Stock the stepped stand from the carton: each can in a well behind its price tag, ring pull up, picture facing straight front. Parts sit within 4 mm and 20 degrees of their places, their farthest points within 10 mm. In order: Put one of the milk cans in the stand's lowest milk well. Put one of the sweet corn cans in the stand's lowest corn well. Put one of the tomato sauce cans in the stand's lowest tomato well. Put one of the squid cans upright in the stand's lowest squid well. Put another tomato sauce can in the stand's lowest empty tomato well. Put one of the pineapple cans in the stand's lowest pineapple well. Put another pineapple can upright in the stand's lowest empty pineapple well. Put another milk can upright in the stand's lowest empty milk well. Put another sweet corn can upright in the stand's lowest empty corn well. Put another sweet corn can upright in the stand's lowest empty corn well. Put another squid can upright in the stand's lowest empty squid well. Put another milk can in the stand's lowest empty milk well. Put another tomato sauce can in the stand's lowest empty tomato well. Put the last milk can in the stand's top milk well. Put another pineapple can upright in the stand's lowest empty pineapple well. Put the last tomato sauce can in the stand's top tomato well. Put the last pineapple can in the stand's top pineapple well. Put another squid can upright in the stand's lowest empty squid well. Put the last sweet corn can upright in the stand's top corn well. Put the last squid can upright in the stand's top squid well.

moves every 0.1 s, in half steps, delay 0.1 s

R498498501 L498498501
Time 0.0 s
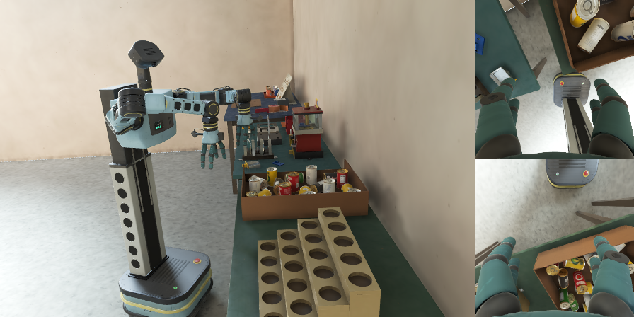C519 R467627608500600500539500592112t519434631i519566631m481566631r481434631e402555570 L504630689500600500461500408112t519566631i519434631m481434631r481566631e480586761

R498494501 L498494501
R497480499e503482501 L498480501e501482497
R497462499e503464501 L497462499e501462497
R497446499e503448501 L497446499e501448497
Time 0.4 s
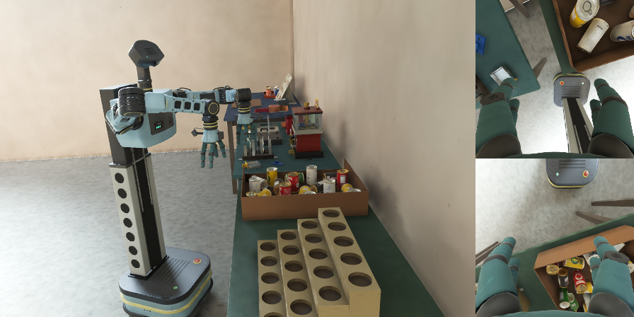C519 R467625608500600500539500592112t519434631i519566631m481566631r481434631e402555570 L504629689500600500461500408112t519566631i519434631m481434631r481566631e480585761

R497444502e503444501 L496442500e501444497
R498450501e503450501 L497450502e501450497
R498466501e503466501 L498468501e501466497
hold
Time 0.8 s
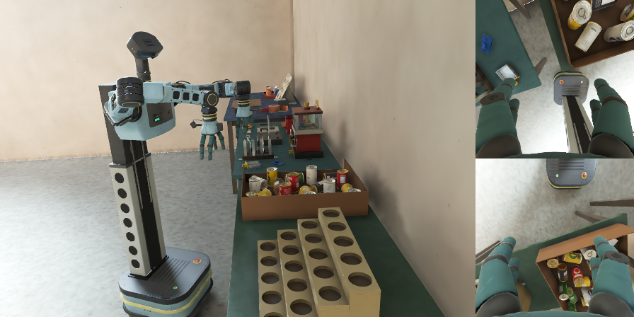C519 R467617608500600500539500592112t519434631i519566631m481566631r481434631e402546570 L503620689500600500461500408112t519566631i519434631m481434631r481566631e480576761

hold
hold
hold
R499504510500484500500t500508500i500492500m500492500r500508500 L508512502500518500500t500492500i500508500m500508500r500492500
R503512521500464500500t500512500i500488500m500488500r500512500 L521530504500540500500t500488500i500512500m500512500r500488500
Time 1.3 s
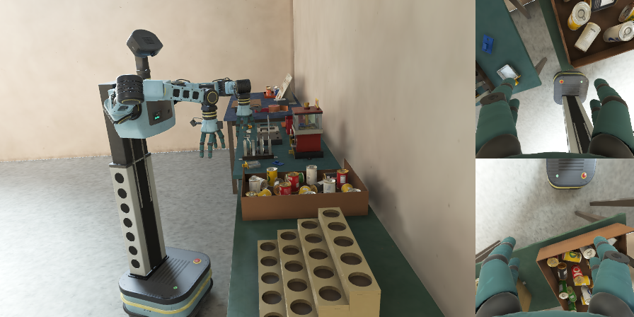C519 R467616608500600500539500592112t519434631i519566631m481566631r481434631e402543570 L504619688500600500461500408112t519566631i519434631m481434631r481566631e480574761

R510522536500434500500t500511500i500489500m500489500r500511500 L542558507500572500500t500489500i500512500m500512500r500488500
R516530549500412500500t500511499i500490499m500490499r500510499 L560580510499596498500t500489500i500511500m500511500r500489500
R518534561500394500500t500511500i500489500m500489500r500511500 L570598511499616498500t500489500i500511500m500511500r500489500
R519538566500384500500t500511500i500489500m500489500r500511500 L575606513499626498500t500489500i500511500m500511500r500489500
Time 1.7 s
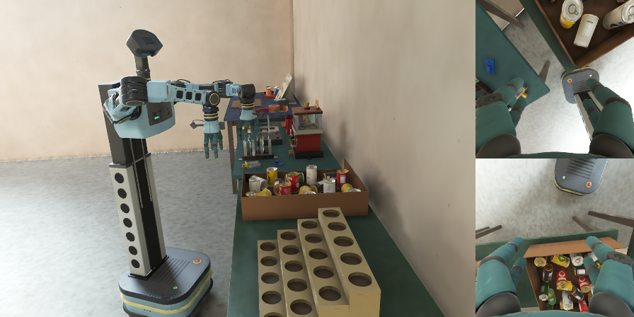C519 R468619613500600500509500600089t519448631i519553631m481553631r481447631e406545572 L510627689499600500432500426089t519553631i519447631m481447631r481553631e480577760

R520538568502378499500t500512500i500488500m500488500r500512500 L575606513499626498500t500489500i500511500m500511500r500489500
R518540569502376499500t500510500i500489500m500489500r500511500e552526536 L571598513499620498500t500490500i500511500m500511500r500489500
R518540569502376499500t500505500i500496500m500496500r500504500 L558580512499600498500t500497500i500504500m500504500r500496500
R518540569501376497500t500503500i500495500m500495500r500505500 L543560509499576498500t500489498i500517498m500517498r500483498
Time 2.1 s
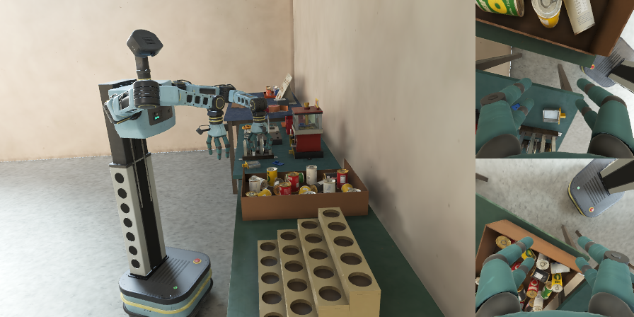C519 R472625624499600500444500583062t519462631i519540631m481540631r481460631e415550577 L522644691499600500401499488063t519539631i519460631m481460631r481541631e481582755

R518540569501376497500t500503500i500496500m500496500r500504500 L526534505500544496500t500497499i500504499m500504499r500496499
R519540570502376499500t500508498i500488498m500488498r500512498 L511516503500522496500t500488498i500517497m500517497r500483497
R520540568502378499500t500503499i500496499m500496499r500504499 Lt500503500i500496500m500496500r500504500
R520540568502378499500t500498500i500501500m500501500r500499500 Lt500504501
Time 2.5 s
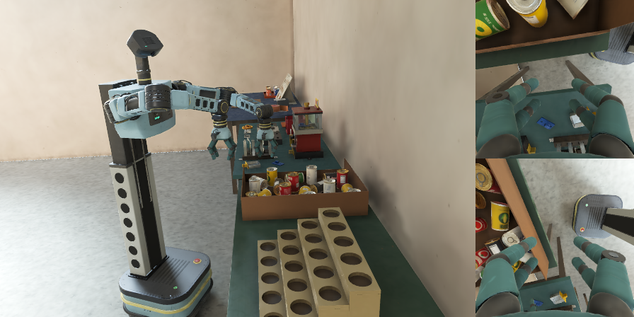C519 R476632636500600500403500526050t519467631i519534631m481534631r481466631e423555584 L528652692500600500402500521045t519531630i519470630m481470630r481530630e481585752

R520540568501376497500 L497498499500500500500i500492501m500492501r500508501
R520540568501376497500
R519538566501382497500e535532558
R516536561500390500500
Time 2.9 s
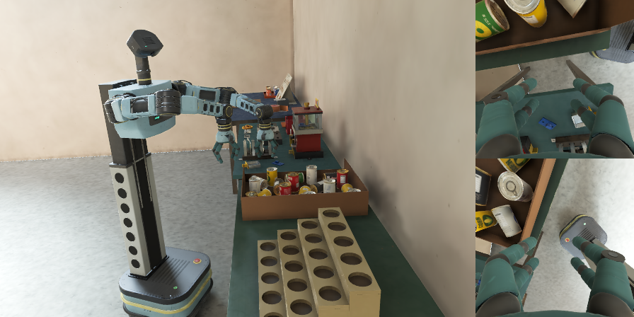C519 R479639647499600500410499456052t519466631i519534631m481534631r481466631e430562593 L528653692500600500403500522052t519535631i519466631m481466631r481534631e481585752

R513528548499410498500
R509520534501434497500
R504510519502460499500
R501504509
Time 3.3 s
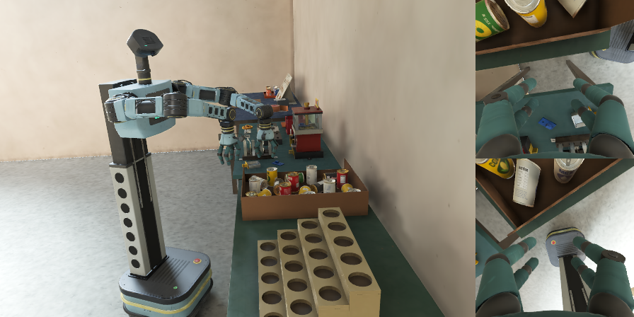C519 R482645656500600499446499416053t519465631i519535631m481535631r481465631e435566601 L528653693500600500403500522053t519535631i519465631m481465631r481535631e481585752

hold
hold
hold
hold
hold
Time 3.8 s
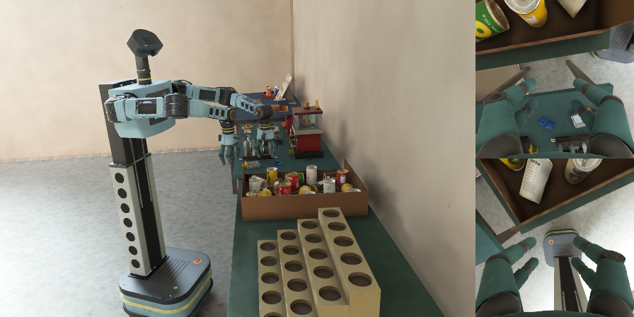C519 R483645657500600500454500411053t519465631i519535631m481535631r481465631e435567602 L528653692500600500403500522053t519535631i519465631m481465631r481535631e481585752

R495498496 L496498498
R493498497 L495496499
hold
hold
hold
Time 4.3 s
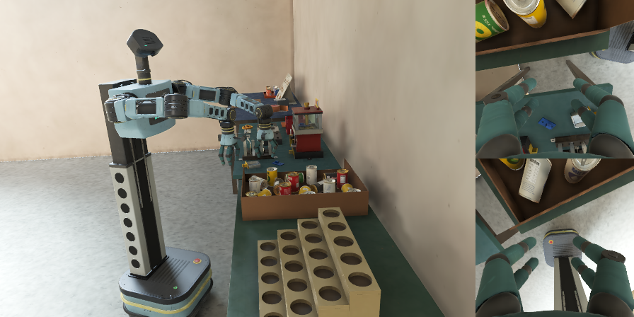C519 R482645657500600500453500411053t519465631i519535631m481535631r481465631e435567601 L528652692500600500403500522053t519535631i519465631m481465631r481535631e481584752

hold
B501498502
B503492508
B507482517
L497498495 B512473526
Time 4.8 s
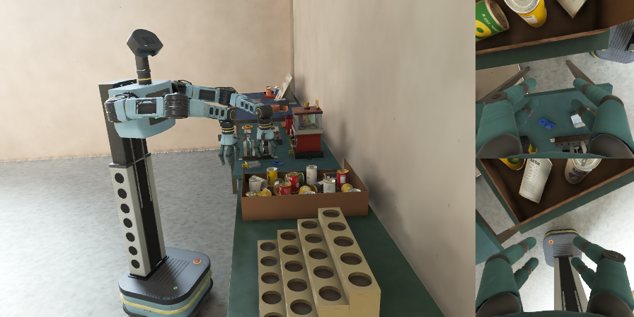C519 R482645657500600500454500411053t519465631i519535631m481535631r481465631e436567600 L528652693500600500402500521053t519535631i519465631m481465631r481535631e481584752

B516465534
B519458541
B522451547
B524446553
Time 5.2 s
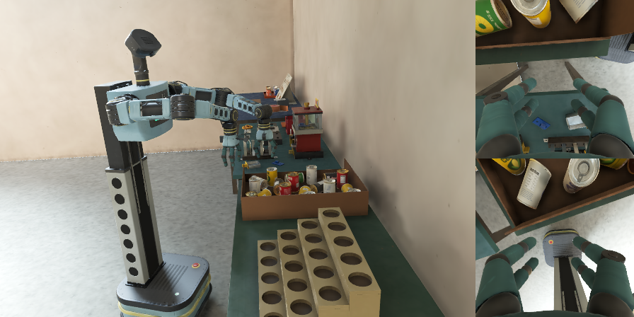C519 R485645651500600500463500407053t519465631i519535631m481535631r481465631e444567590 L527652691500600500401500512053t519535631i519465631m481465631r481535631e474584745

B526443557
B528440559
B529439560
B529439560
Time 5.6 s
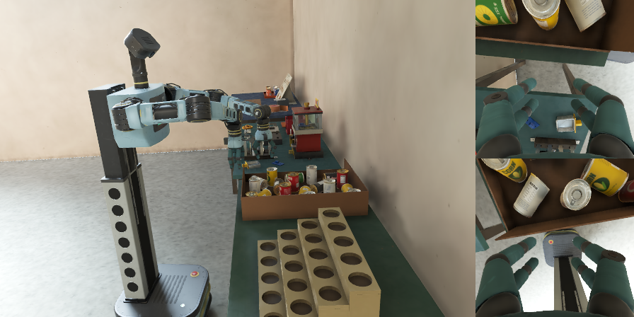C519 R491645643500600500480500402053t519465631i519535631m481535631r481465631e461567576 L526652689500600500400500495053t519535631i519465631m481465631r481535631e464584734

B528441558
B526444556
B524448552
B521453546
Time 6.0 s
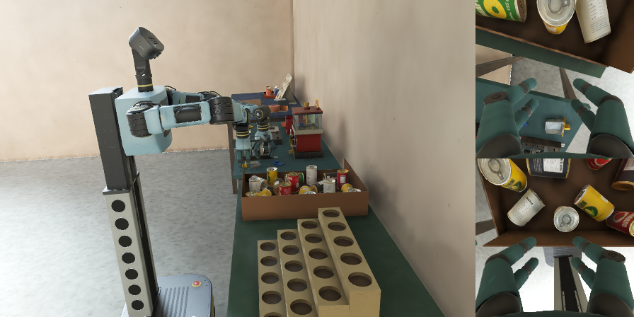C519 R500645635500600500497500400053t519465631i519535631m481535631r481465631e482567564 L525652687500600500403500477053t519535631i519465631m481465631r481535631e457584720

B518459539
B515467532
B511475524
B506484516
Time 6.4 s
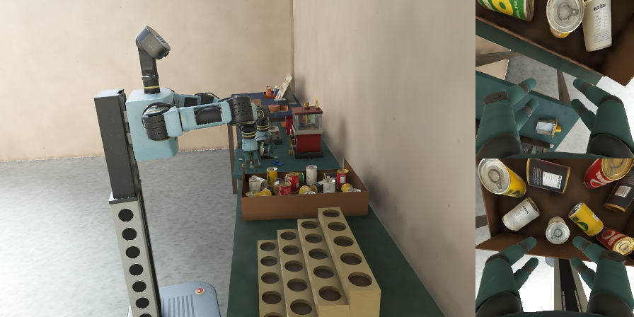C519 R506645630500600500510500400053t519465631i519535631m481535631r481465631e497567558 L525652685500600500406500465053t519535631i519465631m481465631r481535631e453584710

B503493507
hold
hold
hold
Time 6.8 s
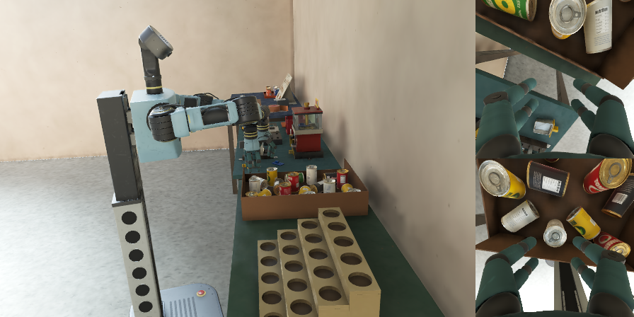C519 R507645630500600500513500401053t519465631i519535631m481535631r481465631e501567557 L525652685500600500407500462053t519535631i519465631m481465631r481535631e452584707

hold
hold
R500514496
R502530496
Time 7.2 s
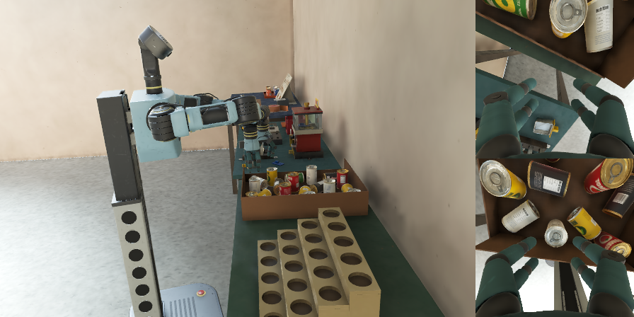C519 R507645630500600500513500401053t519465631i519535631m481535631r481465631e500567557 L525652685500600500407500462053t519535631i519465631m481465631r481535631e452584707

R502542496
R502542496
R502530496
hold
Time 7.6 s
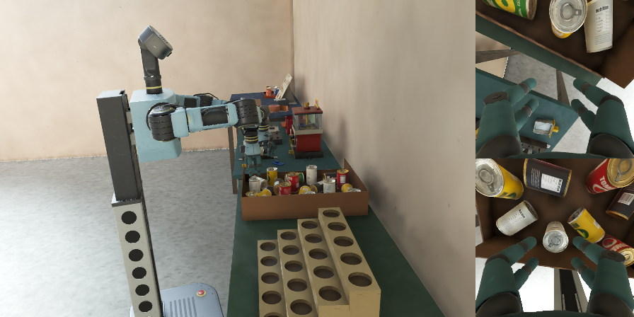C519 R508651630500600500513500401053t519465631i519535631m481535631r481465631e500570558 L525652685500600500407500462053t519535631i519465631m481465631r481535631e452584707

hold
hold
hold
R498514496
R498530494502502498500
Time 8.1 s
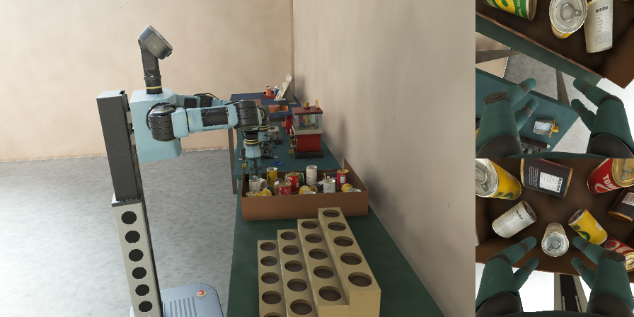C519 R508653629500600500513500401053t519465631i519535631m481535631r481465631e500571558 L525652685500600500407500462053t519535631i519465631m481465631r481535631e452584707

R498544494
R498550496
R498550498
R498544498
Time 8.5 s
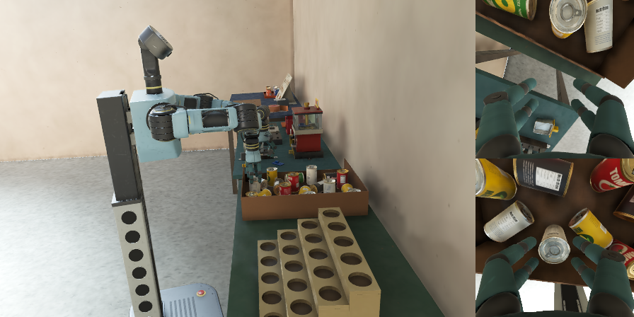C519 R508659629500600500512500401053t519465631i519535631m481535631r481465631e500574559 L525652685500600500407500462053t519535631i519465631m481465631r481535631e452584707

R498530498
R498514498
hold
hold
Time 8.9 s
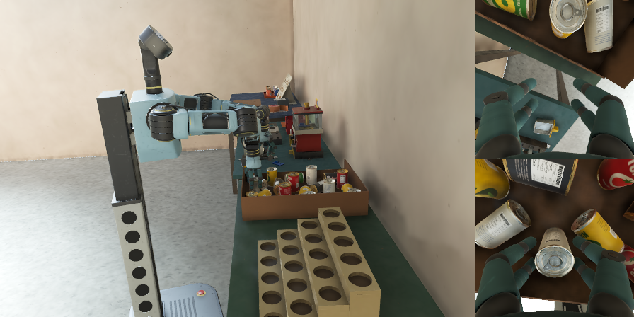C519 R508665629500600500512500401053t519465631i519535631m481535631r481465631e499578560 L525652685500600500407500462053t519535631i519465631m481465631r481535631e452584707

hold
R498500498t500512500i500488500m500488500r500512500 L503498480
R498502498 L507496458
Rt500511500i500488500m500488500r500512500 L515494427
Rt500504499i500492498m500492498r500508498 L521494403
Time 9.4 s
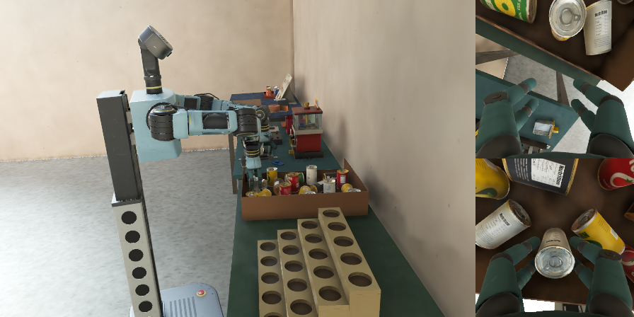C519 R508665629500600500512500401037t519474631i519527631m481527631r481473631e499578560 L525652683500600500407500462053t519535631i519465631m481465631r481535631e453585706

Rt500512496i500480493m500480493r500519493 L526496389
Rt500518492i500471487m500471487r500528487 L526498387
R500498498t500514495i500477491m500477491r500523491 L520504409
R500494498r500522492 L512508435
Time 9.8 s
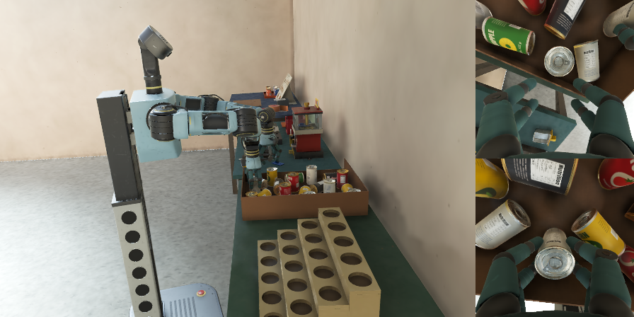C519 R508666629500600500512500401031t519477630i519524631m481524631r481476631e499578560 L529652666500600500407500462053t519535631i519465631m481465631r481535631e461586698

R498474498 L504508464
R498446498
R498406498 L498502494
R497374490t499514496i500476491m500476491r500523491
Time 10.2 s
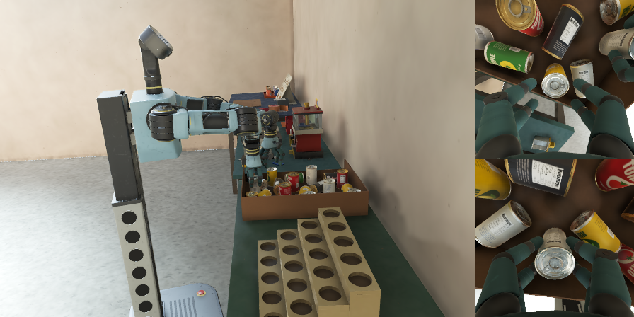C519 R509662629500600501512500401031t519477630i519524631m481524631r481477630e500576559 L531653658500600500407500462053t519535631i519465631m481465631r481535631e464587693

R496358464500496500500t499517495i500473489m500473489r500527489
R499362432498492500500t499519493i500470486m500470486r500530486 L498498498
R499394392498486500500t500520492i500468485m500469485r500531485
R499430362498482502500
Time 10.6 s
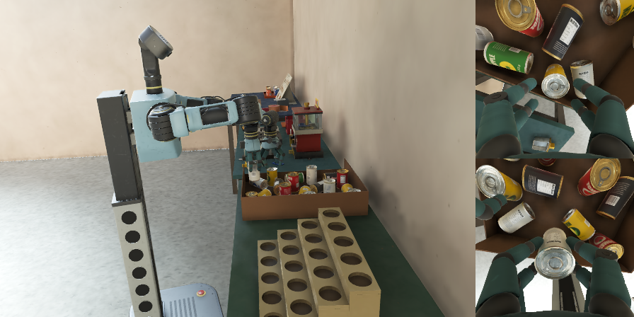C519 R508641625501600501513501401031t519477630i519524631m481523631r481477630e502564551 L531653658500600500407500462053t519535631i519465631m481465631r481535631e464587693

R499466340498480502500r500531486e488470349
R499490332498480502500e475484342
R498504329498480502500e461496343
R498510327498478502500e445510342
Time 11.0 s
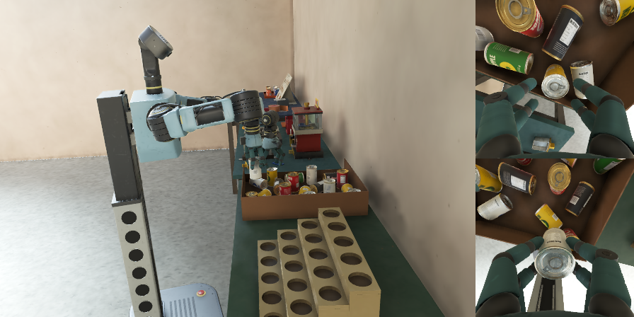C519 R509633601501600501524501403030t520477630i519524631m481523630r481477630e500558527 L531653658500600500407500462053t519535631i519465631m481465631r481535631e464587693

R498512327498478502500e428512347
R496514327498478502500
R496514329498478502500
R496514329498478502500
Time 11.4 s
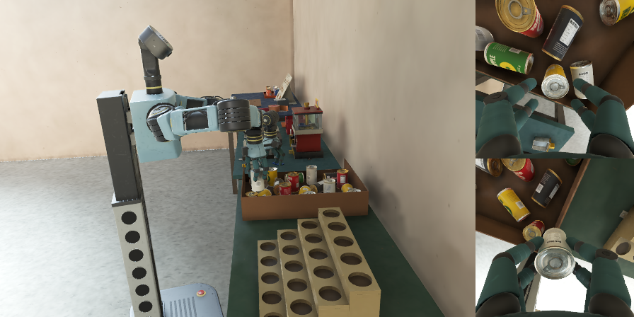C519 R509635572501600501536501407030t520477630i519524631m481523630r481477630e489559500 L531653658500600500407500462053t519535631i519465631m481465631r481535631e464587693

R498512329498480500500
R498512329498480500500
R496512329498480500500
R496514329496478502500
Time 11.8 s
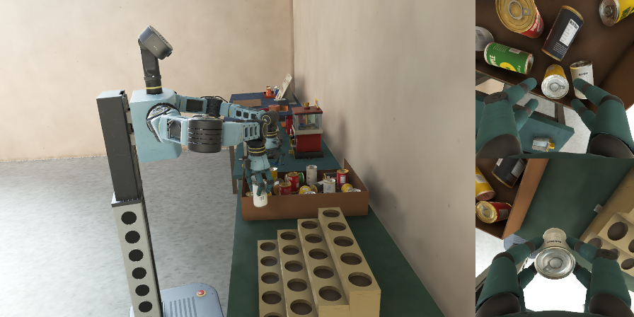C519 R510637544501600502546501411030t520477630i519524631m481523630r481477630e468566480 L531653658500600500407500462053t519535631i519465631m481465631r481535631e464587693

R496514329496478502500
R498514329496478502500e391540477
R498512329498480500500e403534485
R496514329498480500500e424532495
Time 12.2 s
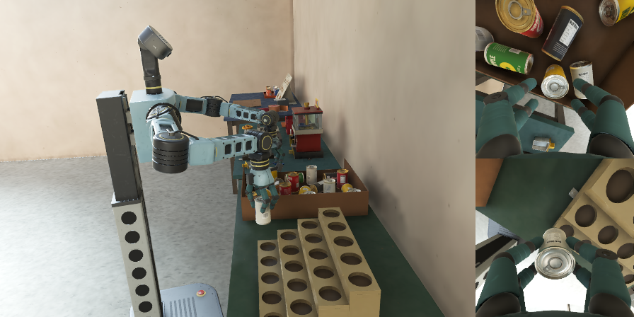C519 R510639516500600501557501418030t520477630i519524631m481523630r481477630e447574472 L531653658500600500407500462053t519535631i519465631m481465631r481535631e464587693

R496516329498478500500e440522498
R495522331496478500500e458512499
R497536341496480500500e480508501
R496552359496482500500e498502500
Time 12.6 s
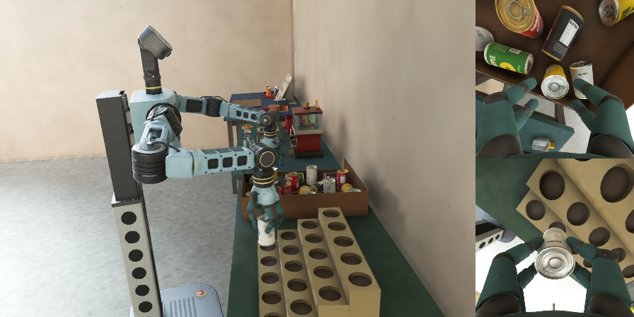C519 R510642488500600502567501425030t520477630i519524631m481523630r481477630e435578471 L531653657500600500407500462053t519535631i519465631m481465631r481535631e464587693

R497560402e508500501
R496560444i501468485m501469486r501531486e512500501
R496542478498498500500i501468485m501469486r501531486e510500501
Ri501468485m501469486r501531486e506500500
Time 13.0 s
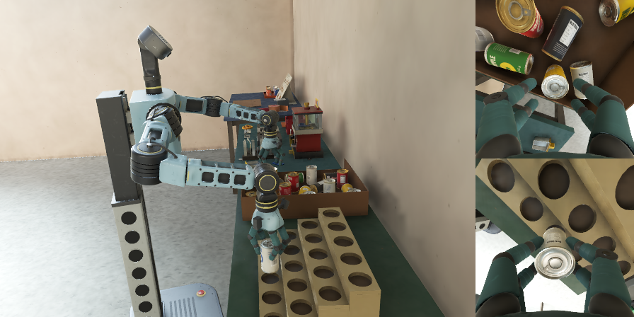C519 R510651470500600501572501431030t520477630i519524631m481523630r481477630e435579471 L532653657500600500407500462053t519535631i519465631m481465631r481535631e464587693

Ri501468485m501469486r501531486
Ri501468485m501469486r501531486
Ri501468485m501469486r501531486
Ri502468485m502469486r502531486
Ri502468485m502469486r502531486
Rt498519494i502468485m502469486r502531486
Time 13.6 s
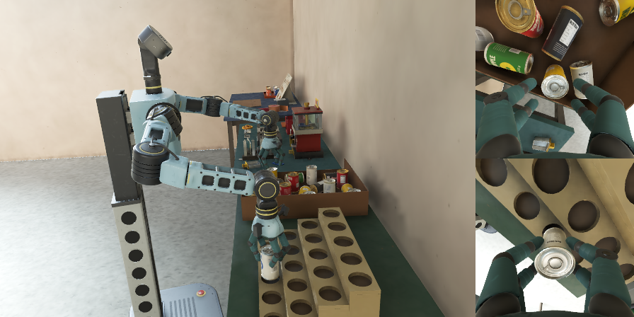C519 R510654468500600500572500431030t520477630i519524631m481523630r481477630e435579472 L531653657500600500407500462053t519535631i519465631m481465631r481535631e464587693

R498496504i502468485m502469486r502531486 L498500504
R498496506t499519493i502468484m502469485r502531485 L498500506
Ri502468485m502469486r502531486
Ri502468485m502469486r502531486
Ri502468485m502469486r502531486
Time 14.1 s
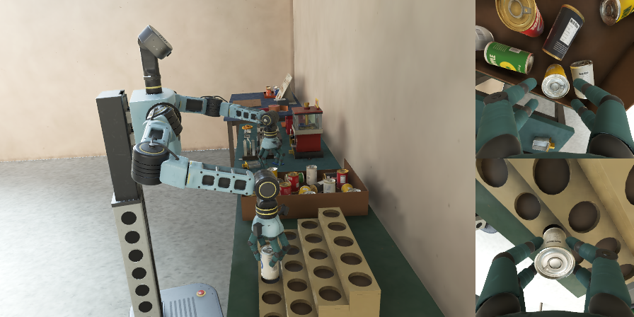C519 R510654469500600500572500431030t519477630i519523630m481523630r481477630e435579472 L532653658500600500407500462053t519535631i519465631m481465631r481535631e464587693

Ri502468485m502469486r502531486
Ri502468485m502469486r502531486
Ri502468485m502469486r502531486 L496504502
Ri502468485m502469486r502531486 L496524502
Ri502468485m502469486r502531486 L496546502
Ri502468485m502469486r502531486 L496560500
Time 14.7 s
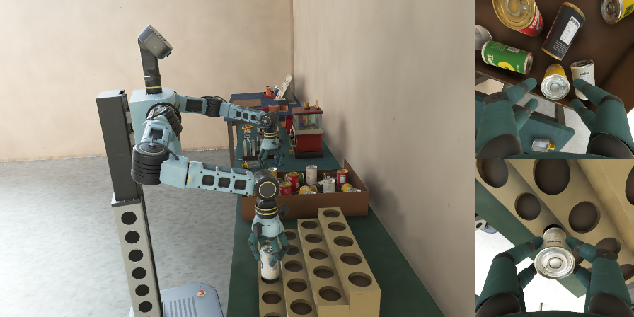C519 R510654469500600500572500431030t519477630i519523630m481523630r481477630e435579472 L531656658500600500407500462053t519535631i519465631m481465631r481535631e464587693

Rt499519493i502468485m502469486r502531486 L496558502
Ri502468485m502469486r502531486 L498538500
Ri502468485m502469486r502531486 L498518502
Ri502468485m502469486r502531486
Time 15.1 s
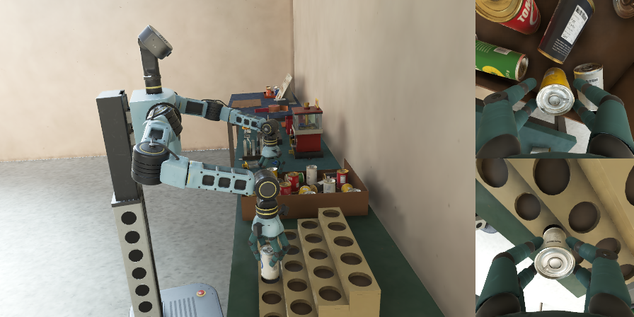C519 R510654469500600500572500431030t519477630i519523630m481523630r481477630e435579472 L531664658500600500407500462053t519535631i519465631m481465631r481535631e464591691

Ri502468485m502469486r502531486
Ri502468485m502469486r502531486
Ri502468485m502469486r502531486
R498500502i502468485m502469486r502531486
R498504504i502468485m502469486r502531486
R498508504i502468485m502469486r502531486
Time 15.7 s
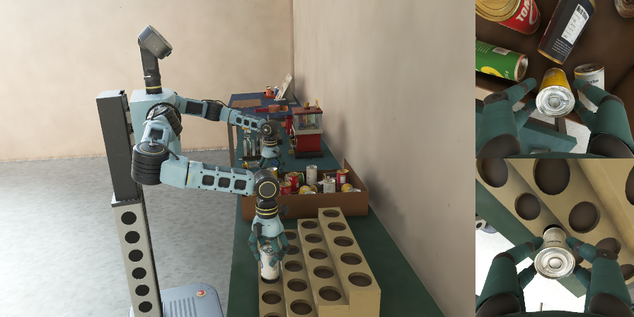C519 R510654469500600500572500431030t519477630i519523630m481523630r481477630e436579472 L531665658500600500407500462053t519535631i519465631m481465631r481535631e464591691

R498510504i502468485m502469486r502531486
R498512504i502468485m502469486r502531486
R498512504i502468485m502469486r502531486
R496512502i502468485m502469486r502531486
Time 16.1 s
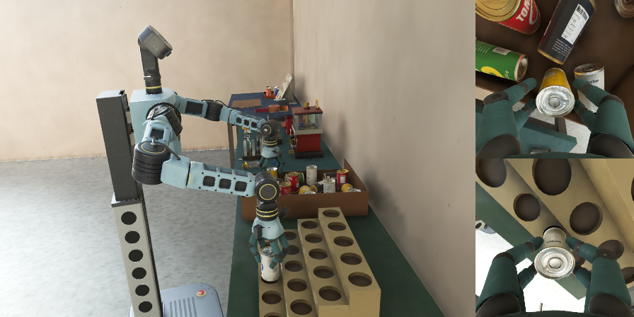C519 R510656469500600500572500431030t519477630i519523630m481523630r481477630e436578472 L531664658500600500407500462053t519535631i519465631m481465631r481535631e464591691

R498512502i502468485m502469485r502531486
R498512502i502468485m502469485r502531486
R498512502i502468485m502469486r502531486e512488499
R498512502i502468485m502469486r502531486
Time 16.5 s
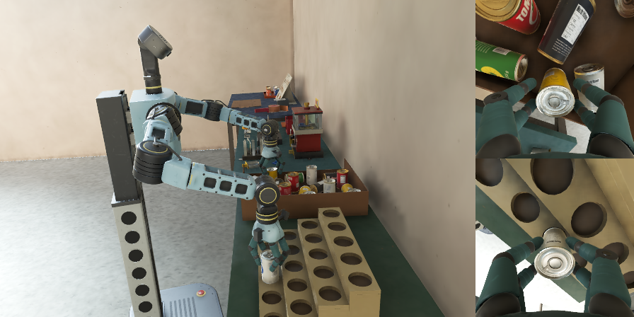C519 R510659470500600500572500431030t519477630i519523630m481523630r481477630e437578471 L531664658500600500407500462053t519535631i519465631m481465631r481535631e464591691

R498508502i502468485m502469486r502531486
R498504502i502468485m502469486r502531486
R498496502i502468485m503469486r503531486
Ri503468485m503469485r503531486
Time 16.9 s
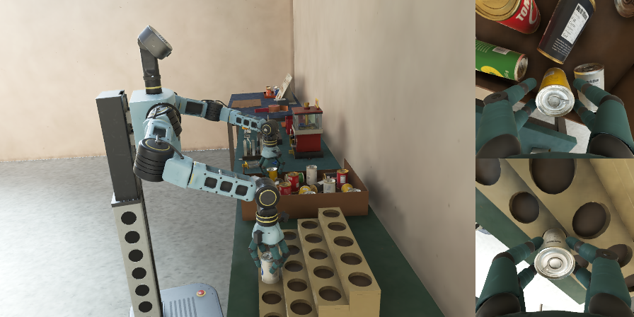C519 R510660470500600500572500431030t519477630i519523630m481523630r481477630e438577471 L531664658500600500407500462053t519535631i519465631m481465631r481535631e464591691

Ri503468485m503469485r503531486
Ri503468485m503469486r503531486
Ri503468485m503469486r503531486
Ri503468485m503469486r503531486
R498498502t499511497i502481494m502482494r502518494 L498500502t500489500i500511500m500511500r500489500
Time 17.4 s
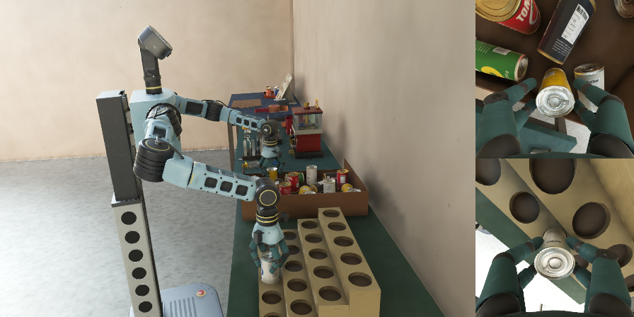C519 R510660470500600500572500431030t519477630i519523630m481523630r481477630e438577471 L531664658500600500407500462053t519535631i519465631m481465631r481535631e464591691

R498500502t500501500i500498500m500498500r500502500 L498502502t500488500i500512500m500512500r500488500
R498502502t500498500i500502500m500502500r500498500 L498504502t500488500i500512500m500512500r500488500
Rt500497500i500504500m500504500r500497500 Lt500497499i500505499m500505499r500495499
R498490500t500494500i500508500m500507500r500494500 Lt500491497i500516495m500514496r500487496
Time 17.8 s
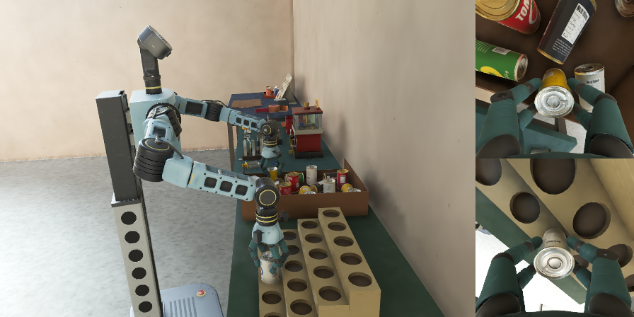C519 R509660470500600500572500431034t519474630i519524631m481525631r481474631e438577471 L531665658500600500407500462036t519525632i519473631m481475631r481525631e464591691

R498468500t499493501i500509501m500508500r500493500 Lt500485494i500526490m500524491r500478491
R500434504i500510501m500505500r500494500 Lt500484494m500523491r500477491
R499396514500498500500i500504500r500497500 Lt500484494i500525490m500523491r500477491
R505380538500494500500i500501500 L496488502t499486495i500524491m500520492r500480492
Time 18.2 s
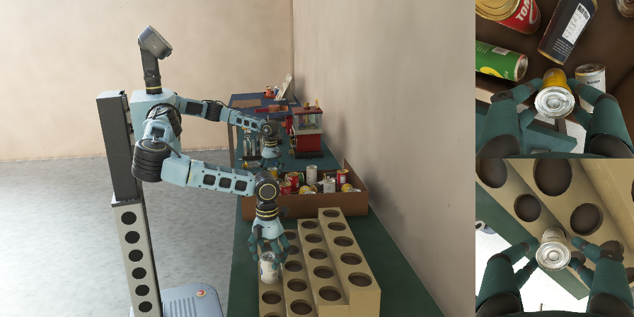C519 R510654470500600501572500431049t519467631i519533631m481532631r481467631e437577471 L531665658500600500407500462033t519524630i519475631m481477630r481523630e464592691

R513388577500490500500i500499500 L496466502t499487496i500522492m500518493r500482493
R522420616498484502500 L488434499
R528456644498482502500 L466402496500496500500
R531488658500480502500 L434386492500494500500t500485495i500524491m500520492r500480492
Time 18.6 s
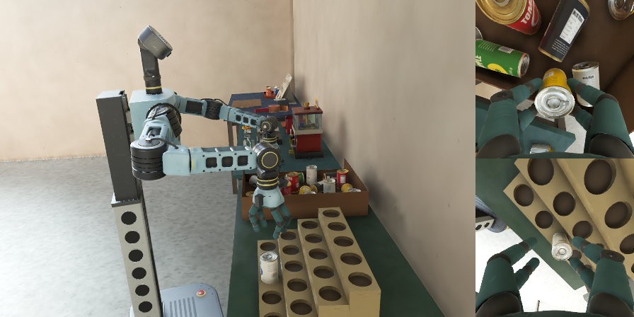C519 R513637483500600500577500436050t518467631i519533631m481532631r481467631e436576471 L530659658500600500407500462033t519525630i519475630m481477630r481523630e464590692

R531506664502480500500 L399388487500490500500t500483494i500527489m500524490r500477490
R531514666502478500500 L373402485500488500500t499481493i500530487m500527488r500473489
R529518668502478500500 L359418482500486502500t499480493i500532486m500528488r500472488
R531520668502478500500 L365436485500486504500
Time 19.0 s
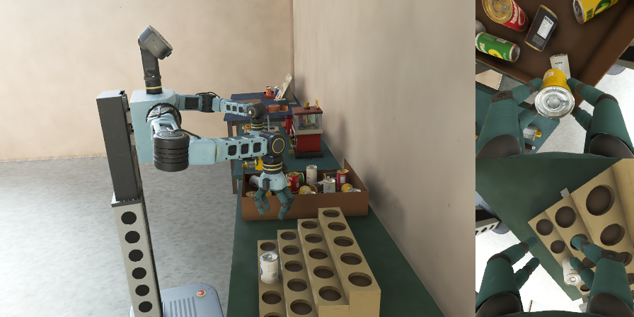C519 R519638509500600499584500445049t518467631i519533631m481532631r481467631e450572473 L515641656501600500410502457033t519524630i519475630m481478630r481522630e457583704

R533520669502478498500e628476559 L389452488500488504500m500528487e462488529
R533520669502478498500e629476575 L422468493e468492524
R533520667502480498500e626478589 L456482495500494502500e483494513
R531520666502480500500e621486602 Le494496506
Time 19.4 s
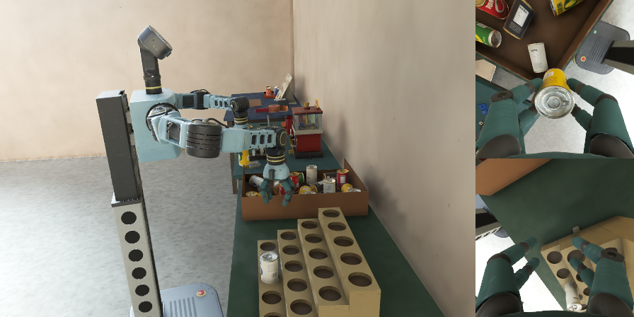C519 R524641537500600499590500456049t518467631i519533631m481532631r481467631e471568481 L498634654501600501412501452032t519524630i519475630m481478630r481522630e448580711

R533520667502478498500
R531520666502478498500
R531520668502478498500
R531520668502478498500
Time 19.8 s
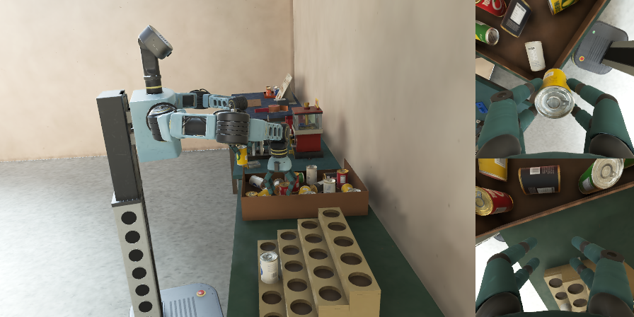C519 R530645564500600499594500467049t518467631i519533631m481532631r481467631e490567499 L496633653500600501413500451032t519524630i519475630m481478630r481522630e447580712

R531520668502478498500
R531522664502480498500
R529522660502480498500
R525524640502482498500
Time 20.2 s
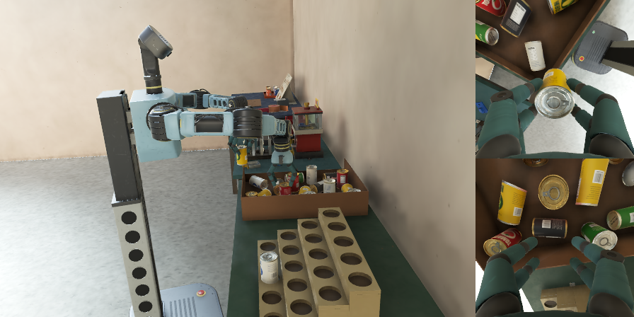C519 R536649591499600499598500478049t518467631i519533631m481532631r481467631e501570524 L496633654500600501413500451032t519524630i519475630m481478630r481522630e447580712

R519526608502486498500
R511524569502490498500
hold
R501506514 L498498498
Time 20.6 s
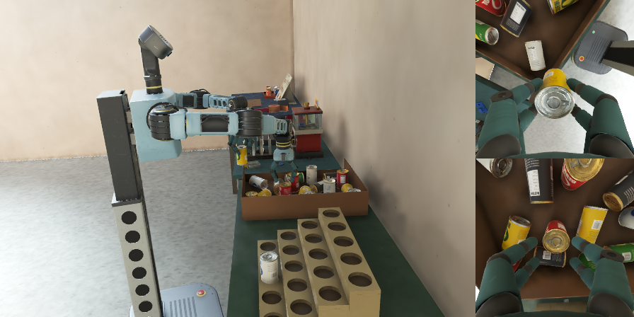C519 R539653608499600499599501486049t518467631i519533631m481532631r481467631e502576544 L496633654500600501413500451032t519524630i519475630m481478630r481522630e447580712

hold
hold
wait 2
Li501532485m501528487r501473488
R498500496 L498498496
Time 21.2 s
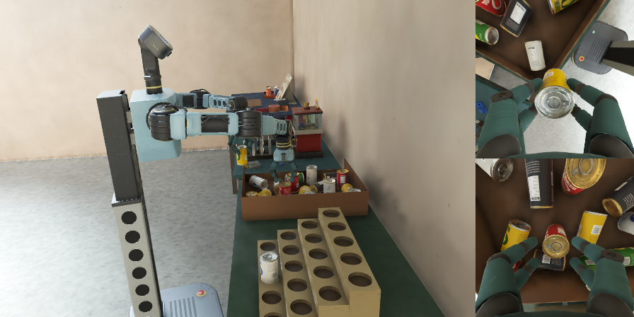C519 R540653610500600500599500486049t518467631i519533631m481532631r481467631e502576546 L496633654500600500413500451032t519524630i519475630m481478630r481522630e447580712

R498500494 L498498494
R498500494
hold
hold
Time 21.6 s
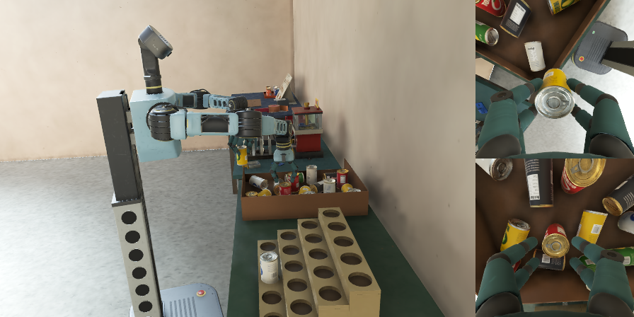C519 R540653609500600500599500486049t518467631i519533631m481532631r481467631e502576546 L496633653500600501413500451032t519524630i519475630m481478630r481522630e447580712

hold
R500520494t500498500i500502500m500503500r500498500
R501542492
R501558492i500502500
R500558494500500498500
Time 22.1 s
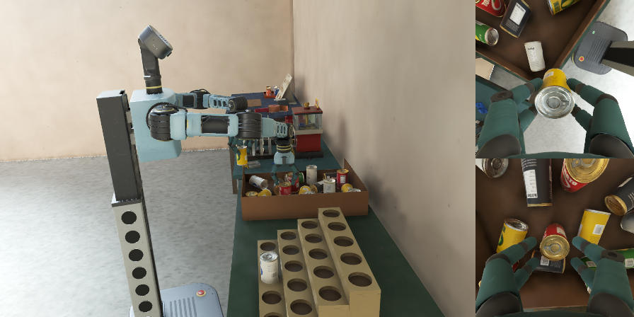C519 R540657608500600500599500486052t518465631i519534631m481534631r481466631e502578546 L496633653500600501413500451032t519524630i519475630m481478630r481522630e447580712

R498542496
hold
hold
hold
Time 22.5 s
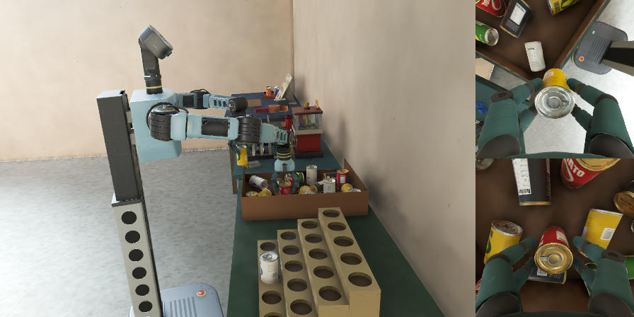C519 R540664608500600500599500486053t518465631i519534631m481535631r481466631e501582548 L496633653500600500413500451032t519524630i519475630m481478630r481522630e447580712

hold
R498502500t500506500i500494500m500494500r500506500 Lt499481493i501532484m501528487r501473488
R498506500t500512500i500488500m500488500r500512500 Li501532484m501528487r501473488
Rt500512500i500488500m500488500r500512500 Li501532485m501528487r501473488
Rt500502500i500496500m500497500r500503500 Li501532485m501528487r501473488
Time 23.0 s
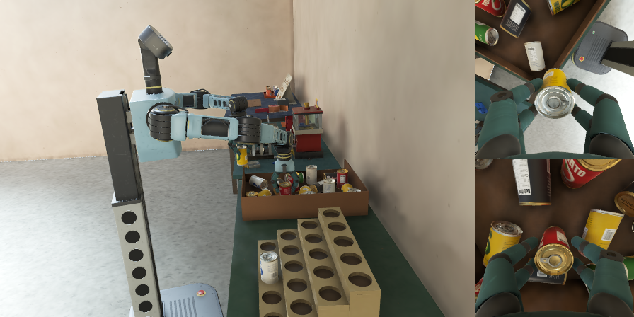C519 R540665608501600500599499486043t518471631i519530631m481530631r481470631e501582548 L496633653500600501413500451032t519524630i519476630m481478630r481522630e447580712

Rt500507497i500487496m500488497r500512497 Li501532485m501528487r501473488
Rt500515494i500476491m500478492r500522492 Li501532485m501528487r501473488
Rm500478492r500522492 Li501532485m501528487r501473488
R498496498 Li501532485m501528487r501473488
R498478498t500513496 Li501532485m501528487r501473488
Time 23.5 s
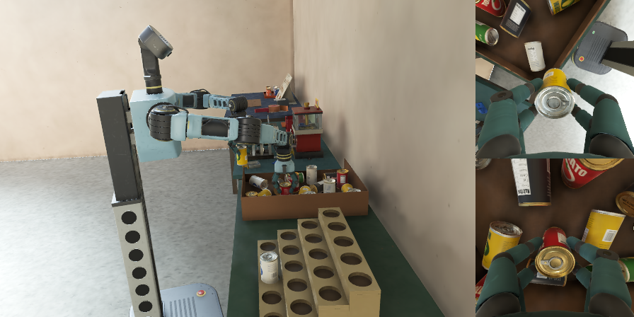C519 R540665608501600500599499486032t519476630i519524630m481524630r481477630e501583548 L496633653500600500413500451032t519524630i519476630m481478630r481522630e447580712

R496456496e507472492 Li501532485m501528487r501473488
R491424489500494500500 Li501532485m501528487r502473488
R480400477500486500500 Li501532484m502528487r502473488
R461390453500470500500t499515495i500474490m500477491r500523491 Li501532484m502528487r502473488
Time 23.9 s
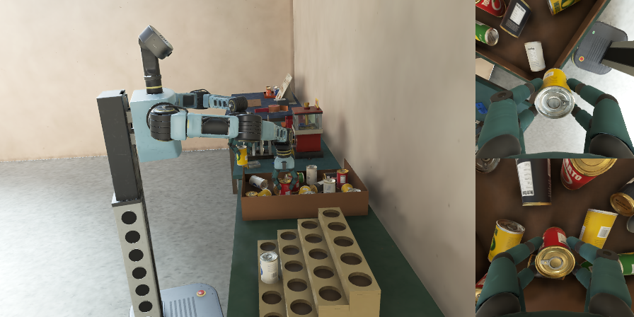C519 R540660608501600500599499487032t519476630i519525631m481523630r481477630e502579546 L496633653500600500413500451032t519524630i519476630m481478630r481522630e447580712

R444392432500454502500t499517494i500471488m500473489r500527489 Li502532484m502528487r502473488
R430402413500442502500t499520493i500468486m500470487r500530487 Li502532484m502528487r502473488
R420414402500436502500 Li502532485m502528487r502473488
R420424402500436502500 Li502532485m502528487r502473488
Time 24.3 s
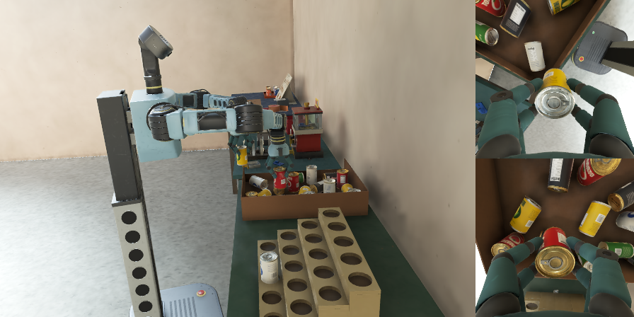C519 R533642599501600500600499509032t519476630i519524630m481523630r481477630e502568530 L496633653500600500413500451032t519524630i519476630m481478630r481522630e447580712

R424434409498438502500 Li502532484m502528487r502473488
R437448428498450502500 Li502532484m502528487r502473488
R454462447498462502500 Li502532484m502528487r502473488
R472478468498478502500 Li502532484m502528487r502473488
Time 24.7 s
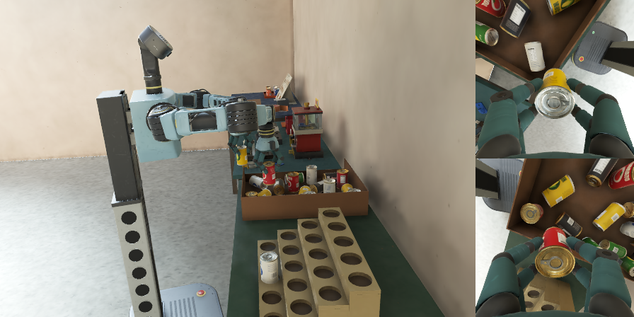C519 R521631584501600501591498542031t519476630i519524630m481523630r481477630e496562512 L496633653500600500413500451032t519524630i519476630m481478630r481522630e447580712

R485488483498488502500 Li502532484m502528487r502473488
Li502532484m502528487r502473488
Li502532484m502528487r502473488
Li502532484m502528487r502473488
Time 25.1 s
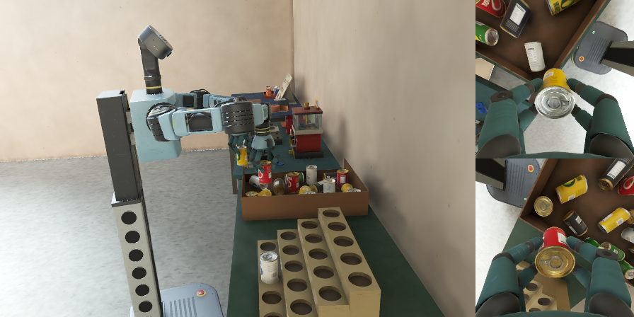C519 R517628580501600500586499551031t519476630i519524630m481523630r481477630e494561508 L496633653500600501413500451032t519524630i519476630m481478630r481522630e447580712

Li502532484m502528487r502473488
Li502532484m502528487r502473488
R498498500 Li502532484m502528487r502473488
Li502532484m502528487r502473488
Li502532484m502528487r502473488
Li502532484m502528487r502473488
Li502532484m502528487r502473488
R496498500 Li502532484m502528487r502473488
Li502532484m502528487r502473488
Li502532484m502528487r502473488
R498498500 Li502532484m502528487r502473488 B500497497
Li502532484m502528487r502473488 B501489488
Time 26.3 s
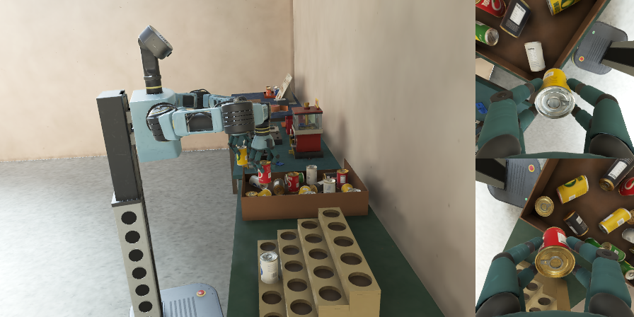C519 R517628580500600500586500551031t519476630i519524630m481523630r481477630e494561508 L496633653500600501413500451032t519524630i519476630m481478630r481522630e447580712

L498496496i502532484m502528487r502473488 B503477474
Li502532484m502528487r502473488 B504465461
Li502532484m502528487r502473488 B504455450
Li502532484m502528487r502473488 B504447441
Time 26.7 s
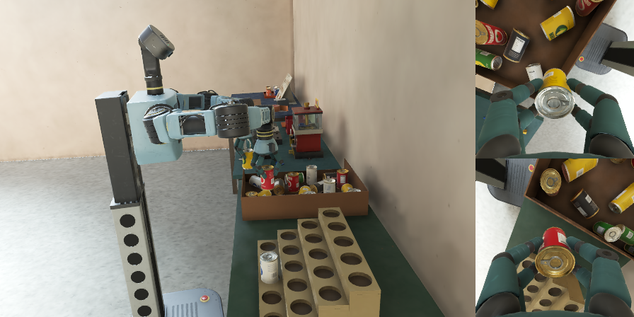C519 R519628560500600499590500543031t519476630i519524630m481523630r481477630e491561493 L505633634500600500409500459032t519524630i519476630m481478630r481522630e459580699

Li502532484m502528487r502473488 B504442434
Li502532484m502528487r502473488 B504439431
Li502532484m502528487r502473488 B504438431
R496498501 Lt499481494i502532484m502528487r502473488 B504440433
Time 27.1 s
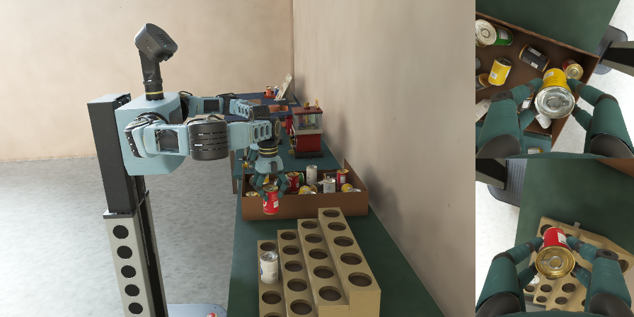C519 R516628512500600500597500524031t519476630i519524630m481523630r481477630e475561454 L517633588500600500403500478032t519524630i519476630m481478630r481522630e484580663

Li502532484m502528487r502473488 B504445438
Li502532484m502528487r502473488 B504452445
Rt499519493i501468485m501470486r501529486 Li502532484m502528487r502473488 B503460455
Li502532484m502527487r502473488 B502471467
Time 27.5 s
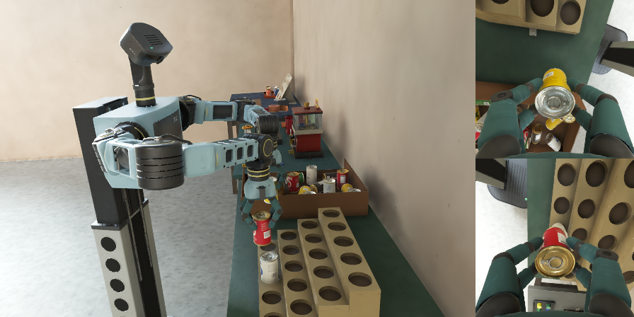C519 R505629469500600500600500507031t519476630i519524630m481523630r481477630e454561419 L519633544500600501400500496032t519524630i519476630m481478630r481522630e501580623

Li502532484m502527487r502473488 B502483481
Li502532484m502527487r502473488
Li502532484m502527487r502473488
Li502532485m503527488r503473488
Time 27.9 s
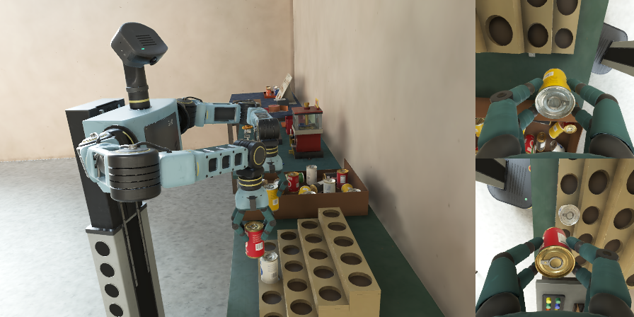C519 R500628459500600500600500502031t519476630i519524630m481523630r481477630e445561408 L519633533500600501400500501032t519525630i519476630m481478630r481522630e505580609

Li502532485m503527488r503473488
Li502532485m503527488r503473488
Li502532484m503527487r503473488
Li502532484m503527487r503473488
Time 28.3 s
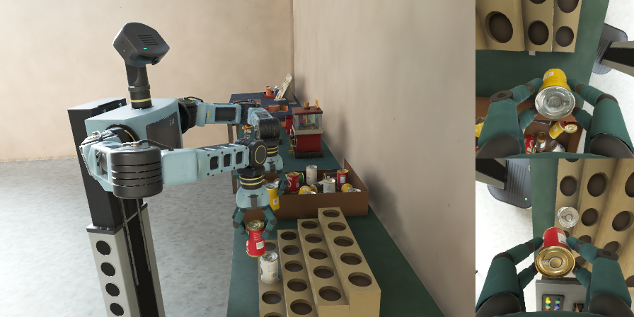C519 R500628460500600500600500502031t519476630i519524630m481523630r481477630e445561409 L519633534500600501400500500032t519525630i519476630m481478630r481522630e506580609

Li503532485m503527488r503473488
Li503532485m503527488r503473488
Li503532485m503527488r503473488
Li503532484m503527487r503473488
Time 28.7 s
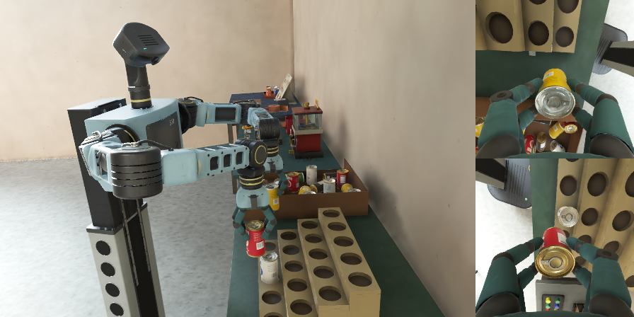C519 R501628460500600500600500502031t519476630i519524630m481523630r481477630e445561409 L519633534500600500400500500032t519525630i519476630m481478630r481522630e506580609

Li503532484m503527487r503473488
Li503532485m503527488r503473488
L496500495i503532485m503527488r503473488
L489506478i503532484m503527487r503473488
L482518453i503532484m503527487r503473488
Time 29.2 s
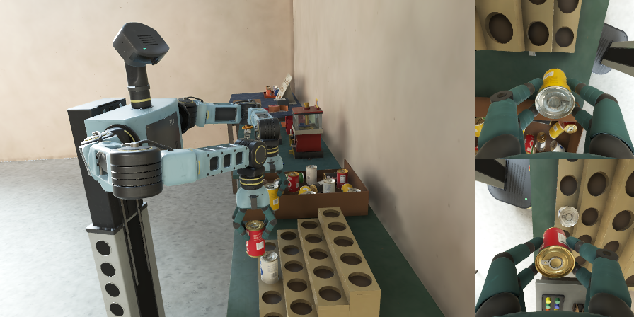C519 R501628460500600500600500502031t519476630i519524630m481523630r481477630e445561409 L519633533500600501400500500032t519525630i519476630m481478630r481522630e506580609

L473534422i503532484m503527487r503473488
Rt500518494i501468485m501470486r501529486 L468552402i503532485m503527488r503473488
Ri501468485m501470486r501529486 L465570397i503532485m503527488r503473488
Ri501468485m501470486r501529486 L468578411i503532484m503527487r503473488
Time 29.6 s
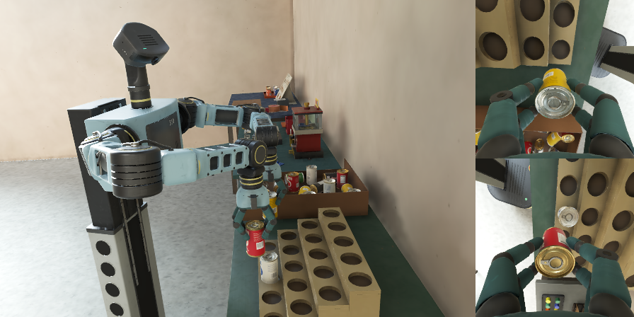C519 R500628460500600500600500502031t519476630i519524630m481523630r481477630e445561409 L516638523500600501400500500032t519525630i519476630m481478630r481522630e509583599

Rt499518494i501468485m501470486r501529486 L476576443497502499500i503532484m503527487r503473488
Ri501468485m501471486r501529486 L486560471i503532484m503527487r503473488
Ri501468485m501471486r501529486 L494538492i503532485m503527488r503473488
Ri501468485m501470486r501529486 Li503532485m503527488r503473488
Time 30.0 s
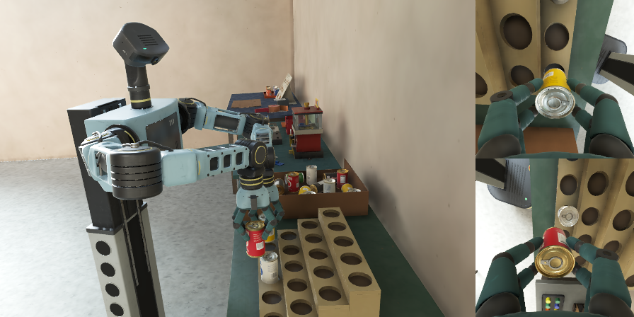C519 R500629460500600500600500502031t519476630i519524630m481523630r481477630e445561409 L512651511500600501400500501032t519525630i519476630m481478630r481522630e510590587

Ri501468485m501471486r501529486 Li503532484m503527488r503473488
Ri501468485m501471486r501529486 Li503532484m503527488r503473488
Ri501468485m501471486r501529486 Li503532484m503527488r503473488
Ri502468485m502471486r502529486 Li503532484m503527488r503473488
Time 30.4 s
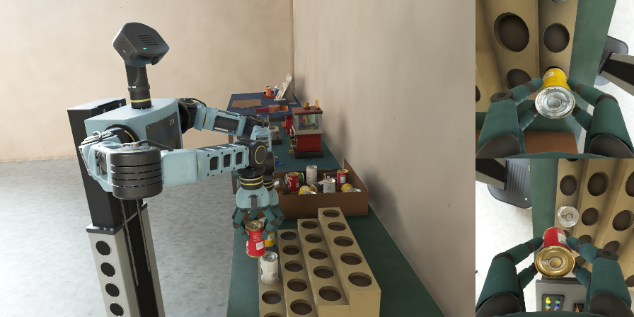C519 R500628460500600500600500502031t519476630i519524630m481523630r481477630e445561409 L512653511500600500400500501032t519525630i519476630m481478630r481522630e510591587

Ri502468485m502471486r502529486 Li503532484m503527488r503473488
Ri502468485m502471486r502529486 Li503532484m503527488r503473488
Ri502468485m502471486r502530486 L499498503i503532484m503527488r503473488
Ri502468485m502471486r502530486 Li503532484m503527488r503473488
Ri502468485m502471486r502529486 Li503532484m503527488r503473488
Ri502468485m502471486r502529486 Li503532484m503527488r503473488
Ri502468485m502471486r502530486 Li503532484m503527488r503473488
Ri502468485m502471486r502530486 Li503532484m503527488r503473488
Ri502468485m502471486r502530486 Li503532484m503527488r503473488
Ri502468485m502471486r502530486 L499500503i503532484m503527488r503473488
Ri502468485m502471486r502530486 L499506503i503532484m503527488r503473488
Ri502468485m502471486r502530486 L500510504i503532484m503527488r503473488
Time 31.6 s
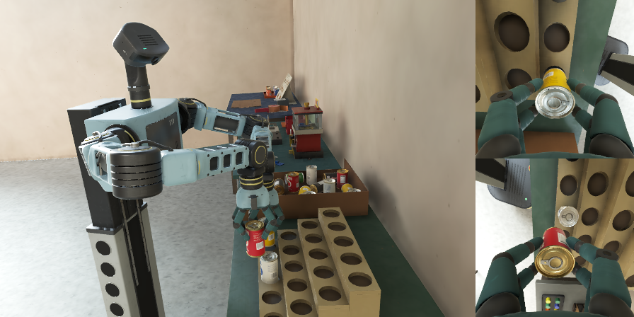C519 R500628460500600500600500502031t519476630i519524630m481523630r481477630e445561409 L512654511500600500400500501032t519525630i519476630m481478630r481522630e510591587

Ri502468485m502471486r502530486 L499512503i503532484m503527488r503473488
Ri502468485m502471486r502530486 L499512503i503532484m503527488r503473488
Ri502468485m502471486r502530486 L499512503i503532484m503527488r503473488
Ri502468485m502471486r502530486 L499512503i503532484m503527488r503473488
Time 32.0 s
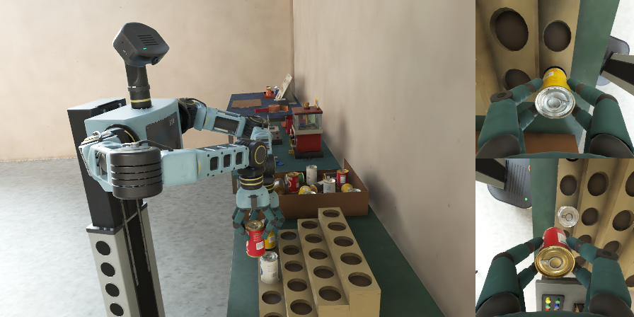C519 R500628460500600500600500502031t519476630i519524630m481523630r481477630e445561409 L512656511500600500400500501032t519525630i519476630m481478630r481522630e509592587

Ri502468485m502471486r502530486 L499512503i503532484m503527488r503473488
Ri502468485m502471486r502530486 L496514502i503532484m503527488r504473488
Ri502468485m502471486r502530486 L496514502i503532484m504527488r504473488
Ri502468485m502471486r502530486 L498514501i503532484m504527488r504473488
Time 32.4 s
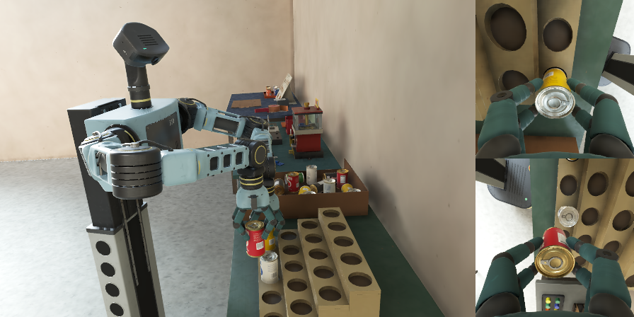C519 R500628460500600500600500502031t519476630i519524630m481523630r481477630e445561409 L512658511500600500400500501032t519525630i519476630m481478630r481522630e509592587

Ri502468485m502471486r502530486 L498512501i503532484m504527488r504473488
Ri502468484m502471486r502530486 Li503532484m504527488r504473488
Ri502468484m502471486r502530486 L498498501i503532484m504527488r504473488
Ri502468485m502471486r502530486 Li503532484m504527488r504473488
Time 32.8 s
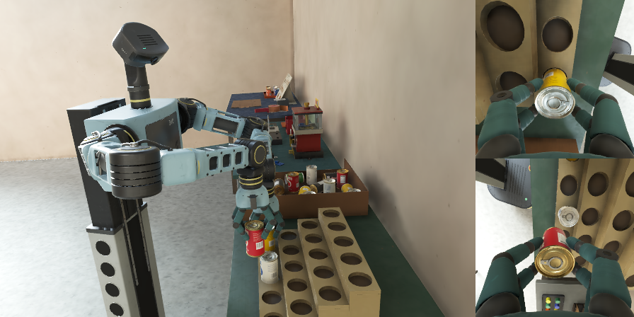C519 R500628460500600500600500502031t519476630i519524630m481523630r481477630e445561409 L512660511500600500400500501032t519524630i519476630m481478630r481522630e509593587

Ri502468485m502471486r502530486 Li503532484m504527488r504473488
Ri502468485m502471486r502530486 Li503532484m504527488r504473488
Ri502468485m502471486r502530486 Li504532484m504527488r504473488
Ri502468485m502471486r502530486 Li504532484m504527488r504473488
Ri502468485m502471486r502530486 L498500501t499490497i502517494m502514495r502486495
Ri502468485m502471486r502530486 L498502501t500501500i500501500m500501500r500501500
Ri502468485m502471486r502530486 Lt500502500i500498500m500498500r500502500
Ri502468485m502471486r502530486 Lt500504500i500496500m500496500r500504500
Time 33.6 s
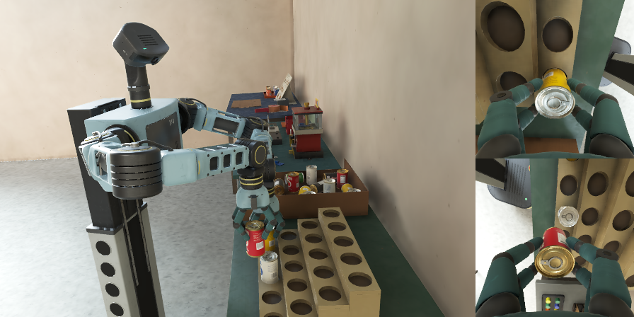C519 R500628460500600500600500502031t519476630i519524630m481523630r481477630e445561409 L512659511500600500400500501034t519525630i519475630m481477630r481523630e509593587

Ri502468485m502471486r502530486 L499490503t500505500i500494500m500493500r500506500
Ri502468485m502471486r502530486 L499466503t500506501i500494501m500491501r500508501
Ri502468485m502471486r502530486 L500432504500498500500t500503501i500496501m500494501r500506501
Ri502468485m502471486r502530486 L500398509500496500500r500503501
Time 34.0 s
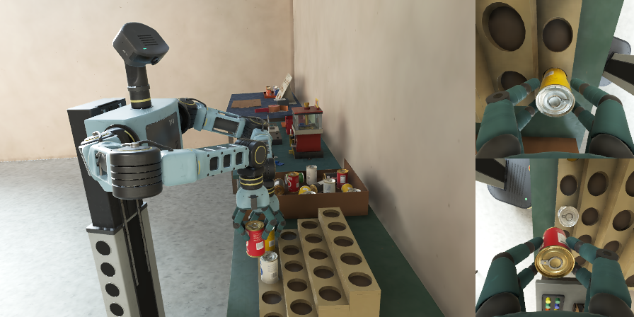C519 R500629460500600500600500502031t519476630i519524630m481523630r481477630e445561409 L512658511500600500400500501046t519531630i519469630m481471630r481529630e509592587

R502496513i502468485m503471486r503530486 L506384535498484501500
R508494534t499518495i503468485m503471486r503530486 L514394575496468502500
R520496568i503468485m503471486r503530486 L523426616495452504500
R534498606i503469485m503471486r503530486 L530462643494440505500t499500500
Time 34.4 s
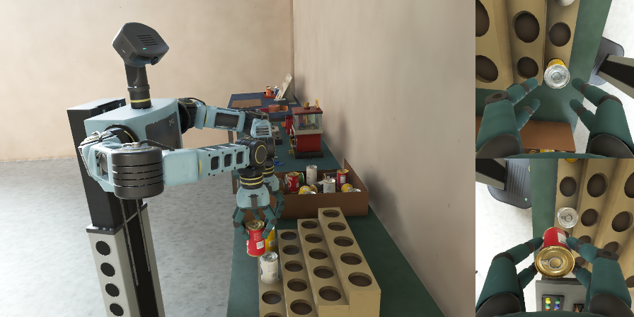C519 R501628461500600500600500502031t519476630i519524630m481523630r481477630e446561410 L513641516500600499400500493049t519532631i519467631m481468631r481532631e510586594

R541514629t499518494i503469485m503471486r503530486 L532494658494434505500
R542542635i503469485m503471486r503530486 L534514661495432507500
R534578615i503469485m503471486r503530486 L533522660495432507500
R522610578i503469485m503471486r503530486e557552570 L532524658495432509500
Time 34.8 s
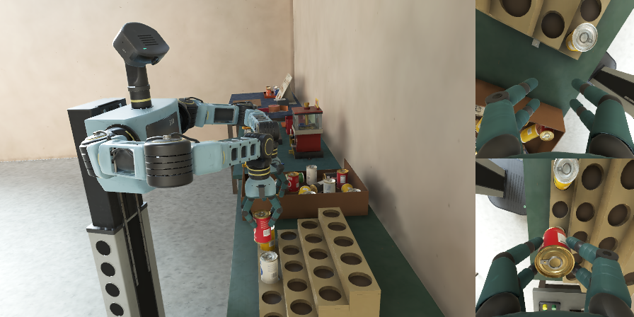C519 R507631480500600499600500502031t519476630i519524630m481523630r481477630e460562422 L519637540498600494409496459049t518532631i519467631m481468631r481532631e500582618

R509616542i503469485m503471486r503530486e535552550 L532524656495432509500
R502600517i503469485m503471486r503530486 L532524656495432509500
R499570503i503469485m503471486r503530486 L531530654495432509500
R499538498i503469485m503471486r503530486 L531538654496432511500
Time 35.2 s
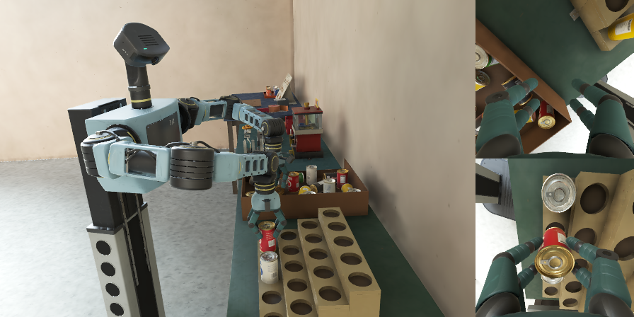C519 R511649490499600499600501502031t519476630i519524630m481523630r481477630e468571432 L525642566496599489432489427049t518532631i519467631m481468631r481532631e484577635

Ri503469485m503471486r503530486 L527558638496438511500
Ri503469485m503471486r503530486 L523580611497448508500
Ri503469485m503471486r503530486 L514590575498464505500
Ri503469485m503471486r503530486 L505582538
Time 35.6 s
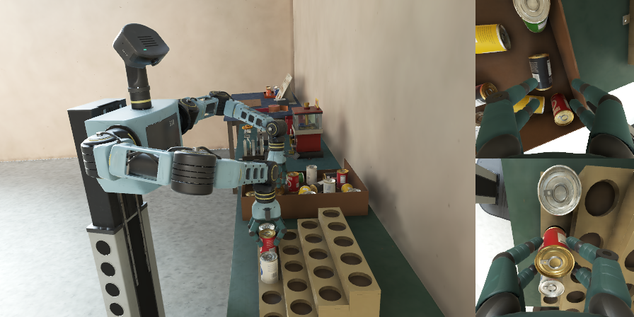C519 R511654491500600500600500502031t519476630i519524630m481523630r481477630e468573432 L530651590495599484463483409049t518532631i519467631m481468631r481532631e473573641

Ri503469485m503471486r503530486 L499560512
Ri503469485m503471486r503530486 L496534500
Ri503469485m503471486r503530486
Ri503469485m503471486r503530486 L496502497
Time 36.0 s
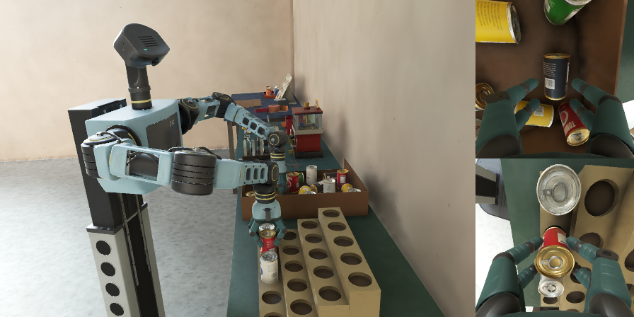C519 R511654490500600500600500502031t519476630i519524630m481523630r481477630e468573432 L531662595495598483471482406049t518532631i519467631m481468631r481532631e474575640

Ri503469485m503471486r503530486
Ri503469485m503471486r503530486
Ri503469485m503471486r503530486
Ri503469485m503471486r503530486
Ri503469485m503471486r503530486 L498498496
R496496497i503469485m503471486r503530486
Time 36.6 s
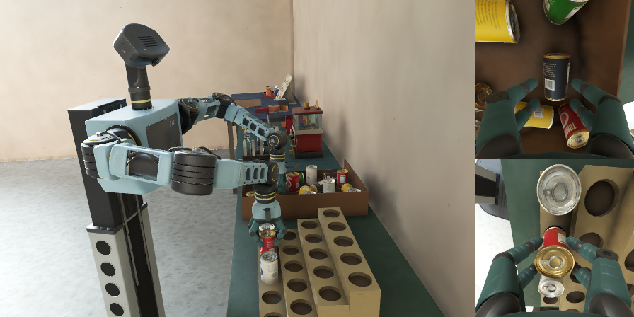C519 R511654490500600500600500502031t519476630i519524630m481523630r481477630e468573432 L531663594495599484471483406049t518532631i519467631m481468631r481532631e475576640

Ri503469485m503471486r503530486 L498498496
Ri503469485m503471486r503530486
R497498499i503469485m503471486r503530486
Ri503469485m503471487r503530486
Ri503469485m503471487r503530486
Ri503469485m503471486r503530486 L496502497t500506500i500494500m500494500r500506500
Ri503469485m503471486r503530486 L495520494t500507500i500493500m500492500r500507500
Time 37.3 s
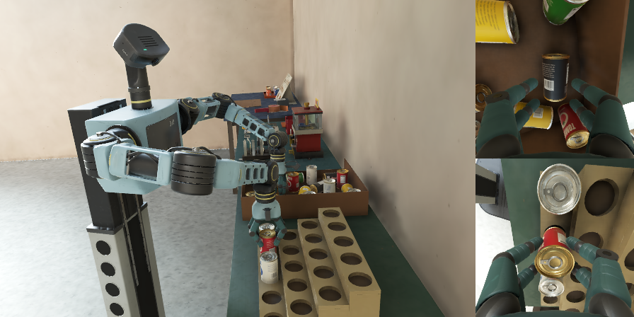C519 R511653490500600500600500502031t519476630i519524630m481523630r481477630e468573432 L531663594495599484471483406049t518532631i519467631m481468631r481532631e475576640

Ri503469485m503471486r503530485 L495542489
Ri503469485m503471486r503530485 L494558487e523520484
Ri503469485m503471487r503530486 L494560487r500502500e525518483
Ri503469485m503471487r503530486 L494542492
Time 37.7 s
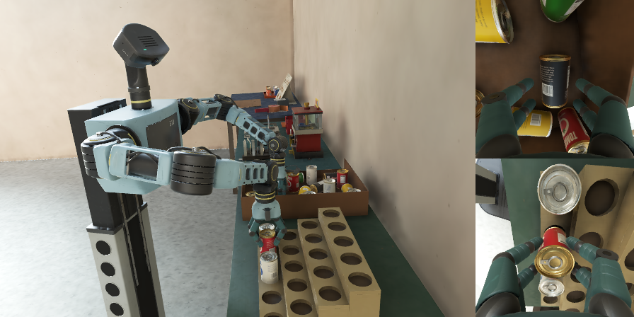C519 R511653490500600500600500502031t519476630i519524630m481523630r481477630e468573432 L530669593495598483471483406061t518539631i519461631m481461631r481539631e477578639

Ri503469485m503471486r503530485
Ri503469485m503471486r503530485 L496506497
Ri503469485m503471486r503530485
Ri503469485m503471487r503530486
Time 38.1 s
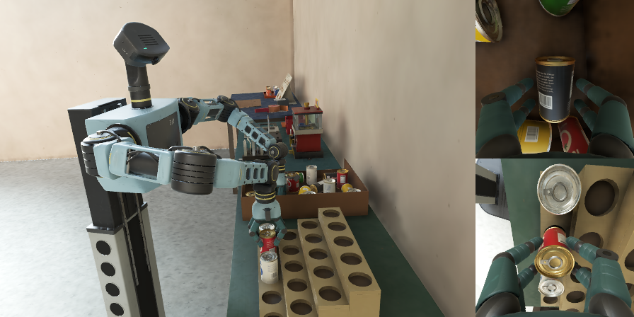C519 R511653490500600500600500502031t519476630i519524630m481523630r481477630e468572432 L530674592495599484471483406062t518539631i519461631m481460631r481539631e479579638

Ri503469485m503471487r503530486
R499500498i503469485m503471486r503530485
R499506498i503469485m503471486r503530485
R497510499i503469485m503471486r503530485
R496512497i503469485m503471486r503530485
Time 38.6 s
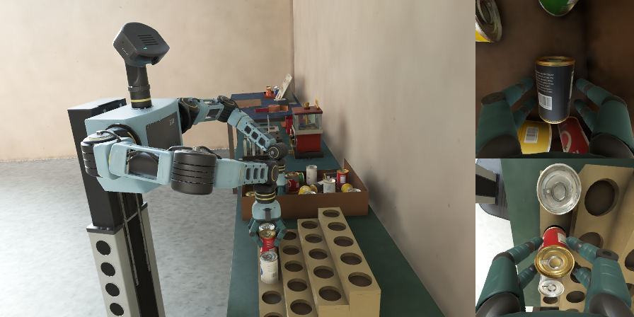C519 R511654490500600500600500502031t519476630i519524630m481523630r481477630e468573432 L530674592495599484471483406062t518539631i519461631m481460631r481539631e479579637

R498512496i503469485m503471486r503530485
R498512496i503469485m503471486r503530485
R497512499i503469485m503471486r503530485
R497514499i503469485m503471486r503530485
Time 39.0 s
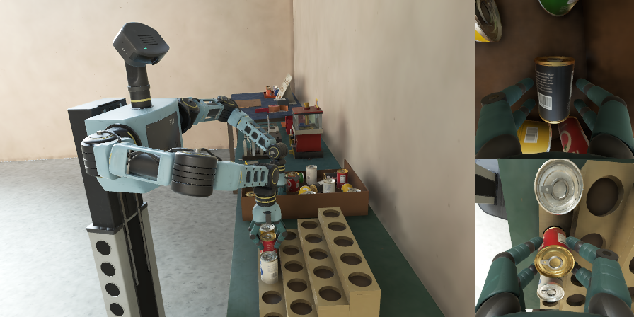C519 R511656490500600500600500502031t519476630i519524630m481523630r481477630e468574432 L530674592495599484471483406062t518539631i519461631m481460631r481539631e479579637

R497514499i503469485m503471486r503530485
R497512499i503469485m503471486r503530485
R497512499i503469485m504471486r503530485
R497512499i503469485m504471486r503530485
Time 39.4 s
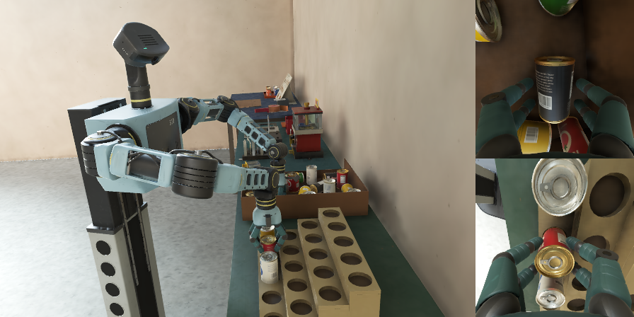C519 R511659490500600500600500502031t519476630i519524630m481523630r481477630e468575433 L530674592495599484471483406062t518539631i519461631m481460631r481539631e479579637

Ri504469485m504471486r504530485
R497506499i504469485m504471486r504530485
R497498499i504469485m504471487r504530486
Ri504469485m504471487r504530486
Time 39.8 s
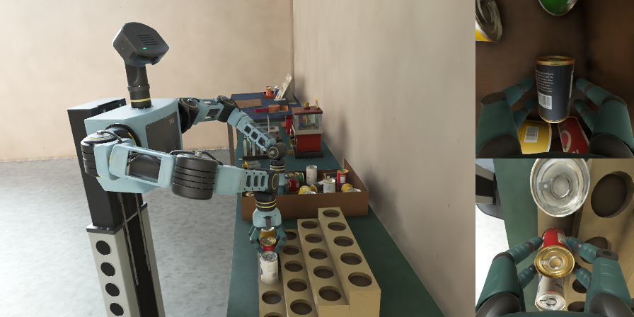C519 R511660490500600500600500502031t519476630i519524630m481522630r481477630e468576433 L530674592495599484471483406062t518539631i519461631m481460631r481539631e479579637

Ri504469485m504471487r504530486
Ri504469485m504471487r504530486
Ri504469485m504471487r504530486
Ri504469485m504471487r504530486
R497500499t499511497i502480493m502482493r502519493 Lt500490500i500510500m500510500r500490500
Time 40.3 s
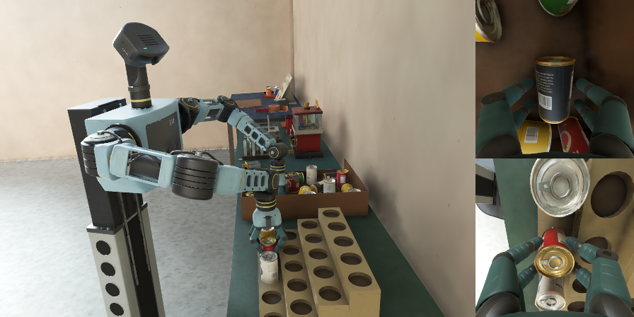C519 R511660490500600500600500502031t519476630i519524630m481522630r481477630e468576433 L530674592495599484471483406062t518539631i519461631m481460631r481539631e479579637

R497502499t500502499i500497499m500497499r500503499 L497502499t500488500i500512500m500512500r500488500
Rt500498500i500502500m500502500r500498500 L497504499t500488500i500512500m500512500r500488500
Rt500496500i500503500m500503500r500497500 Lt500499500i500502500m500502500r500498500
R497494499t500494500i500506500m500506500r500494500 Lt500492498i500514497m500513497r500488497
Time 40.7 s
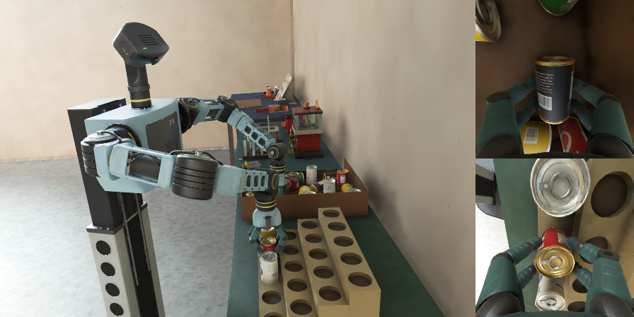C519 R511660490500600500600500502036t519474630i519526630m481525630r481475630e468576433 L530675592495599484471483406045t518530631i519468631m481468631r481531631e479579637

R497470499t500494501i500506501m500507501r500493501 Lt500483495i500527492m500526492r500474492
R498438496504510500500i500506501m500506501 Lt500476492i500536486m500535487r500465487
R496400491514534497500i500503501 Lr500466487
R490378485527560496500i500501500 L497490499r500467487
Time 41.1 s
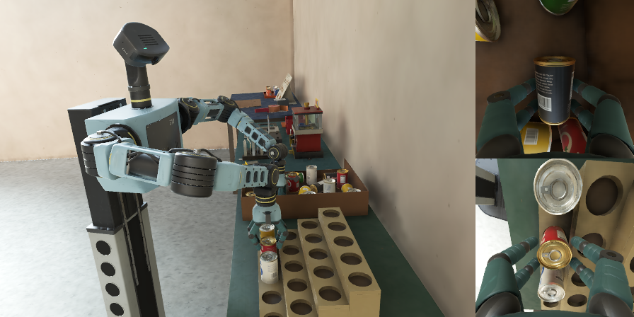C519 R511654490500600501600500499048t519468631i519532631m481531631r481468631e468574432 L530675592495598483471483406042t518529630i519470631m481470631r481529631e479580637

R488370479537584498500 L497470499
R486374476544596503500 L498438496
R485380474549602509500 L498402496
R485386474552604515500e418478429 L497372490497504499500
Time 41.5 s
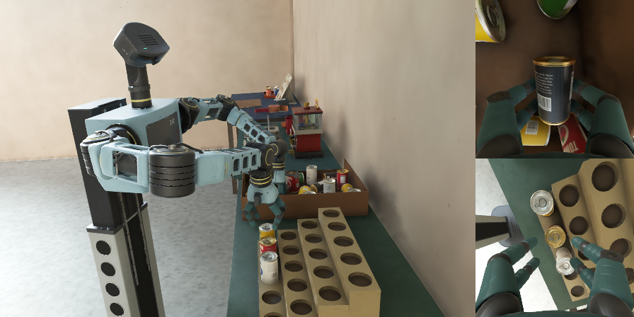C519 R510633487506598520589504454049t519467631i519532631m481532631r481468631e459567420 L530669592495599484471483406042t518528630i519470631m481470631r481529631e478578638

R486388476554602520500 L492356475496512500500
R486390476558600527500 L487356451490524498500
R486392476559596534500 L482370422485538496500
R486394476561590539500 L478390395478550495500
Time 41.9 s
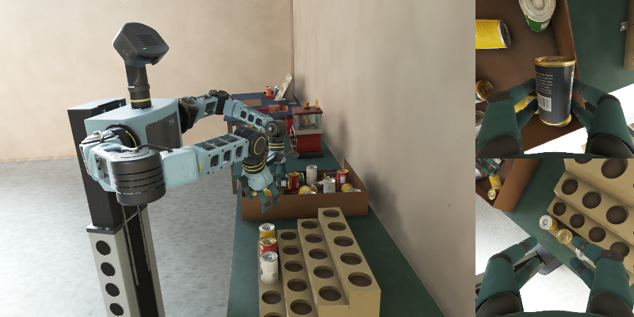C519 R508615484514589543547532418049t519467631i519532631m481532631r481468631e445564409 L529647587495598481463480409042t518528630i519470631m481470631r481529631e473572641

R489400481561584544500 L472414374472560493500
R492418488556572542500 L470430361469566491500
R496450502543554534500 L468442353467570487500
R501476511529534524500 L469448350464570482500
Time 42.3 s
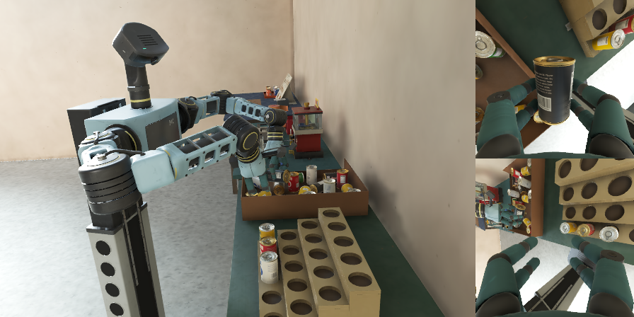C519 R506599482521575563498564424049t519467631i519532631m481532631r481468631e434564403 L525632566490595469435470430042t518528630i519470631m481470631r481529631e477573639

L467452349462568481500e563518456
L467454349461566479500
L466454348459566475500
L466454348459564471500
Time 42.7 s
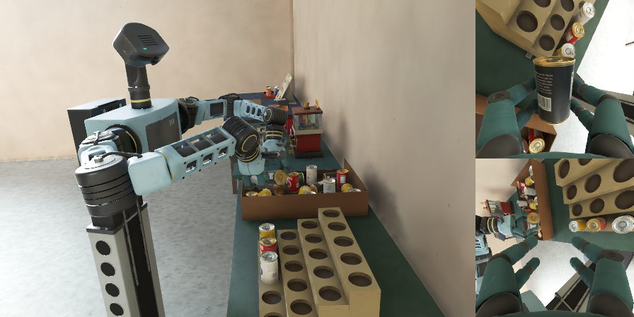C519 R507597483522571567485571431049t519467631i519532631m481532631r481468631e432565402 L520625541485588455411468467042t518528630i519470631m481470631r481529631e487576633

L466452348458562469500
L467452349457560467500
L467454356459556467500
L470460370463550469500
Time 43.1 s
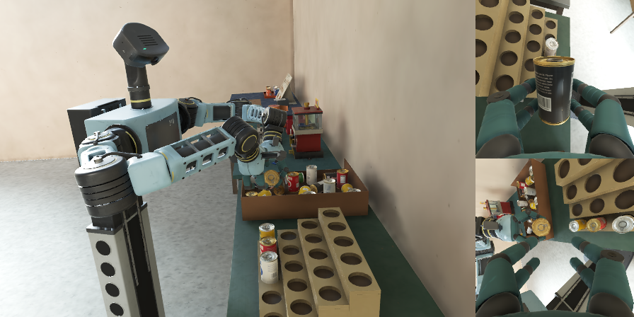C519 R507597483522571567485571431049t519467631i519532631m481532631r481468631e432565402 L515617516481579442402482507042t518528630i519470631m481470631r481529631e498580621

L476468396470538475500e536516433
L482476426476526483500e524510453
L489486459486514489500
hold
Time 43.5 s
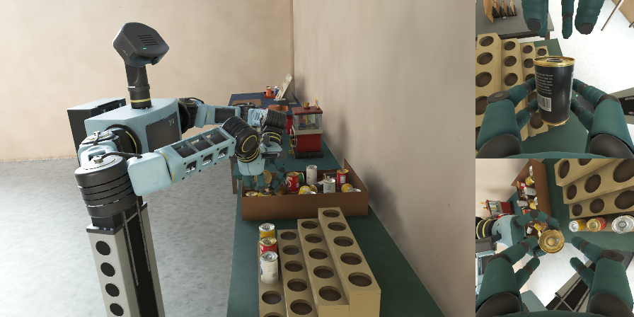C519 R507597483522571567485571431049t519467631i519532631m481532631r481468631e432565402 L511612499478572434404498529042t518528630i519470631m481470631r481529631e505583610

L496496495496502497500
hold
hold
L498498501
hold
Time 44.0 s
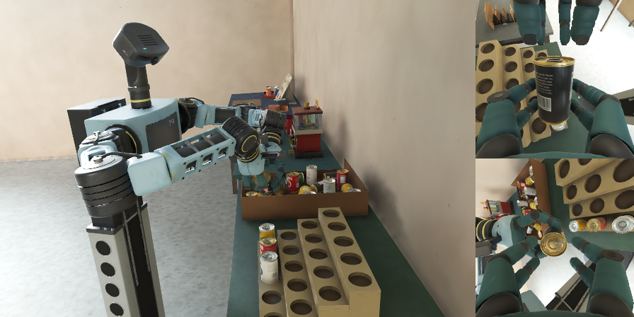C519 R507597483522571567485571431049t519467631i519532631m481532631r481468631e432565402 L511612498478571433405500531042t518528630i519470631m481470631r481529631e505584608

hold
R497500504 L499500503
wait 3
R502514519t500498500i500503500m500503500r500497500e517496507 L496498502
R508528534
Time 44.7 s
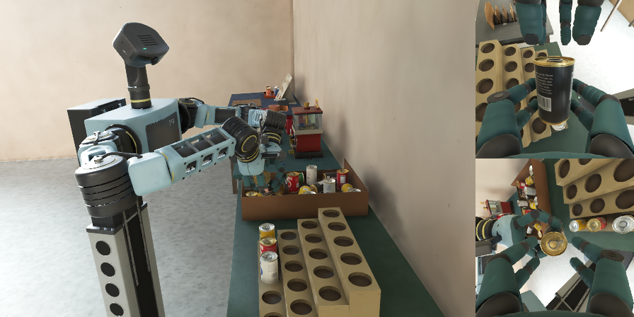C519 R507597483522571567485571431049t519467631i519532631m481532631r481468631e432565402 L511612498478571433405500531042t518528630i519470631m481470631r481529631e505584608

R511540546r500498500
R511542546
R507532532
R502516517502500499500
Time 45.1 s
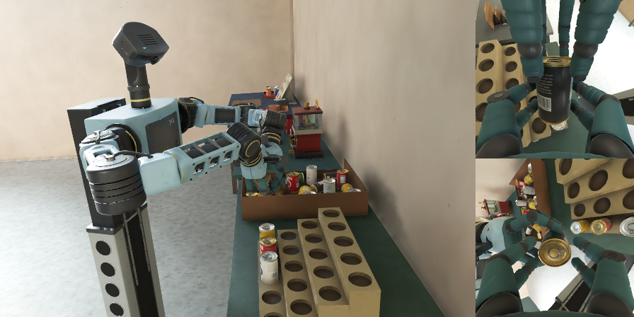C519 R509603489521571567485571431053t519466631i519535631m481535631r481465631e437565404 L511612498478571433405500531042t518528630i519470631m481470631r481529631e505583608

hold
hold
R496498502500500500500 L498498501
hold
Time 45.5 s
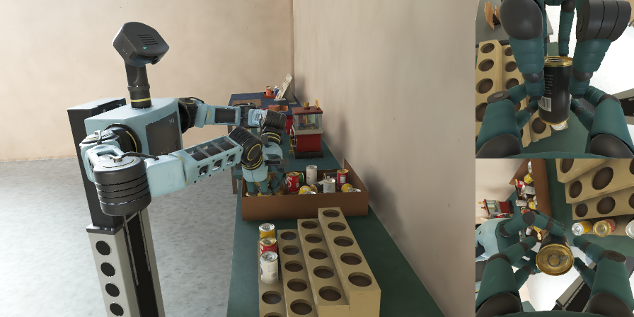C519 R509605492522570568485571431053t519466631i519535631m481535631r481465631e439566405 L511612498478571433405500531042t518528630i519470631m481470631r481529631e505583608

R498500501
Rt500512500i500488500m500488500r500512500
R498502501
Rt500511500i500488500m500488500r500512500
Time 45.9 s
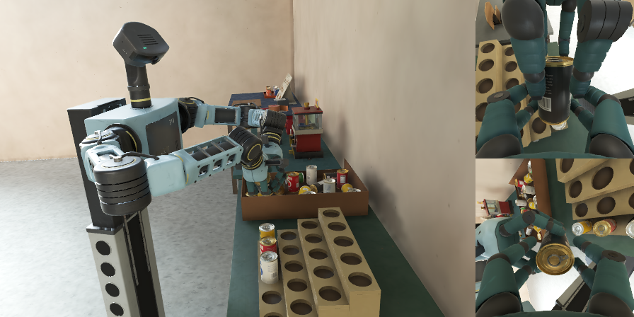C519 R509605492521570568485571431049t519468631i519533631m481533631r481467631e439566405 L511612498478571433405500531042t518528630i519470631m481470631r481529631e505583608

Rt500503499i500495499m500496499r500505499
Rt500510496i500484495m500485495r500515495
Rt500516494i500476491m500477491r500523491
Rm500478492
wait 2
R497498499 Lt500489497i500519495m500518495r500483495
L497496499t500499500i500499500m500499500r500499500
R496496497 Lt500502500i500498500m500498500r500502500
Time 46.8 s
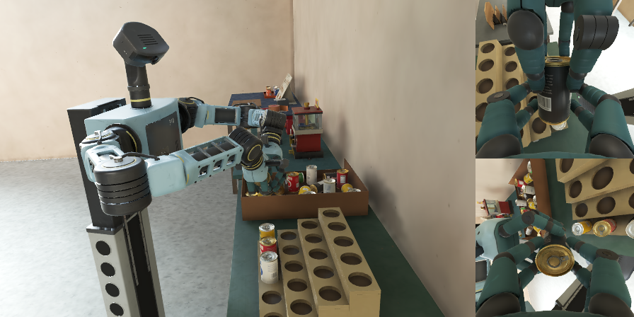C519 R509605492521570568485571431031t519477630i519524631m481524630r481477630e439566405 L511612498478571433405500531043t518529630i519470631m481470631r481529631e505583608

R496494495 L498492501t500504500i500496500m500496500r500504500
R492480484 L503480514t500511500i500491500m500491500r500511500
R487468464499502503500 L509466536501498502500t500512500i500490500m500490500r500512500
R484472430495516518500 L519458571510480515500t500507500i500494500m500494500r500508500
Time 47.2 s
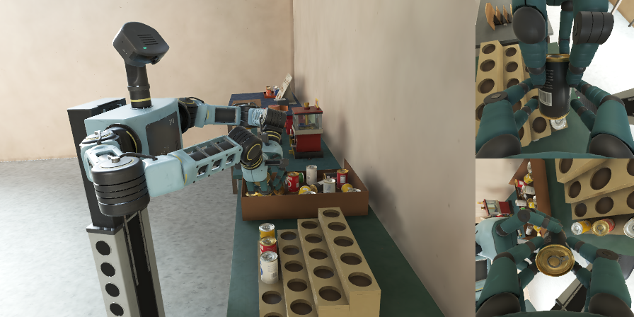C519 R509604490521570568485571431031t520477630i519524631m481524630r481477630e438566404 L512610499478571433405500531057t518537631i519463631m481463631r481536631e505583609

R482492400489536537500t499515495i500476490m500477491r500523491 L528462602519460535500r500503500
R487530382482556553500t499517494i500472488m500474489r500526489 L534482619530436552500
R493564381478572564500t499519493i500469486m500470487r500529487e479484494 L536506625538420564500
R499590385473582567500t499520492i500468485m500469486r500531485 L535526621543408570500
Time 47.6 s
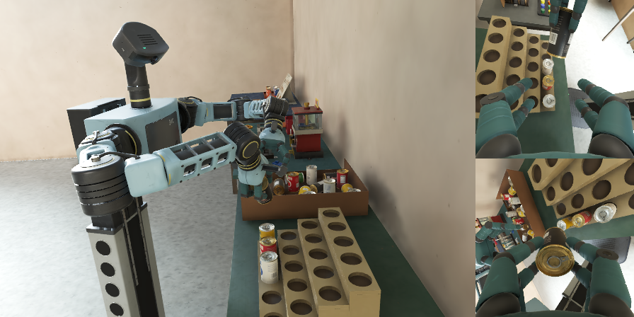C519 R506604474519579559456561433031t519477630i519524630m481524630r481477630e431564402 L516605515480574436402479506066t518541631i519459631m481459631r481541631e500579618

R501602388472590565500 L535536617544400572500
R502608390468594558500r500531486 L531540614543396570500
R501610393465598552500 L531542614541394567500
R501612393463600547500 L530542612541394562500
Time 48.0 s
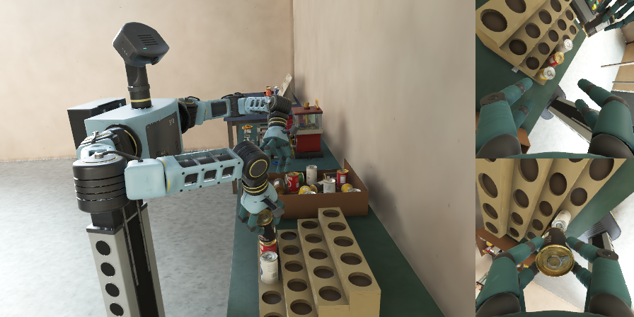C519 R507622455512592537412527461030t519477630i519524630m481523630r481477630e431563402 L523611534482581444432449448066t518541631i519459631m481459631r481541631e492576628

R501612393462600541500 L531542614541392560500
R501614397460598533500e542506517 L532542611539390557500
R501610406460592524500 L532544611540388554500
R501596428468570516500 L530542612538386550500
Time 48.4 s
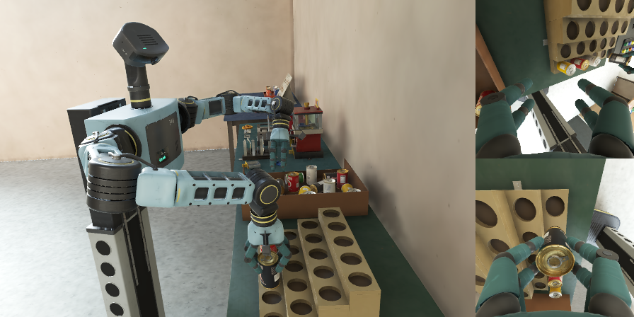C519 R507641437503599513401502513030t519477630i519524630m481523630r481477630e435565403 L528618553485587453496452412066t518541631i519459631m481459631r481541631e485574635

R500574453478546509500 L530542612537386549500
R498546477 L530542612535384545500
L530542612534382541500
L529542610534380537500
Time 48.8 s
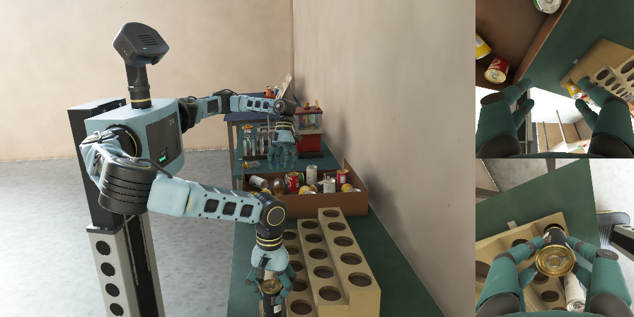C519 R507653429499600501407499538030t519477630i519524630m481523630r481477630e441567406 L534625572488592462563478426066t518541631i519459631m481459631r481541631e479572638

L529542610533380535500
L531542609533378531500
L531542609532378529500
L531542609530376525500
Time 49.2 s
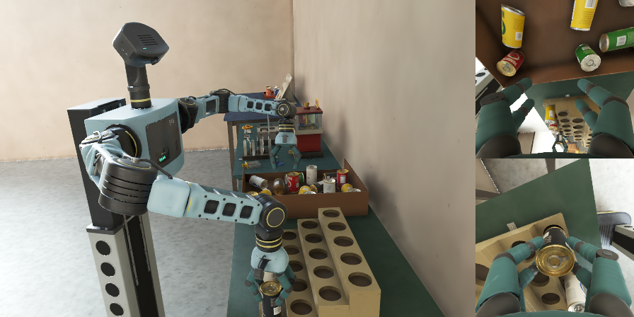C519 R507653429500600500408500538030t519477630i519524630m481523630r481477630e441567406 L539633590491596473598504483066t518541631i519459631m481459631r481541631e476572640

L532542611528376522500
L532542611527374518500
L531542609527374514500
L531542609525374510500
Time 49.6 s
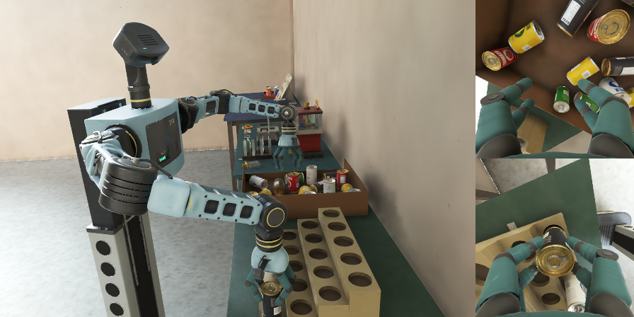C519 R507653429500600500408500538030t519477630i519524630m481523630r481477630e441567406 L545640609494598483583514553066t518541631i519459631m481459631r481541631e475572640

L531542609526374507500
L529542606522376505500
L529544600521384501500e522510489
L522542578517408498500
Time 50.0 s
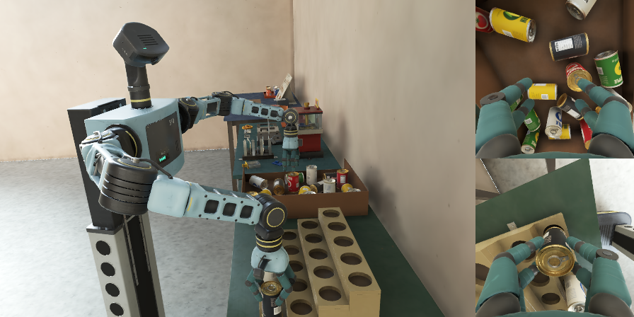C519 R507653429500600500408500538030t519477630i519524630m481523630r481477630e441567406 L550647628497600493526507596066t518541631i519459631m481459631r481541631e477574639

L518536556513434496500
L509524531507462496500
hold
L499502503502494499500
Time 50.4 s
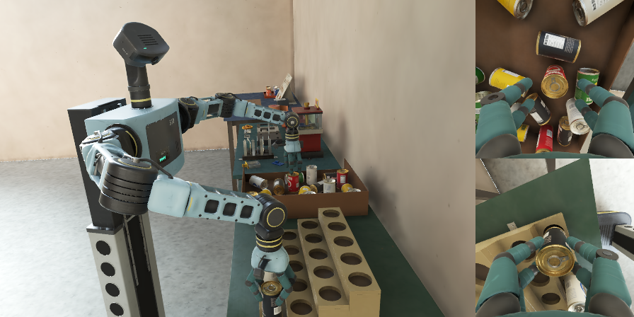C519 R507653429500600500408500538030t519477630i519524630m481523630r481477630e441567406 L553653637500600499489501599066t518541631i519459631m481459631r481541631e480575638

hold
hold
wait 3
R499498498
hold
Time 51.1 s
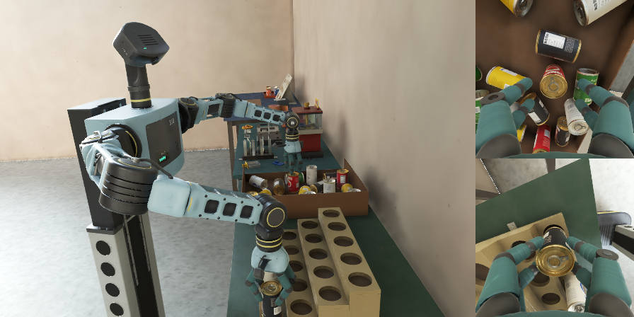C519 R507653429500600500408500538030t519477630i519524630m481523630r481477630e441567406 L554653637500600500488500599066t518541631i519459631m481459631r481541631e480575637

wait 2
L498520496t500494500i500505500m500505500r500495500
L499542494
Rt499519494i501468485m501469486r501530486 L499558494i500505500m500505500r500495500
L498560496t500497500i500505500m500505500r500495500
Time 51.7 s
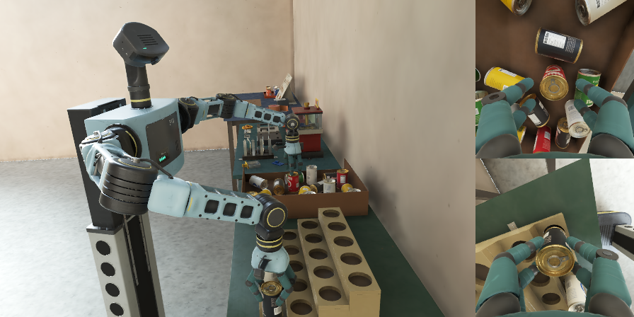C519 R507653429500600500408500538030t519477630i519524630m481523630r481477630e441567406 L554656637500600500488500599059t518537631i519462631m481462631r481538631e481576637

Ri501468485m501469486r501530486 L497542499t500492499i500513498m500513498r500487498
Rt499519493i501468485m501469486r501531486 Lt500500501i500501500m500501500r500499500
Ri501468485m501469486r501531486 L497506499501500497500
Ri501468485m501469486r501531486
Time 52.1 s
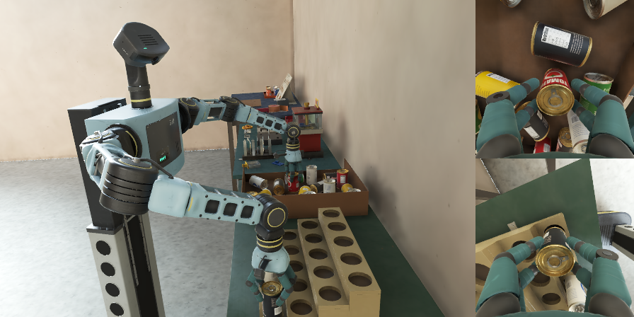C519 R508653429500600500408500538030t519477630i519524630m481523630r481477630e441567406 L554664636500600500488500599045t518532630i519470630m481470630r481530630e483579635

Ri501468485m501469486r501531486
Ri501468485m501469486r501531486
R497502499i501468485m501469486r501531486 Li500499500m500499500
R497506499i501468485m501469486r501531486
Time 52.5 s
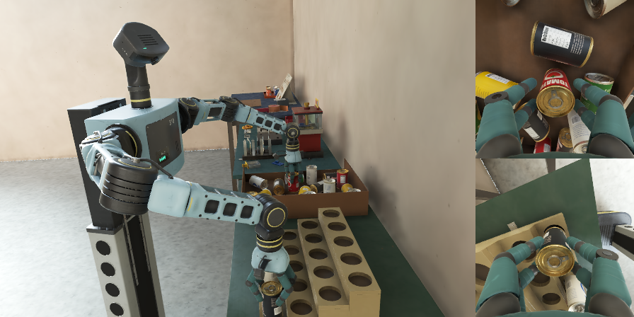C519 R507653429500600500408500538030t519477630i519524630m481523630r481477630e441567406 L554664636500600500488500599053t518535632i519466631m481466631r481535631e483579635

R496510497i501468485m501469486r501531486
R496512497i501468485m501469486r501531486
R497514499i501468485m501469486r501531486
R497514499i501468484m501469486r501531486
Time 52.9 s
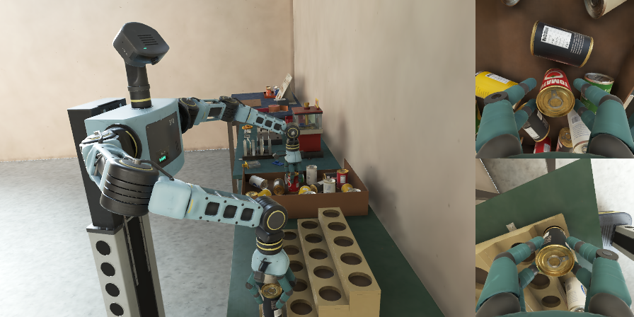C519 R507655429500600500408500538030t519477630i519524630m481523630r481477630e441568406 L554664636501600500488500599054t518535632i519465631m481465631r481535631e483579635

R497514499i501468484m501469486r501531486
R497512499i501468485m501469486r501531486
R497512499i501468485m501469486r501531486
R496512500i501468485m501469486r501531486
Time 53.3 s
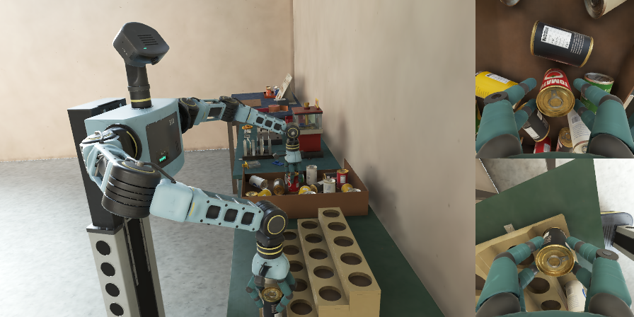C519 R507658429500600500408500538030t519477630i519524630m481523630r481477630e442569406 L554664636501600500488500599054t518535632i519465631m481465631r481535631e483579635

R496512500i501468485m501469486r501531486
R497510499i501468485m501469486r501531486
Ri501468485m502469486r502531486
R497498499i502468485m502469486r502531486
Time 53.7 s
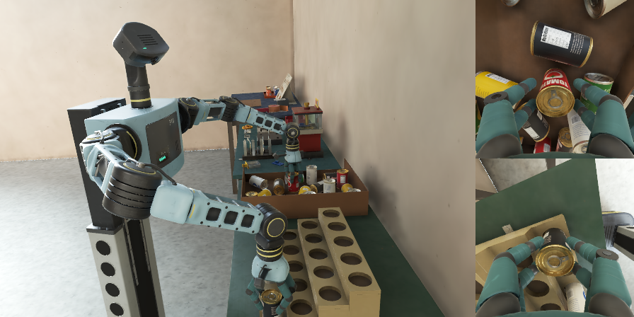C519 R507659429500600500408500538030t519477630i519524630m481523630r481477630e442570406 L554664636501600500488500599054t518535632i519465631m481465631r481535631e483579635

Ri502468485m502469486r502531486
Ri502468485m502469486r502531486
Ri502468485m502469486r502531486
Ri502468485m502469486r502531486
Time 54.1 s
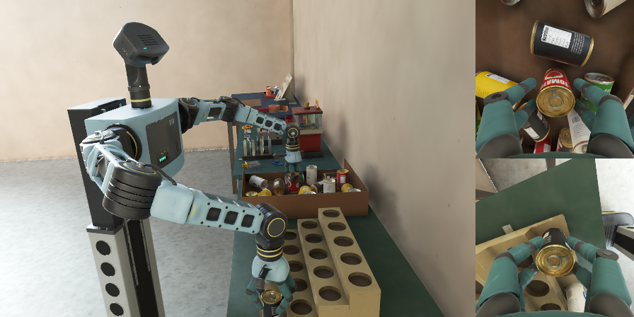C519 R507659429500600500408500538030t519477630i519524630m481523630r481477630e442570406 L554664636501600500488500599054t518535632i519465631m481465631r481535631e483579635

Ri502468485m502469486r502531486
R498500501t499511497i501481493m501482494r501518494 L497500499t500489499i500511500m500511500r500489500
R498502501t500501500i500498500m500498500r500502500 L497502499t500488499i500512500m500512500r500488500
Rt500498500i500502500m500502500r500498500 L497504499t500488500i500512500m500512500r500488500
Rt500496500i500503500m500504500r500496500 Lt500496499i500506499m500506499r500494499
R499494498t500493500i500506500m500506500r500493500 Lt500490496i500517494m500516494r500484494
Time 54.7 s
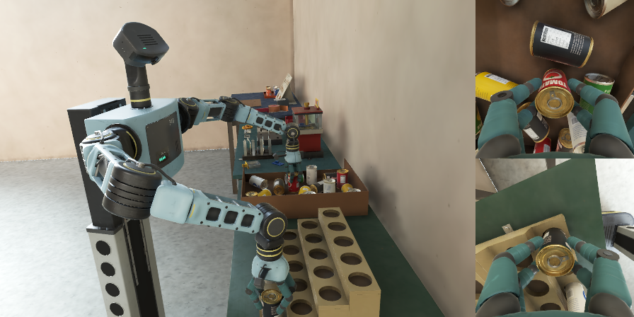C519 R507659429500600500408500538034t519476630i519526631m481525631r481476631e442570406 L554665636501600500488500599035t518526631i519474631m481474631r481525631e483579635

R499474498t499492500i500507500m500507500r500492500 Lt500482493i500528488m500528489r500473489
R500444500t499495500i500505500m500505500r500494500 Lt500481493i500530487m500529488r500472488
R497412504i500502500r500497500 Lt500487496i500521492m500520493r500480493
R504390518500498500500t500500501m500501501 L497488499
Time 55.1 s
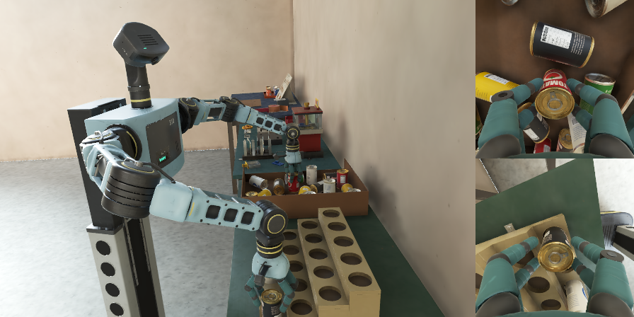C519 R507656429500600500408500538048t519468630i519532631m481532630r481468631e441569406 L554665636501600500488500599031t519524630i519476630m481477630r481523630e483579635

R513386545500494500500 L497464499
R523402574500488500500 L497430495r500479492
R528430598500484500500e552470535 L495394485
R529460600500484500500e560476542 L491376458500502500500t500486496i500523492m500522492r500478492
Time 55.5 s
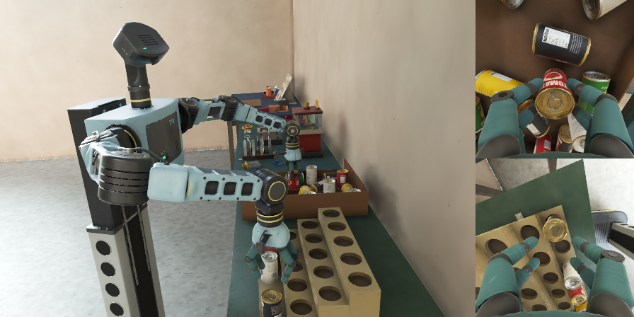C519 R510638435500600500406500535048t519468631i519532631m481533631r481467631e441562406 L554661636501600500488500599032t519524630i519476631m481477630r481524630e481578636

R523482584500486500500 L482382418500506500500t500484494i500526489m500525489r500474489
R515494557 L477406380500508500500t500482493i500529487m500528487r500471487
R508498530 L472434351500510500500t499481493i500531486m500530486r500470486
R501498511502498499500 L468456340500512500500
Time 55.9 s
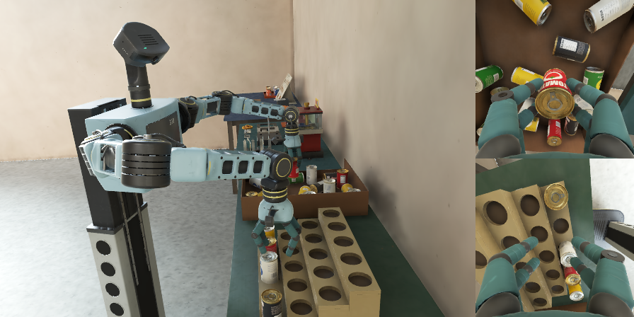C519 R514633450500600499404500528048t519468631i519532631m481533631r481467631e450559412 L552642625501600500490500600031t519523629i519476630m481477630r481523630e477573639

R499500503 L467470332498512501500
L466476330499512503500
L466480330499512503500
L468480329498512501500
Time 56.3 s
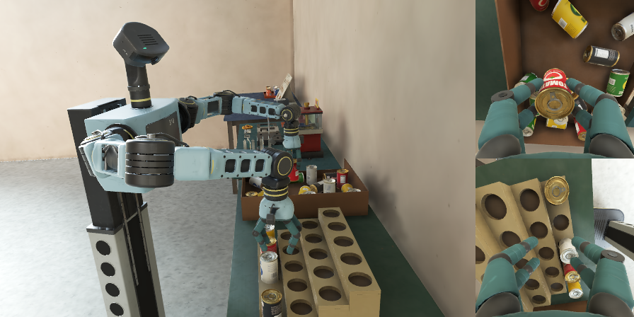C519 R515633451500600500404500527048t519468631i519532631m481533631r481467631e451559413 L547636599501600501497499600030t519523629i519476630m481477630r481523630e481573637

L468482329498512501500e571518441
L466480330498512501500e575516430
L467480332498512501500e577512420
L467480332498510501500
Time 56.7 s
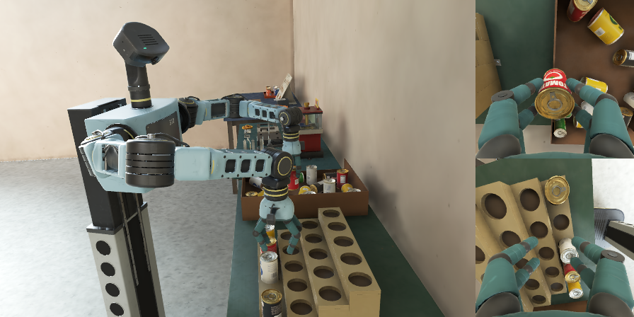C519 R515633451500600500404500527048t519468631i519532631m481533631r481467631e451559413 L542634571500600501503499600030t519523629i519476630m481477630r481523630e492577628

L468480333498510501500
R497498499 L468480333500510500500
L467480332497512499500
L467480332497512499500
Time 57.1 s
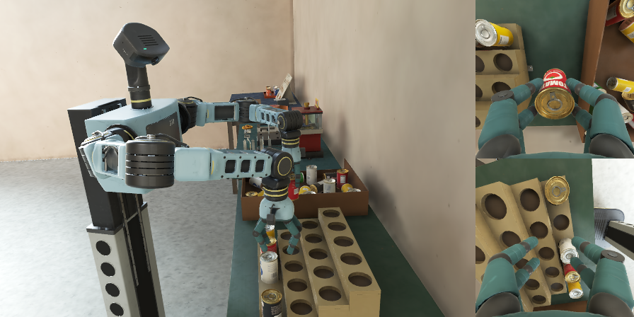C519 R515633451500600500404500527048t519468631i519532631m481533631r481467631e450559413 L538631543500600501509499600030t519523629i519476630m481477630r481523630e505579611

L467482332497512499500
L468486333499512498500
L466496334499512498500
L469520346497510499500
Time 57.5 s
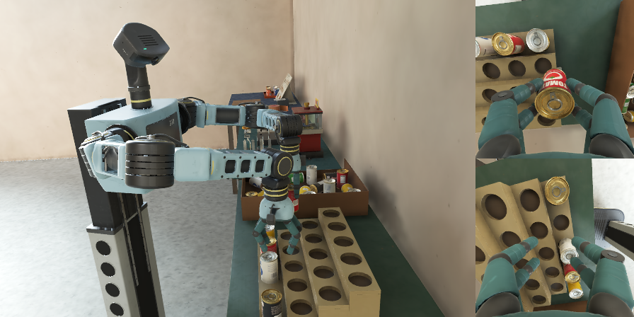C519 R515633451500600500404500527048t519468631i519532631m481533631r481467631e450559413 L533628515500600501516499599030t519523629i519476630m481477630r481523630e512579588

L474556373497508499500
L482580409497506499500
L490586452
L496568482i501531486m501530486r501470486
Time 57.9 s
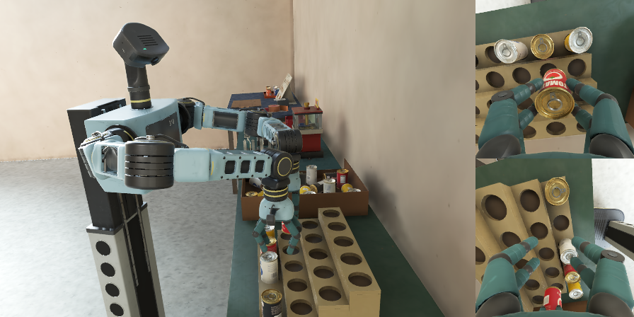C519 R514633451500600500404500527048t519468631i519532631m481533631r481467631e450559413 L528635491500600501521499598030t519523629i519476630m481477630r481523630e511582566

L497540499t499482494i501531486m501530486r501470486
L499516503i501531486m501530486r501470486
Li501531486m501530486r501470486
Li501531486m501530486r501470486
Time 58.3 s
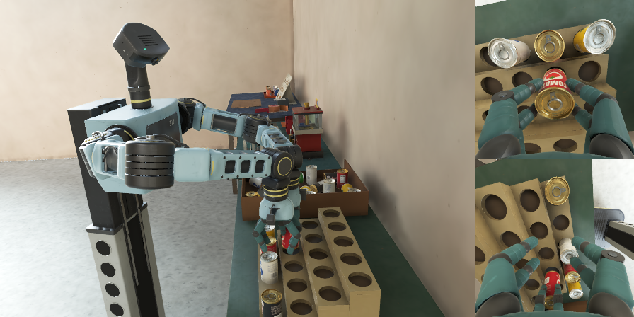C519 R515633451500600500404500527048t519468631i519532631m481533631r481467631e450559413 L528643489500600500522500598030t519523629i519476630m481477630r481523630e510586564

L499500503i501531486m501530486r501470486
Li502531486m502530486r502470486
Li502531486m502530486r502470486
Li502531486m502530486r502470486
R498498505 L498500505i502531486m502530486r502470486
Li502531486m502530486r502470486
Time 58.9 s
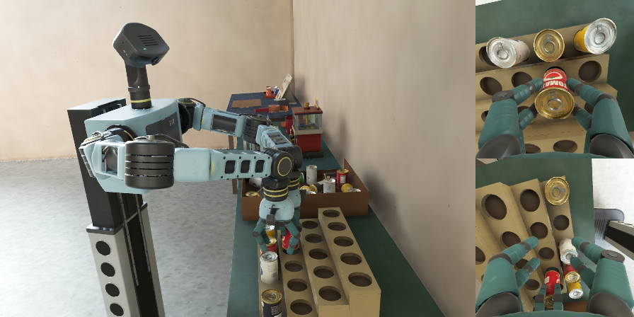C519 R515633451500600500404500527048t519468631i519532631m481533631r481467631e450559413 L528644489500600500522500598030t519523630i519476630m481477630r481523630e510586564

Li502531486m502530486r502470486
Li502531486m502530486r502470486
R498498501 Li502531486m502530486r502470486
Li502531486m502530486r502470486
Li502531486m502530486r502470486
L499500503i502531486m502530486r502470486
L499506503i502531485m502530486r502470486
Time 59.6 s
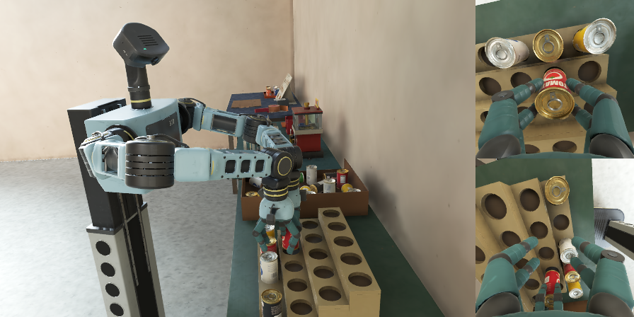C519 R515633451500600500404500527048t519468631i519532631m481533631r481467631e451559413 L528644489500600500522500598030t519523630i519476630m481477630r481523630e510586564

L499510503i502531485m502530486r502470486
L499512503i502531486m502530486r502470486
L499512503i502531486m502530486r502470486
L499512503i502531486m502530486r502470486
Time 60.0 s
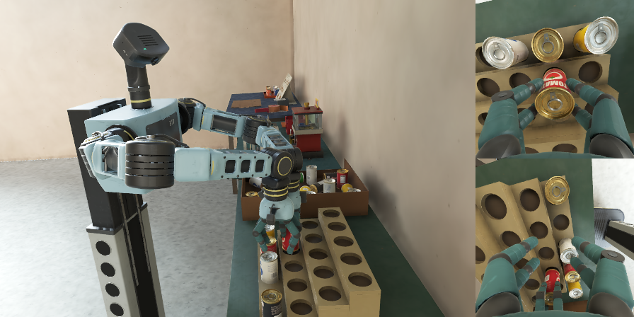C519 R515633451500600500404500527048t519468631i519532631m481533631r481467631e451559413 L528646489500600500522500598030t519523630i519477630m481477630r481523630e510587564

L499512503i502531486m502530486r502470486
L498512501i502531486m502530486r502470486
L498512501i502531486m502530486r502470486
L498512501i502531486m502530486r502470486
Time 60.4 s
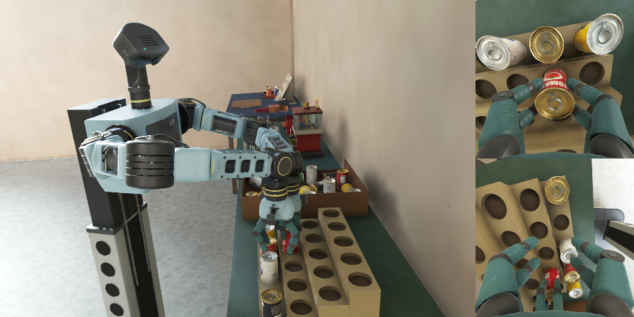C519 R515633451500600500404500527048t519468631i519532631m481533631r481467631e450559413 L528648489500600500522500598030t519523630i519477630m481477630r481523630e510588564

L499512503i502531486m502530486r502470486
L499510503i502531486m502530486r502470486
Li502531486m502530486r502470486
Li502531486m502530486r502470486
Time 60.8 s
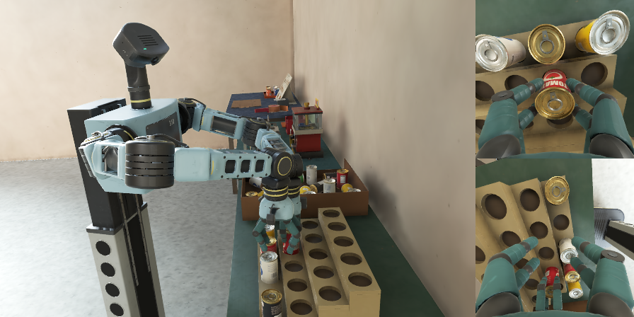C519 R515633451500600500404500527048t519468631i519532631m481533631r481467631e451559413 L528650489500600500522500598030t519523630i519477630m481477630r481523630e509588564

L499498503i503531486m503530486r503470486
Li503531486m503530486r503470486
Li503531486m503530486r503470486
Li503531486m503530486r503470486
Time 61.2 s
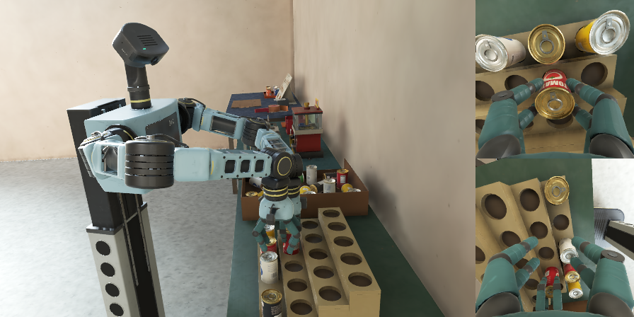C519 R515633451500600500404500527048t519468631i519532631m481533631r481467631e451559413 L528650489500600500522500598030t519523630i519477630m481477630r481523630e509588564

Li503531486m503530486r503470486
Li503531486m503530486r503470486
L498500501t499491498i502516495m502516495r502484495
L498502501t500499500i500499500m500499500r500499500
Lt500502500i500498500m500498500r500502500
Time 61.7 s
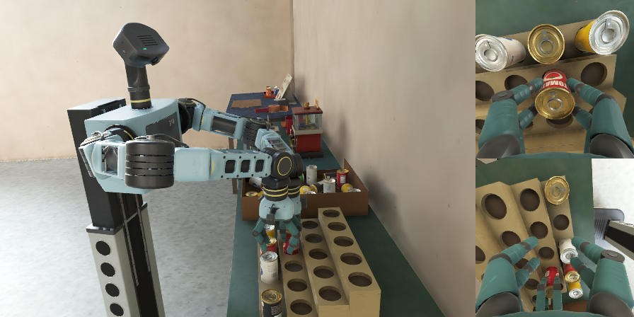C519 R515633451500600500404500527048t519468631i519532631m481533631r481467631e451559413 L528650489500600500522500598031t519524630i519476630m481477630r481524630e509588564

Lt500504500i500496500m500496500r500504500
L499492503t500507500i500494500m500494500r500507500
L499470503t499507500i500493500m500493500r500507500
L498436505t499504501i500495501m500495501
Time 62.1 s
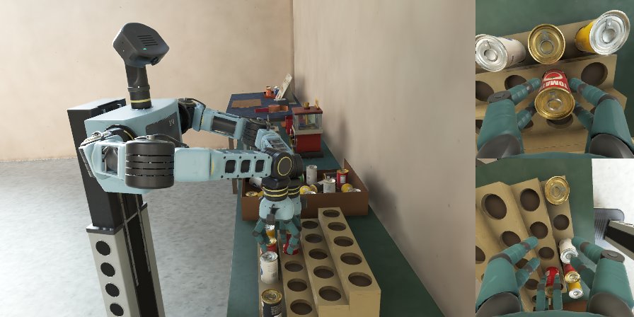C519 R515633451500600500404500527048t519468631i519532631m481533631r481467631e451559413 L528650489500600500522500598042t519529630i519471631m481471630r481529630e509588564

L497402508r500502501
L502390532504500500500t500500501
L508402572511498499500
L515436608517498498500i500501500
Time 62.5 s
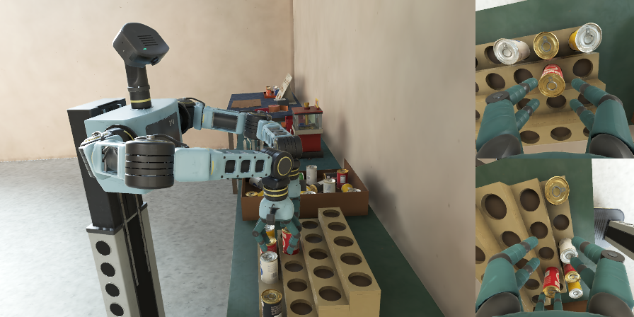C519 R514633451500600500404500527048t519468631i519532631m481533631r481467631e450559413 L529635492501600501522499598049t518532631i519467631m481467631r481532631e511583566

L519474635519496498500
L520508646521496497500
L520530650521496498500
L520540650523496498500
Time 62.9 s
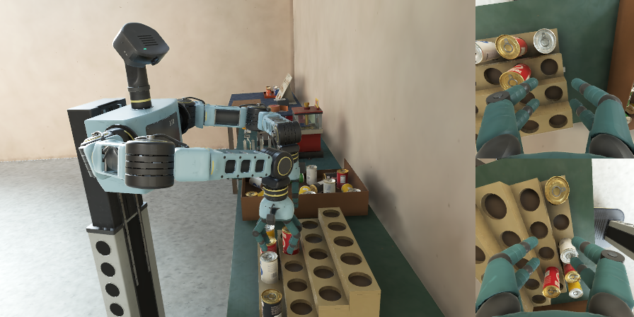C519 R515633451500600500404500527048t519468631i519532631m481533631r481467631e450559413 L532631513503599510520489597048t518532631i519467631m481467631r481532631e513579580

L520546650523496498500
L520546646522496496500
L517544641521496497500
L515538622519496497500
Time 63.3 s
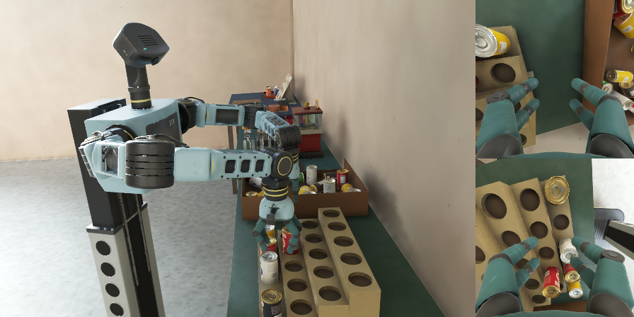C519 R515633451500600500404500527048t519468631i519532631m481533631r481467631e450559413 L536638538504597522517477596048t518532631i519468631m481467631r481532631e510580597

L512530597515496499500
L507520564511498499500
L503508534
L500502513
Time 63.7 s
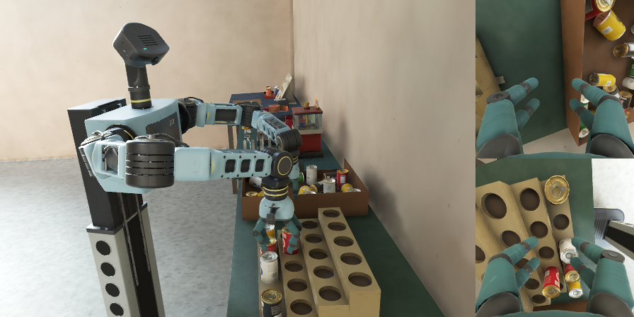C519 R515633451500600500404500527048t519468631i519532631m481533631r481467631e451559413 L538643553505595530516470594048t518532631i519468631m481467631r481532631e506581607

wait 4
L497498499
L496498497
hold
hold
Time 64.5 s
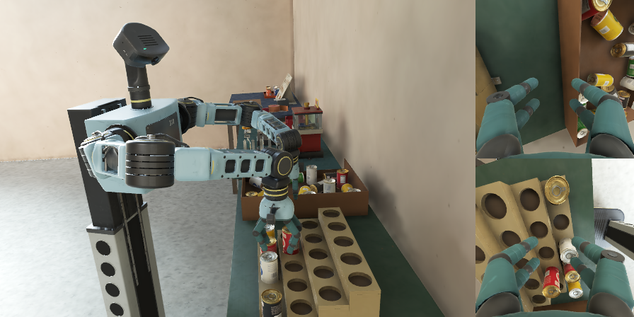C519 R515633451500600500404500527048t519468631i519532631m481533631r481467631e451559413 L538643554505595531516469594048t518532631i519468631m481467631r481532631e506581608

hold
hold
B501506503
B503516508
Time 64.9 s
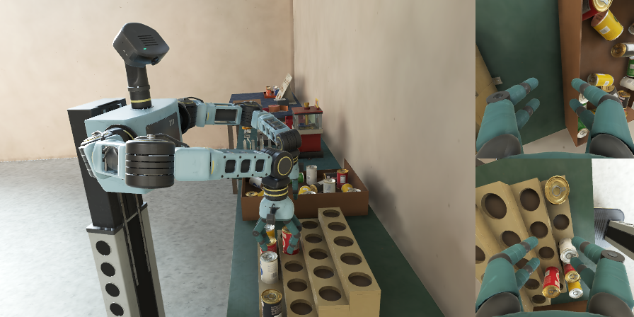C519 R515633451500600500404500527048t519468631i519532631m481533631r481467631e451559413 L538643554505595531515469594048t518532631i519468631m481467631r481532631e506581607

B506527514
B508538519
B509547524
B510554527
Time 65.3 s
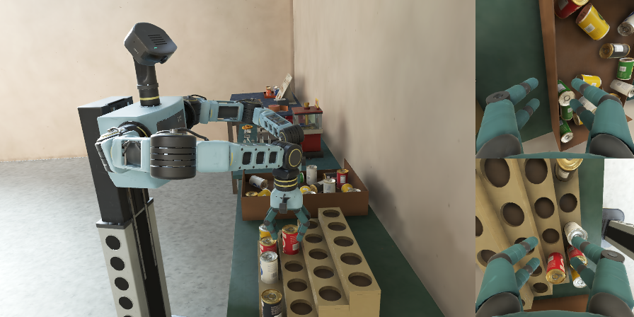C519 R525633468500600500402500522048t519468631i519532631m481533631r481467631e461559425 L543643571503595531511469594048t518532631i519468631m481467631r481532631e508581621

B510559530
B511561531
B511562532
B511561531
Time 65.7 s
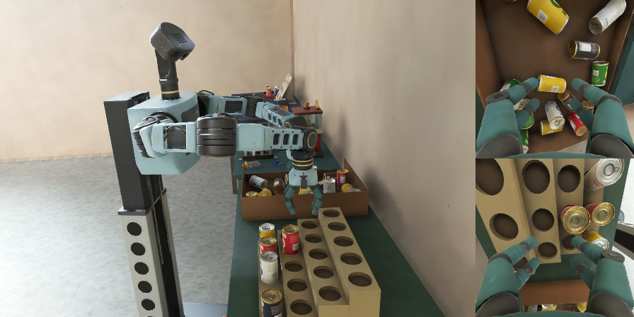C519 R542633503500600500401500513048t519468631i519532631m481533631r481467631e481559452 L551643607500595531502469595048t518532631i519468631m481467631r481532631e511581652

B510557529
B509551526
B508543522
B507534518
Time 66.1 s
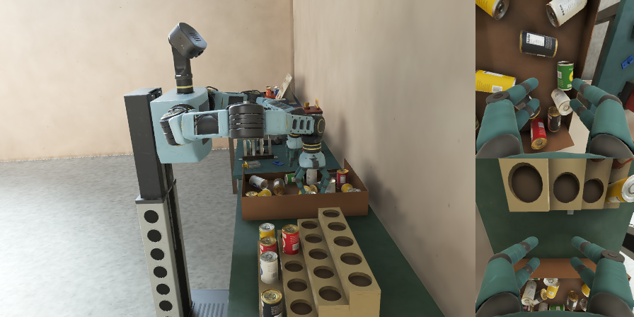C519 R555633537500600500400500505048t519468631i519532631m481533631r481467631e499559481 L555643642498595530494470595048t518532631i519468631m481467631r481532631e512581683

B505524512
B502513506
hold
hold
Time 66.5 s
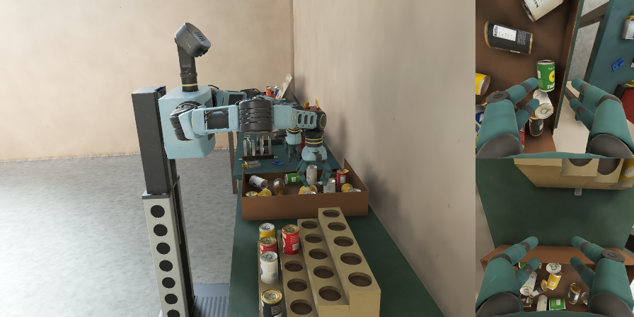C519 R559633549500600500400500501048t519468631i519532631m481533631r481467631e506559495 L555643654497595530491469595048t518532631i519468631m481467631r481532631e511581697

hold
hold
hold
hold
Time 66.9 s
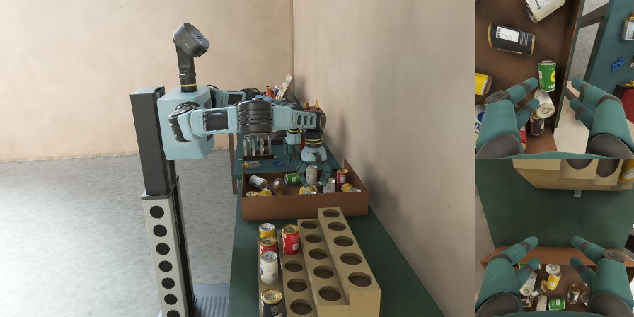C519 R558633548500600500400500502048t519468631i519532631m481533631r481467631e506559495 L555643653497595531491469595048t518532631i519468631m481467631r481532631e511581697

hold
hold
R498510521t500497500i500503501m500502500r500498501 L498518490t500506500i500494500m500495500r500506500
R502524549 L499542486t500508500i500493500m500493500r500507500
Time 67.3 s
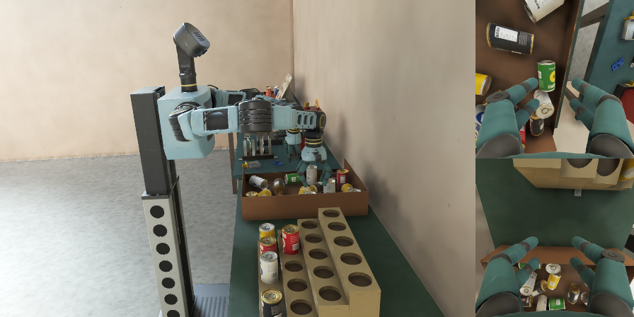C519 R558633548500600500400500502048t519468631i519532631m481533631r481467631e506559495 L555643653497595531491469595048t518532631i519468631m481467631r481532631e511581697

R504546589 L500574490
R506560619i500501500r500499500 L498596500t500503500
R507572637 L498592509
R505574638 L495574513
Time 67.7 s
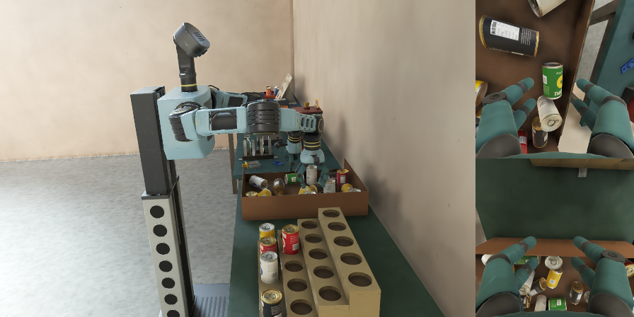C519 R560641563500600500400500502054t519465631i519535631m481534631r481465631e512562504 L555655652496595531491469595062t518540631i519461631m481461631r481539631e512585694

R502566614 L496544511500500498500r500501500
R500554580
R499534545
hold
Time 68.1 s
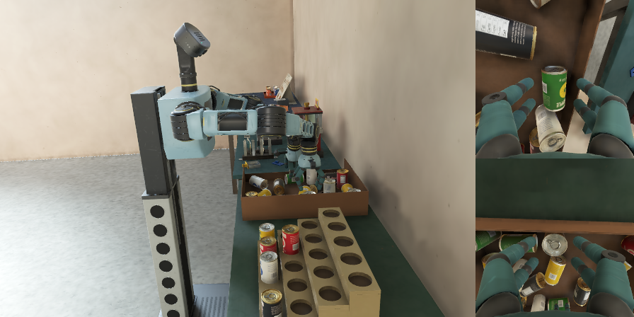C519 R561652581499600499400499502054t519465631i519535631m481534631r481465631e519570521 L555663654497595531491469595062t518540631i519461631m481461631r481539631e511589694

hold
hold
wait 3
R497500496
hold
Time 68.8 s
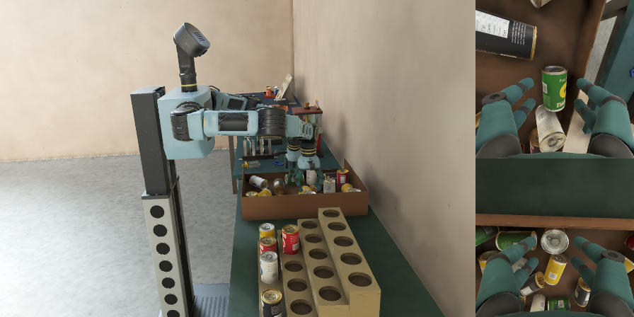C519 R561653582500600500400500502054t519465631i519535631m481534631r481465631e519571523 L555663653497595531491469595062t518540631i519461631m481461631r481539631e511589694

hold
R497498496
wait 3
R498522498500498500500 L499520504
R498544500 L498542511
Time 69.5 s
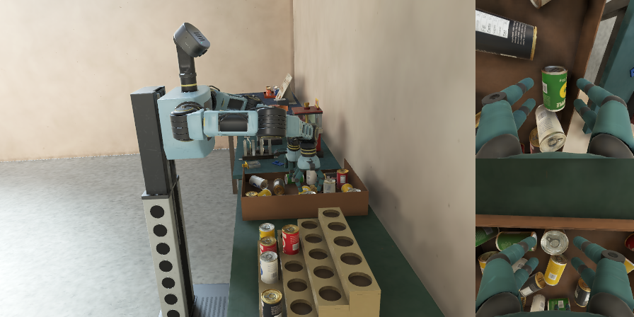C519 R560653582500600500400500502054t519465631i519535631m481534631r481465631e519571522 L555663653497595531491469595062t518540631i519461631m481461631r481539631e511589694

R498560500 L497558517
R498560500 L498558519
R498542498 L496542513
L497522507
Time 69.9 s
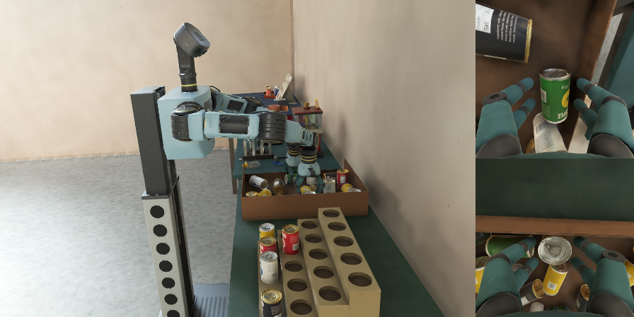C519 R561661582500600500400500501054t519465631i519535631m481534631r481465631e519576525 L555671656497595531491469595062t518540631i519461631m481461631r481539631e510592693

hold
hold
hold
R498506498t500512500i500488500m500488500r500512500 L498504500t500488500i500512500m500512500r500488500
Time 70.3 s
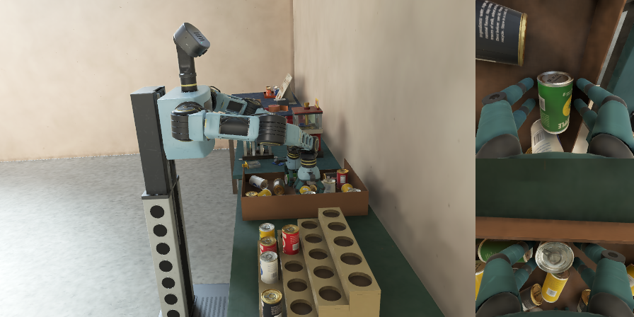C519 R560664582500600500400500501054t519465631i519535631m481534631r481465631e519577525 L555674657497595531491469595062t518540631i519461631m481461631r481539631e510593693

R498510500 L498506502
R498510500t500512500i500488500m500488500r500512500 L498506502t500488500i500512500m500512500r500488500
Rt500504498i500492498m500493498r500507498 Lt500499499i500503499m500502499r500498499
R498502498t500510496i500482494m500484494r500515495 Lt500490497i500516496m500515496r500485496
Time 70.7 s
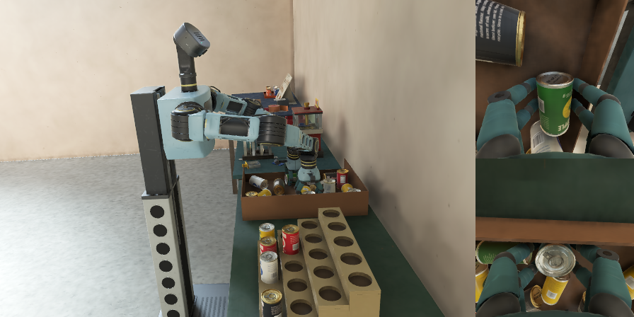C519 R561665582500600500400500501037t519474632i519527632m481524632r481476631e519578525 L555675657497595531491469595045t518531632i519469632m481469632r481531632e510593693

Rt500516493i500473489m500476489r500522490 Lt500481494i500529489m500528490r500471490
Rt500515495i500477491m500480492r500519492 L498500498t500477493i500535486m500534487r500465487
R498496498m500482493r500518493 L498496498r500466487
R498476498 L497474496t500478493
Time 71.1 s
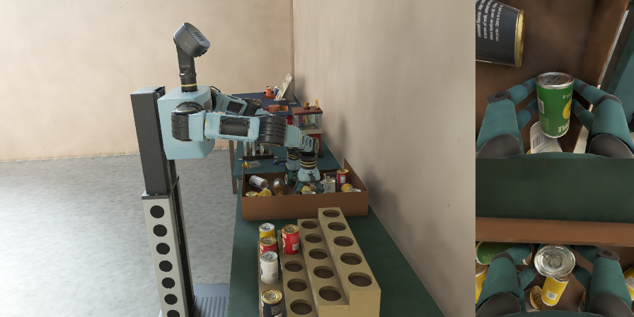C519 R561666582500600500400500501034t519475630i519525631m481521630r481478630e519578526 L555675657497595531491469595042t518529630i519471631m481471631r481529631e510593693

R498450500 L496448491496504501500r500467487
R498412500e501450485 L489420464481522506500
R498380498e498434482 L483400434465544509500e495476517
R498356498t499516495i500474490m500479492r500521492e496424478 L475394407451562510500e493458526
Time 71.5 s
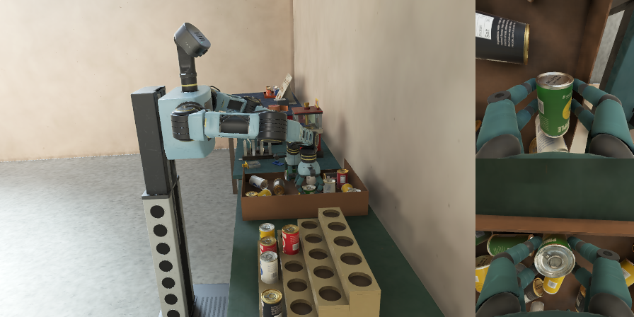C519 R561657582500600500400500501034t520475630i519525631m481522630r481478630e519574524 L554667654497597525498474597042t518529630i519471631m481471631r481529631e509591695

R495344495500502500500t499519494i500471488m500476490r500524490 L472396389443574509500e492466522
R491340484500508500500t499521493i500468486m500473488r500527488 L470402382438580504500e493472518
R486342470500516502500 L469406378436582498500
R476356444500530502500i500468485 L469408378434582489500
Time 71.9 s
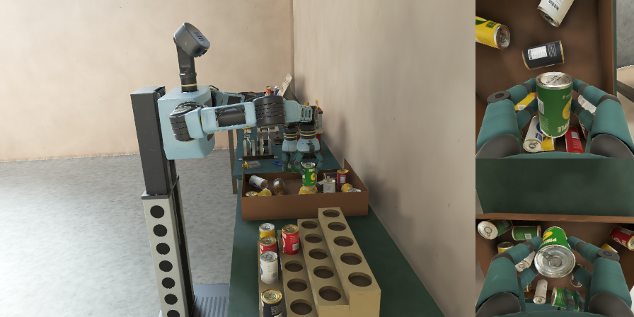C519 R560632581501600500400501503034t519475630i519525631m481521630r481479630e518561519 L550650636497600495539506592042t518529630i519471631m481471631r481529631e507585700

R465376415500544502500 L469410376435582482500
R453414387500560500500 L469410376436580474500
R445452366500572502500 L469412376434576468500
R442486353500578502500 L469412376433572462500
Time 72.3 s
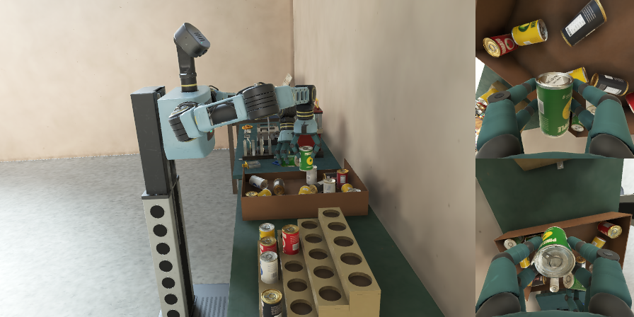C519 R555613567501600501404501529034t519475630i519525630m481521630r481479630e511551507 L545636615496592461577527558042t518529630i519471631m481471631r481529631e506584701

R439506349500580502500e410506386 L471414375434570456500
R439514349498582502500e401514393 L472416379435564450500
R439518349498582502500e392524401 L474420389439556449500
R437520349498582502500e387534413 L476434409448542455500
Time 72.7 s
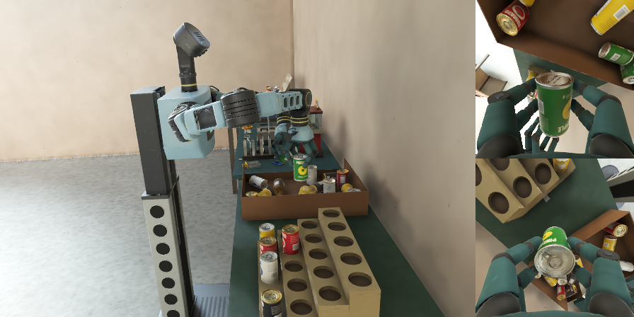C519 R545613542501600501427500568034t519475630i519525630m481521630r481479630e496551487 L541622594496573432597519514042t518529630i519471631m481471631r481529631e507587699

R438520351500582502500 L480450433460530465500
R438520351500582502500 L487470458475518478500
R438520351498582502500 L494484481487508488500
R438520351498582502500
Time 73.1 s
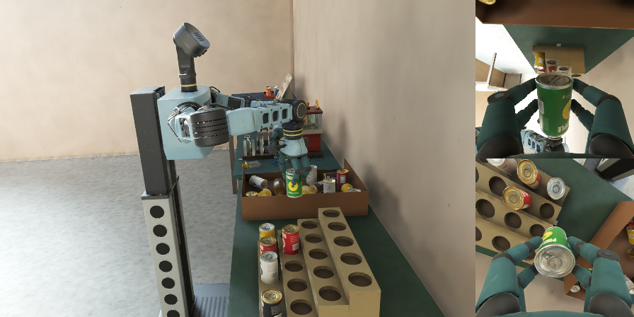C519 R536617517501600501465499594034t519475630i519525630m481521630r481479630e476558472 L538614583495559419600501495042t518529630i519471631m481471631r481529631e508591696

R438520351498582502500
R438520351498582502500
R437520349498582502500
R437520349498584502500
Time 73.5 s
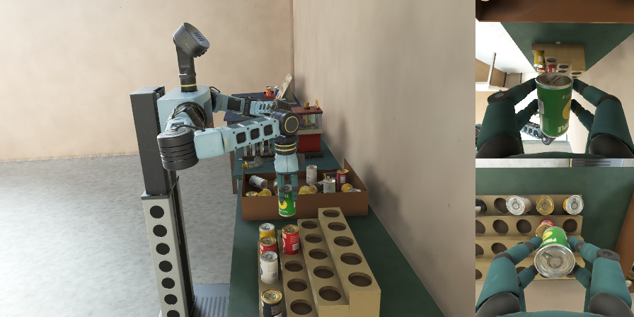C519 R526620492501600501511499599034t519475630i519525630m481521630r481479630e455569467 L538613582495558419600500494042t518529630i519471631m481471631r481529631e508592696

R437522349498582502500e422546509
R438528353498582502500e437544513
R441540357498578502500
R445566370498572502500
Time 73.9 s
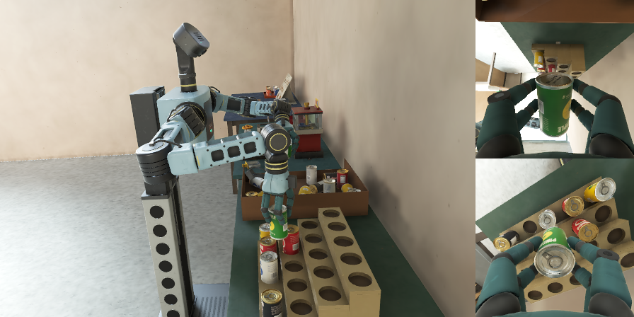C519 R517624468501600502555498584034t519475630i519525630m481521630r481479630e441577468 L538613582495558419600500494042t518529630i519471631m481471631r481529631e508592696

R451592389496562501500
R464614422496544501500
R476624452496528501500e498502500
R485610476e511494496
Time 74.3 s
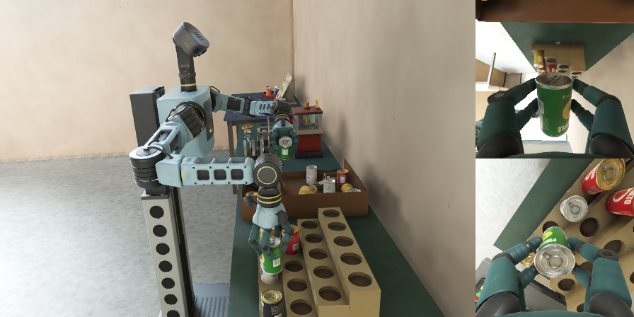C519 R510640450500600501579499562034t519475630i519525630m481521630r481479630e436580470 L538613582496558419600500494042t518529630i519471631m481471631r481529631e508592696

R490584492e513490495
R493548497i501467485m501473488r501526488
R496522499 L496498503
R496506501
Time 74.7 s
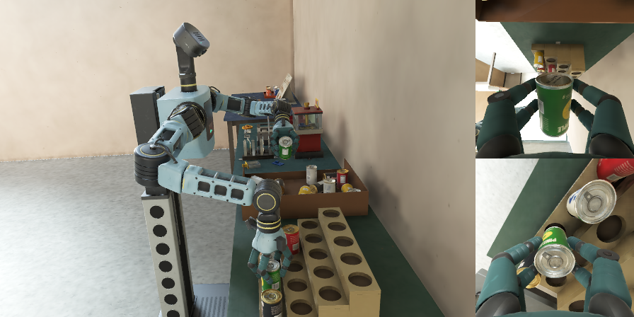C519 R509653448500600500581500558034t519475630i519525631m481521630r481479630e437579469 L538613582496558419600500494042t518529630i519471631m481471631r481529631e508592696

hold
Ri501467485m501473488r501526488
Ri501467485m501473488r501526488
Ri501467485m501473488r501526488
Ri501467485m501473488r501526488
R499496506i501467485m501473488r501526488 L497498505
Ri501467485m501473488r501526488
Ri501467485m501473488r501526488
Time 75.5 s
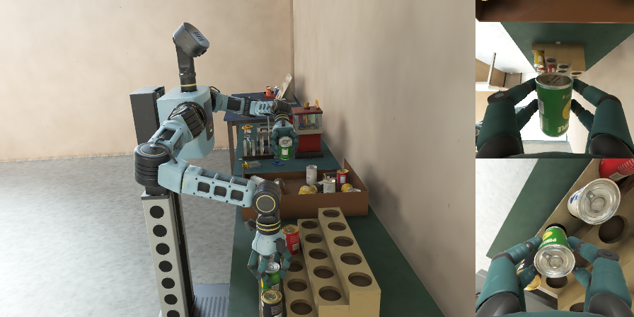C519 R509654448500600500581500558034t519475630i519525631m481521630r481479630e437579469 L538614582495558419600500494042t518529630i519471631m481471631r481529631e508592696

Ri501467485m501473488r501526488
Ri501467484m502473488r502526488
Ri501467484m502473488r502526488
Ri502467484m502473488r502526488
R498500502i502467484m502473488r502526488
R498504502500496500500i502467484m502473488r502526488
R496508503500494500500i502467484m502473488r502526488
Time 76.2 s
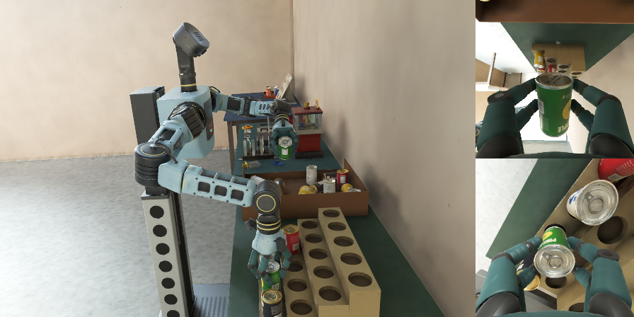C519 R509654449500600500581500558034t519475630i519525630m481521630r481479630e437579469 L538614582495558419600500494042t518529630i519471631m481471631r481529631e508592696

R496510503500492500500i502467484m502474488r502526488
R496512503500492500500i502467484m502474488r502526488
R498512502i502467484m502474488r502526488
R498512502i502467484m502474488r502526488
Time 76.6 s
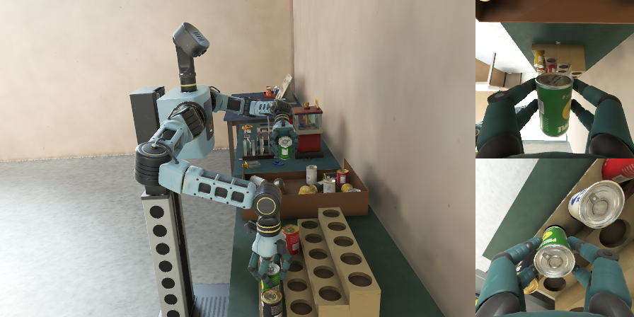C519 R509656449500600500579500562034t519475630i519525630m481521630r481479630e438578469 L538614582495558419600500494042t518529630i519471631m481471631r481529631e508592696

R498512502i502467484m502474488r502526488e511486496
R498512502i502467484m502474488r502526488
R498512502i502467484m502474488r502526488
R498512502i502467484m502474488r502526488
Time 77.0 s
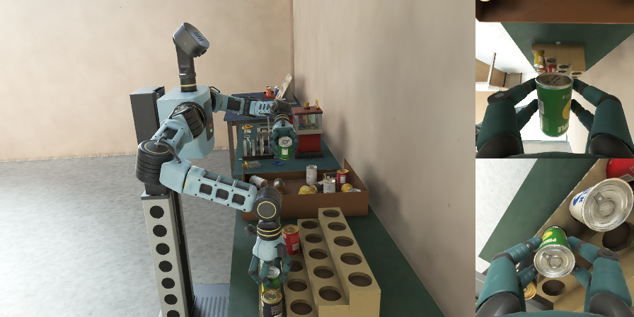C519 R509658449500600500578500563034t519475630i519525630m481521630r481479630e440577468 L538614582495558419600500494042t518529630i519471631m481471631r481529631e508592696

R498510502i502467484m502474488r502526488
R498506502i502467484m502474488r502526488
Ri502468484m502474488r502526488
Ri502468485m502474489r502526489
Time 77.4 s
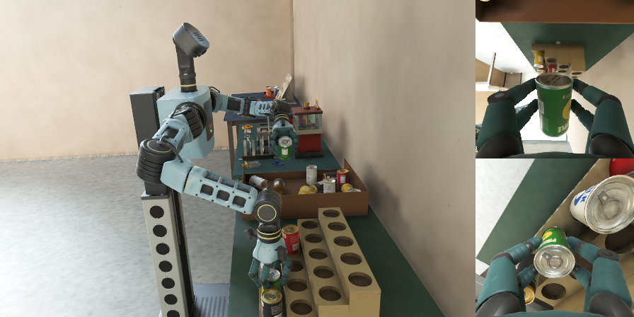C519 R509660449500600500578500562033t519475630i519525630m481521630r481479630e441576468 L538613582496558419600500494042t518529630i519471631m481471631r481529631e508592696

R498498502i502468485m502474489r502526489
Ri502468485m502474489r502526489
Ri502468485m502474489r502526489
Ri502468485m502474489r502526489
Ri502468485m502474489r502526489
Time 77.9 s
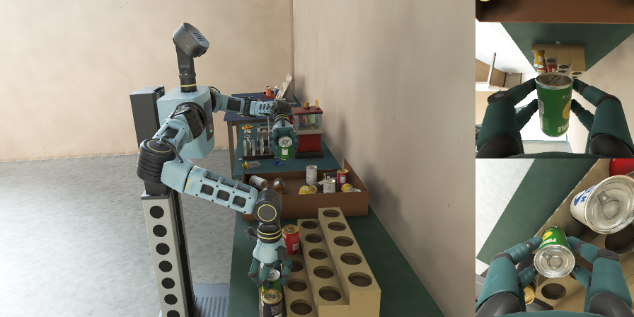C519 R509660449500600500578500562033t519475630i519525630m481521630r481479630e441576468 L538614582495558419600500494042t518529630i519471631m481471631r481529631e508592696

Ri502468485m502474489r502526489
R498500502t499511497i501483494m501486495r501514495
Rt500499500i500501500m500499500r500501500
R498502502t500498500i500502500m500502500r500498500
Rt500496500i500504500m500504500r500496500
R498490502t500495500i500505500m500509500r500492500
R496468503t499494501i500506501m500511501r500491501e492490500
R499432504500496500500t499497501i500503501e478496504
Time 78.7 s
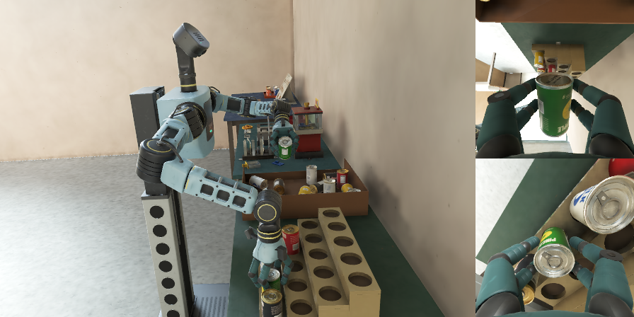C519 R509660449500600500578500562044t520470630i519530630m481527630r481472630e440576468 L538614582495558419600500494042t518529630i519471631m481471631r481529631e508592696

R500394508502492500500m500504501r500497501e471498506
R503372526504476499500
R508366551508452498500
R516378580511424496500
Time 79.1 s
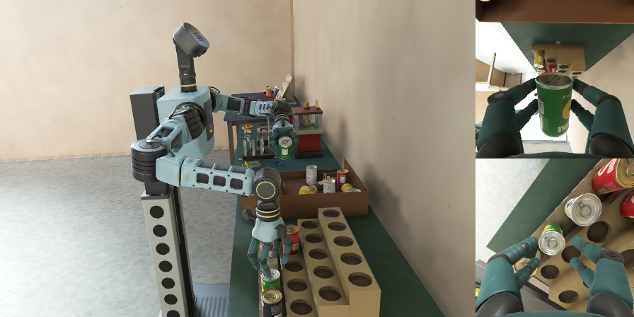C519 R510643451501600501573499568049t519467631i519532631m481533631r481468631e436576469 L538613582495558419600500494042t518529630i519471631m481471631r481529631e508592696

R521400606515400495500 Lt500479494i500534486
R524422622516384491500
R526438627518376488500e527498494
R528448629517376484500e533500493
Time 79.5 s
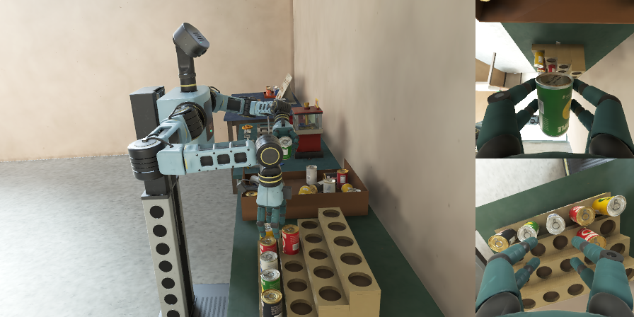C519 R513627468502600510525490596049t519467631i519532631m481533631r481468631e436575469 L538614582495558419600500494042t518529630i519471631m481471631r481529631e508592696

R528452631518376480500
R526454631518376476500
R527454633519376474500
R527454633518376470500
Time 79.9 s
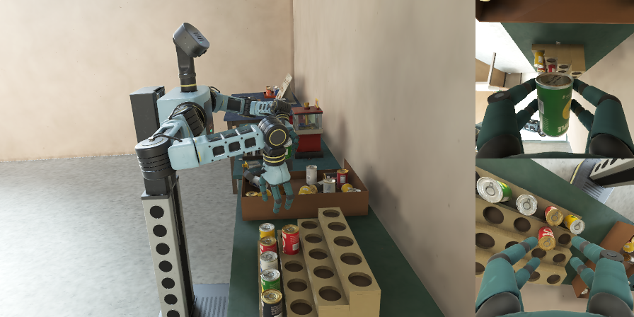C519 R518619489502598520455483588049t519467631i519532631m481533631r481468631e441574468 L538614582495558419600500494042t518529630i519471631m481471631r481529631e508592696

R527454633520378465500
R526454631519380462500
R526454631518380460500
R526454631518382456500
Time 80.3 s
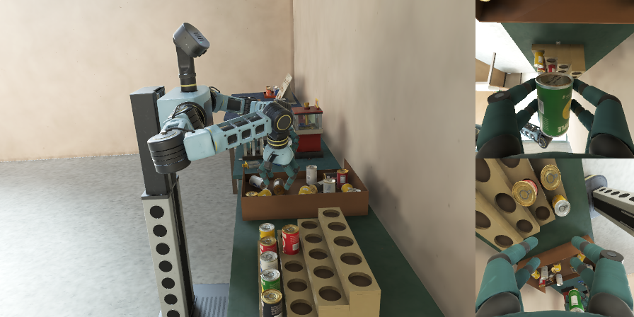C519 R523612511502595531407490536049t519467631i519532631m481533631r481468631e450571467 L538614582496558419600500494042t518529630i519471631m481471631r481529631e508592696

R526454631517382454500
R527454633518384449500e574462512
R527454633518386445500e579462517
R526454631517388442500e580462523
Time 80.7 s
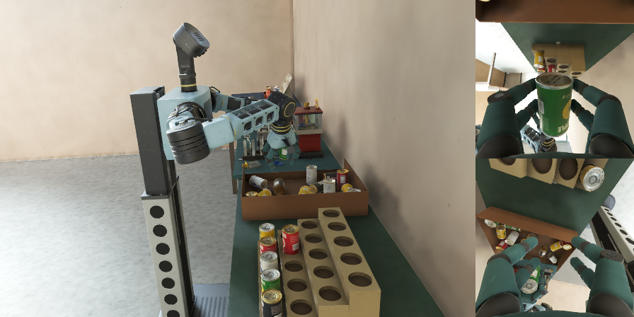C519 R528604533502591541406516471049t519467631i519532631m481533631r481468631e462566468 L538614582496558419600500494042t518529630i519471631m481471631r481529631e508592696

R526454631516388440500
R526458631518392437500
R526464629518398437500
R521478616516416446500
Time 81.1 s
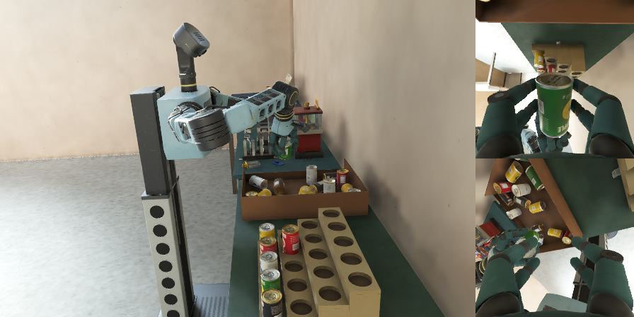C519 R533597554503586551451545426049t519467631i519532631m481533631r481468631e476560472 L538614582496558419600500494042t518529630i519471631m481471631r481529631e508592696

R515496593512440459500
R508508562507464474500
R503508534
hold
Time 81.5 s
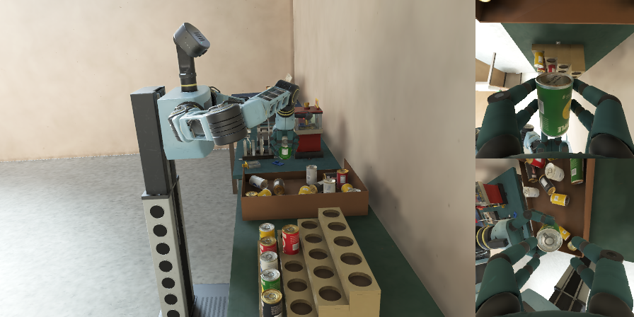C519 R536596569503582556489556418049t519467631i519532631m481533631r481468631e486559477 L538614583495558418600500494042t518529630i519471631m481471631r481529631e508592696

hold
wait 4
R498500498
hold
hold
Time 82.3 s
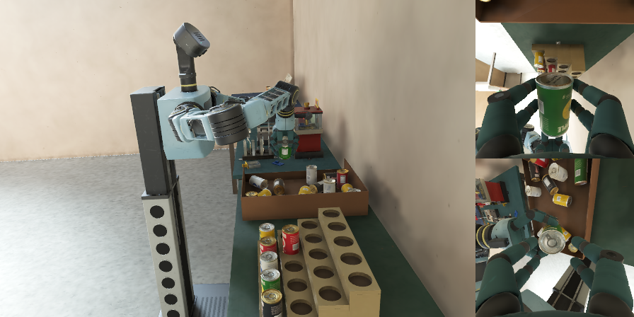C519 R536597570503582557491557418049t519467631i519532631m481533631r481468631e487559478 L538614583495558418600500494042t518529630i519471631m481471631r481529631e508592696

hold
R500508512502500500500t500498500i500503500m500502500r500497500
R503518524504500499500e514498509
R504530532t500498500i500502500
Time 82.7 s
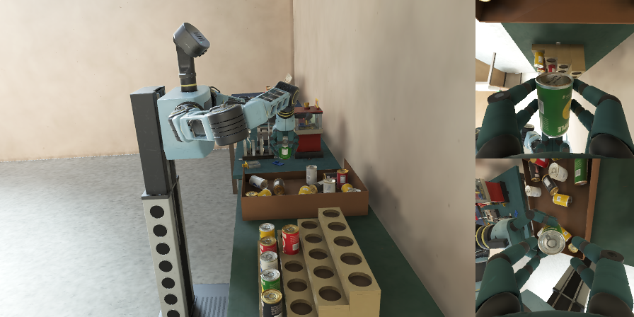C519 R536598570503582558491558419051t519467631i519533631m481534631r481467631e488559478 L538613582496558418600500494042t518529630i519471631m481471631r481529631e508592696

R502536532502500498500
R500538531
R499536527
R498524519
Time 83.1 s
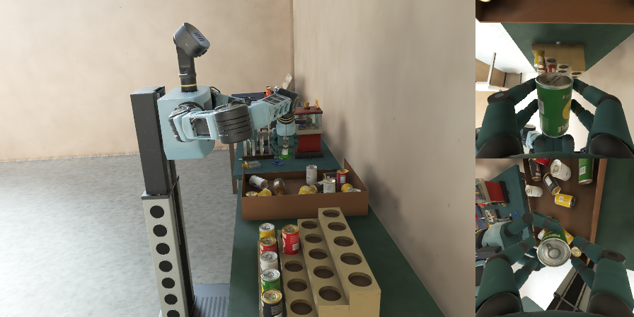C519 R537604575504581558491558419053t519465631i519534631m481535631r481465631e491559480 L538614583495558418600500494042t518529630i519471631m481471631r481529631e508592696

hold
hold
hold
hold
R500500502t500512500i500488500m500488500r500512500
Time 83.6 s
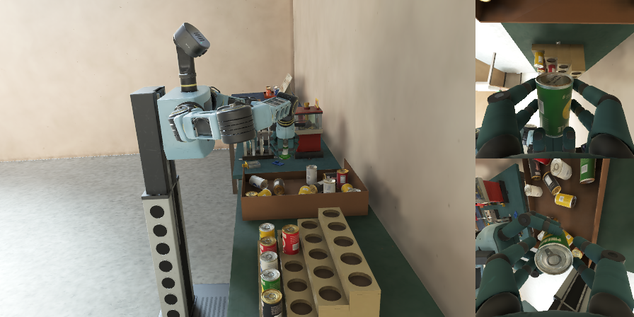C519 R537606577504581558491559419053t519465631i519534631m481535631r481465631e493560481 L538613583495558418600500494042t518529630i519471631m481471631r481529631e508592696

R501502504
R501502504t500512500i500488500m500488500r500512500
Rt500504499i500492498m500493498r500508498
Rt500512495i500480493m500481493r500519493
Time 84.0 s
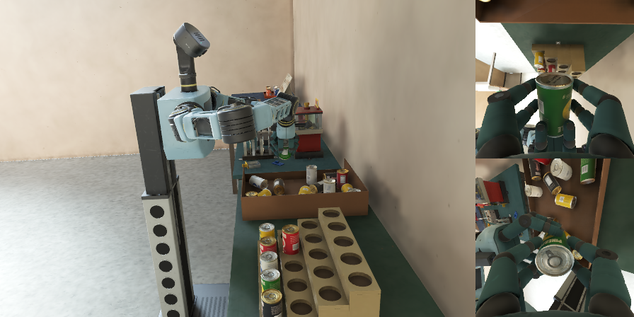C519 R538606578504581559491559419034t519475631i519525631m481525631r481475631e493560482 L538614583495558419600500494042t518529630i519471631m481471631r481529631e508592696

Rt500514494i500477491m500477491r500523491
Rt500514495
Rt500515495i500477491m500476491r500524491
Rt499517494i500473489m500473489r500527489
Rt499519493i500470486m500470486r500531486
Rt499513496i500478492m500478492r500523492
Ri500479492r500522492
Lt500489498i500519495m500518495r500482495
Lt500501500i500501500m500499500r500501500
R498496498 L498496498t500502500i500498500m500498500r500502500
Lt500504500i500496500m500496500r500504500
R496486491 L497488507t500510500i500490500m500490500r500510500
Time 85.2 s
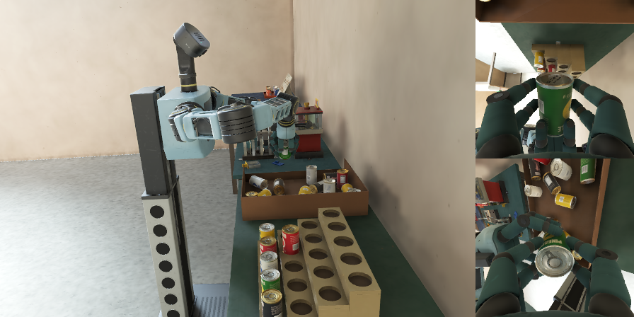C519 R538606578504581558491559419030t519477630i519523631m481524630r481476631e493560482 L538613582495558418600500494047t518532630i519468631m481468631r481532631e508592696

R496470480 L499478525t500510500i500490500m500490500r500510500
R493456455499510506500 L495474554505498503500t500506500i500493500m500493500r500507500
R490450420496528519500 L489482588512496508500
R488462388493550534500t499514496i500477491m500476491r500524491 L480506612522490516500t500500501
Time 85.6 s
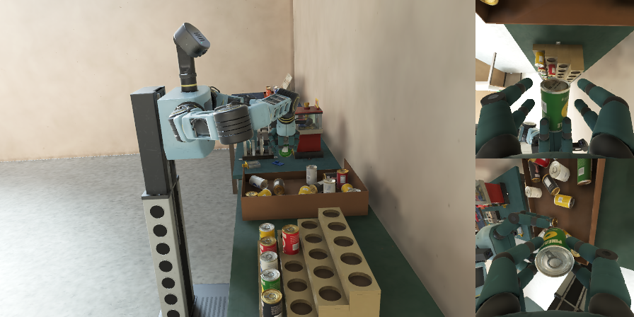C519 R537602573504581558488558420030t519477630i519523631m481524630r481476631e491559480 L538610588496559419600501495065t518541630i519460631m481459631r481541631e507590699

R485484366489574549500t499516495i500473489m500473489r500528489 L469536622533486522500
R484510358485590558500t499518493i500470486m500470486r500531486 L463566622540482527500
R483528356484600562500t499519493i500469485m500468485r500532485 L459584618547478529500
R486538358484606562500 L458596615549476529500
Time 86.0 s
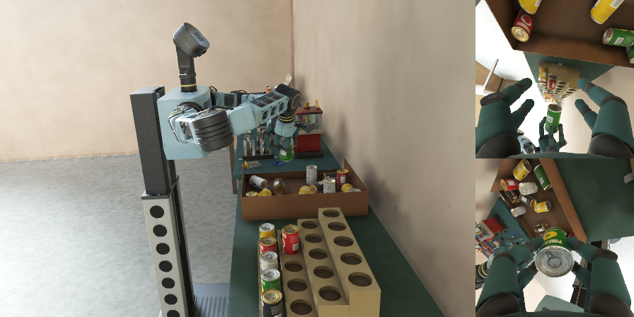C519 R535600551504586551442544431030t519477630i519523630m481524630r481476631e478561473 L534617607495571430599512505065t518541631i519459631m481459631r481541631e496585709

R486542358483608558500 L455598613548474527500
R484544360481610557500 L455600611550472525500
R482544361480612553500 L455600611549472523500
R482544361479614549500 L455602611551470522500
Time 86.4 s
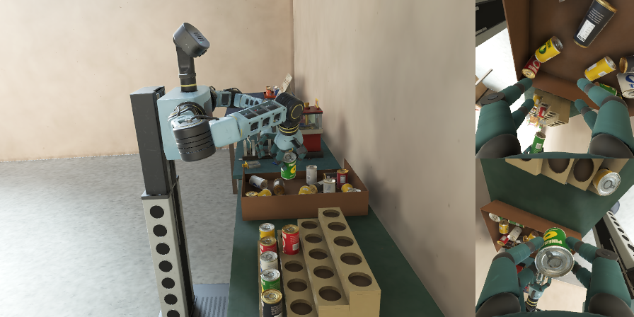C519 R533607528503591541403513479030t519477630i519523630m481524630r481476631e466565469 L527633626492586450594523525065t518541631i519459631m481459631r481541631e487582715

R484544360480616545500 L455602611551468520500
R484546360480616541500 L455602609550468516500
R484546360479618539500 L457598602547470513500
R482544361480618535500 L462588587541476510500
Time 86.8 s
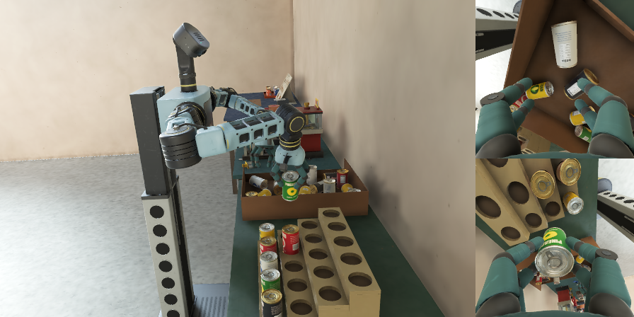C519 R531615504502596529410489543030t519477630i519523630m481524630r481476631e457569467 L520650645488596474585523547065t518541631i519459631m481459631r481541631e481581718

R482544361480620531500 L472572563532482506500
R484544360479620527500 L479550539521488504500
R484546358478622525500 L487528519
R484548358478622521500
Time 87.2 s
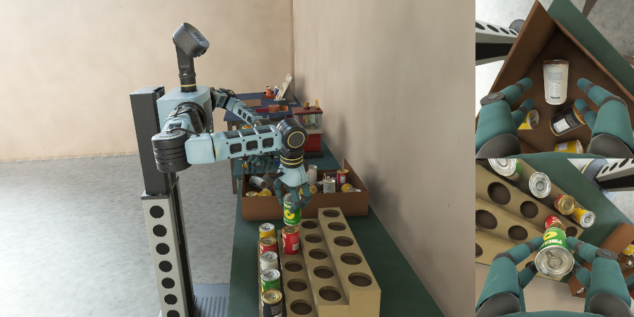C519 R529622481501598518460484590030t519477630i519523630m481524630r481476631e452570467 L515662655486598489579518559065t518541631i519459631m481459631r481541631e479582718

R482550361477622517500
R484560369478616511500 L498500502
R484574381479606508500
R488578409482580504500
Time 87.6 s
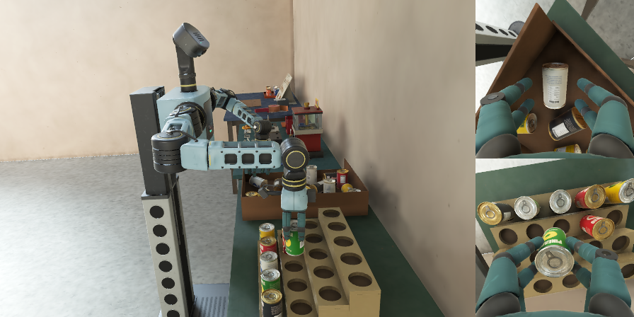C519 R527632458500600506527494596030t519477630i519523630m481524630r481476631e451571467 L515663655486599490578517560065t518541631i519459631m481459631r481541631e479582718

R491572445488550502500
R495554475
hold
R498512498
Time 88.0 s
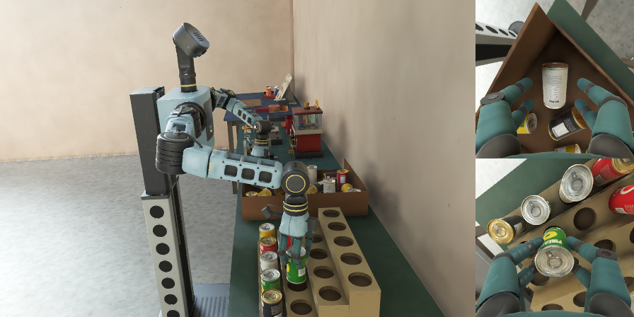C519 R525643449499600501553500585030t519477630i519523630m481524630r481476631e453572467 L515663655486599490578517560065t518541631i519459631m481459631r481541631e479582718

hold
hold
hold
Ri501469486m501468485r501532485 L497522496498500500500
L495544493
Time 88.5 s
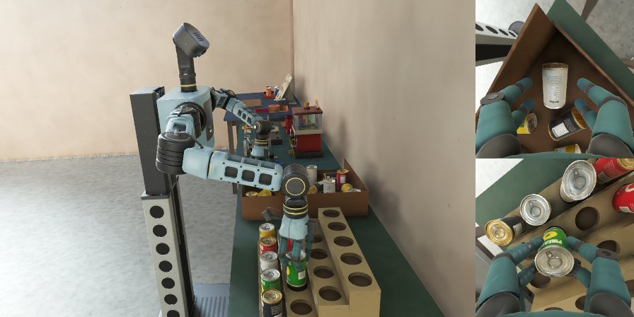C519 R525644448499600500554500584030t519477630i519523630m481524630r481476631e454572467 L515663655486599490578517560065t518541631i519459631m481459631r481541631e479582718

Ri501469486m501468485r501532485 L492562491
Ri501469486m501468485r501532485 L491562494
Ri501469486m501468485r501532485 L491544498
Rt499518494i501469486m501468485r501532485 L494524499
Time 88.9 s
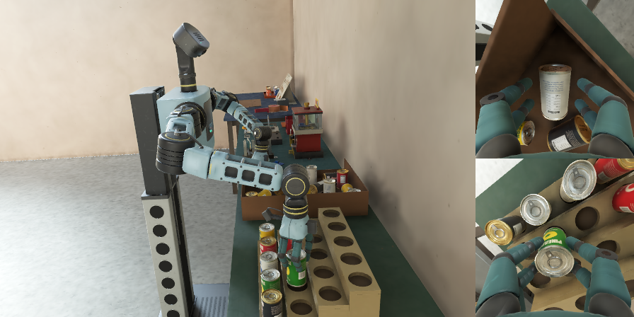C519 R525644448499600500554500584030t519477630i519523630m481524630r481476631e454572467 L514671654486598489578518560065t518541631i519459631m481459631r481541631e481586717

Ri501469486m501468485r501532485
Ri501469486m501468485r501532485
Ri501469486m501468485r501532485
Ri501469486m501468485r501532485
Ri501469486m501468485r501532485
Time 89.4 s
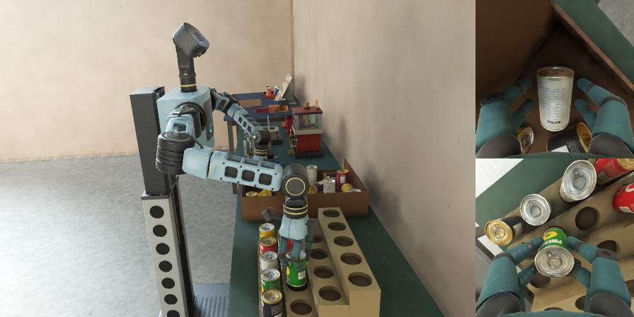C519 R525644448499600500554500584030t519477630i519523630m481523630r481476631e454572467 L514674654486598489578518560065t518541631i519459631m481459631r481541631e481588716

Ri501469486m501468485r501532485
R498502502i502469486m501468485r501532485
R500506502i502469486m502468485r502532485
R500510500i502469486m502468485r502532485
R500510500i502469486m502468485r502532485
R500512502i502469486m502468485r502532485
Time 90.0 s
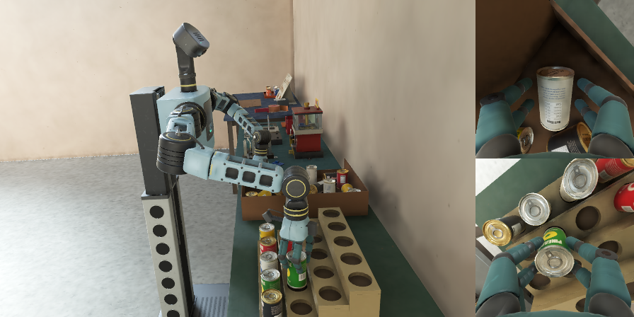C519 R526646448499600500554500584030t519477630i519523630m481523630r481476631e454572467 L514674654486598489578517560065t518541631i519459631m481459631r481541631e481588716

R498512502i502469486m502468485r502532485
R498512502i502469486m502468485r502532485
R498512502i502469486m502468485r502532485
R498512502i502469485m502468485r502532484
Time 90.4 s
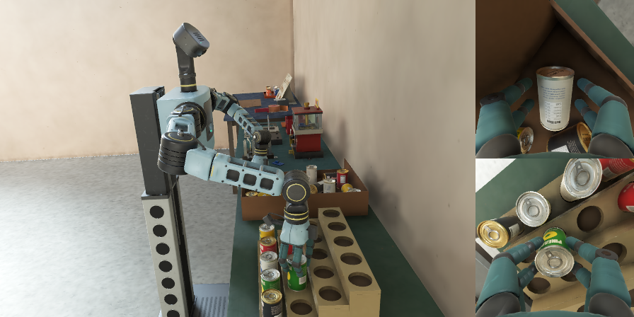C519 R526648448499600500554500584030t519477630i519523630m481523630r481476631e455572467 L514674654486598489578517560065t518541631i519459631m481459631r481541631e481588716

R498512502i502469486m502468485r502532484
R498510502i502469486m502468485r502532485
Ri502469486m502468485r502532485
R498496500i502469486m502468485r502532485
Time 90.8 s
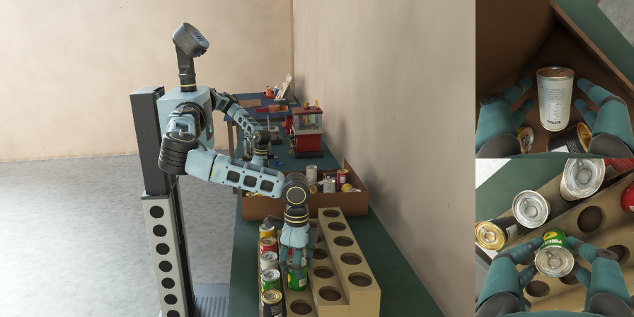C519 R526650448499600500554500584030t519477630i519523630m481523630r481476630e456572467 L514674654486598489578517560065t518541631i519459631m481459631r481541631e481588716

Ri502469486m502468485r502532485
Ri502469486m502468485r502532485
Ri502469486m502468485r502532485
Ri502469486m502468485r502532485
Ri502469486m502468485r502532485
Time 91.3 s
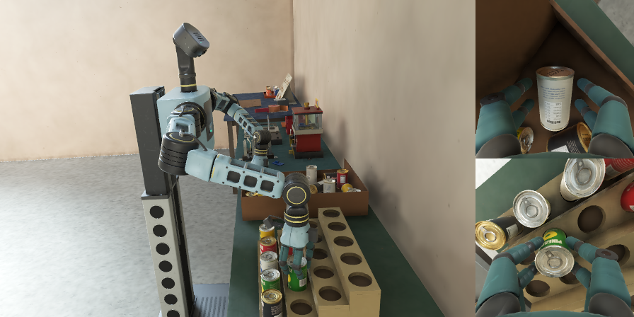C519 R526650448499600500554500584030t519477630i519523630m481523630r481476630e456572467 L514674654486598489578517560065t518541631i519459631m481459631r481541631e481588716

R498500502t499510497i501482493m501481493r501519493 Lt500490500i500511500m500511500r500489500
Rt500501500i500498500m500498500r500502500 L498502500t500489500i500512500m500513500r500488500
R498502500t500498500i500502500m500502500r500498500 Lt500488500i500512500m500512500r500488500
R498502500t500496500i500504500m500504500r500496500 L498502500t500492500i500508500m500508500r500492500
R498492500t500494500i500507500m500506500r500494500 Lt500492498i500512498m500512498r500488498
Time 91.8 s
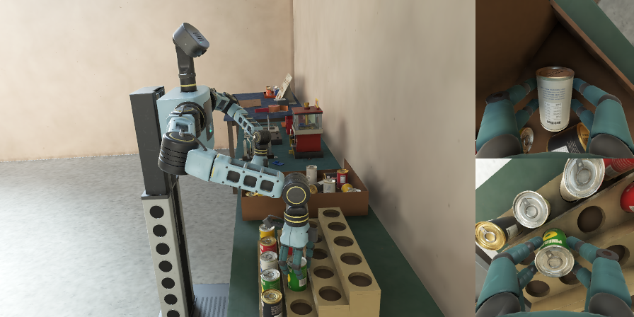C519 R526650448499600500554500584033t519475630i519525631m481525631r481474631e456572467 L514674654486598489578518560047t518531632i519468631m481469631r481532631e481588716

R498470500t499493501i500507500m500507500r500494500 Lt500484495i500526492m500526493r500475493
R498436502t499495501m500505500 Lt500477491i500537485m500536485r500465486
R500400508i500502500 Lm500535486
R503378526504498499500 L498490502t500478493i500535486
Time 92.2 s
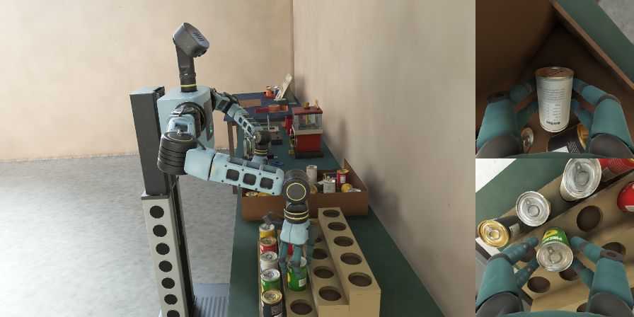C519 R526646448499600500554500584047t519468631i519532631m481532631r481468631e454572467 L514675654486598489578518560043t518529631i519470631m481470631r481529631e481588716

R507372554510494500500 L498470500
R509384586516490499500 L504444489496504499500
R513406614520486498500 L514420467487510496500
R515428634524484497500 L527402444478518494500
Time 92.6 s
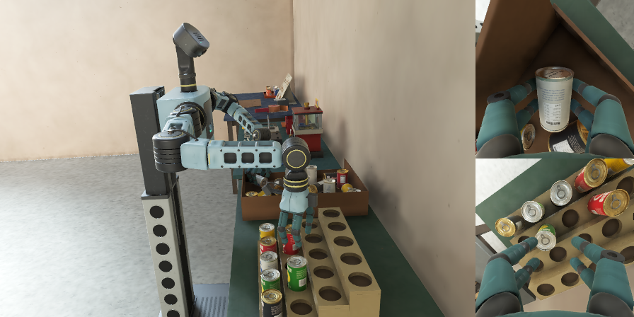C519 R527626456500600504552496586048t518468631i519532631m481533631r481468631e452570467 L514671653486598489578518559043t518529630i519470631m481470631r481529631e481586717

R517444647528482496500 L537396421472524491500
R517456654530482496500 L544396405467528488500
R517462656530482496500 L547400397465530487500
R517464656532482496500 L546402395462530485500
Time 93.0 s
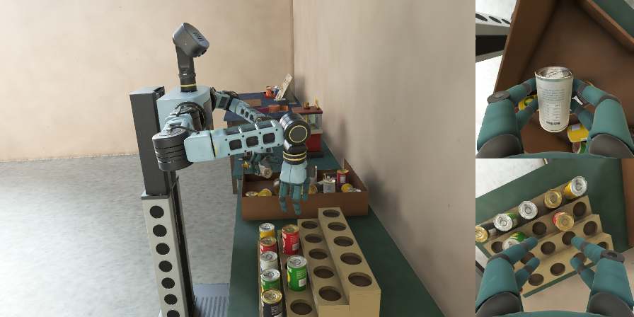C519 R530616479501598518543483589048t518468631i519532631m481533631r481467631e453569467 L520654641489597477586521547043t518529630i519470631m481470631r481529631e484585716

R517464656531482494500 L548404394462530483500
R517464656531482492500 L548404392462530481500
R515464658531484492500 L550406392461530479500
R517464658531484492500e553486508 L548406392461528477500e560508455
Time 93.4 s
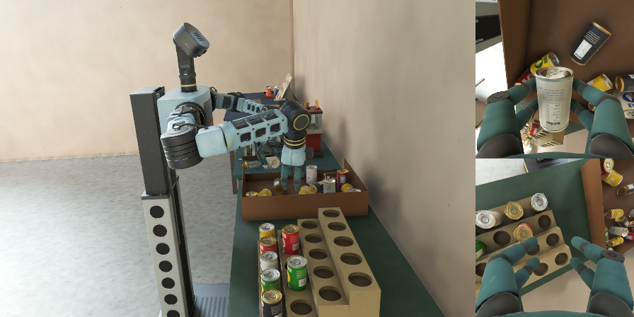C519 R534610504502594533533468589048t518468631i519532631m481533631r481467631e459569467 L528638623491591459594521526043t518529630i519470631m481470631r481529631e493587711

R517464658531484492500 L550406392463526477500e562506451
R517464656531484490500 L549406396465526476500
R515464656530484488500 L545410399464524475500
R515464656530486488500 L540422413469520476500
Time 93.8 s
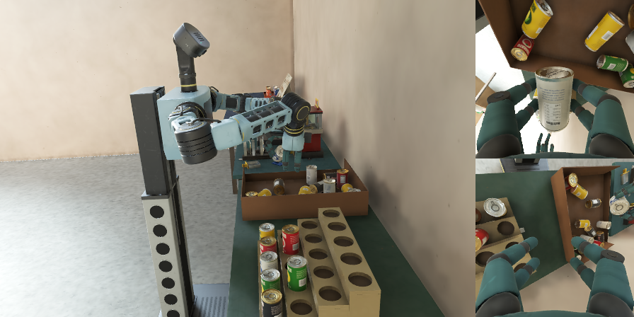C519 R537604530502588548523453585048t518468631i519532631m481533631r481467631e468566469 L537623605494581442599512507043t518529630i519470631m481470631r481529631e503588703

R515466658530486488500 L531438431474514481500
R515468656528486488500 L521456453483510487500
R514474652528488488500
R513484634524490489500
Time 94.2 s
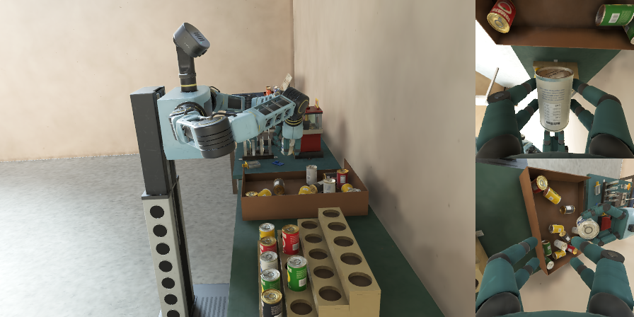C519 R540598556503579561513439578048t518468631i519532631m481533631r481467631e480565473 L542611591496572431600502495043t518529630i519470631m481470631r481529631e510589695

R509498604518494490500 L500496498498500498500
R504506571511496494500 L498498500
R500508539
hold
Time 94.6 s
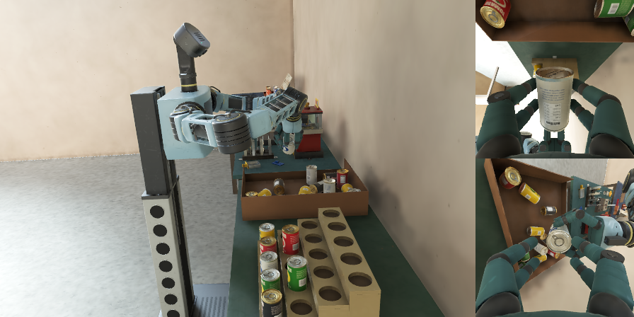C519 R542597575504572569506431572048t518468631i519532631m481533631r481467631e490565479 L543610590496571430600500494043t518529630i519470631m481470631r481529631e510590694

hold
hold
hold
R498514519504500499500t500498500i500503500m500502500r500498500
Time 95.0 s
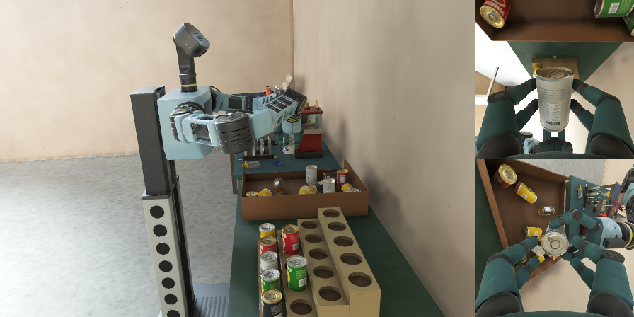C519 R543598577504571570505430571048t518468631i519532631m481533631r481467631e491565480 L543610590496571430600500494043t518529630i519470631m481470631r481529631e510590694

R499530535506500499500e519504514
R499542547t500498500
R499542547
R499530535
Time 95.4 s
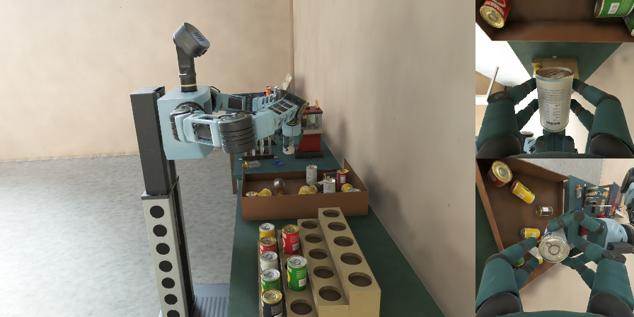C519 R543601581504570572505428569052t518466631i519534631m481534631r481466631e494566481 L543610590496571430600500494043t518529630i519470631m481470631r481529631e510590694

hold
hold
hold
hold
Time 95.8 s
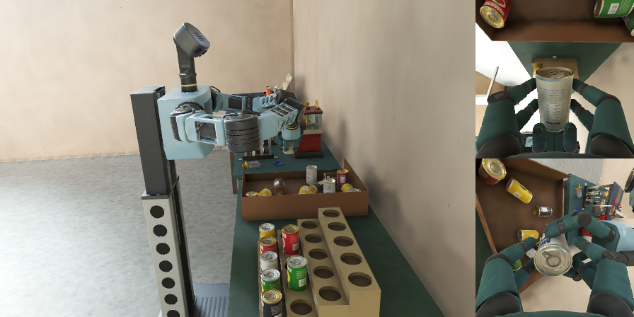C519 R543605585504569572505428569053t518465631i519535631m481534631r481466631e496567483 L543610590496571430600500494043t518529630i519470631m481470631r481529631e510590694

R496502503t500512500i500488500m500488500r500512500
R496504503
R495504503t500512500i500488500m500488500r500512500
Rt500502499i500495499m500495499r500505499
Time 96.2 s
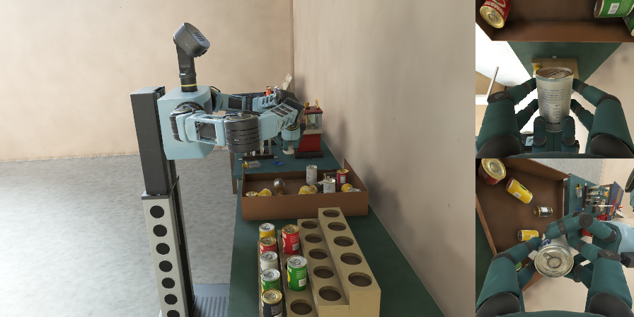C519 R543606586504569572505428569035t518474631i519526631m481526631r481474631e496567483 L543610590496571430600500494043t518529630i519470631m481470631r481529631e510590694

Rt500510496i500484494m500483494r500518494 Lt500479494m500535486
Rt500519492i500472488m500471487r500530487
Rt500520492i500471487m500469486r500532486
Rr500531486
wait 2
Lt500489498i500519495m500519495r500482495
R498496498 L498498498t500501500i500501500m500501500r500501500
L497496496t500502500i500498500m500498500r500502500
R497492495 L498494498t500504500i500496500m500496500r500504500
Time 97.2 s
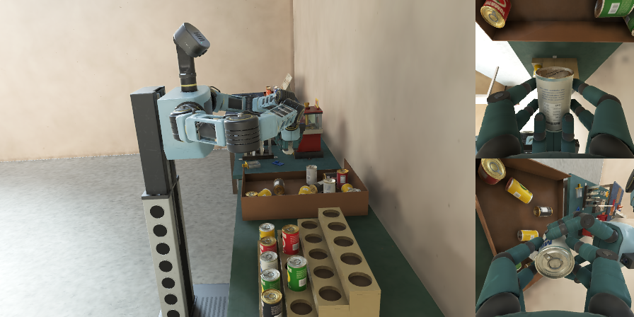C519 R543606586505569572505428569030t519477630i519523630m481524630r481476630e496567483 L543610590496571430600500494044t518530631i519469631m481469631r481530631e510590694

R496478482 L499480515t500510500i500490500m500490500r500510500
R495460466 L496470533502500498500t500510500i500490500m500489500r500510500
R491438436496502503500 L475484556516510491500t500506500i500493500m500493500r500507500
R488424409493504505500 L448516568535520481500i500498500m500498500
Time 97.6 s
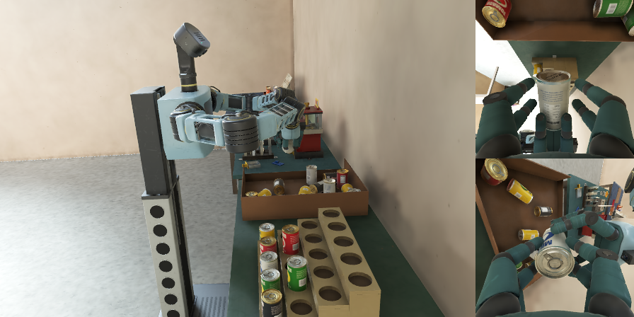C519 R543603583504569572505428569030t519477630i519523630m481523630r481476630e494566482 L543608592496571430600500494061t518539631i519461631m481461631r481538631e510588696

R484438379486510511500 L426562560552532475500
R479462357478514515500 L413598546562540473500
R477494344471520518500 L410624530566544474500
R476514340467522521500 L409634522565546479500
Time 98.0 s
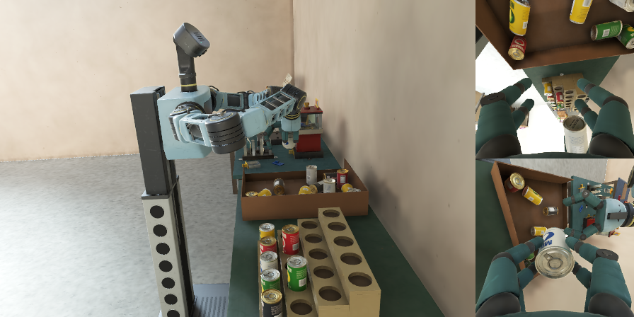C519 R540594565504574567512433573030t519477630i519523630m481523630r481476630e484564475 L533615602497586449597491479065t518540631i519459631m481459631r481541631e508585699

R476528342466524521500 L414638519562544483500
R475536344465526519500 L420640518556540487500
R475540344465526519500 L434642515547534491500e526542436
R473540344465528517500 L447640513536526495500
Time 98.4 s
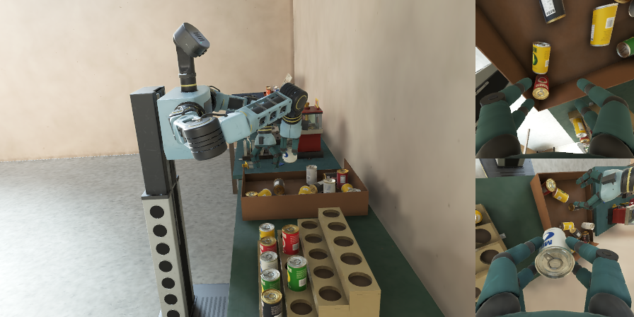C519 R537598539503585552529449581030t519477630i519523630m481523630r481476630e471565470 L519639606499599483587493452065t518540631i519459631m481459631r481541631e512590691

R473540344462528516500 L467618511522516498500
R473542344462530516500 L481588508512508498500
R475540344462530514500 L491552506
R473542344464530511500
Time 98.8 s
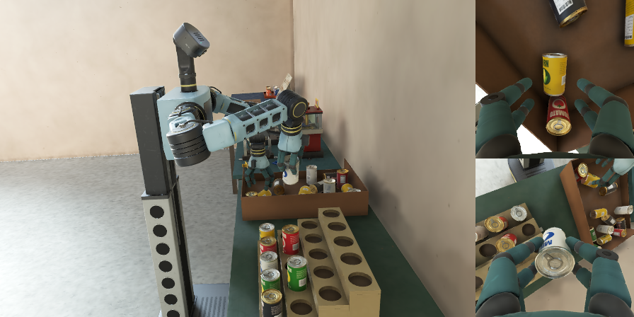C519 R533605512502594534546469583030t519477629i519523630m481524630r481476630e461567468 L513660608500600500581500442065t518540631i519459631m481459631r481541631e514597684

R475548346463530509500 L498508502
R474560352465530509500
R475580366467526507500
R479602386471522506500t499517494i501472487m501470486r501530486
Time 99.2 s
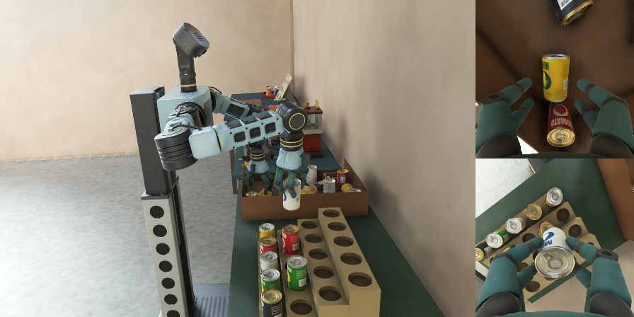C519 R529613486501599515561488578030t519477629i519523630m481524630r481476630e454569467 L513663608500600501581500441065t518540631i519459631m481459631r481541631e513599684

R484622420478516502500
R488630449486510501500
R491614475492506500500
R494588491
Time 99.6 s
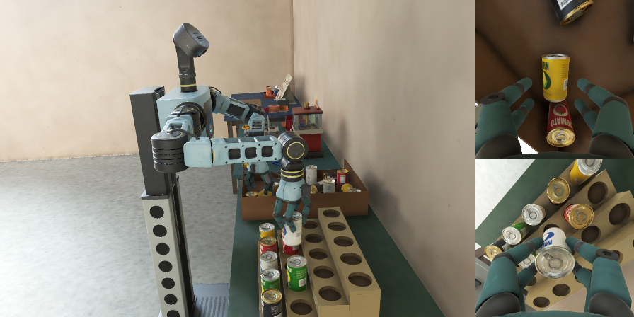C519 R527632470499600503569499572030t519477630i519523630m481524630r481476630e451570467 L513663608500600500581500441065t518540631i519459631m481459631r481541631e513599684

R496552499
hold
hold
hold
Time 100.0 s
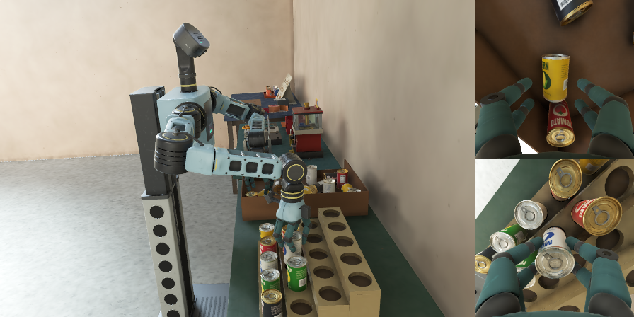C519 R526644469499600501570500571030t519477630i519523630m481524630r481476630e452571467 L513663608500600500581500441065t518540631i519459631m481459631r481541631e513599684

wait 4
R498496502
hold
hold
Ri501471487m501470486r501530486 L500522500498500500500
Ri501471487m501470486r501530486 L500544500498502500500
Ri501472487m501470486r501530486 L500560500
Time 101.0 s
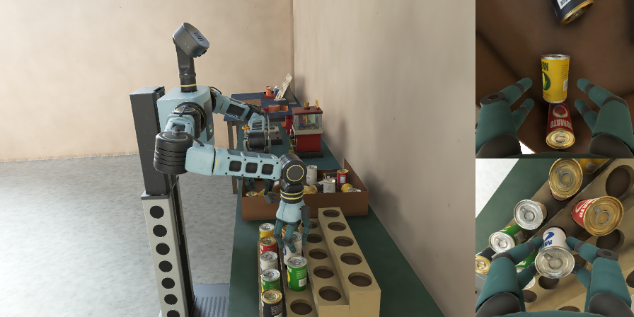C519 R526644469499600501570500571030t519477630i519523630m481524630r481476630e452571467 L513665608500600500581500441065t518540631i519459631m481459631r481541631e513599684

Ri501472487m501470486r501530486 L498562500
Ri501471487m501470486r501530486 L498544502
Ri501471487m501470485r501530486
Ri501471487m501470485r501530486 L498508502
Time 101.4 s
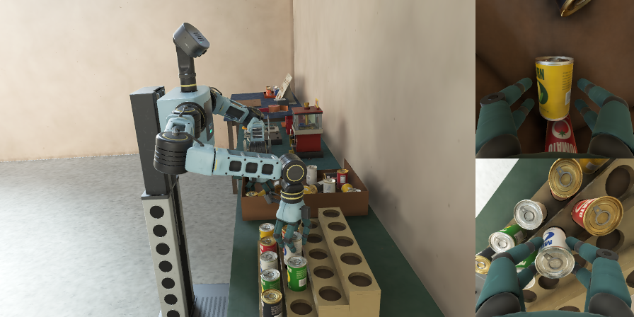C519 R527644469499600501570500571030t519477630i519523630m481524630r481476630e452571467 L513674608500600500580500441065t518540631i519459631m481459631r481541631e512602683

Ri501472487m501470486r501530486
Ri501472487m501470486r501530486
Ri501472487m501470486r501530486
R498500502i501472487m501470486r501530486
R500504502i501472487m501470486r501531486
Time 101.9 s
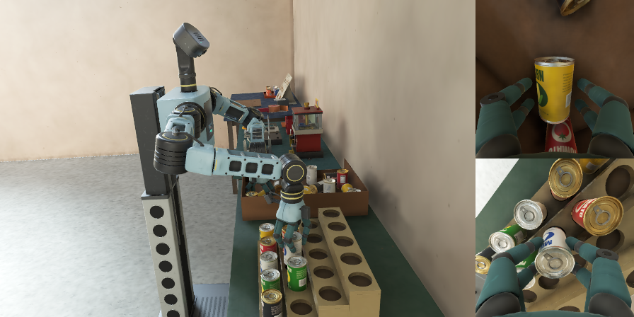C519 R526644469499600501570500571030t519477630i519523630m481523630r481476630e452571467 L513674608500600500580500441065t518540631i519459631m481459631r481541631e511603683

R500508502i501472487m501470486r501531486
R500510502i501472487m501470486r501531486
R500510502i501472487m501470486r501530486
R500512502t499517495i502472487m501470486r501531486
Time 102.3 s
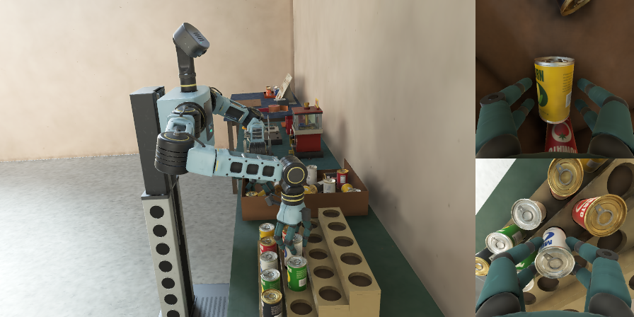C519 R527646469499600501570500571030t519477630i519523630m481523630r481476630e453572467 L513674608500600500580500441065t518540631i519459631m481459631r481541631e511603683

R498512502i502472487m502470486r502531486
R498512502i502472487m502470486r502531486
R498510502t499517494i502472487m502470486r502531486
R498510502i502472487m502470486r502531486
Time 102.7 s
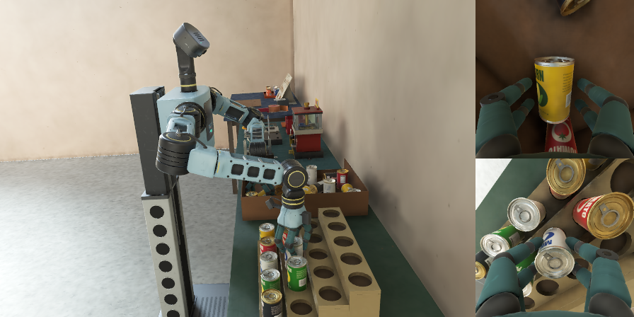C519 R527648469499600501570500571030t519477630i519523630m481523630r481476630e454572467 L513674608500600500580500441065t518540631i519459631m481459631r481541631e511603683

R498510502i502472487m502470486r502531486
R498512502i502472487m502470486r502531486
Ri502472487m502470486r502531486
R498496502i502472488m502470486r502531486
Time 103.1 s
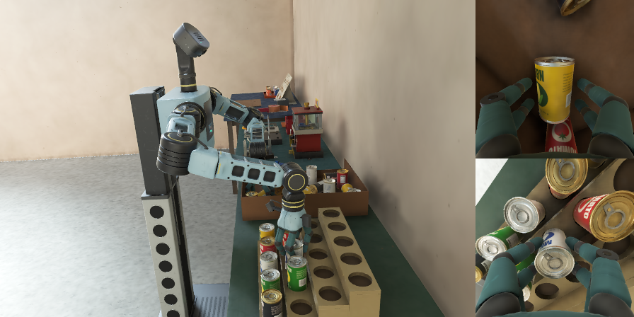C519 R527650469499600501570500571030t519477630i519523630m481523630r481476630e454572467 L513674608500600500580500441065t518540631i519459631m481459631r481541631e511603683

Ri502472488m502470486r502531486
Ri502472488m502470486r502531486
Ri502472488m502470486r502531486
Ri502472487m502470486r502531486
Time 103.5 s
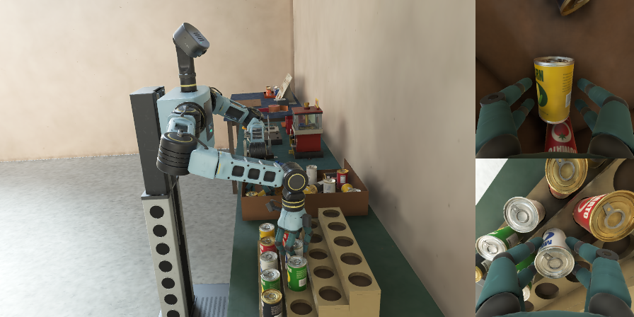C519 R527650469499600501570500571030t519477630i519523630m481523630r481476630e454572467 L513674608500600500580500441065t518540631i519459631m481459631r481541631e511603683

Ri502472487m502470486r502531486
R498498500t499515495i502476490m502474489r502527489 Lt500496501i500503500m500503500r500496500
R498500500t500506499i501489497m501489497r501512497 L498502502t500487501i500512500m500512500r500488500
Rt500499500i500501500m500501500r500499500 L498504502t500488500m500512500r500488500
R498502502t500497500i500503500m500503500r500497500 Lt500488500i500512500m500512500r500488500
R498500502t500496500i500504500m500504500r500496500 Lt500498499i500503499m500503499r500497499
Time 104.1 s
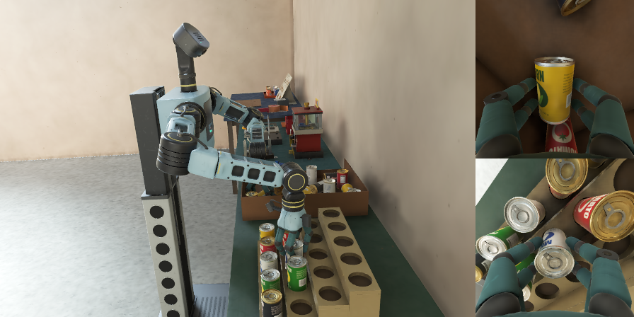C519 R527650469499600501570500571032t519476630i519524630m481524630r481475630e454572467 L513675608500600500580500441048t518531631i519467631m481467631r481532631e511603683

R498482502t500494500i500506500m500506500r500494500 Lt500489497i500517496m500516496r500485496
R498454502t500494501i500507501m500506501r500494501 Lt500481493i500530490m500529490r500472490
R499416506500498500500t500496501i500505501r500496501 Lt500476492i500536487m500535487r500466487
R499382515502498500500 Li500535486
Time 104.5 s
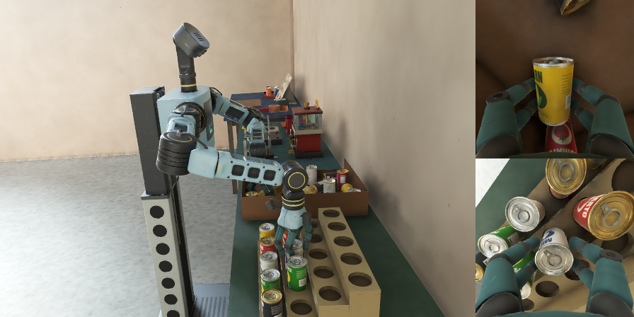C519 R527648469499600501570500571044t519469630i519530630m481530630r481469631e454572467 L513675608500600500580500441043t518528630i519469631m481469631r481529630e511603683

R504368542508494500500 L498482502t500478493r500468488
R509370574516490499500 L500460500498504500500
R513390607524484497500 L509430496492526500500
R517410633528480496500 L520408490483554497500
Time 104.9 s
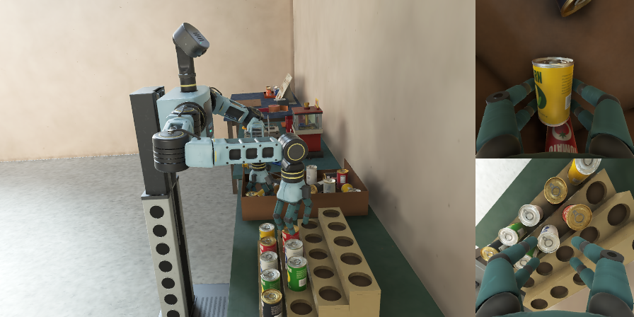C519 R528628474500600504568497573049t519467631i519532631m481532631r481467631e452570467 L513673608500600499580500440042t518527630i519469631m481470631r481528630e512602683

R518430649532478496500 L532400485476580495500
R519444657534476495500 L537402482472596491500
R518452660535476493500 L541410482469604486500
R518454662537476493500 L543416481465606480500
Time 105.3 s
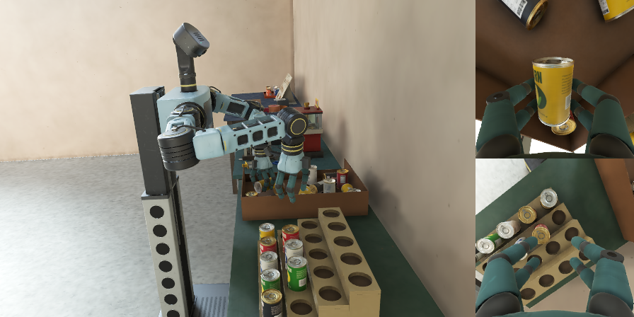C519 R532615497501598520559483579049t519467631i519532631m481532631r481467631e457569467 L518657605500599488552490415042t518527630i519469631m481470631r481528630e513594688

R518454662537478491500e557494511 L543418481466606474500
R519454664538478488500e562492514 L541420482465606470500
R519454664538478488500e565492518 L543420479466604464500
R519456664538478486500e569492521 L543422479465602460500
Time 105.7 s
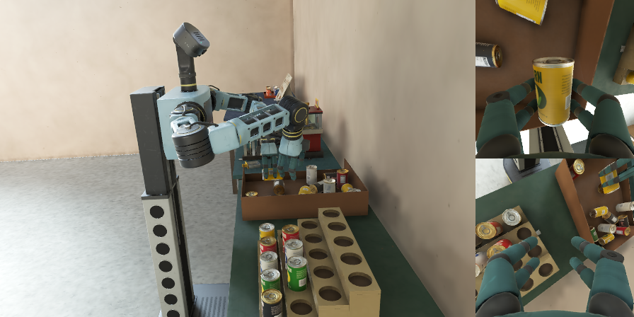C519 R535608524502592539547465581049t519468631i519532631m481532631r481467631e466568468 L525644601499595470492470405042t518527630i519469631m481470631r481528630e512586693

R520456661536480485500 L543422479465600456500
R520456661536480485500 L545420481464598452500
R518462660536482485500 L543420481463596446500
R517468656534484485500 L543422481463592440500
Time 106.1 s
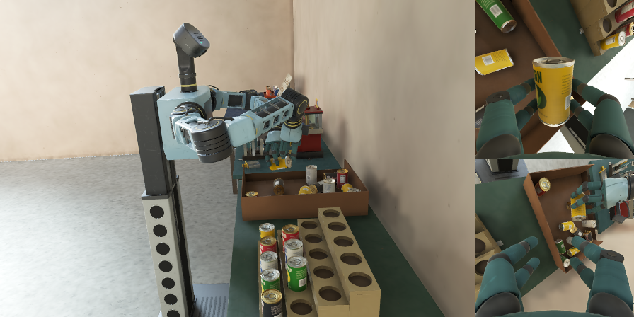C519 R539600550503583556534446577049t519468631i519532631m481532631r481467631e478567472 L532631597497588452435462434042t518527630i519469631m481470631r481528630e511583697

R512484630526488487500 L541424480465586438500
R508500598518492490500 L539428480465578440500
R502506561 L531440484471564447500
R500506531507498496500 L524454487477548458500
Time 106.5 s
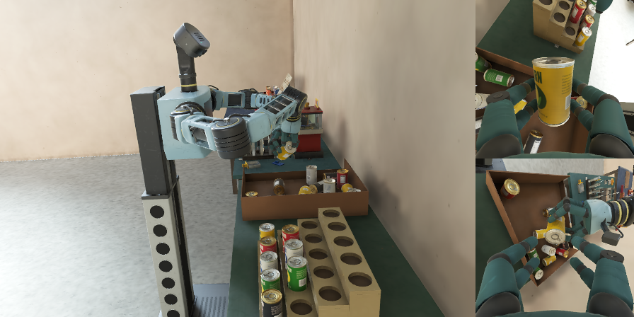C519 R542597573504573568524433571049t519468631i519532631m481532631r481467631e490568478 L540618594497577436403482483042t518527630i519469631m481470631r481528630e510582698

L513472491486530472500
hold
L500494498
hold
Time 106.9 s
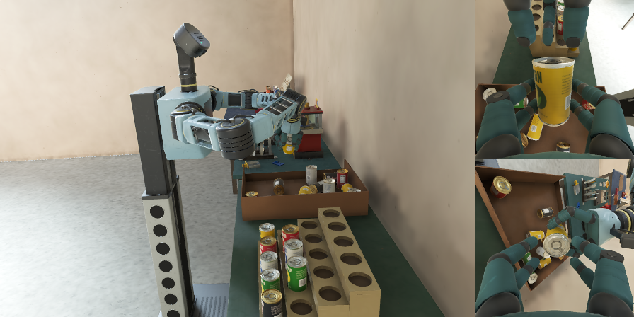C519 R542598577504571570522431569049t519468631i519532631m481532631r481467631e491569479 L543612592496571430400500505042t518527630i519469631m481470631r481528630e510583697

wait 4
R496500499
hold
hold
hold
R502512518t500498500i500503500m500503500r500498500
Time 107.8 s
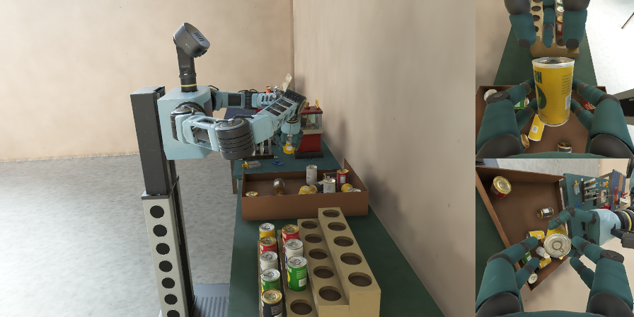C519 R542598576504571571522431568049t519468631i519532631m481532631r481467631e491569479 L543612591496571430400500506042t518527630i519469631m481470631r481528630e510583697

R505524536500498502500
R506536548i500502500
R503538546m500501500
R500528533 L498498500
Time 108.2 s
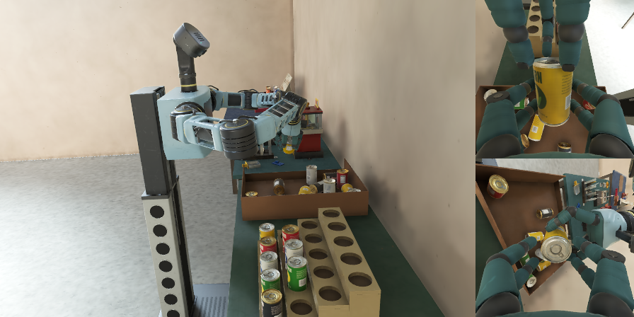C519 R543601581503571571522431569052t519466631i519535631m481535631r481466631e495570482 L543612591496571430400500506042t518527630i519469631m481470631r481528630e510583697

R497516517
hold
hold
hold
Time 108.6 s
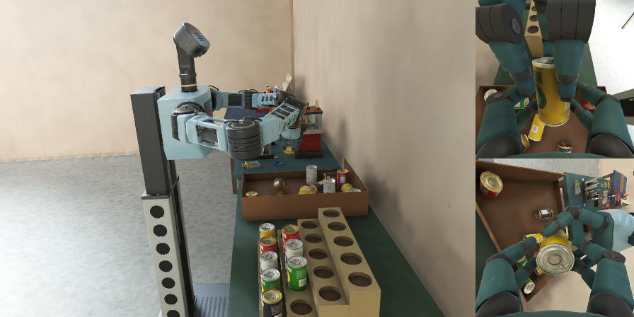C519 R543605585503571571522431569053t519466631i519535631m481535631r481466631e497571484 L543612591496571430400500506042t518527630i519469631m481470631r481528630e510583697

hold
Rt500512500i500488500m500488500r500512500
R498500502
Rt500511500i500488500m500488500r500512500
Rt500505499i500491498m500491498r500509498
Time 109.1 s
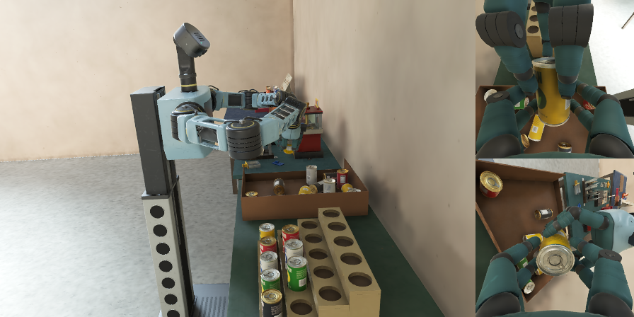C519 R543605585503571571522431569037t519474631i519527631m481527631r481473632e497571484 L543612591496571430400500506042t518527630i519469631m481470631r481528630e510583697

Rt500513495i500479493m500480493r500520493
Rt500519492i500471488m500472488r500528488
Rt499514495i500478492m500478492r500521492
Rt499514495i500476491m500477491r500523491
Rt499517493i500472488m500472488r500527488
Rt499516494i500474489m500474489r500525489
Rt499514495i500477491m500477491r500522491
hold
Lt500489497i500519495m500519495r500483495
R498496498 L498498498t500499500i500499500m500501500r500501500
R497496496 Lt500502500i500498500m500498500r500502500
R497494496 L497496496t500504500i500496500m500496500r500504500
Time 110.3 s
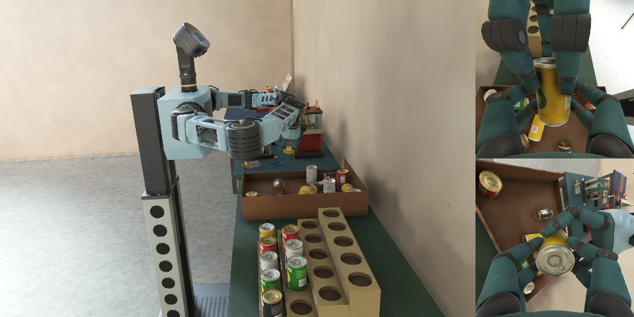C519 R543605585503571571522431568031t519477630i519524631m481524631r481477631e497571484 L543612591496571430400500506044t518528630i519468631m481469631r481529630e510583697

R496486489 L497488507t500511500i500491500m500490500r500510500
R495470475 L498474521t500512500i500490500m500490500r500511500
R493462444494490489500 L507476544509502496500t500508500i500494500m500494500r500508500
R488464411486470472500 L518494562525506493500i500498500e496472511
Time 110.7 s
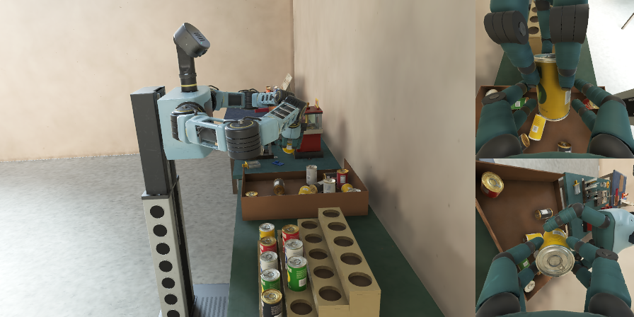C519 R543603583503571571522431568031t519477630i519524631m481524631r481477631e496571483 L543610592496571430400500506061t518538631i519461631m481461631r481537630e510583698

R482482389476446454500t500516494i500474489m500474489r500526489 L534532567543512489500t500500501r500501501e513474491
R478508382468426441500t500519493i500470487m500471487r500529487 L544574556556516487500i500501500e532482465
R477532386465412436500t499521492i500467485m500468485r500532485 L551610543567518487500e546492444
R476548393461404436500 L553630532571520486500
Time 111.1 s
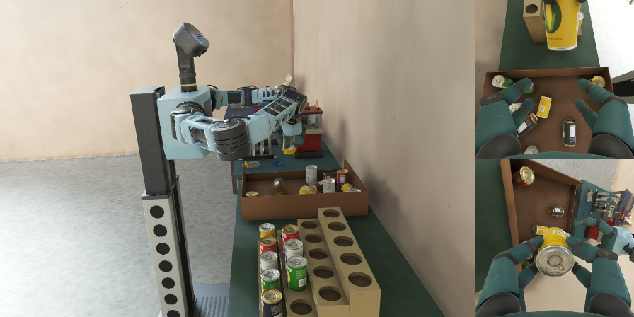C519 R541600567503577563490437577030t519477630i519524631m481524630r481477631e488569477 L548614602497583444401504512066t518541631i519459631m481459631r481541631e510579698

R477556396462398440500 L550640527569520488500
R476558399460394445500 L545644522565520489500
R474558399461392449500 L536646519555516491500
R474558401460390455500 L527644515544514493500
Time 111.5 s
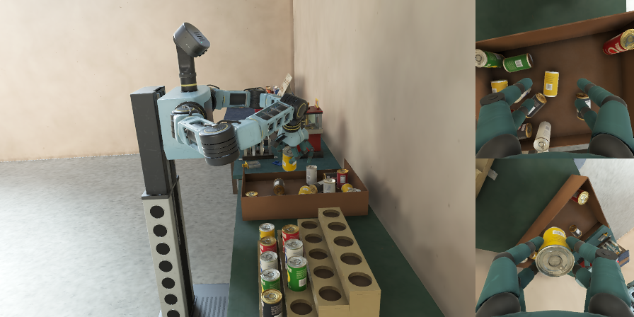C519 R538609549502588547431468564030t519477630i519524631m481524630r481477631e480570473 L557637608498598480403503524065t518541631i519459631m481459631r481541631e519580685

R474558401462388461500 L518626511529510494500
R474560401461384467500 L509600506
R476562401462382473500 L503566504
R476564401461382479500 L498536502
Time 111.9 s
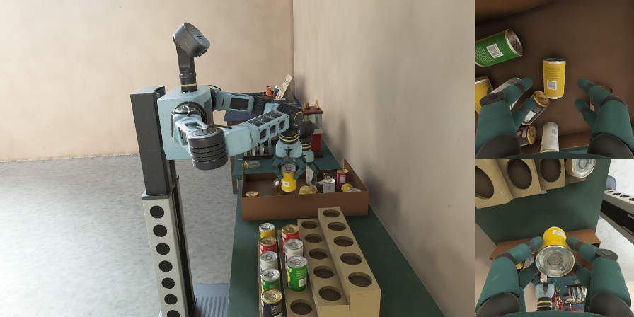C519 R534619532501596527401498512030t519477630i519524631m481524630r481477631e473571470 L561658610499600500405500531065t518541631i519459631m481459631r481541631e522586674

R475574405462386485500
R476588411465392491500
R480592429473412495500
R487584456481444498500
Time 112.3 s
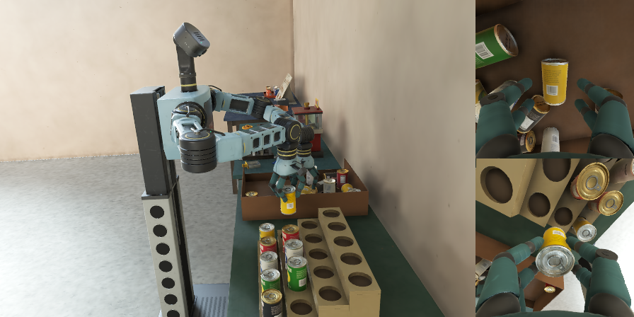C519 R530631516500600507414504449030t519477630i519524631m481524630r481477631e467573469 L561663610500600500405500531065t518541631i519459631m481459631r481541631e522588673

R492562479
R495536495
R496514501
hold
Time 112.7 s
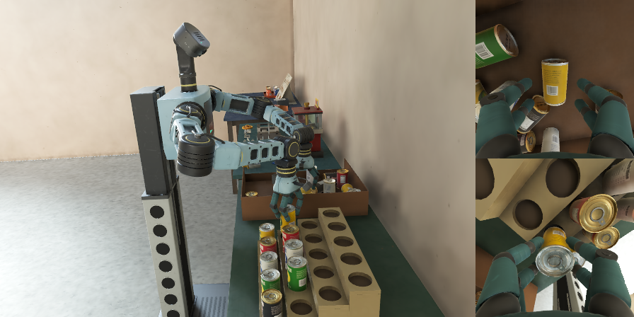C519 R529643509500600499429500430030t519477630i519524631m481524630r481477631e466575468 L561663610500600500405500531065t518541631i519459631m481459631r481541631e522588673

hold
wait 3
R499496504
hold
hold
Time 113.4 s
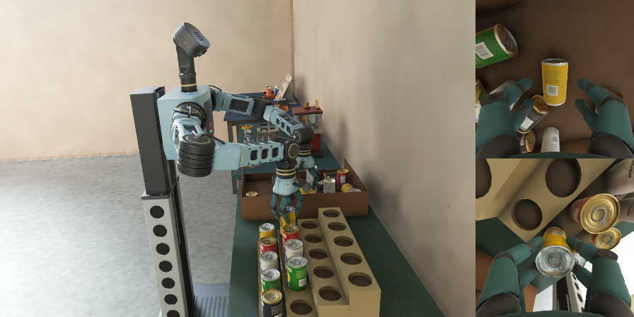C519 R529644510500600499429500429030t519477630i519524631m481524630r481477631e466575468 L561663610500600500405500531065t518541631i519459631m481459631r481541631e522588673

hold
L499522504
L499544504
L499562504
L498562502
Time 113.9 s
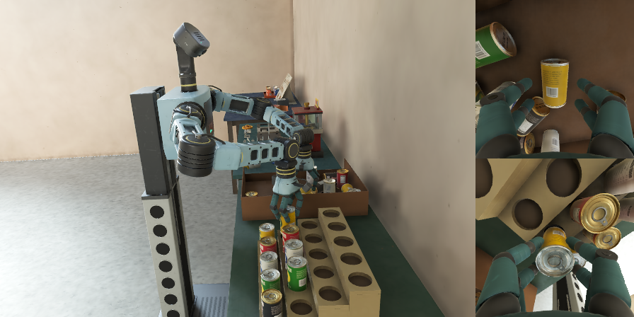C519 R529644510500600499429500429030t519477630i519524631m481524630r481477631e466575469 L561666610500600500405500531065t518541631i519459631m481459631r481541631e522589673

L498544502
hold
hold
Rt499520493i500467484
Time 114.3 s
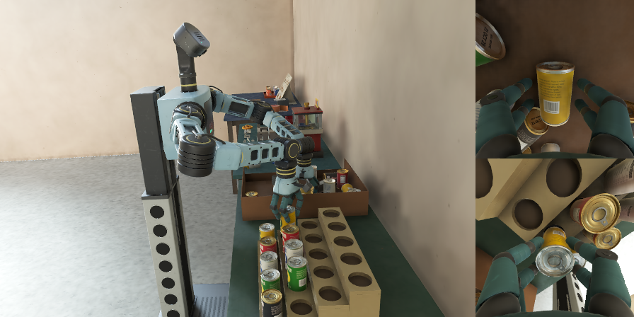C519 R529644510500600499429500429030t519477630i519524631m481524630r481477631e466575469 L561674610500600500405500531065t518541631i519459631m481459631r481541631e521593671

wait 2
R498500502500498500500
R498506502500494500500
R498510502500490500500
R498512502500488500500
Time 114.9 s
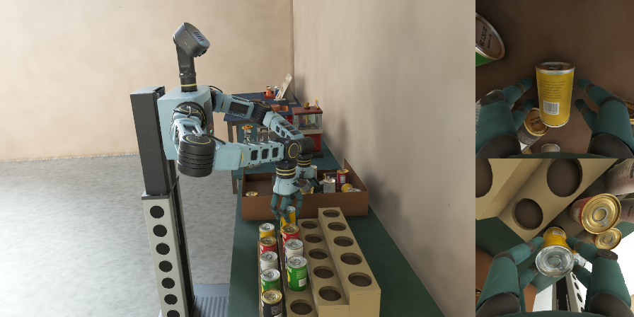C519 R529644510500600499430500429030t519477630i519524630m481524630r481477631e466575469 L561674610500600500405500531065t518541631i519459631m481459631r481541631e521593671

R498512502500488500500
R498512502
R498512500
R498512500500498500500
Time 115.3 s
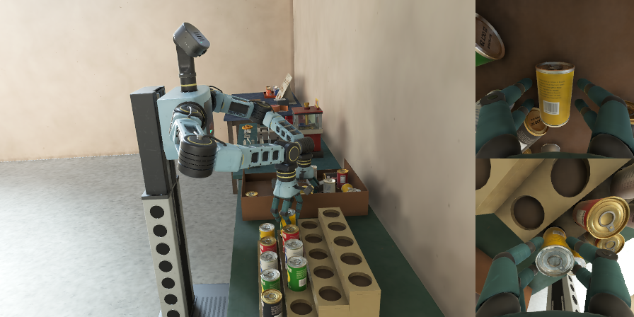C519 R529647510500600499435500424030t519477630i519524630m481524630r481477631e466576469 L561674610500600500405500531065t518541631i519459631m481459631r481541631e521593671

R498512502e508496500
R498512502
R498510502
R496510503
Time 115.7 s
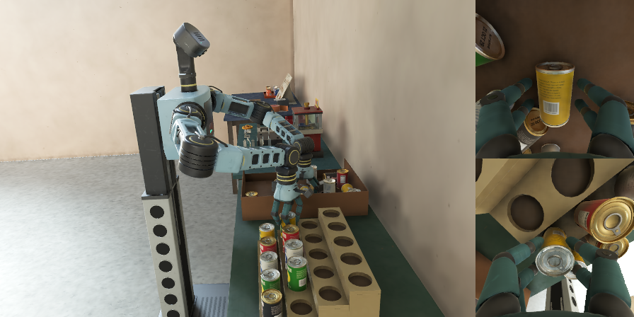C519 R529649510500600499435500424030t519477630i519524630m481524630r481477631e467575469 L561674610500600500405500531065t518541631i519459631m481459631r481541631e521593671

hold
hold
R498498500
hold
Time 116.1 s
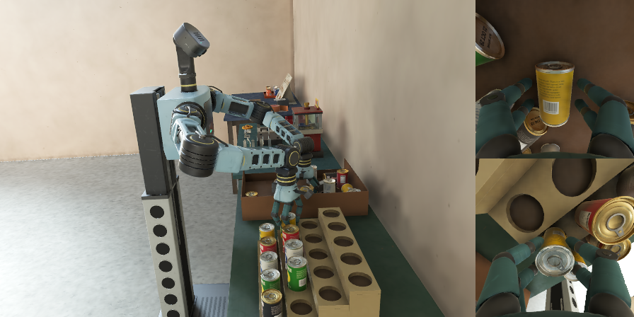C519 R529650510500600499435500424030t519477630i519523630m481523630r481477631e467575469 L561674611500600500405500531065t518541631i519459631m481459631r481541631e521593671

hold
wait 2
R498498502
R498500502t500510497i500482494m500483494r500517494 L498500502t500489500i500512500m500512500r500489500
Rt500500501i500499500m500499500r500499500 L498502502
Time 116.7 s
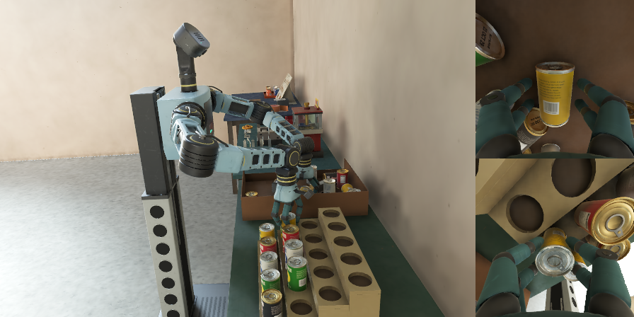C519 R529650510500600499435500424030t519477630i519523630m481523630r481477631e467575469 L561674610500600500405500531064t518540631i519459631m481459631r481541631e521593671

R496502503t500498500i500502500m500502500r500498500 L498504502t500488500i500512500m500512500r500488500
Rt500496500i500504500m500504500r500496500 Lt500499500i500504500m500504500r500495500
R496490503t499493500i500507500m500507500r500493500 Lt500492497i500513497m500512497r500488497
R498470502t499492500i500507500m500508500r500493500 Lt500483495i500527492m500526492r500475492
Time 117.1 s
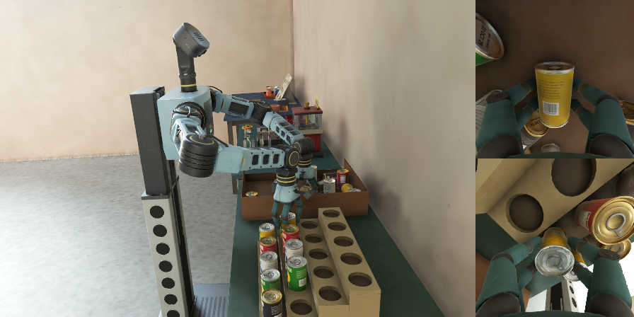C519 R529650510500600499435499424038t519473630i519527631m481527631r481473631e467575469 L561674610500600500405500531047t518531632i519468631m481468631r481531632e521593670

R499436504t499495500i500505500m500505500 Lt500476492i500535487m500535487r500466487
R499402506502498500500i500502500r500498500 Li500535487
R502380520506494499500 L496486501t500478493
R507370544514486499500 L496466501
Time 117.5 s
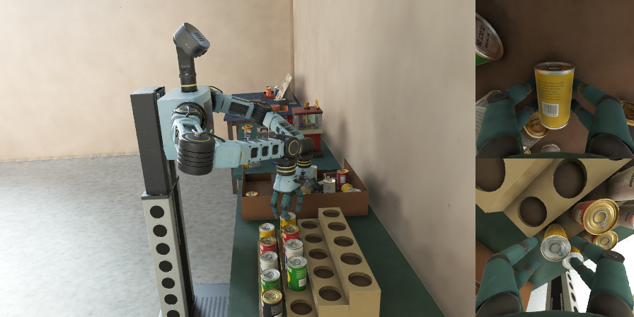C519 R529639510500600500436500423049t518467630i519532631m481532631r481468631e466574468 L561675610500600500405500531042t518529630i519470631m481470631r481529631e521594670

R512376571524478497500 L496436499496498501500
R517388595534468495500 L493404495490498500500
R521404614542462494500 L485378487480494502500
R523418626545458489500 L473364475468490502500
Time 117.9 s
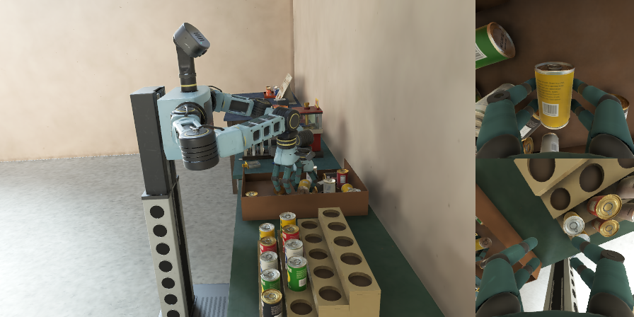C519 R532619522502599514447513416049t518467630i519532631m481532631r481468631e468571469 L561664610500600497405501530042t518529630i519470631m481470631r481529631e521590673

R525428634548458486500e555492520 L462358465458486504500e492478540
R526432638549458482500 L455360460448484506500e476474564
R526436640551460480500 L450362455441482510500
R526438640550460476500 L448364453437482513500
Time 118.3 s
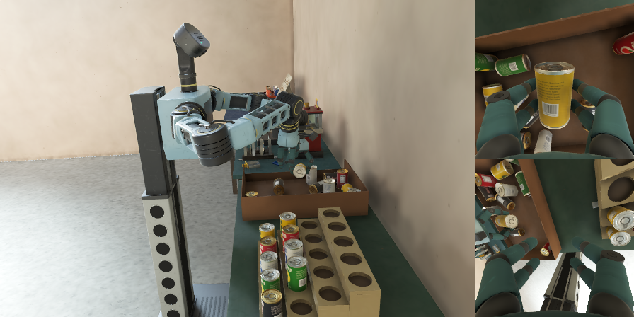C519 R536607544503592539469538413049t518467630i519532631m481532631r481468631e477570472 L555641603499596474403505522042t518529630i519470631m481470631r481529631e519585683

R526444638550462474500 L447368451438482515500
R525450634547466472500 L450374453440484514500
R521466616540474476500 L457392458447486513500
R514486591527484482500 L465416466458490513500
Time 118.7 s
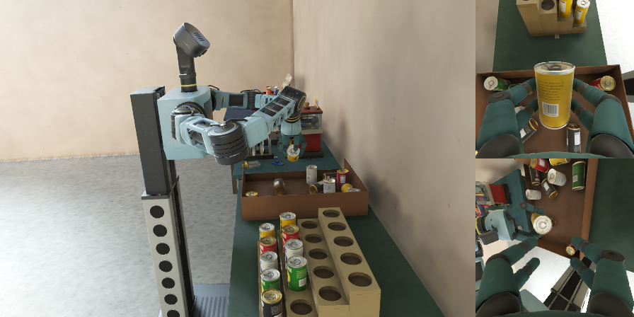C519 R541598567504578563494563422049t518467630i519532631m481532631r481468631e487571476 L547619594497582442401504510042t518529630i519470631m481470631r481529631e514583693

R506500560516490491500 L477444478471494508500
R502504532 L487468488
hold
R499500504
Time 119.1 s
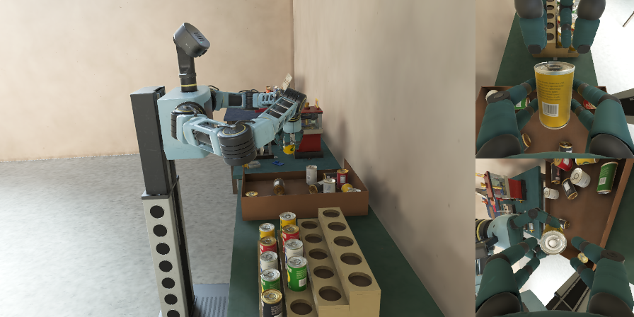C519 R542597577504572570503570428049t518467630i519532631m481532631r481468631e492573480 L543610591497572430400501506042t518529630i519470631m481470631r481529631e511583696

L496498499498500500500
hold
hold
R500512518t500498500i500503500m500503500r500497500
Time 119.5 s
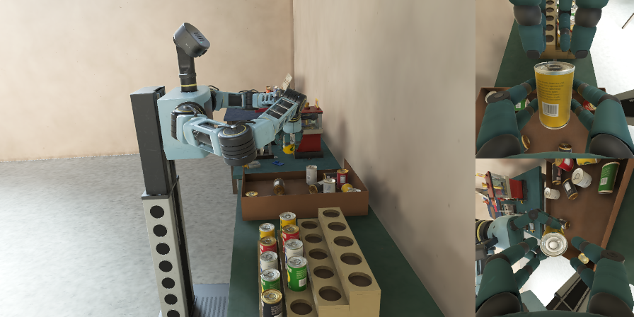C519 R542597577504571570503570429049t518467630i519532631m481532631r481468631e493574480 L543610590496571430400501506042t518529630i519470631m481470631r481529631e511584696

R499526535
R501538547t500498501
R501540547e527508523
R498530533
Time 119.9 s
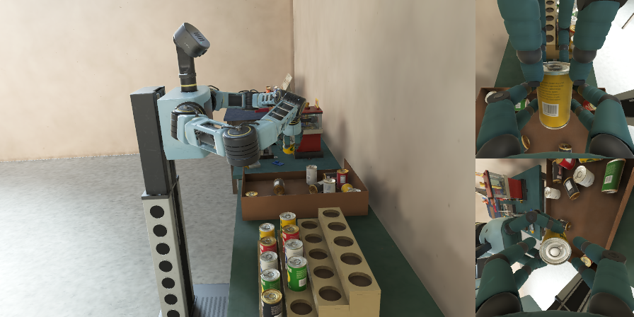C519 R543602582504571570503570429053t518465631i519535631m481535631r481465631e495575482 L543610590496571430400501506042t518529630i519470631m481470631r481529631e511584696

R497516517
hold
hold
L498498500
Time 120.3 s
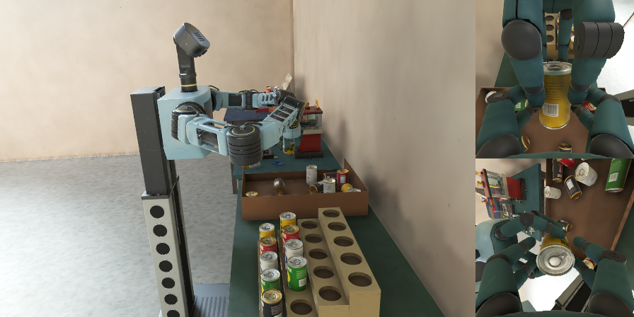C519 R543605585504571570503570429054t518465631i519535631m481535630r481465631e497575484 L543610590496571430400501506042t518529630i519470631m481470631r481529631e511584696

hold
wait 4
R498500498t500512500i500488501m500488501r500512501
R496502501
Rt500512499i500488500m500488500r500512500
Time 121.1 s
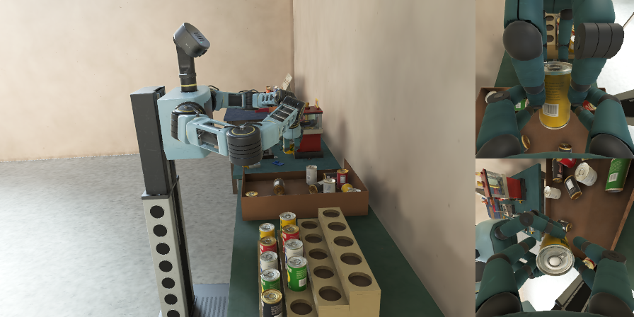C519 R543605585504571570503570429050t518467632i519533631m481533631r481467631e497575484 L543610590496571430400501506042t518529630i519470631m481470631r481529631e511584696

Rt500504499i500494499m500494499r500506499
Rt500511497i500484495m500485495r500515495
Rt500518493i500473489m500474489r500526489
Rt500521492i500469486m500470487r500529487
Ri500470487 Lt500479494i500534486m500534487
Rt500521492i500468485m500469486r500531486
Ri500467484m500468485
hold
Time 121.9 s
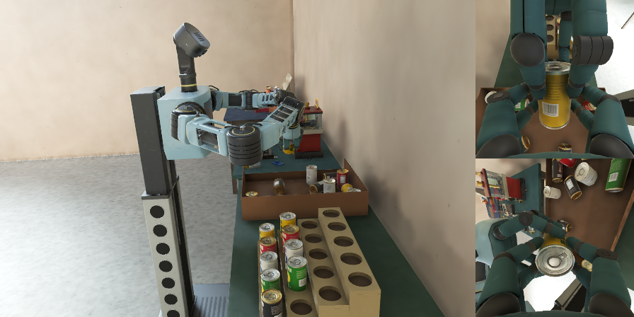C519 R543605585504571570503570429030t519477630i519524631m481523630r481477630e497575484 L543610590496571430400501506042t518529630i519470631m481470631r481529631e511584696

Rr500531485
R498498498 L498498500t500489498i500518495m500518495r500483496
Lt500499500i500499500m500499500r500499500
R497496496 L498496498t500502500i500498500m500498500r500502500
Lt500504500i500496500m500496500r500504500
R498486488t499519493i500471487m500472488r500528488 L497488505t500510500i500491500m500491500r500510500
R496470472t499514495i500477491m500478492r500522492 L498474521t500511500i500491500m500491500r500511500
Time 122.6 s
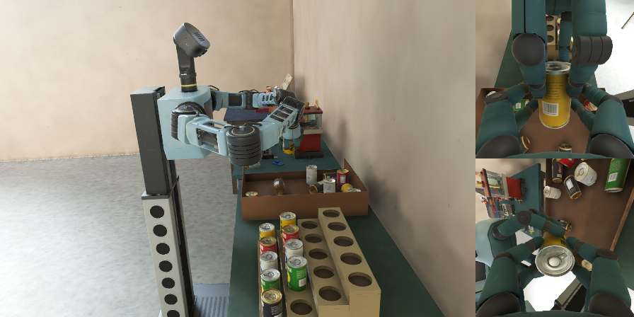C519 R543605585504571570503570429030t519477630i519524631m481523630r481477630e497575484 L543610590496571430400501506050t518533631i519467631m481467631r481533631e511584696

R497460444496512509500 L497472547506500501500t500507500i500494500r500507500
R496462407487530527500 L495482578516500499500m500497500
R497482382479554547500t499517495i501473489m501474490r501525490 L491514600528502496500
R499508374473574560500t499519493i501470486m501471487r501528487 L489554606540502496500
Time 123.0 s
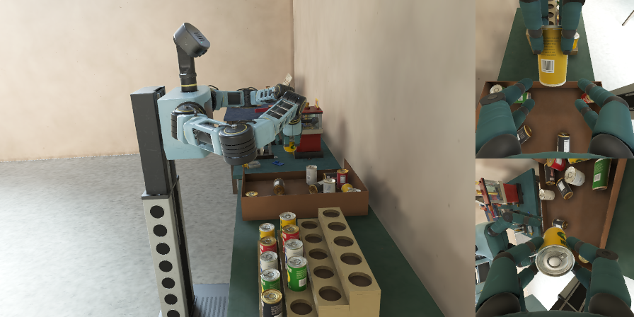C519 R543600574504574567490567426031t519477630i519524631m481524630r481477630e493573480 L543607599497574433400501506065t518541631i519460631m481459631r481541631e508581700

R502532377468588566500t499521492i501467484m501468485r501531485 L486588603548504496500
R505548381466596566500i501467484m501468485r501531485 L485610597552504496500
R505556385466602562500m501468485r501531486 L482618593554504495500
R506558387465606558500m501468485r501531486 L481622589554504495500e489504508
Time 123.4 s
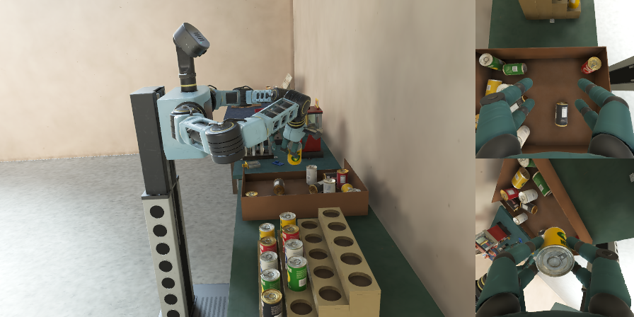C519 R543605554504586551434541436030t519477630i519524631m481523630r481477630e485570476 L541621616498589454400502508065t518541631i519460631m481459631r481541631e503580705

R504558387464608552500 L481624587552504496500
R504560387464612544500 L480626586552504496500
R504560389463614538500e482496493 L483626579548502496500
R504562387464616532500e487494495 L484624571544502497500
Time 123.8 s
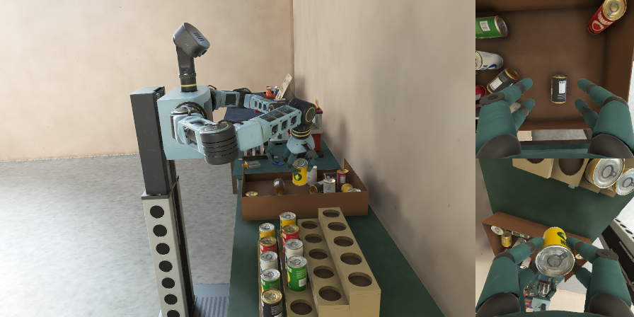C519 R544616534503595531401508485030t519477630i519524631m481523630r481477630e481570473 L539642631499598482401501511065t518541631i519460631m481459631r481541631e500582707

R504562389462614526500 L488610553534502497500
R505566393463612518500 L491590535
R504566409468596513500 L493560518
R501562434475572507500 L495532507504500499500
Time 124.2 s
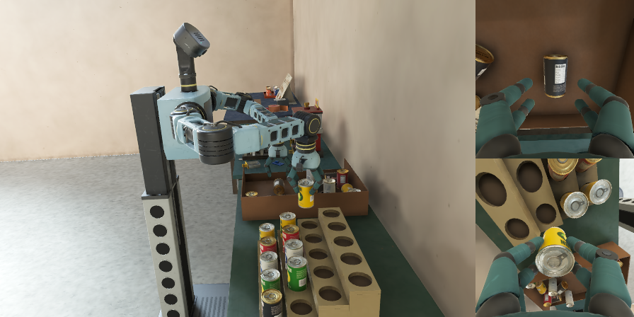C519 R546627516501600509412497547030t519477630i519524631m481523630r481477630e479569472 L537660639500600499401500512065t518541631i519460631m481459631r481541631e501586705

R498548462484544503500
R498530482
R498512492
R498502498 L498500500
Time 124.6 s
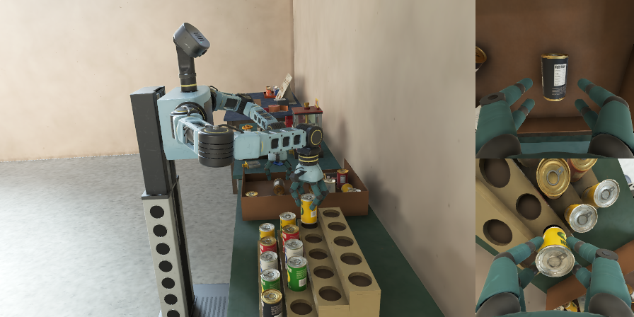C519 R546634509500600501427500568030t519477630i519524631m481523630r481477630e479571472 L537663640500600500401500512065t518541631i519460631m481459631r481541631e501588705

Ri501467484m501468485r501531485
Ri501467484m501468485r501531486
Ri501467484m501468485r501531486 L498502500
Ri501467484m501468485r501531486 L498522500
Ri501467484m501468484r501531485 L500544500
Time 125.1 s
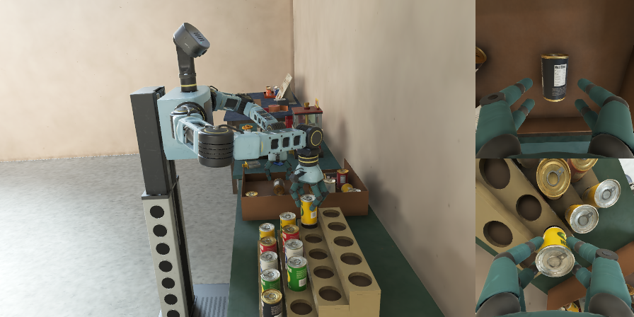C519 R546635509500600500427500568030t519477630i519524631m481523630r481477630e479571472 L537663640500600500401500512065t518541631i519460631m481459631r481541631e501588705

Ri501467484m501468484r501531485 L500560500
Ri501467484m501468485r501531486 L500562500
Ri501467484m501468485r502531485 L498544500
Ri502467484m502468485r502531485 L496524501
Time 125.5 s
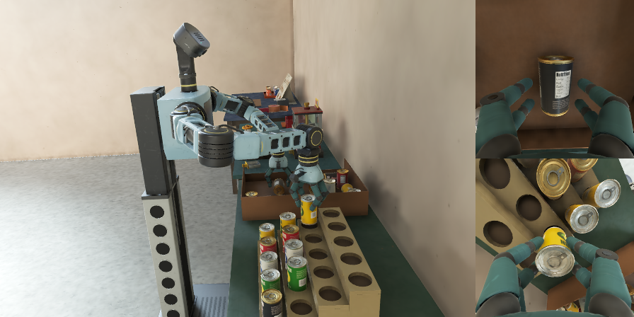C519 R546635509500600500427500568030t519477630i519524631m481523630r481477630e479571472 L537672640500600501401500512065t518541631i519460631m481459631r481541631e502591703

Ri502467484m502468485r502531485
Ri502467484m502468485r502531485
Ri502467484m502468485r502531485
Ri502467484m502468485r502531485
R498500502i502467484m502468485r502531485
R498504502i502467484m502468485r502531485
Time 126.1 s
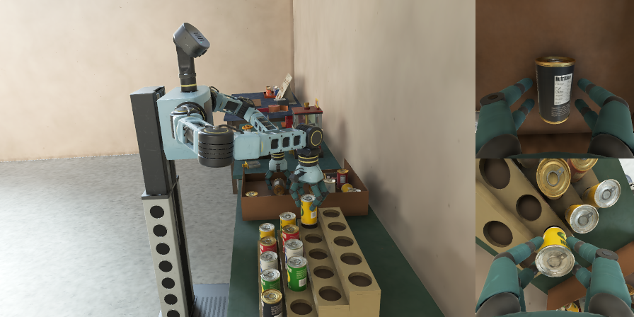C519 R546635509500600500427500568030t519477630i519524631m481523630r481477630e479571472 L537674639500600500401500512065t518541631i519460631m481459631r481541631e502592702

R500508502i502467484m502468485r502531485
R500510502i502467484m502468485r502531485
R500512502i502467484m502468485r502531485
R498512502i502467484m502468485r502531485
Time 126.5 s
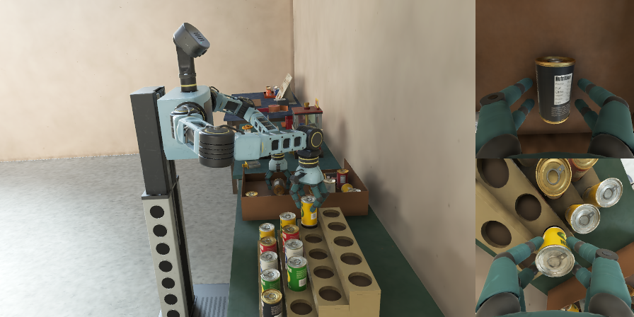C519 R546636509500600500427500568030t519477630i519524631m481523630r481477630e479572473 L537674639500600500401500512065t518541631i519460631m481459631r481541631e502592702

R498512502i502467484m502468485r502531485
R498512500i502467484m502468485r502531485
R498512500i502467484m502468485r502531485
R498512500i502467484m502468485r502531485
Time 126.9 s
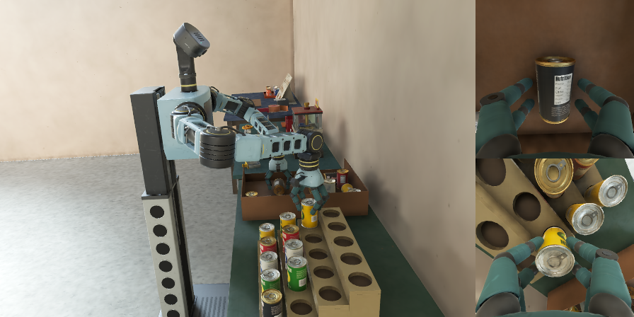C519 R546639509500600500427500568030t519477630i519524631m481523630r481477630e479572473 L537674639500600500401500512065t518541631i519460631m481459631r481541631e502592702

R498512502i502467484m502468485r502531485
R498510502i502467484m502468485r502531486
Ri502467484m502468485r502531486
R498498500i502467484m502468485r502531485
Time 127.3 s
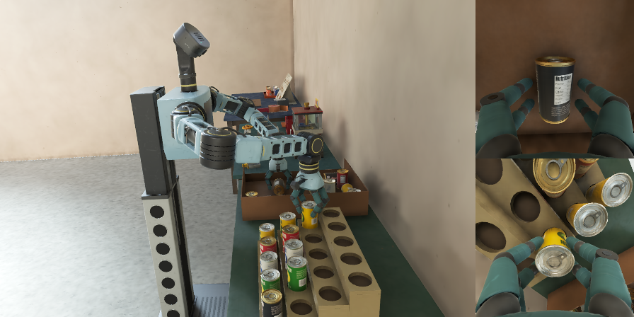C519 R547641509500600500427500568030t519477630i519524630m481523630r481477630e480573473 L537674639500600500401500512065t518541631i519460631m481459631r481541631e502592702

Ri502467484m502468485r502531485
R498498500i502467484m502468485r502531485
Ri502467485m502468485r502531486
Ri502467485m502468485r502531486
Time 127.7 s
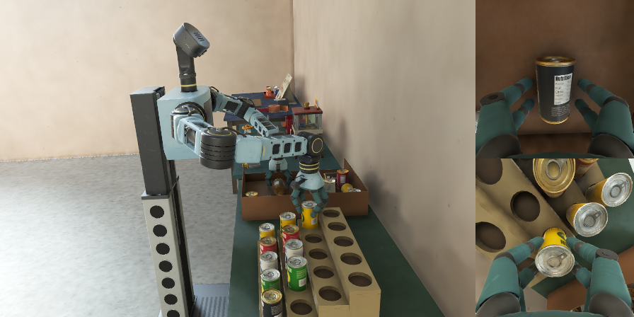C519 R547640509500600500427500568030t519477630i519524630m481523630r481477630e480573473 L537674639500600500401500512065t518541631i519460631m481459631r481541631e502592702

Ri502467484m502468485r502531485
Rt499518493i502470486m502471487r502528487 Lt500497500i500503500m500503500r500497500
R496500501t499509498i501486496m501486496r501513496 L498500500t500487500i500512500m500512500r500488500
R496502501t500499500i500501500m500501500r500499500 L498502500i500512500m500512500r500488500
Rt500498500i500503500m500503500r500498500 L498504500t500488500i500512500m500512500r500488500
Rt500496500i500504500m500504500r500496500 Lt500499500i500502500m500502500r500498500
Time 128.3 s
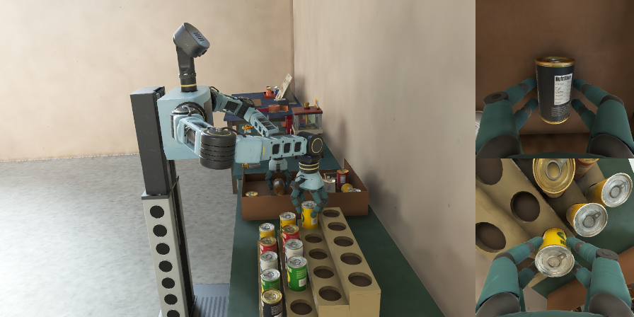C519 R546640509500600500427500568032t519476630i519524631m481524630r481476630e480573473 L537674639500600500401500512048t518532631i519467631m481467631r481533631e502593702

R498486500t500493500i500507500m500507500r500493500 Lt500491498i500516497m500515497r500485497
R498462502t499492500i500507500m500507500r500493500 Lt500482495i500529491m500529491r500472491
R500426510504504499500t499496500i500504500m500505500 Lt500477493i500535486m500535487r500466487
R499396527508510498500t500499501r500498501
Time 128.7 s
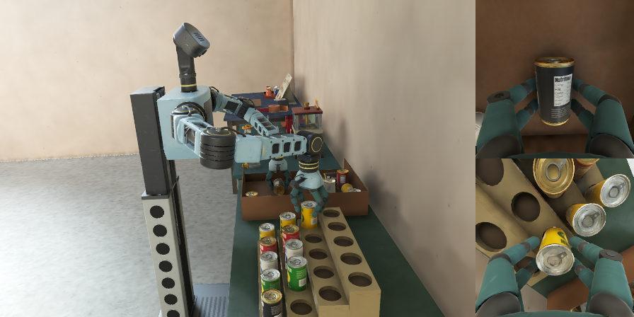C519 R546639509500600500427500568046t519469630i519531631m481530630r481470631e479573473 L537675639500600500401500512043t518530630i519470631m481470631r481530631e502593702

R503384555518522500500 L498480500m500533487
R505390585531534502500 L500456498498500500500
R508404613542546504500m500500501 L506422478490500500500
R510418631549552509500 L515396452476498501500
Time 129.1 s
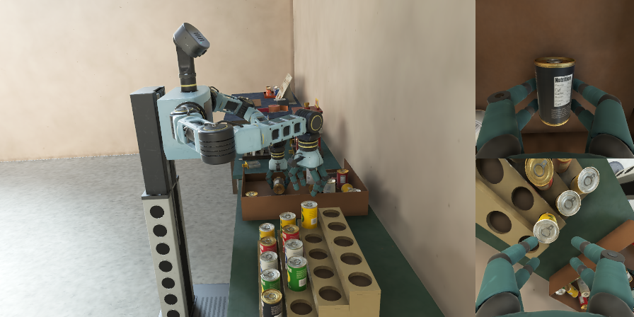C519 R547622516501600509435494575048t519468631i519532631m481533630r481467631e480569473 L537672639500600500401500512042t518529630i519471631m481471631r481529631e502592702

R510428641553554512500e535488520 L524378428464498501500
R511436645555556518500 L531372410456496503500
R511440647555554522500 L535372399450496504500
R512442649556554525500 L536374393448496504500
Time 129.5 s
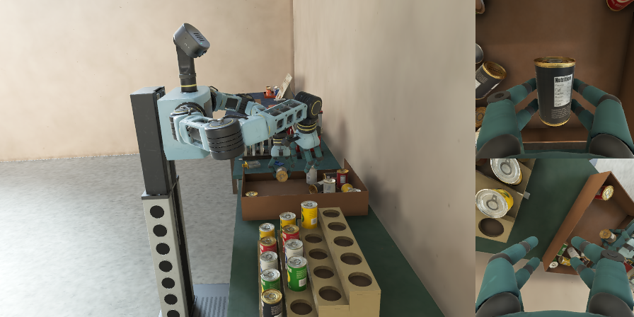C519 R549609539503594535460469586048t519468631i519532631m481533631r481467631e486567476 L541654629500599483401502510042t518529630i519471631m481471631r481529631e503588704

R511448647557550527500 L537376391446496505500
R510454641553544528500 L537376389446496505500
R508472619544534524500 L537380391446496505500e534492465
R504492593530522516500 L536384393448498504500e533498461
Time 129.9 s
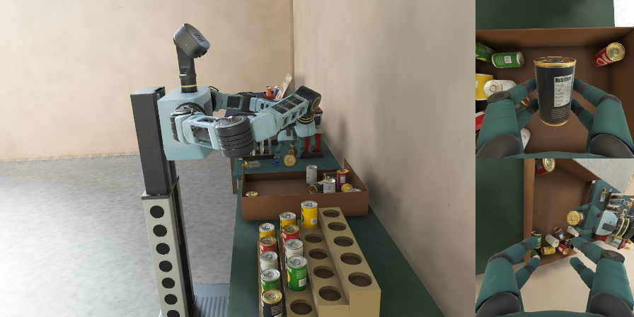C519 R551600564504580560492440580048t519468631i519532631m481533631r481467631e493568480 L547634610498590456400501508042t518529630i519471631m481471631r481529631e507586700

R502504559518514511500 L531400408454498503500e529500464
R498506531509506504500 L522422428464498503500
L513450454476498503500
L505472476486498501500
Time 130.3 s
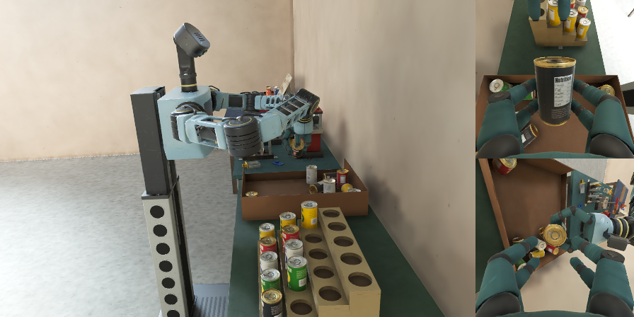C519 R552599576504571570505430571048t519468631i519532631m481533631r481467631e496569483 L552617594496575434400500506042t518529630i519471631m481471631r481529631e512585694

hold
R498498500
hold
hold
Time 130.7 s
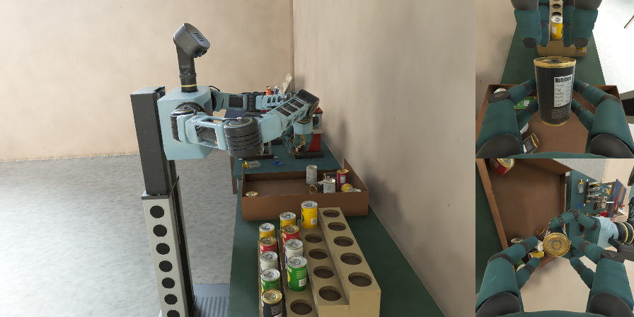C519 R552599576504571570505429571048t519468631i519532631m481533631r481467631e496569483 L553613591496571430400500506042t518529630i519471631m481471631r481529631e513586693

R500514518t500497500i500503501m500502500r500498500
R499528535
R499540547
R499540547i500501500
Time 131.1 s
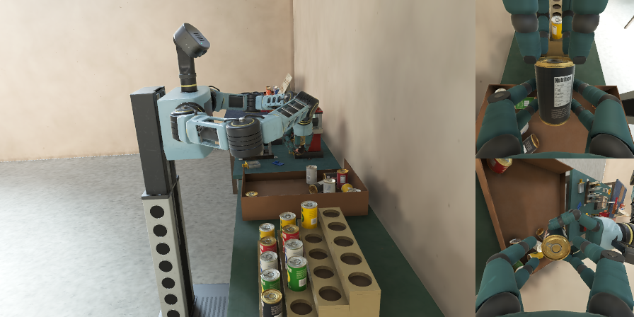C519 R553602579504571570505429571053t519465631i519534631m481534631r481466631e498570485 L553613591496571430400500505042t518529630i519471631m481471631r481529631e513586693

R498530533500500500500
hold
hold
hold
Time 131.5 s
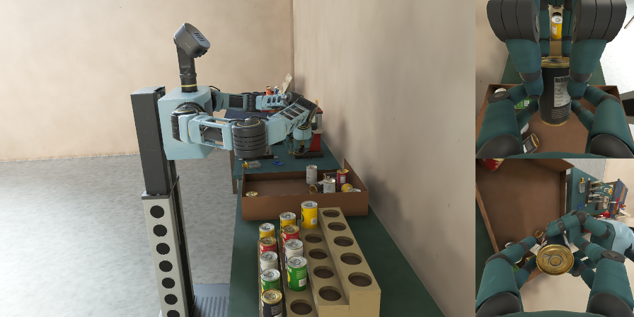C519 R553607585504571570505430571053t519465631i519535631m481534631r481466631e501572487 L553613591496571430400500505042t518529630i519471631m481471631r481529631e513586693

R498500500
hold
Rt500512500i500488500m500488500r500512500
R498500502 L498498500
Rt500512500i500488500m500488500r500512500
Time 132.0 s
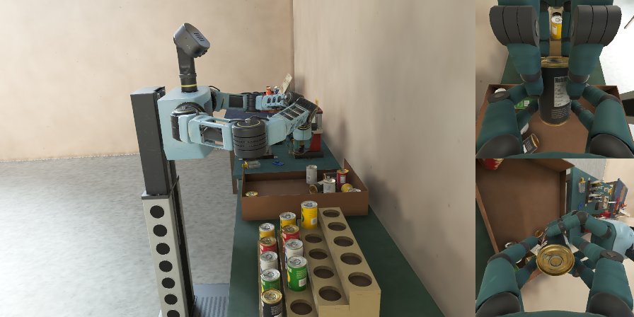C519 R553607585504571570505430571043t519471632i519530632m481529632r481471632e501572488 L553613591496571430400500505042t518529630i519471631m481471631r481529631e513586693

Rt500506498i500491497m500491497r500509497
Rt500513495i500479492m500478492r500521492
Rt500520491i500468485m500467485r500532485
Rt499520492i500468486m500467485r500532485
Rt499520492i500468485m500466484r500533484
Ri500467485
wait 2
L498498500t500489497i500518495m500517495r500483495
R498496498 L498498498t500499500i500501500m500501500r500501500
R497496496 L498496498t500502500i500498500m500498500r500502500
R497492495 L498492500t500504500i500496500m500496500r500504500
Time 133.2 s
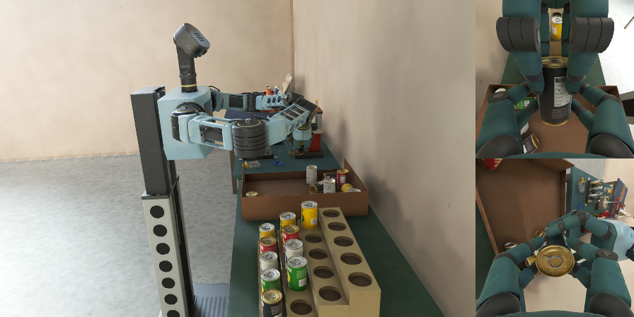C519 R553607585504571570505429571030t520478630i519524631m481524631r481477631e501572488 L553613591496571430400500505044t518530630i519470631m481470631r481530631e513586693

R494478483 L499480515t500510500i500490500m500490500r500510500
R495460466 L501468535502498502500t500511500i500489500m500489500r500511500
R492436438498502502500 L510470569511484514500t500507500i500493500m500493500r500507500
R488422411495504505500 L520486602522468528500t500502501
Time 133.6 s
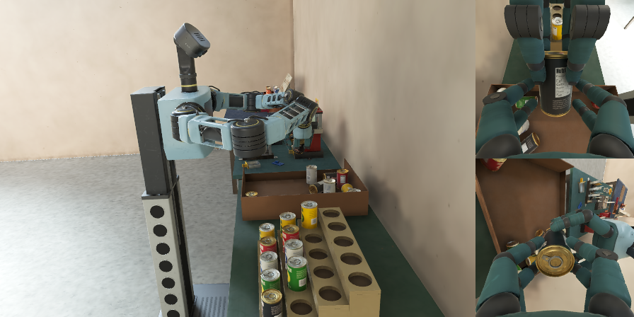C519 R553604582504571570505430571030t520478630i519524631m481524631r481477631e500571486 L554611593497571430400500505061t518539631i519462631m481462631r481539631e512585694

R482432381490510510500 L532518618533446542500
R476452360485514515500 L541552622541430551500r500499500
R471482347481520518500 L546576617548418554500
R468502341478522521500 L549590613549410551500
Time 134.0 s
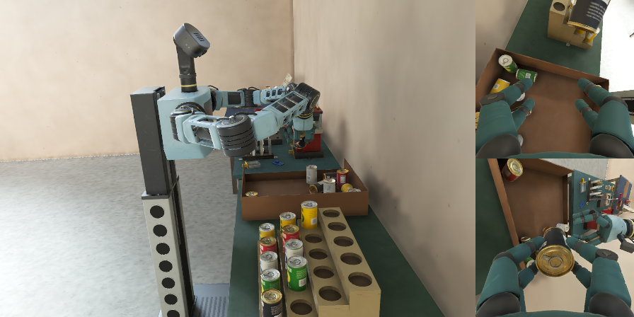C519 R551594565504574567512433574030t520478630i519524631m481524631r481477631e491567479 L559612611498580441404481479066t518541631i519459631m481459631r481541631e509581699

R468516341476524521500 L549594611550406545500
R468524341476526521500 L546598609550404537500
R466528342476528521500 L547598611551400531500
R466528342475528519500 L546600609550398525500
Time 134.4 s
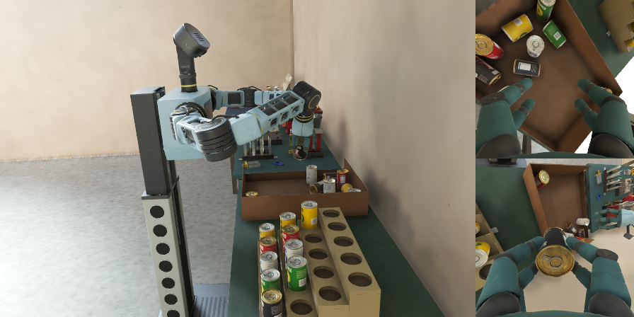C519 R546595538504582557529445578030t520478630i519524631m481524631r481477631e478567472 L567628630498593463436471429066t518541631i519459631m481459631r481541631e509580699

R466528342475530517500 L546598605548400517500
R466528342475530517500 L542596600545406509500
R466530342473530518500 L532582579536426505500e517510474
R466530342473530516500 L521564555525448501500
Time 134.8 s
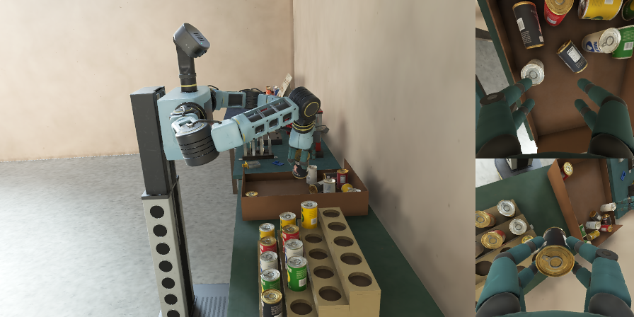C519 R541600512503589545547459578030t520478630i519524631m481524631r481477631e466568469 L575644647499599489488489401066t518541631i519459631m481459631r481541631e511582696

R466528342472532514500 L512540530516470499500
R466528342474532513500
R464528342474532511500
R464528342474532511500
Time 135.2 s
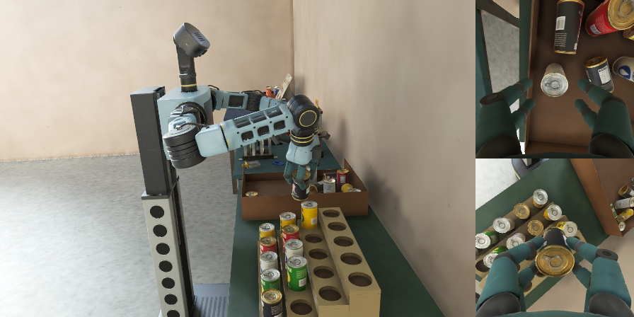C519 R536605485502595531563475573030t520478630i519524631m481524631r481477631e459568467 L578653654500600500512500401066t518541631i519459631m481459631r481541631e513583693

R464528342473532509500 L498500502
R467530344473534507500
R467538345473532506500
R468548349473532506500
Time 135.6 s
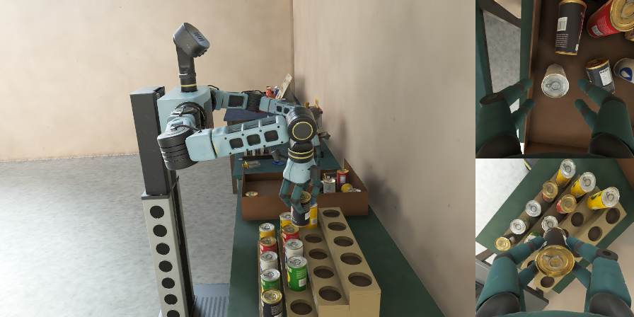C519 R531611459502598518577488563030t520478630i519524631m481524631r481477631e456569467 L578653655500600501512501401066t518541631i519459631m481459631r481541631e513583693

R469570364475530505500
R472594381478526502500
R479616415484518501500
R485626448488510500500t499519493i501467484m501466483r501533484
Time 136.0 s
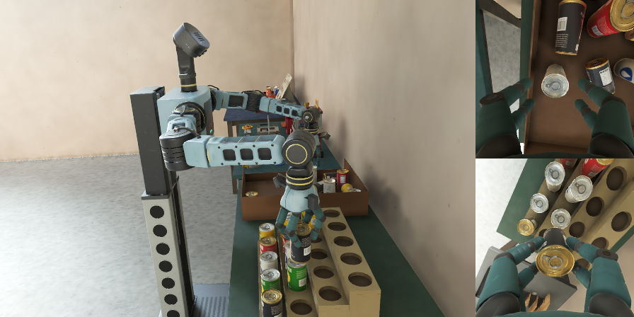C519 R526622435501600505587497550030t520478630i519524631m481524631r481477631e457570467 L578653655500600501512501401066t518541631i519459631m481459631r481541631e513583693

R491612475
R494588491
R496552499
hold
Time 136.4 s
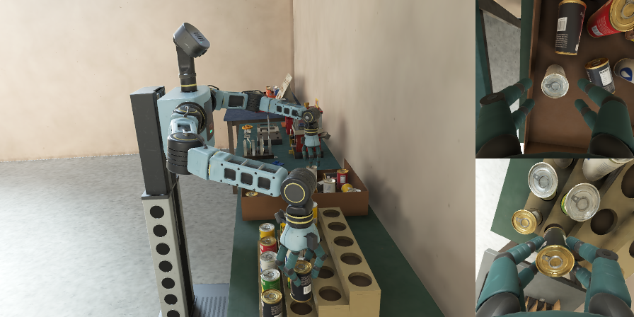C519 R525641428500600500589500546030t520478630i519524630m481524631r481477631e460573467 L578653655500600501512501401066t518541631i519459631m481459631r481541631e513583693

hold
hold
hold
hold
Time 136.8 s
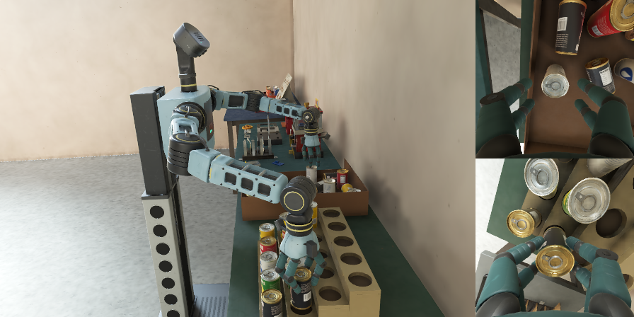C519 R525644428501600500589500546030t520478630i519524630m481524631r481477631e460573467 L578653655500600501512501401066t518541631i519459631m481459631r481541631e513583693

R498498502500502500500
Ri501467484m501466483r501533484 L498512502t500496500i500505500m500505500r500495500
Ri501467484m501466483r501533484 L498534502498500500500
Ri501467484m501466483r501533484 L498554502t500496500i500505500m500505500r500495500
Ri501467484m501466483r501533484 L498564500i500503500m500503500
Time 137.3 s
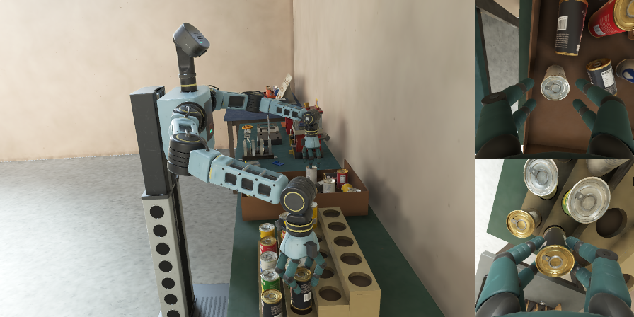C519 R525644428500600500589500545030t520478630i519524630m481524631r481477631e460573467 L578656655500600500512500401059t518538631i519463631m481463631r481537631e513584693

Ri501467484m501466483r501533484 L498554500t500491498i500514498m500514498r500486498
Ri501467484m501466483r501533484 L496534503t500496499i500506499m500506499r500494499
Ri501467484m501466483r501533484 Lt501500500i500499500m500498500r500502500
Ri501467484m501466483r501533484 Lt500503501i500494501m500494501
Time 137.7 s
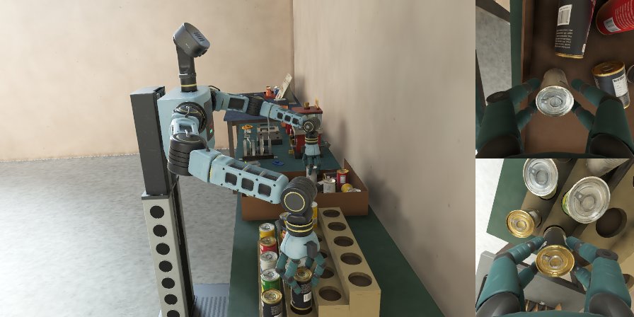C519 R525644428500600500589500545030t520478630i519524630m481524631r481477631e460573467 L578664654500600500512500401045t518532630i519471630m481471630r481529630e514588690

Ri501467484m501466483r501533484
Ri501467484m501466483r501533484
Ri502467484m502466483r502533484
R498500502i502467484m502466483r502533484
R496506501i502467484m502466483r502533484
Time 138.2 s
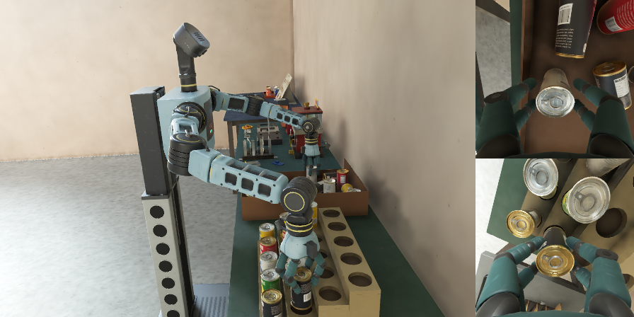C519 R525644428500600500589500545030t520478630i519524630m481524631r481477631e460573467 L578664655500600500512500401053t518535631i519465631m481466631r481535631e514588691

R496510501i502467484m502466483r502533484
R498510502i502467484m502466483r502533484
R498510502i502467484m502466483r502533484
R498510502i502467484m502466483r502533484
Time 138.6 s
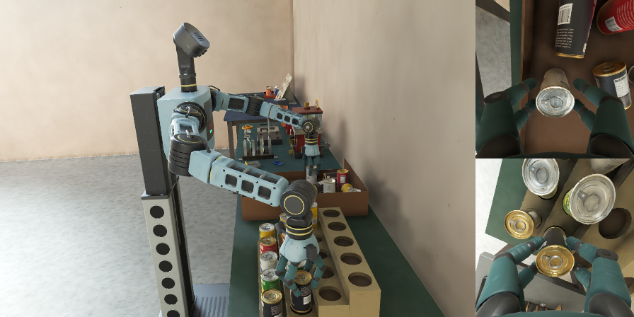C519 R525646428500600500589500545030t520478630i519524630m481524631r481477631e461574468 L578664655500600500512500401053t518535631i519465631m481466631r481535631e514588691

R498512502t498518493i502467484m502466483r502533484
R498512502i502467484m502466483r502533484
R498512502i502467484m502466483r502533484
R498510502i502467484m502466483r502533484
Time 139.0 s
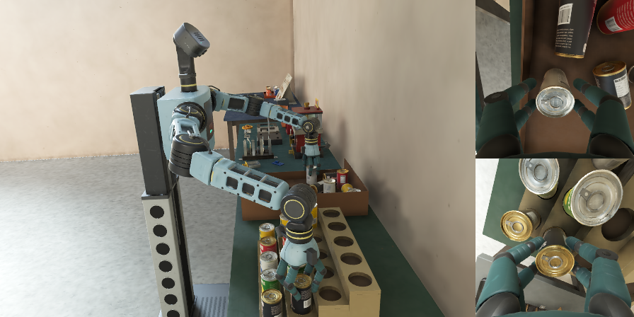C519 R525649428500600500589500545030t519477630i519523630m481524631r481477631e461574468 L578664655500600500512500401053t518535631i519465631m481466631r481535631e514588691

R498508502i502468484m502466483r502533484
Ri502468485m502466483r502533484
Ri502468485m502466483r502533484
R498498500i502468485m502466483r502533484
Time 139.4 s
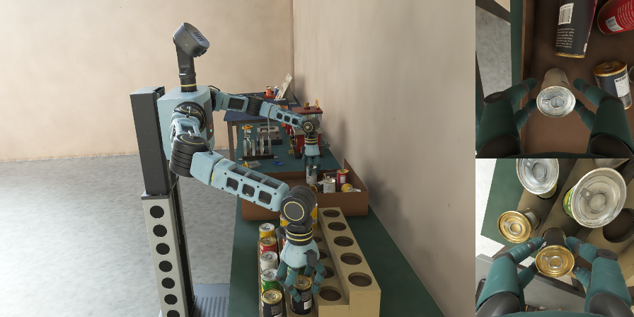C519 R525650428501600499589500545030t519477630i519523630m481524631r481477631e462574468 L578664655500600500512500401053t518535631i519465631m481466631r481535631e514588691

Ri502468485m502466483r502533484
Ri502468485m502466483r502533484
Ri502468485m502466483r502533484
Ri502468485m502466483r502533484
Ri502468485m502466483r502533484
Rt499515495i501473489m501472488r501527488 Lt500495500i500505500m500505500r500495500
R496500503t500506499i501489497m501489497r501511497 L498502502t500488500i500512500m500512500r500488500
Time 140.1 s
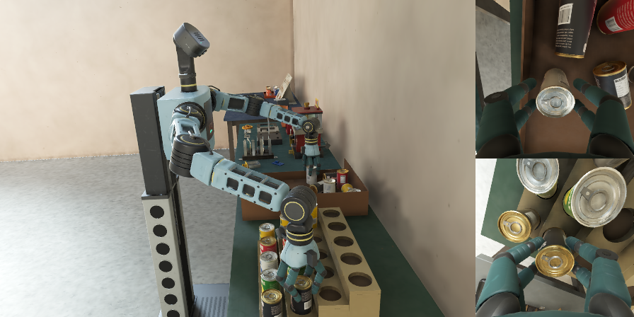C519 R525650428501600500589500545030t519477630i519523630m481524631r481477631e462574468 L578664655500600500512500401053t518535631i519465631m481466631r481535631e514588691

R496502503t500499500i500501500m500501500r500499500 L498504502t500488500i500512500m500512500r500488500
Rt500497500i500503500m500503500r500497500 Lt500498500i500503500m500503500r500497500
R498500502t500495500i500504500m500504500r500496500 Lt500493498i500511497m500511497r500489497
R498482502t499492500i500507500m500506500r500493500 Lt500485494i500523491m500523491r500478492
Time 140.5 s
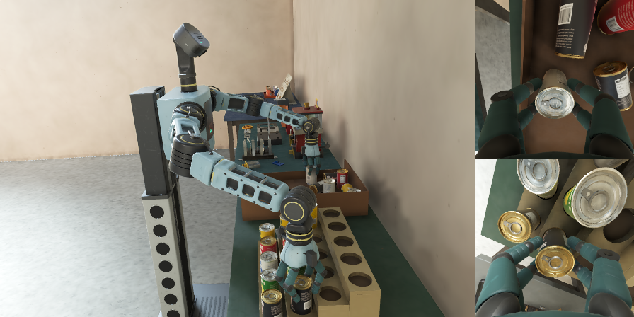C519 R525650428501600500589500545036t519475630i519526631m481527631r481474631e462574468 L578665655500600500512500401036t519526632i519474631m481474631r481526631e514588690

R498456502i500507500m500507500 Lt500484494i500523491m500524491r500477492
R497416507500498500500i500504500m500504500 Lt500486495i500522492
R497388517498496500500t500499500 L496496501
R494384550498486502500t500500501 L496478501500498500500
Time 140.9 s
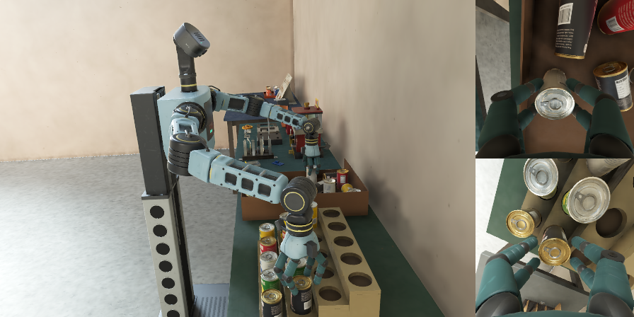C519 R525642428500600500589500546048t518468630i519532631m481533631r481468631e460573467 L578665655500600500512500401031t519523630i519476630m481476630r481524630e514588690

R491398589497474505500 L496454501500492500500
R488434625496464509500 L486424493500464500500t499485495i500525490m500525490r500475490
R487468647496458509500 L473400485500428500500t499488496i500521492m500522492r500479492
R487496658496454511500 L463396479500398500500t499485495i500525490m500525490r500475490
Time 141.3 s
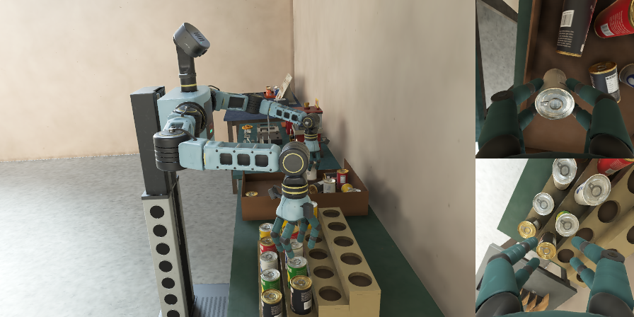C519 R524627442498600497581503558048t518468631i519532631m481533631r481468631e452570467 L577657654500600500523500403031t519523630i519476630m481476630r481524630e513586692

R486510662498452511500 L458398476500380500500t499483494i500528489m500529488r500472489
R486518664498452513500 L454408473500372500500t499481492i500531486m500532485r500469486
R486520664500452512500 L453412471500368500500t499481493
R486522664501454514500 L453414471500368500500
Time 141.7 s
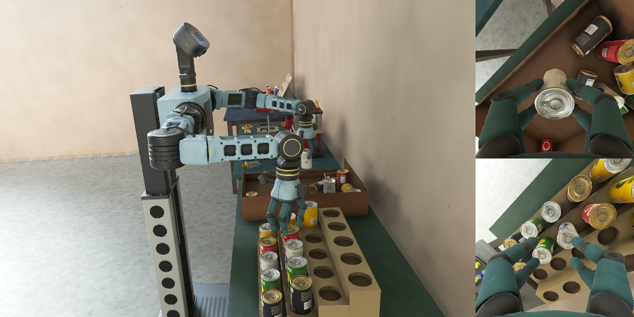C519 R522628468493599492563510577048t518468631i519532631m481533631r481468631e449569467 L571641650501600500579500438030t519523630i519477630m481476630r481524630e511581697

R486522664501454514500 L454416473500368502500
R486522664503454514500 L454418473500372502500
R486522664503452514500 L456424474500378500500e499476504
R486522664503452514500e601524516 L463436479500398500500e502476502
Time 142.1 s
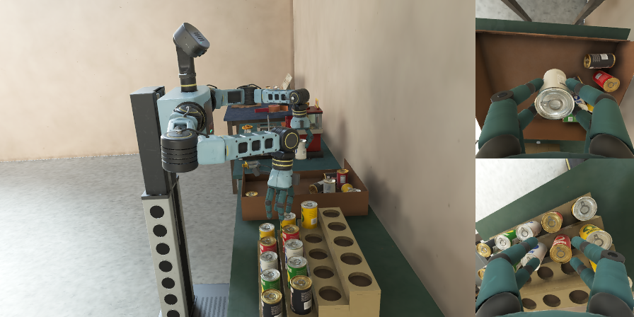C519 R520632495488599489539514591048t518468631i519532631m481533631r481468631e456571467 L563627645501600501600499508030t519523630i519477630m481476630r481524630e509577699

R484522664503452514500 L472450483500422500500
R486522664503454514500 L482470491498452502500
R486522662503454516500 L491484496
R486522664505454515500
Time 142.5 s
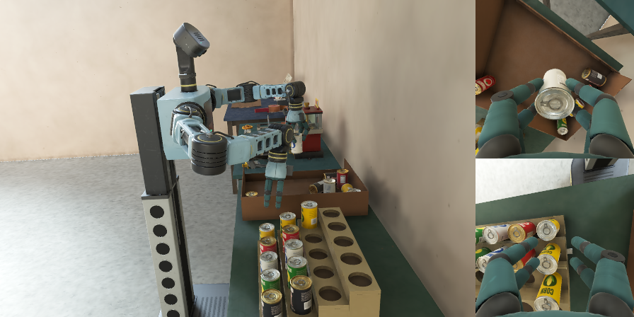C519 R518635521484598486513516598048t518468631i519532631m481533631r481468631e474575471 L559620642500600501587499549030t519523630i519477630m481476630r481524630e509574700

R484522664506454517500 L498496500500498500500
R484522664506454517500 L498498500
R484522662506454517500e616538622
R484522662507454517500e604526632
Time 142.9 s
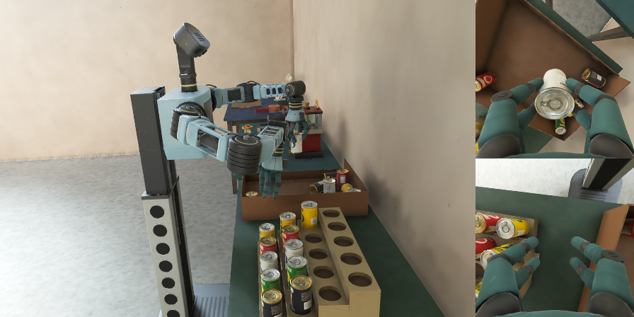C519 R517639548478596483485514598048t518468631i519532631m481533631r481468631e496582485 L559620642500600501586500550030t519523630i519477630m481476630r481524630e509574700

R482522663507454517500e594508644
R482524663507456517500e580504653
R483526660507456517500e559516660
R480536653509458516500e537526654
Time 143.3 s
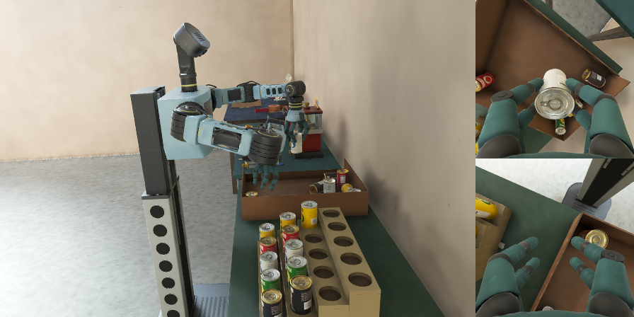C519 R514643574474594479459509591048t518468631i519532631m481533631r481468631e513585508 L559620642500600501586500550030t519523630i519477630m481476630r481524630e509574700

R477546637509460515500
R475552597508472511500
R476552552505482507500
R481538518505492503500
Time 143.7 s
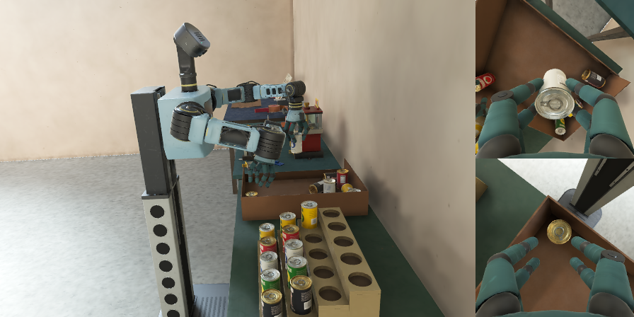C519 R511650595470592476441502581048t518468631i519532631m481533631r481468631e518590531 L559620643500600501586500550030t519523630i519477630m481476630r481524630e509574700

hold
R494508499
hold
hold
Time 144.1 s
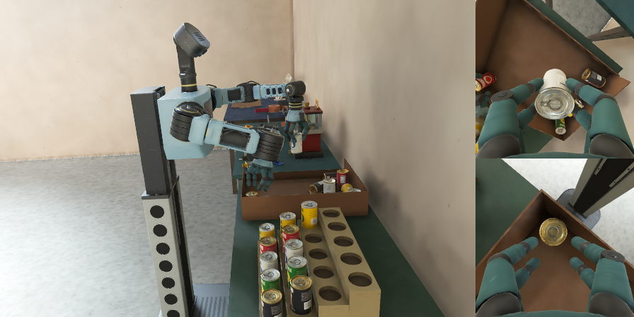C519 R510654596470592477439500580048t518468631i519532631m481533631r481467631e517592534 L559620642500600501586500550030t519523630i519477630m481476630r481524630e509574700

hold
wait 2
R499500496 L497496495
hold
L497496495
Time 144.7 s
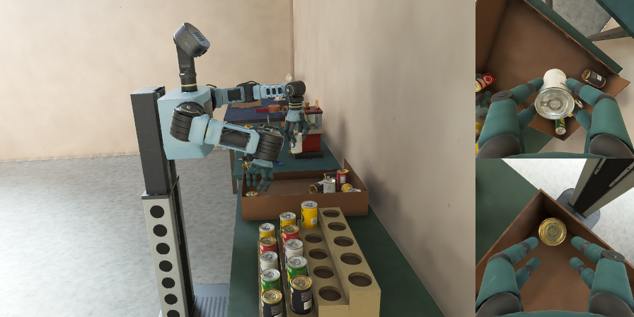C519 R510654596470593477440500580048t518468631i519532631m481533631r481467631e517592534 L559620642500600501586500550030t519523630i519477630m481476630r481524630e509574700

hold
hold
hold
R492518491t500495500i500505500m500505500r500495500
R489536484502502498500
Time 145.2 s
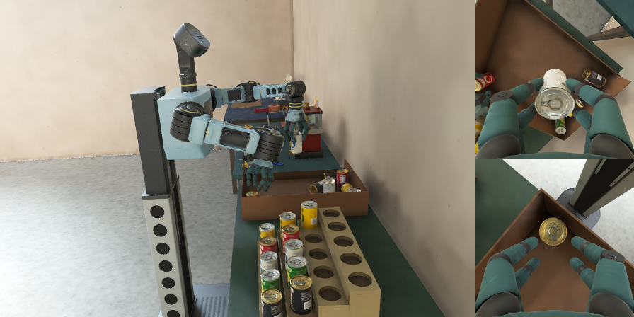C519 R510654596470593477440500580048t518468631i519532631m481533631r481467631e517592534 L559619642500600501586500550030t519523630i519477630m481476630r481524630e510574699

R484552481
R482552481
R485538489500500500500
hold
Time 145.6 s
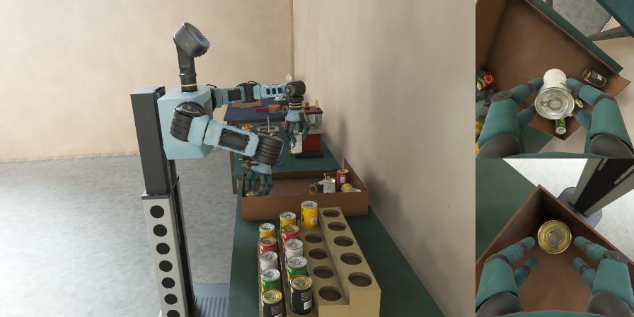C519 R508661594470593478440500580057t518463631i519537631m481537631r481463631e516595532 L559619642500600501586500550030t519523630i519477630m481476630r481524630e510574699

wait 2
Lt499482494i501531486m501532485r501469486
Li501531486m501532485r501469486
R497500496t500512500i500488500m500488500r500512500 Li501531486m501532485r501469486
R497502496 Li501531486m501532485r501469486
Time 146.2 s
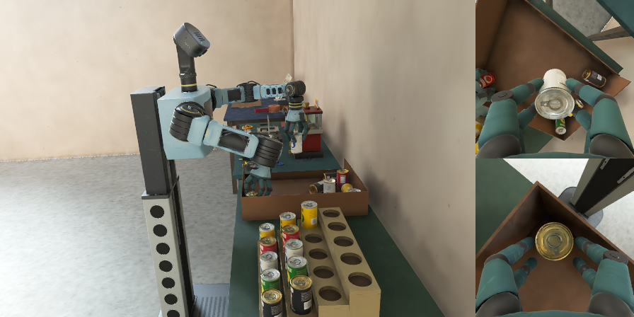C519 R507664593470593477440500580058t518463631i519537631m481537631r481463631e515596531 L559620642500600501586500550030t519523630i519477630m481476630r481524630e510574699

R497504496t500512500i500488500m500488500r500512500 Li501531486m501532485r501469486
Rt500498499i500501500m500488500r500512500 Li501531486m501532485r501469486
Rt500506499i500492499m500494499r500505499 Li501531486m501532485r501469486
Rt500515495i500478494m500484494r500516494 Li501531486m501532485r501469486
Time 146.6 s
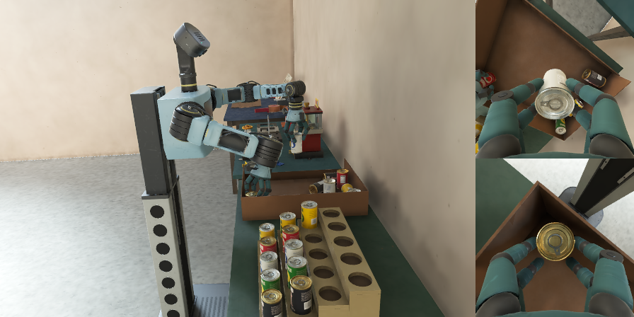C519 R507664593470593477440500580046t518470632i519532631m481524631r481476631e515596531 L559619642500600501586500550030t519523630i519477630m481476630r481524630e510574699

Rt500524492i500465487m500474487r500526487 Li501531486m501532485r501469486
Rt500525491i500462485m500474487r500526487 Li501531486m501532485r501469486
Rt500526491i500460484m500482491r500518491 Li501531486m501532485r501469486
Rm500488494r500512494 Li502531486m501532485r501469486
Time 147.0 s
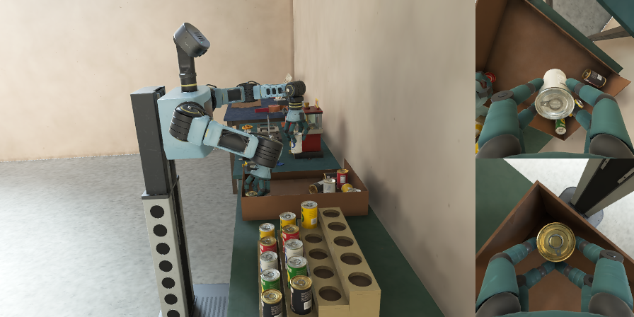C519 R507665593470593477440500580043t518472630i519532631m481506624r481494624e515597531 L559620642500600501586500550030t519523630i519477630m481476630r481524630e510574699

R500496502 Li502531486m502532485r502469486
R507492507t500525492 Li502531486m502532485r502469486
R519490514 Li502531486m502532485r502469486
R529492523 Li502531486m502532485r502469486
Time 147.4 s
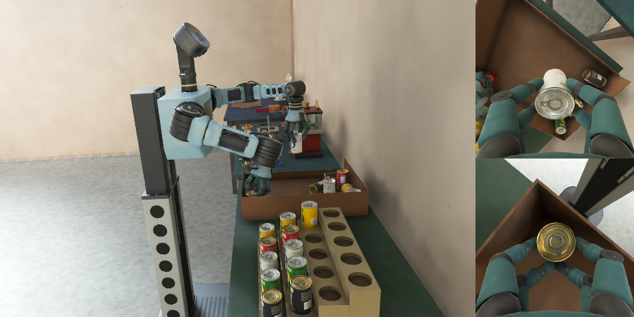C519 R508664594470593477440500580043t518472630i519532631m481505625r481494624e515596532 L559619642500600501586500550030t519523630i519477630m481476630r481524630e510574699

R531498524 Li502531486m502532485r502469486
R524504520 Li502531486m502532485r502469486
R517506513 Li502531486m502532485r502469486
Li502531486m502532485r502469486
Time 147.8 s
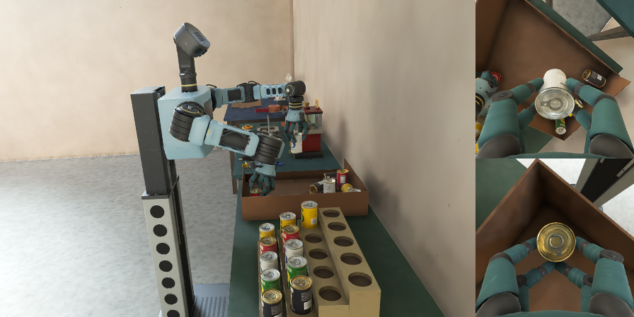C519 R513664598470593477440500580043t518472630i519532631m481505625r481494624e516596536 L559620642500600501586500550030t519523630i519477630m481476630r481524630e510574699

R502502502 Li502531486m502532485r502469486
Li502531486m502532485r502469486
R498500498 Li502531486m502532485r502469486
Li502531486m502532485r502469486
Rt500519495i500469490m500491495r500509495 Li502531486m502532485r502469486
Rt500507499i500489498m500497499r500503499 Lt499483494i502531485m502532484r502469485
Rt500499500i500501500m500501500r500499500 Li502531485m502532484r502469485
Rt500497500i500503500m500503500r500497500 Li502531486m502532485r502469486
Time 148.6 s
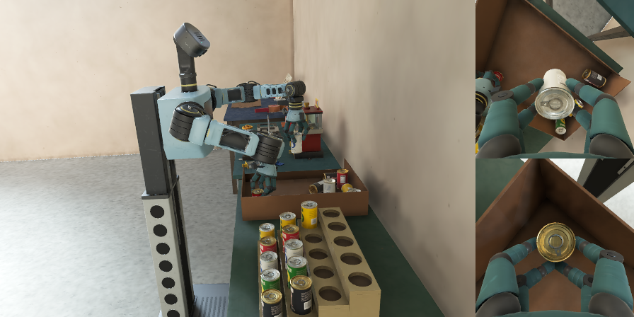C519 R514665598470593477440500580044t518471631i519532631m481506625r481494625e515596538 L559620642500600501586500550030t519523630i519477630m481476630r481524630e510574699

Rt500496500i500505500m500505500r500495500 Li502530486m502531485r502469485
Rt500490500i500510500m500522504r500479504 Li502530486m502531485r502469485
Ri500507500m500524505r500476505 Li502530486m502531485r502469485
Rt500497500i500501500m500521505r500479505 Li502530486m502531485r502469485
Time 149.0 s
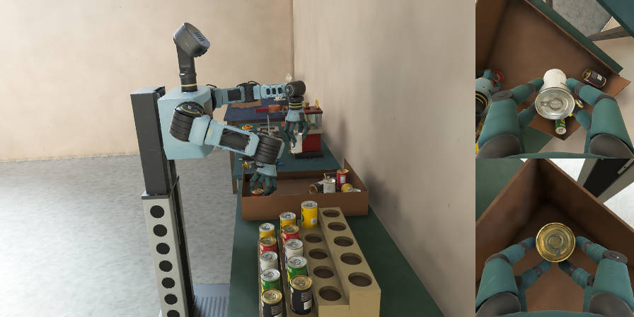C519 R514665598470593477440500580059t518464631i519539631m481518627r481482627e515596538 L559620642500600501586500550030t519523630i519477630m481477630r481524630e510574699

Ri500496500m500513503r500487503 Li502530486m502531485r502469485
Rt500503500m500507501r500493501 Li502530486m502531485r502469485
Li502530486m502531485r502469485
Rm500502500r500498500 Li502530486m502531485r502469485
Li502530486m502531485r502469485
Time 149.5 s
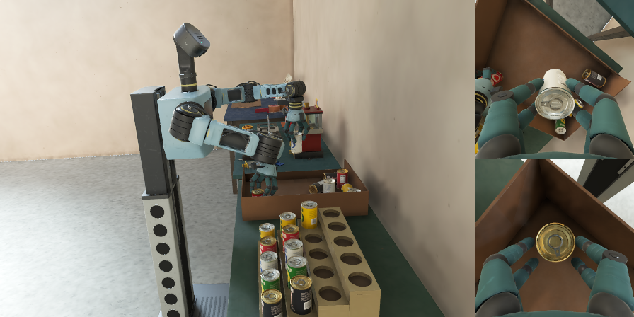C519 R514665598470593477440500580057t518464631i519537631m481536631r481465631e515596538 L559619642500600501586500550030t519523630i519477630m481477630r481524630e510574699

Rm500501500r500499500 Li502530486m502531485r502469485
Li502530486m502531485r502469485
Lt499483495i502530486m502531485r502469485
Li502530486m502531485r502469485
Li502530486m502531485r502469485
R497500496502500498500 Lt499482494i502530486m502531485r502469485
R493500495508500490500 Li502530486m502531485r502469485
R488498490514500481500 Li502530486m502531485r502469485
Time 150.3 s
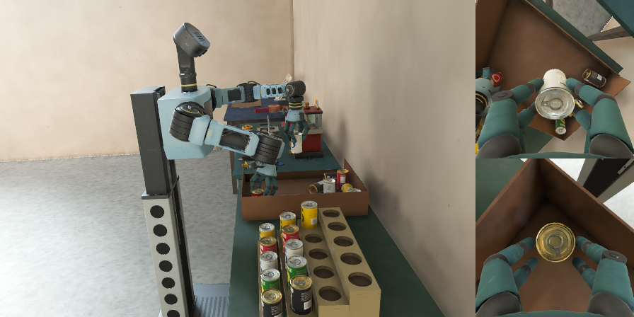C519 R514665598470593478440500580057t518464631i519537631m481536631r481464631e515596537 L559619642500600501586500550030t519523630i519477630m481477630r481524630e510574699

R481498486524500469500 Li502530486m502531485r502469485
R476496480531500459500 Li502530486m502531485r502469485
R476496482531500461500 Li502530486m502531485r502469485
R479496486526500468500 Li502530486m502531485r502469485
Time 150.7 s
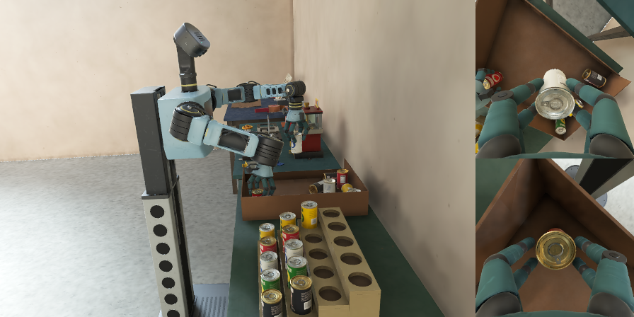C519 R512665597485598488440501580057t518464631i519537631m481536631r481464631e515595528 L559620642500600500586500550030t519523630i519477630m481477630r481524630e510574699

R486496491516500480500 Li502530486m502531485r502469485
Li502530486m502531485r502469485
R496498499 Li502530486m502531485r502469485
Li502530486m502531485r502469485
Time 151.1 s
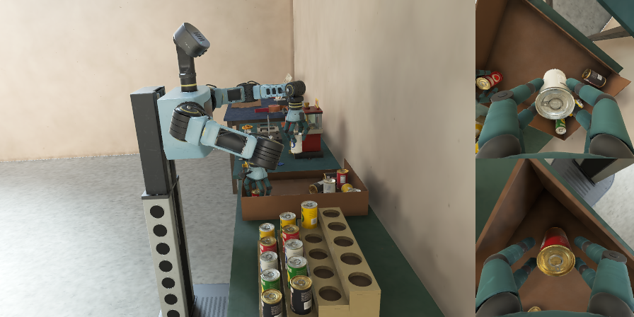C519 R510664595500600500440500580057t518464631i519537631m481536631r481464631e514594520 L559619642500600501586500550030t519523630i519477630m481477630r481524630e510574699

Li502530486m502531485r502469485
Li502530486m502531485r502469485
R498500498t500512500i500488500m500488500r500512500 Li502530486m502531485r502468485
R498502500 Li503530486m502531485r502468485
Rt500512500i500488500m500488500r500512500 Li503530486m503531485r503468485
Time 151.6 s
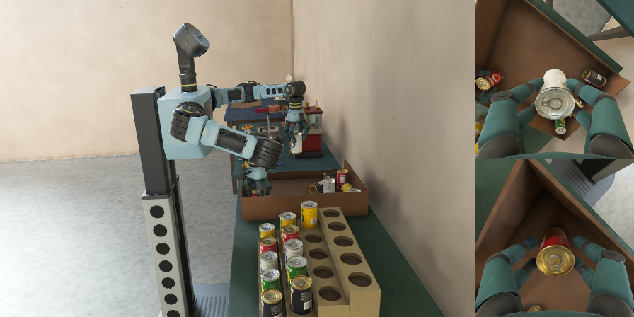C519 R510664595500600500440500580046t518470631i519532631m481531631r481469631e514594520 L559619642500600501586500550030t519523630i519477630m481477630r481524630e510574699

Rt500502500i500495499m500495499r500504499 Li503530486m503531485r503469485
Rt500509498i500485496m500485496r500515496 Li503530486m503531485r503468485
R498500498t500518493i500472489m500472489r500527489 Li503530486m503531485r503468485
Rt500523491i500466485m500466485r500534485 Li503530486m503531485r503468485
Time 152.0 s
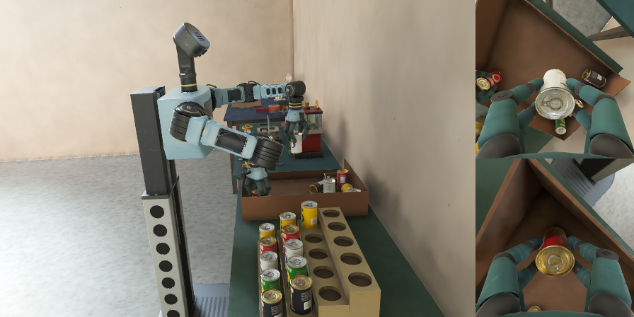C519 R510665595500600500440500580033t518476631i519525631m481525631r481475631e514594521 L559619642500600501586500550030t519523630i519477630m481477630r481524630e510574699

Ri500468485m500467485 Li503530486m503531485r503468485
R498486498t500520492i500468485 Li503530486m503531485r503468485
R498466498r500531486 Li503530486m503531485r503468485
R499432496500496500500 Li503530486m503531485r503468485
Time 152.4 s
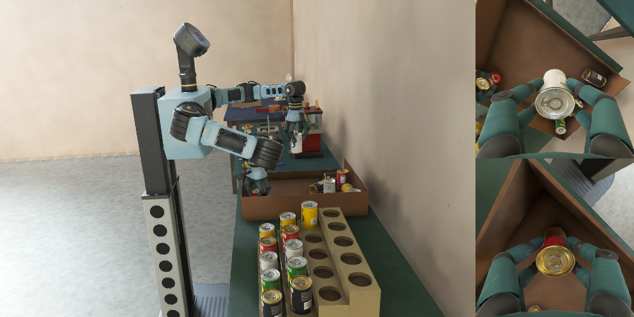C519 R510664595500600500440500580030t519477630i519524631m481524631r481477630e514594521 L559620642500600501586500550030t519523630i519477630m481477630r481524630e510574699

R502396491500490500500 Li503530486m503531485r503468485
R511372473500468500500 Li503530486m503531485r503468485
R525368450500436500500 Li503530486m503531485r503468485
R536382425500406500500 Li503530486m503531485r503468485
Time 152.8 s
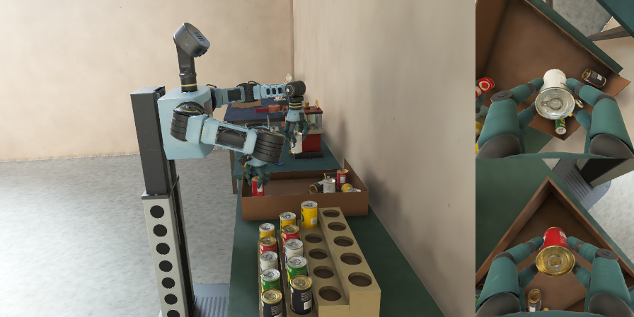C519 R511647593500600500432500574030t519477630i519524631m481524631r481477630e516588518 L559620642500600500586500550030t519523630i519477630m481477630r481524630e510574699

R545406409500386500500 Li503530486m503531485r503468485
R548426403498376500500 Li503530486m503531485r503468485
R551438400498370498500 Li503530486m503531485r503468485
R551444400498368498500 Li503530486m503531485r503468485
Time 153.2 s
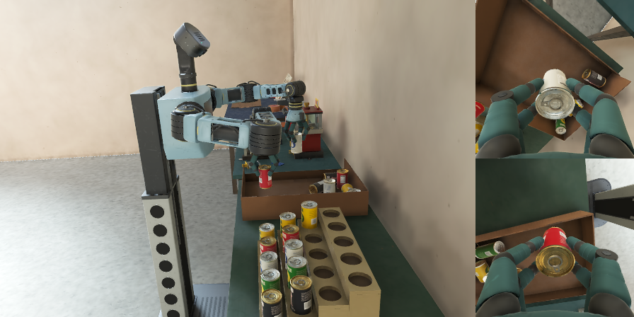C519 R519632579500600501402500519030t519477630i519524631m481524631r481477630e513577504 L559619642500600500586500550030t519523630i519477630m481477630r481524630e510574699

R551448400498368498500 Li503530486m503531485r503468485
R551450400498370500500 Li503530486m503531485r503468485
R551450400498370500500 Li503530486m503531485r503468485
R553448400500370500500 Li503530486m503531485r503468485
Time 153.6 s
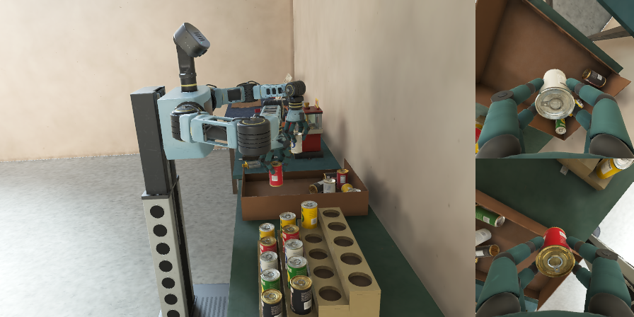C519 R528623563500600500415500447030t519477630i519524631m481524631r481477630e504572491 L559619642500600501586500550030t519523630i519477630m481477630r481524630e510574699

R551448400500370498500e450480453 Li503530486m503531485r503468485
R550450402500372498500e456480462 Li503530486m503531485r503468485
R549452407500376498500e464484471 Li503530486m503531485r503468485
R541458418498392500500e471488477 Li503530486m503531485r503468485
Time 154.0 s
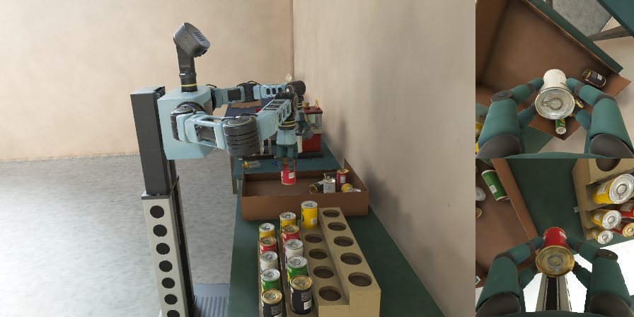C519 R537615546500600501474501404030t519477630i519524631m481524631r481477630e496568483 L559619641500600501586500550030t519523630i519477630m481477630r481524630e510574699

R532466436498414498500 Li503530486m503531485r503468485
R520478457498442498500 Li503530486m503531485r503468485
Li503530486m503531485r503468485
R502494491500486500500 Li503530486m503531485r503468485
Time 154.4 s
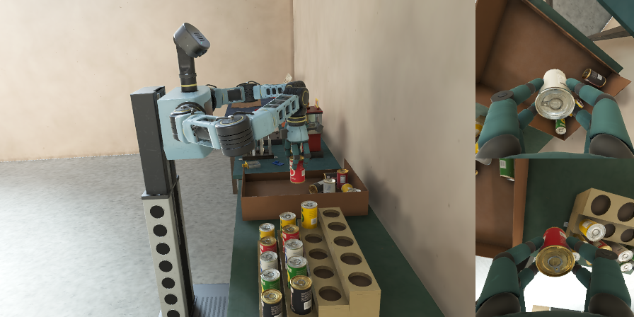C519 R542610536500600500520500402030t519477630i519524631m481524631r481477630e491567480 L559619641500600501586500550030t519523630i519477630m481477630r481524630e510574699

R500496498500496500500 Li503530486m503531485r503468485
Ri501468485m501468485r501531486 Li503530486m503531485r503468485
Rt499519493i501468485m501468485r501531486 Li503530486m503531485r503468485
Ri501468485m501468485r501531486 Li503530486m503531485r503468485
Ri501468485m501468485r501531486 Li503530486m503531485r503468485
R496498503i501468485m501468485r501531486 Li503530486m503531485r503468485
Ri501468485m501467485r501531486 Li503530486m503531485r503468485
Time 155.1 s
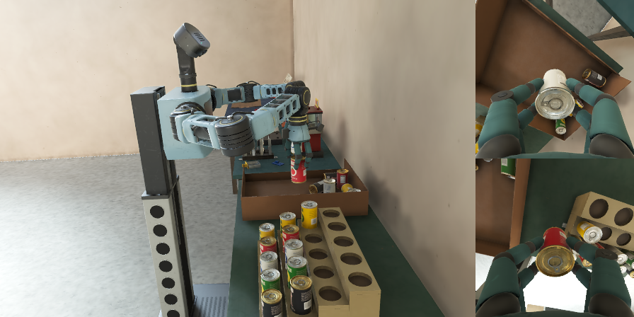C519 R543610535500600500523500403030t519477630i519524631m481524631r481477630e491567479 L559619641500600501586500550030t519523630i519477630m481477630r481524630e510574699

R496498503i501468485m501467485r501531486 Li503530486m503531485r503468485
Ri502468485m502467485r502531486 Li503530486m503531485r503468485
Ri502468485m502468485r502531486 Li503530486m503531485r503468485
Ri502468485m502468485r502531486 Li503530486m503531485r503468485
Ri502468485m502468485r502531486 Li503530486m503531485r503468485
Ri502468485m502468485r502531486 Li503530486m503531485r503468484 B500499499
Ri502468485m502468485r502531486 Li503530486m503531485r503468484 B503495492
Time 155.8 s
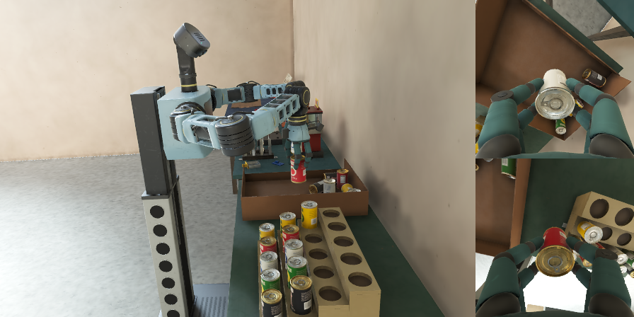C519 R542610536500600500523500403030t519477630i519524631m481524631r481477630e491567480 L559619641500600501586500550030t519523630i519477630m481477630r481524630e510574699

Ri502468485m502468485r502531486 Li503530486m503531485r503468484 B508487480
Ri502468485m502467485r502531486 Li504530486m503531485r503468485 B513477465
Ri502468485m502467485r502531486 Li504530486m503531485r503468484 B518468452
Ri502468485m502468485r502531486 Li504530486m504531485r503468484 B521460441
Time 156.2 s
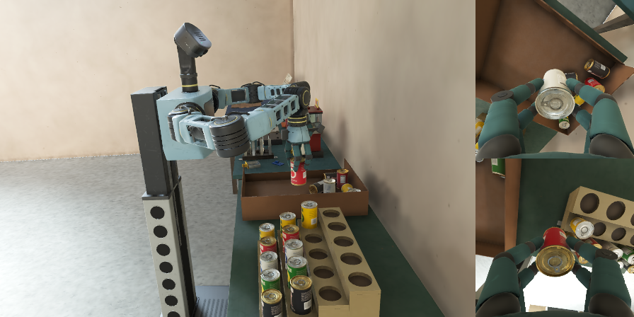C519 R541609526500600499518499402030t519477630i519524631m481524631r481477630e487567471 L564620630500600500589500545030t519523630i519477630m481477630r481524630e518574689

Ri502468485m502468485r502531486 Li504530486m504531485r503468484 B523455434
Ri502468485m502467485r502531486 Li504530486m504531485r504468484 B525452429
R493496503i502468485m502467484r502531486 Li504530486m504531485r504468484 B525452428
Ri502468485m502467484r502531486 Li504530486m504531485r504468484 B524453430
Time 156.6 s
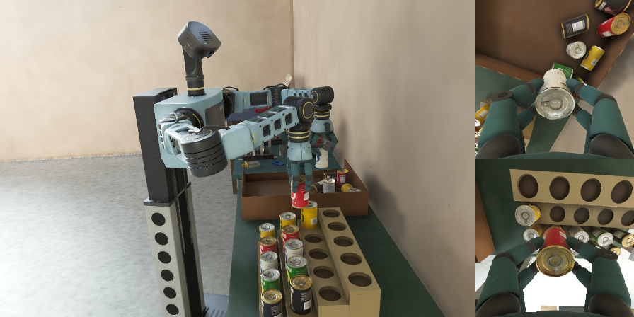C519 R534610485500600500498500400030t519477630i519524631m481524631r481477630e470567444 L577620584500600501596500527030t519523630i519477630m481477630r481524630e543574652

Ri502468485m502467484r502531486 Li504530486m504531485r504468484 B523456435
Ri502468485m502467484r502531486 Li504530486m504531485r504468484 B520462442
Ri502468485m502467484r502531486 Li504530486m504531485r504468484 B516469453
Ri502468485m502467484r502531486 Li504530486m504531485r504468484 B512477466
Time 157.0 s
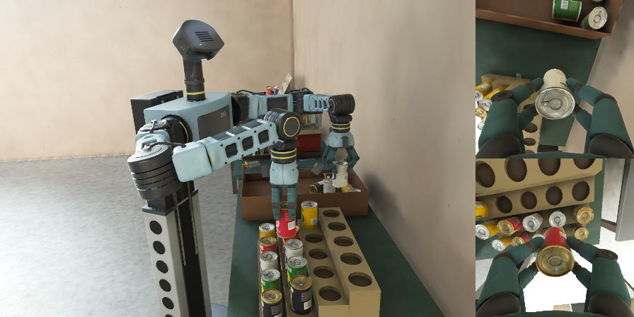C519 R518610448500600501478501402030t519477630i519524631m481524631r481477630e447567420 L579619536500600501600500507030t519523630i519477630m481477630r481524630e560574610

Ri502468485m502467484r502531486 Li504530486m504531485r504468484 B508487480
Ri502468485m502467484r502531486 Li504530486m504531485r504468484
Ri502468485m502467484r502531486 Li504530486m504531485r504468484
Ri502468485m502467484r502531486 Li504530486m504531485r504468484
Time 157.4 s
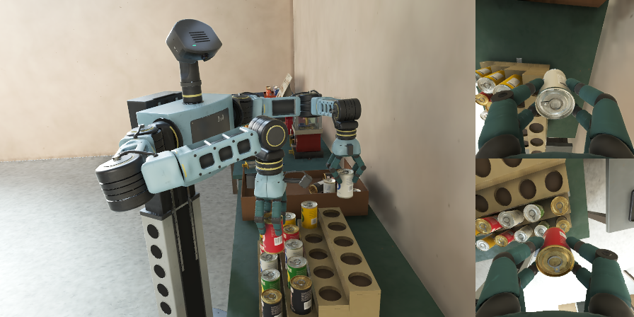C519 R510610436500600501471501404030t519477630i519524631m481524631r481477630e439567413 L578619519501600501600499500030t519523630i519477630m481477630r481524630e564574595

Ri503468485m502467484r503531486 Li504530486m504531485r504468484
Ri503468485m503467484r503531486 Li504530486m504531485r504468484
Ri503468485m503467484r503531486 Li504530486m504531485r504468484
Ri503468485m503467484r503531486 Li504530486m504531485r504468484
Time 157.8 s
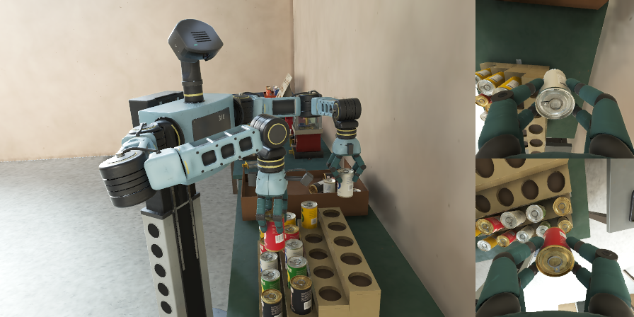C519 R511610437500600500472500404030t519477630i519524631m481524631r481477630e439567414 L578619521500600500600500501030t519523630i519477630m481477630r481524630e564574595

Ri503468485m503467484r503531486 Li504530486m504531485r504468484
Ri503468485m503467484r503531486 Li504530486m504531485r504468484
Ri503468485m503467484r503531486 Li504530486m504531485r504468484
Ri503468485m503467484r503531486 Li504530486m504531485r504468484
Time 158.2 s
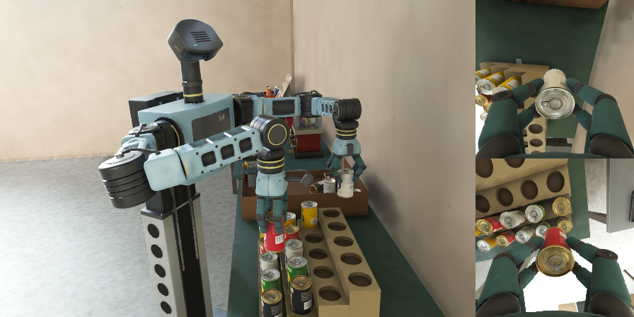C519 R511610437500600500472500404030t519477630i519524631m481524631r481477630e439567414 L578619520500600500600500500030t519523630i519477630m481477630r481524630e564574595

Ri503468485m503467484r503531486 Li504530486m504531485r504468484
Ri503468485m503467484r503531486 Li504530486m504531485r504468484
Ri503468485m503467484r503531486 L493496495i504530486m504531485r504468484
Ri503468485m503467484r503531486 L482496479i504530486m504531485r504468484
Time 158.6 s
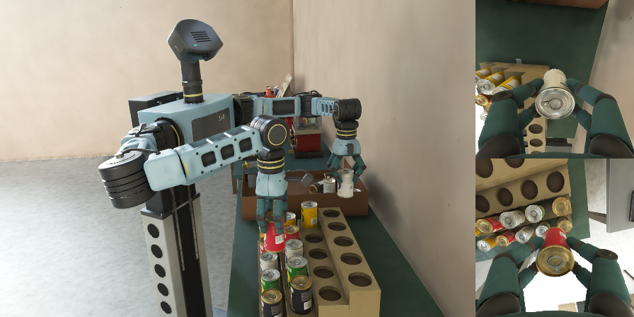C519 R511610437500600500472500404030t519477630i519524631m481524631r481477630e439567414 L578619520500600501600500501030t519523630i519477630m481477630r481524630e564574595

Ri503468485m503467484r503531486 L466494452i504530486m504531485r504468484
Ri503468485m503467484r503531486 L447494421i504530486m504531485r504468484
Ri503468485m503467484r503531486 L432492398i504530486m504531485r504468484
Ri503468485m503467484r503531486 L419490380i504530486m504531485r504468484
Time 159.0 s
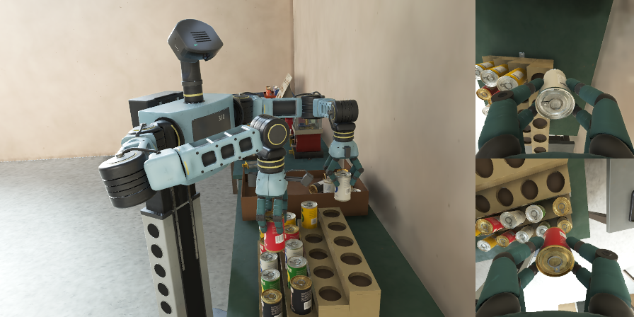C519 R511610437500600500472500404030t519477630i519524631m481524631r481477630e439567414 L573619511500600501600500501030t519523630i519477630m481477630r481524630e565574589

Rt498519493i503468485m503467484r503531486 L413488374i504530486m504531485r504468484
Ri503468485m503467484r503531485 L411490371i504530486m504531485r504468484
Ri503468485m503467484r503531486 L409496369i504530486m504531485r504468484
Ri503468485m503467484r503531486 L411510371i504530486m504531485r504468484
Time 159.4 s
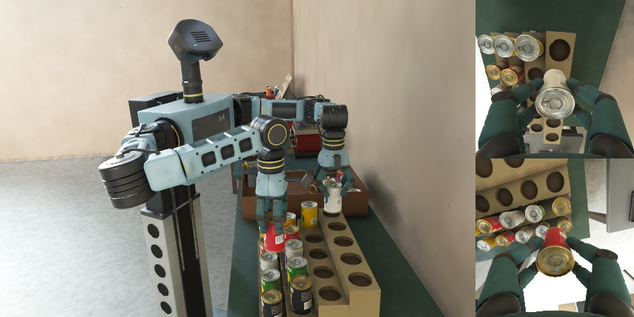C519 R511610437500600500472500404030t518477630i519524631m481524631r481477630e439567414 L559618490500600501600500501030t519523630i519477630m481477630r481524630e565574568

Ri503468485m503467484r503531486 L417530381i504530486m504531485r504468484
Ri503468485m503467484r503531486 L434562406i504530486m504531485r504468484
Ri503468485m503467484r503531486 L452582436i504530486m504531485r504468484
Ri503468485m503467484r503531486 L474584467i504530486m504531485r504468484
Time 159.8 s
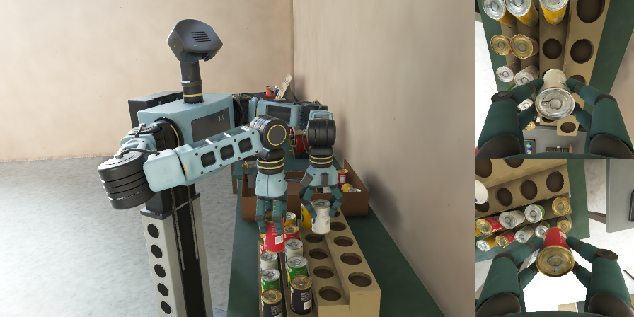C519 R511610436500600500472500404030t518477630i519524631m481524631r481477630e439567414 L546624471500600502600500500030t519523630i519477630m481477630r481524630e557575548

Ri503468485m503467484r503531486 L489566488i504530486m504531485r504468484
Ri503468485m503467484r503531486 L497538500i504530486m504531485r504468484
Ri503468485m503467484r503531486 Li504530486m504531485r504468484
Ri503468485m503467484r503531486 Li504530486m504531485r504468484
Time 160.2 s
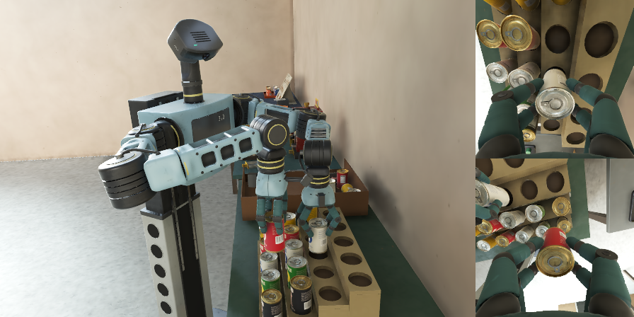C519 R511610437500600500472500404030t518477630i519524631m481524631r481477630e439567414 L544634468500600501600500500030t519523630i519477630m481477630r481524630e554580544

Ri503468485m503467484r503531486 Li504530486m504531485r504468484
Ri503468485m503467484r503531486 Li504530486m504531485r504468484
Ri503468485m503467484r503531486 Li504530486m504531485r504468484
Ri503468485m503467484r503531486 Li504530486m504531485r504468484
Ri503468485m503467484r503531486 L501498504i505530486m504531485r504468484
Ri503468485m503467484r503531486 L502498509i505530486m504531485r504468484
Ri504468485m503467484r504531486 Li505530486m504531485r504468484
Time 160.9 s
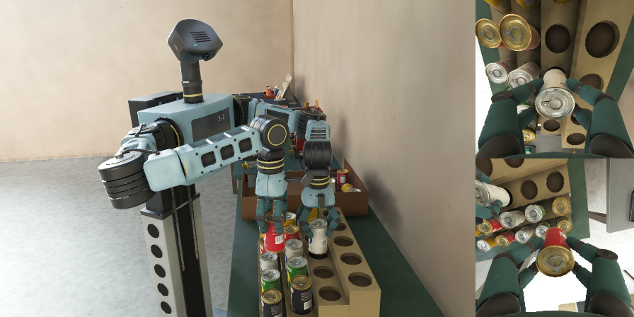C519 R511610437500600500472500404030t518477630i519524631m481524631r481477630e439567414 L544635468500600501600500500030t519523630i519477630m481477630r481524630e554580544

Ri504468485m503467484r504531486 Li505530486m505531485r504468484
Ri504468485m503467484r504531486 Li505530486m505531485r504468484
Ri504468485m503467484r504531486 L500498503i505530486m505531485r504468484
Ri504468485m503467484r504531486 Li505530486m505531485r504468484
Ri504468485m503467484r504531486 Li505530486m505531485r504468484
Ri504468485m503467484r504531486 L500500503i505530486m505531485r505468484
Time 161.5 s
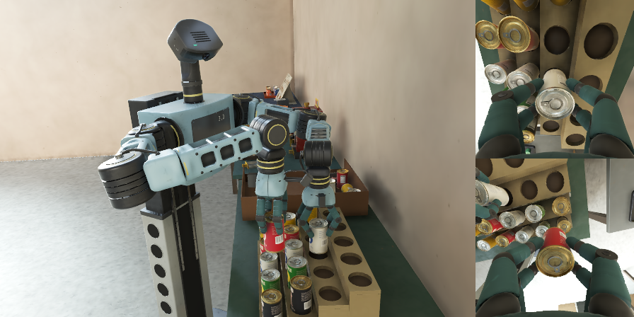C519 R511610437500600500472500404030t518477630i519524631m481524631r481477630e439567414 L544635468500600501600500500030t519523630i519477630m481477630r481524630e555580544

Ri504468485m504467484r504531486 L498504501i505530486m505531485r505468484
Ri504468485m504467484r504531486 L497508500i505530486m505531485r505468484
Ri504468485m504467484r504531486 L497510500i505530486m505531485r505468484
Ri504468485m504467484r504531486 L498512501i505530486m505531485r505468484
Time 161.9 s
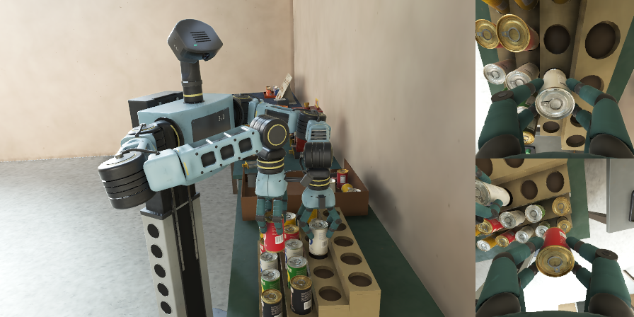C519 R511610437500600500472500404030t518477630i519524631m481524631r481477630e439567414 L544636468500600501600500500030t519523630i519477630m481477630r481524630e554581544

Ri504468485m504467484r504531486 L498512501i505530486m505531485r505468484
Ri504468485m504467484r504531486 L500512503i505530486m505531485r505468484
Ri504468485m504467484r504531486 L500512503i505530486m505531485r505468484
Ri504468485m504467484r504531486 L500512503i505530486m505531485r505468484
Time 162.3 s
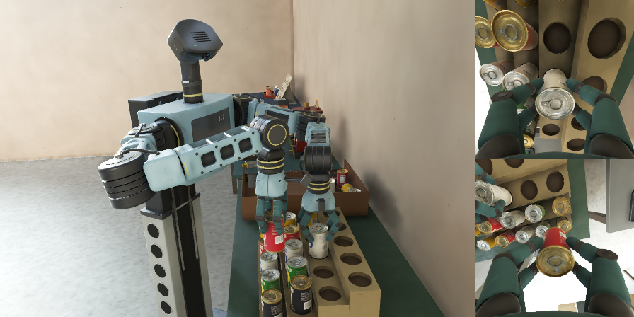C519 R511610437500600500472500404030t518477630i519524631m481524631r481477630e439567414 L544638468500600501600500501030t519523630i519477630m481477630r481524630e554582544

Ri504468485m504467484r504531486 L498512504i505530486m505531485r505468484
Ri504468485m504467484r504531486 L498512504i505530486m505531485r505468484
Ri504468485m504467484r504531486 L498512504i505530486m505531485r505468484
Rt499519494i504468485m504467484r504531486 Li505530486m505531485r505468484
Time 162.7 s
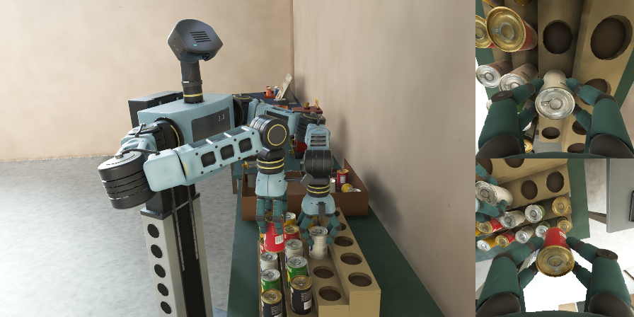C519 R511610437500600500472500404030t518477630i519524631m481524631r481477630e439567414 L544641468500600501600500501030t519523630i519477630m481477630r481524630e554583544

Ri504468485m504467484r504531486 L500498503i505530486m505531485r505468484
Ri504468484m504467483r504531485 Li505530486m505531485r505468484
Ri504468485m504467483r504531485 Li505530486m505531485r505468483
Ri504468485m504467483r504531485 Li505530486m505531485r505468484
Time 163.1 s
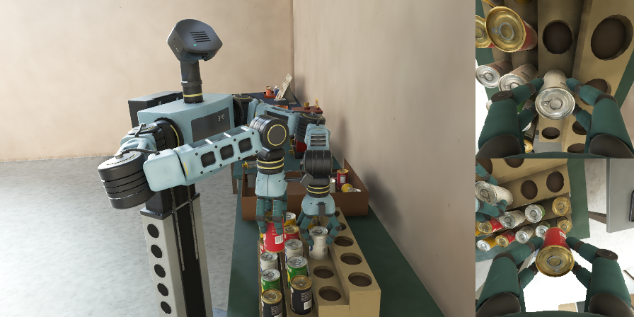C519 R511610436500600500472500404030t518477630i519523630m481523630r481477630e439567414 L544641468500600501600500500030t519523630i519477630m481477630r481524630e554583544

Ri504469485m504468484r504531485 Li505530486m505531485r505468484
Ri504469485m504468484r504531485 Li505530486m505531485r505468484
Ri504469485m504468484r504531485 Lt499485495i503526489m502527488r502472487
Ri504469485m504468484r504531485 L498500501t499494498i502511496m502512496r502488496
Ri504469485m504468484r504531485 L498502501t500501500i500499500m500499500r500501500
Ri504469485m504468484r504531485 Lt500503500i500497500m500497500r500502500
Ri504469485m504468484r504531485 L498500504t500504500i500496500m500496500r500504500
Ri504469485m504468484r504531485 L500482503t500506500i500493500m500493500r500506500
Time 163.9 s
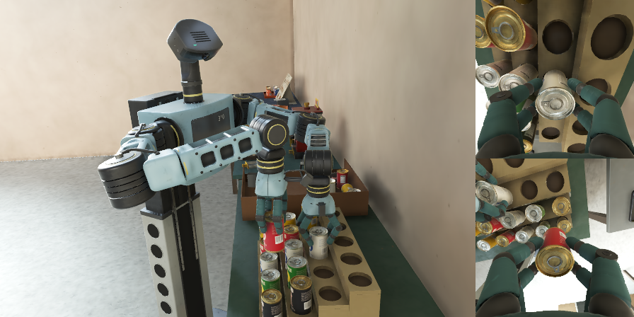C519 R511610437500600500472500404030t518477630i519523630m481523630r481477630e439567414 L544641468500600501600500501036t519526630i519474630m481474630r481527630e554583544

Ri504469485m504468484r504531485 L500458503t500507501i500493501m500493501r500507501
Ri504469485m504468484r504531485 L501420507t500504501i500495501m500495501r500504501
R500496506i504469485m504468484r504531485 L502390517500502500500i500498501m500498501
R510496520t499520493i504469485m504468484r504531485 L512388550500512500500
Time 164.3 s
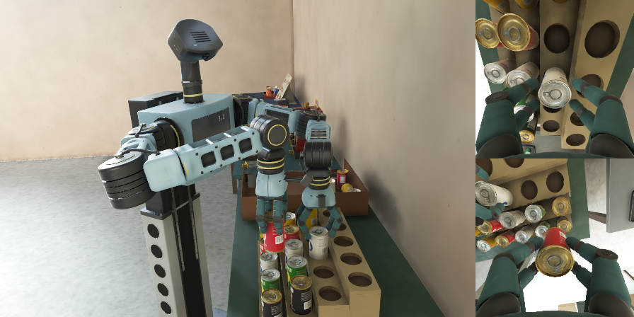C519 R511610436500600500472500404030t518477630i519523630m481523630r481477630e439567414 L544633468501600500600499500049t519533631i519468631m481468631r481533631e554580544

R523496541i504469485m504468484r504531485 L525408592500524500500
R546494574i504469485m504468484r504531485 L537448627500534500500
R567492606i504469485m504468484r504531485 L544486647501538502500
R582490630i504469485m504468484r504531485 L547516656501540502500
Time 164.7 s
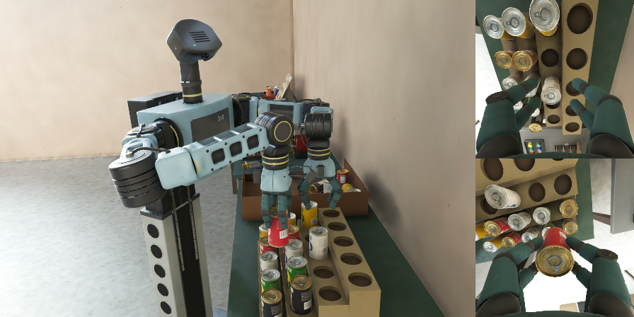C519 R516609444500600500472500404030t518477630i519523630m481523630r481477630e444567414 L549619482501600499599499487049t519533631i519468631m481467631r481533631e561574555

R589492640i504469485m504468484r504531485 L548532658501540502500
R590496645i504469485m504468484r504531485 L545538657501542502500
R590502645i504469485m504468484r504531485e629488581 L544540656503542500500
R585524639i504469485m504468484r504531485 L544540656503542500500
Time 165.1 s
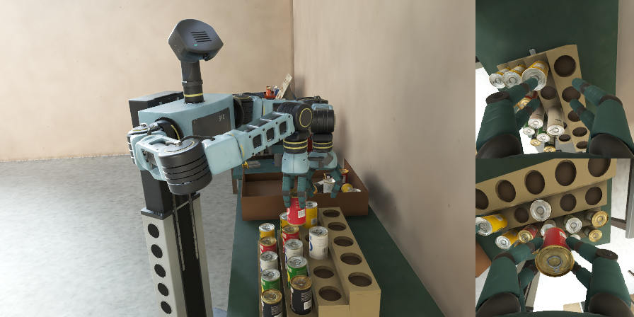C519 R531609466499600500472500404030t518477630i519523630m481523630r481477630e466565422 L557624508500600499594499465049t519533631i519468631m481467631r481533631e566577581

R578554628i504469486m504468484r504531486 L544540656503542500500
R560592599i504469486m504468484r504531486 L542540654503542500500
R538620565i504469485m504468484r504531485 L542540654503540500500
R518618532i504469485m504468484r504531485 L541540653503540500500
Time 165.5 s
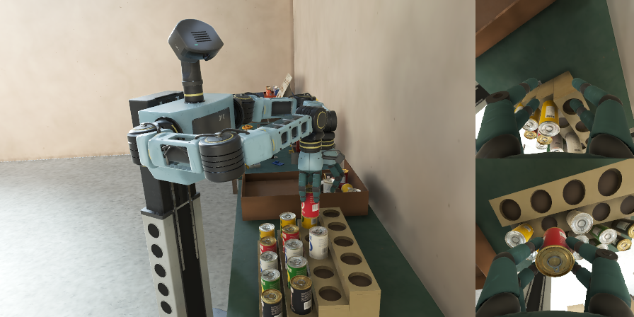C519 R543618486499600500472499404030t518477630i519523630m481523630r481477630e484567436 L565631533500600499582499443049t519533631i519468631m481467631r481533631e560577607

R504598510i504469486m504468484r504531485 L541538650503540500500
R498562501i504469486m504468484r504531485 L541536650502540499500
Ri504469486m504468484r504531486 L543538652502542499500
Ri504469486m504468484r504531486 L544538653502542499500
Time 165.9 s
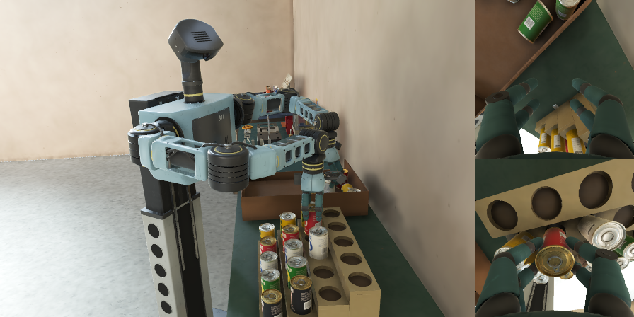C519 R545634489500600500472500404030t518477630i519523630m481523630r481477630e487574440 L572638559500600499567499426049t519533631i519468631m481467631r481533631e547574628

Ri504469486m504468484r504531485 L544538653502542499500
Ri504469486m504468484r504531485 L543538652502540499500
Ri504469486m504468484r504531485 L543536652502540499500e441480536
Ri504469486m504468484r504531485 L541538647502540499500e453488525
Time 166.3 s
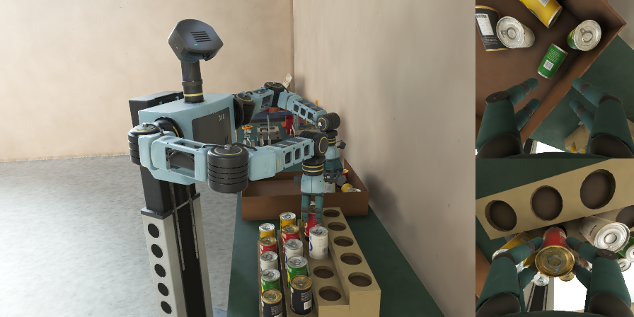C519 R545635489500600500472500404030t518477630i519523630m481523630r481477630e486575440 L580644584500600499548499412049t519533631i519468631m481467631r481533631e533568639

Ri504469486m504468484r504531485 L539538639502538499500
Ri504469486m504468484r504531485 L530538612502530499500
Ri504469486m504468484r504531485 L522534582502522499500
Ri504469486m504468484r504531485 L511522546502514499500
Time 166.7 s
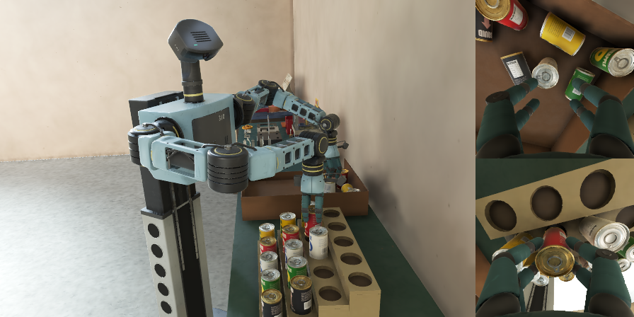C519 R545634489500600500472500404030t518477630i519523630m481523630r481477630e486575440 L587651606499600499530499404049t519533631i519468631m481467631r481533631e526566643

Ri504469486m504468484r504531485
Ri504469486m504468484r504531485 L500502506
Ri504469486m504468484r504531485
Ri504469486m504468484r504531485 L497500500
Ri504469486m504468484r504531485
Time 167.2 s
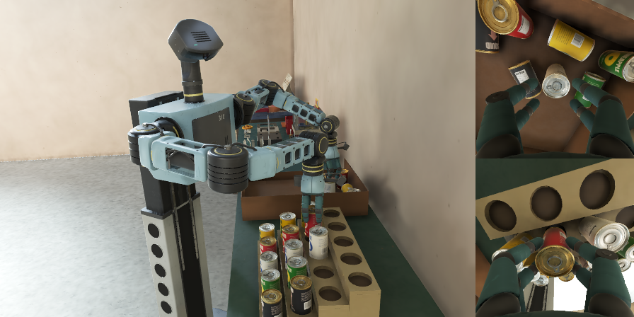C519 R545635489500600500472500404030t518477630i519523630m481523630r481477630e486575440 L588653610500600500525500403049t519533631i519468631m481467631r481533631e526566643

Ri504469486m504468484r504531485
Ri504469486m504468484r504531485
R496498498i504469486m504468484r504531485 L496498495
R496498495i504469486m504468484r504531485 L495498494
Ri504469486m504468484r504531485
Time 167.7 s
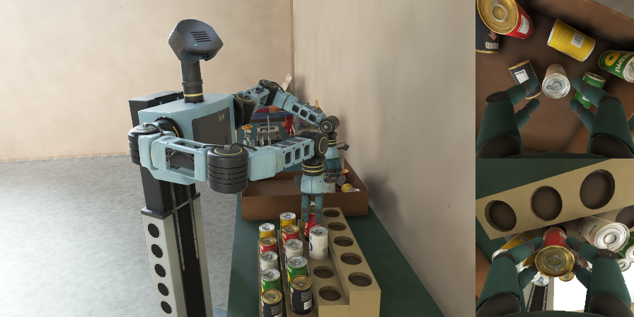C519 R545635489500600500472500404030t518477630i519523630m481523630r481477630e486575440 L588654610500600500525500403049t519533631i519468631m481467631r481533631e526566643

Ri504469486m504468484r504531485
Ri504469486m504468484r504531485
Ri504469486m504468484r504531485
Ri504469486m504468484r504531485
Ri504469486m504468484r504531485 L497500500t500502500i500497500m500498500r500502500
Ri504469486m504468484r504531485 L500516500
Ri504469486m504468484r504531485 L503536500i500498500m500498500
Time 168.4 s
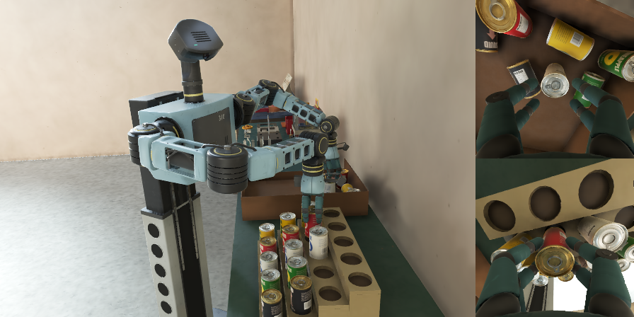C519 R545635489500600500472500404030t518477630i519523630m481523630r481477630e486575439 L588654609500600500525500403049t519533631i519467631m481467631r481533631e526566643

Ri504469486m504468484r504531485 L503554500
Ri504469486m504468484r504531485 L500558500
Ri504469486m504468484r504531485 L499542498
Ri504469486m504468484r504531485 L497522500
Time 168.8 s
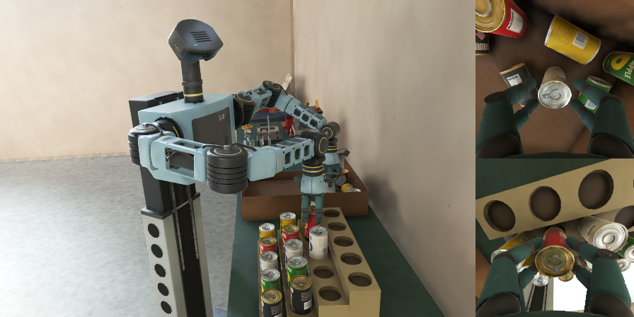C519 R545635488500600500472500404030t518477630i519523630m481523630r481477630e486575439 L588661609499600500525500403053t519535631i519465631m481466631r481534631e530568641

Ri504469486m504468484r504531485
Ri504469486m504468484r504531485
Ri504469486m504468484r504531485
Ri504469486m504468484r504531485
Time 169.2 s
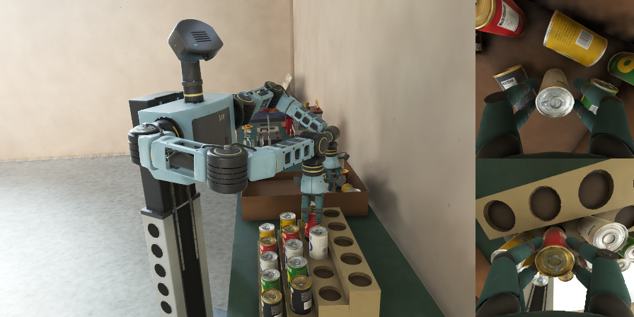C519 R545634488500600500472500404030t518477630i519523630m481523630r481477630e486575439 L588664609500600500525500403053t519535631i519465631m481466631r481534631e531568641

R497500500i504469486m504468484r504531485
R497506500i504469486m504468484r504531485
R497510500i504469486m504468484r504531485
R499512498i504469486m504468484r504531485
R499512498i504469486m504468484r504531485
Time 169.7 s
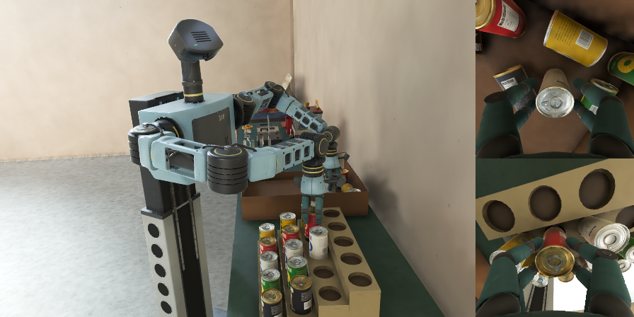C519 R545635489500600500472500404030t518477630i519523630m481523630r481477630e486575439 L588664609500600500525500403053t519535631i519465631m481466631r481534631e531568641

R497512497i504469486m504468484r504531485
R497512497i504469486m504468484r504531485
R496512498i504469486m504468484r504531485
R497514500i504469486m504468484r504531485
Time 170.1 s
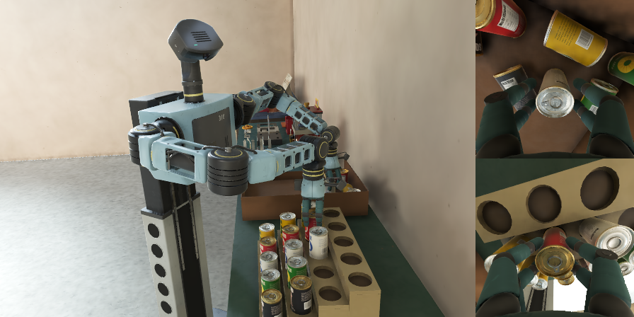C519 R545638488500600500472500404030t518477630i519523630m481523630r481477630e486577439 L588664609500600500525500403053t519535631i519465631m481466631r481534631e531568641

R497514500i505469486m504468484r504531485
R497512500i505469486m504468484r504531485
R497510500i505469486m504468484r504531485
R497506500i505469486m504468484r504531485
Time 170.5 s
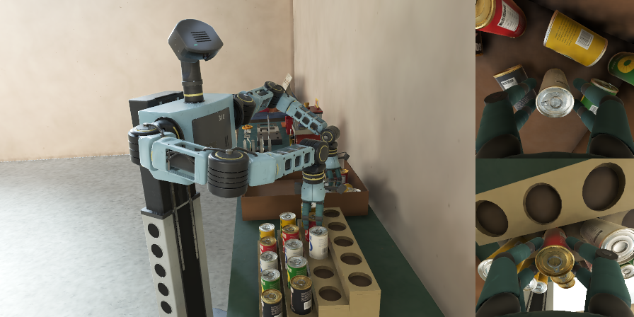C519 R545640488500600500472500404030t518477630i519523630m481523630r481477630e486578440 L588664609500600500525500403053t519535631i519465631m481466631r481534631e531568641

R497506500i505469486m504468484r504531485
R497498500i505469486m504468484r504531485
Ri505469486m504468484r504531485
Ri505469486m504468484r505531485
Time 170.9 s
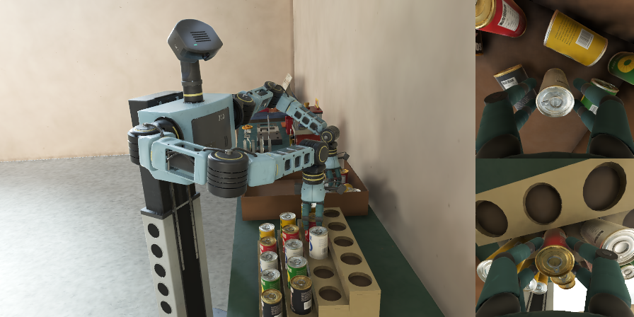C519 R545641488500600500471500404030t518477630i519523630m481523630r481477630e486578440 L588664610500600500525500403053t519535631i519465631m481466631r481534631e531568641

Ri505469486m504468484r505531485
Ri505469486m504468484r505531485
Ri505469486m504468484r505531485
R497500500t499513496i503479492m503478491r503521492 Lt500492500i500508500m500508500r500492500
Rt500503500i501495499m501495499r501505499 L497500500t500488500i500512500m500512500r500488500
R497502500t500498500i500502500m500501500r500499500 L497502500t500488500i500512500m500512500r500488500
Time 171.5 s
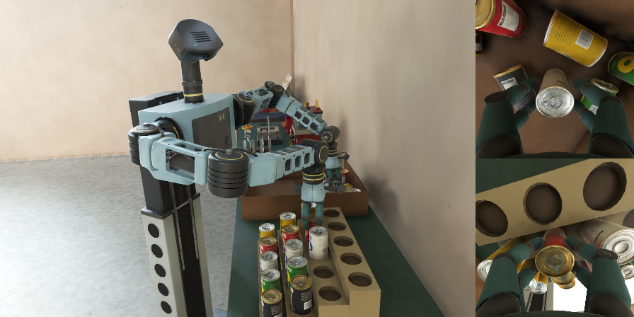C519 R545640488500600500472500404031t518477630i519523630m481524630r481477630e486578440 L588664609500600500525500403050t519533631i519467631m481467631r481533631e531568641

Rt500496500i500503500m500503500r500497500 Lt500496499i500507499m500507499r500494499
R497496500t500493500i500506500m500506500r500493500 L497502500t500489496i500517494m500518494r500483495
R499474498t500493500i500507500m500507500r500492500 Lt499481492i500529487m500530487r500471488
R497442497 Lt499478491i500533484m500534484r500466484
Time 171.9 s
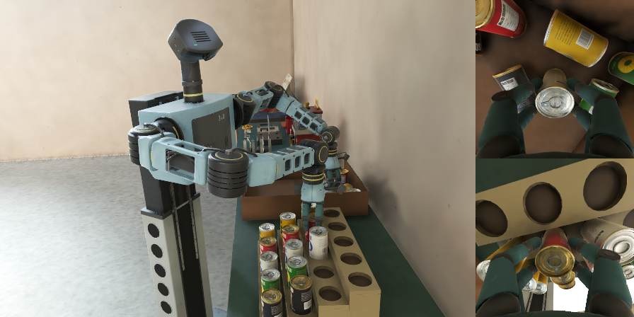C519 R545641488500600500472500404039t519472630i519528631m481527631r481473630e486578440 L588665609500600500525500403032t519524631i519476631m481475631r481525631e531569641

R492404494i500503500r500497500 Li500532485r500467485
R483378483 L497492500
R463368461t500500501r500500501 L497470500
R442376437 L499438498
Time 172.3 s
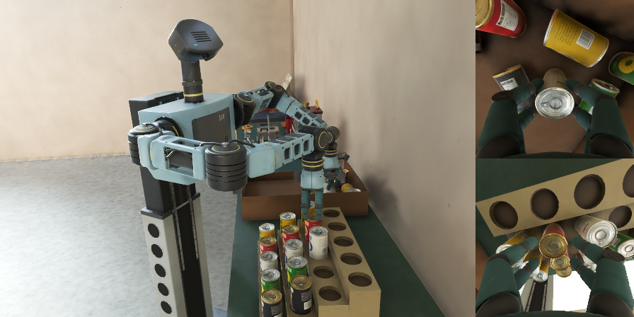C519 R544628487500600500472500404049t519467630i519533631m481532630r481468630e485572438 L588665610500600500525500403030t519523630i519477630m481477631r481523630e531569641

R419396411 L497396497
R405416395m500500501 L494366487500498500500
R396434384 L490352464500492500500
R393446381 L486358435500486500500
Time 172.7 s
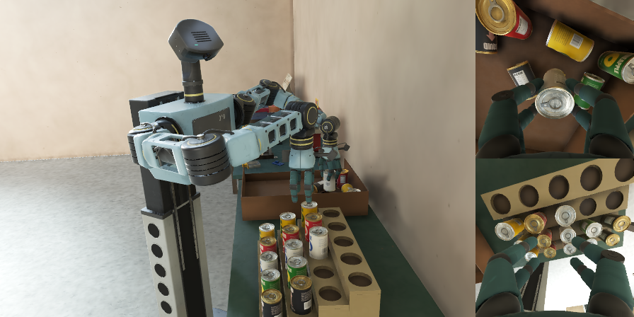C519 R534609475501600500472501404049t519467631i519533631m481533631r481467631e474565427 L588651609500600500526500403030t519523630i519477630m481477631r481523630e526565643

R396452384 L480384398500478500500
R403458393 L474412371501472502500
R422468414 L470442351501466502500
R443476438 L469462341500464500500
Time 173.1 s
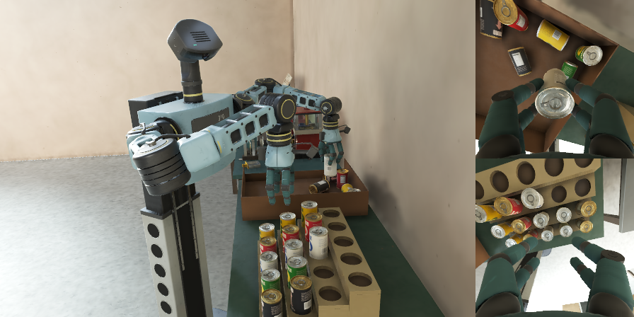C519 R517601456501600500472501404049t519467631i519533631m481533631r481467631e453563417 L585631595500600500536500407030t519523630i519477630m481477631r481523630e526564643

R466488464 L467474335500464500500
R483494483 L467478335498464501500
L465480336498462501500e601538409
L465480336497462500500e596532391
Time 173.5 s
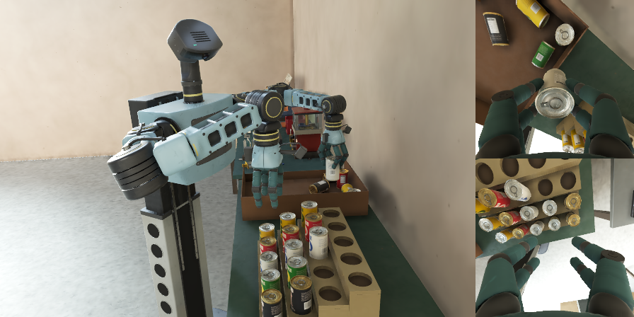C519 R510598448501600500472500404049t519467631i519533631m481533631r481467631e444563415 L581625568500600501554501416030t519523630i519477630m481477631r481523630e541570633

L464480335499462498500e592522377
L464480335499462498500e583522361
L464478335499464498500e570518353
L464478335499464498500e557510344
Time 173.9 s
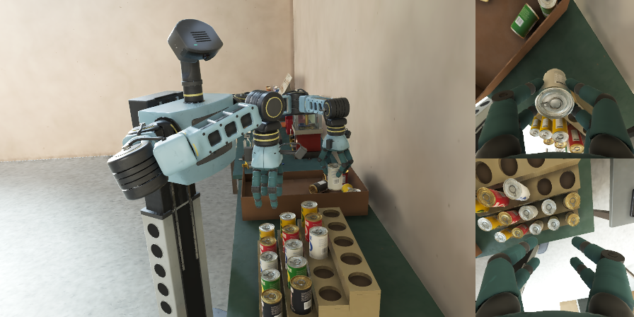C519 R510598448500600500472500404049t519467631i519533631m481533631r481467631e444563415 L575622540500600501571501430030t519523630i519477630m481477631r481523630e557575614

L464480335497464500500
L465480336497462500500
L465480336497462500500
L465480336499462498500
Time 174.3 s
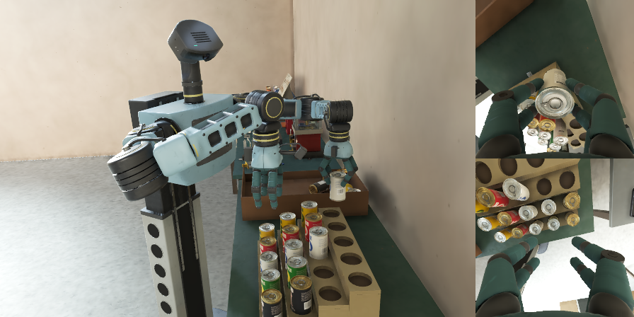C519 R510598448500600500472500404049t519467631i519533631m481533631r481467631e444563415 L570619513500600501584500446030t519523630i519477630m481477631r481523630e565577588

L467484335499462498500
L467492338499464498500
L469510346497466500500
L472528368496470498500
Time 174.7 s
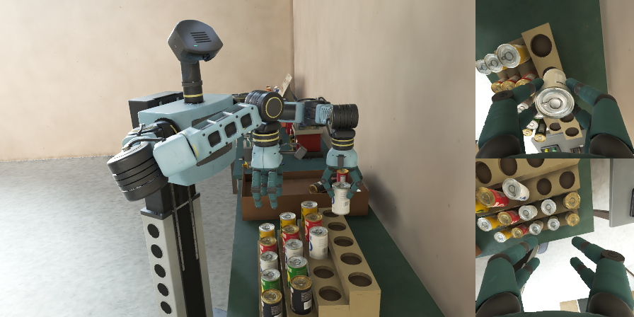C519 R510598448500600500472500404049t519467631i519533631m481533631r481467631e444563415 L565617485500600501594501465030t519523630i519477630m481477631r481523630e563575560

L482546412496478498500
L491550457
L499536487t499480493r500468485
hold
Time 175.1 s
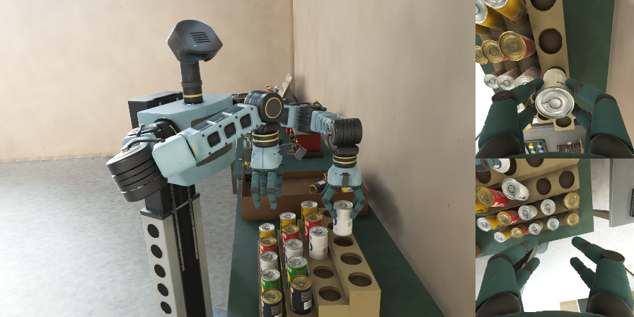C519 R510598447500600500472500404049t519467631i519533631m481533631r481467631e444563415 L561623467500600501598500479030t519523630i519477630m481477631r481523630e555575543

L503506503
hold
hold
hold
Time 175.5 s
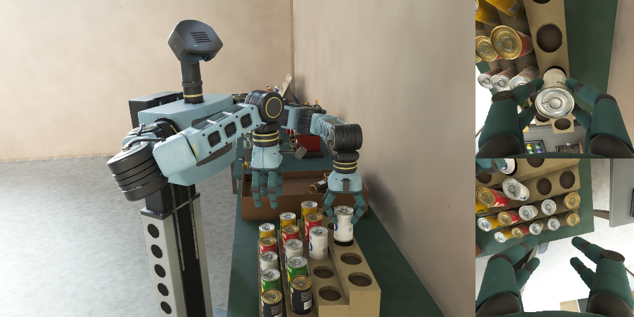C519 R510598448500600500472500404049t519467631i519533631m481533631r481467631e444563415 L561625467500600500598500479030t519523630i519477630m481477631r481523630e554576543

hold
L500498506
R501498507 L501498507
L502498509
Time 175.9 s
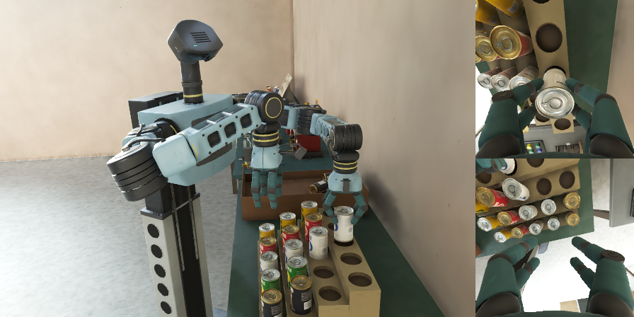C519 R510598448500600500472500404049t519467631i519533631m481533631r481467631e444563415 L561625467500600500598500479030t519523630i519477630m481477631r481523630e554577543

hold
L500498506
hold
hold
L498500504
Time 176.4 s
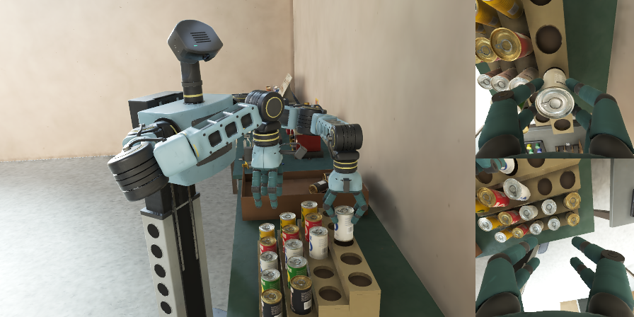C519 R510598448500600500472500404049t519467631i519533631m481533631r481467631e444563415 L561625467500600500598500479030t519523630i519477630m481477631r481523630e555577544

L498504504
L498508504
L500512503
L498512501
L497512503
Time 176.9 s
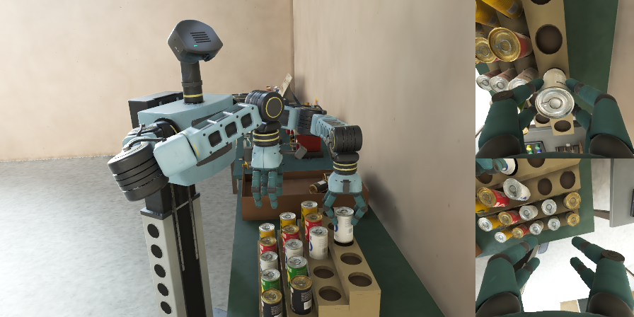C519 R510598448500600500472500404049t519467631i519533631m481533631r481467631e444563415 L561627467500600500598500479030t519523630i519477630m481477631r481523630e555577544

L497512503
L498514504500500500500
L500514503
L500512503
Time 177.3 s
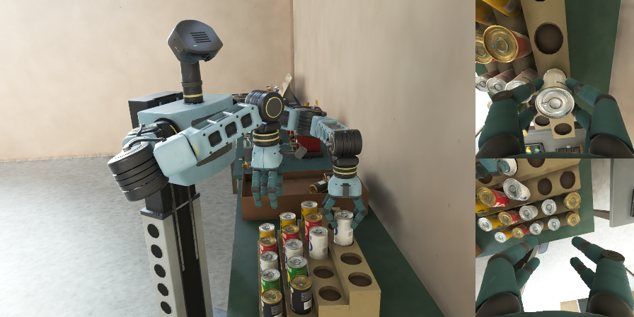C519 R510598448500600500472500404049t519467631i519533631m481533631r481467631e444563415 L561629467500600500598500479030t519523630i519477630m481477631r481523630e555578544

L500512503
L498510504
L498508504
hold
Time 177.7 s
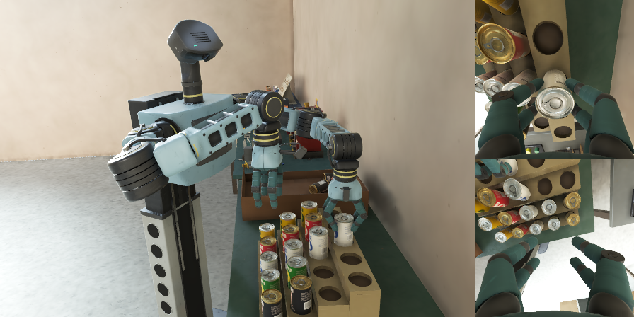C519 R510598448500600500472500404049t519467631i519533631m481533631r481467631e444563415 L561631467500600500598500479030t519523630i519477630m481477631r481523630e555579544

L500498503
hold
hold
hold
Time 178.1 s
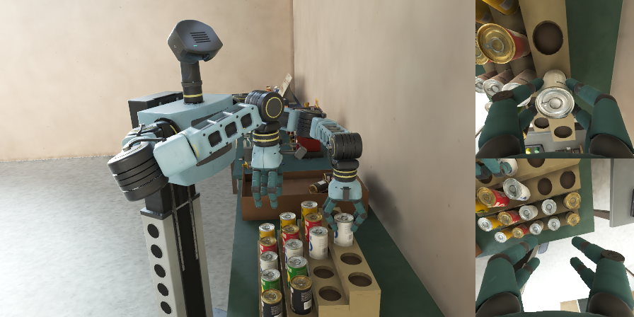C519 R510598448500600500472500404049t519467631i519533631m481533631r481467631e444563415 L561631467500600500598500479030t519523630i519477630m481477630r481523630e555579544

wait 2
L498502504t500489497i500519494m500519493r500481493
Lt500499500i500502500m500502500r500498500
Lt500502500i500498500m500498500r500502500
L500498503t500504500i500496500m500496500r500504500
L500480503t500506500i500493500m500493500r500506500
L498452504t499508500i500492500m500493500r500507500
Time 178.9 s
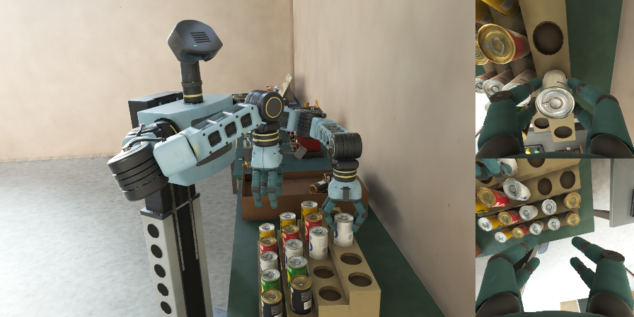C519 R510598448500600500472500404049t519467631i519533631m481533631r481467631e444563415 L561631467500600500598500479037t519526630i519473631m481473631r481527631e555579544

L499412508500498500500t499505500i500495500r500505500
L501388523497492500500t499502500m500498500
L507398563496476501500t500500501
L514430604493460501500
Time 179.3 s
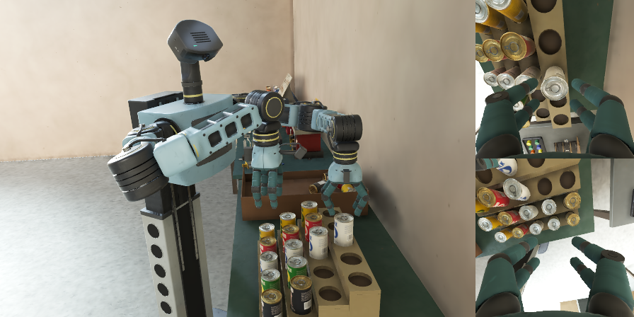C519 R510598448500600500472500404049t519467631i519533631m481533631r481467631e444563415 L562617469500600499598500482048t518532630i519468631m481468631r481532631e556574545

L521478639491446502500
L524516655490440504500
L524542657491438505500
L521556657492438507500
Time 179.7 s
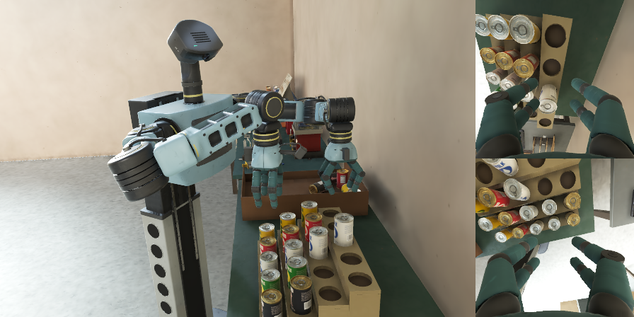C519 R510598448500600500472500404049t519467631i519533631m481533631r481467631e444563415 L565613490501600493599500511048t519532631i519468631m481468631r481533630e564574565

L520560656492438507500
L520562656491438508500
L521562654492438509500
L521560654491440511500
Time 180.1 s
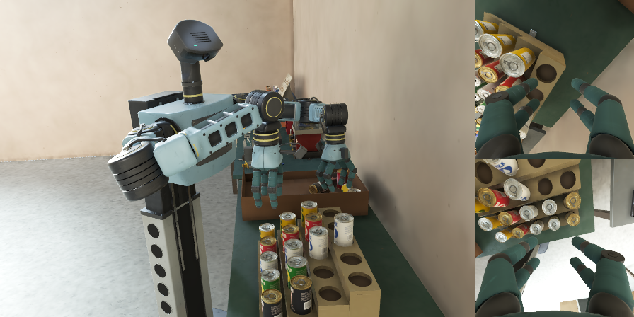C519 R510598448500600500472500404049t519467631i519533631m481533631r481467631e444563415 L569623515501599487589505545048t519532631i519468631m481468631r481533630e564580594

L521560654491440511500r500500501
L520560653491440511500
L520560653492440512500
L520558653492440512500
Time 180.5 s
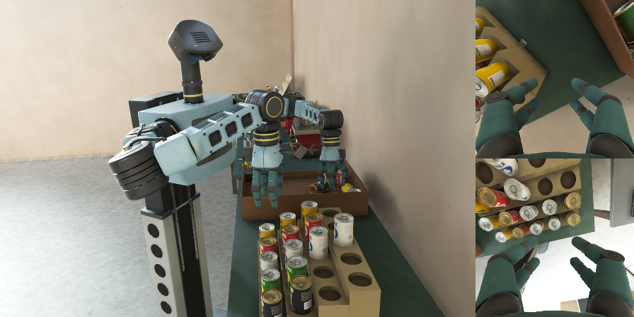C519 R510598448500600500472500404049t519467631i519533631m481533631r481467631e444563415 L573634541500598481568514572048t519532631i519468631m481468631r481533631e552578621

L520558653491440514500
L520558653491440514500
L521560652491440514500
L522562649492442515500e435462535
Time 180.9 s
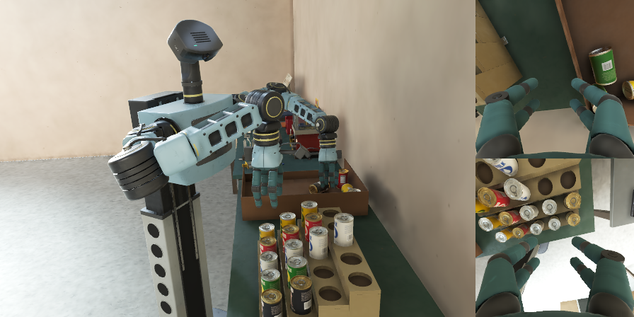C519 R510598448500600500472500404049t519467631i519533631m481533631r481467631e444563415 L577644566499597475538523590048t519532631i519468631m481468631r481533631e536569638

L521570639492444515500
L519576622493450514500
L512574580495464510500
L506564540
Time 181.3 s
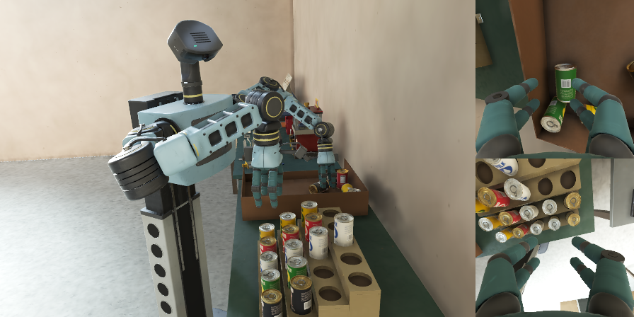C519 R510598448500600500472500404049t519467631i519533631m481533631r481467631e445564415 L580656588499595470506530595048t519532631i519468631m481468631r481533631e527564642

L501542510
hold
L497506500502498499500
hold
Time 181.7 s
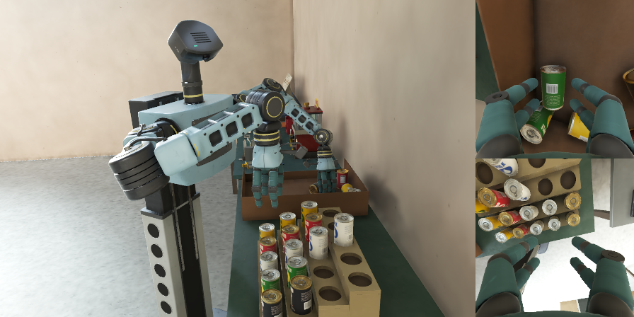C519 R510598448500600500472500404049t519467631i519533631m481533631r481467631e445564415 L581663591500595469501531595048t519532631i519468631m481468631r481533631e529565641

L497498500
hold
L498508494t500508500i500493500m500493500r500507500
L497528484
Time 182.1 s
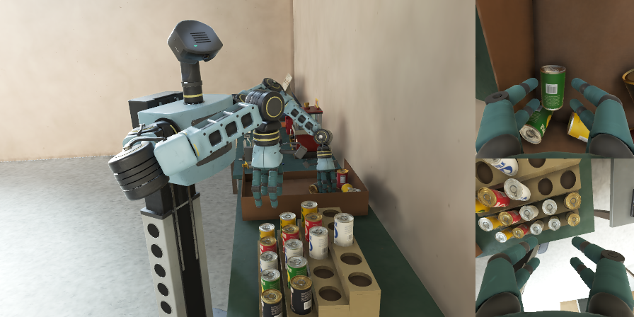C519 R510598448500600500472500404049t519467631i519533631m481533631r481467631e445564415 L581663591500595469500531595049t519532631i519467631m481468631r481533631e529565641

L496548477t500506500
L497560476500502500500
L497552481m500498500
L498532489
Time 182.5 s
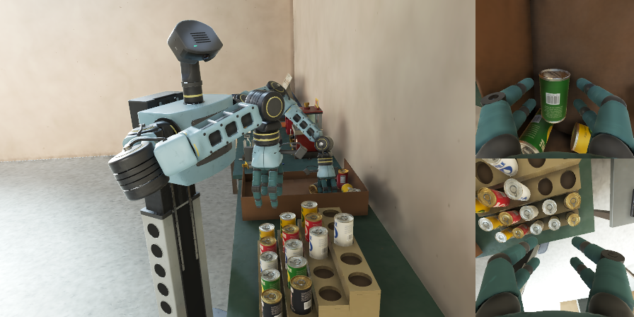C519 R510598448500600500472500404049t519467631i519533631m481533631r481467631e445564415 L581671587500595469501531595062t519539631i519461631m481461631r481539631e533569639

L496512495500500500500
hold
hold
hold
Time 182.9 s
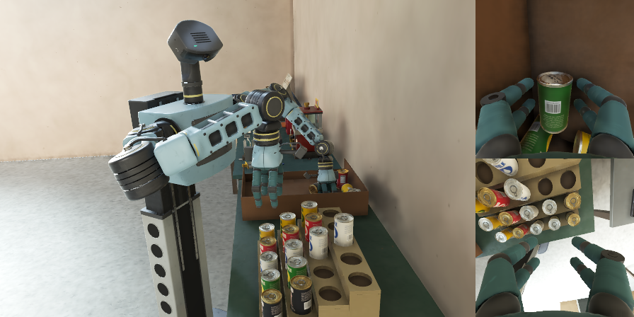C519 R510598448500600500472500404049t519467631i519533631m481533631r481467631e445564415 L581674586500595469501531595062t519539631i519461631m481460631r481539631e535571638

hold
hold
L497498497
L498498494
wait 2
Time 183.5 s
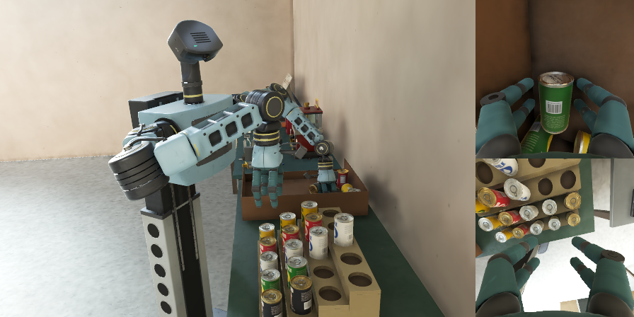C519 R510598448500600500472500404049t519467631i519533631m481533631r481467631e445564415 L581674586500595469501531595062t519539631i519461631m481460631r481539631e535571638

hold
hold
R505498509509502495500t500498500i500502501m500502500r500498500 L497500500t500489500i500511500m500511500r500490500
R516496521521502487500 L498502501t500488500i500512500m500512500r500488500
R533494538536504477500 Lt500488499i500512500m500512500r500488499
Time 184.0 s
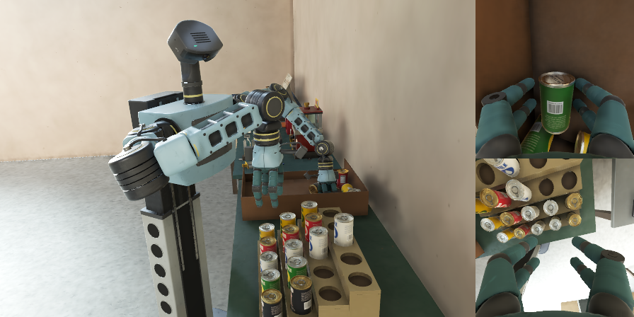C519 R511598449501600502471503404051t519467631i519534631m481533631r481467631e445564415 L581674586500595469501531595053t519534631i519465631m481465631r481535632e535571638

R545492551549506468500i500501500 Lt500499499i500502500m500502500r500498499
R556490560558506463500r500499500 Lt500491498i500516497m500515497r500486497
R560492565564508460500 Lt500482495i500530490m500529491r500473491
R562494571565506462500 Lt500477493i500536486m500535487r500466487
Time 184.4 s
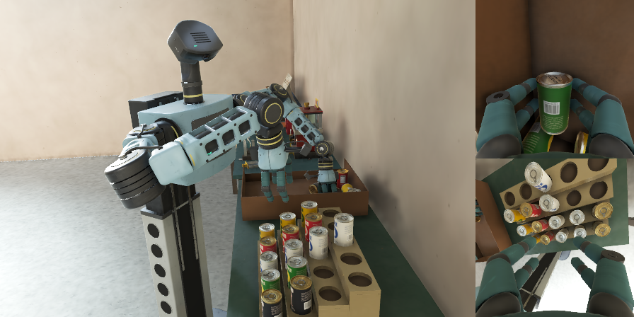C519 R519596458519594529472533410053t519465631i519535631m481534631r481466631e442567414 L581674586500595469501531595045t519530631i519469631m481469631r481530631e535571638

R559500570562506464500 L497496500
R551508561549506471500 L497476500
R538516549534504478500e503528503 L497452500m500534487
R522514531 L499414498
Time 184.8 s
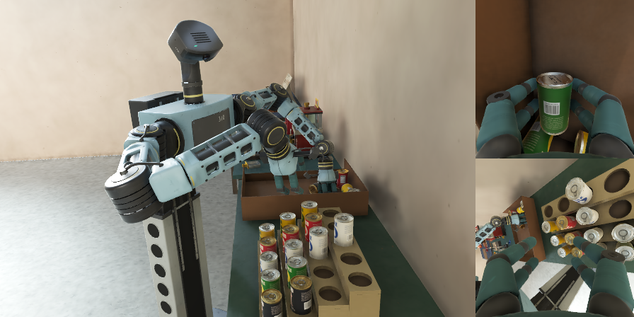C519 R530596470536576555478564426053t519465631i519535631m481534631r481465631e441575414 L581672586500595469501531595043t519529630i519470631m481470631r481530631e535571638

L496382495499502498500
L490362482499510498500e453464522
L483356462496522498500
L470368433493540495500
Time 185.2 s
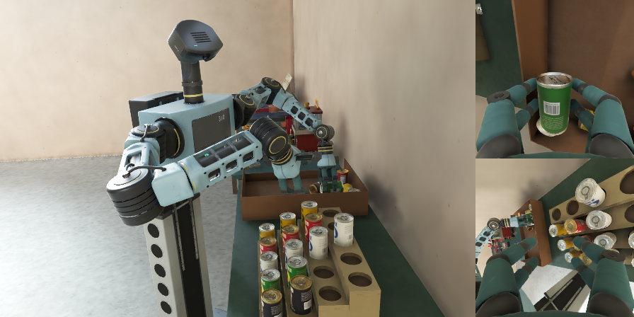C519 R532598473539571559480569430053t519465631i519535631m481534631r481465631e441576414 L580654584499595469504531595043t519529630i519470631m481470631r481530631e528564642

R497500500 L462386408488556492500
L452410385484570490500
L446430372481578487500
L442446362478582484500
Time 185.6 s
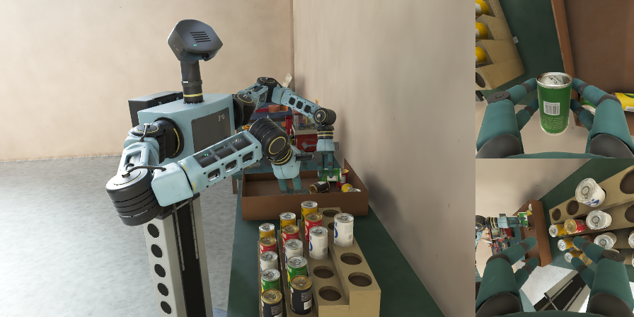C519 R532598473539571559480569430053t519465631i519535631m481534631r481465631e441576414 L574636569493593464534536587043t519529630i519470631m481470631r481530631e526563643

L440454359474582483500
L438458357472582480500
L438460357469580480500
L440460356466580477500
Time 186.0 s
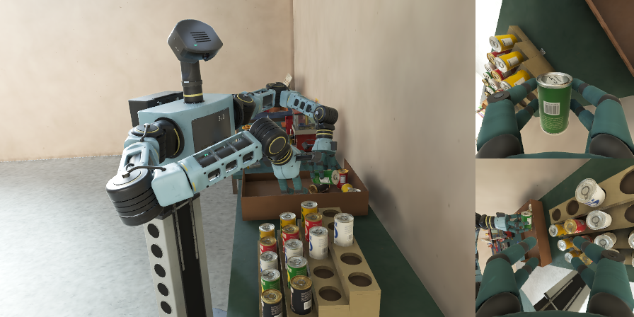C519 R532598473539571559480569430053t519465631i519535631m481534631r481465631e441576414 L565628546484589457573540556043t519529630i519470631m481470631r481530631e536568637

L440460356465578475500
L438460357463578474500
L438460357461576473500e571540405
L438460357459574472500
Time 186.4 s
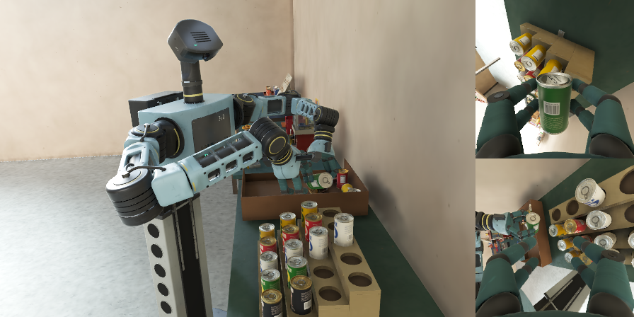C519 R532598473539571559480569430053t519465631i519535631m481534631r481465631e441576414 L555622522475583450593535510043t519529630i519470631m481470631r481530631e549576625

L440460359458572470500
L442462362458568470500
L446464372458562470500
L456470395463550476500
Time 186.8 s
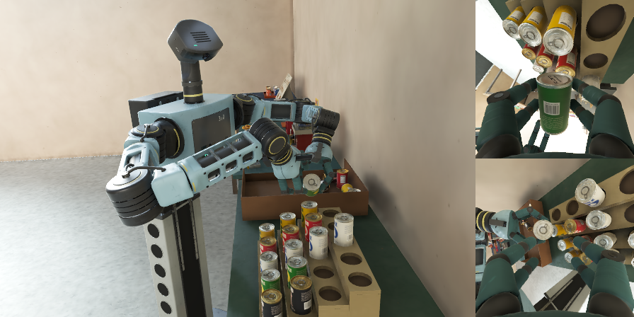C519 R532598473539571559480569430053t519465631i519535631m481534631r481465631e441576414 L546616498466576445592516465043t519529630i519470631m481470631r481530631e560582607

L465476424471536483500
L479486455482520489500
hold
L495496494
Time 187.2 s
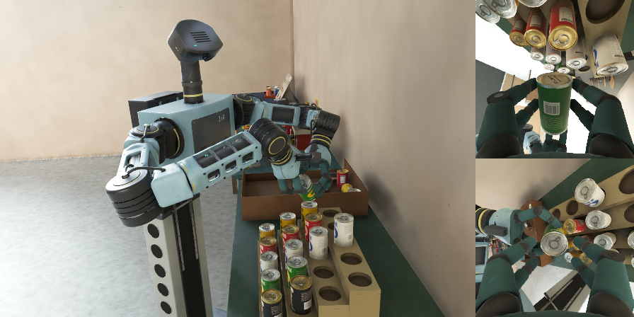C519 R532598473539571559480569430053t519465631i519535631m481534631r481465631e441576414 L540612486461571442584501446043t519529630i519470631m481470631r481530631e563586594

hold
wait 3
R497500500 L498500504
hold
hold
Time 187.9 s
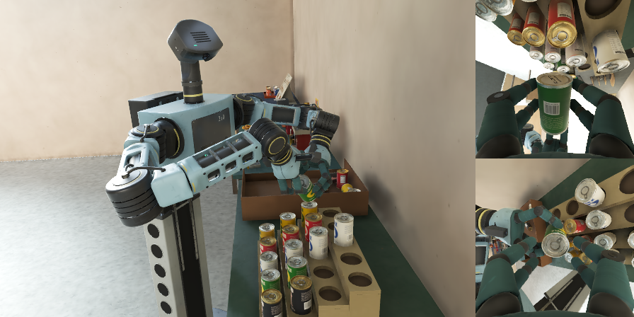C519 R532598473539571559480569430053t519465631i519535631m481534631r481465631e441576414 L540612485461571441584500445043t519529630i519470631m481470631r481530631e563586593

L498498501
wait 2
R505514514503500500500
R511530528
R517542538
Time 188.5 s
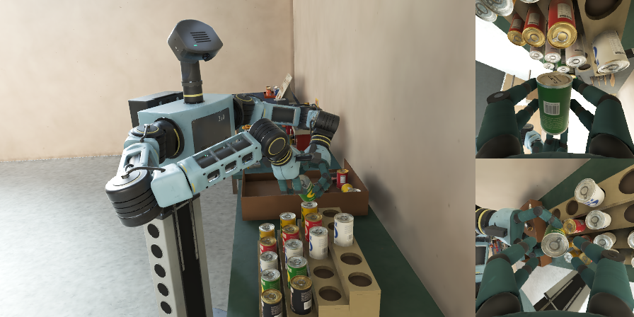C519 R532599473539571559480569430053t519465631i519535631m481534631r481465631e441577414 L540612485461571441584500445043t519529630i519470631m481470631r481530631e563586593

R520542538502500499500
R515530529
hold
hold
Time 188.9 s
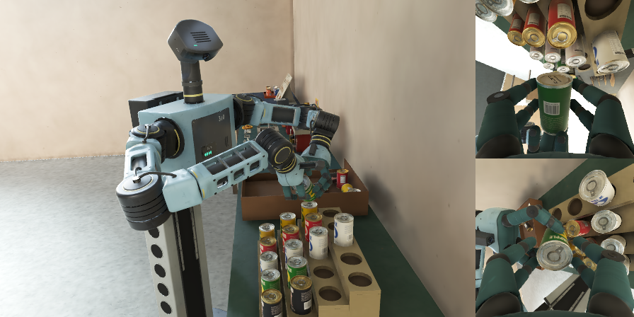C519 R535605479539570560480570431053t519465631i519535631m481534631r481465631e445580415 L540612485461571441584500446043t519529630i519470631m481470631r481530631e563586593

hold
hold
hold
R500502503t500512500i500488500m500488500r500512500
hold
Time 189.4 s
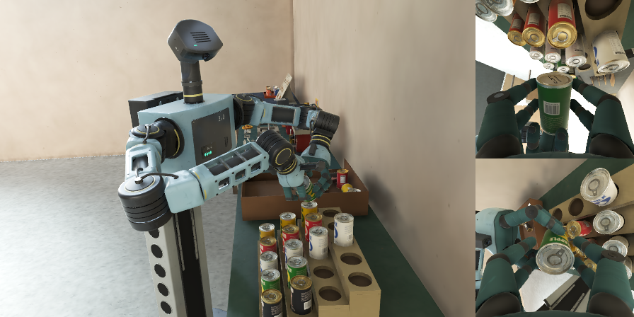C519 R536606479539570560480570431053t519465631i519535631m481534631r481465631e445580415 L540612485461571441584500445043t519529630i519470631m481470631r481530631e563586593

R500502503t500511500i500488500m500488500r500512500
Rt500505498i500492498m500492498r500508498
Rt500513495i500480493m500481493r500518493
Rt500515494i500477491m500478491r500521491
Rr500521492
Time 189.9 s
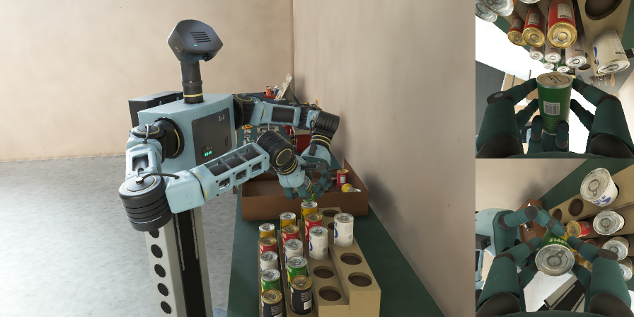C519 R536606480539570560480570431033t519476631i519525631m481524631r481477631e446580415 L540612485461571441584500445043t519529630i519470631m481470631r481530631e563586593

Rt500516494i500476490m500477490r500523491
Rt500518493i500472488m500474488r500526489
Rt499520493i500469486m500470487r500529487
Rt499521492i500468485m500469486r500531486
hold
Lt500489498i500519495m500518495r500483496
R497498500 L497498500t500499500i500499500m500501500r500501500
R496496498 Lt500502500i500498500m500498500r500502500
Rt499515495i500476490m500477491r500522491 L496496498t500504500i500496500m500496500r500504500
R492488491t499514496i500478492m500479492r500521492 L501488507t500510500i500491500m500491500r500510500
R486474481 L510472520t500510500i500491500m500490500
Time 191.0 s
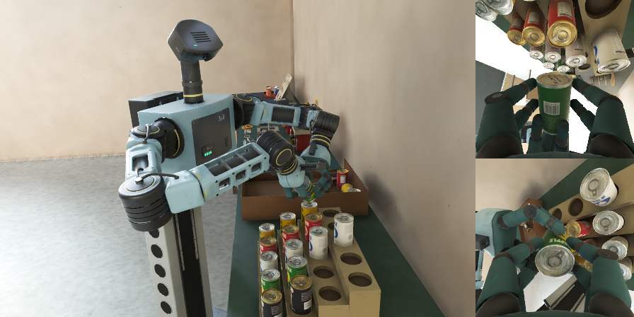C519 R536606479539570560480570431032t519476630i519524631m481523630r481477630e445580415 L540612485461571441584500445050t519533631i519466631m481466631r481533631e563586593

R478460463501510510500 L527462548500504497500t500506500i500494500m500494500
R475452445502526527500 L543458582501508492500r500503500
R481464436504546547500t500516494i500474489m500475490r500524490 L556474613501514483500r500501500
R495484440504564563500t500519493i500470487m500472488r500527488 L562496634503520476500
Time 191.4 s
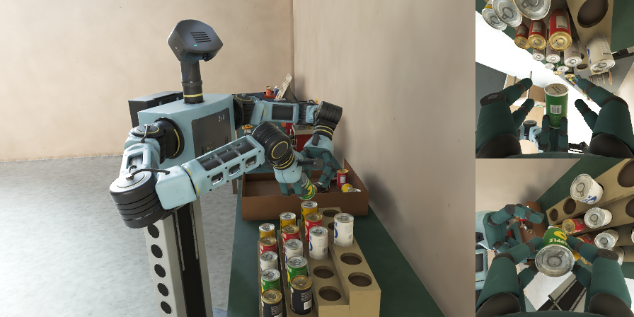C519 R532600472538573557469568434032t519476630i519524631m481523630r481477630e442577414 L545606494462572442583498444065t519541631i519459631m481459631r481541631e562583599

R507506451503578570500t499521492i500467485m500469486r500530486 L566518645505524472500
R517520459501586571500 L566534647508528469500
R521528463498592568500 L563544647509530468500
R522530465496596565500 L561548646510532470500
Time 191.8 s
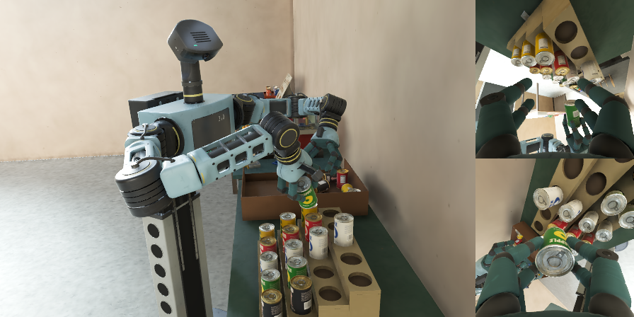C519 R534602464529585545422548460031t519477630i519524631m481523630r481478630e446572415 L556609517467579448573487433065t519541631i519459631m481459631r481541631e555579617

R522530465492598560500e554468516 L560550647510532470500
R522530465489600555500e557468519 L560550647510534470500
R522530465484602549500e557472522 L560550647512534471500
R521532466483604544500e556474525 L560550647512534471500
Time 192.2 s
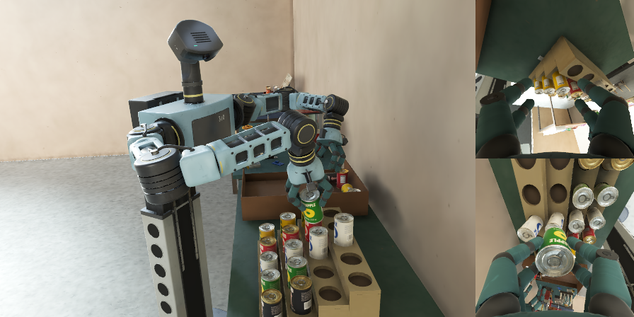C519 R538607457518594528402515510031t519477630i519524631m481523630r481478630e455567417 L567618541473586457557479421065t519541631i519459631m481459631r481541631e545573630

R521542463479606540500 L561550646513534473500
R521554463477606534500 L563550647513534473500
R518574469477596528500 L561550646514536474500
R514600474479576518500 L560550647514536477500
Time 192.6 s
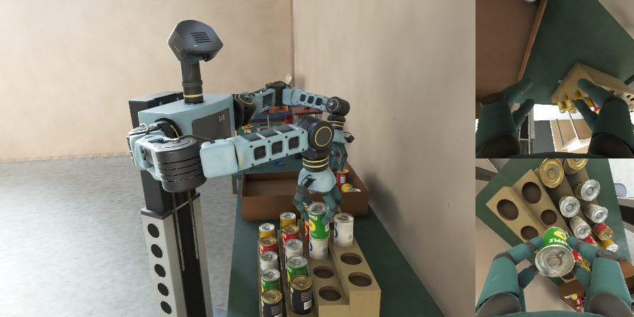C519 R541615451506599509423499564031t519477630i519524631m481523630r481478630e464564421 L578626565479592468537477410065t519541631i519459631m481459631r481541631e536568637

R508606482484552512500 L560550647514536477500
R502594490 L560548647516536478500e485498510
R497564497 L560548647517536477500
R497534500 L561550646518538479500
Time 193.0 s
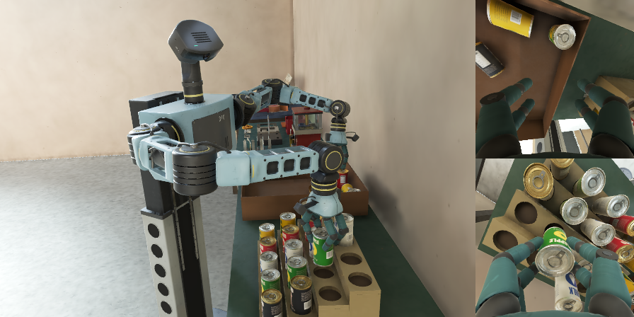C519 R543632448500600500445500584031t519477630i519524631m481523630r481478630e470568424 L588635590486596478515480403065t519541631i519459631m481459631r481541631e532565640

L559552646520538480500
L560552644520538480500
L559552643520536483500
L558550638520536483500
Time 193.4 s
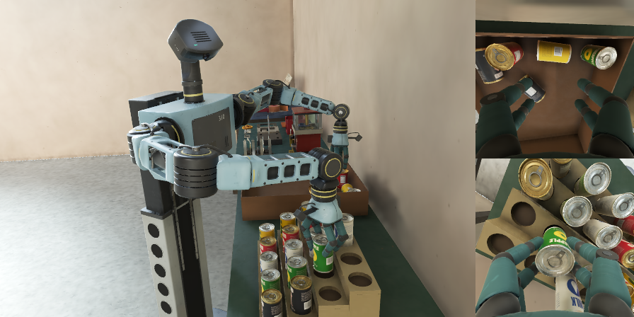C519 R543635448500600500446500584031t519477630i519524631m481523630r481478630e470570425 L599643614493599489492489401065t519541631i519459631m481459631r481541631e532566640

L547548621517532485500
L534544590514524488500
L520532557510516494500
L509518529
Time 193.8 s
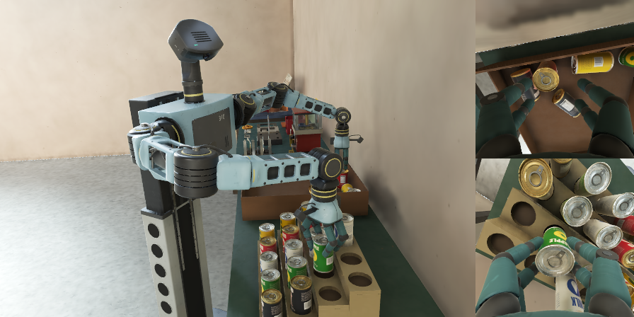C519 R543635448500600500446500584031t519477630i519524631m481523630r481478630e470570425 L607651632499600498475497403065t519541631i519459631m481459631r481541631e535569638

L502508511
hold
hold
hold
Rt499520493i501467484m501469485r501530486
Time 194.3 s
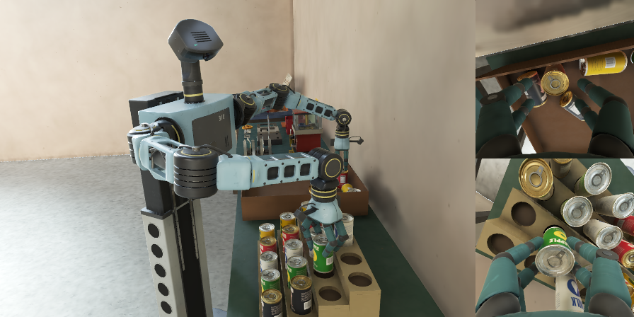C519 R543635448500600500446500584031t519477630i519524631m481523630r481478630e470570425 L608653635499600500473500404065t519541631i519459631m481459631r481541631e537570637

hold
hold
R496498498 L497496497
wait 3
L497520500500500497500t500494500i500505500m500505500r500495500
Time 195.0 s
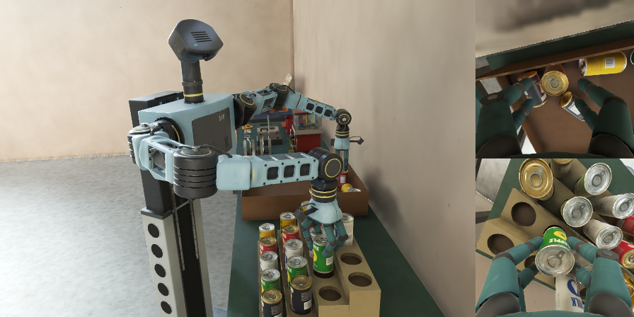C519 R543635448500600500446500584031t519477630i519524630m481523630r481478630e470570424 L608653635499600500473500404065t519541631i519459631m481459631r481541631e537570637

L499542498
Ri501467484m501469485r501530486 L499558498i500505500m500505500r500495500
Ri501467484m501469485r501530486 L499560498t500497500i500505500m500505500r500495500
Ri501467484m501469485r501530486 L497542500t500492500i500512499m500512499r500488499
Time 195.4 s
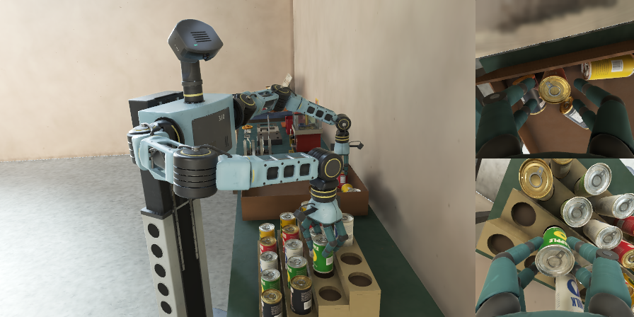C519 R543635448500600500446500584031t519477630i519524630m481523630r481478630e470570424 L608660635500600500473500404055t519535631i519464631m481464631r481536631e538572636

Ri501467484m501469485r501530486 Lt500500501i500501500m500501500r500499500
Ri501467484m501469485r501530486 Lt500502500i500498500m500498500
Ri501467484m501469485r501530486 Lt500504500
Ri501467484m501469485r501530486
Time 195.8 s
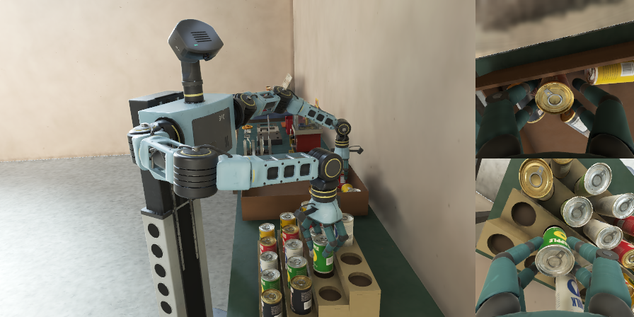C519 R543635448500600500446500584031t519477630i519524630m481523630r481478630e470570424 L608664634500600500473500404051t519534631i519467631m481467631r481533631e540574635

Ri501467484m501469485r501530486
R497500500i501467484m501469485r501530486
R497504500i501467484m501469485r501530486
R497510500i501467484m501469485r501530486
R497512500i501467484m501469485r501530486
R499512498i501467484m501469485r501530486
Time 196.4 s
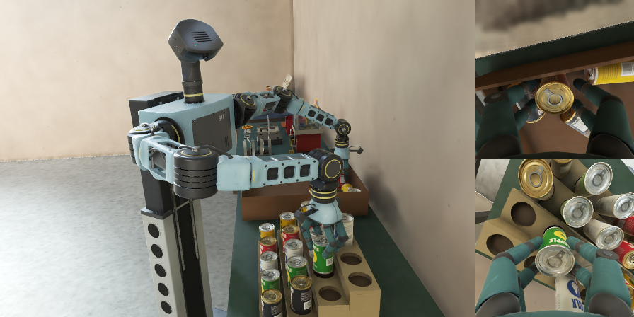C519 R543636448500600500446500584031t519477630i519524630m481523630r481478630e470570425 L608664634500600500473500404053t519535631i519466631m481466631r481534631e540574635

R499512498i501467484m501469485r501530486
R497512500i501467484m501469485r502530486
R497514500i501467484m502469485r502530486
R497512500i502467484m502469485r502530486
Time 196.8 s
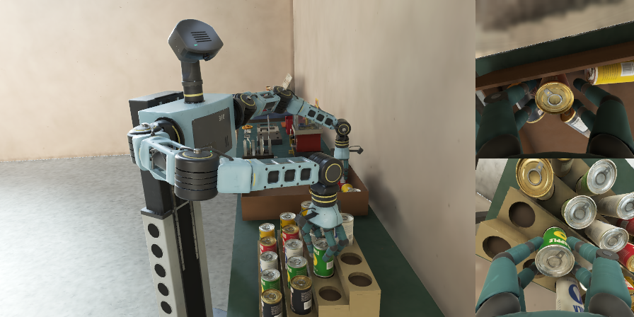C519 R543638447500600500446500584031t519477630i519524630m481523630r481478630e471572425 L608664634500600500473500404053t519535631i519466631m481466631r481534631e540574635

R497512500i502467484m502469485r502530486
R497512500i502467484m502469485r502530486
R497510500i502467484m502469485r502530486
Ri502467484m502469485r502530486
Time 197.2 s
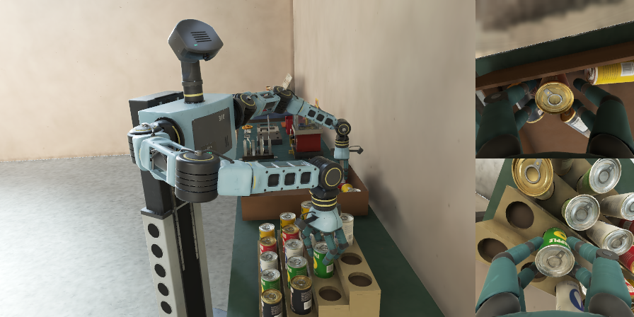C519 R543640447500600500446500584031t519477630i519524630m481523630r481478630e471573425 L608664634500600500473500404053t519535631i519466631m481466631r481534631e540574635

Ri502467485m502469486r502530486
R497498500i502468485m502469486r502530486
Rt499519494i502468485m502469486r502530486
Ri502468485m502469486r502530486
Rt499520493i502467484m502469485r502530485
Ri502468485m502469486r502530486
Ri502468484m502469485r502530485
R497500500t499515495i501475489m501476490r501524490 Lt500494500i500506500m500506500r500494500
Rt500505499i501491498m501492498r501508498 L497500500t500488500i500512500m500512500r500488500
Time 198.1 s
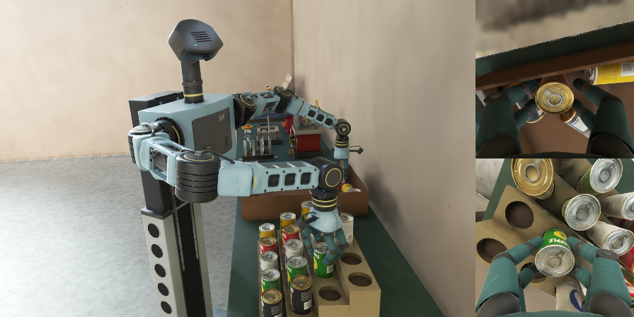C519 R543641447500600499446500584031t519476630i519524630m481523630r481477630e471573425 L608664634500600500473500404053t519535631i519466631m481466631r481534631e540574635

R497502500t500499500i500501500m500501500r500499500 L497504500t500488500i500512500m500512500r500488500
Rt500497500i500503500m500503500r500497500 Lt500498499i500504499m500504499r500496499
R496500498t500495500i500504500m500504500r500495500 Lt500491497i500516495m500513496r500487496
R496482498t500493500i500506500m500507500r500492500 Lt500483494i500529489m500525490r500475490
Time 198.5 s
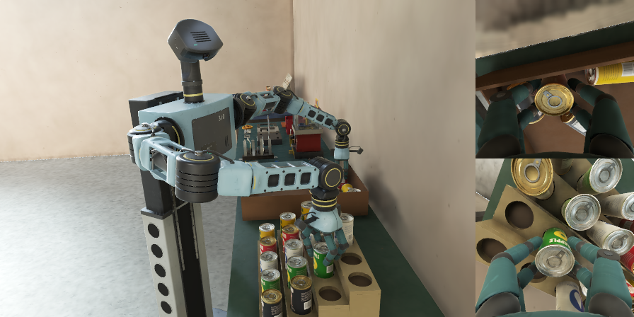C519 R543641448500600499446500584036t519474630i519527631m481525630r481475630e471573425 L608664635501600500473500404038t519527631i519472631m481476631r481524631e540574635

R496458498500498500500i500506500m500507500r500492500 Lt500481494i500531488m500526489r500474489
R493426492493478501500t499497501i500504501m500505501r500495501 Lt500486496i500523492m500517494r500483494
R490404485484454500500r500498501 L497494500
R485400476476428503500 L497474500
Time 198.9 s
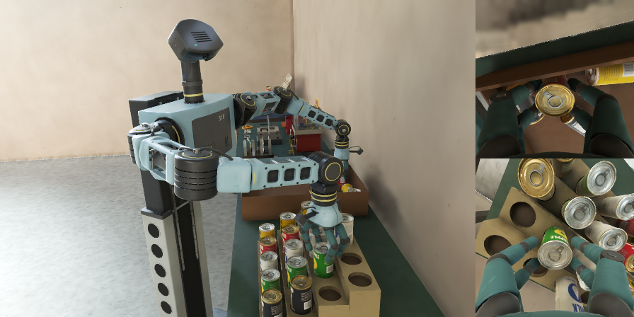C519 R543635447500600499443501582048t519468630i519532631m481532631r481468631e470570425 L608665635501600500473500404035t519525630i519474630m481479630r481521630e540574635

R482406470470412505500i500499500 L496448495500498500500
R479418467465404512500 L489416475500488500500
R478430466464402516500 L481396448500474500500
R479442467465404520500 L469400410500454500500t499484495i500526490m500519492r500480492
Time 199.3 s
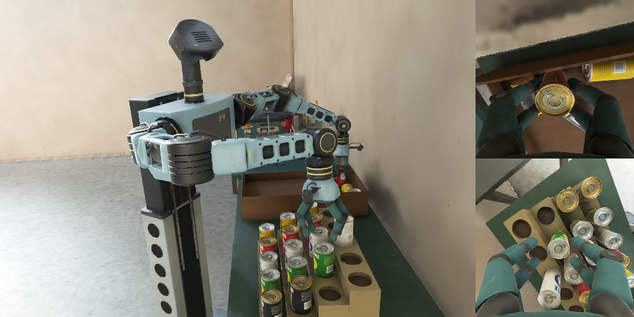C519 R541619443502599483413510547049t518468631i519533631m481533631r481467631e468562424 L608658633500600500475500403035t519526630i519474630m481479630r481521630e538571636

R481458469466414522500 L460416381500438500500t499482494i500530488m500523491r500477490
R487484477473436518500 L453434358500426500500t499479493i500533486m500526489r500474488
R492508485484458512500 L449448348498420501500
R493516492 L448458344497418500500t499480493
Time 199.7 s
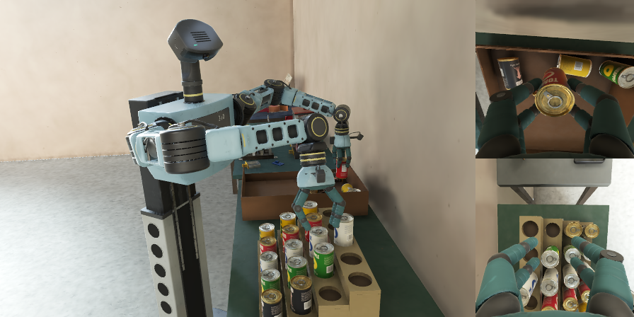C519 R538612437504594466400503498048t518468631i519532631m481533631r481467631e466557424 L603644616501600501505501400035t519525630i519474630m481479630r481521630e533565639

R495512497497492503500 L449462342497418500500
L448462341498418501500
R497500500 L446462342498418501500
R497500500500500500500 L446464342498418501500
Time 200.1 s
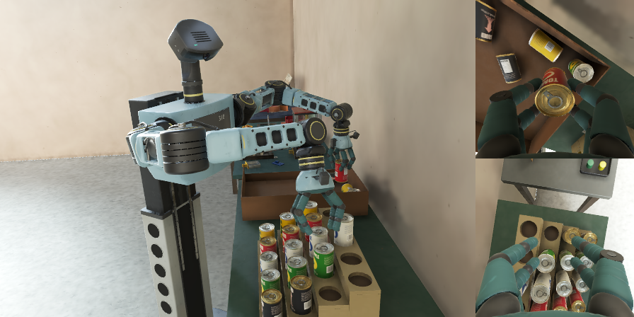C519 R538614436504593463401500489048t518468631i519532631m481533631r481467631e466557423 L595637591501600501550500413034t519525630i519475630m481480630r481521630e536567638

L446464342498418501500
L446464342497418500500e571548430
R497498500 L446462342499416498500
L448462344500416500500
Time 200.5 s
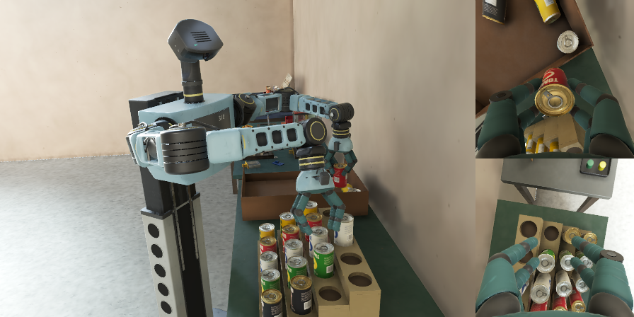C519 R538614436504593463401500489048t518468631i519532631m481533631r481467631e466557424 L586632564500600500584500445034t519525630i519475630m481480630r481521630e546575629

L448462344500418500500
L448462344497418500500
L448462344497418500500
L448462344497418500500e546510353
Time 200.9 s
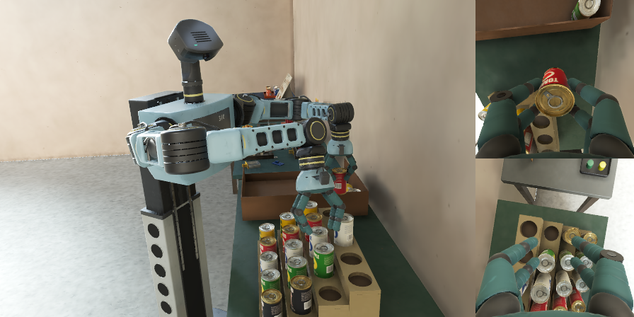C519 R538614436504593463401500489048t518468631i519532631m481533631r481467631e466557424 L578626538500600501599500490034t519525630i519475630m481480630r481521630e558582611

L446462345498418501500e537488351
L446466345500418500500e525466350
L448472346500418500500e511464349
L450488352499420498500
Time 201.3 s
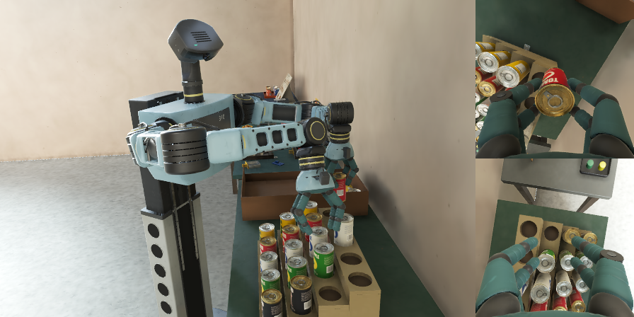C519 R538614436504593463401500489048t518468631i519532631m481533631r481467631e466557424 L570620512500600501593500536034t519525630i519475630m481480630r481521630e565582586

L453510365499428498500
L466532407499448498500
L482546449
L493538483497488500500
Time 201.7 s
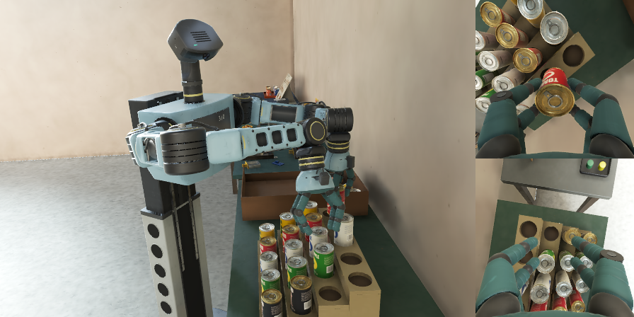C519 R538614436504593463401500489048t518468631i519532631m481533631r481467631e466557424 L563620489500600502571499571034t519525630i519475630m481480630r481521630e563579564

hold
hold
hold
hold
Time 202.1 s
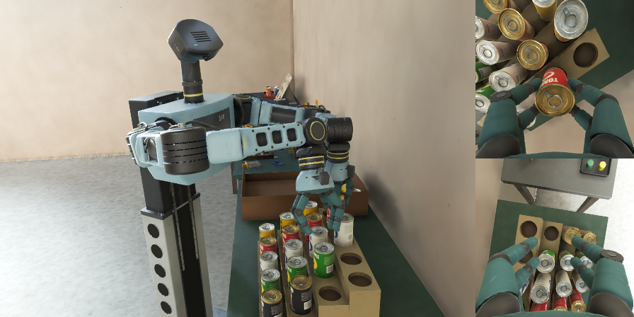C519 R538614436504593463401500489048t518468631i519532631m481533631r481467631e466557423 L562625487500600501567499574034t519525630i519475630m481480630r481521630e562581562

Li501533485m501525489r501474488
hold
L498500504
R498500504 L500500506
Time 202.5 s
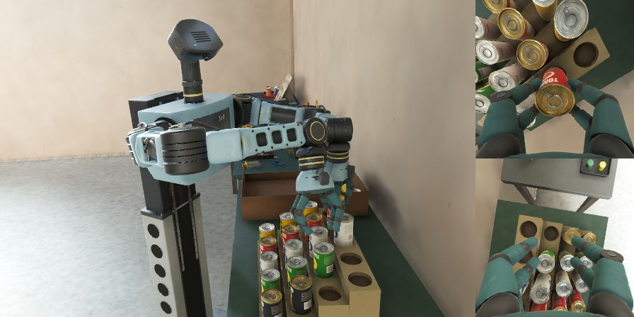C519 R538614436504593463401500489048t518468631i519532631m481533631r481467631e466557423 L562625487500600501567500574034t519525630i519475630m481479630r481521630e562581562

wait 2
R498498501
hold
Li501533485m501524489r501474488
hold
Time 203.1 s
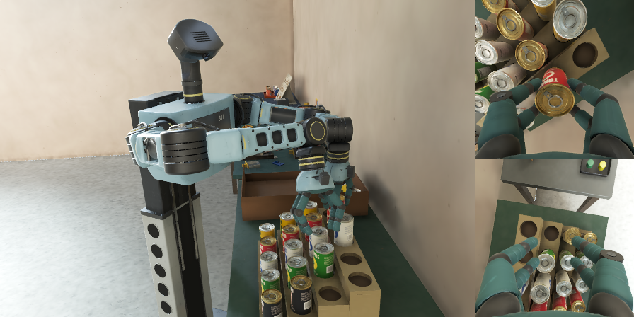C519 R538614436504593463401500489048t518468631i519532631m481533631r481467631e466557424 L562626487500600501567500574034t519525630i519475630m481479630r481521630e563582563

L500502500500506500500i501533485m501524489r501474488
L502506499500512500500i501533485m501524490r501474488
L503510497499516498500i501533485m501524490r501474488
L502510499i501533485m501524490r501474489
L501512502i501533485m501524490r501474489
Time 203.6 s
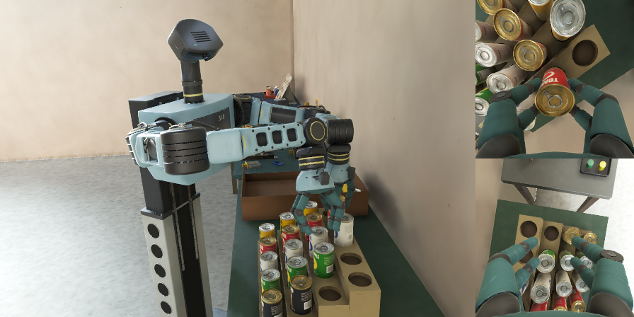C519 R538614436504593463401500489048t518468631i519532631m481533631r481467631e466557424 L563627487500600500571500571034t519525630i519475630m481479630r481521630e562582563

L500512503500502500500i501533485m501524490r501474489
L498512501i501533485m501524490r501474489
L498512501i501533484m501524489r501474488
L498512501i501533485m501524490r501474488
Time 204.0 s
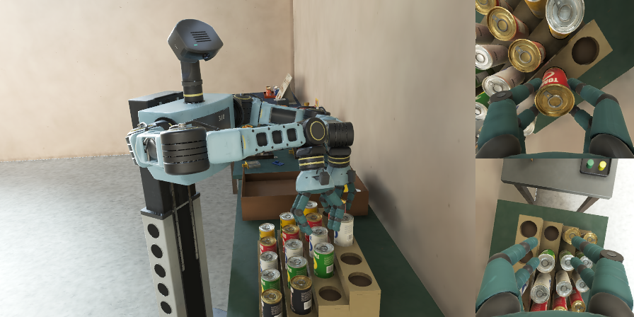C519 R538614436504593463401500489048t518468631i519532631m481533631r481467631e466557424 L563629487500600500573500569034t519525630i519475630m481479630r481520630e562583563

L498512501i501533485m501524490r501474488
L498510501i501533485m501524490r501474488
Li501533485m501524490r501474488
Li501533485m501524490r501474488
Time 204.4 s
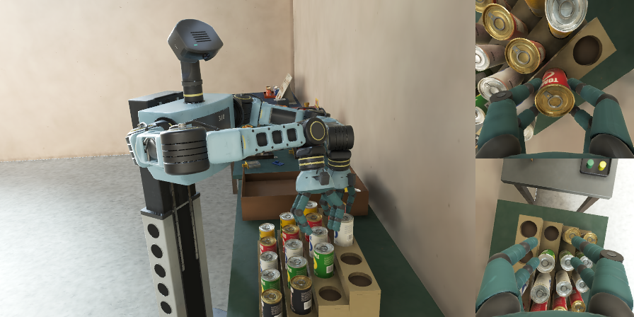C519 R538614436504593463401500489048t518468631i519532631m481533631r481467631e466557424 L563631487500600500573500569034t519525630i519475630m481479630r481520630e562584563

Li501533485m501524490r501474488
L498498501i501533485m502524490r501474488
Li501533485m502524490r501474488
Li501533485m502524490r502474488
Li501533485m502524490r502474488
Li502533485m502524490r502474488
Li502533485m502524490r502474488
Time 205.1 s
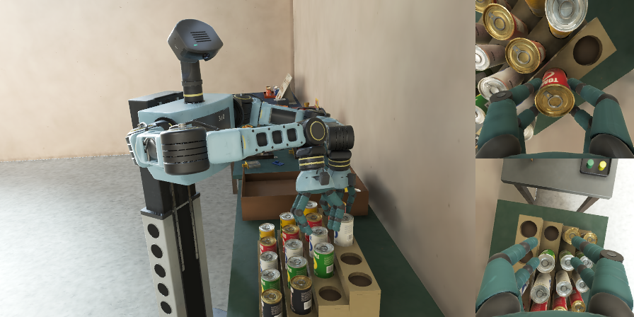C519 R538614436504593463401500489048t518468631i519532631m481533631r481467631e466557424 L563631487500600500573500569034t519525630i519475630m481479630r481520630e562584563

L497500503t499489497i501518494m501513496r501486495
L497502503t500500499i500501500m500501500r500500501
Lt500502500i500498500m500498500r500502500
Lt500504500i500496500m500496500r500504500
L498490501t500505501i500495500m500491500r500508500
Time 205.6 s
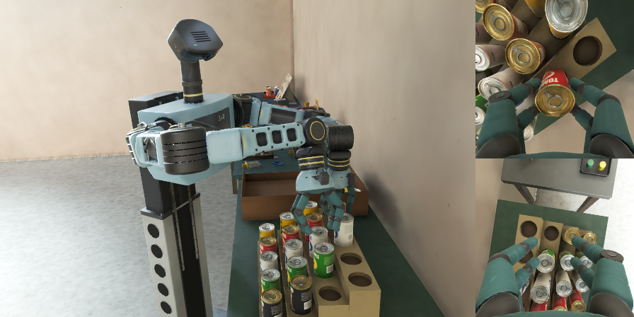C519 R538614436504593463401500489048t518468631i519532631m481533631r481467631e466557424 L563631487500600500573500569039t519528630i519472630m481477630r481523630e562584563

L498466501t499506501i500494501m500490501r500510501
L500428503500504500500t499503501i500497501
L502388506500514500500m500496500r500504500e506442492
L514386519500540500500t500499500m500499500r500501500e510428505
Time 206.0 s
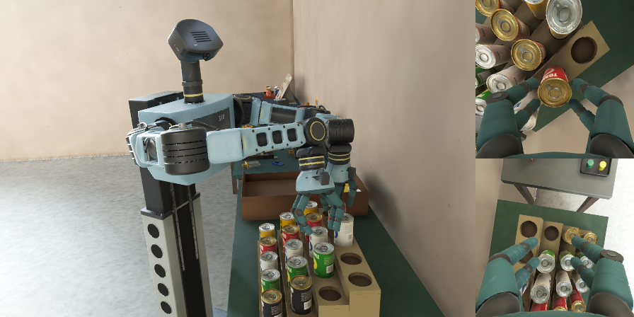C519 R538614436504593463401500489048t518468631i519532631m481533631r481467631e466557424 L563624487500600500574500568050t518533631i519467631m481468631r481532631e563582563

L530412535500576500500
L544460547500608500500
L553504554501626502500
L556532557500632500500
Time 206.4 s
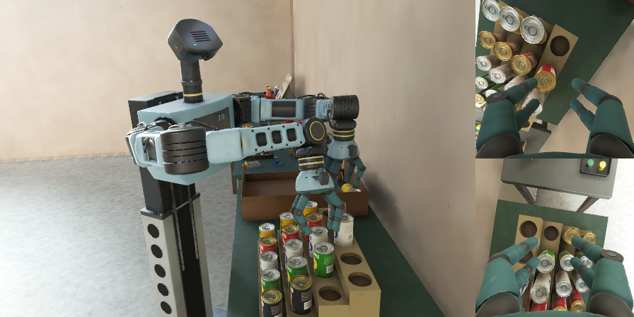C519 R538614436504593463401500489048t518468631i519532631m481533631r481467631e466557424 L568611492500600500596500530049t519532631i519467631m481468631r481533631e564572566

L556548557500634500500
L553554557500634500500
L553556557502634499500
L554556556500636497500
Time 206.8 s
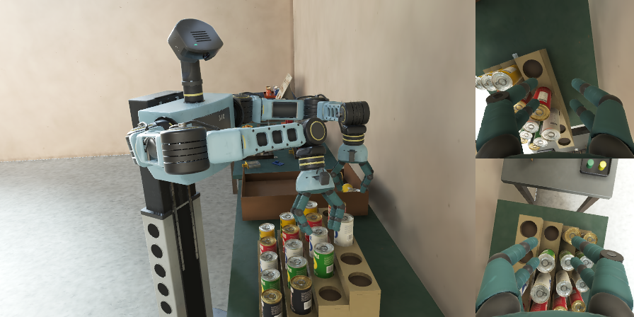C519 R538614436504593463401500489048t518468631i519532631m481533631r481467631e466557424 L578619501499600500589500455049t519532631i519467631m481468631r481533631e566575575

L556556557499636498500
L556556557499636498500
L554556559500634500500
L553560557502632499500
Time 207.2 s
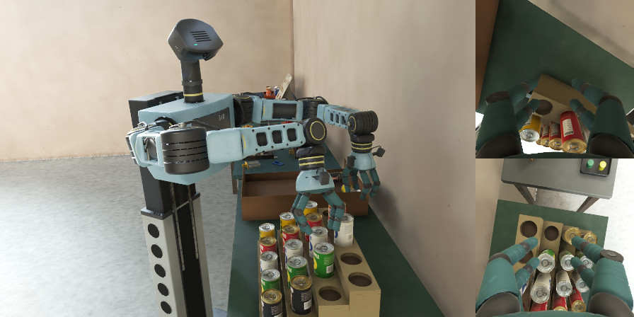C519 R538614436504593463401500489048t518468631i519532631m481533631r481467631e466557424 L587629511500600500532500405049t519532631i519467631m481468631r481533631e565577583

L550564554502630499500
L542568545499610498500
L531566532499578498500
L516552518499544498500
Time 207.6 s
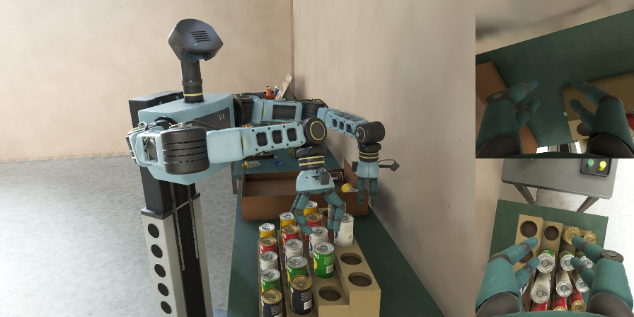C519 R538614436504593463401500489048t518468631i519532631m481533631r481467631e466557424 L596640519500600500464500407049t519532631i519467631m481468631r481532631e565580589

hold
L500512503500508500500
L498502501
hold
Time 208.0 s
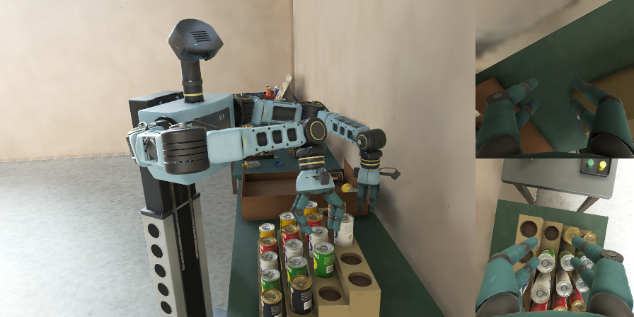C519 R538614436504593463401500489048t518468631i519532631m481533631r481467631e466557424 L597645520500600500451500413049t519532631i519467631m481468631r481532631e564582590

hold
B500501501
B500506507
B500515520
B500526535
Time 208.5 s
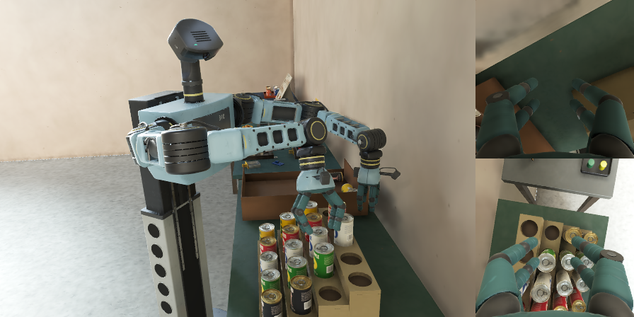C519 R539614437505593463401500488048t518468631i519532631m481533631r481467631e468557424 L598645522500600500452500412049t519532631i519467631m481468631r481533631e564582591

B499536548
B498544558
B497550565
B497554570
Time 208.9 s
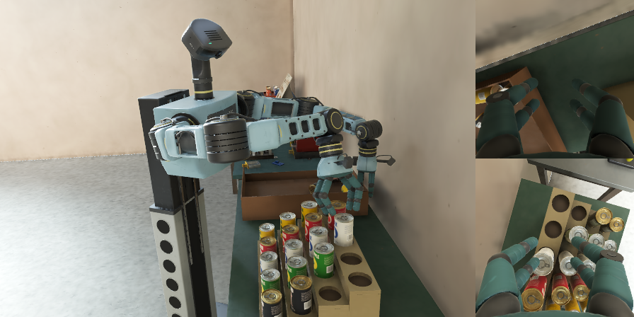C519 R560614463509593464403500475048t518468631i519532631m481533631r481467631e491557441 L607645555500600500464500407049t519532631i519467631m481468631r481533631e564582619

B497555572
B497554571
B497551567
B498545560
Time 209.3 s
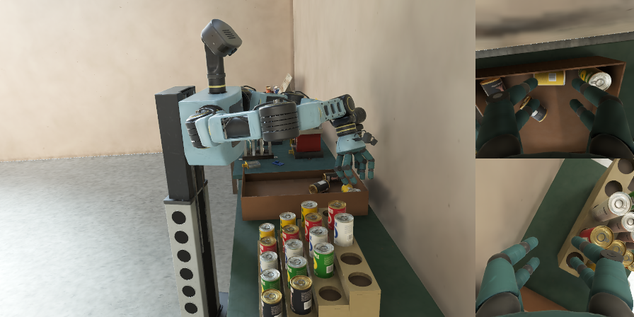C519 R585614510517593467411500454048t518468631i519532631m481533631r481467631e522557473 L611645610500600500485500401049t519532631i519467631m481468631r481533631e555582663

B499537550
B499528537
B500518523
B500507510
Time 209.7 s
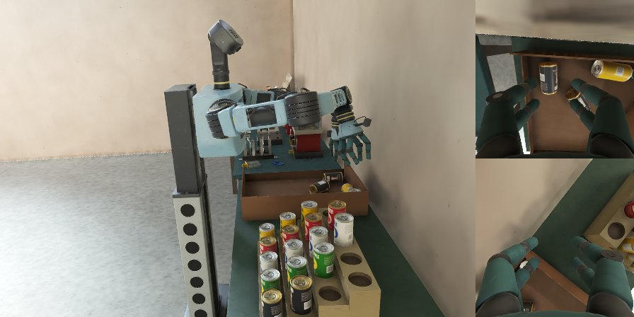C519 R596614547522593469419500441048t518468631i519532631m481533631r481467631e540557499 L607645649500600499501499400049t519532631i519467631m481468631r481532631e544582692

hold
L497498494502500500500
hold
hold
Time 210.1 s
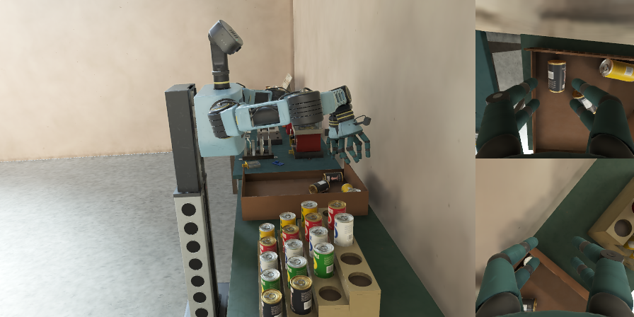C519 R597614549522593470420500440048t518468631i519532631m481533631r481467631e542557502 L606645652500600500502500400049t519532631i519467631m481468631r481532631e542582695

hold
hold
hold
hold
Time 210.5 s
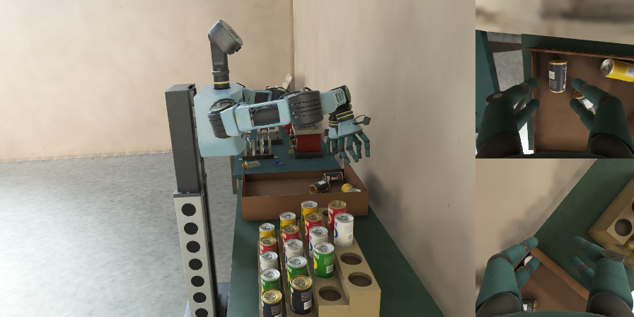C519 R597614550522593470420500440048t518468631i519532631m481533631r481467631e542557503 L605645653500600500503500400049t519532631i519467631m481468631r481532631e542582695

R498512513t500495500i500505500m500504500r500496500 L499516492t500507500i500493499m500493500r500507500
R497528529 L500536488
R500552555i500504500 L500564488500502500500t500506500i500494500
R502572573 L499580492
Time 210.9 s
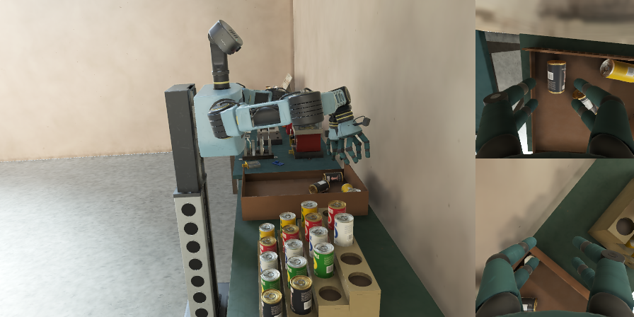C519 R597616552522593470420500440055t518464631i519535631m481535631r481465631e543558504 L606648652500600500503500400058t519537631i519463631m481464631r481537631e542583694

R501588589 L499578496
R500598598 L498564498
R499600602 L498538498
R499602602 L496518499
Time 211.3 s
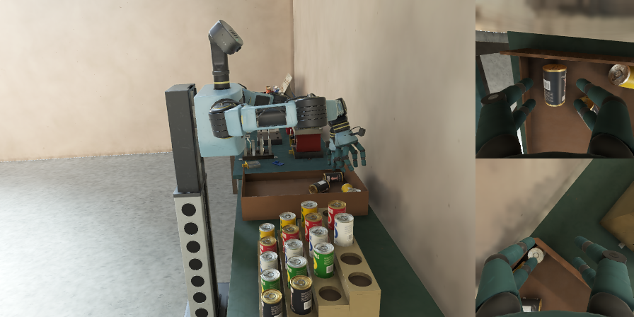C519 R598629565522593470420499440057t518463631i519537631m481537631r481463631e549564516 L606660651499600500502500400063t519539631i519460631m481461631r481539631e543588691

R498598598
R500592587502500498500
R500578565
R502560540
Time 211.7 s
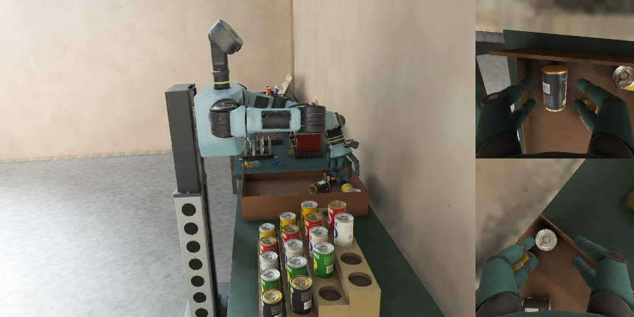C519 R598646581522593469420499440057t518463631i519537631m481537631r481463631e552574533 L606663651500600500502500400063t519539631i519460631m481461631r481539631e543589691

R501536518
hold
R498504500
hold
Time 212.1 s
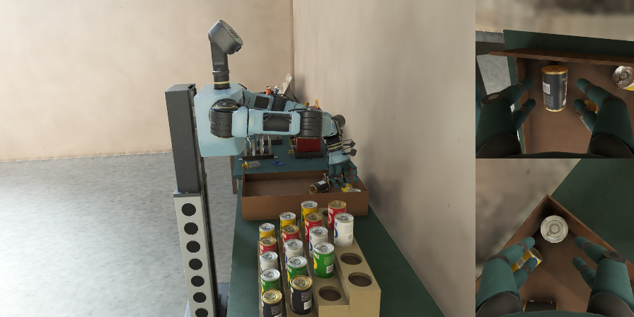C519 R599654587522593470420500440057t518463631i519537631m481537631r481463631e551579539 L606663651500600500502500400063t519539631i519460631m481461631r481539631e543589691

hold
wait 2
R499498496 L497498496
hold
hold
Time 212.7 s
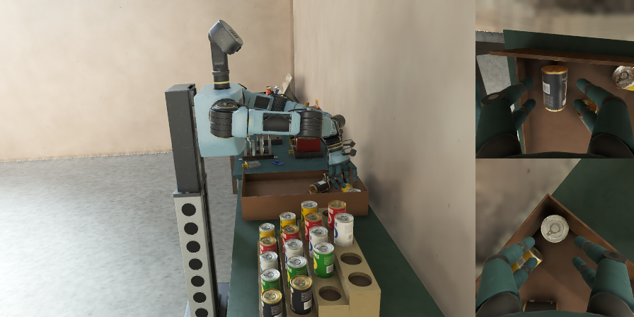C519 R599654587523593470420500440057t518463631i519537631m481537631r481463631e551579539 L606663651500600500502500400063t519539631i519460631m481461631r481539631e543589691

hold
R502518491 L498520498
R507540484 L498544498500498498500
R510554480 L498560498
R512556477 L498562500
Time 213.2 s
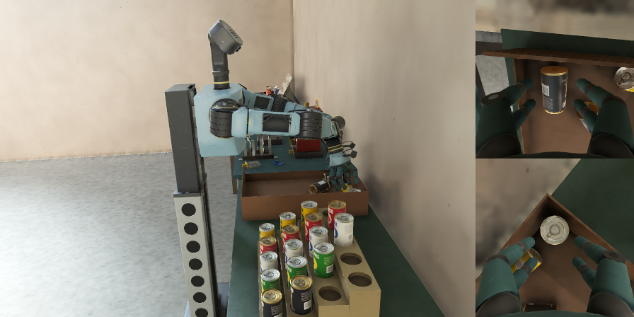C519 R600656586522593470420500440057t518463631i519537631m481537631r481463631e551580539 L606666651500600500502500400063t519539631i519460631m481461631r481539631e543590690

R507540484 L498544498
hold
hold
R497500496
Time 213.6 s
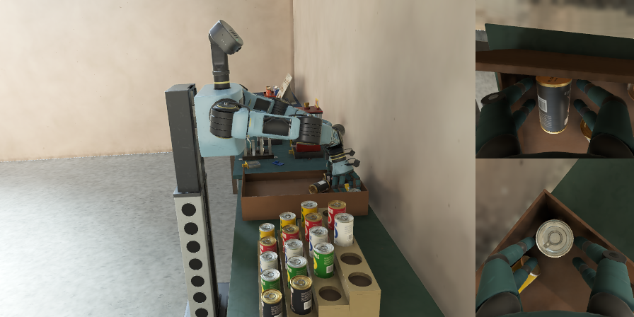C519 R602664583522593470420500440057t518463631i519537631m481537631r481463631e550584540 L606674651500600500503500400063t519539631i519460631m481461631r481539631e543594688

hold
hold
R498502498t500512500i500488500m500488500r500512500
R500504498
Rt500512500i500488500m500488500r500512500
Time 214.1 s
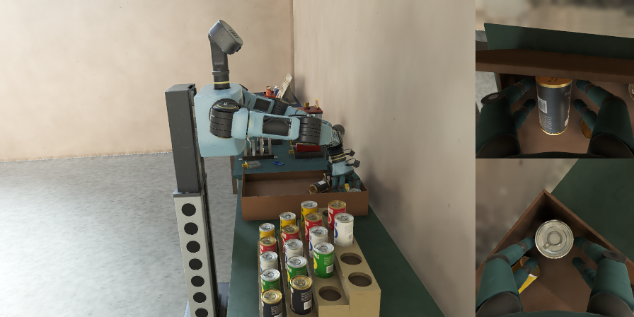C519 R602664583523593470420500440053t518465631i519535631m481535632r481465632e550584540 L606674651501600500503500400063t519539631i519460631m481461631r481539631e543594688

R497502496t500499499i500500499m500488499r500512499
Rt500509497i500485496m500488496r500512496
Rt500519494i500471490m500478490r500522490
Rt500526491i500462484m500472485r500528485
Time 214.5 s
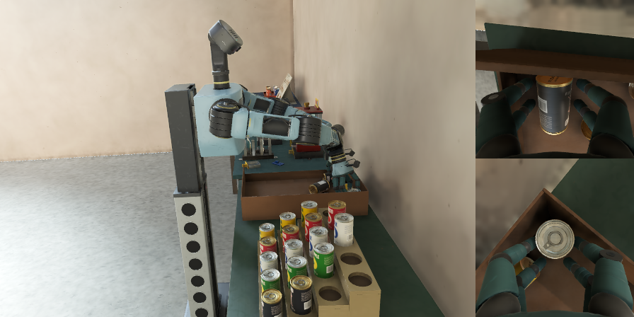C519 R602665583523593470420500440045t518470631i519531631m481520631r481480631e550584540 L606674651501600500503500400063t519539631i519460631m481461631r481539631e543594688

Ri500463485m500479489r500521489
Rt500527491i500461484m500487494r500513494
R496498499
R491494508
R485490517
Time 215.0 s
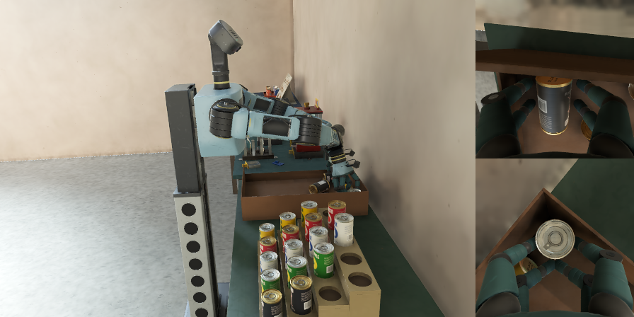C519 R602665583523593470420500440042t518471630i519530631m481506625r481495625e550585540 L606674651501600500503500400063t519539631i519460631m481461631r481539631e543594688

R475490529
R470492536
R472500534
R477506527
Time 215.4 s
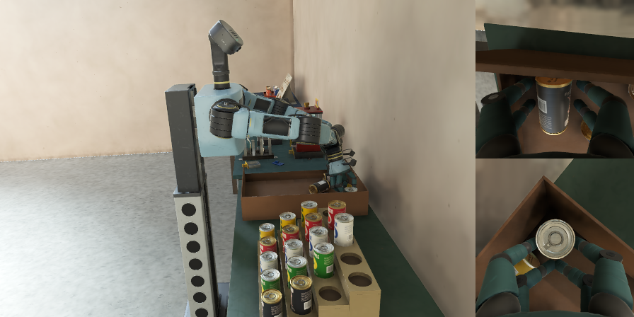C519 R599664587523593470420500440042t518472630i519530631m481506625r481495625e550584542 L606674651501600500503500400063t519539631i519460631m481461631r481539631e543594688

R485506515
L498498498
hold
hold
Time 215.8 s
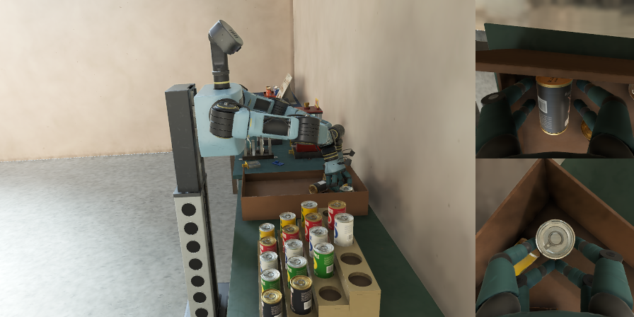C519 R596665591523593470420500440042t518472630i519530631m481506625r481495625e550585545 L606674651501600500503500400063t519539631i519460631m481461631r481539631e543594688

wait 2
R497500496t500513497i500479495m500493497r500507497
Rt500501500i500501500m500501500r500501500
Rt500498500i500502500m500502500r500498500
Rt500496500i500504500m500504500r500496500
Rt500490500i500509500m500517503r500482503
Rt500489501i500509500m500523505r500476505
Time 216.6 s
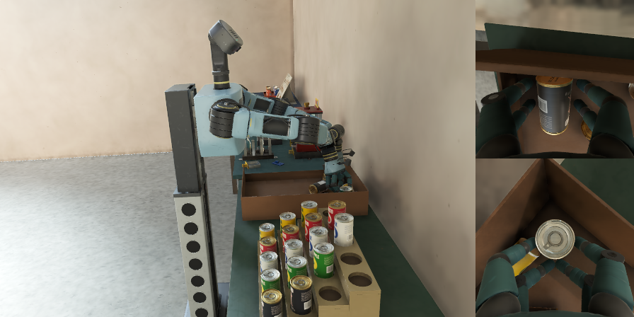C519 R596665591523593470420500440050t518468630i519534631m481509626r481491626e550585545 L606674651501600500503500400063t519539631i519460631m481461631r481539631e543594688

Rt500494500i500503499m500522504r500478504
Rt501502500i500498499m500515502r500485502
Ri500496500m500509501r500491501
hold
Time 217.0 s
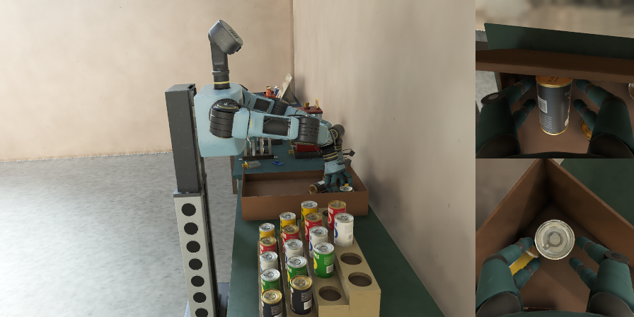C519 R596665591523593470420500440060t518462631i519538631m481532630r481468630e550585544 L606674651501600500503500400063t519539631i519460631m481461631r481539631e543594688

hold
hold
Rm500501500r500499500
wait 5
R501498496505500505500
R506498489514500512500
R511496482526500519500
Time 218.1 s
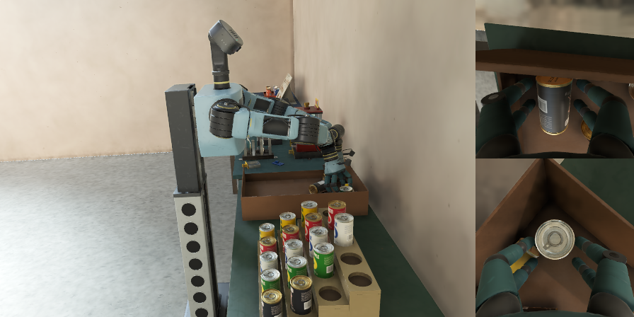C519 R596665591522593471420500440056t519463631i519536631m481536631r481464631e550585544 L606674651501600500503500400063t519539631i519460631m481461631r481539631e543594688

R516496475537500526500
R517496472540500529500
R516496475538500527500
R511498482528500521500
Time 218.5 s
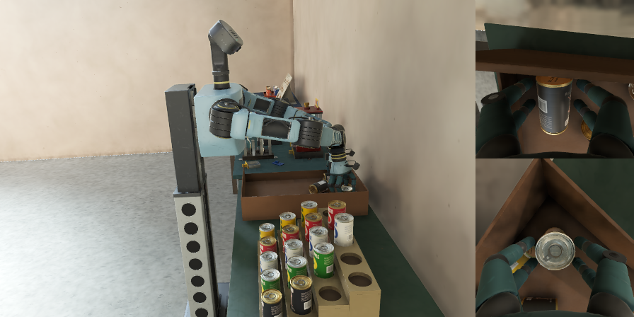C519 R598665588509599487420500440056t519463631i519536631m481536631r481464631e550586536 L606674651501600500503500400063t519539631i519460631m481461631r481539631e543594688

hold
hold
hold
R498498498502500500500
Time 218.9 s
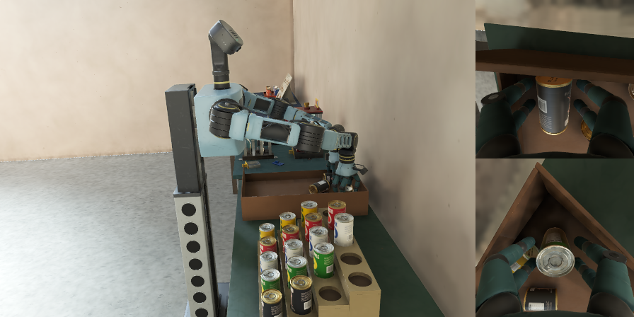C519 R599665586500600499420500440056t519464631i519536631m481536631r481464631e550587532 L606674651501600500503500400063t519539631i519460631m481461631r481539631e543594688

hold
hold
R496500499t500506500i500494500m500494500r500506500 L498502498t500494500i500506500m500506500r500494500
R496502499t500512500i500488500m500488500r500512500 L498504500t500488500i500512500m500512500r500488500
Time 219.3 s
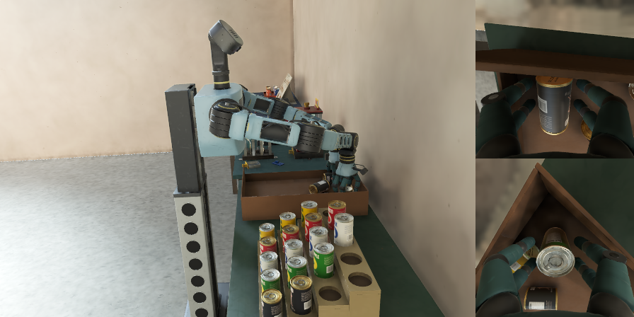C519 R599665586500600500420500440056t519464631i519536631m481536631r481464631e550587532 L606674651501600500503500400063t519539631i519460631m481461631r481539631e543594688

Rt500512500i500488500m500488500r500512500 Lt500488500i500512500m500512500r500488500
Rt500505500i500495500m500495500r500505500 Lt500489500i500512500m500511500r500489500
Rt500505499i500490498m500490498r500509498 Lt500495499i500508498m500509499r500492499
Rt500513496i500478493m500478493r500522493 Lt500487496i500522493m500523494r500478494
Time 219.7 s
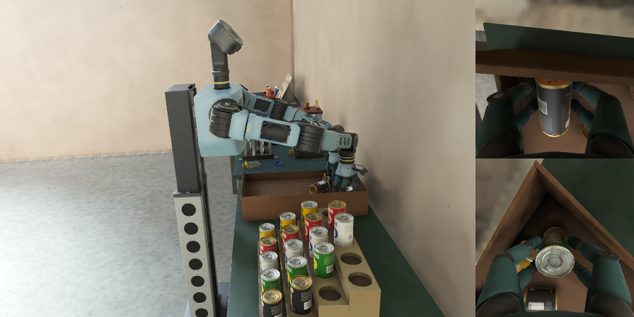C519 R599665586500600500420500440036t519474631i519526631m481526631r481474631e550588532 L606675651501600500503500400045t519530631i519468632m481469631r481531631e543594688

Rt500522491i500467485m500467485r500533485 Lt500478492i500535486m500535486r500466486
R498494498t500519493i500471488m500471488r500530487 L498494498i500535486m500535486r500465486
R498474498t499513496i500478492m500478492r500523492 L498476498t500478493
R498446498 L495452493498496500500t500479493r500467487
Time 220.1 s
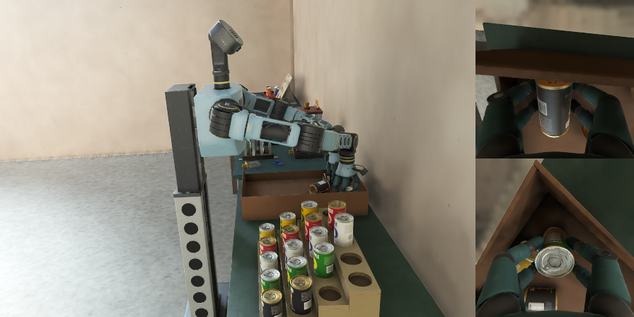C519 R599665586500600500420500440030t520477630i519523631m481523630r481476630e550588532 L606675651500600500503500400042t519528630i519470631m481470631r481529631e543594688

R496406499 L482426471488482502500
R495374493500498500500t499514496i500477491m500476491r500524491 L467406443476464504500
R491354473500492500500t499517495i500473489m500473489r500528489 L452398418467448508500
R484350450500482500500t499519493i500470486m500470486r500531486 L443398401461438511500
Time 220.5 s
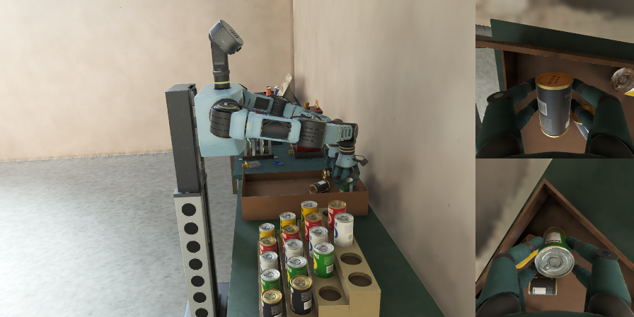C519 R599653586500600500420500440031t519477630i519523631m481523630r481476630e551582528 L604665647500600494511494401042t519528630i519470631m481470631r481529631e542591692

R477364419500472500500t499520492i500469485m500469485r500532485 L437404392456432516500
R467384390498462500500 L434408386453430523500
R461410367498452502500 L433410384453430529500
R456428354498448502500 L433410384453432533500
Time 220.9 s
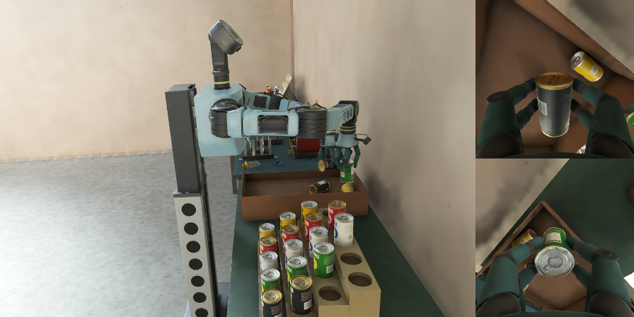C519 R596630575501600500429501430030t519477630i519523630m481523630r481476630e549571514 L594649630499596471547475415042t519528630i519470631m481470631r481529631e538589697

R455442346500444502500 L433410384454434537500
R454448344500444502500 L433412384453436541500e496502503
R452452342498442502500 L433410384452438548500
R452452342498444502500 L433412384452440550500
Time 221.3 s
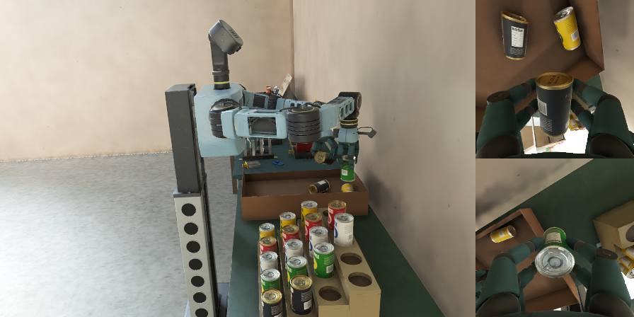C519 R589619551501600501454501411030t519477630i519523630m481523630r481477630e538567494 L584634610498585447579469448042t519528630i519470631m481470631r481529631e536589699

R452452342498442500500 L436414390455446553500
R454452344498444500500e399488428 L440422395457454551500
R454452344498442500500 L451434416463464544500
R454452344498444502500 L461450436472474534500
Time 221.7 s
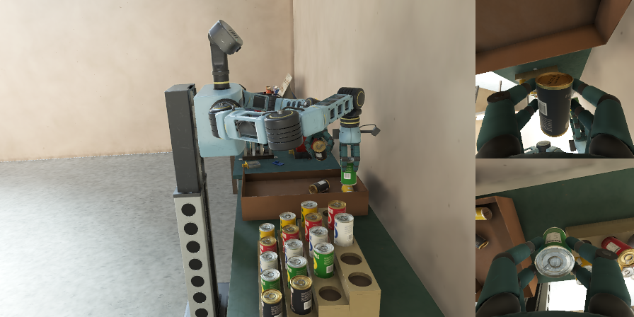C519 R582611525501600500485501401030t519477630i519523630m481523630r481477630e521565478 L574620591497568427597486483042t519528630i519470631m481470631r481529631e537591698

R452452344498442502500 L477470464484484521500
R452452344498444502500 L486484482
R452452344498444500500 L495494495497498505500
R452450344498444500500
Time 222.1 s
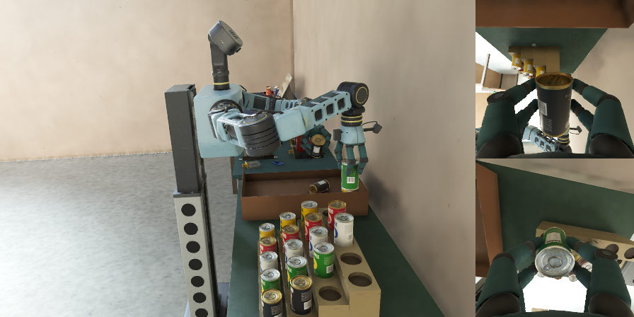C519 R575604499500600501517501401030t519477630i519523630m481523630r481477630e505565471 L569614583497558419600499495042t519528630i519470631m481470631r481529631e538593696

R452450344498442500500 L498498502
R452456344498442500500
R452474344498442500500
R453500350498444500500
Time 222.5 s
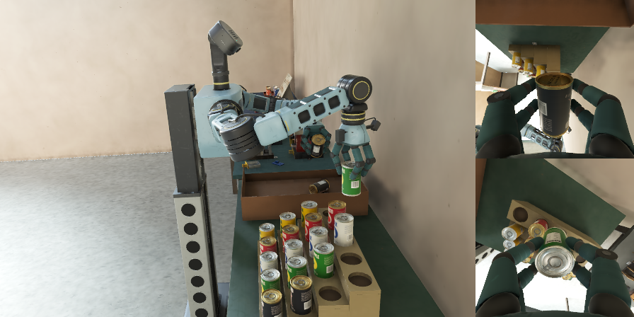C519 R568596473501600501548500412030t519477630i519523630m481523630r481477630e495566468 L569614582496558419600500495042t519528630i519470631m481470631r481529631e538593696

R459548371498452502500
R467594398498462500500
R478626435498476500500
R485638464
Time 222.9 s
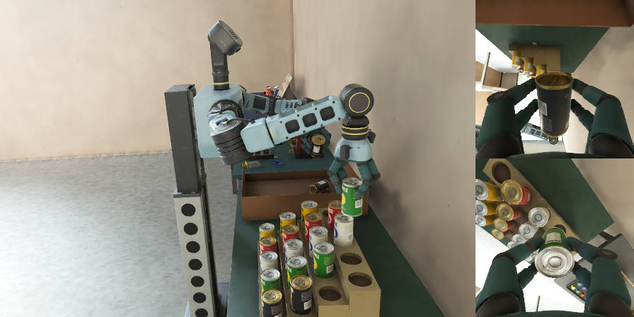C519 R561602451500600501570501429030t519477630i519523630m481523630r481477630e490568467 L569614582496558419600500495042t519528630i519470631m481470631r481529631e538593696

R492620487
R493590497
R496554501
hold
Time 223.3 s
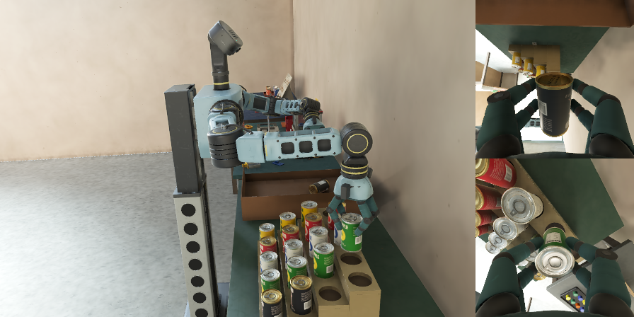C519 R560622446500600501574501433030t519477630i519523630m481523630r481477630e486570467 L569614582496558419600500495042t519528630i519470631m481470631r481529631e538593696

hold
hold
hold
hold
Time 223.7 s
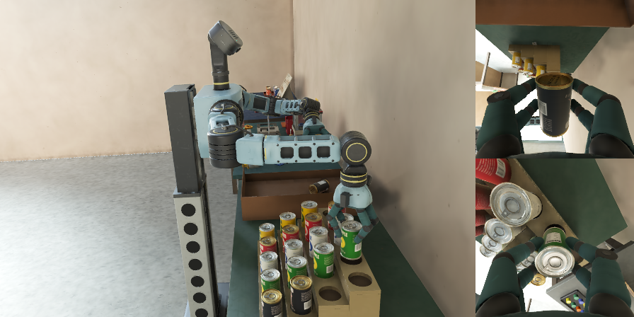C519 R560626446500600500574500433030t519477630i519523630m481523630r481477630e486570467 L569614582496558419600500495042t519528630i519470631m481470631r481529631e538593696

hold
hold
R497496507 L497500505
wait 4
R498498502
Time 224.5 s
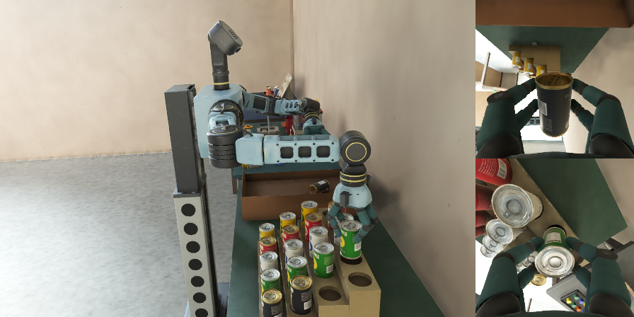C519 R560625447500600500574500433030t519477630i519523630m481523630r481477630e486570467 L569614583496558419600500495042t519528630i519470631m481470631r481529631e538593696

R498502502
R498506502
R498510502
R498512502
R498512502
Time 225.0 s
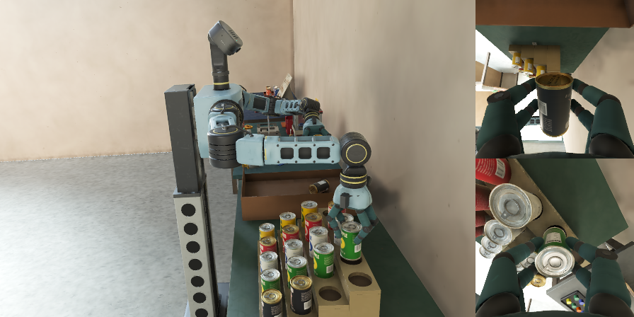C519 R560627447500600500574500433030t519477630i519523630m481523630r481477630e486570467 L569614583496558419600500495042t519528630i519470631m481470631r481529631e538593696

R498512502
R498512502
R498512502t499519493m500468485 Lt500480494i500534487m500535485r500467486
R498512502
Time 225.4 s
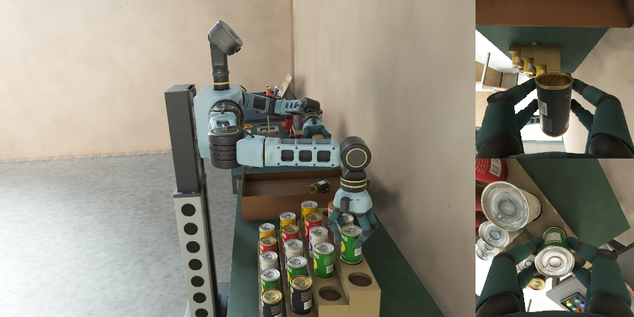C519 R560629447500600501574500433030t519477630i519523630m481523630r481477630e486571467 L569614583496558419600500495042t519528630i519470631m481470631r481529631e538593696

R498512502
R498510502
R498508502
hold
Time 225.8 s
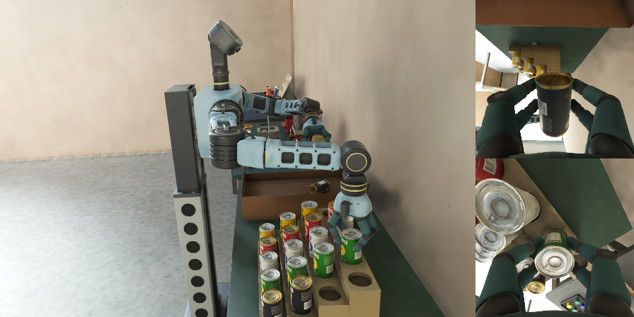C519 R560631447500600500574500433030t519477630i519523630m481523630r481477630e486571467 L569614583496558419600500495042t519528630i519470631m481471631r481529631e538593696

R498498500
hold
hold
hold
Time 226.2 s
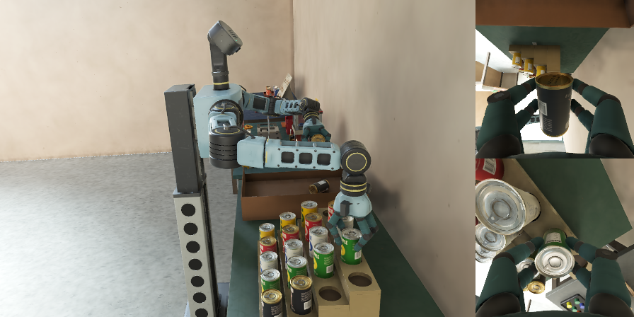C519 R560631447500600500574500433030t519477630i519523630m481523630r481477630e486571467 L569614583496558419600500495042t519528630i519470631m481471631r481529631e538593696

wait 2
R496500503t500514495i500476490m500475490r500525490
R496502503t500505499i500491498m500491498r500509498
Rt500499500i500501500m500501500r500499500
R498498500t500497500i500503500m500503500r500497500
R498478500t500495500i500504500m500505500r500495500
R498452502t499493501i500507500m500507500r500493500
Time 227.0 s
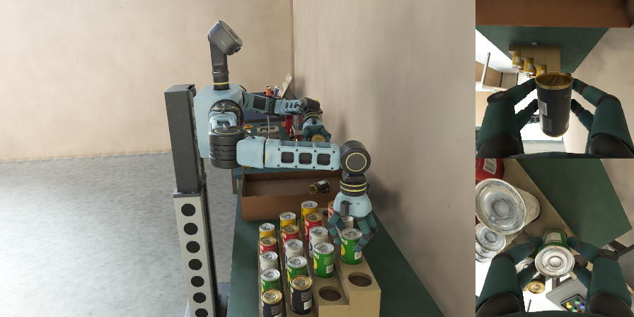C519 R560632447500600500574500433035t519475630i519526631m481526631r481474630e486571467 L569614583496558419600500495042t519528630i519470631m481471631r481529631e538593696

R498410509t499493501r500493500
R498382521502502500500t499496500r500496500
R500374553506510501500t500499500
R503384589513516502500
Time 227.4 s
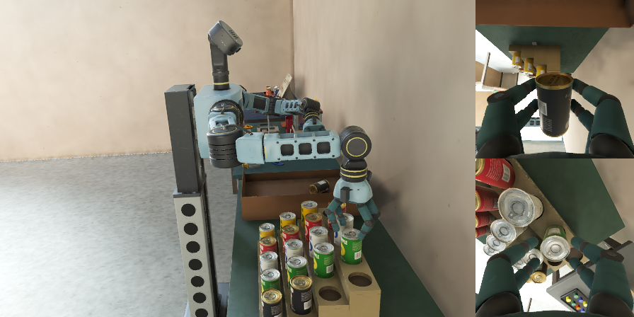C519 R560620447501600501574500433048t519467631i519532631m481532631r481468630e486570467 L569614583496558419600500495042t519528630i519470631m481471631r481529631e538593696

R507412623517524503500r500500501
R507438645521528502500
R507462657523530504500
R506476664525530503500
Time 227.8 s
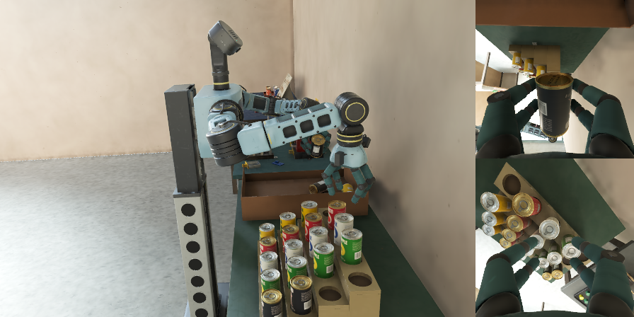C519 R562604465501600508565506425048t519468631i519532631m481532631r481467631e487568467 L569614583496558419600500495042t519528630i519470631m481471631r481529631e538593696

R507482666527530505500
R505484668528530507500
R507484668528530507500
R505486668528530509500
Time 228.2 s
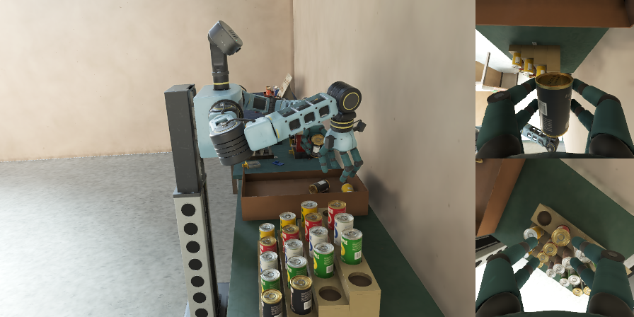C519 R563600491501598521551518416048t519468631i519532631m481532631r481467631e490568467 L569614583496558419600500495042t519528630i519470631m481471631r481529631e538593696

R505486668526532509500e547494510
R505486668527530511500e553490512
R505484668527530511500
R507484668527530511500
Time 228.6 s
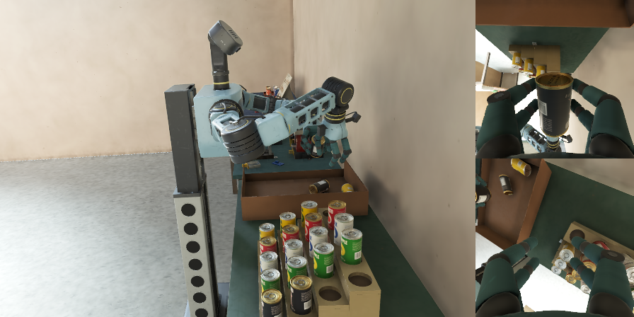C519 R565598519501594534535532412048t519468631i519532631m481532631r481467631e497567468 L569614583496558419600500495042t519528630i519470631m481471631r481529631e538593696

R507486668527530513500
R505488666527528513500
R504492662527526513500
R504498652525524512500e575492539
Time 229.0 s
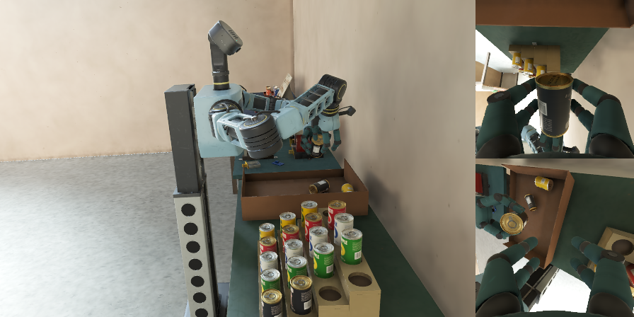C519 R567596546502589546517545413048t519468631i519532631m481532631r481467631e510566472 L569614583496558419600500495042t519528630i519470631m481471631r481529631e538593696

R501508624520518510500e562496535
R500518587514512508500
R497516551
hold
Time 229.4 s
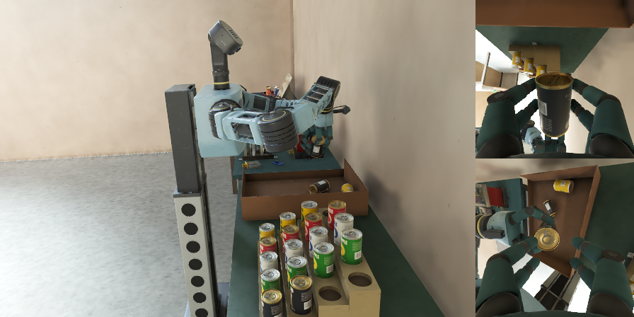C519 R568596568502583555505555417048t519468631i519532631m481532631r481467631e520566478 L569614583496558419600500495042t519528630i519470631m481471631r481529631e538593696

hold
hold
hold
hold
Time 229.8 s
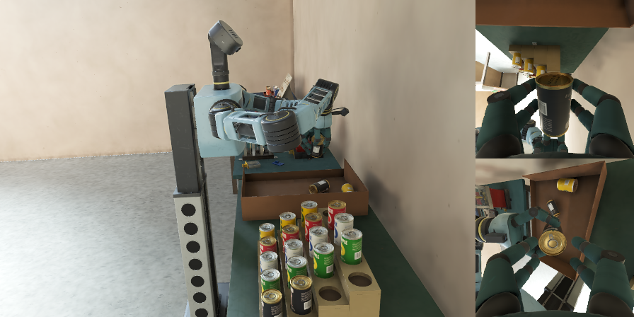C519 R568598571502582557503557418048t519468631i519532631m481532631r481467631e522566479 L569614583496558419600500495042t519528630i519470631m481471631r481529631e538593696

hold
R498500500
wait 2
R503516514t500497501i500503501m500503501r500498500
R506532529502500502500
R505544540t500498500i500502500
R501546538m500501500
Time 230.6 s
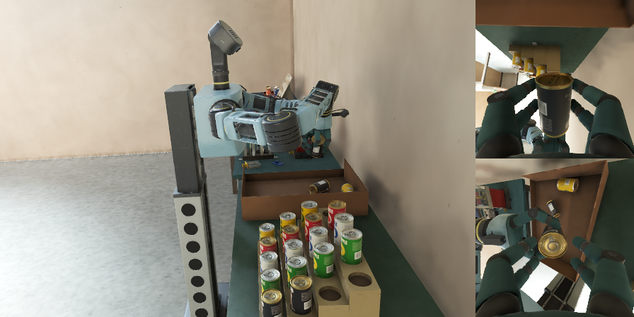C519 R568600572502582557503557418052t519466631i519534631m481534631r481466631e523567480 L569614583496558419600500495042t519528630i519470631m481471631r481529631e538593696

R499532527
hold
R497506505500500498500
hold
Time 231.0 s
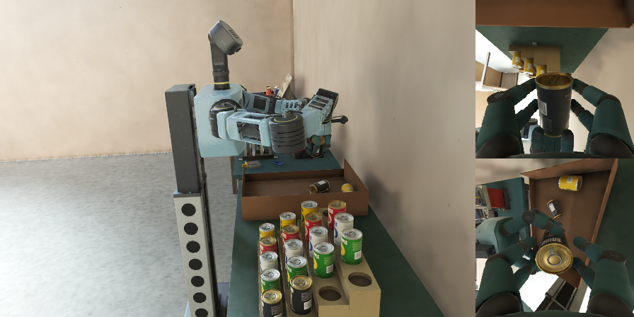C519 R569606577501582558503558418053t519465631i519535631m481535631r481466631e526569482 L569614583496558418600500495042t519528630i519470631m481471631r481529631e538593696

hold
hold
Rt500512500i500488500m500488500r500512500
R498500502
Rt500512500i500488500m500488500r500512500
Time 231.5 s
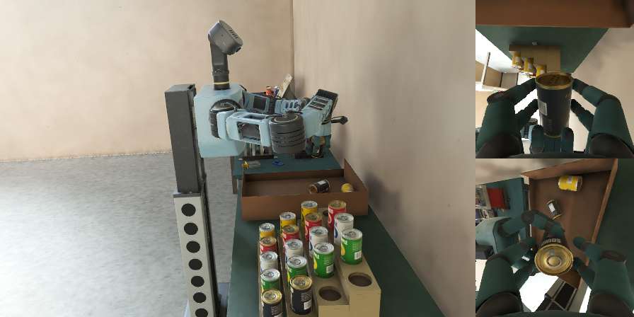C519 R569606577502582558503558418049t519468631i519533631m481533631r481468632e526569482 L569614583496558418600500495042t519528630i519470631m481471631r481529631e538593696

Rt500504499i500493498m500492498r500508498
Rt500512496i500481494m500481493r500520493
Rt500520492i500469487m500469486r500532485
Rt500521491i500468485m500468485r500533484
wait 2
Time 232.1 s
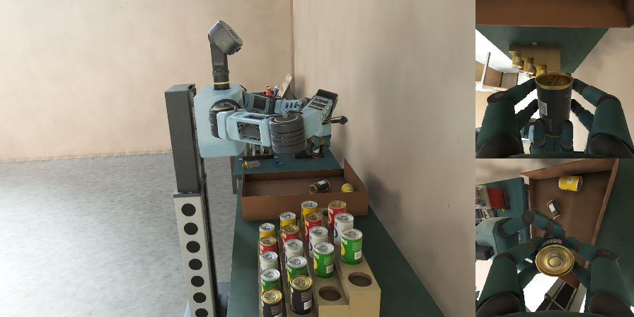C519 R569607578502582558503558418030t519477630i519523630m481524631r481477631e526569482 L569614583496558419600500495042t519529630i519470631m481471631r481529631e538593696

R498498498 L498498500t500490498i500518495m500519494r500482495
Rt499519493 L498496500t500499500i500499500m500501500r500501500
R498496498 L498496498t500502500i500498500m500498500r500502500
R497492496 L496494503t500504500i500496500m500496500r500504500
R497476486 L497484515t500510500i500491500m500490500r500510500
R497454472 L500476535502500500500t500511500i500491500m500490500r500511500
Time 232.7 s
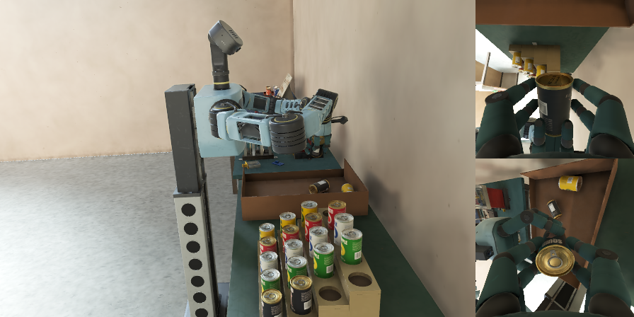C519 R569606577502582558503558418030t519477630i519523630m481524631r481477631e526569482 L569613583496558419600500495050t519532630i519467631m481467631r481533631e538592696

R498424445499506504500 L515484560513500493500t500507500m500493500r500507500
R497406421496518513500 L529504578528498489500i500497500
R499414388493540528500 L547540577545498481500
R503436363487560541500 L559574564557498477500
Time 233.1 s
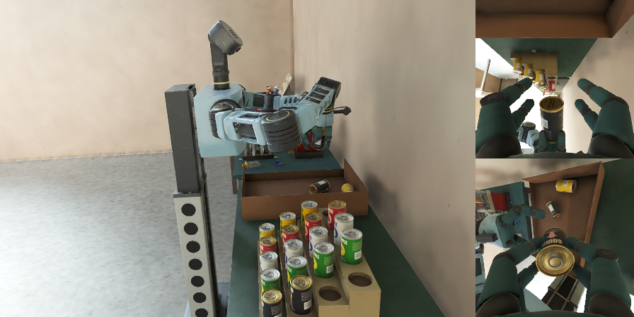C519 R569594568502582557496557418030t519477630i519523630m481524631r481477631e522566479 L572612593499565424600497496066t519541630i519459631m481459631r481541631e536589700

R505466342485580550500 L566598549565498476500
R505490334482592556500 L571612540568498473500t500500501
R499504331480600557500 L570618536570496473500
R495508332480604557500 L569620534570496473500
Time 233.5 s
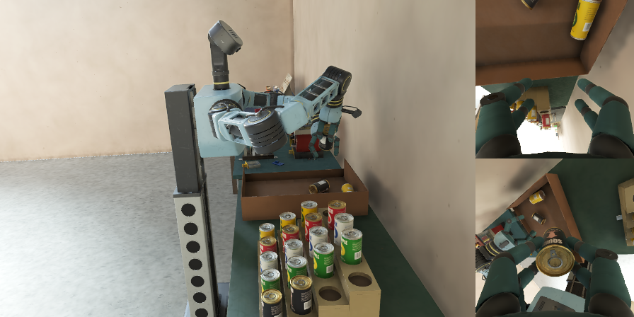C519 R570589542502587549446542427030t519477630i519523630m481524631r481477631e511564473 L584629602510587451599485493066t519541631i519459631m481459631r481541631e540587696

R489510333479608553500 L567616530566498473500
R485510334479610549500 L560610529561498476500
R479510333478612547500 L547592522547498481500
R473510334478612543500 L534568516534498485500
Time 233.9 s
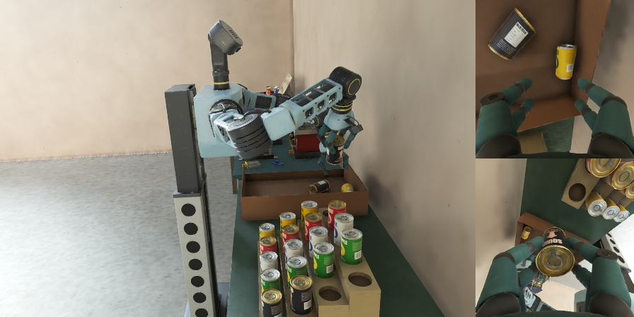C519 R569591514502592538405514472030t519477630i519523630m481524631r481477631e501565469 L595648607522596485596476487066t519541631i519459631m481459631r481541631e547588685

R467510337477612539500 L518540509
R461510338478612535500 L507520505
R455510339478614533500
R452510340479614528500
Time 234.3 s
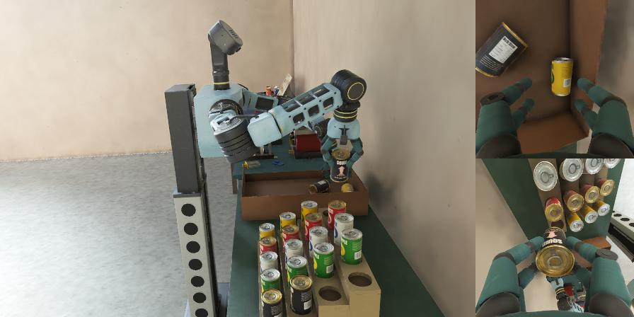C519 R564593486502596526406492534030t519477630i519523630m481524631r481477631e492567468 L598655609527596496595473485066t519541631i519459631m481459631r481541631e549590679

R448512341478614524500
R444512342478614523500
R438510345479614518500
R435514348478612514500
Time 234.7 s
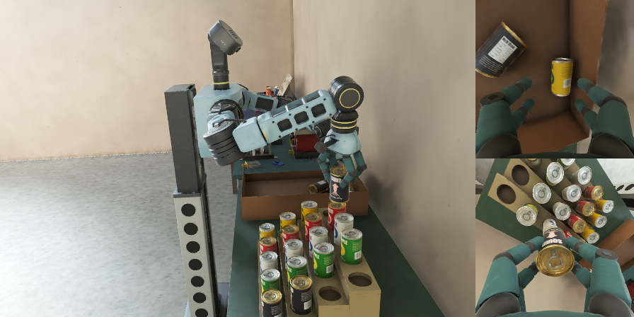C519 R556595459501599515448488584030t519477630i519523630m481524631r481477631e486568467 L599655609527596496595472485066t519541631i519459631m481459631r481541631e549591679

R434534356479606510500e473512497
R436560368479598508500e474516501 Le504494497
R447596394483578505500e470518502
R461626424486558503500e470514502
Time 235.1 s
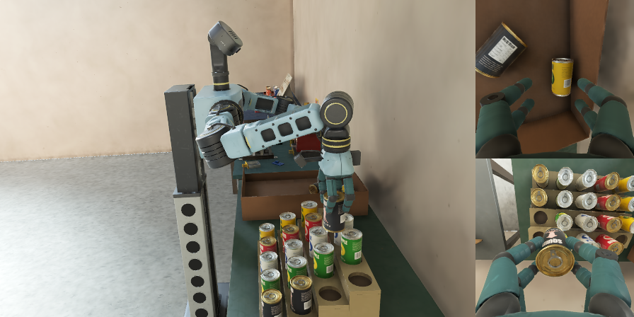C519 R546602435501600504505496600030t519477630i519523630m481524631r481477631e481569467 L598655609527596496595472485066t519541631i519459631m481459631r481541631e549591679

R475646456492534501500e476512504
R486646478494518501500e486510503
R490624492e494510503
R494592499
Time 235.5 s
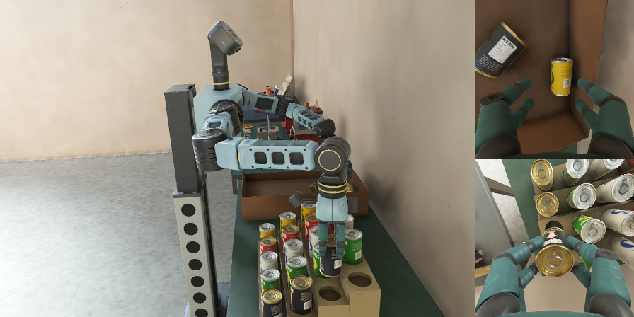C519 R542625427499600500525500597030t519477630i519523630m481524631r481477631e477571467 L599655609527596496595472485066t519541631i519459631m481459631r481541631e550590679

R496554503
R496526503i501468485m501468485r501532485
hold
hold
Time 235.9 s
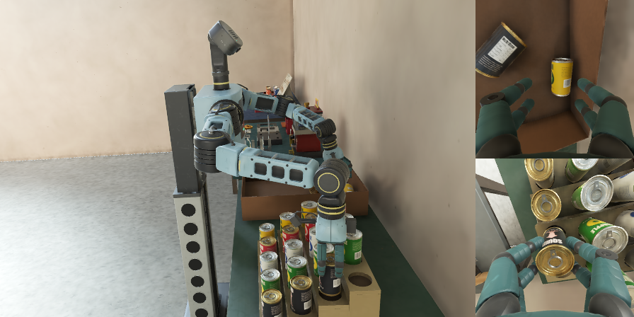C519 R542635427499600499525501597030t519477630i519523630m481524631r481477631e477572467 L599655609527596496595472485066t519541631i519459631m481459631r481541631e550590679

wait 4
R499494504i501468485m501468485r501532485
Ri501468485m501468485r501532485
Ri501468485m501468485r501532485
Ri501468485m501468485r501532485
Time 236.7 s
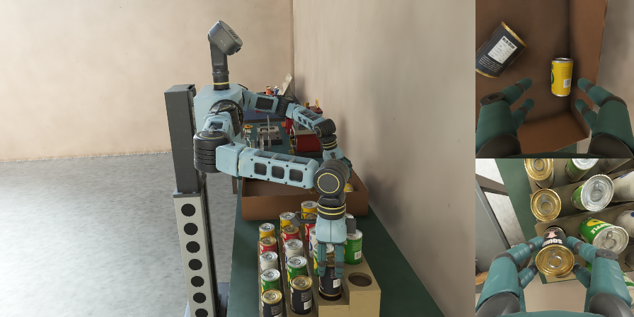C519 R542635427500600499525501597030t519477630i519523630m481524631r481477631e476572467 L599655609527596496595472485066t519541631i519459631m481459631r481541631e550590679

Ri501468485m501468485r501532485
Ri501468485m501468485r501532485
Ri501468485m501468485r501532485
Ri501468485m501468485r501532485 L502510502t500496500i500505500m500505500r500495500
Ri501468485m501468485r501532485 L508530500
Ri501468485m501468485r501532485 L514550499500502500500t500496500i500505500m500505500r500495500
Ri502468485m502468485r502532485 L518560499t500495500i500505500m500505500r500495500
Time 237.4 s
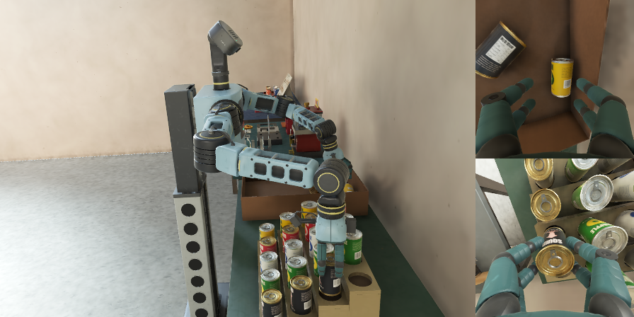C519 R542635427500600499525501597030t519477630i519523630m481524631r481477631e476572467 L599657609527596496595473485060t519538631i519462631m481462631r481538631e550590678

Ri502468485m502468485r502532485 L514552497t500495500i500505500m500505500r500495500
Ri502468485m502468485r502532485 L506532501t500497500i500505500m500505500r500495500
Rt499518494i502468485m502468485r502532485 Lt500490498i500516497m500516497r500484497
Ri502468485m502468485r502532485 Lt500496499i500506499m500506499r500494499
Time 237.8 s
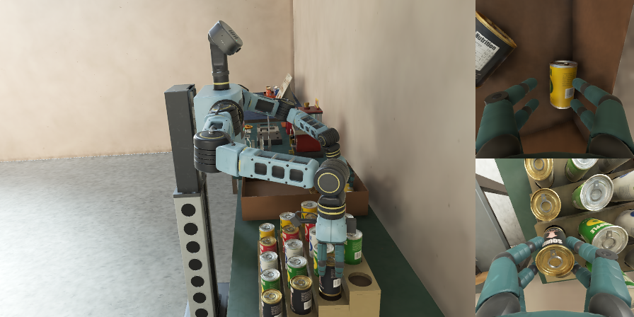C519 R542635427500600499525501597030t519477630i519523630m481524631r481477631e476572467 L602666608527596496595473484050t519533631i519467631m481467631r481533631e550594675

Ri502468485m502468485r502532485 Lt500501500i500497500m500498500r500503500
Ri502468485m502468485r502532485
Ri502468485m502468485r502532485 Lm500494501r500506501
R498498502i502468485m502468485r502532485
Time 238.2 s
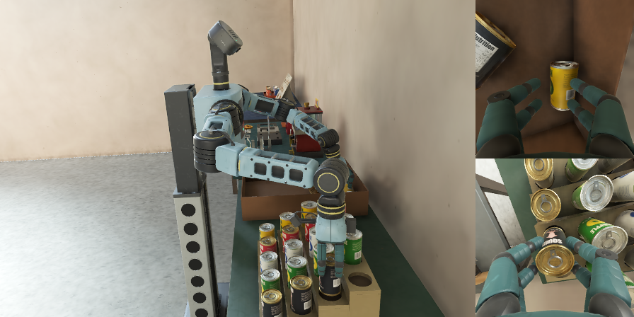C519 R542635427500600499525501597030t519477630i519523630m481523631r481477631e476572467 L602666608527596496595473484045t519531631i519470631m481471630r481530630e549594675

R498504502i502468485m502468485r502532485
R498508502i502468485m502468485r502532485
R498510502i502468485m502468485r502532485
R498510502i502468484m502468485r502532485
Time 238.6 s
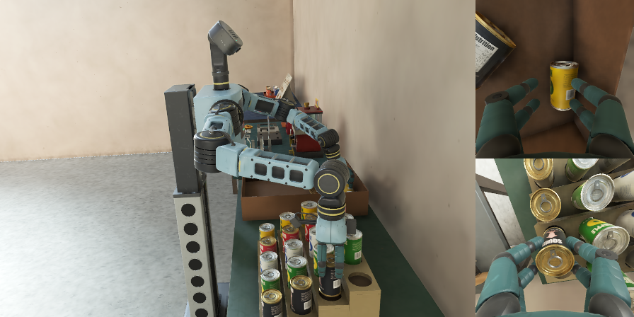C519 R542636427500600499525501597030t519477630i519523630m481523631r481477631e477572467 L602666608527596496595473484048t519532631i519468631m481468631r481532631e549594675

R498512502i502468484m502468485r502532485
R496512503i502468485m502468485r502532485
R496512503i502468485m502468485r502532485
R496512503i502468485m502468485r502532485
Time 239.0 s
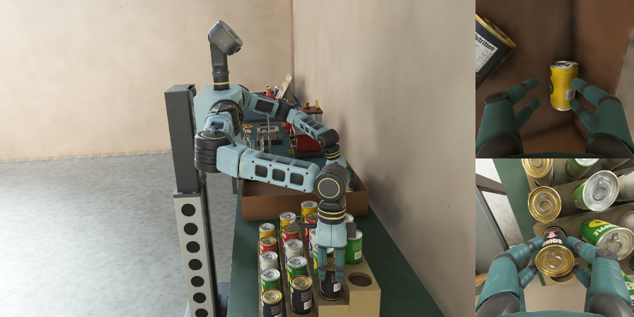C519 R542638427500600499525501597030t519477630i519523630m481523631r481477631e477572467 L602666608527596496595473484048t519532631i519468631m481468631r481532631e549594675

R498512502i502468485m502468485r502532485
R498510502i502468485m502468485r502532485
R498506502i502468485m502468485r502532485
Ri502468484m502469485r502532484
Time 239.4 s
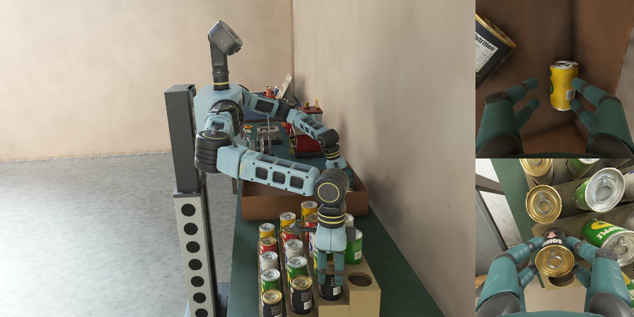C519 R542640427500600499525501597030t519477630i519523630m481523630r481477631e477572467 L602666608527596496595473484048t519532631i519468631m481468631r481532631e549594675

R498498502i502468484m502469485r502532484
Ri502469484m502469485r502532484
Ri502469485m502469486r502532485
Ri502469485m502469486r502532485
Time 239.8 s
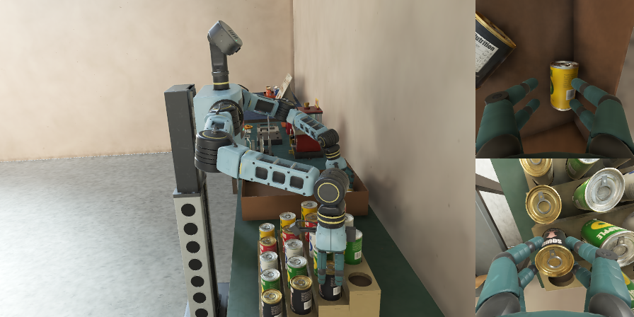C519 R542640427500600499525501597030t519477630i519523630m481523630r481476631e478572467 L602666608527596496595473484048t519532631i519468631m481468631r481532631e549594675

Ri502469485m502469485r502532484
Ri502469485m502469485r502533484
Rt499512497i501480493m501480493r501521493 L498502502
R498500502t500502499i500497499m500497499r500504499 L496508503
Rt500498500i500502500m500502500r500498500 L492512501
Rt500497500i500504500m500504500r500497500 L484510503
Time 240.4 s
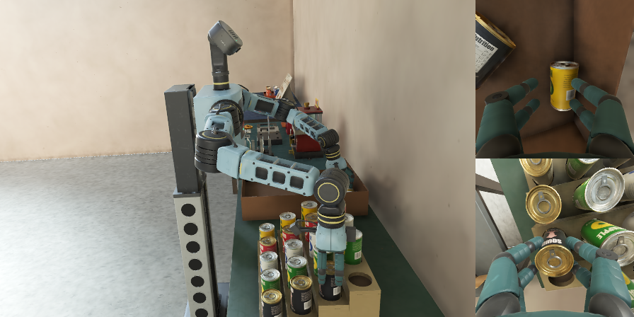C519 R542640427500600499525501597031t519476630i519524630m481524630r481475631e477572467 L602667608527596496595473484048t519532631i519468631m481468631r481532631e549594675

R498492502t500494500i500506500m500507500r500494500 L478504504
R498470502t499493501i500507501m500508501r500493500 L472502505
R499438504m500505501 L471502508
R500402510502496500500r500497500 L469504508
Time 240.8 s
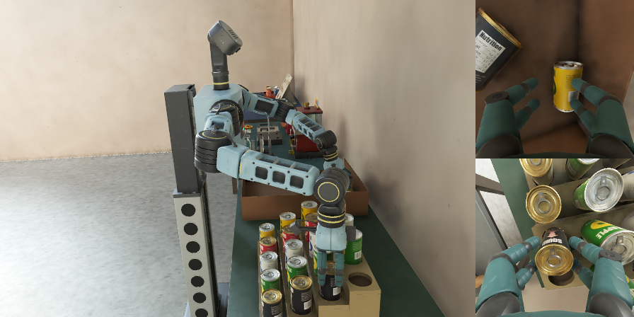C519 R542639427500600499525501597043t519470630i519529630m481530631r481470631e477572467 L599668609528596496595472484049t519533631i519468631m481468631r481533631e549595677

R505378526504484499500 L469504508t500499500r500499500
R515376558508462499500 L469506508
R523388591514440497500 L478500504t500498500
R533414622520420496500 L495478497500498500500
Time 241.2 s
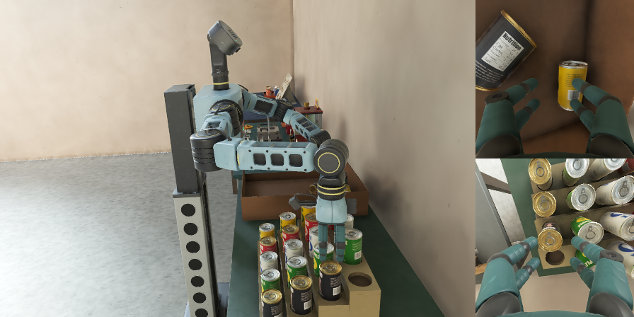C519 R543622431501600501517499598049t519467631i519532631m481532631r481467631e476571467 L594668609528596495594472484049t519533631i519468631m481468631r481533631e547595679

R539438639521408492500 L514464487500500498500r500498500
R541460651524400487500 L529466480499500496500r500499500
R540470655524398485500 L533478480499500494500t500501500
R540476659525396481500 L524490487r500501500
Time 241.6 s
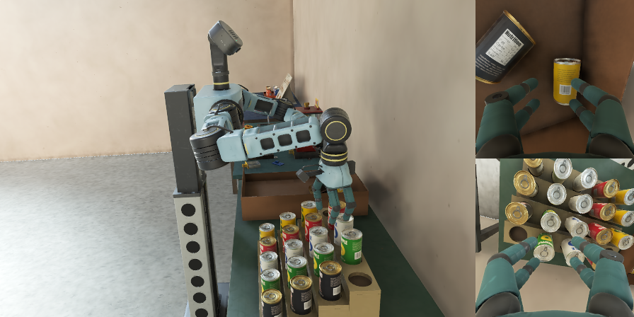C519 R549610452501599512469489595049t519467631i519532631m481532631r481467631e476570467 L596664608529596495594471484047t519531631i519468631m481468631r481532631e548594678

R542476659526398477500
R543478661525398473500
R543478661525398471500
R541478661524400467500
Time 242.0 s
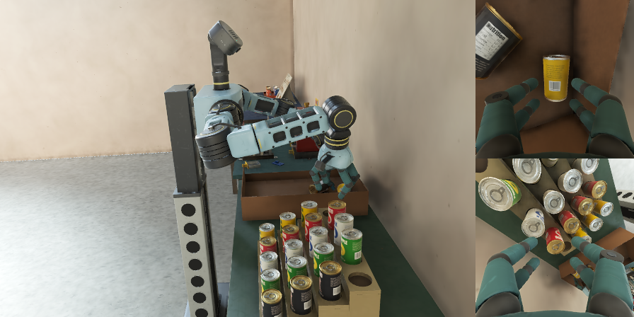C519 R557606478502597526421486560049t519467631i519532631m481532631r481467631e481570467 L599663606530595495594469484048t519532631i519468631m481468631r481532631e549594676

R540478659526402463500
R540478659525404459500
R542478659526404454500e565486508 Le500500500
R543478661526406452500e569482511
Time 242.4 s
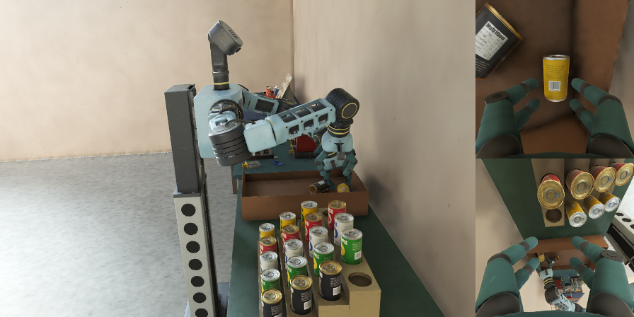C519 R564603504502592539400500507049t519467631i519532631m481532631r481467631e490568467 L599663606531595495594469484048t519532631i519468631m481468631r481532631e549594676

R543478661525408448500
R540478659524410445500
R540478659523412441500
R540478659523414439500
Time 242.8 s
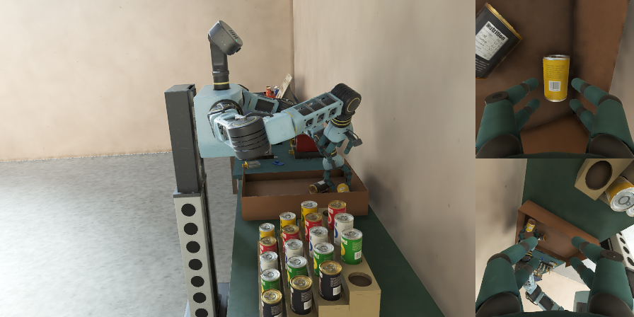C519 R572599530502585552414529457049t519467631i519532631m481532631r481467631e502566470 L599663606531595495594469484048t519532631i519468631m481468631r481532631e549594676

R540480659523418437500
R539480653523422437500e588502544
R535482640521432439500e580500548
R527484613519446450500
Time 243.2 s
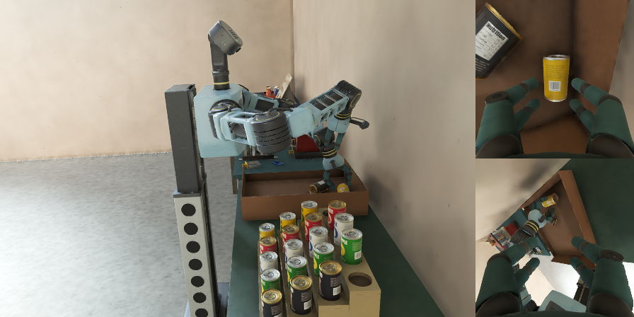C519 R579596556503578563458558430049t519467631i519532631m481532631r481467631e517565476 L599663606531595495594469484048t519532631i519468631m481468631r481532631e549594676

R517490580513462463500
R509494545508480478500
hold
hold
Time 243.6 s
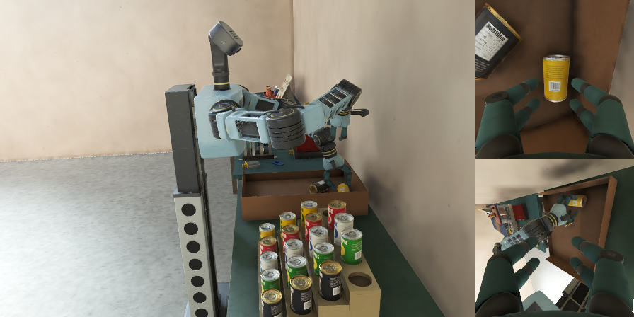C519 R583594571503572570491570429049t519467631i519532631m481532631r481467631e525565481 L599663606531595495594469484048t519532631i519468631m481468631r481532631e549594676

R498498502
hold
L498500500t500504500i500496500m500496500r500504500
L506516497t500507500i500493500m500492500r500507500
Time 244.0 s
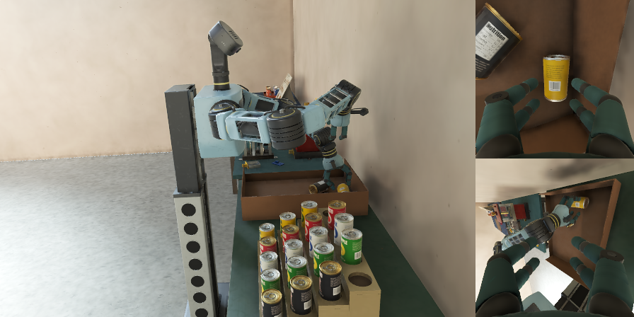C519 R583593571504571570493570429049t519467631i519532631m481532631r481467631e525565481 L599663606531595495594469484048t519532631i519468631m481468631r481532631e549594676

L513536495498502500500m500493500
L519554494t500504500
L520560496
L514546497
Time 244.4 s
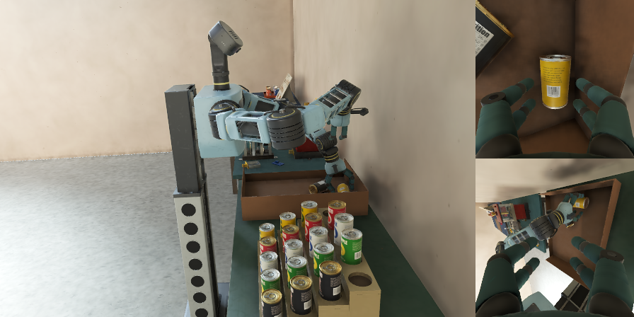C519 R583593571504571570493570429049t519467631i519532631m481532631r481467631e525565481 L601669605530595494594470484061t519539631i519462631m481461631r481539631e549596674

hold
hold
hold
hold
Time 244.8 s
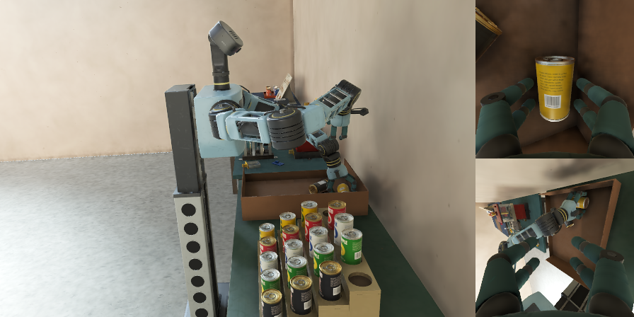C519 R583593571504571570493570429049t519467631i519532631m481532631r481467631e525565481 L603674605530595494594469484062t519539631i519461631m481461631r481539631e549598671

hold
R474504511500498498500t500498500i500503500m500502500r500498500 L498502500t500491500i500510500m500510500r500490500
R449510520501496496500 L500504500t500488500i500512500m500512500r500488500
R441520532i500502500m500502500 Lt500488500i500512500m500512500r500488500
R450526536502496498500 Lt500498500i500503500m500503500r500497500
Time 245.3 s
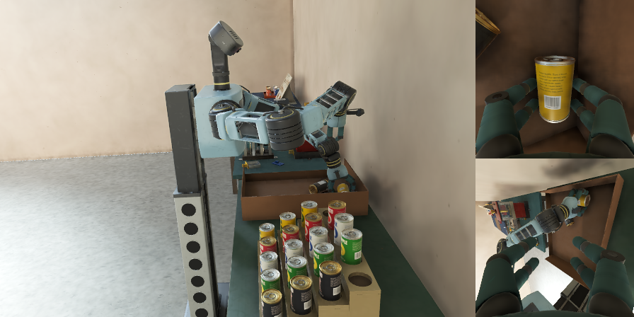C519 R579594573504571571495571429052t519466631i519534631m481534631r481466631e524566480 L603674605530595494594469484047t519531631i519468631m481468631r481531631e549599671

R469522530 Lt500491497i500516496m500516496r500485496
Lt500482494i500530490m500529490r500471490
Lt500477492i500536486m500536486r500465486
L498494502
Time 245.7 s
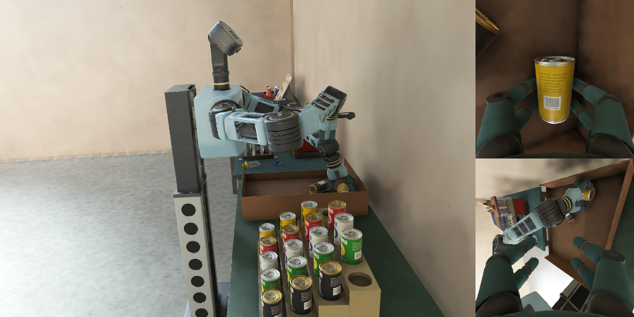C519 R574598578503570571496571430053t519465631i519535631m481534631r481466631e523567480 L603674605530595494594469484043t519529630i519470631m481470631r481530631e549599671

L496476501500502500500
L496452501502508500500
L487426496502534502500
L478408494504564501500
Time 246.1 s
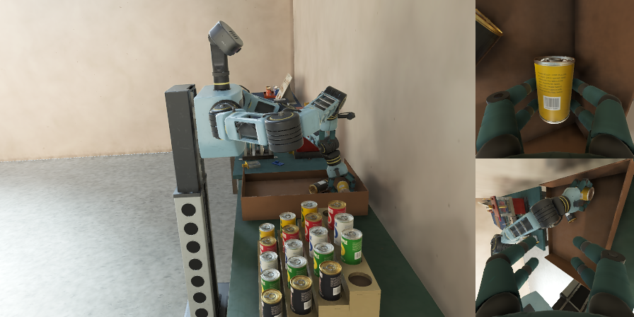C519 R574598578503570571496571430053t519465631i519535631m481534631r481466631e523567480 L603670605530595494593469481043t519529630i519470631m481470631r481529630e549597672

L468406492504588499500e502446544
L464412491503604495500e498448545
L461420489500610492500e494456544
L461426489500614488500e491464540
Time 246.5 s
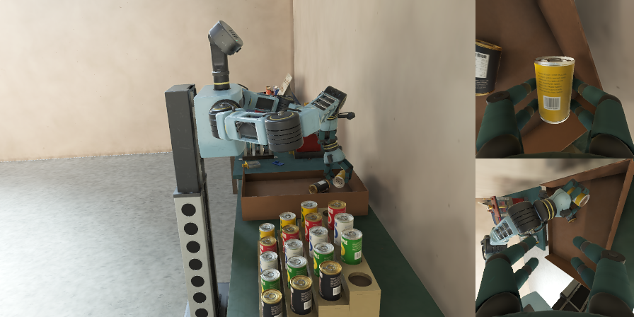C519 R574598578503570571496571430053t519465631i519535631m481534631r481466631e523567480 L598655603525595482573469439043t519529630i519470631m481470631r481529630e550589679

L463428487497614484500e489468539
L463430487494614479500e488474535
L461430487491612475500e486476535
L461430487490610469500e484482534
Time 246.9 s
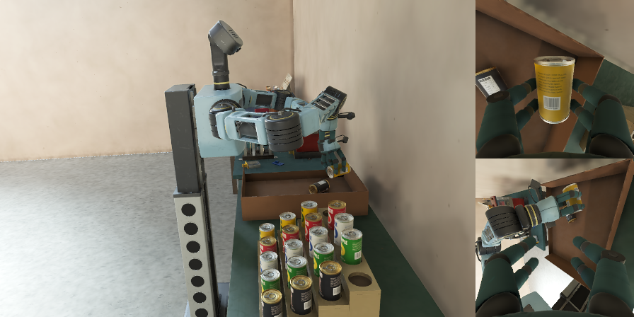C519 R574598578503570571496571430053t519465631i519535631m481534631r481466631e523567480 L592644600517593467518464408043t519529630i519470631m481470631r481529630e548584686

L461430489487608466500e482484534
L461430489485608462500e483486530
L461430487484606456500
L463428487481604453500
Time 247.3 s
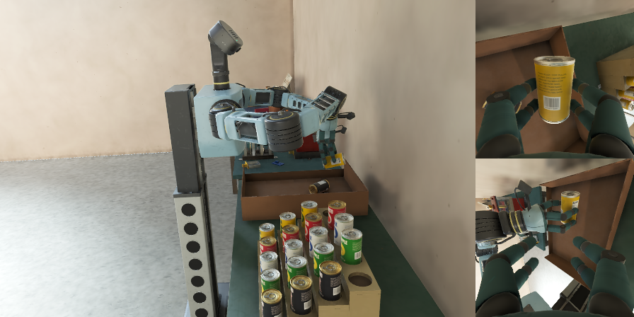C519 R574598578503570571496571430053t519465631i519535631m481534631r481466631e523567480 L585632598509587452455461420043t519529630i519470631m481470631r481529630e545581691

L461430487478600449500
L461430487475598446500
L463434487475592444500
L465438488475584446500
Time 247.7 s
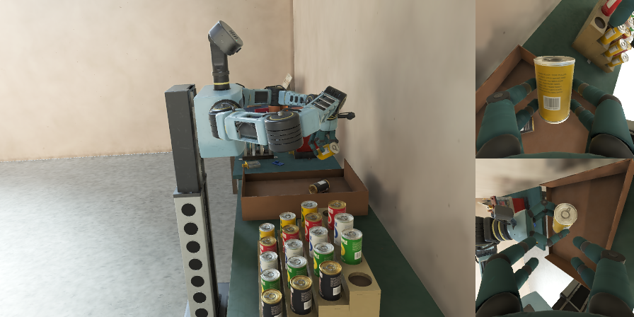C519 R574598578503570571496571430053t519465631i519535631m481534631r481466631e523567480 L579621595502579439410475464043t519529630i519470631m481470631r481529630e542580696

L472450491479566453500
L478462494483548465500
L487478496490528479500
hold
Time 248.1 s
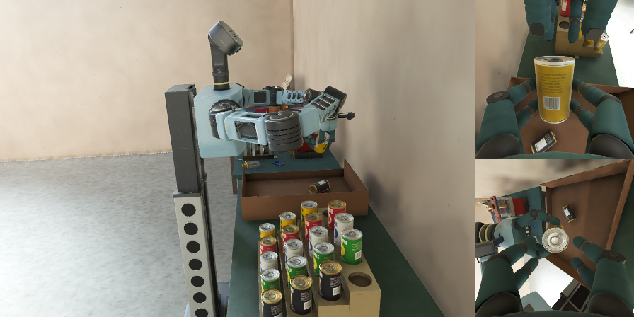C519 R574598578503570571496571430053t519465631i519535631m481534631r481466631e523567480 L575613594498572430400497501043t519529630i519470631m481470631r481529630e539581699

hold
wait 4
R496500501
R498502498 L498498498
Lt500479494
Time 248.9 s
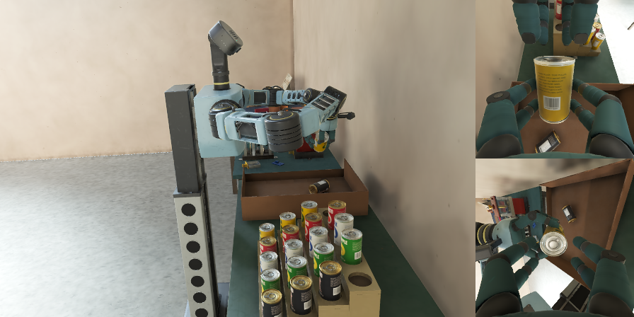C519 R574598578503570571496571430053t519465631i519535631m481534631r481466631e523567480 L574612593497571429400500505043t519529630i519470631m481470631r481529630e539582699

hold
hold
hold
R497512519498500500500
R499526537496498501500
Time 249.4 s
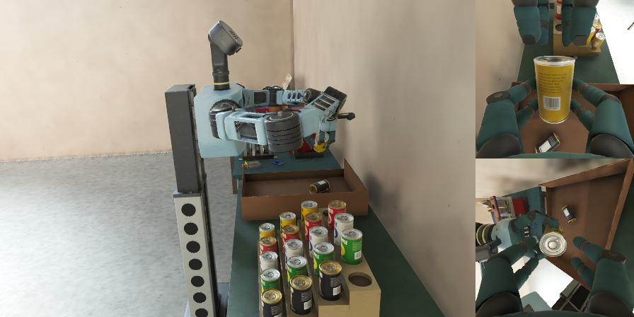C519 R574598578503570571496571430053t519465631i519535631m481534631r481466631e523567480 L574612593497571429400500504043t519529630i519470631m481470631r481529630e539582699

R499538547
R501542547
R498530533
R497516517
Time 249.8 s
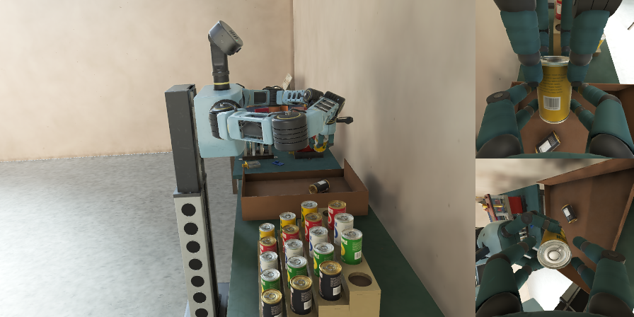C519 R574604585502572570496570428053t519465631i519535631m481534631r481466631e528568484 L575612593497571429400500504043t519529630i519470631m481470631r481529630e539582699

hold
hold
hold
hold
R498500502t500512500i500488500m500488500r500512500
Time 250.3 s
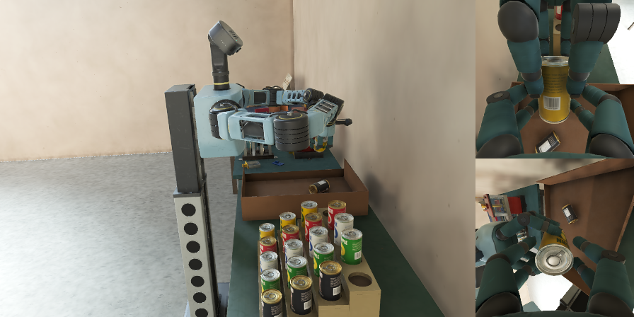C519 R574606586502572570496570428053t519465631i519535631m481534631r481466631e529569485 L574612593497571429400500504043t519529630i519470631m481470631r481529630e539582699

hold
Rt500512500i500488500m500488500r500512500
Rt500505498i500492498m500492498r500507498
Rt500512495i500480493m500480492r500519493
Rt500514494i500477491m500477490r500522491
Rt500514495m500478491
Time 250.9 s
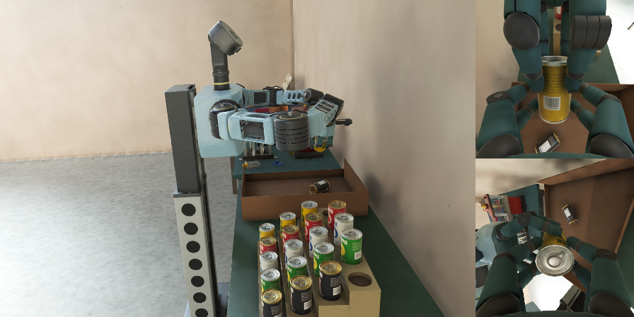C519 R574606586502572570496570428032t519476630i519524631m481524631r481476631e530569485 L574612593497571429400500504043t519529630i519470631m481470631r481529630e539582699

Rr500522492
hold
Ri500478492m500478492
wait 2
R498498498 Lt500490498i500519495m500519495r500482495
L498498498t499500500i500501500m500501500r500501500
R497496496 L498496498t500502500i500498500m500498500r500502500
R497492494 L496492501t500504500i500496500m500496500r500504500
R497480482 L497480515t500509500i500490500m500490500r500509500
R496466466498504502500 L498470533502498502500t500510500i500489500m500490500r500510500
R492458434492516514500 L501474557509482517500t500507500i500494500m500493500r500507500
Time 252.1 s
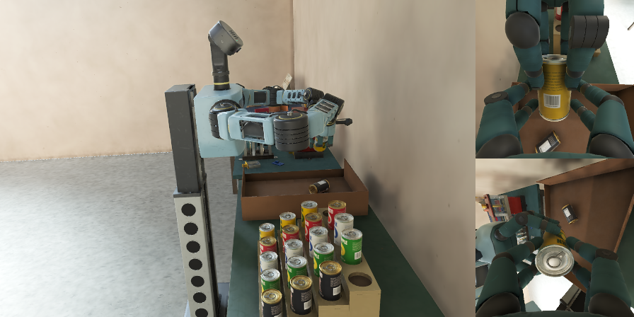C519 R574605585502572570496570429031t519476630i519524631m481523631r481476630e529568484 L574611593497571429400500504053t519535630i519465631m481465631r481534631e539581699

R488456407487532529500t499515496i500476491m500477491r500524491 L503492571521462535500m500498500
R485474387480554546500t499517495i500473489m500473489r500527489e444472464 L503526571530440549500
R484496381474572558500t499519493i500470486m500470486r500530486 L505556560537424558500
R482518385471584562500t499520492i500468485m500469485r500532485 L505582548540414560500t500500501e506486497
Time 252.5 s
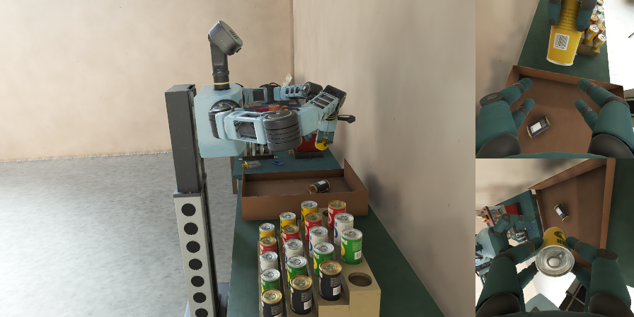C519 R573599572503576565476564427031t519477630i519524631m481523630r481476630e521565479 L575609604497576436402485486066t518541630i519459631m481459631r481541631e536578703

R482528392469590563500 L505592540541408557500
R480534396468594559500 L505598538542404551500
R480536396468598555500 L503598536543400545500
R480538396467600549500 L503598536542398539500
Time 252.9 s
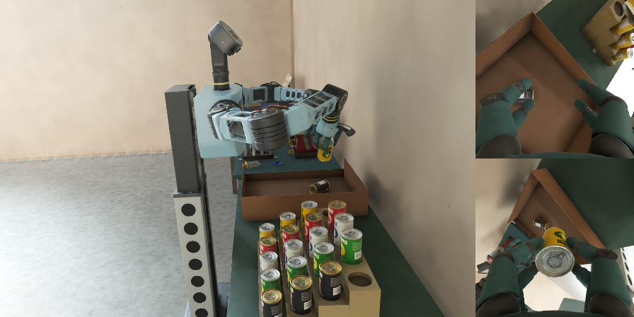C519 R570603553503586550425535444030t519477630i519523631m481523630r481477630e513563474 L576624611497588453432464436066t518541631i519459631m481459631r481541631e537577702

R481538398466602545500 L502598534541396533500
R481538398467604539500 L502600534540394527500
R481538398466606533500 L504600534541392523500
R483538397464608527500e468500490 L504598534537394515500
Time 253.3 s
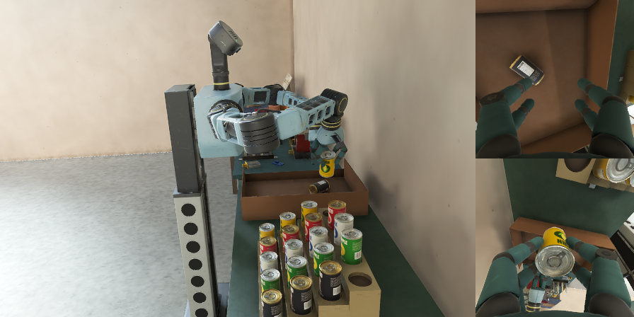C519 R567610535502595532400505493030t519477630i519523631m481523630r481477630e506564471 L577641618499597475488475404066t518541631i519459631m481459631r481541631e540579698

R481540398466608523500 L504594532536400509500
R481542402466606517500 L503580526529422503500
R483546410470598512500 L499564518520444500500
R487546431475576507500 L498540511512468500500
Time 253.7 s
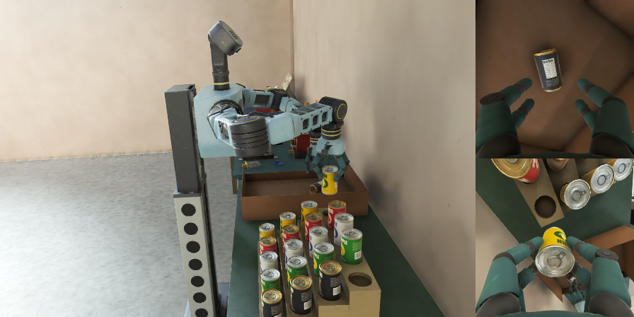C519 R565617518502599512414495551030t519477630i519523631m481523630r481477630e500565469 L578657623499600495544496410066t518541631i519459631m481459631r481541631e544584692

R489544455482550503500
R494532479490526502500
R497516493496512501500
hold
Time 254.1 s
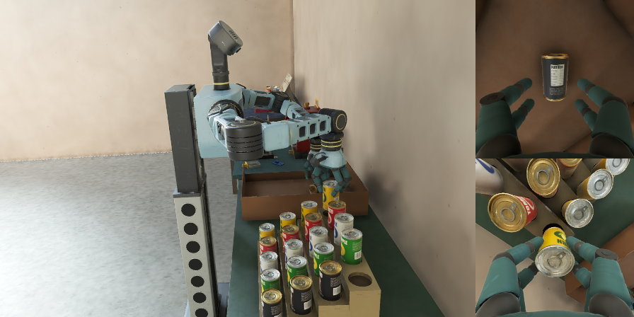C519 R563624508501600501437500578030t519477630i519523631m481523630r481477630e497568468 L578663624500600500556501417066t518541631i519459631m481459631r481541631e545586690

hold
hold
L498522502498500498500
L498546502
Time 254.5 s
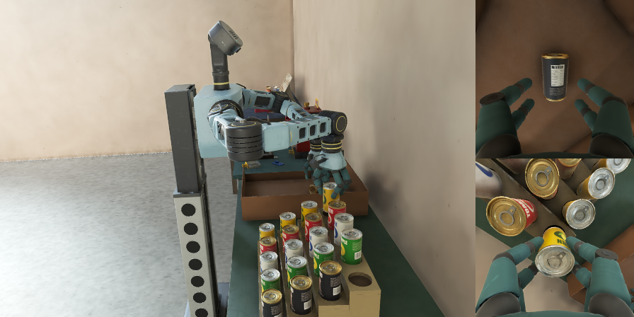C519 R563625508501600500439500579030t519477630i519523631m481523630r481477630e497568468 L578663625500600500556500417066t518541631i519459631m481459631r481541631e545586690

L498562502
L498564502
L498544500
hold
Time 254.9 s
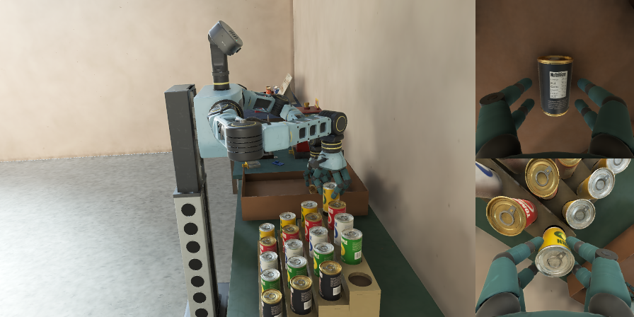C519 R563625508501600500439500579030t519477630i519523631m481523630r481477630e497568468 L579672625500600500556500417066t518541631i519459631m481459631r481541631e545590689

hold
hold
L498500502
Rt499519493i501468484m501468485r501531485 L498500502
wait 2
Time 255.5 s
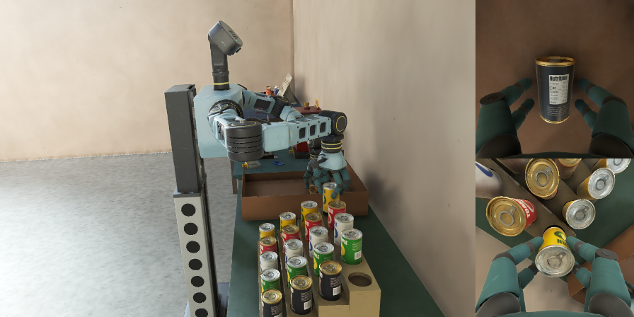C519 R563625508500600500439500579030t519477630i519523630m481523630r481477630e497568468 L579674625500600500556499417066t518541631i519459631m481459631r481541631e545591688

L498500502
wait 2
R498500500
R498504500
R498510502
R498512502i501468484m501469485r501531485
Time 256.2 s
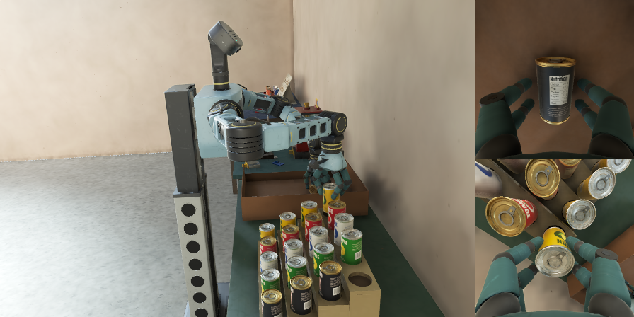C519 R563626508500600500439500579030t519477630i519523630m481523630r481477630e497568468 L579674625500600500556499417066t518541631i519459631m481459631r481541631e545591688

R498512502i501468484m501469485r501531485
R498512502i501468484m501468485r501531485
R498512502i501468484m501468485r501531485
R498512502i501468484m501469485r501531485
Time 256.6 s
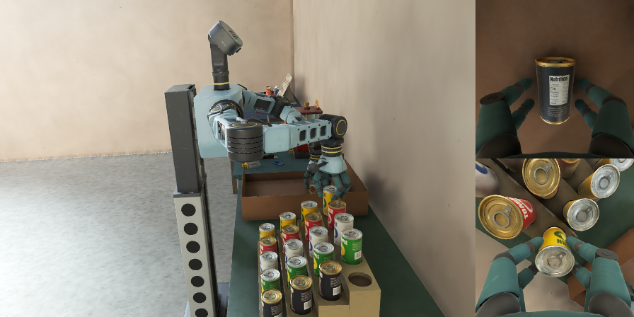C519 R563628508500600500439500579030t519477630i519523630m481523630r481477630e497568468 L579674625500600500556499417066t518541631i519459631m481459631r481541631e545591688

R498512502i501468484m501469485r501531485
R498512502i501468484m501468485r501531485
R498512500i501468484m501468485r501531485
R496508501i501468484m501469485r501531485
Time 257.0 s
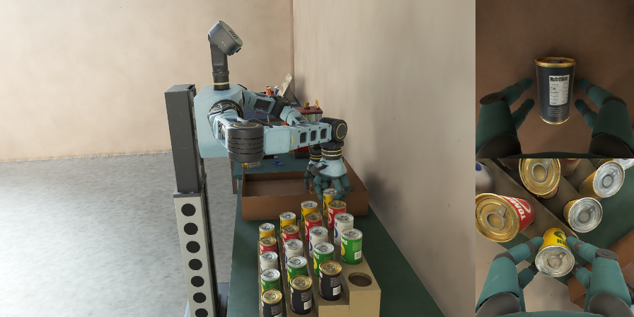C519 R564631508500600501439500579030t519477630i519523630m481523630r481477630e498569468 L579674625500600500556499417066t518541631i519459631m481459631r481541631e545591688

R496504501i501468484m501469485r501531485
Rt499519494i501469485m501469486r501531486
R498498500i501469485m501469486r501531486
Ri501469485m501469486r501531486
Ri501469485m501469486r501531486
Ri501469485m501469486r501531486
Ri501469485m501469486r501531486
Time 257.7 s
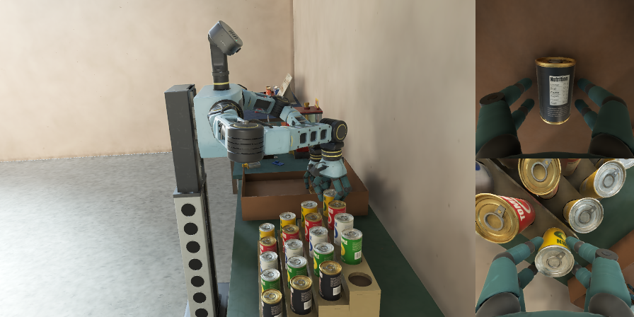C519 R563631508500600500439500579030t519477630i519523630m481523630r481477630e498569468 L579674625500600500556499417066t518541631i519459631m481459631r481541631e545591688

Ri501469485m502469486r501532485
Rt499514496i501477491m501477491r501523491 Lt500493500i500507500m500507500r500492501
R498500502t500504499i500493498m500493498r500507498 Lt500488500i500512500m500512500r500487501
R496502503t500499500i500501500m500501500r500499500 L498502500t500489500i500512500m500512500r500488500
Rt500497500i500503500m500503500r500497500 Lt500488500i500512500m500512500r500488500
R496498501t500495500i500505500m500506500r500495500 Lt500496499i500507499m500507499r500493499
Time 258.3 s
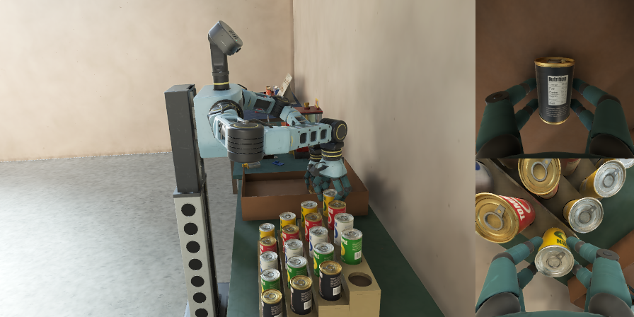C519 R563631508501600500439500579034t519475630i519525630m481525630r481474630e498569468 L579674625500600500556499417047t518531632i519468631m481468631r481531631e545591688

R498478500t500493500i500508500m500508500r500493500 Lt500488496i500520494m500520494r500479494
R498452502t499494501r500493501 L498500502t500479492i500533487m500533487r500467487
R499416514504506499500t499497501i500504501r500497501 Lt500478492i500535486m500535486r500465485
R500394531510512500500m500501501 L498492502i500534487m500534487r500466486
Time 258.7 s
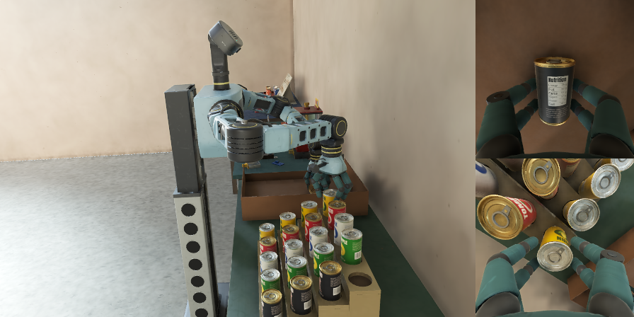C519 R563627508501600501439500579048t519468631i519532630m481532630r481468631e497568468 L579675625500600500556500417043t518529630i519470631m481470631r481529631e545591688

R501386561518524501500 L498472500500502500500
R505392591529536503500 L497446494496510499500t500479494
R505406615536546505500 L492418479486534499500
R508420631542552508500e546468518 L489398461473562495500
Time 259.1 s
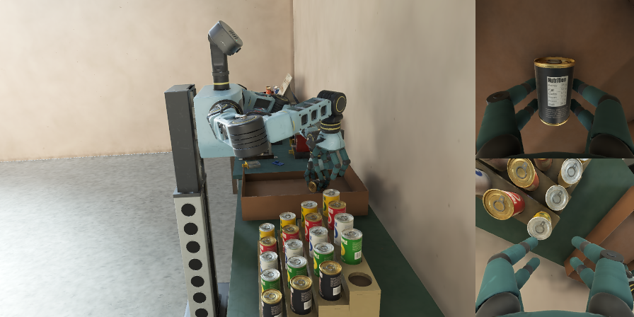C519 R564609518501599511451491587049t518468631i519533631m481532631r481468631e500565469 L578670624500600498553498415042t518529630i519470631m481470631r481529631e544590689

R508430637545554512500 L484394448464586491500
R508436641548554515500 L483398440457598486500
R507442643548554519500 L482406436455602480500
R509452645547550522500 L481410434454602472500
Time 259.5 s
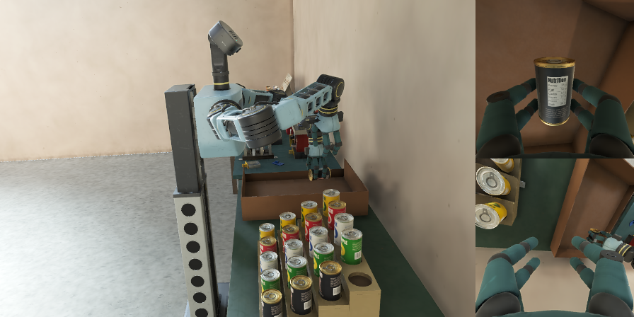C519 R566597541502594534481467592049t518468631i519533631m481532631r481468631e507560472 L576653615500598478508478403042t518529630i519470631m481470631r481529631e543584694

R508472641543544522500 L481412432453602464500
R506494631536536520500 L481414434451598458500
R503516601525524514500e539496521 L483414434452596452500
R500528567 L483416434451592446500
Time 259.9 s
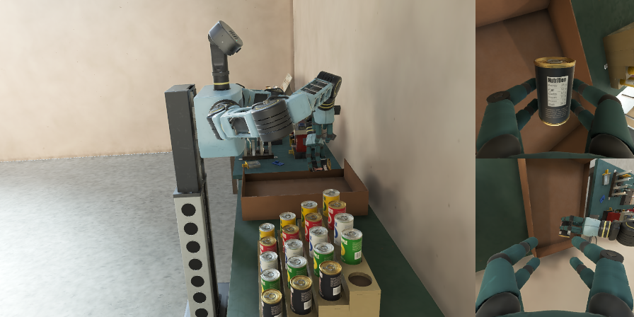C519 R568593564502584553507447584049t518468631i519533631m481532631r481468631e516558477 L573639604499588453449459424042t518529630i519470631m481470631r481529631e540583697

R498524535 L481414432450588440500
L481416432451582436500
L481418434452574432500e498512498
L482424438455566433500e499514496
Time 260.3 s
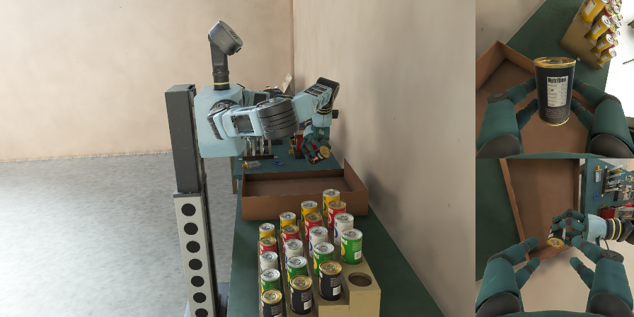C519 R568597570502582557512443582049t518468631i519533631m481532631r481468631e520558479 L571624592497573432409470471042t518529630i519470631m481470631r481529631e539584698

L486438450463552444500e501512496
L489454465471536457500
L494474481483520475500
hold
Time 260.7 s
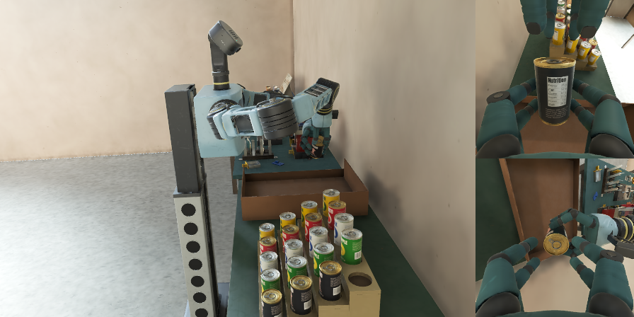C519 R568597570502582557511443581049t518468631i519533631m481532631r481468631e520558479 L569615584496559420400497502042t518529630i519470631m481470631r481529631e539586698

L497494496
L498496500498500498500
hold
hold
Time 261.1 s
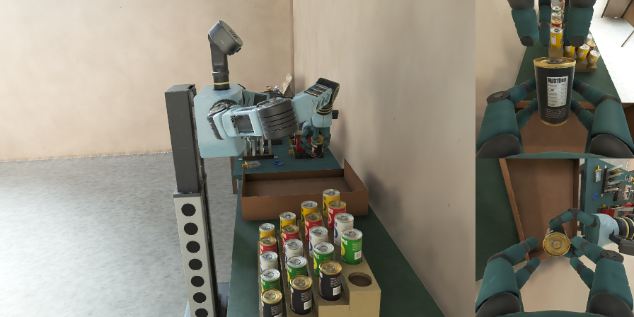C519 R568597570502582557511443581049t518468631i519533631m481532631r481468631e520558479 L569614583496557418400500505042t518529630i519470631m481470631r481529631e539587697

R499502504t500499500i500501500m500501500r500499500
R499516516500502498500t500497500i500502500m500503500r500497500
R500532533
R502546540r500498500
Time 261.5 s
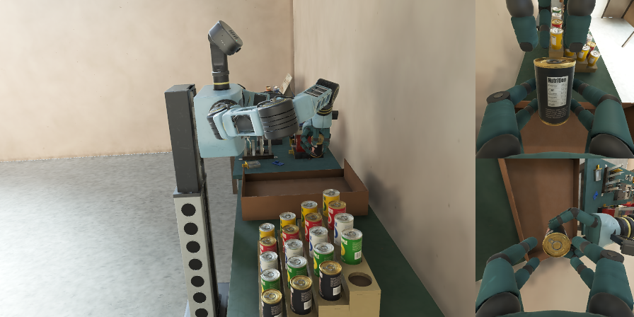C519 R568598572503582557512443581051t518466631i519534631m481534631r481466631e520558479 L569614583497557418400500505042t518529630i519470631m481470631r481529631e539587698

R502550540
R499536527
R497518515
hold
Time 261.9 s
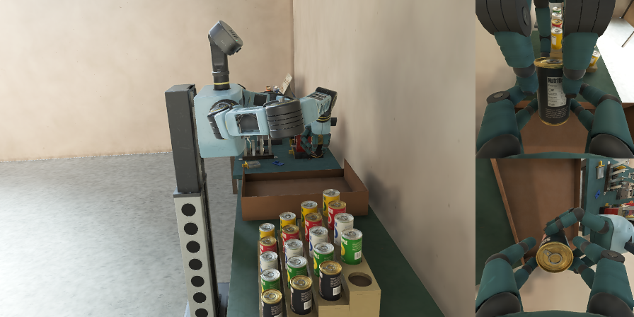C519 R569605578503582557512443582053t518465631i519534631m481535631r481465631e525559482 L569614583496557418400500505042t518529630i519470631m481470631r481529631e539587698

L496498499
hold
hold
R498500500t500512500i500488500m500488500r500512500
R498502502
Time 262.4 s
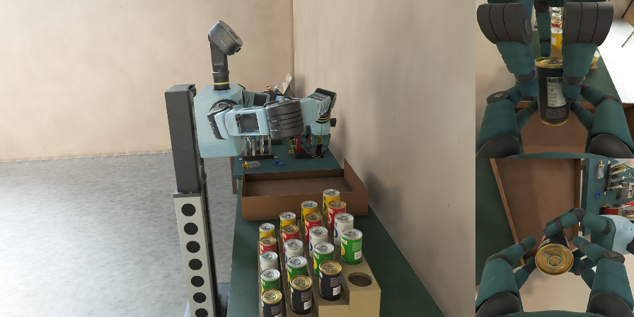C519 R569606578504582557512443581053t518465631i519534631m481535631r481465631e525559482 L569614583496557418400500505042t518529630i519470631m481470631r481529631e539587698

Rt500512500i500488500m500488500r500512500
Rt500505499i500492498m500492498r500508498
Rt500512496i500480493m500482494r500518494
Rt500520492i500469486m500472487r500528487
Rt500515495i500476491m500479492r500521492
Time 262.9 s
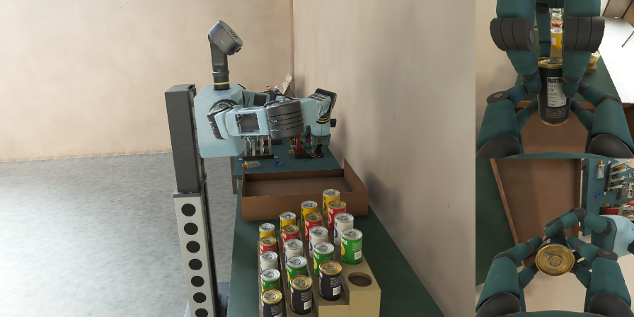C519 R569606578503582557512443581033t518475631i519524631m481523631r481477631e525559482 L569614583497557418400500505042t518529630i519470631m481470631r481529631e539587698

Rr500521492
hold
Rt500515495
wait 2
Lt500490498i500518495m500518495r500482495
R496496499 L498498498t500501500i500501500m500499500r500499500
L498496498t500502500i500498500m500498500r500502500
R497492496 L498494500t500504500i500496500m500496500r500504500
R497476486 L497484517t500510500i500490500m500491500r500511500
R496458468498500500500 L499472539502500500500t500511501i500490500m500491500r500512500
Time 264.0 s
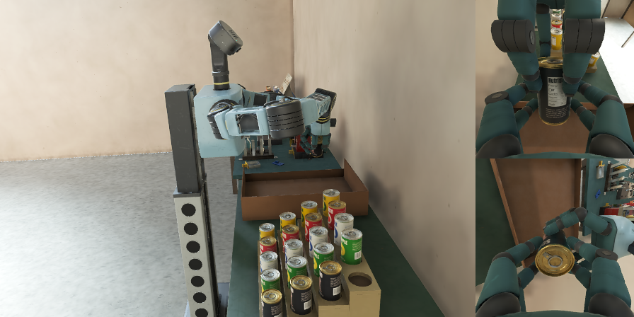C519 R569606578504582557512443581032t519476630i519524631m481523630r481477631e525559482 L569613583496557418400500505050t518533630i519467631m481467631r481532631e539587697

R494444434496504503500 L495462572509500502500t500507501i500494500m500494500r500508500
R489436400493508505500t499516495i501473489m501477491r501524490 L495456603517498503500r500503500
R487448368489512508500t499518493i501470486m501474488r501528487 L490462628532494506500
R486464350486516511500t499521492i501467484m501471486r501531485 L486472641542492508500t500499500
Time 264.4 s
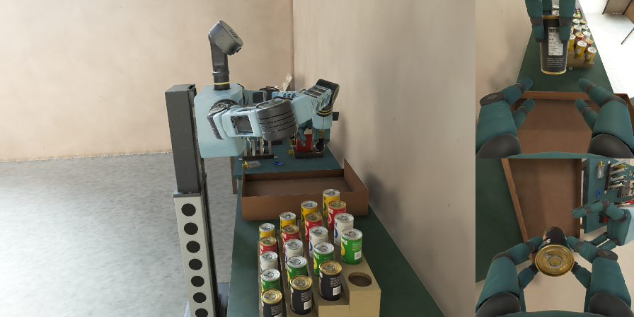C519 R568597566504584555515445582032t519476630i519524631m481523630r481477631e519558478 L569607595497562421400499503066t518542631i519459631m481460631r481541631e534583704

R486482340482520514500i501467484m501471486r501530486 L481482648552488508500
R487494336480522514500i501467484m501471486r501530486 L480490652557486510500
R487500334478522514500i501467484m501471487r501530486 L480494654561484509500
R487502334478522512500 L478496655563484509500
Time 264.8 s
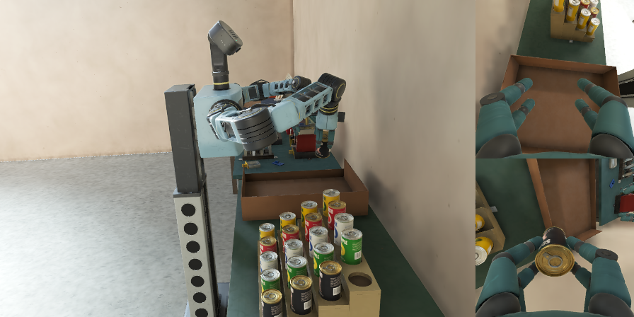C519 R566594539504588547527454585032t519476630i519524631m481522630r481477630e505561471 L566605620499581441400495495065t518541631i519459631m481459631r481541631e524575713

R485502334478524512500 L478498655563482509500
R485502334478524512500 L478498653562482507500
R485504334478524512500 L479498648562482505500
R487504334478524510500 L479498638558482503500
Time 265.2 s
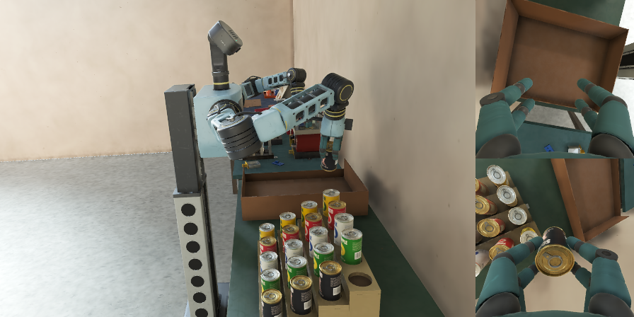C519 R564595512503593536541466585032t519476630i519524631m481522630r481477630e494565468 L563605646500596472402495483065t518541631i519459631m481459631r481541631e515571717

R487504336479526508500 L483500613547486501500
R485504334479526508500 L488500586537488501500
R485502334477526508500 L492500552
R485502334477526508500i501467484m501471487r501530486
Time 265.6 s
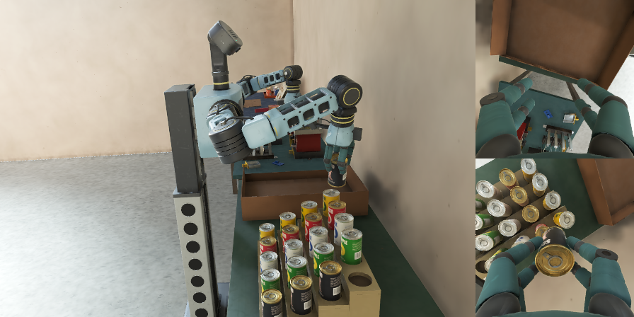C519 R563596484503597525554477581032t519476630i519524631m481522630r481477630e489567467 L560605664500600496403499475065t518541631i519459631m481459631r481541631e509569719

R485504336477526506500i501467484m501471487r501530486
R485504336477526506500i501467484m501471487r501530486
R485510336476526504500i501467484m501471487r501530486 L498500502502500500500
R484520340478526504500i501467484m502471487r501530486
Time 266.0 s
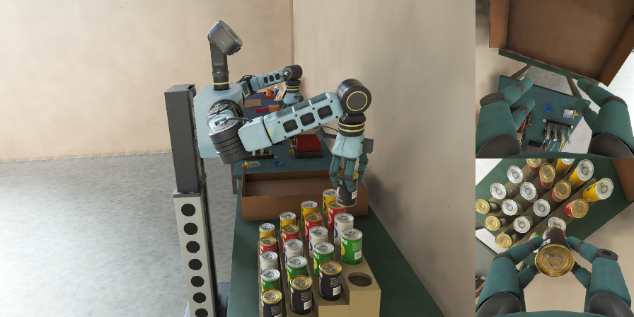C519 R561597456502599513566489574032t519476630i519524631m481522630r481477630e489567467 L560605666500600499403500474065t518541631i519459631m481459631r481541631e508569719

R486546350478524504500i502467484m502471487r502530486e523492504 Le504502499
R487574368480520502500i502467484m502471487r502530486e522498506
R490604402484516501500i502467484m502471487r502530486e511508504 Le500496498
R490620439488510500500i502467484m502471487r502530486e502516500
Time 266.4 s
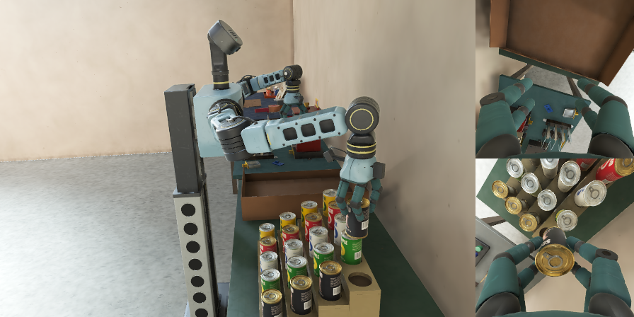C519 R559606432501600504576497565032t519476630i519524631m481522630r481477630e493566468 L560605666500600500403500474065t518541631i519459631m481459631r481541631e508570719

R492610469i502467484m502471487r502530486
R494586489i502467484m502471487r502530486
R496550499i502467484m502471487r502530486 L496500503
R498522502i502467484m502471487r502530486
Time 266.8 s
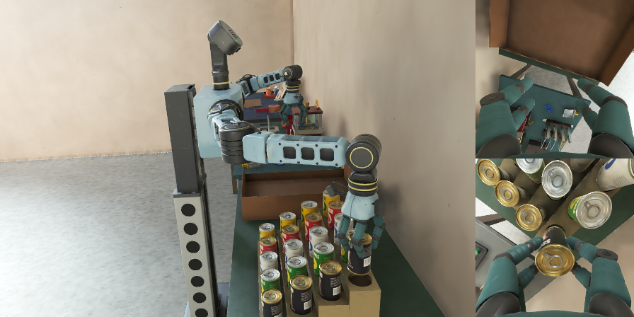C519 R559623426501600500578500563032t519476630i519524631m481522630r481477630e494569468 L560605666500600500403500474065t518541631i519459631m481459631r481541631e508569719

Ri502467484m502471487r502530486
Ri502467484m502471487r502530486
Ri502467484m502471487r502530486
Rt499520493i502467484m502471487r502530486
Ri502467484m502471487r502530486
Ri502467484m502471487r502530486
Ri502467484m502471487r502530486
Ri502467484m502471487r502530486
R499494504i502467484m502471487r502530486
Ri502467484m502471487r502530486
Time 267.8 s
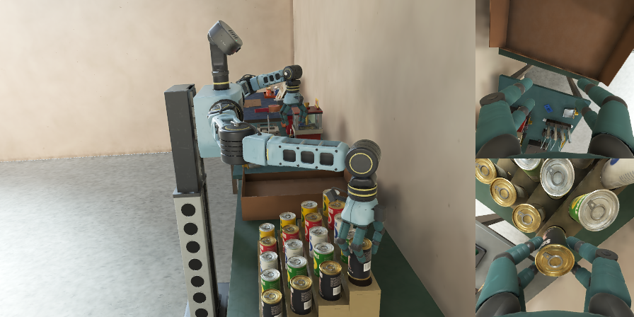C519 R559625426501600499578500563032t519476630i519524631m481522630r481477630e493569468 L560605666500600500403500474065t518541631i519459631m481459631r481541631e508569719

Ri502467484m503471487r502530486
R496496503i502467484m503471487r503530486
Ri503467484m503471487r503530486
R498500502i503467484m503471487r503530486
R500504500i503467484m503471487r503530486
R500508500i503467484m503471487r503530486
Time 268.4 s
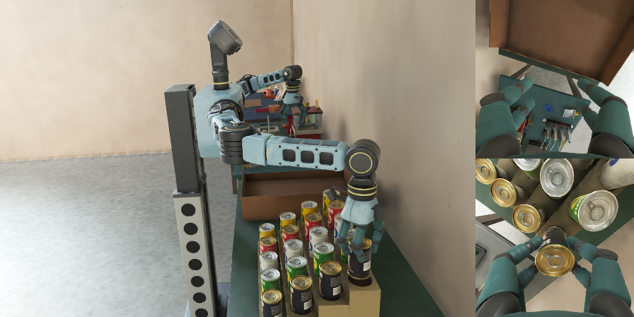C519 R559625426501600499578500563032t519476630i519524631m481522630r481477630e493569468 L560605666500600500403500474065t518541631i519459631m481459631r481541631e508569719

R500510500i503467484m503471487r503530486
R500512502i503467484m503471487r503530486
R498512502t498520493i503467484m503471487r503530486
R498510502i503467483m503471487r503530486
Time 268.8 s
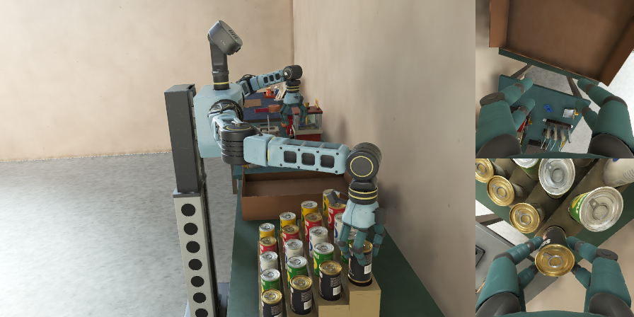C519 R559627426501600500578500563032t519476630i519524631m481522630r481477630e494569468 L560605666500600500403500474065t518541631i519459631m481459631r481541631e508569719

R498510502i503467483m503471487r503530486
R498510502i503467484m503471487r503530486
R498512502i503467484m503471487r503530486
R498512502i503467484m503471487r503530486
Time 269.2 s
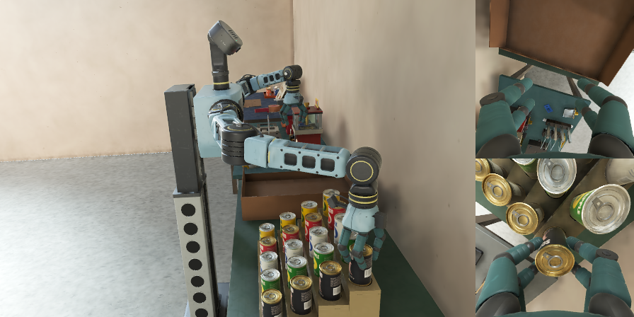C519 R559629426501600499578500563032t519476630i519524631m481522630r481477630e494570468 L560605666500600500403500474065t518541631i519459631m481459631r481541631e508569719

R498510502i503467484m503471487r503530486
R498506502i503467484m503471487r503530486
Ri503467484m503471487r503530486
R498498502i503467484m503471487r503530486
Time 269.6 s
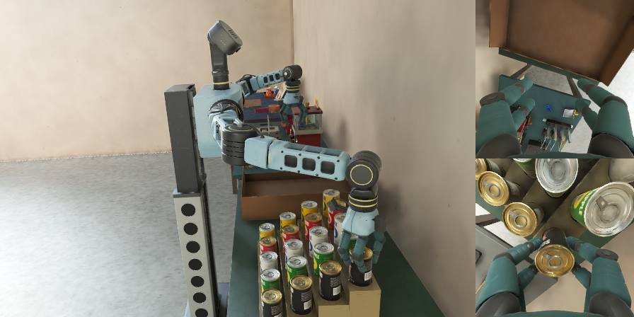C519 R559631426501600499578500563032t519476630i519524631m481522630r481477630e494570468 L560605666500600500403500474065t518541631i519459631m481459631r481541631e508569719

Ri503467484m503471487r503530486
Ri503467484m503471487r503530486
Ri503467484m503471487r503530486
Ri503467484m503471487r503530486
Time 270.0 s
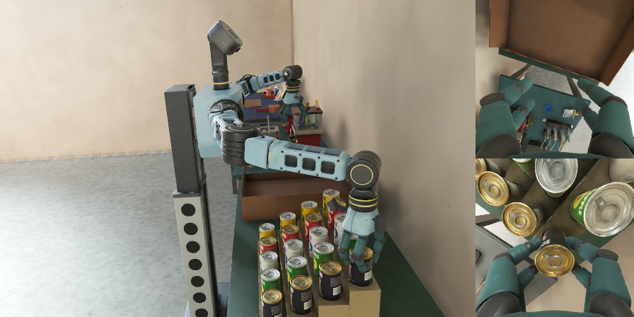C519 R559631426501600500578500563032t519476630i519524631m481522630r481477630e495570468 L560605666500600500403500474065t518541631i519459631m481459631r481541631e508569719

Ri503467484m503471487r503530486
Ri503467484m503471487r503530486
Ri503467484m503471487r503530486
Ri503467484m503471487r503530486
Ri503467484m503471487r503530486
Ri503467484m503471487r503530486
Ri503467484m503471487r503530486
Ri503467484m504471487r503530486
Ri503467484m504471487r503530486
Ri503467484m504471487r503530486
Ri503467484m504471487r504530486
Rt499520493i503467484m504471487r504530486
Ri503467484m504471487r504530486
Ri503467484m504471487r504530486
Ri504467484m504471487r504530486
Rt499516495i503473488m503476491r503525490
R498500502t500506498i501489497m501491497r501510497
R498502502t500499500i500501500m500501500r500499500
Rt500497500i500503500m500503500r500497500
R498500500t500496500i500505500m500505500r500496500
R498480500t500484500i500516500m500517500r500484500
R496454503t499478500i500521500m500523500r500478500
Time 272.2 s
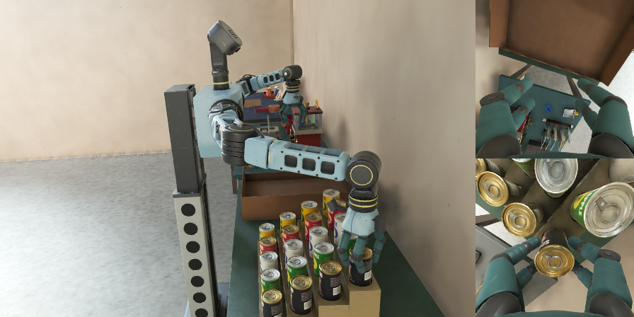C519 R559631426501600499578500563041t519471630i519528631m481527631r481473631e495570468 L560605666500600500403500474065t518541631i519459631m481459631r481541631e508569719

R495420519t500485500i500516500m500517500r500483500
R494396542t500494500i500508500m500508500r500492500
R491398579i500502500e460496495
R489416616e453502497
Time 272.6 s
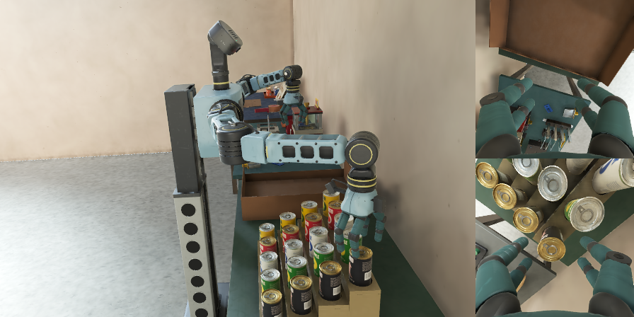C519 R559619430501600499578499563076t519454631i519545631m481545631r481455631e492569467 L560605666500600500403500474065t518541631i519459631m481459631r481541631e508569719

R489444645e451504499
R487466659
R484480666502500502500
R483488668
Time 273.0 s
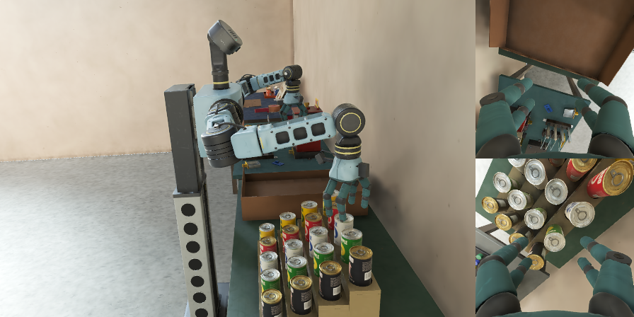C519 R558609453501600498578500563075t519454631i519546631m481545631r481455631e484569467 L560605666500600500403500474065t518541631i519459631m481459631r481541631e508568719

R483488668
R485488668
R485488668505500503500e527490501
R486488665e541490500
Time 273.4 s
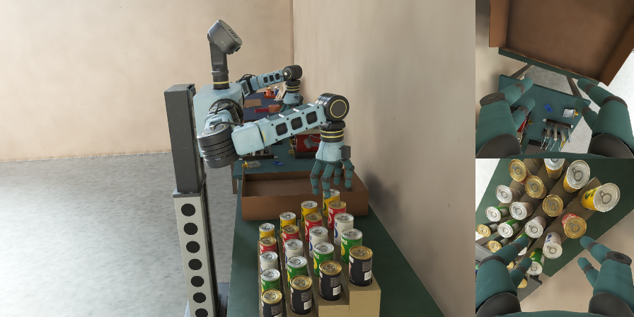C519 R556607480501600498578500563075t519454631i519546631m481545631r481455631e481570467 L560605666500600500403500474065t518541631i519459631m481459631r481541631e508568719

R485488647e543492502
R488490629
R489492612 Le502502500
R490494598 Le502504500
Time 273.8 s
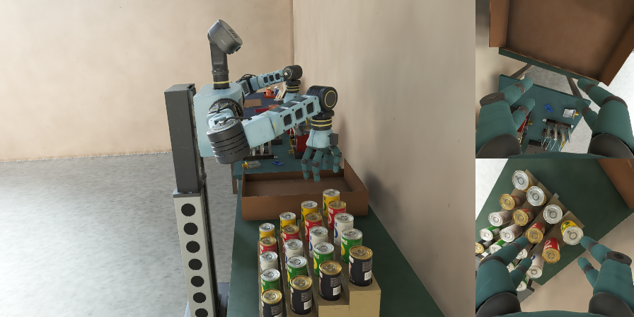C519 R554605503500600500576500565075t519454631i519546631m481545631r481455631e488567467 L560605666500600500403500474065t518541631i519459631m481459631r481541631e508568719

R489496592
R490496587
hold
hold
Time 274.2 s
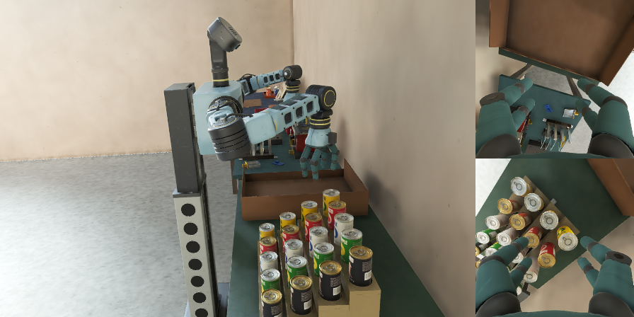C519 R554605506500600503575498567075t519454631i519546631m481545631r481455631e489565467 L560605666500600500403500474065t518541631i519459631m481459631r481541631e508568719

hold
R498498500500500500500
hold
hold
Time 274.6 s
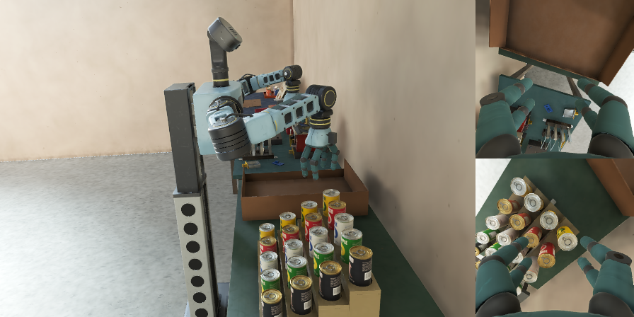C519 R554605506500600503575498567075t519454631i519546631m481545631r481455631e489565467 L560605666500600500403500474065t518541631i519459631m481459631r481541631e508568719

R498500500
hold
hold
hold
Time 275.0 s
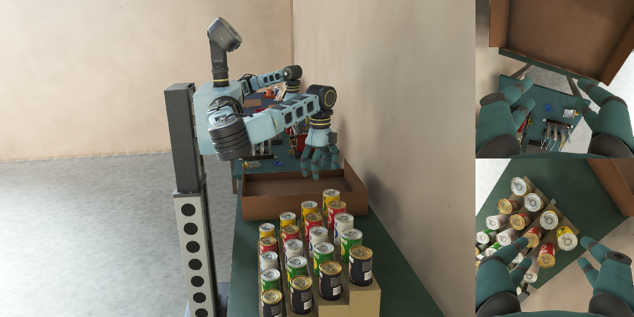C519 R554605506500600503575498567075t519454631i519546631m481545631r481455631e489565467 L560605666500600500403500474065t518541631i519459631m481459631r481541631e508568719

done
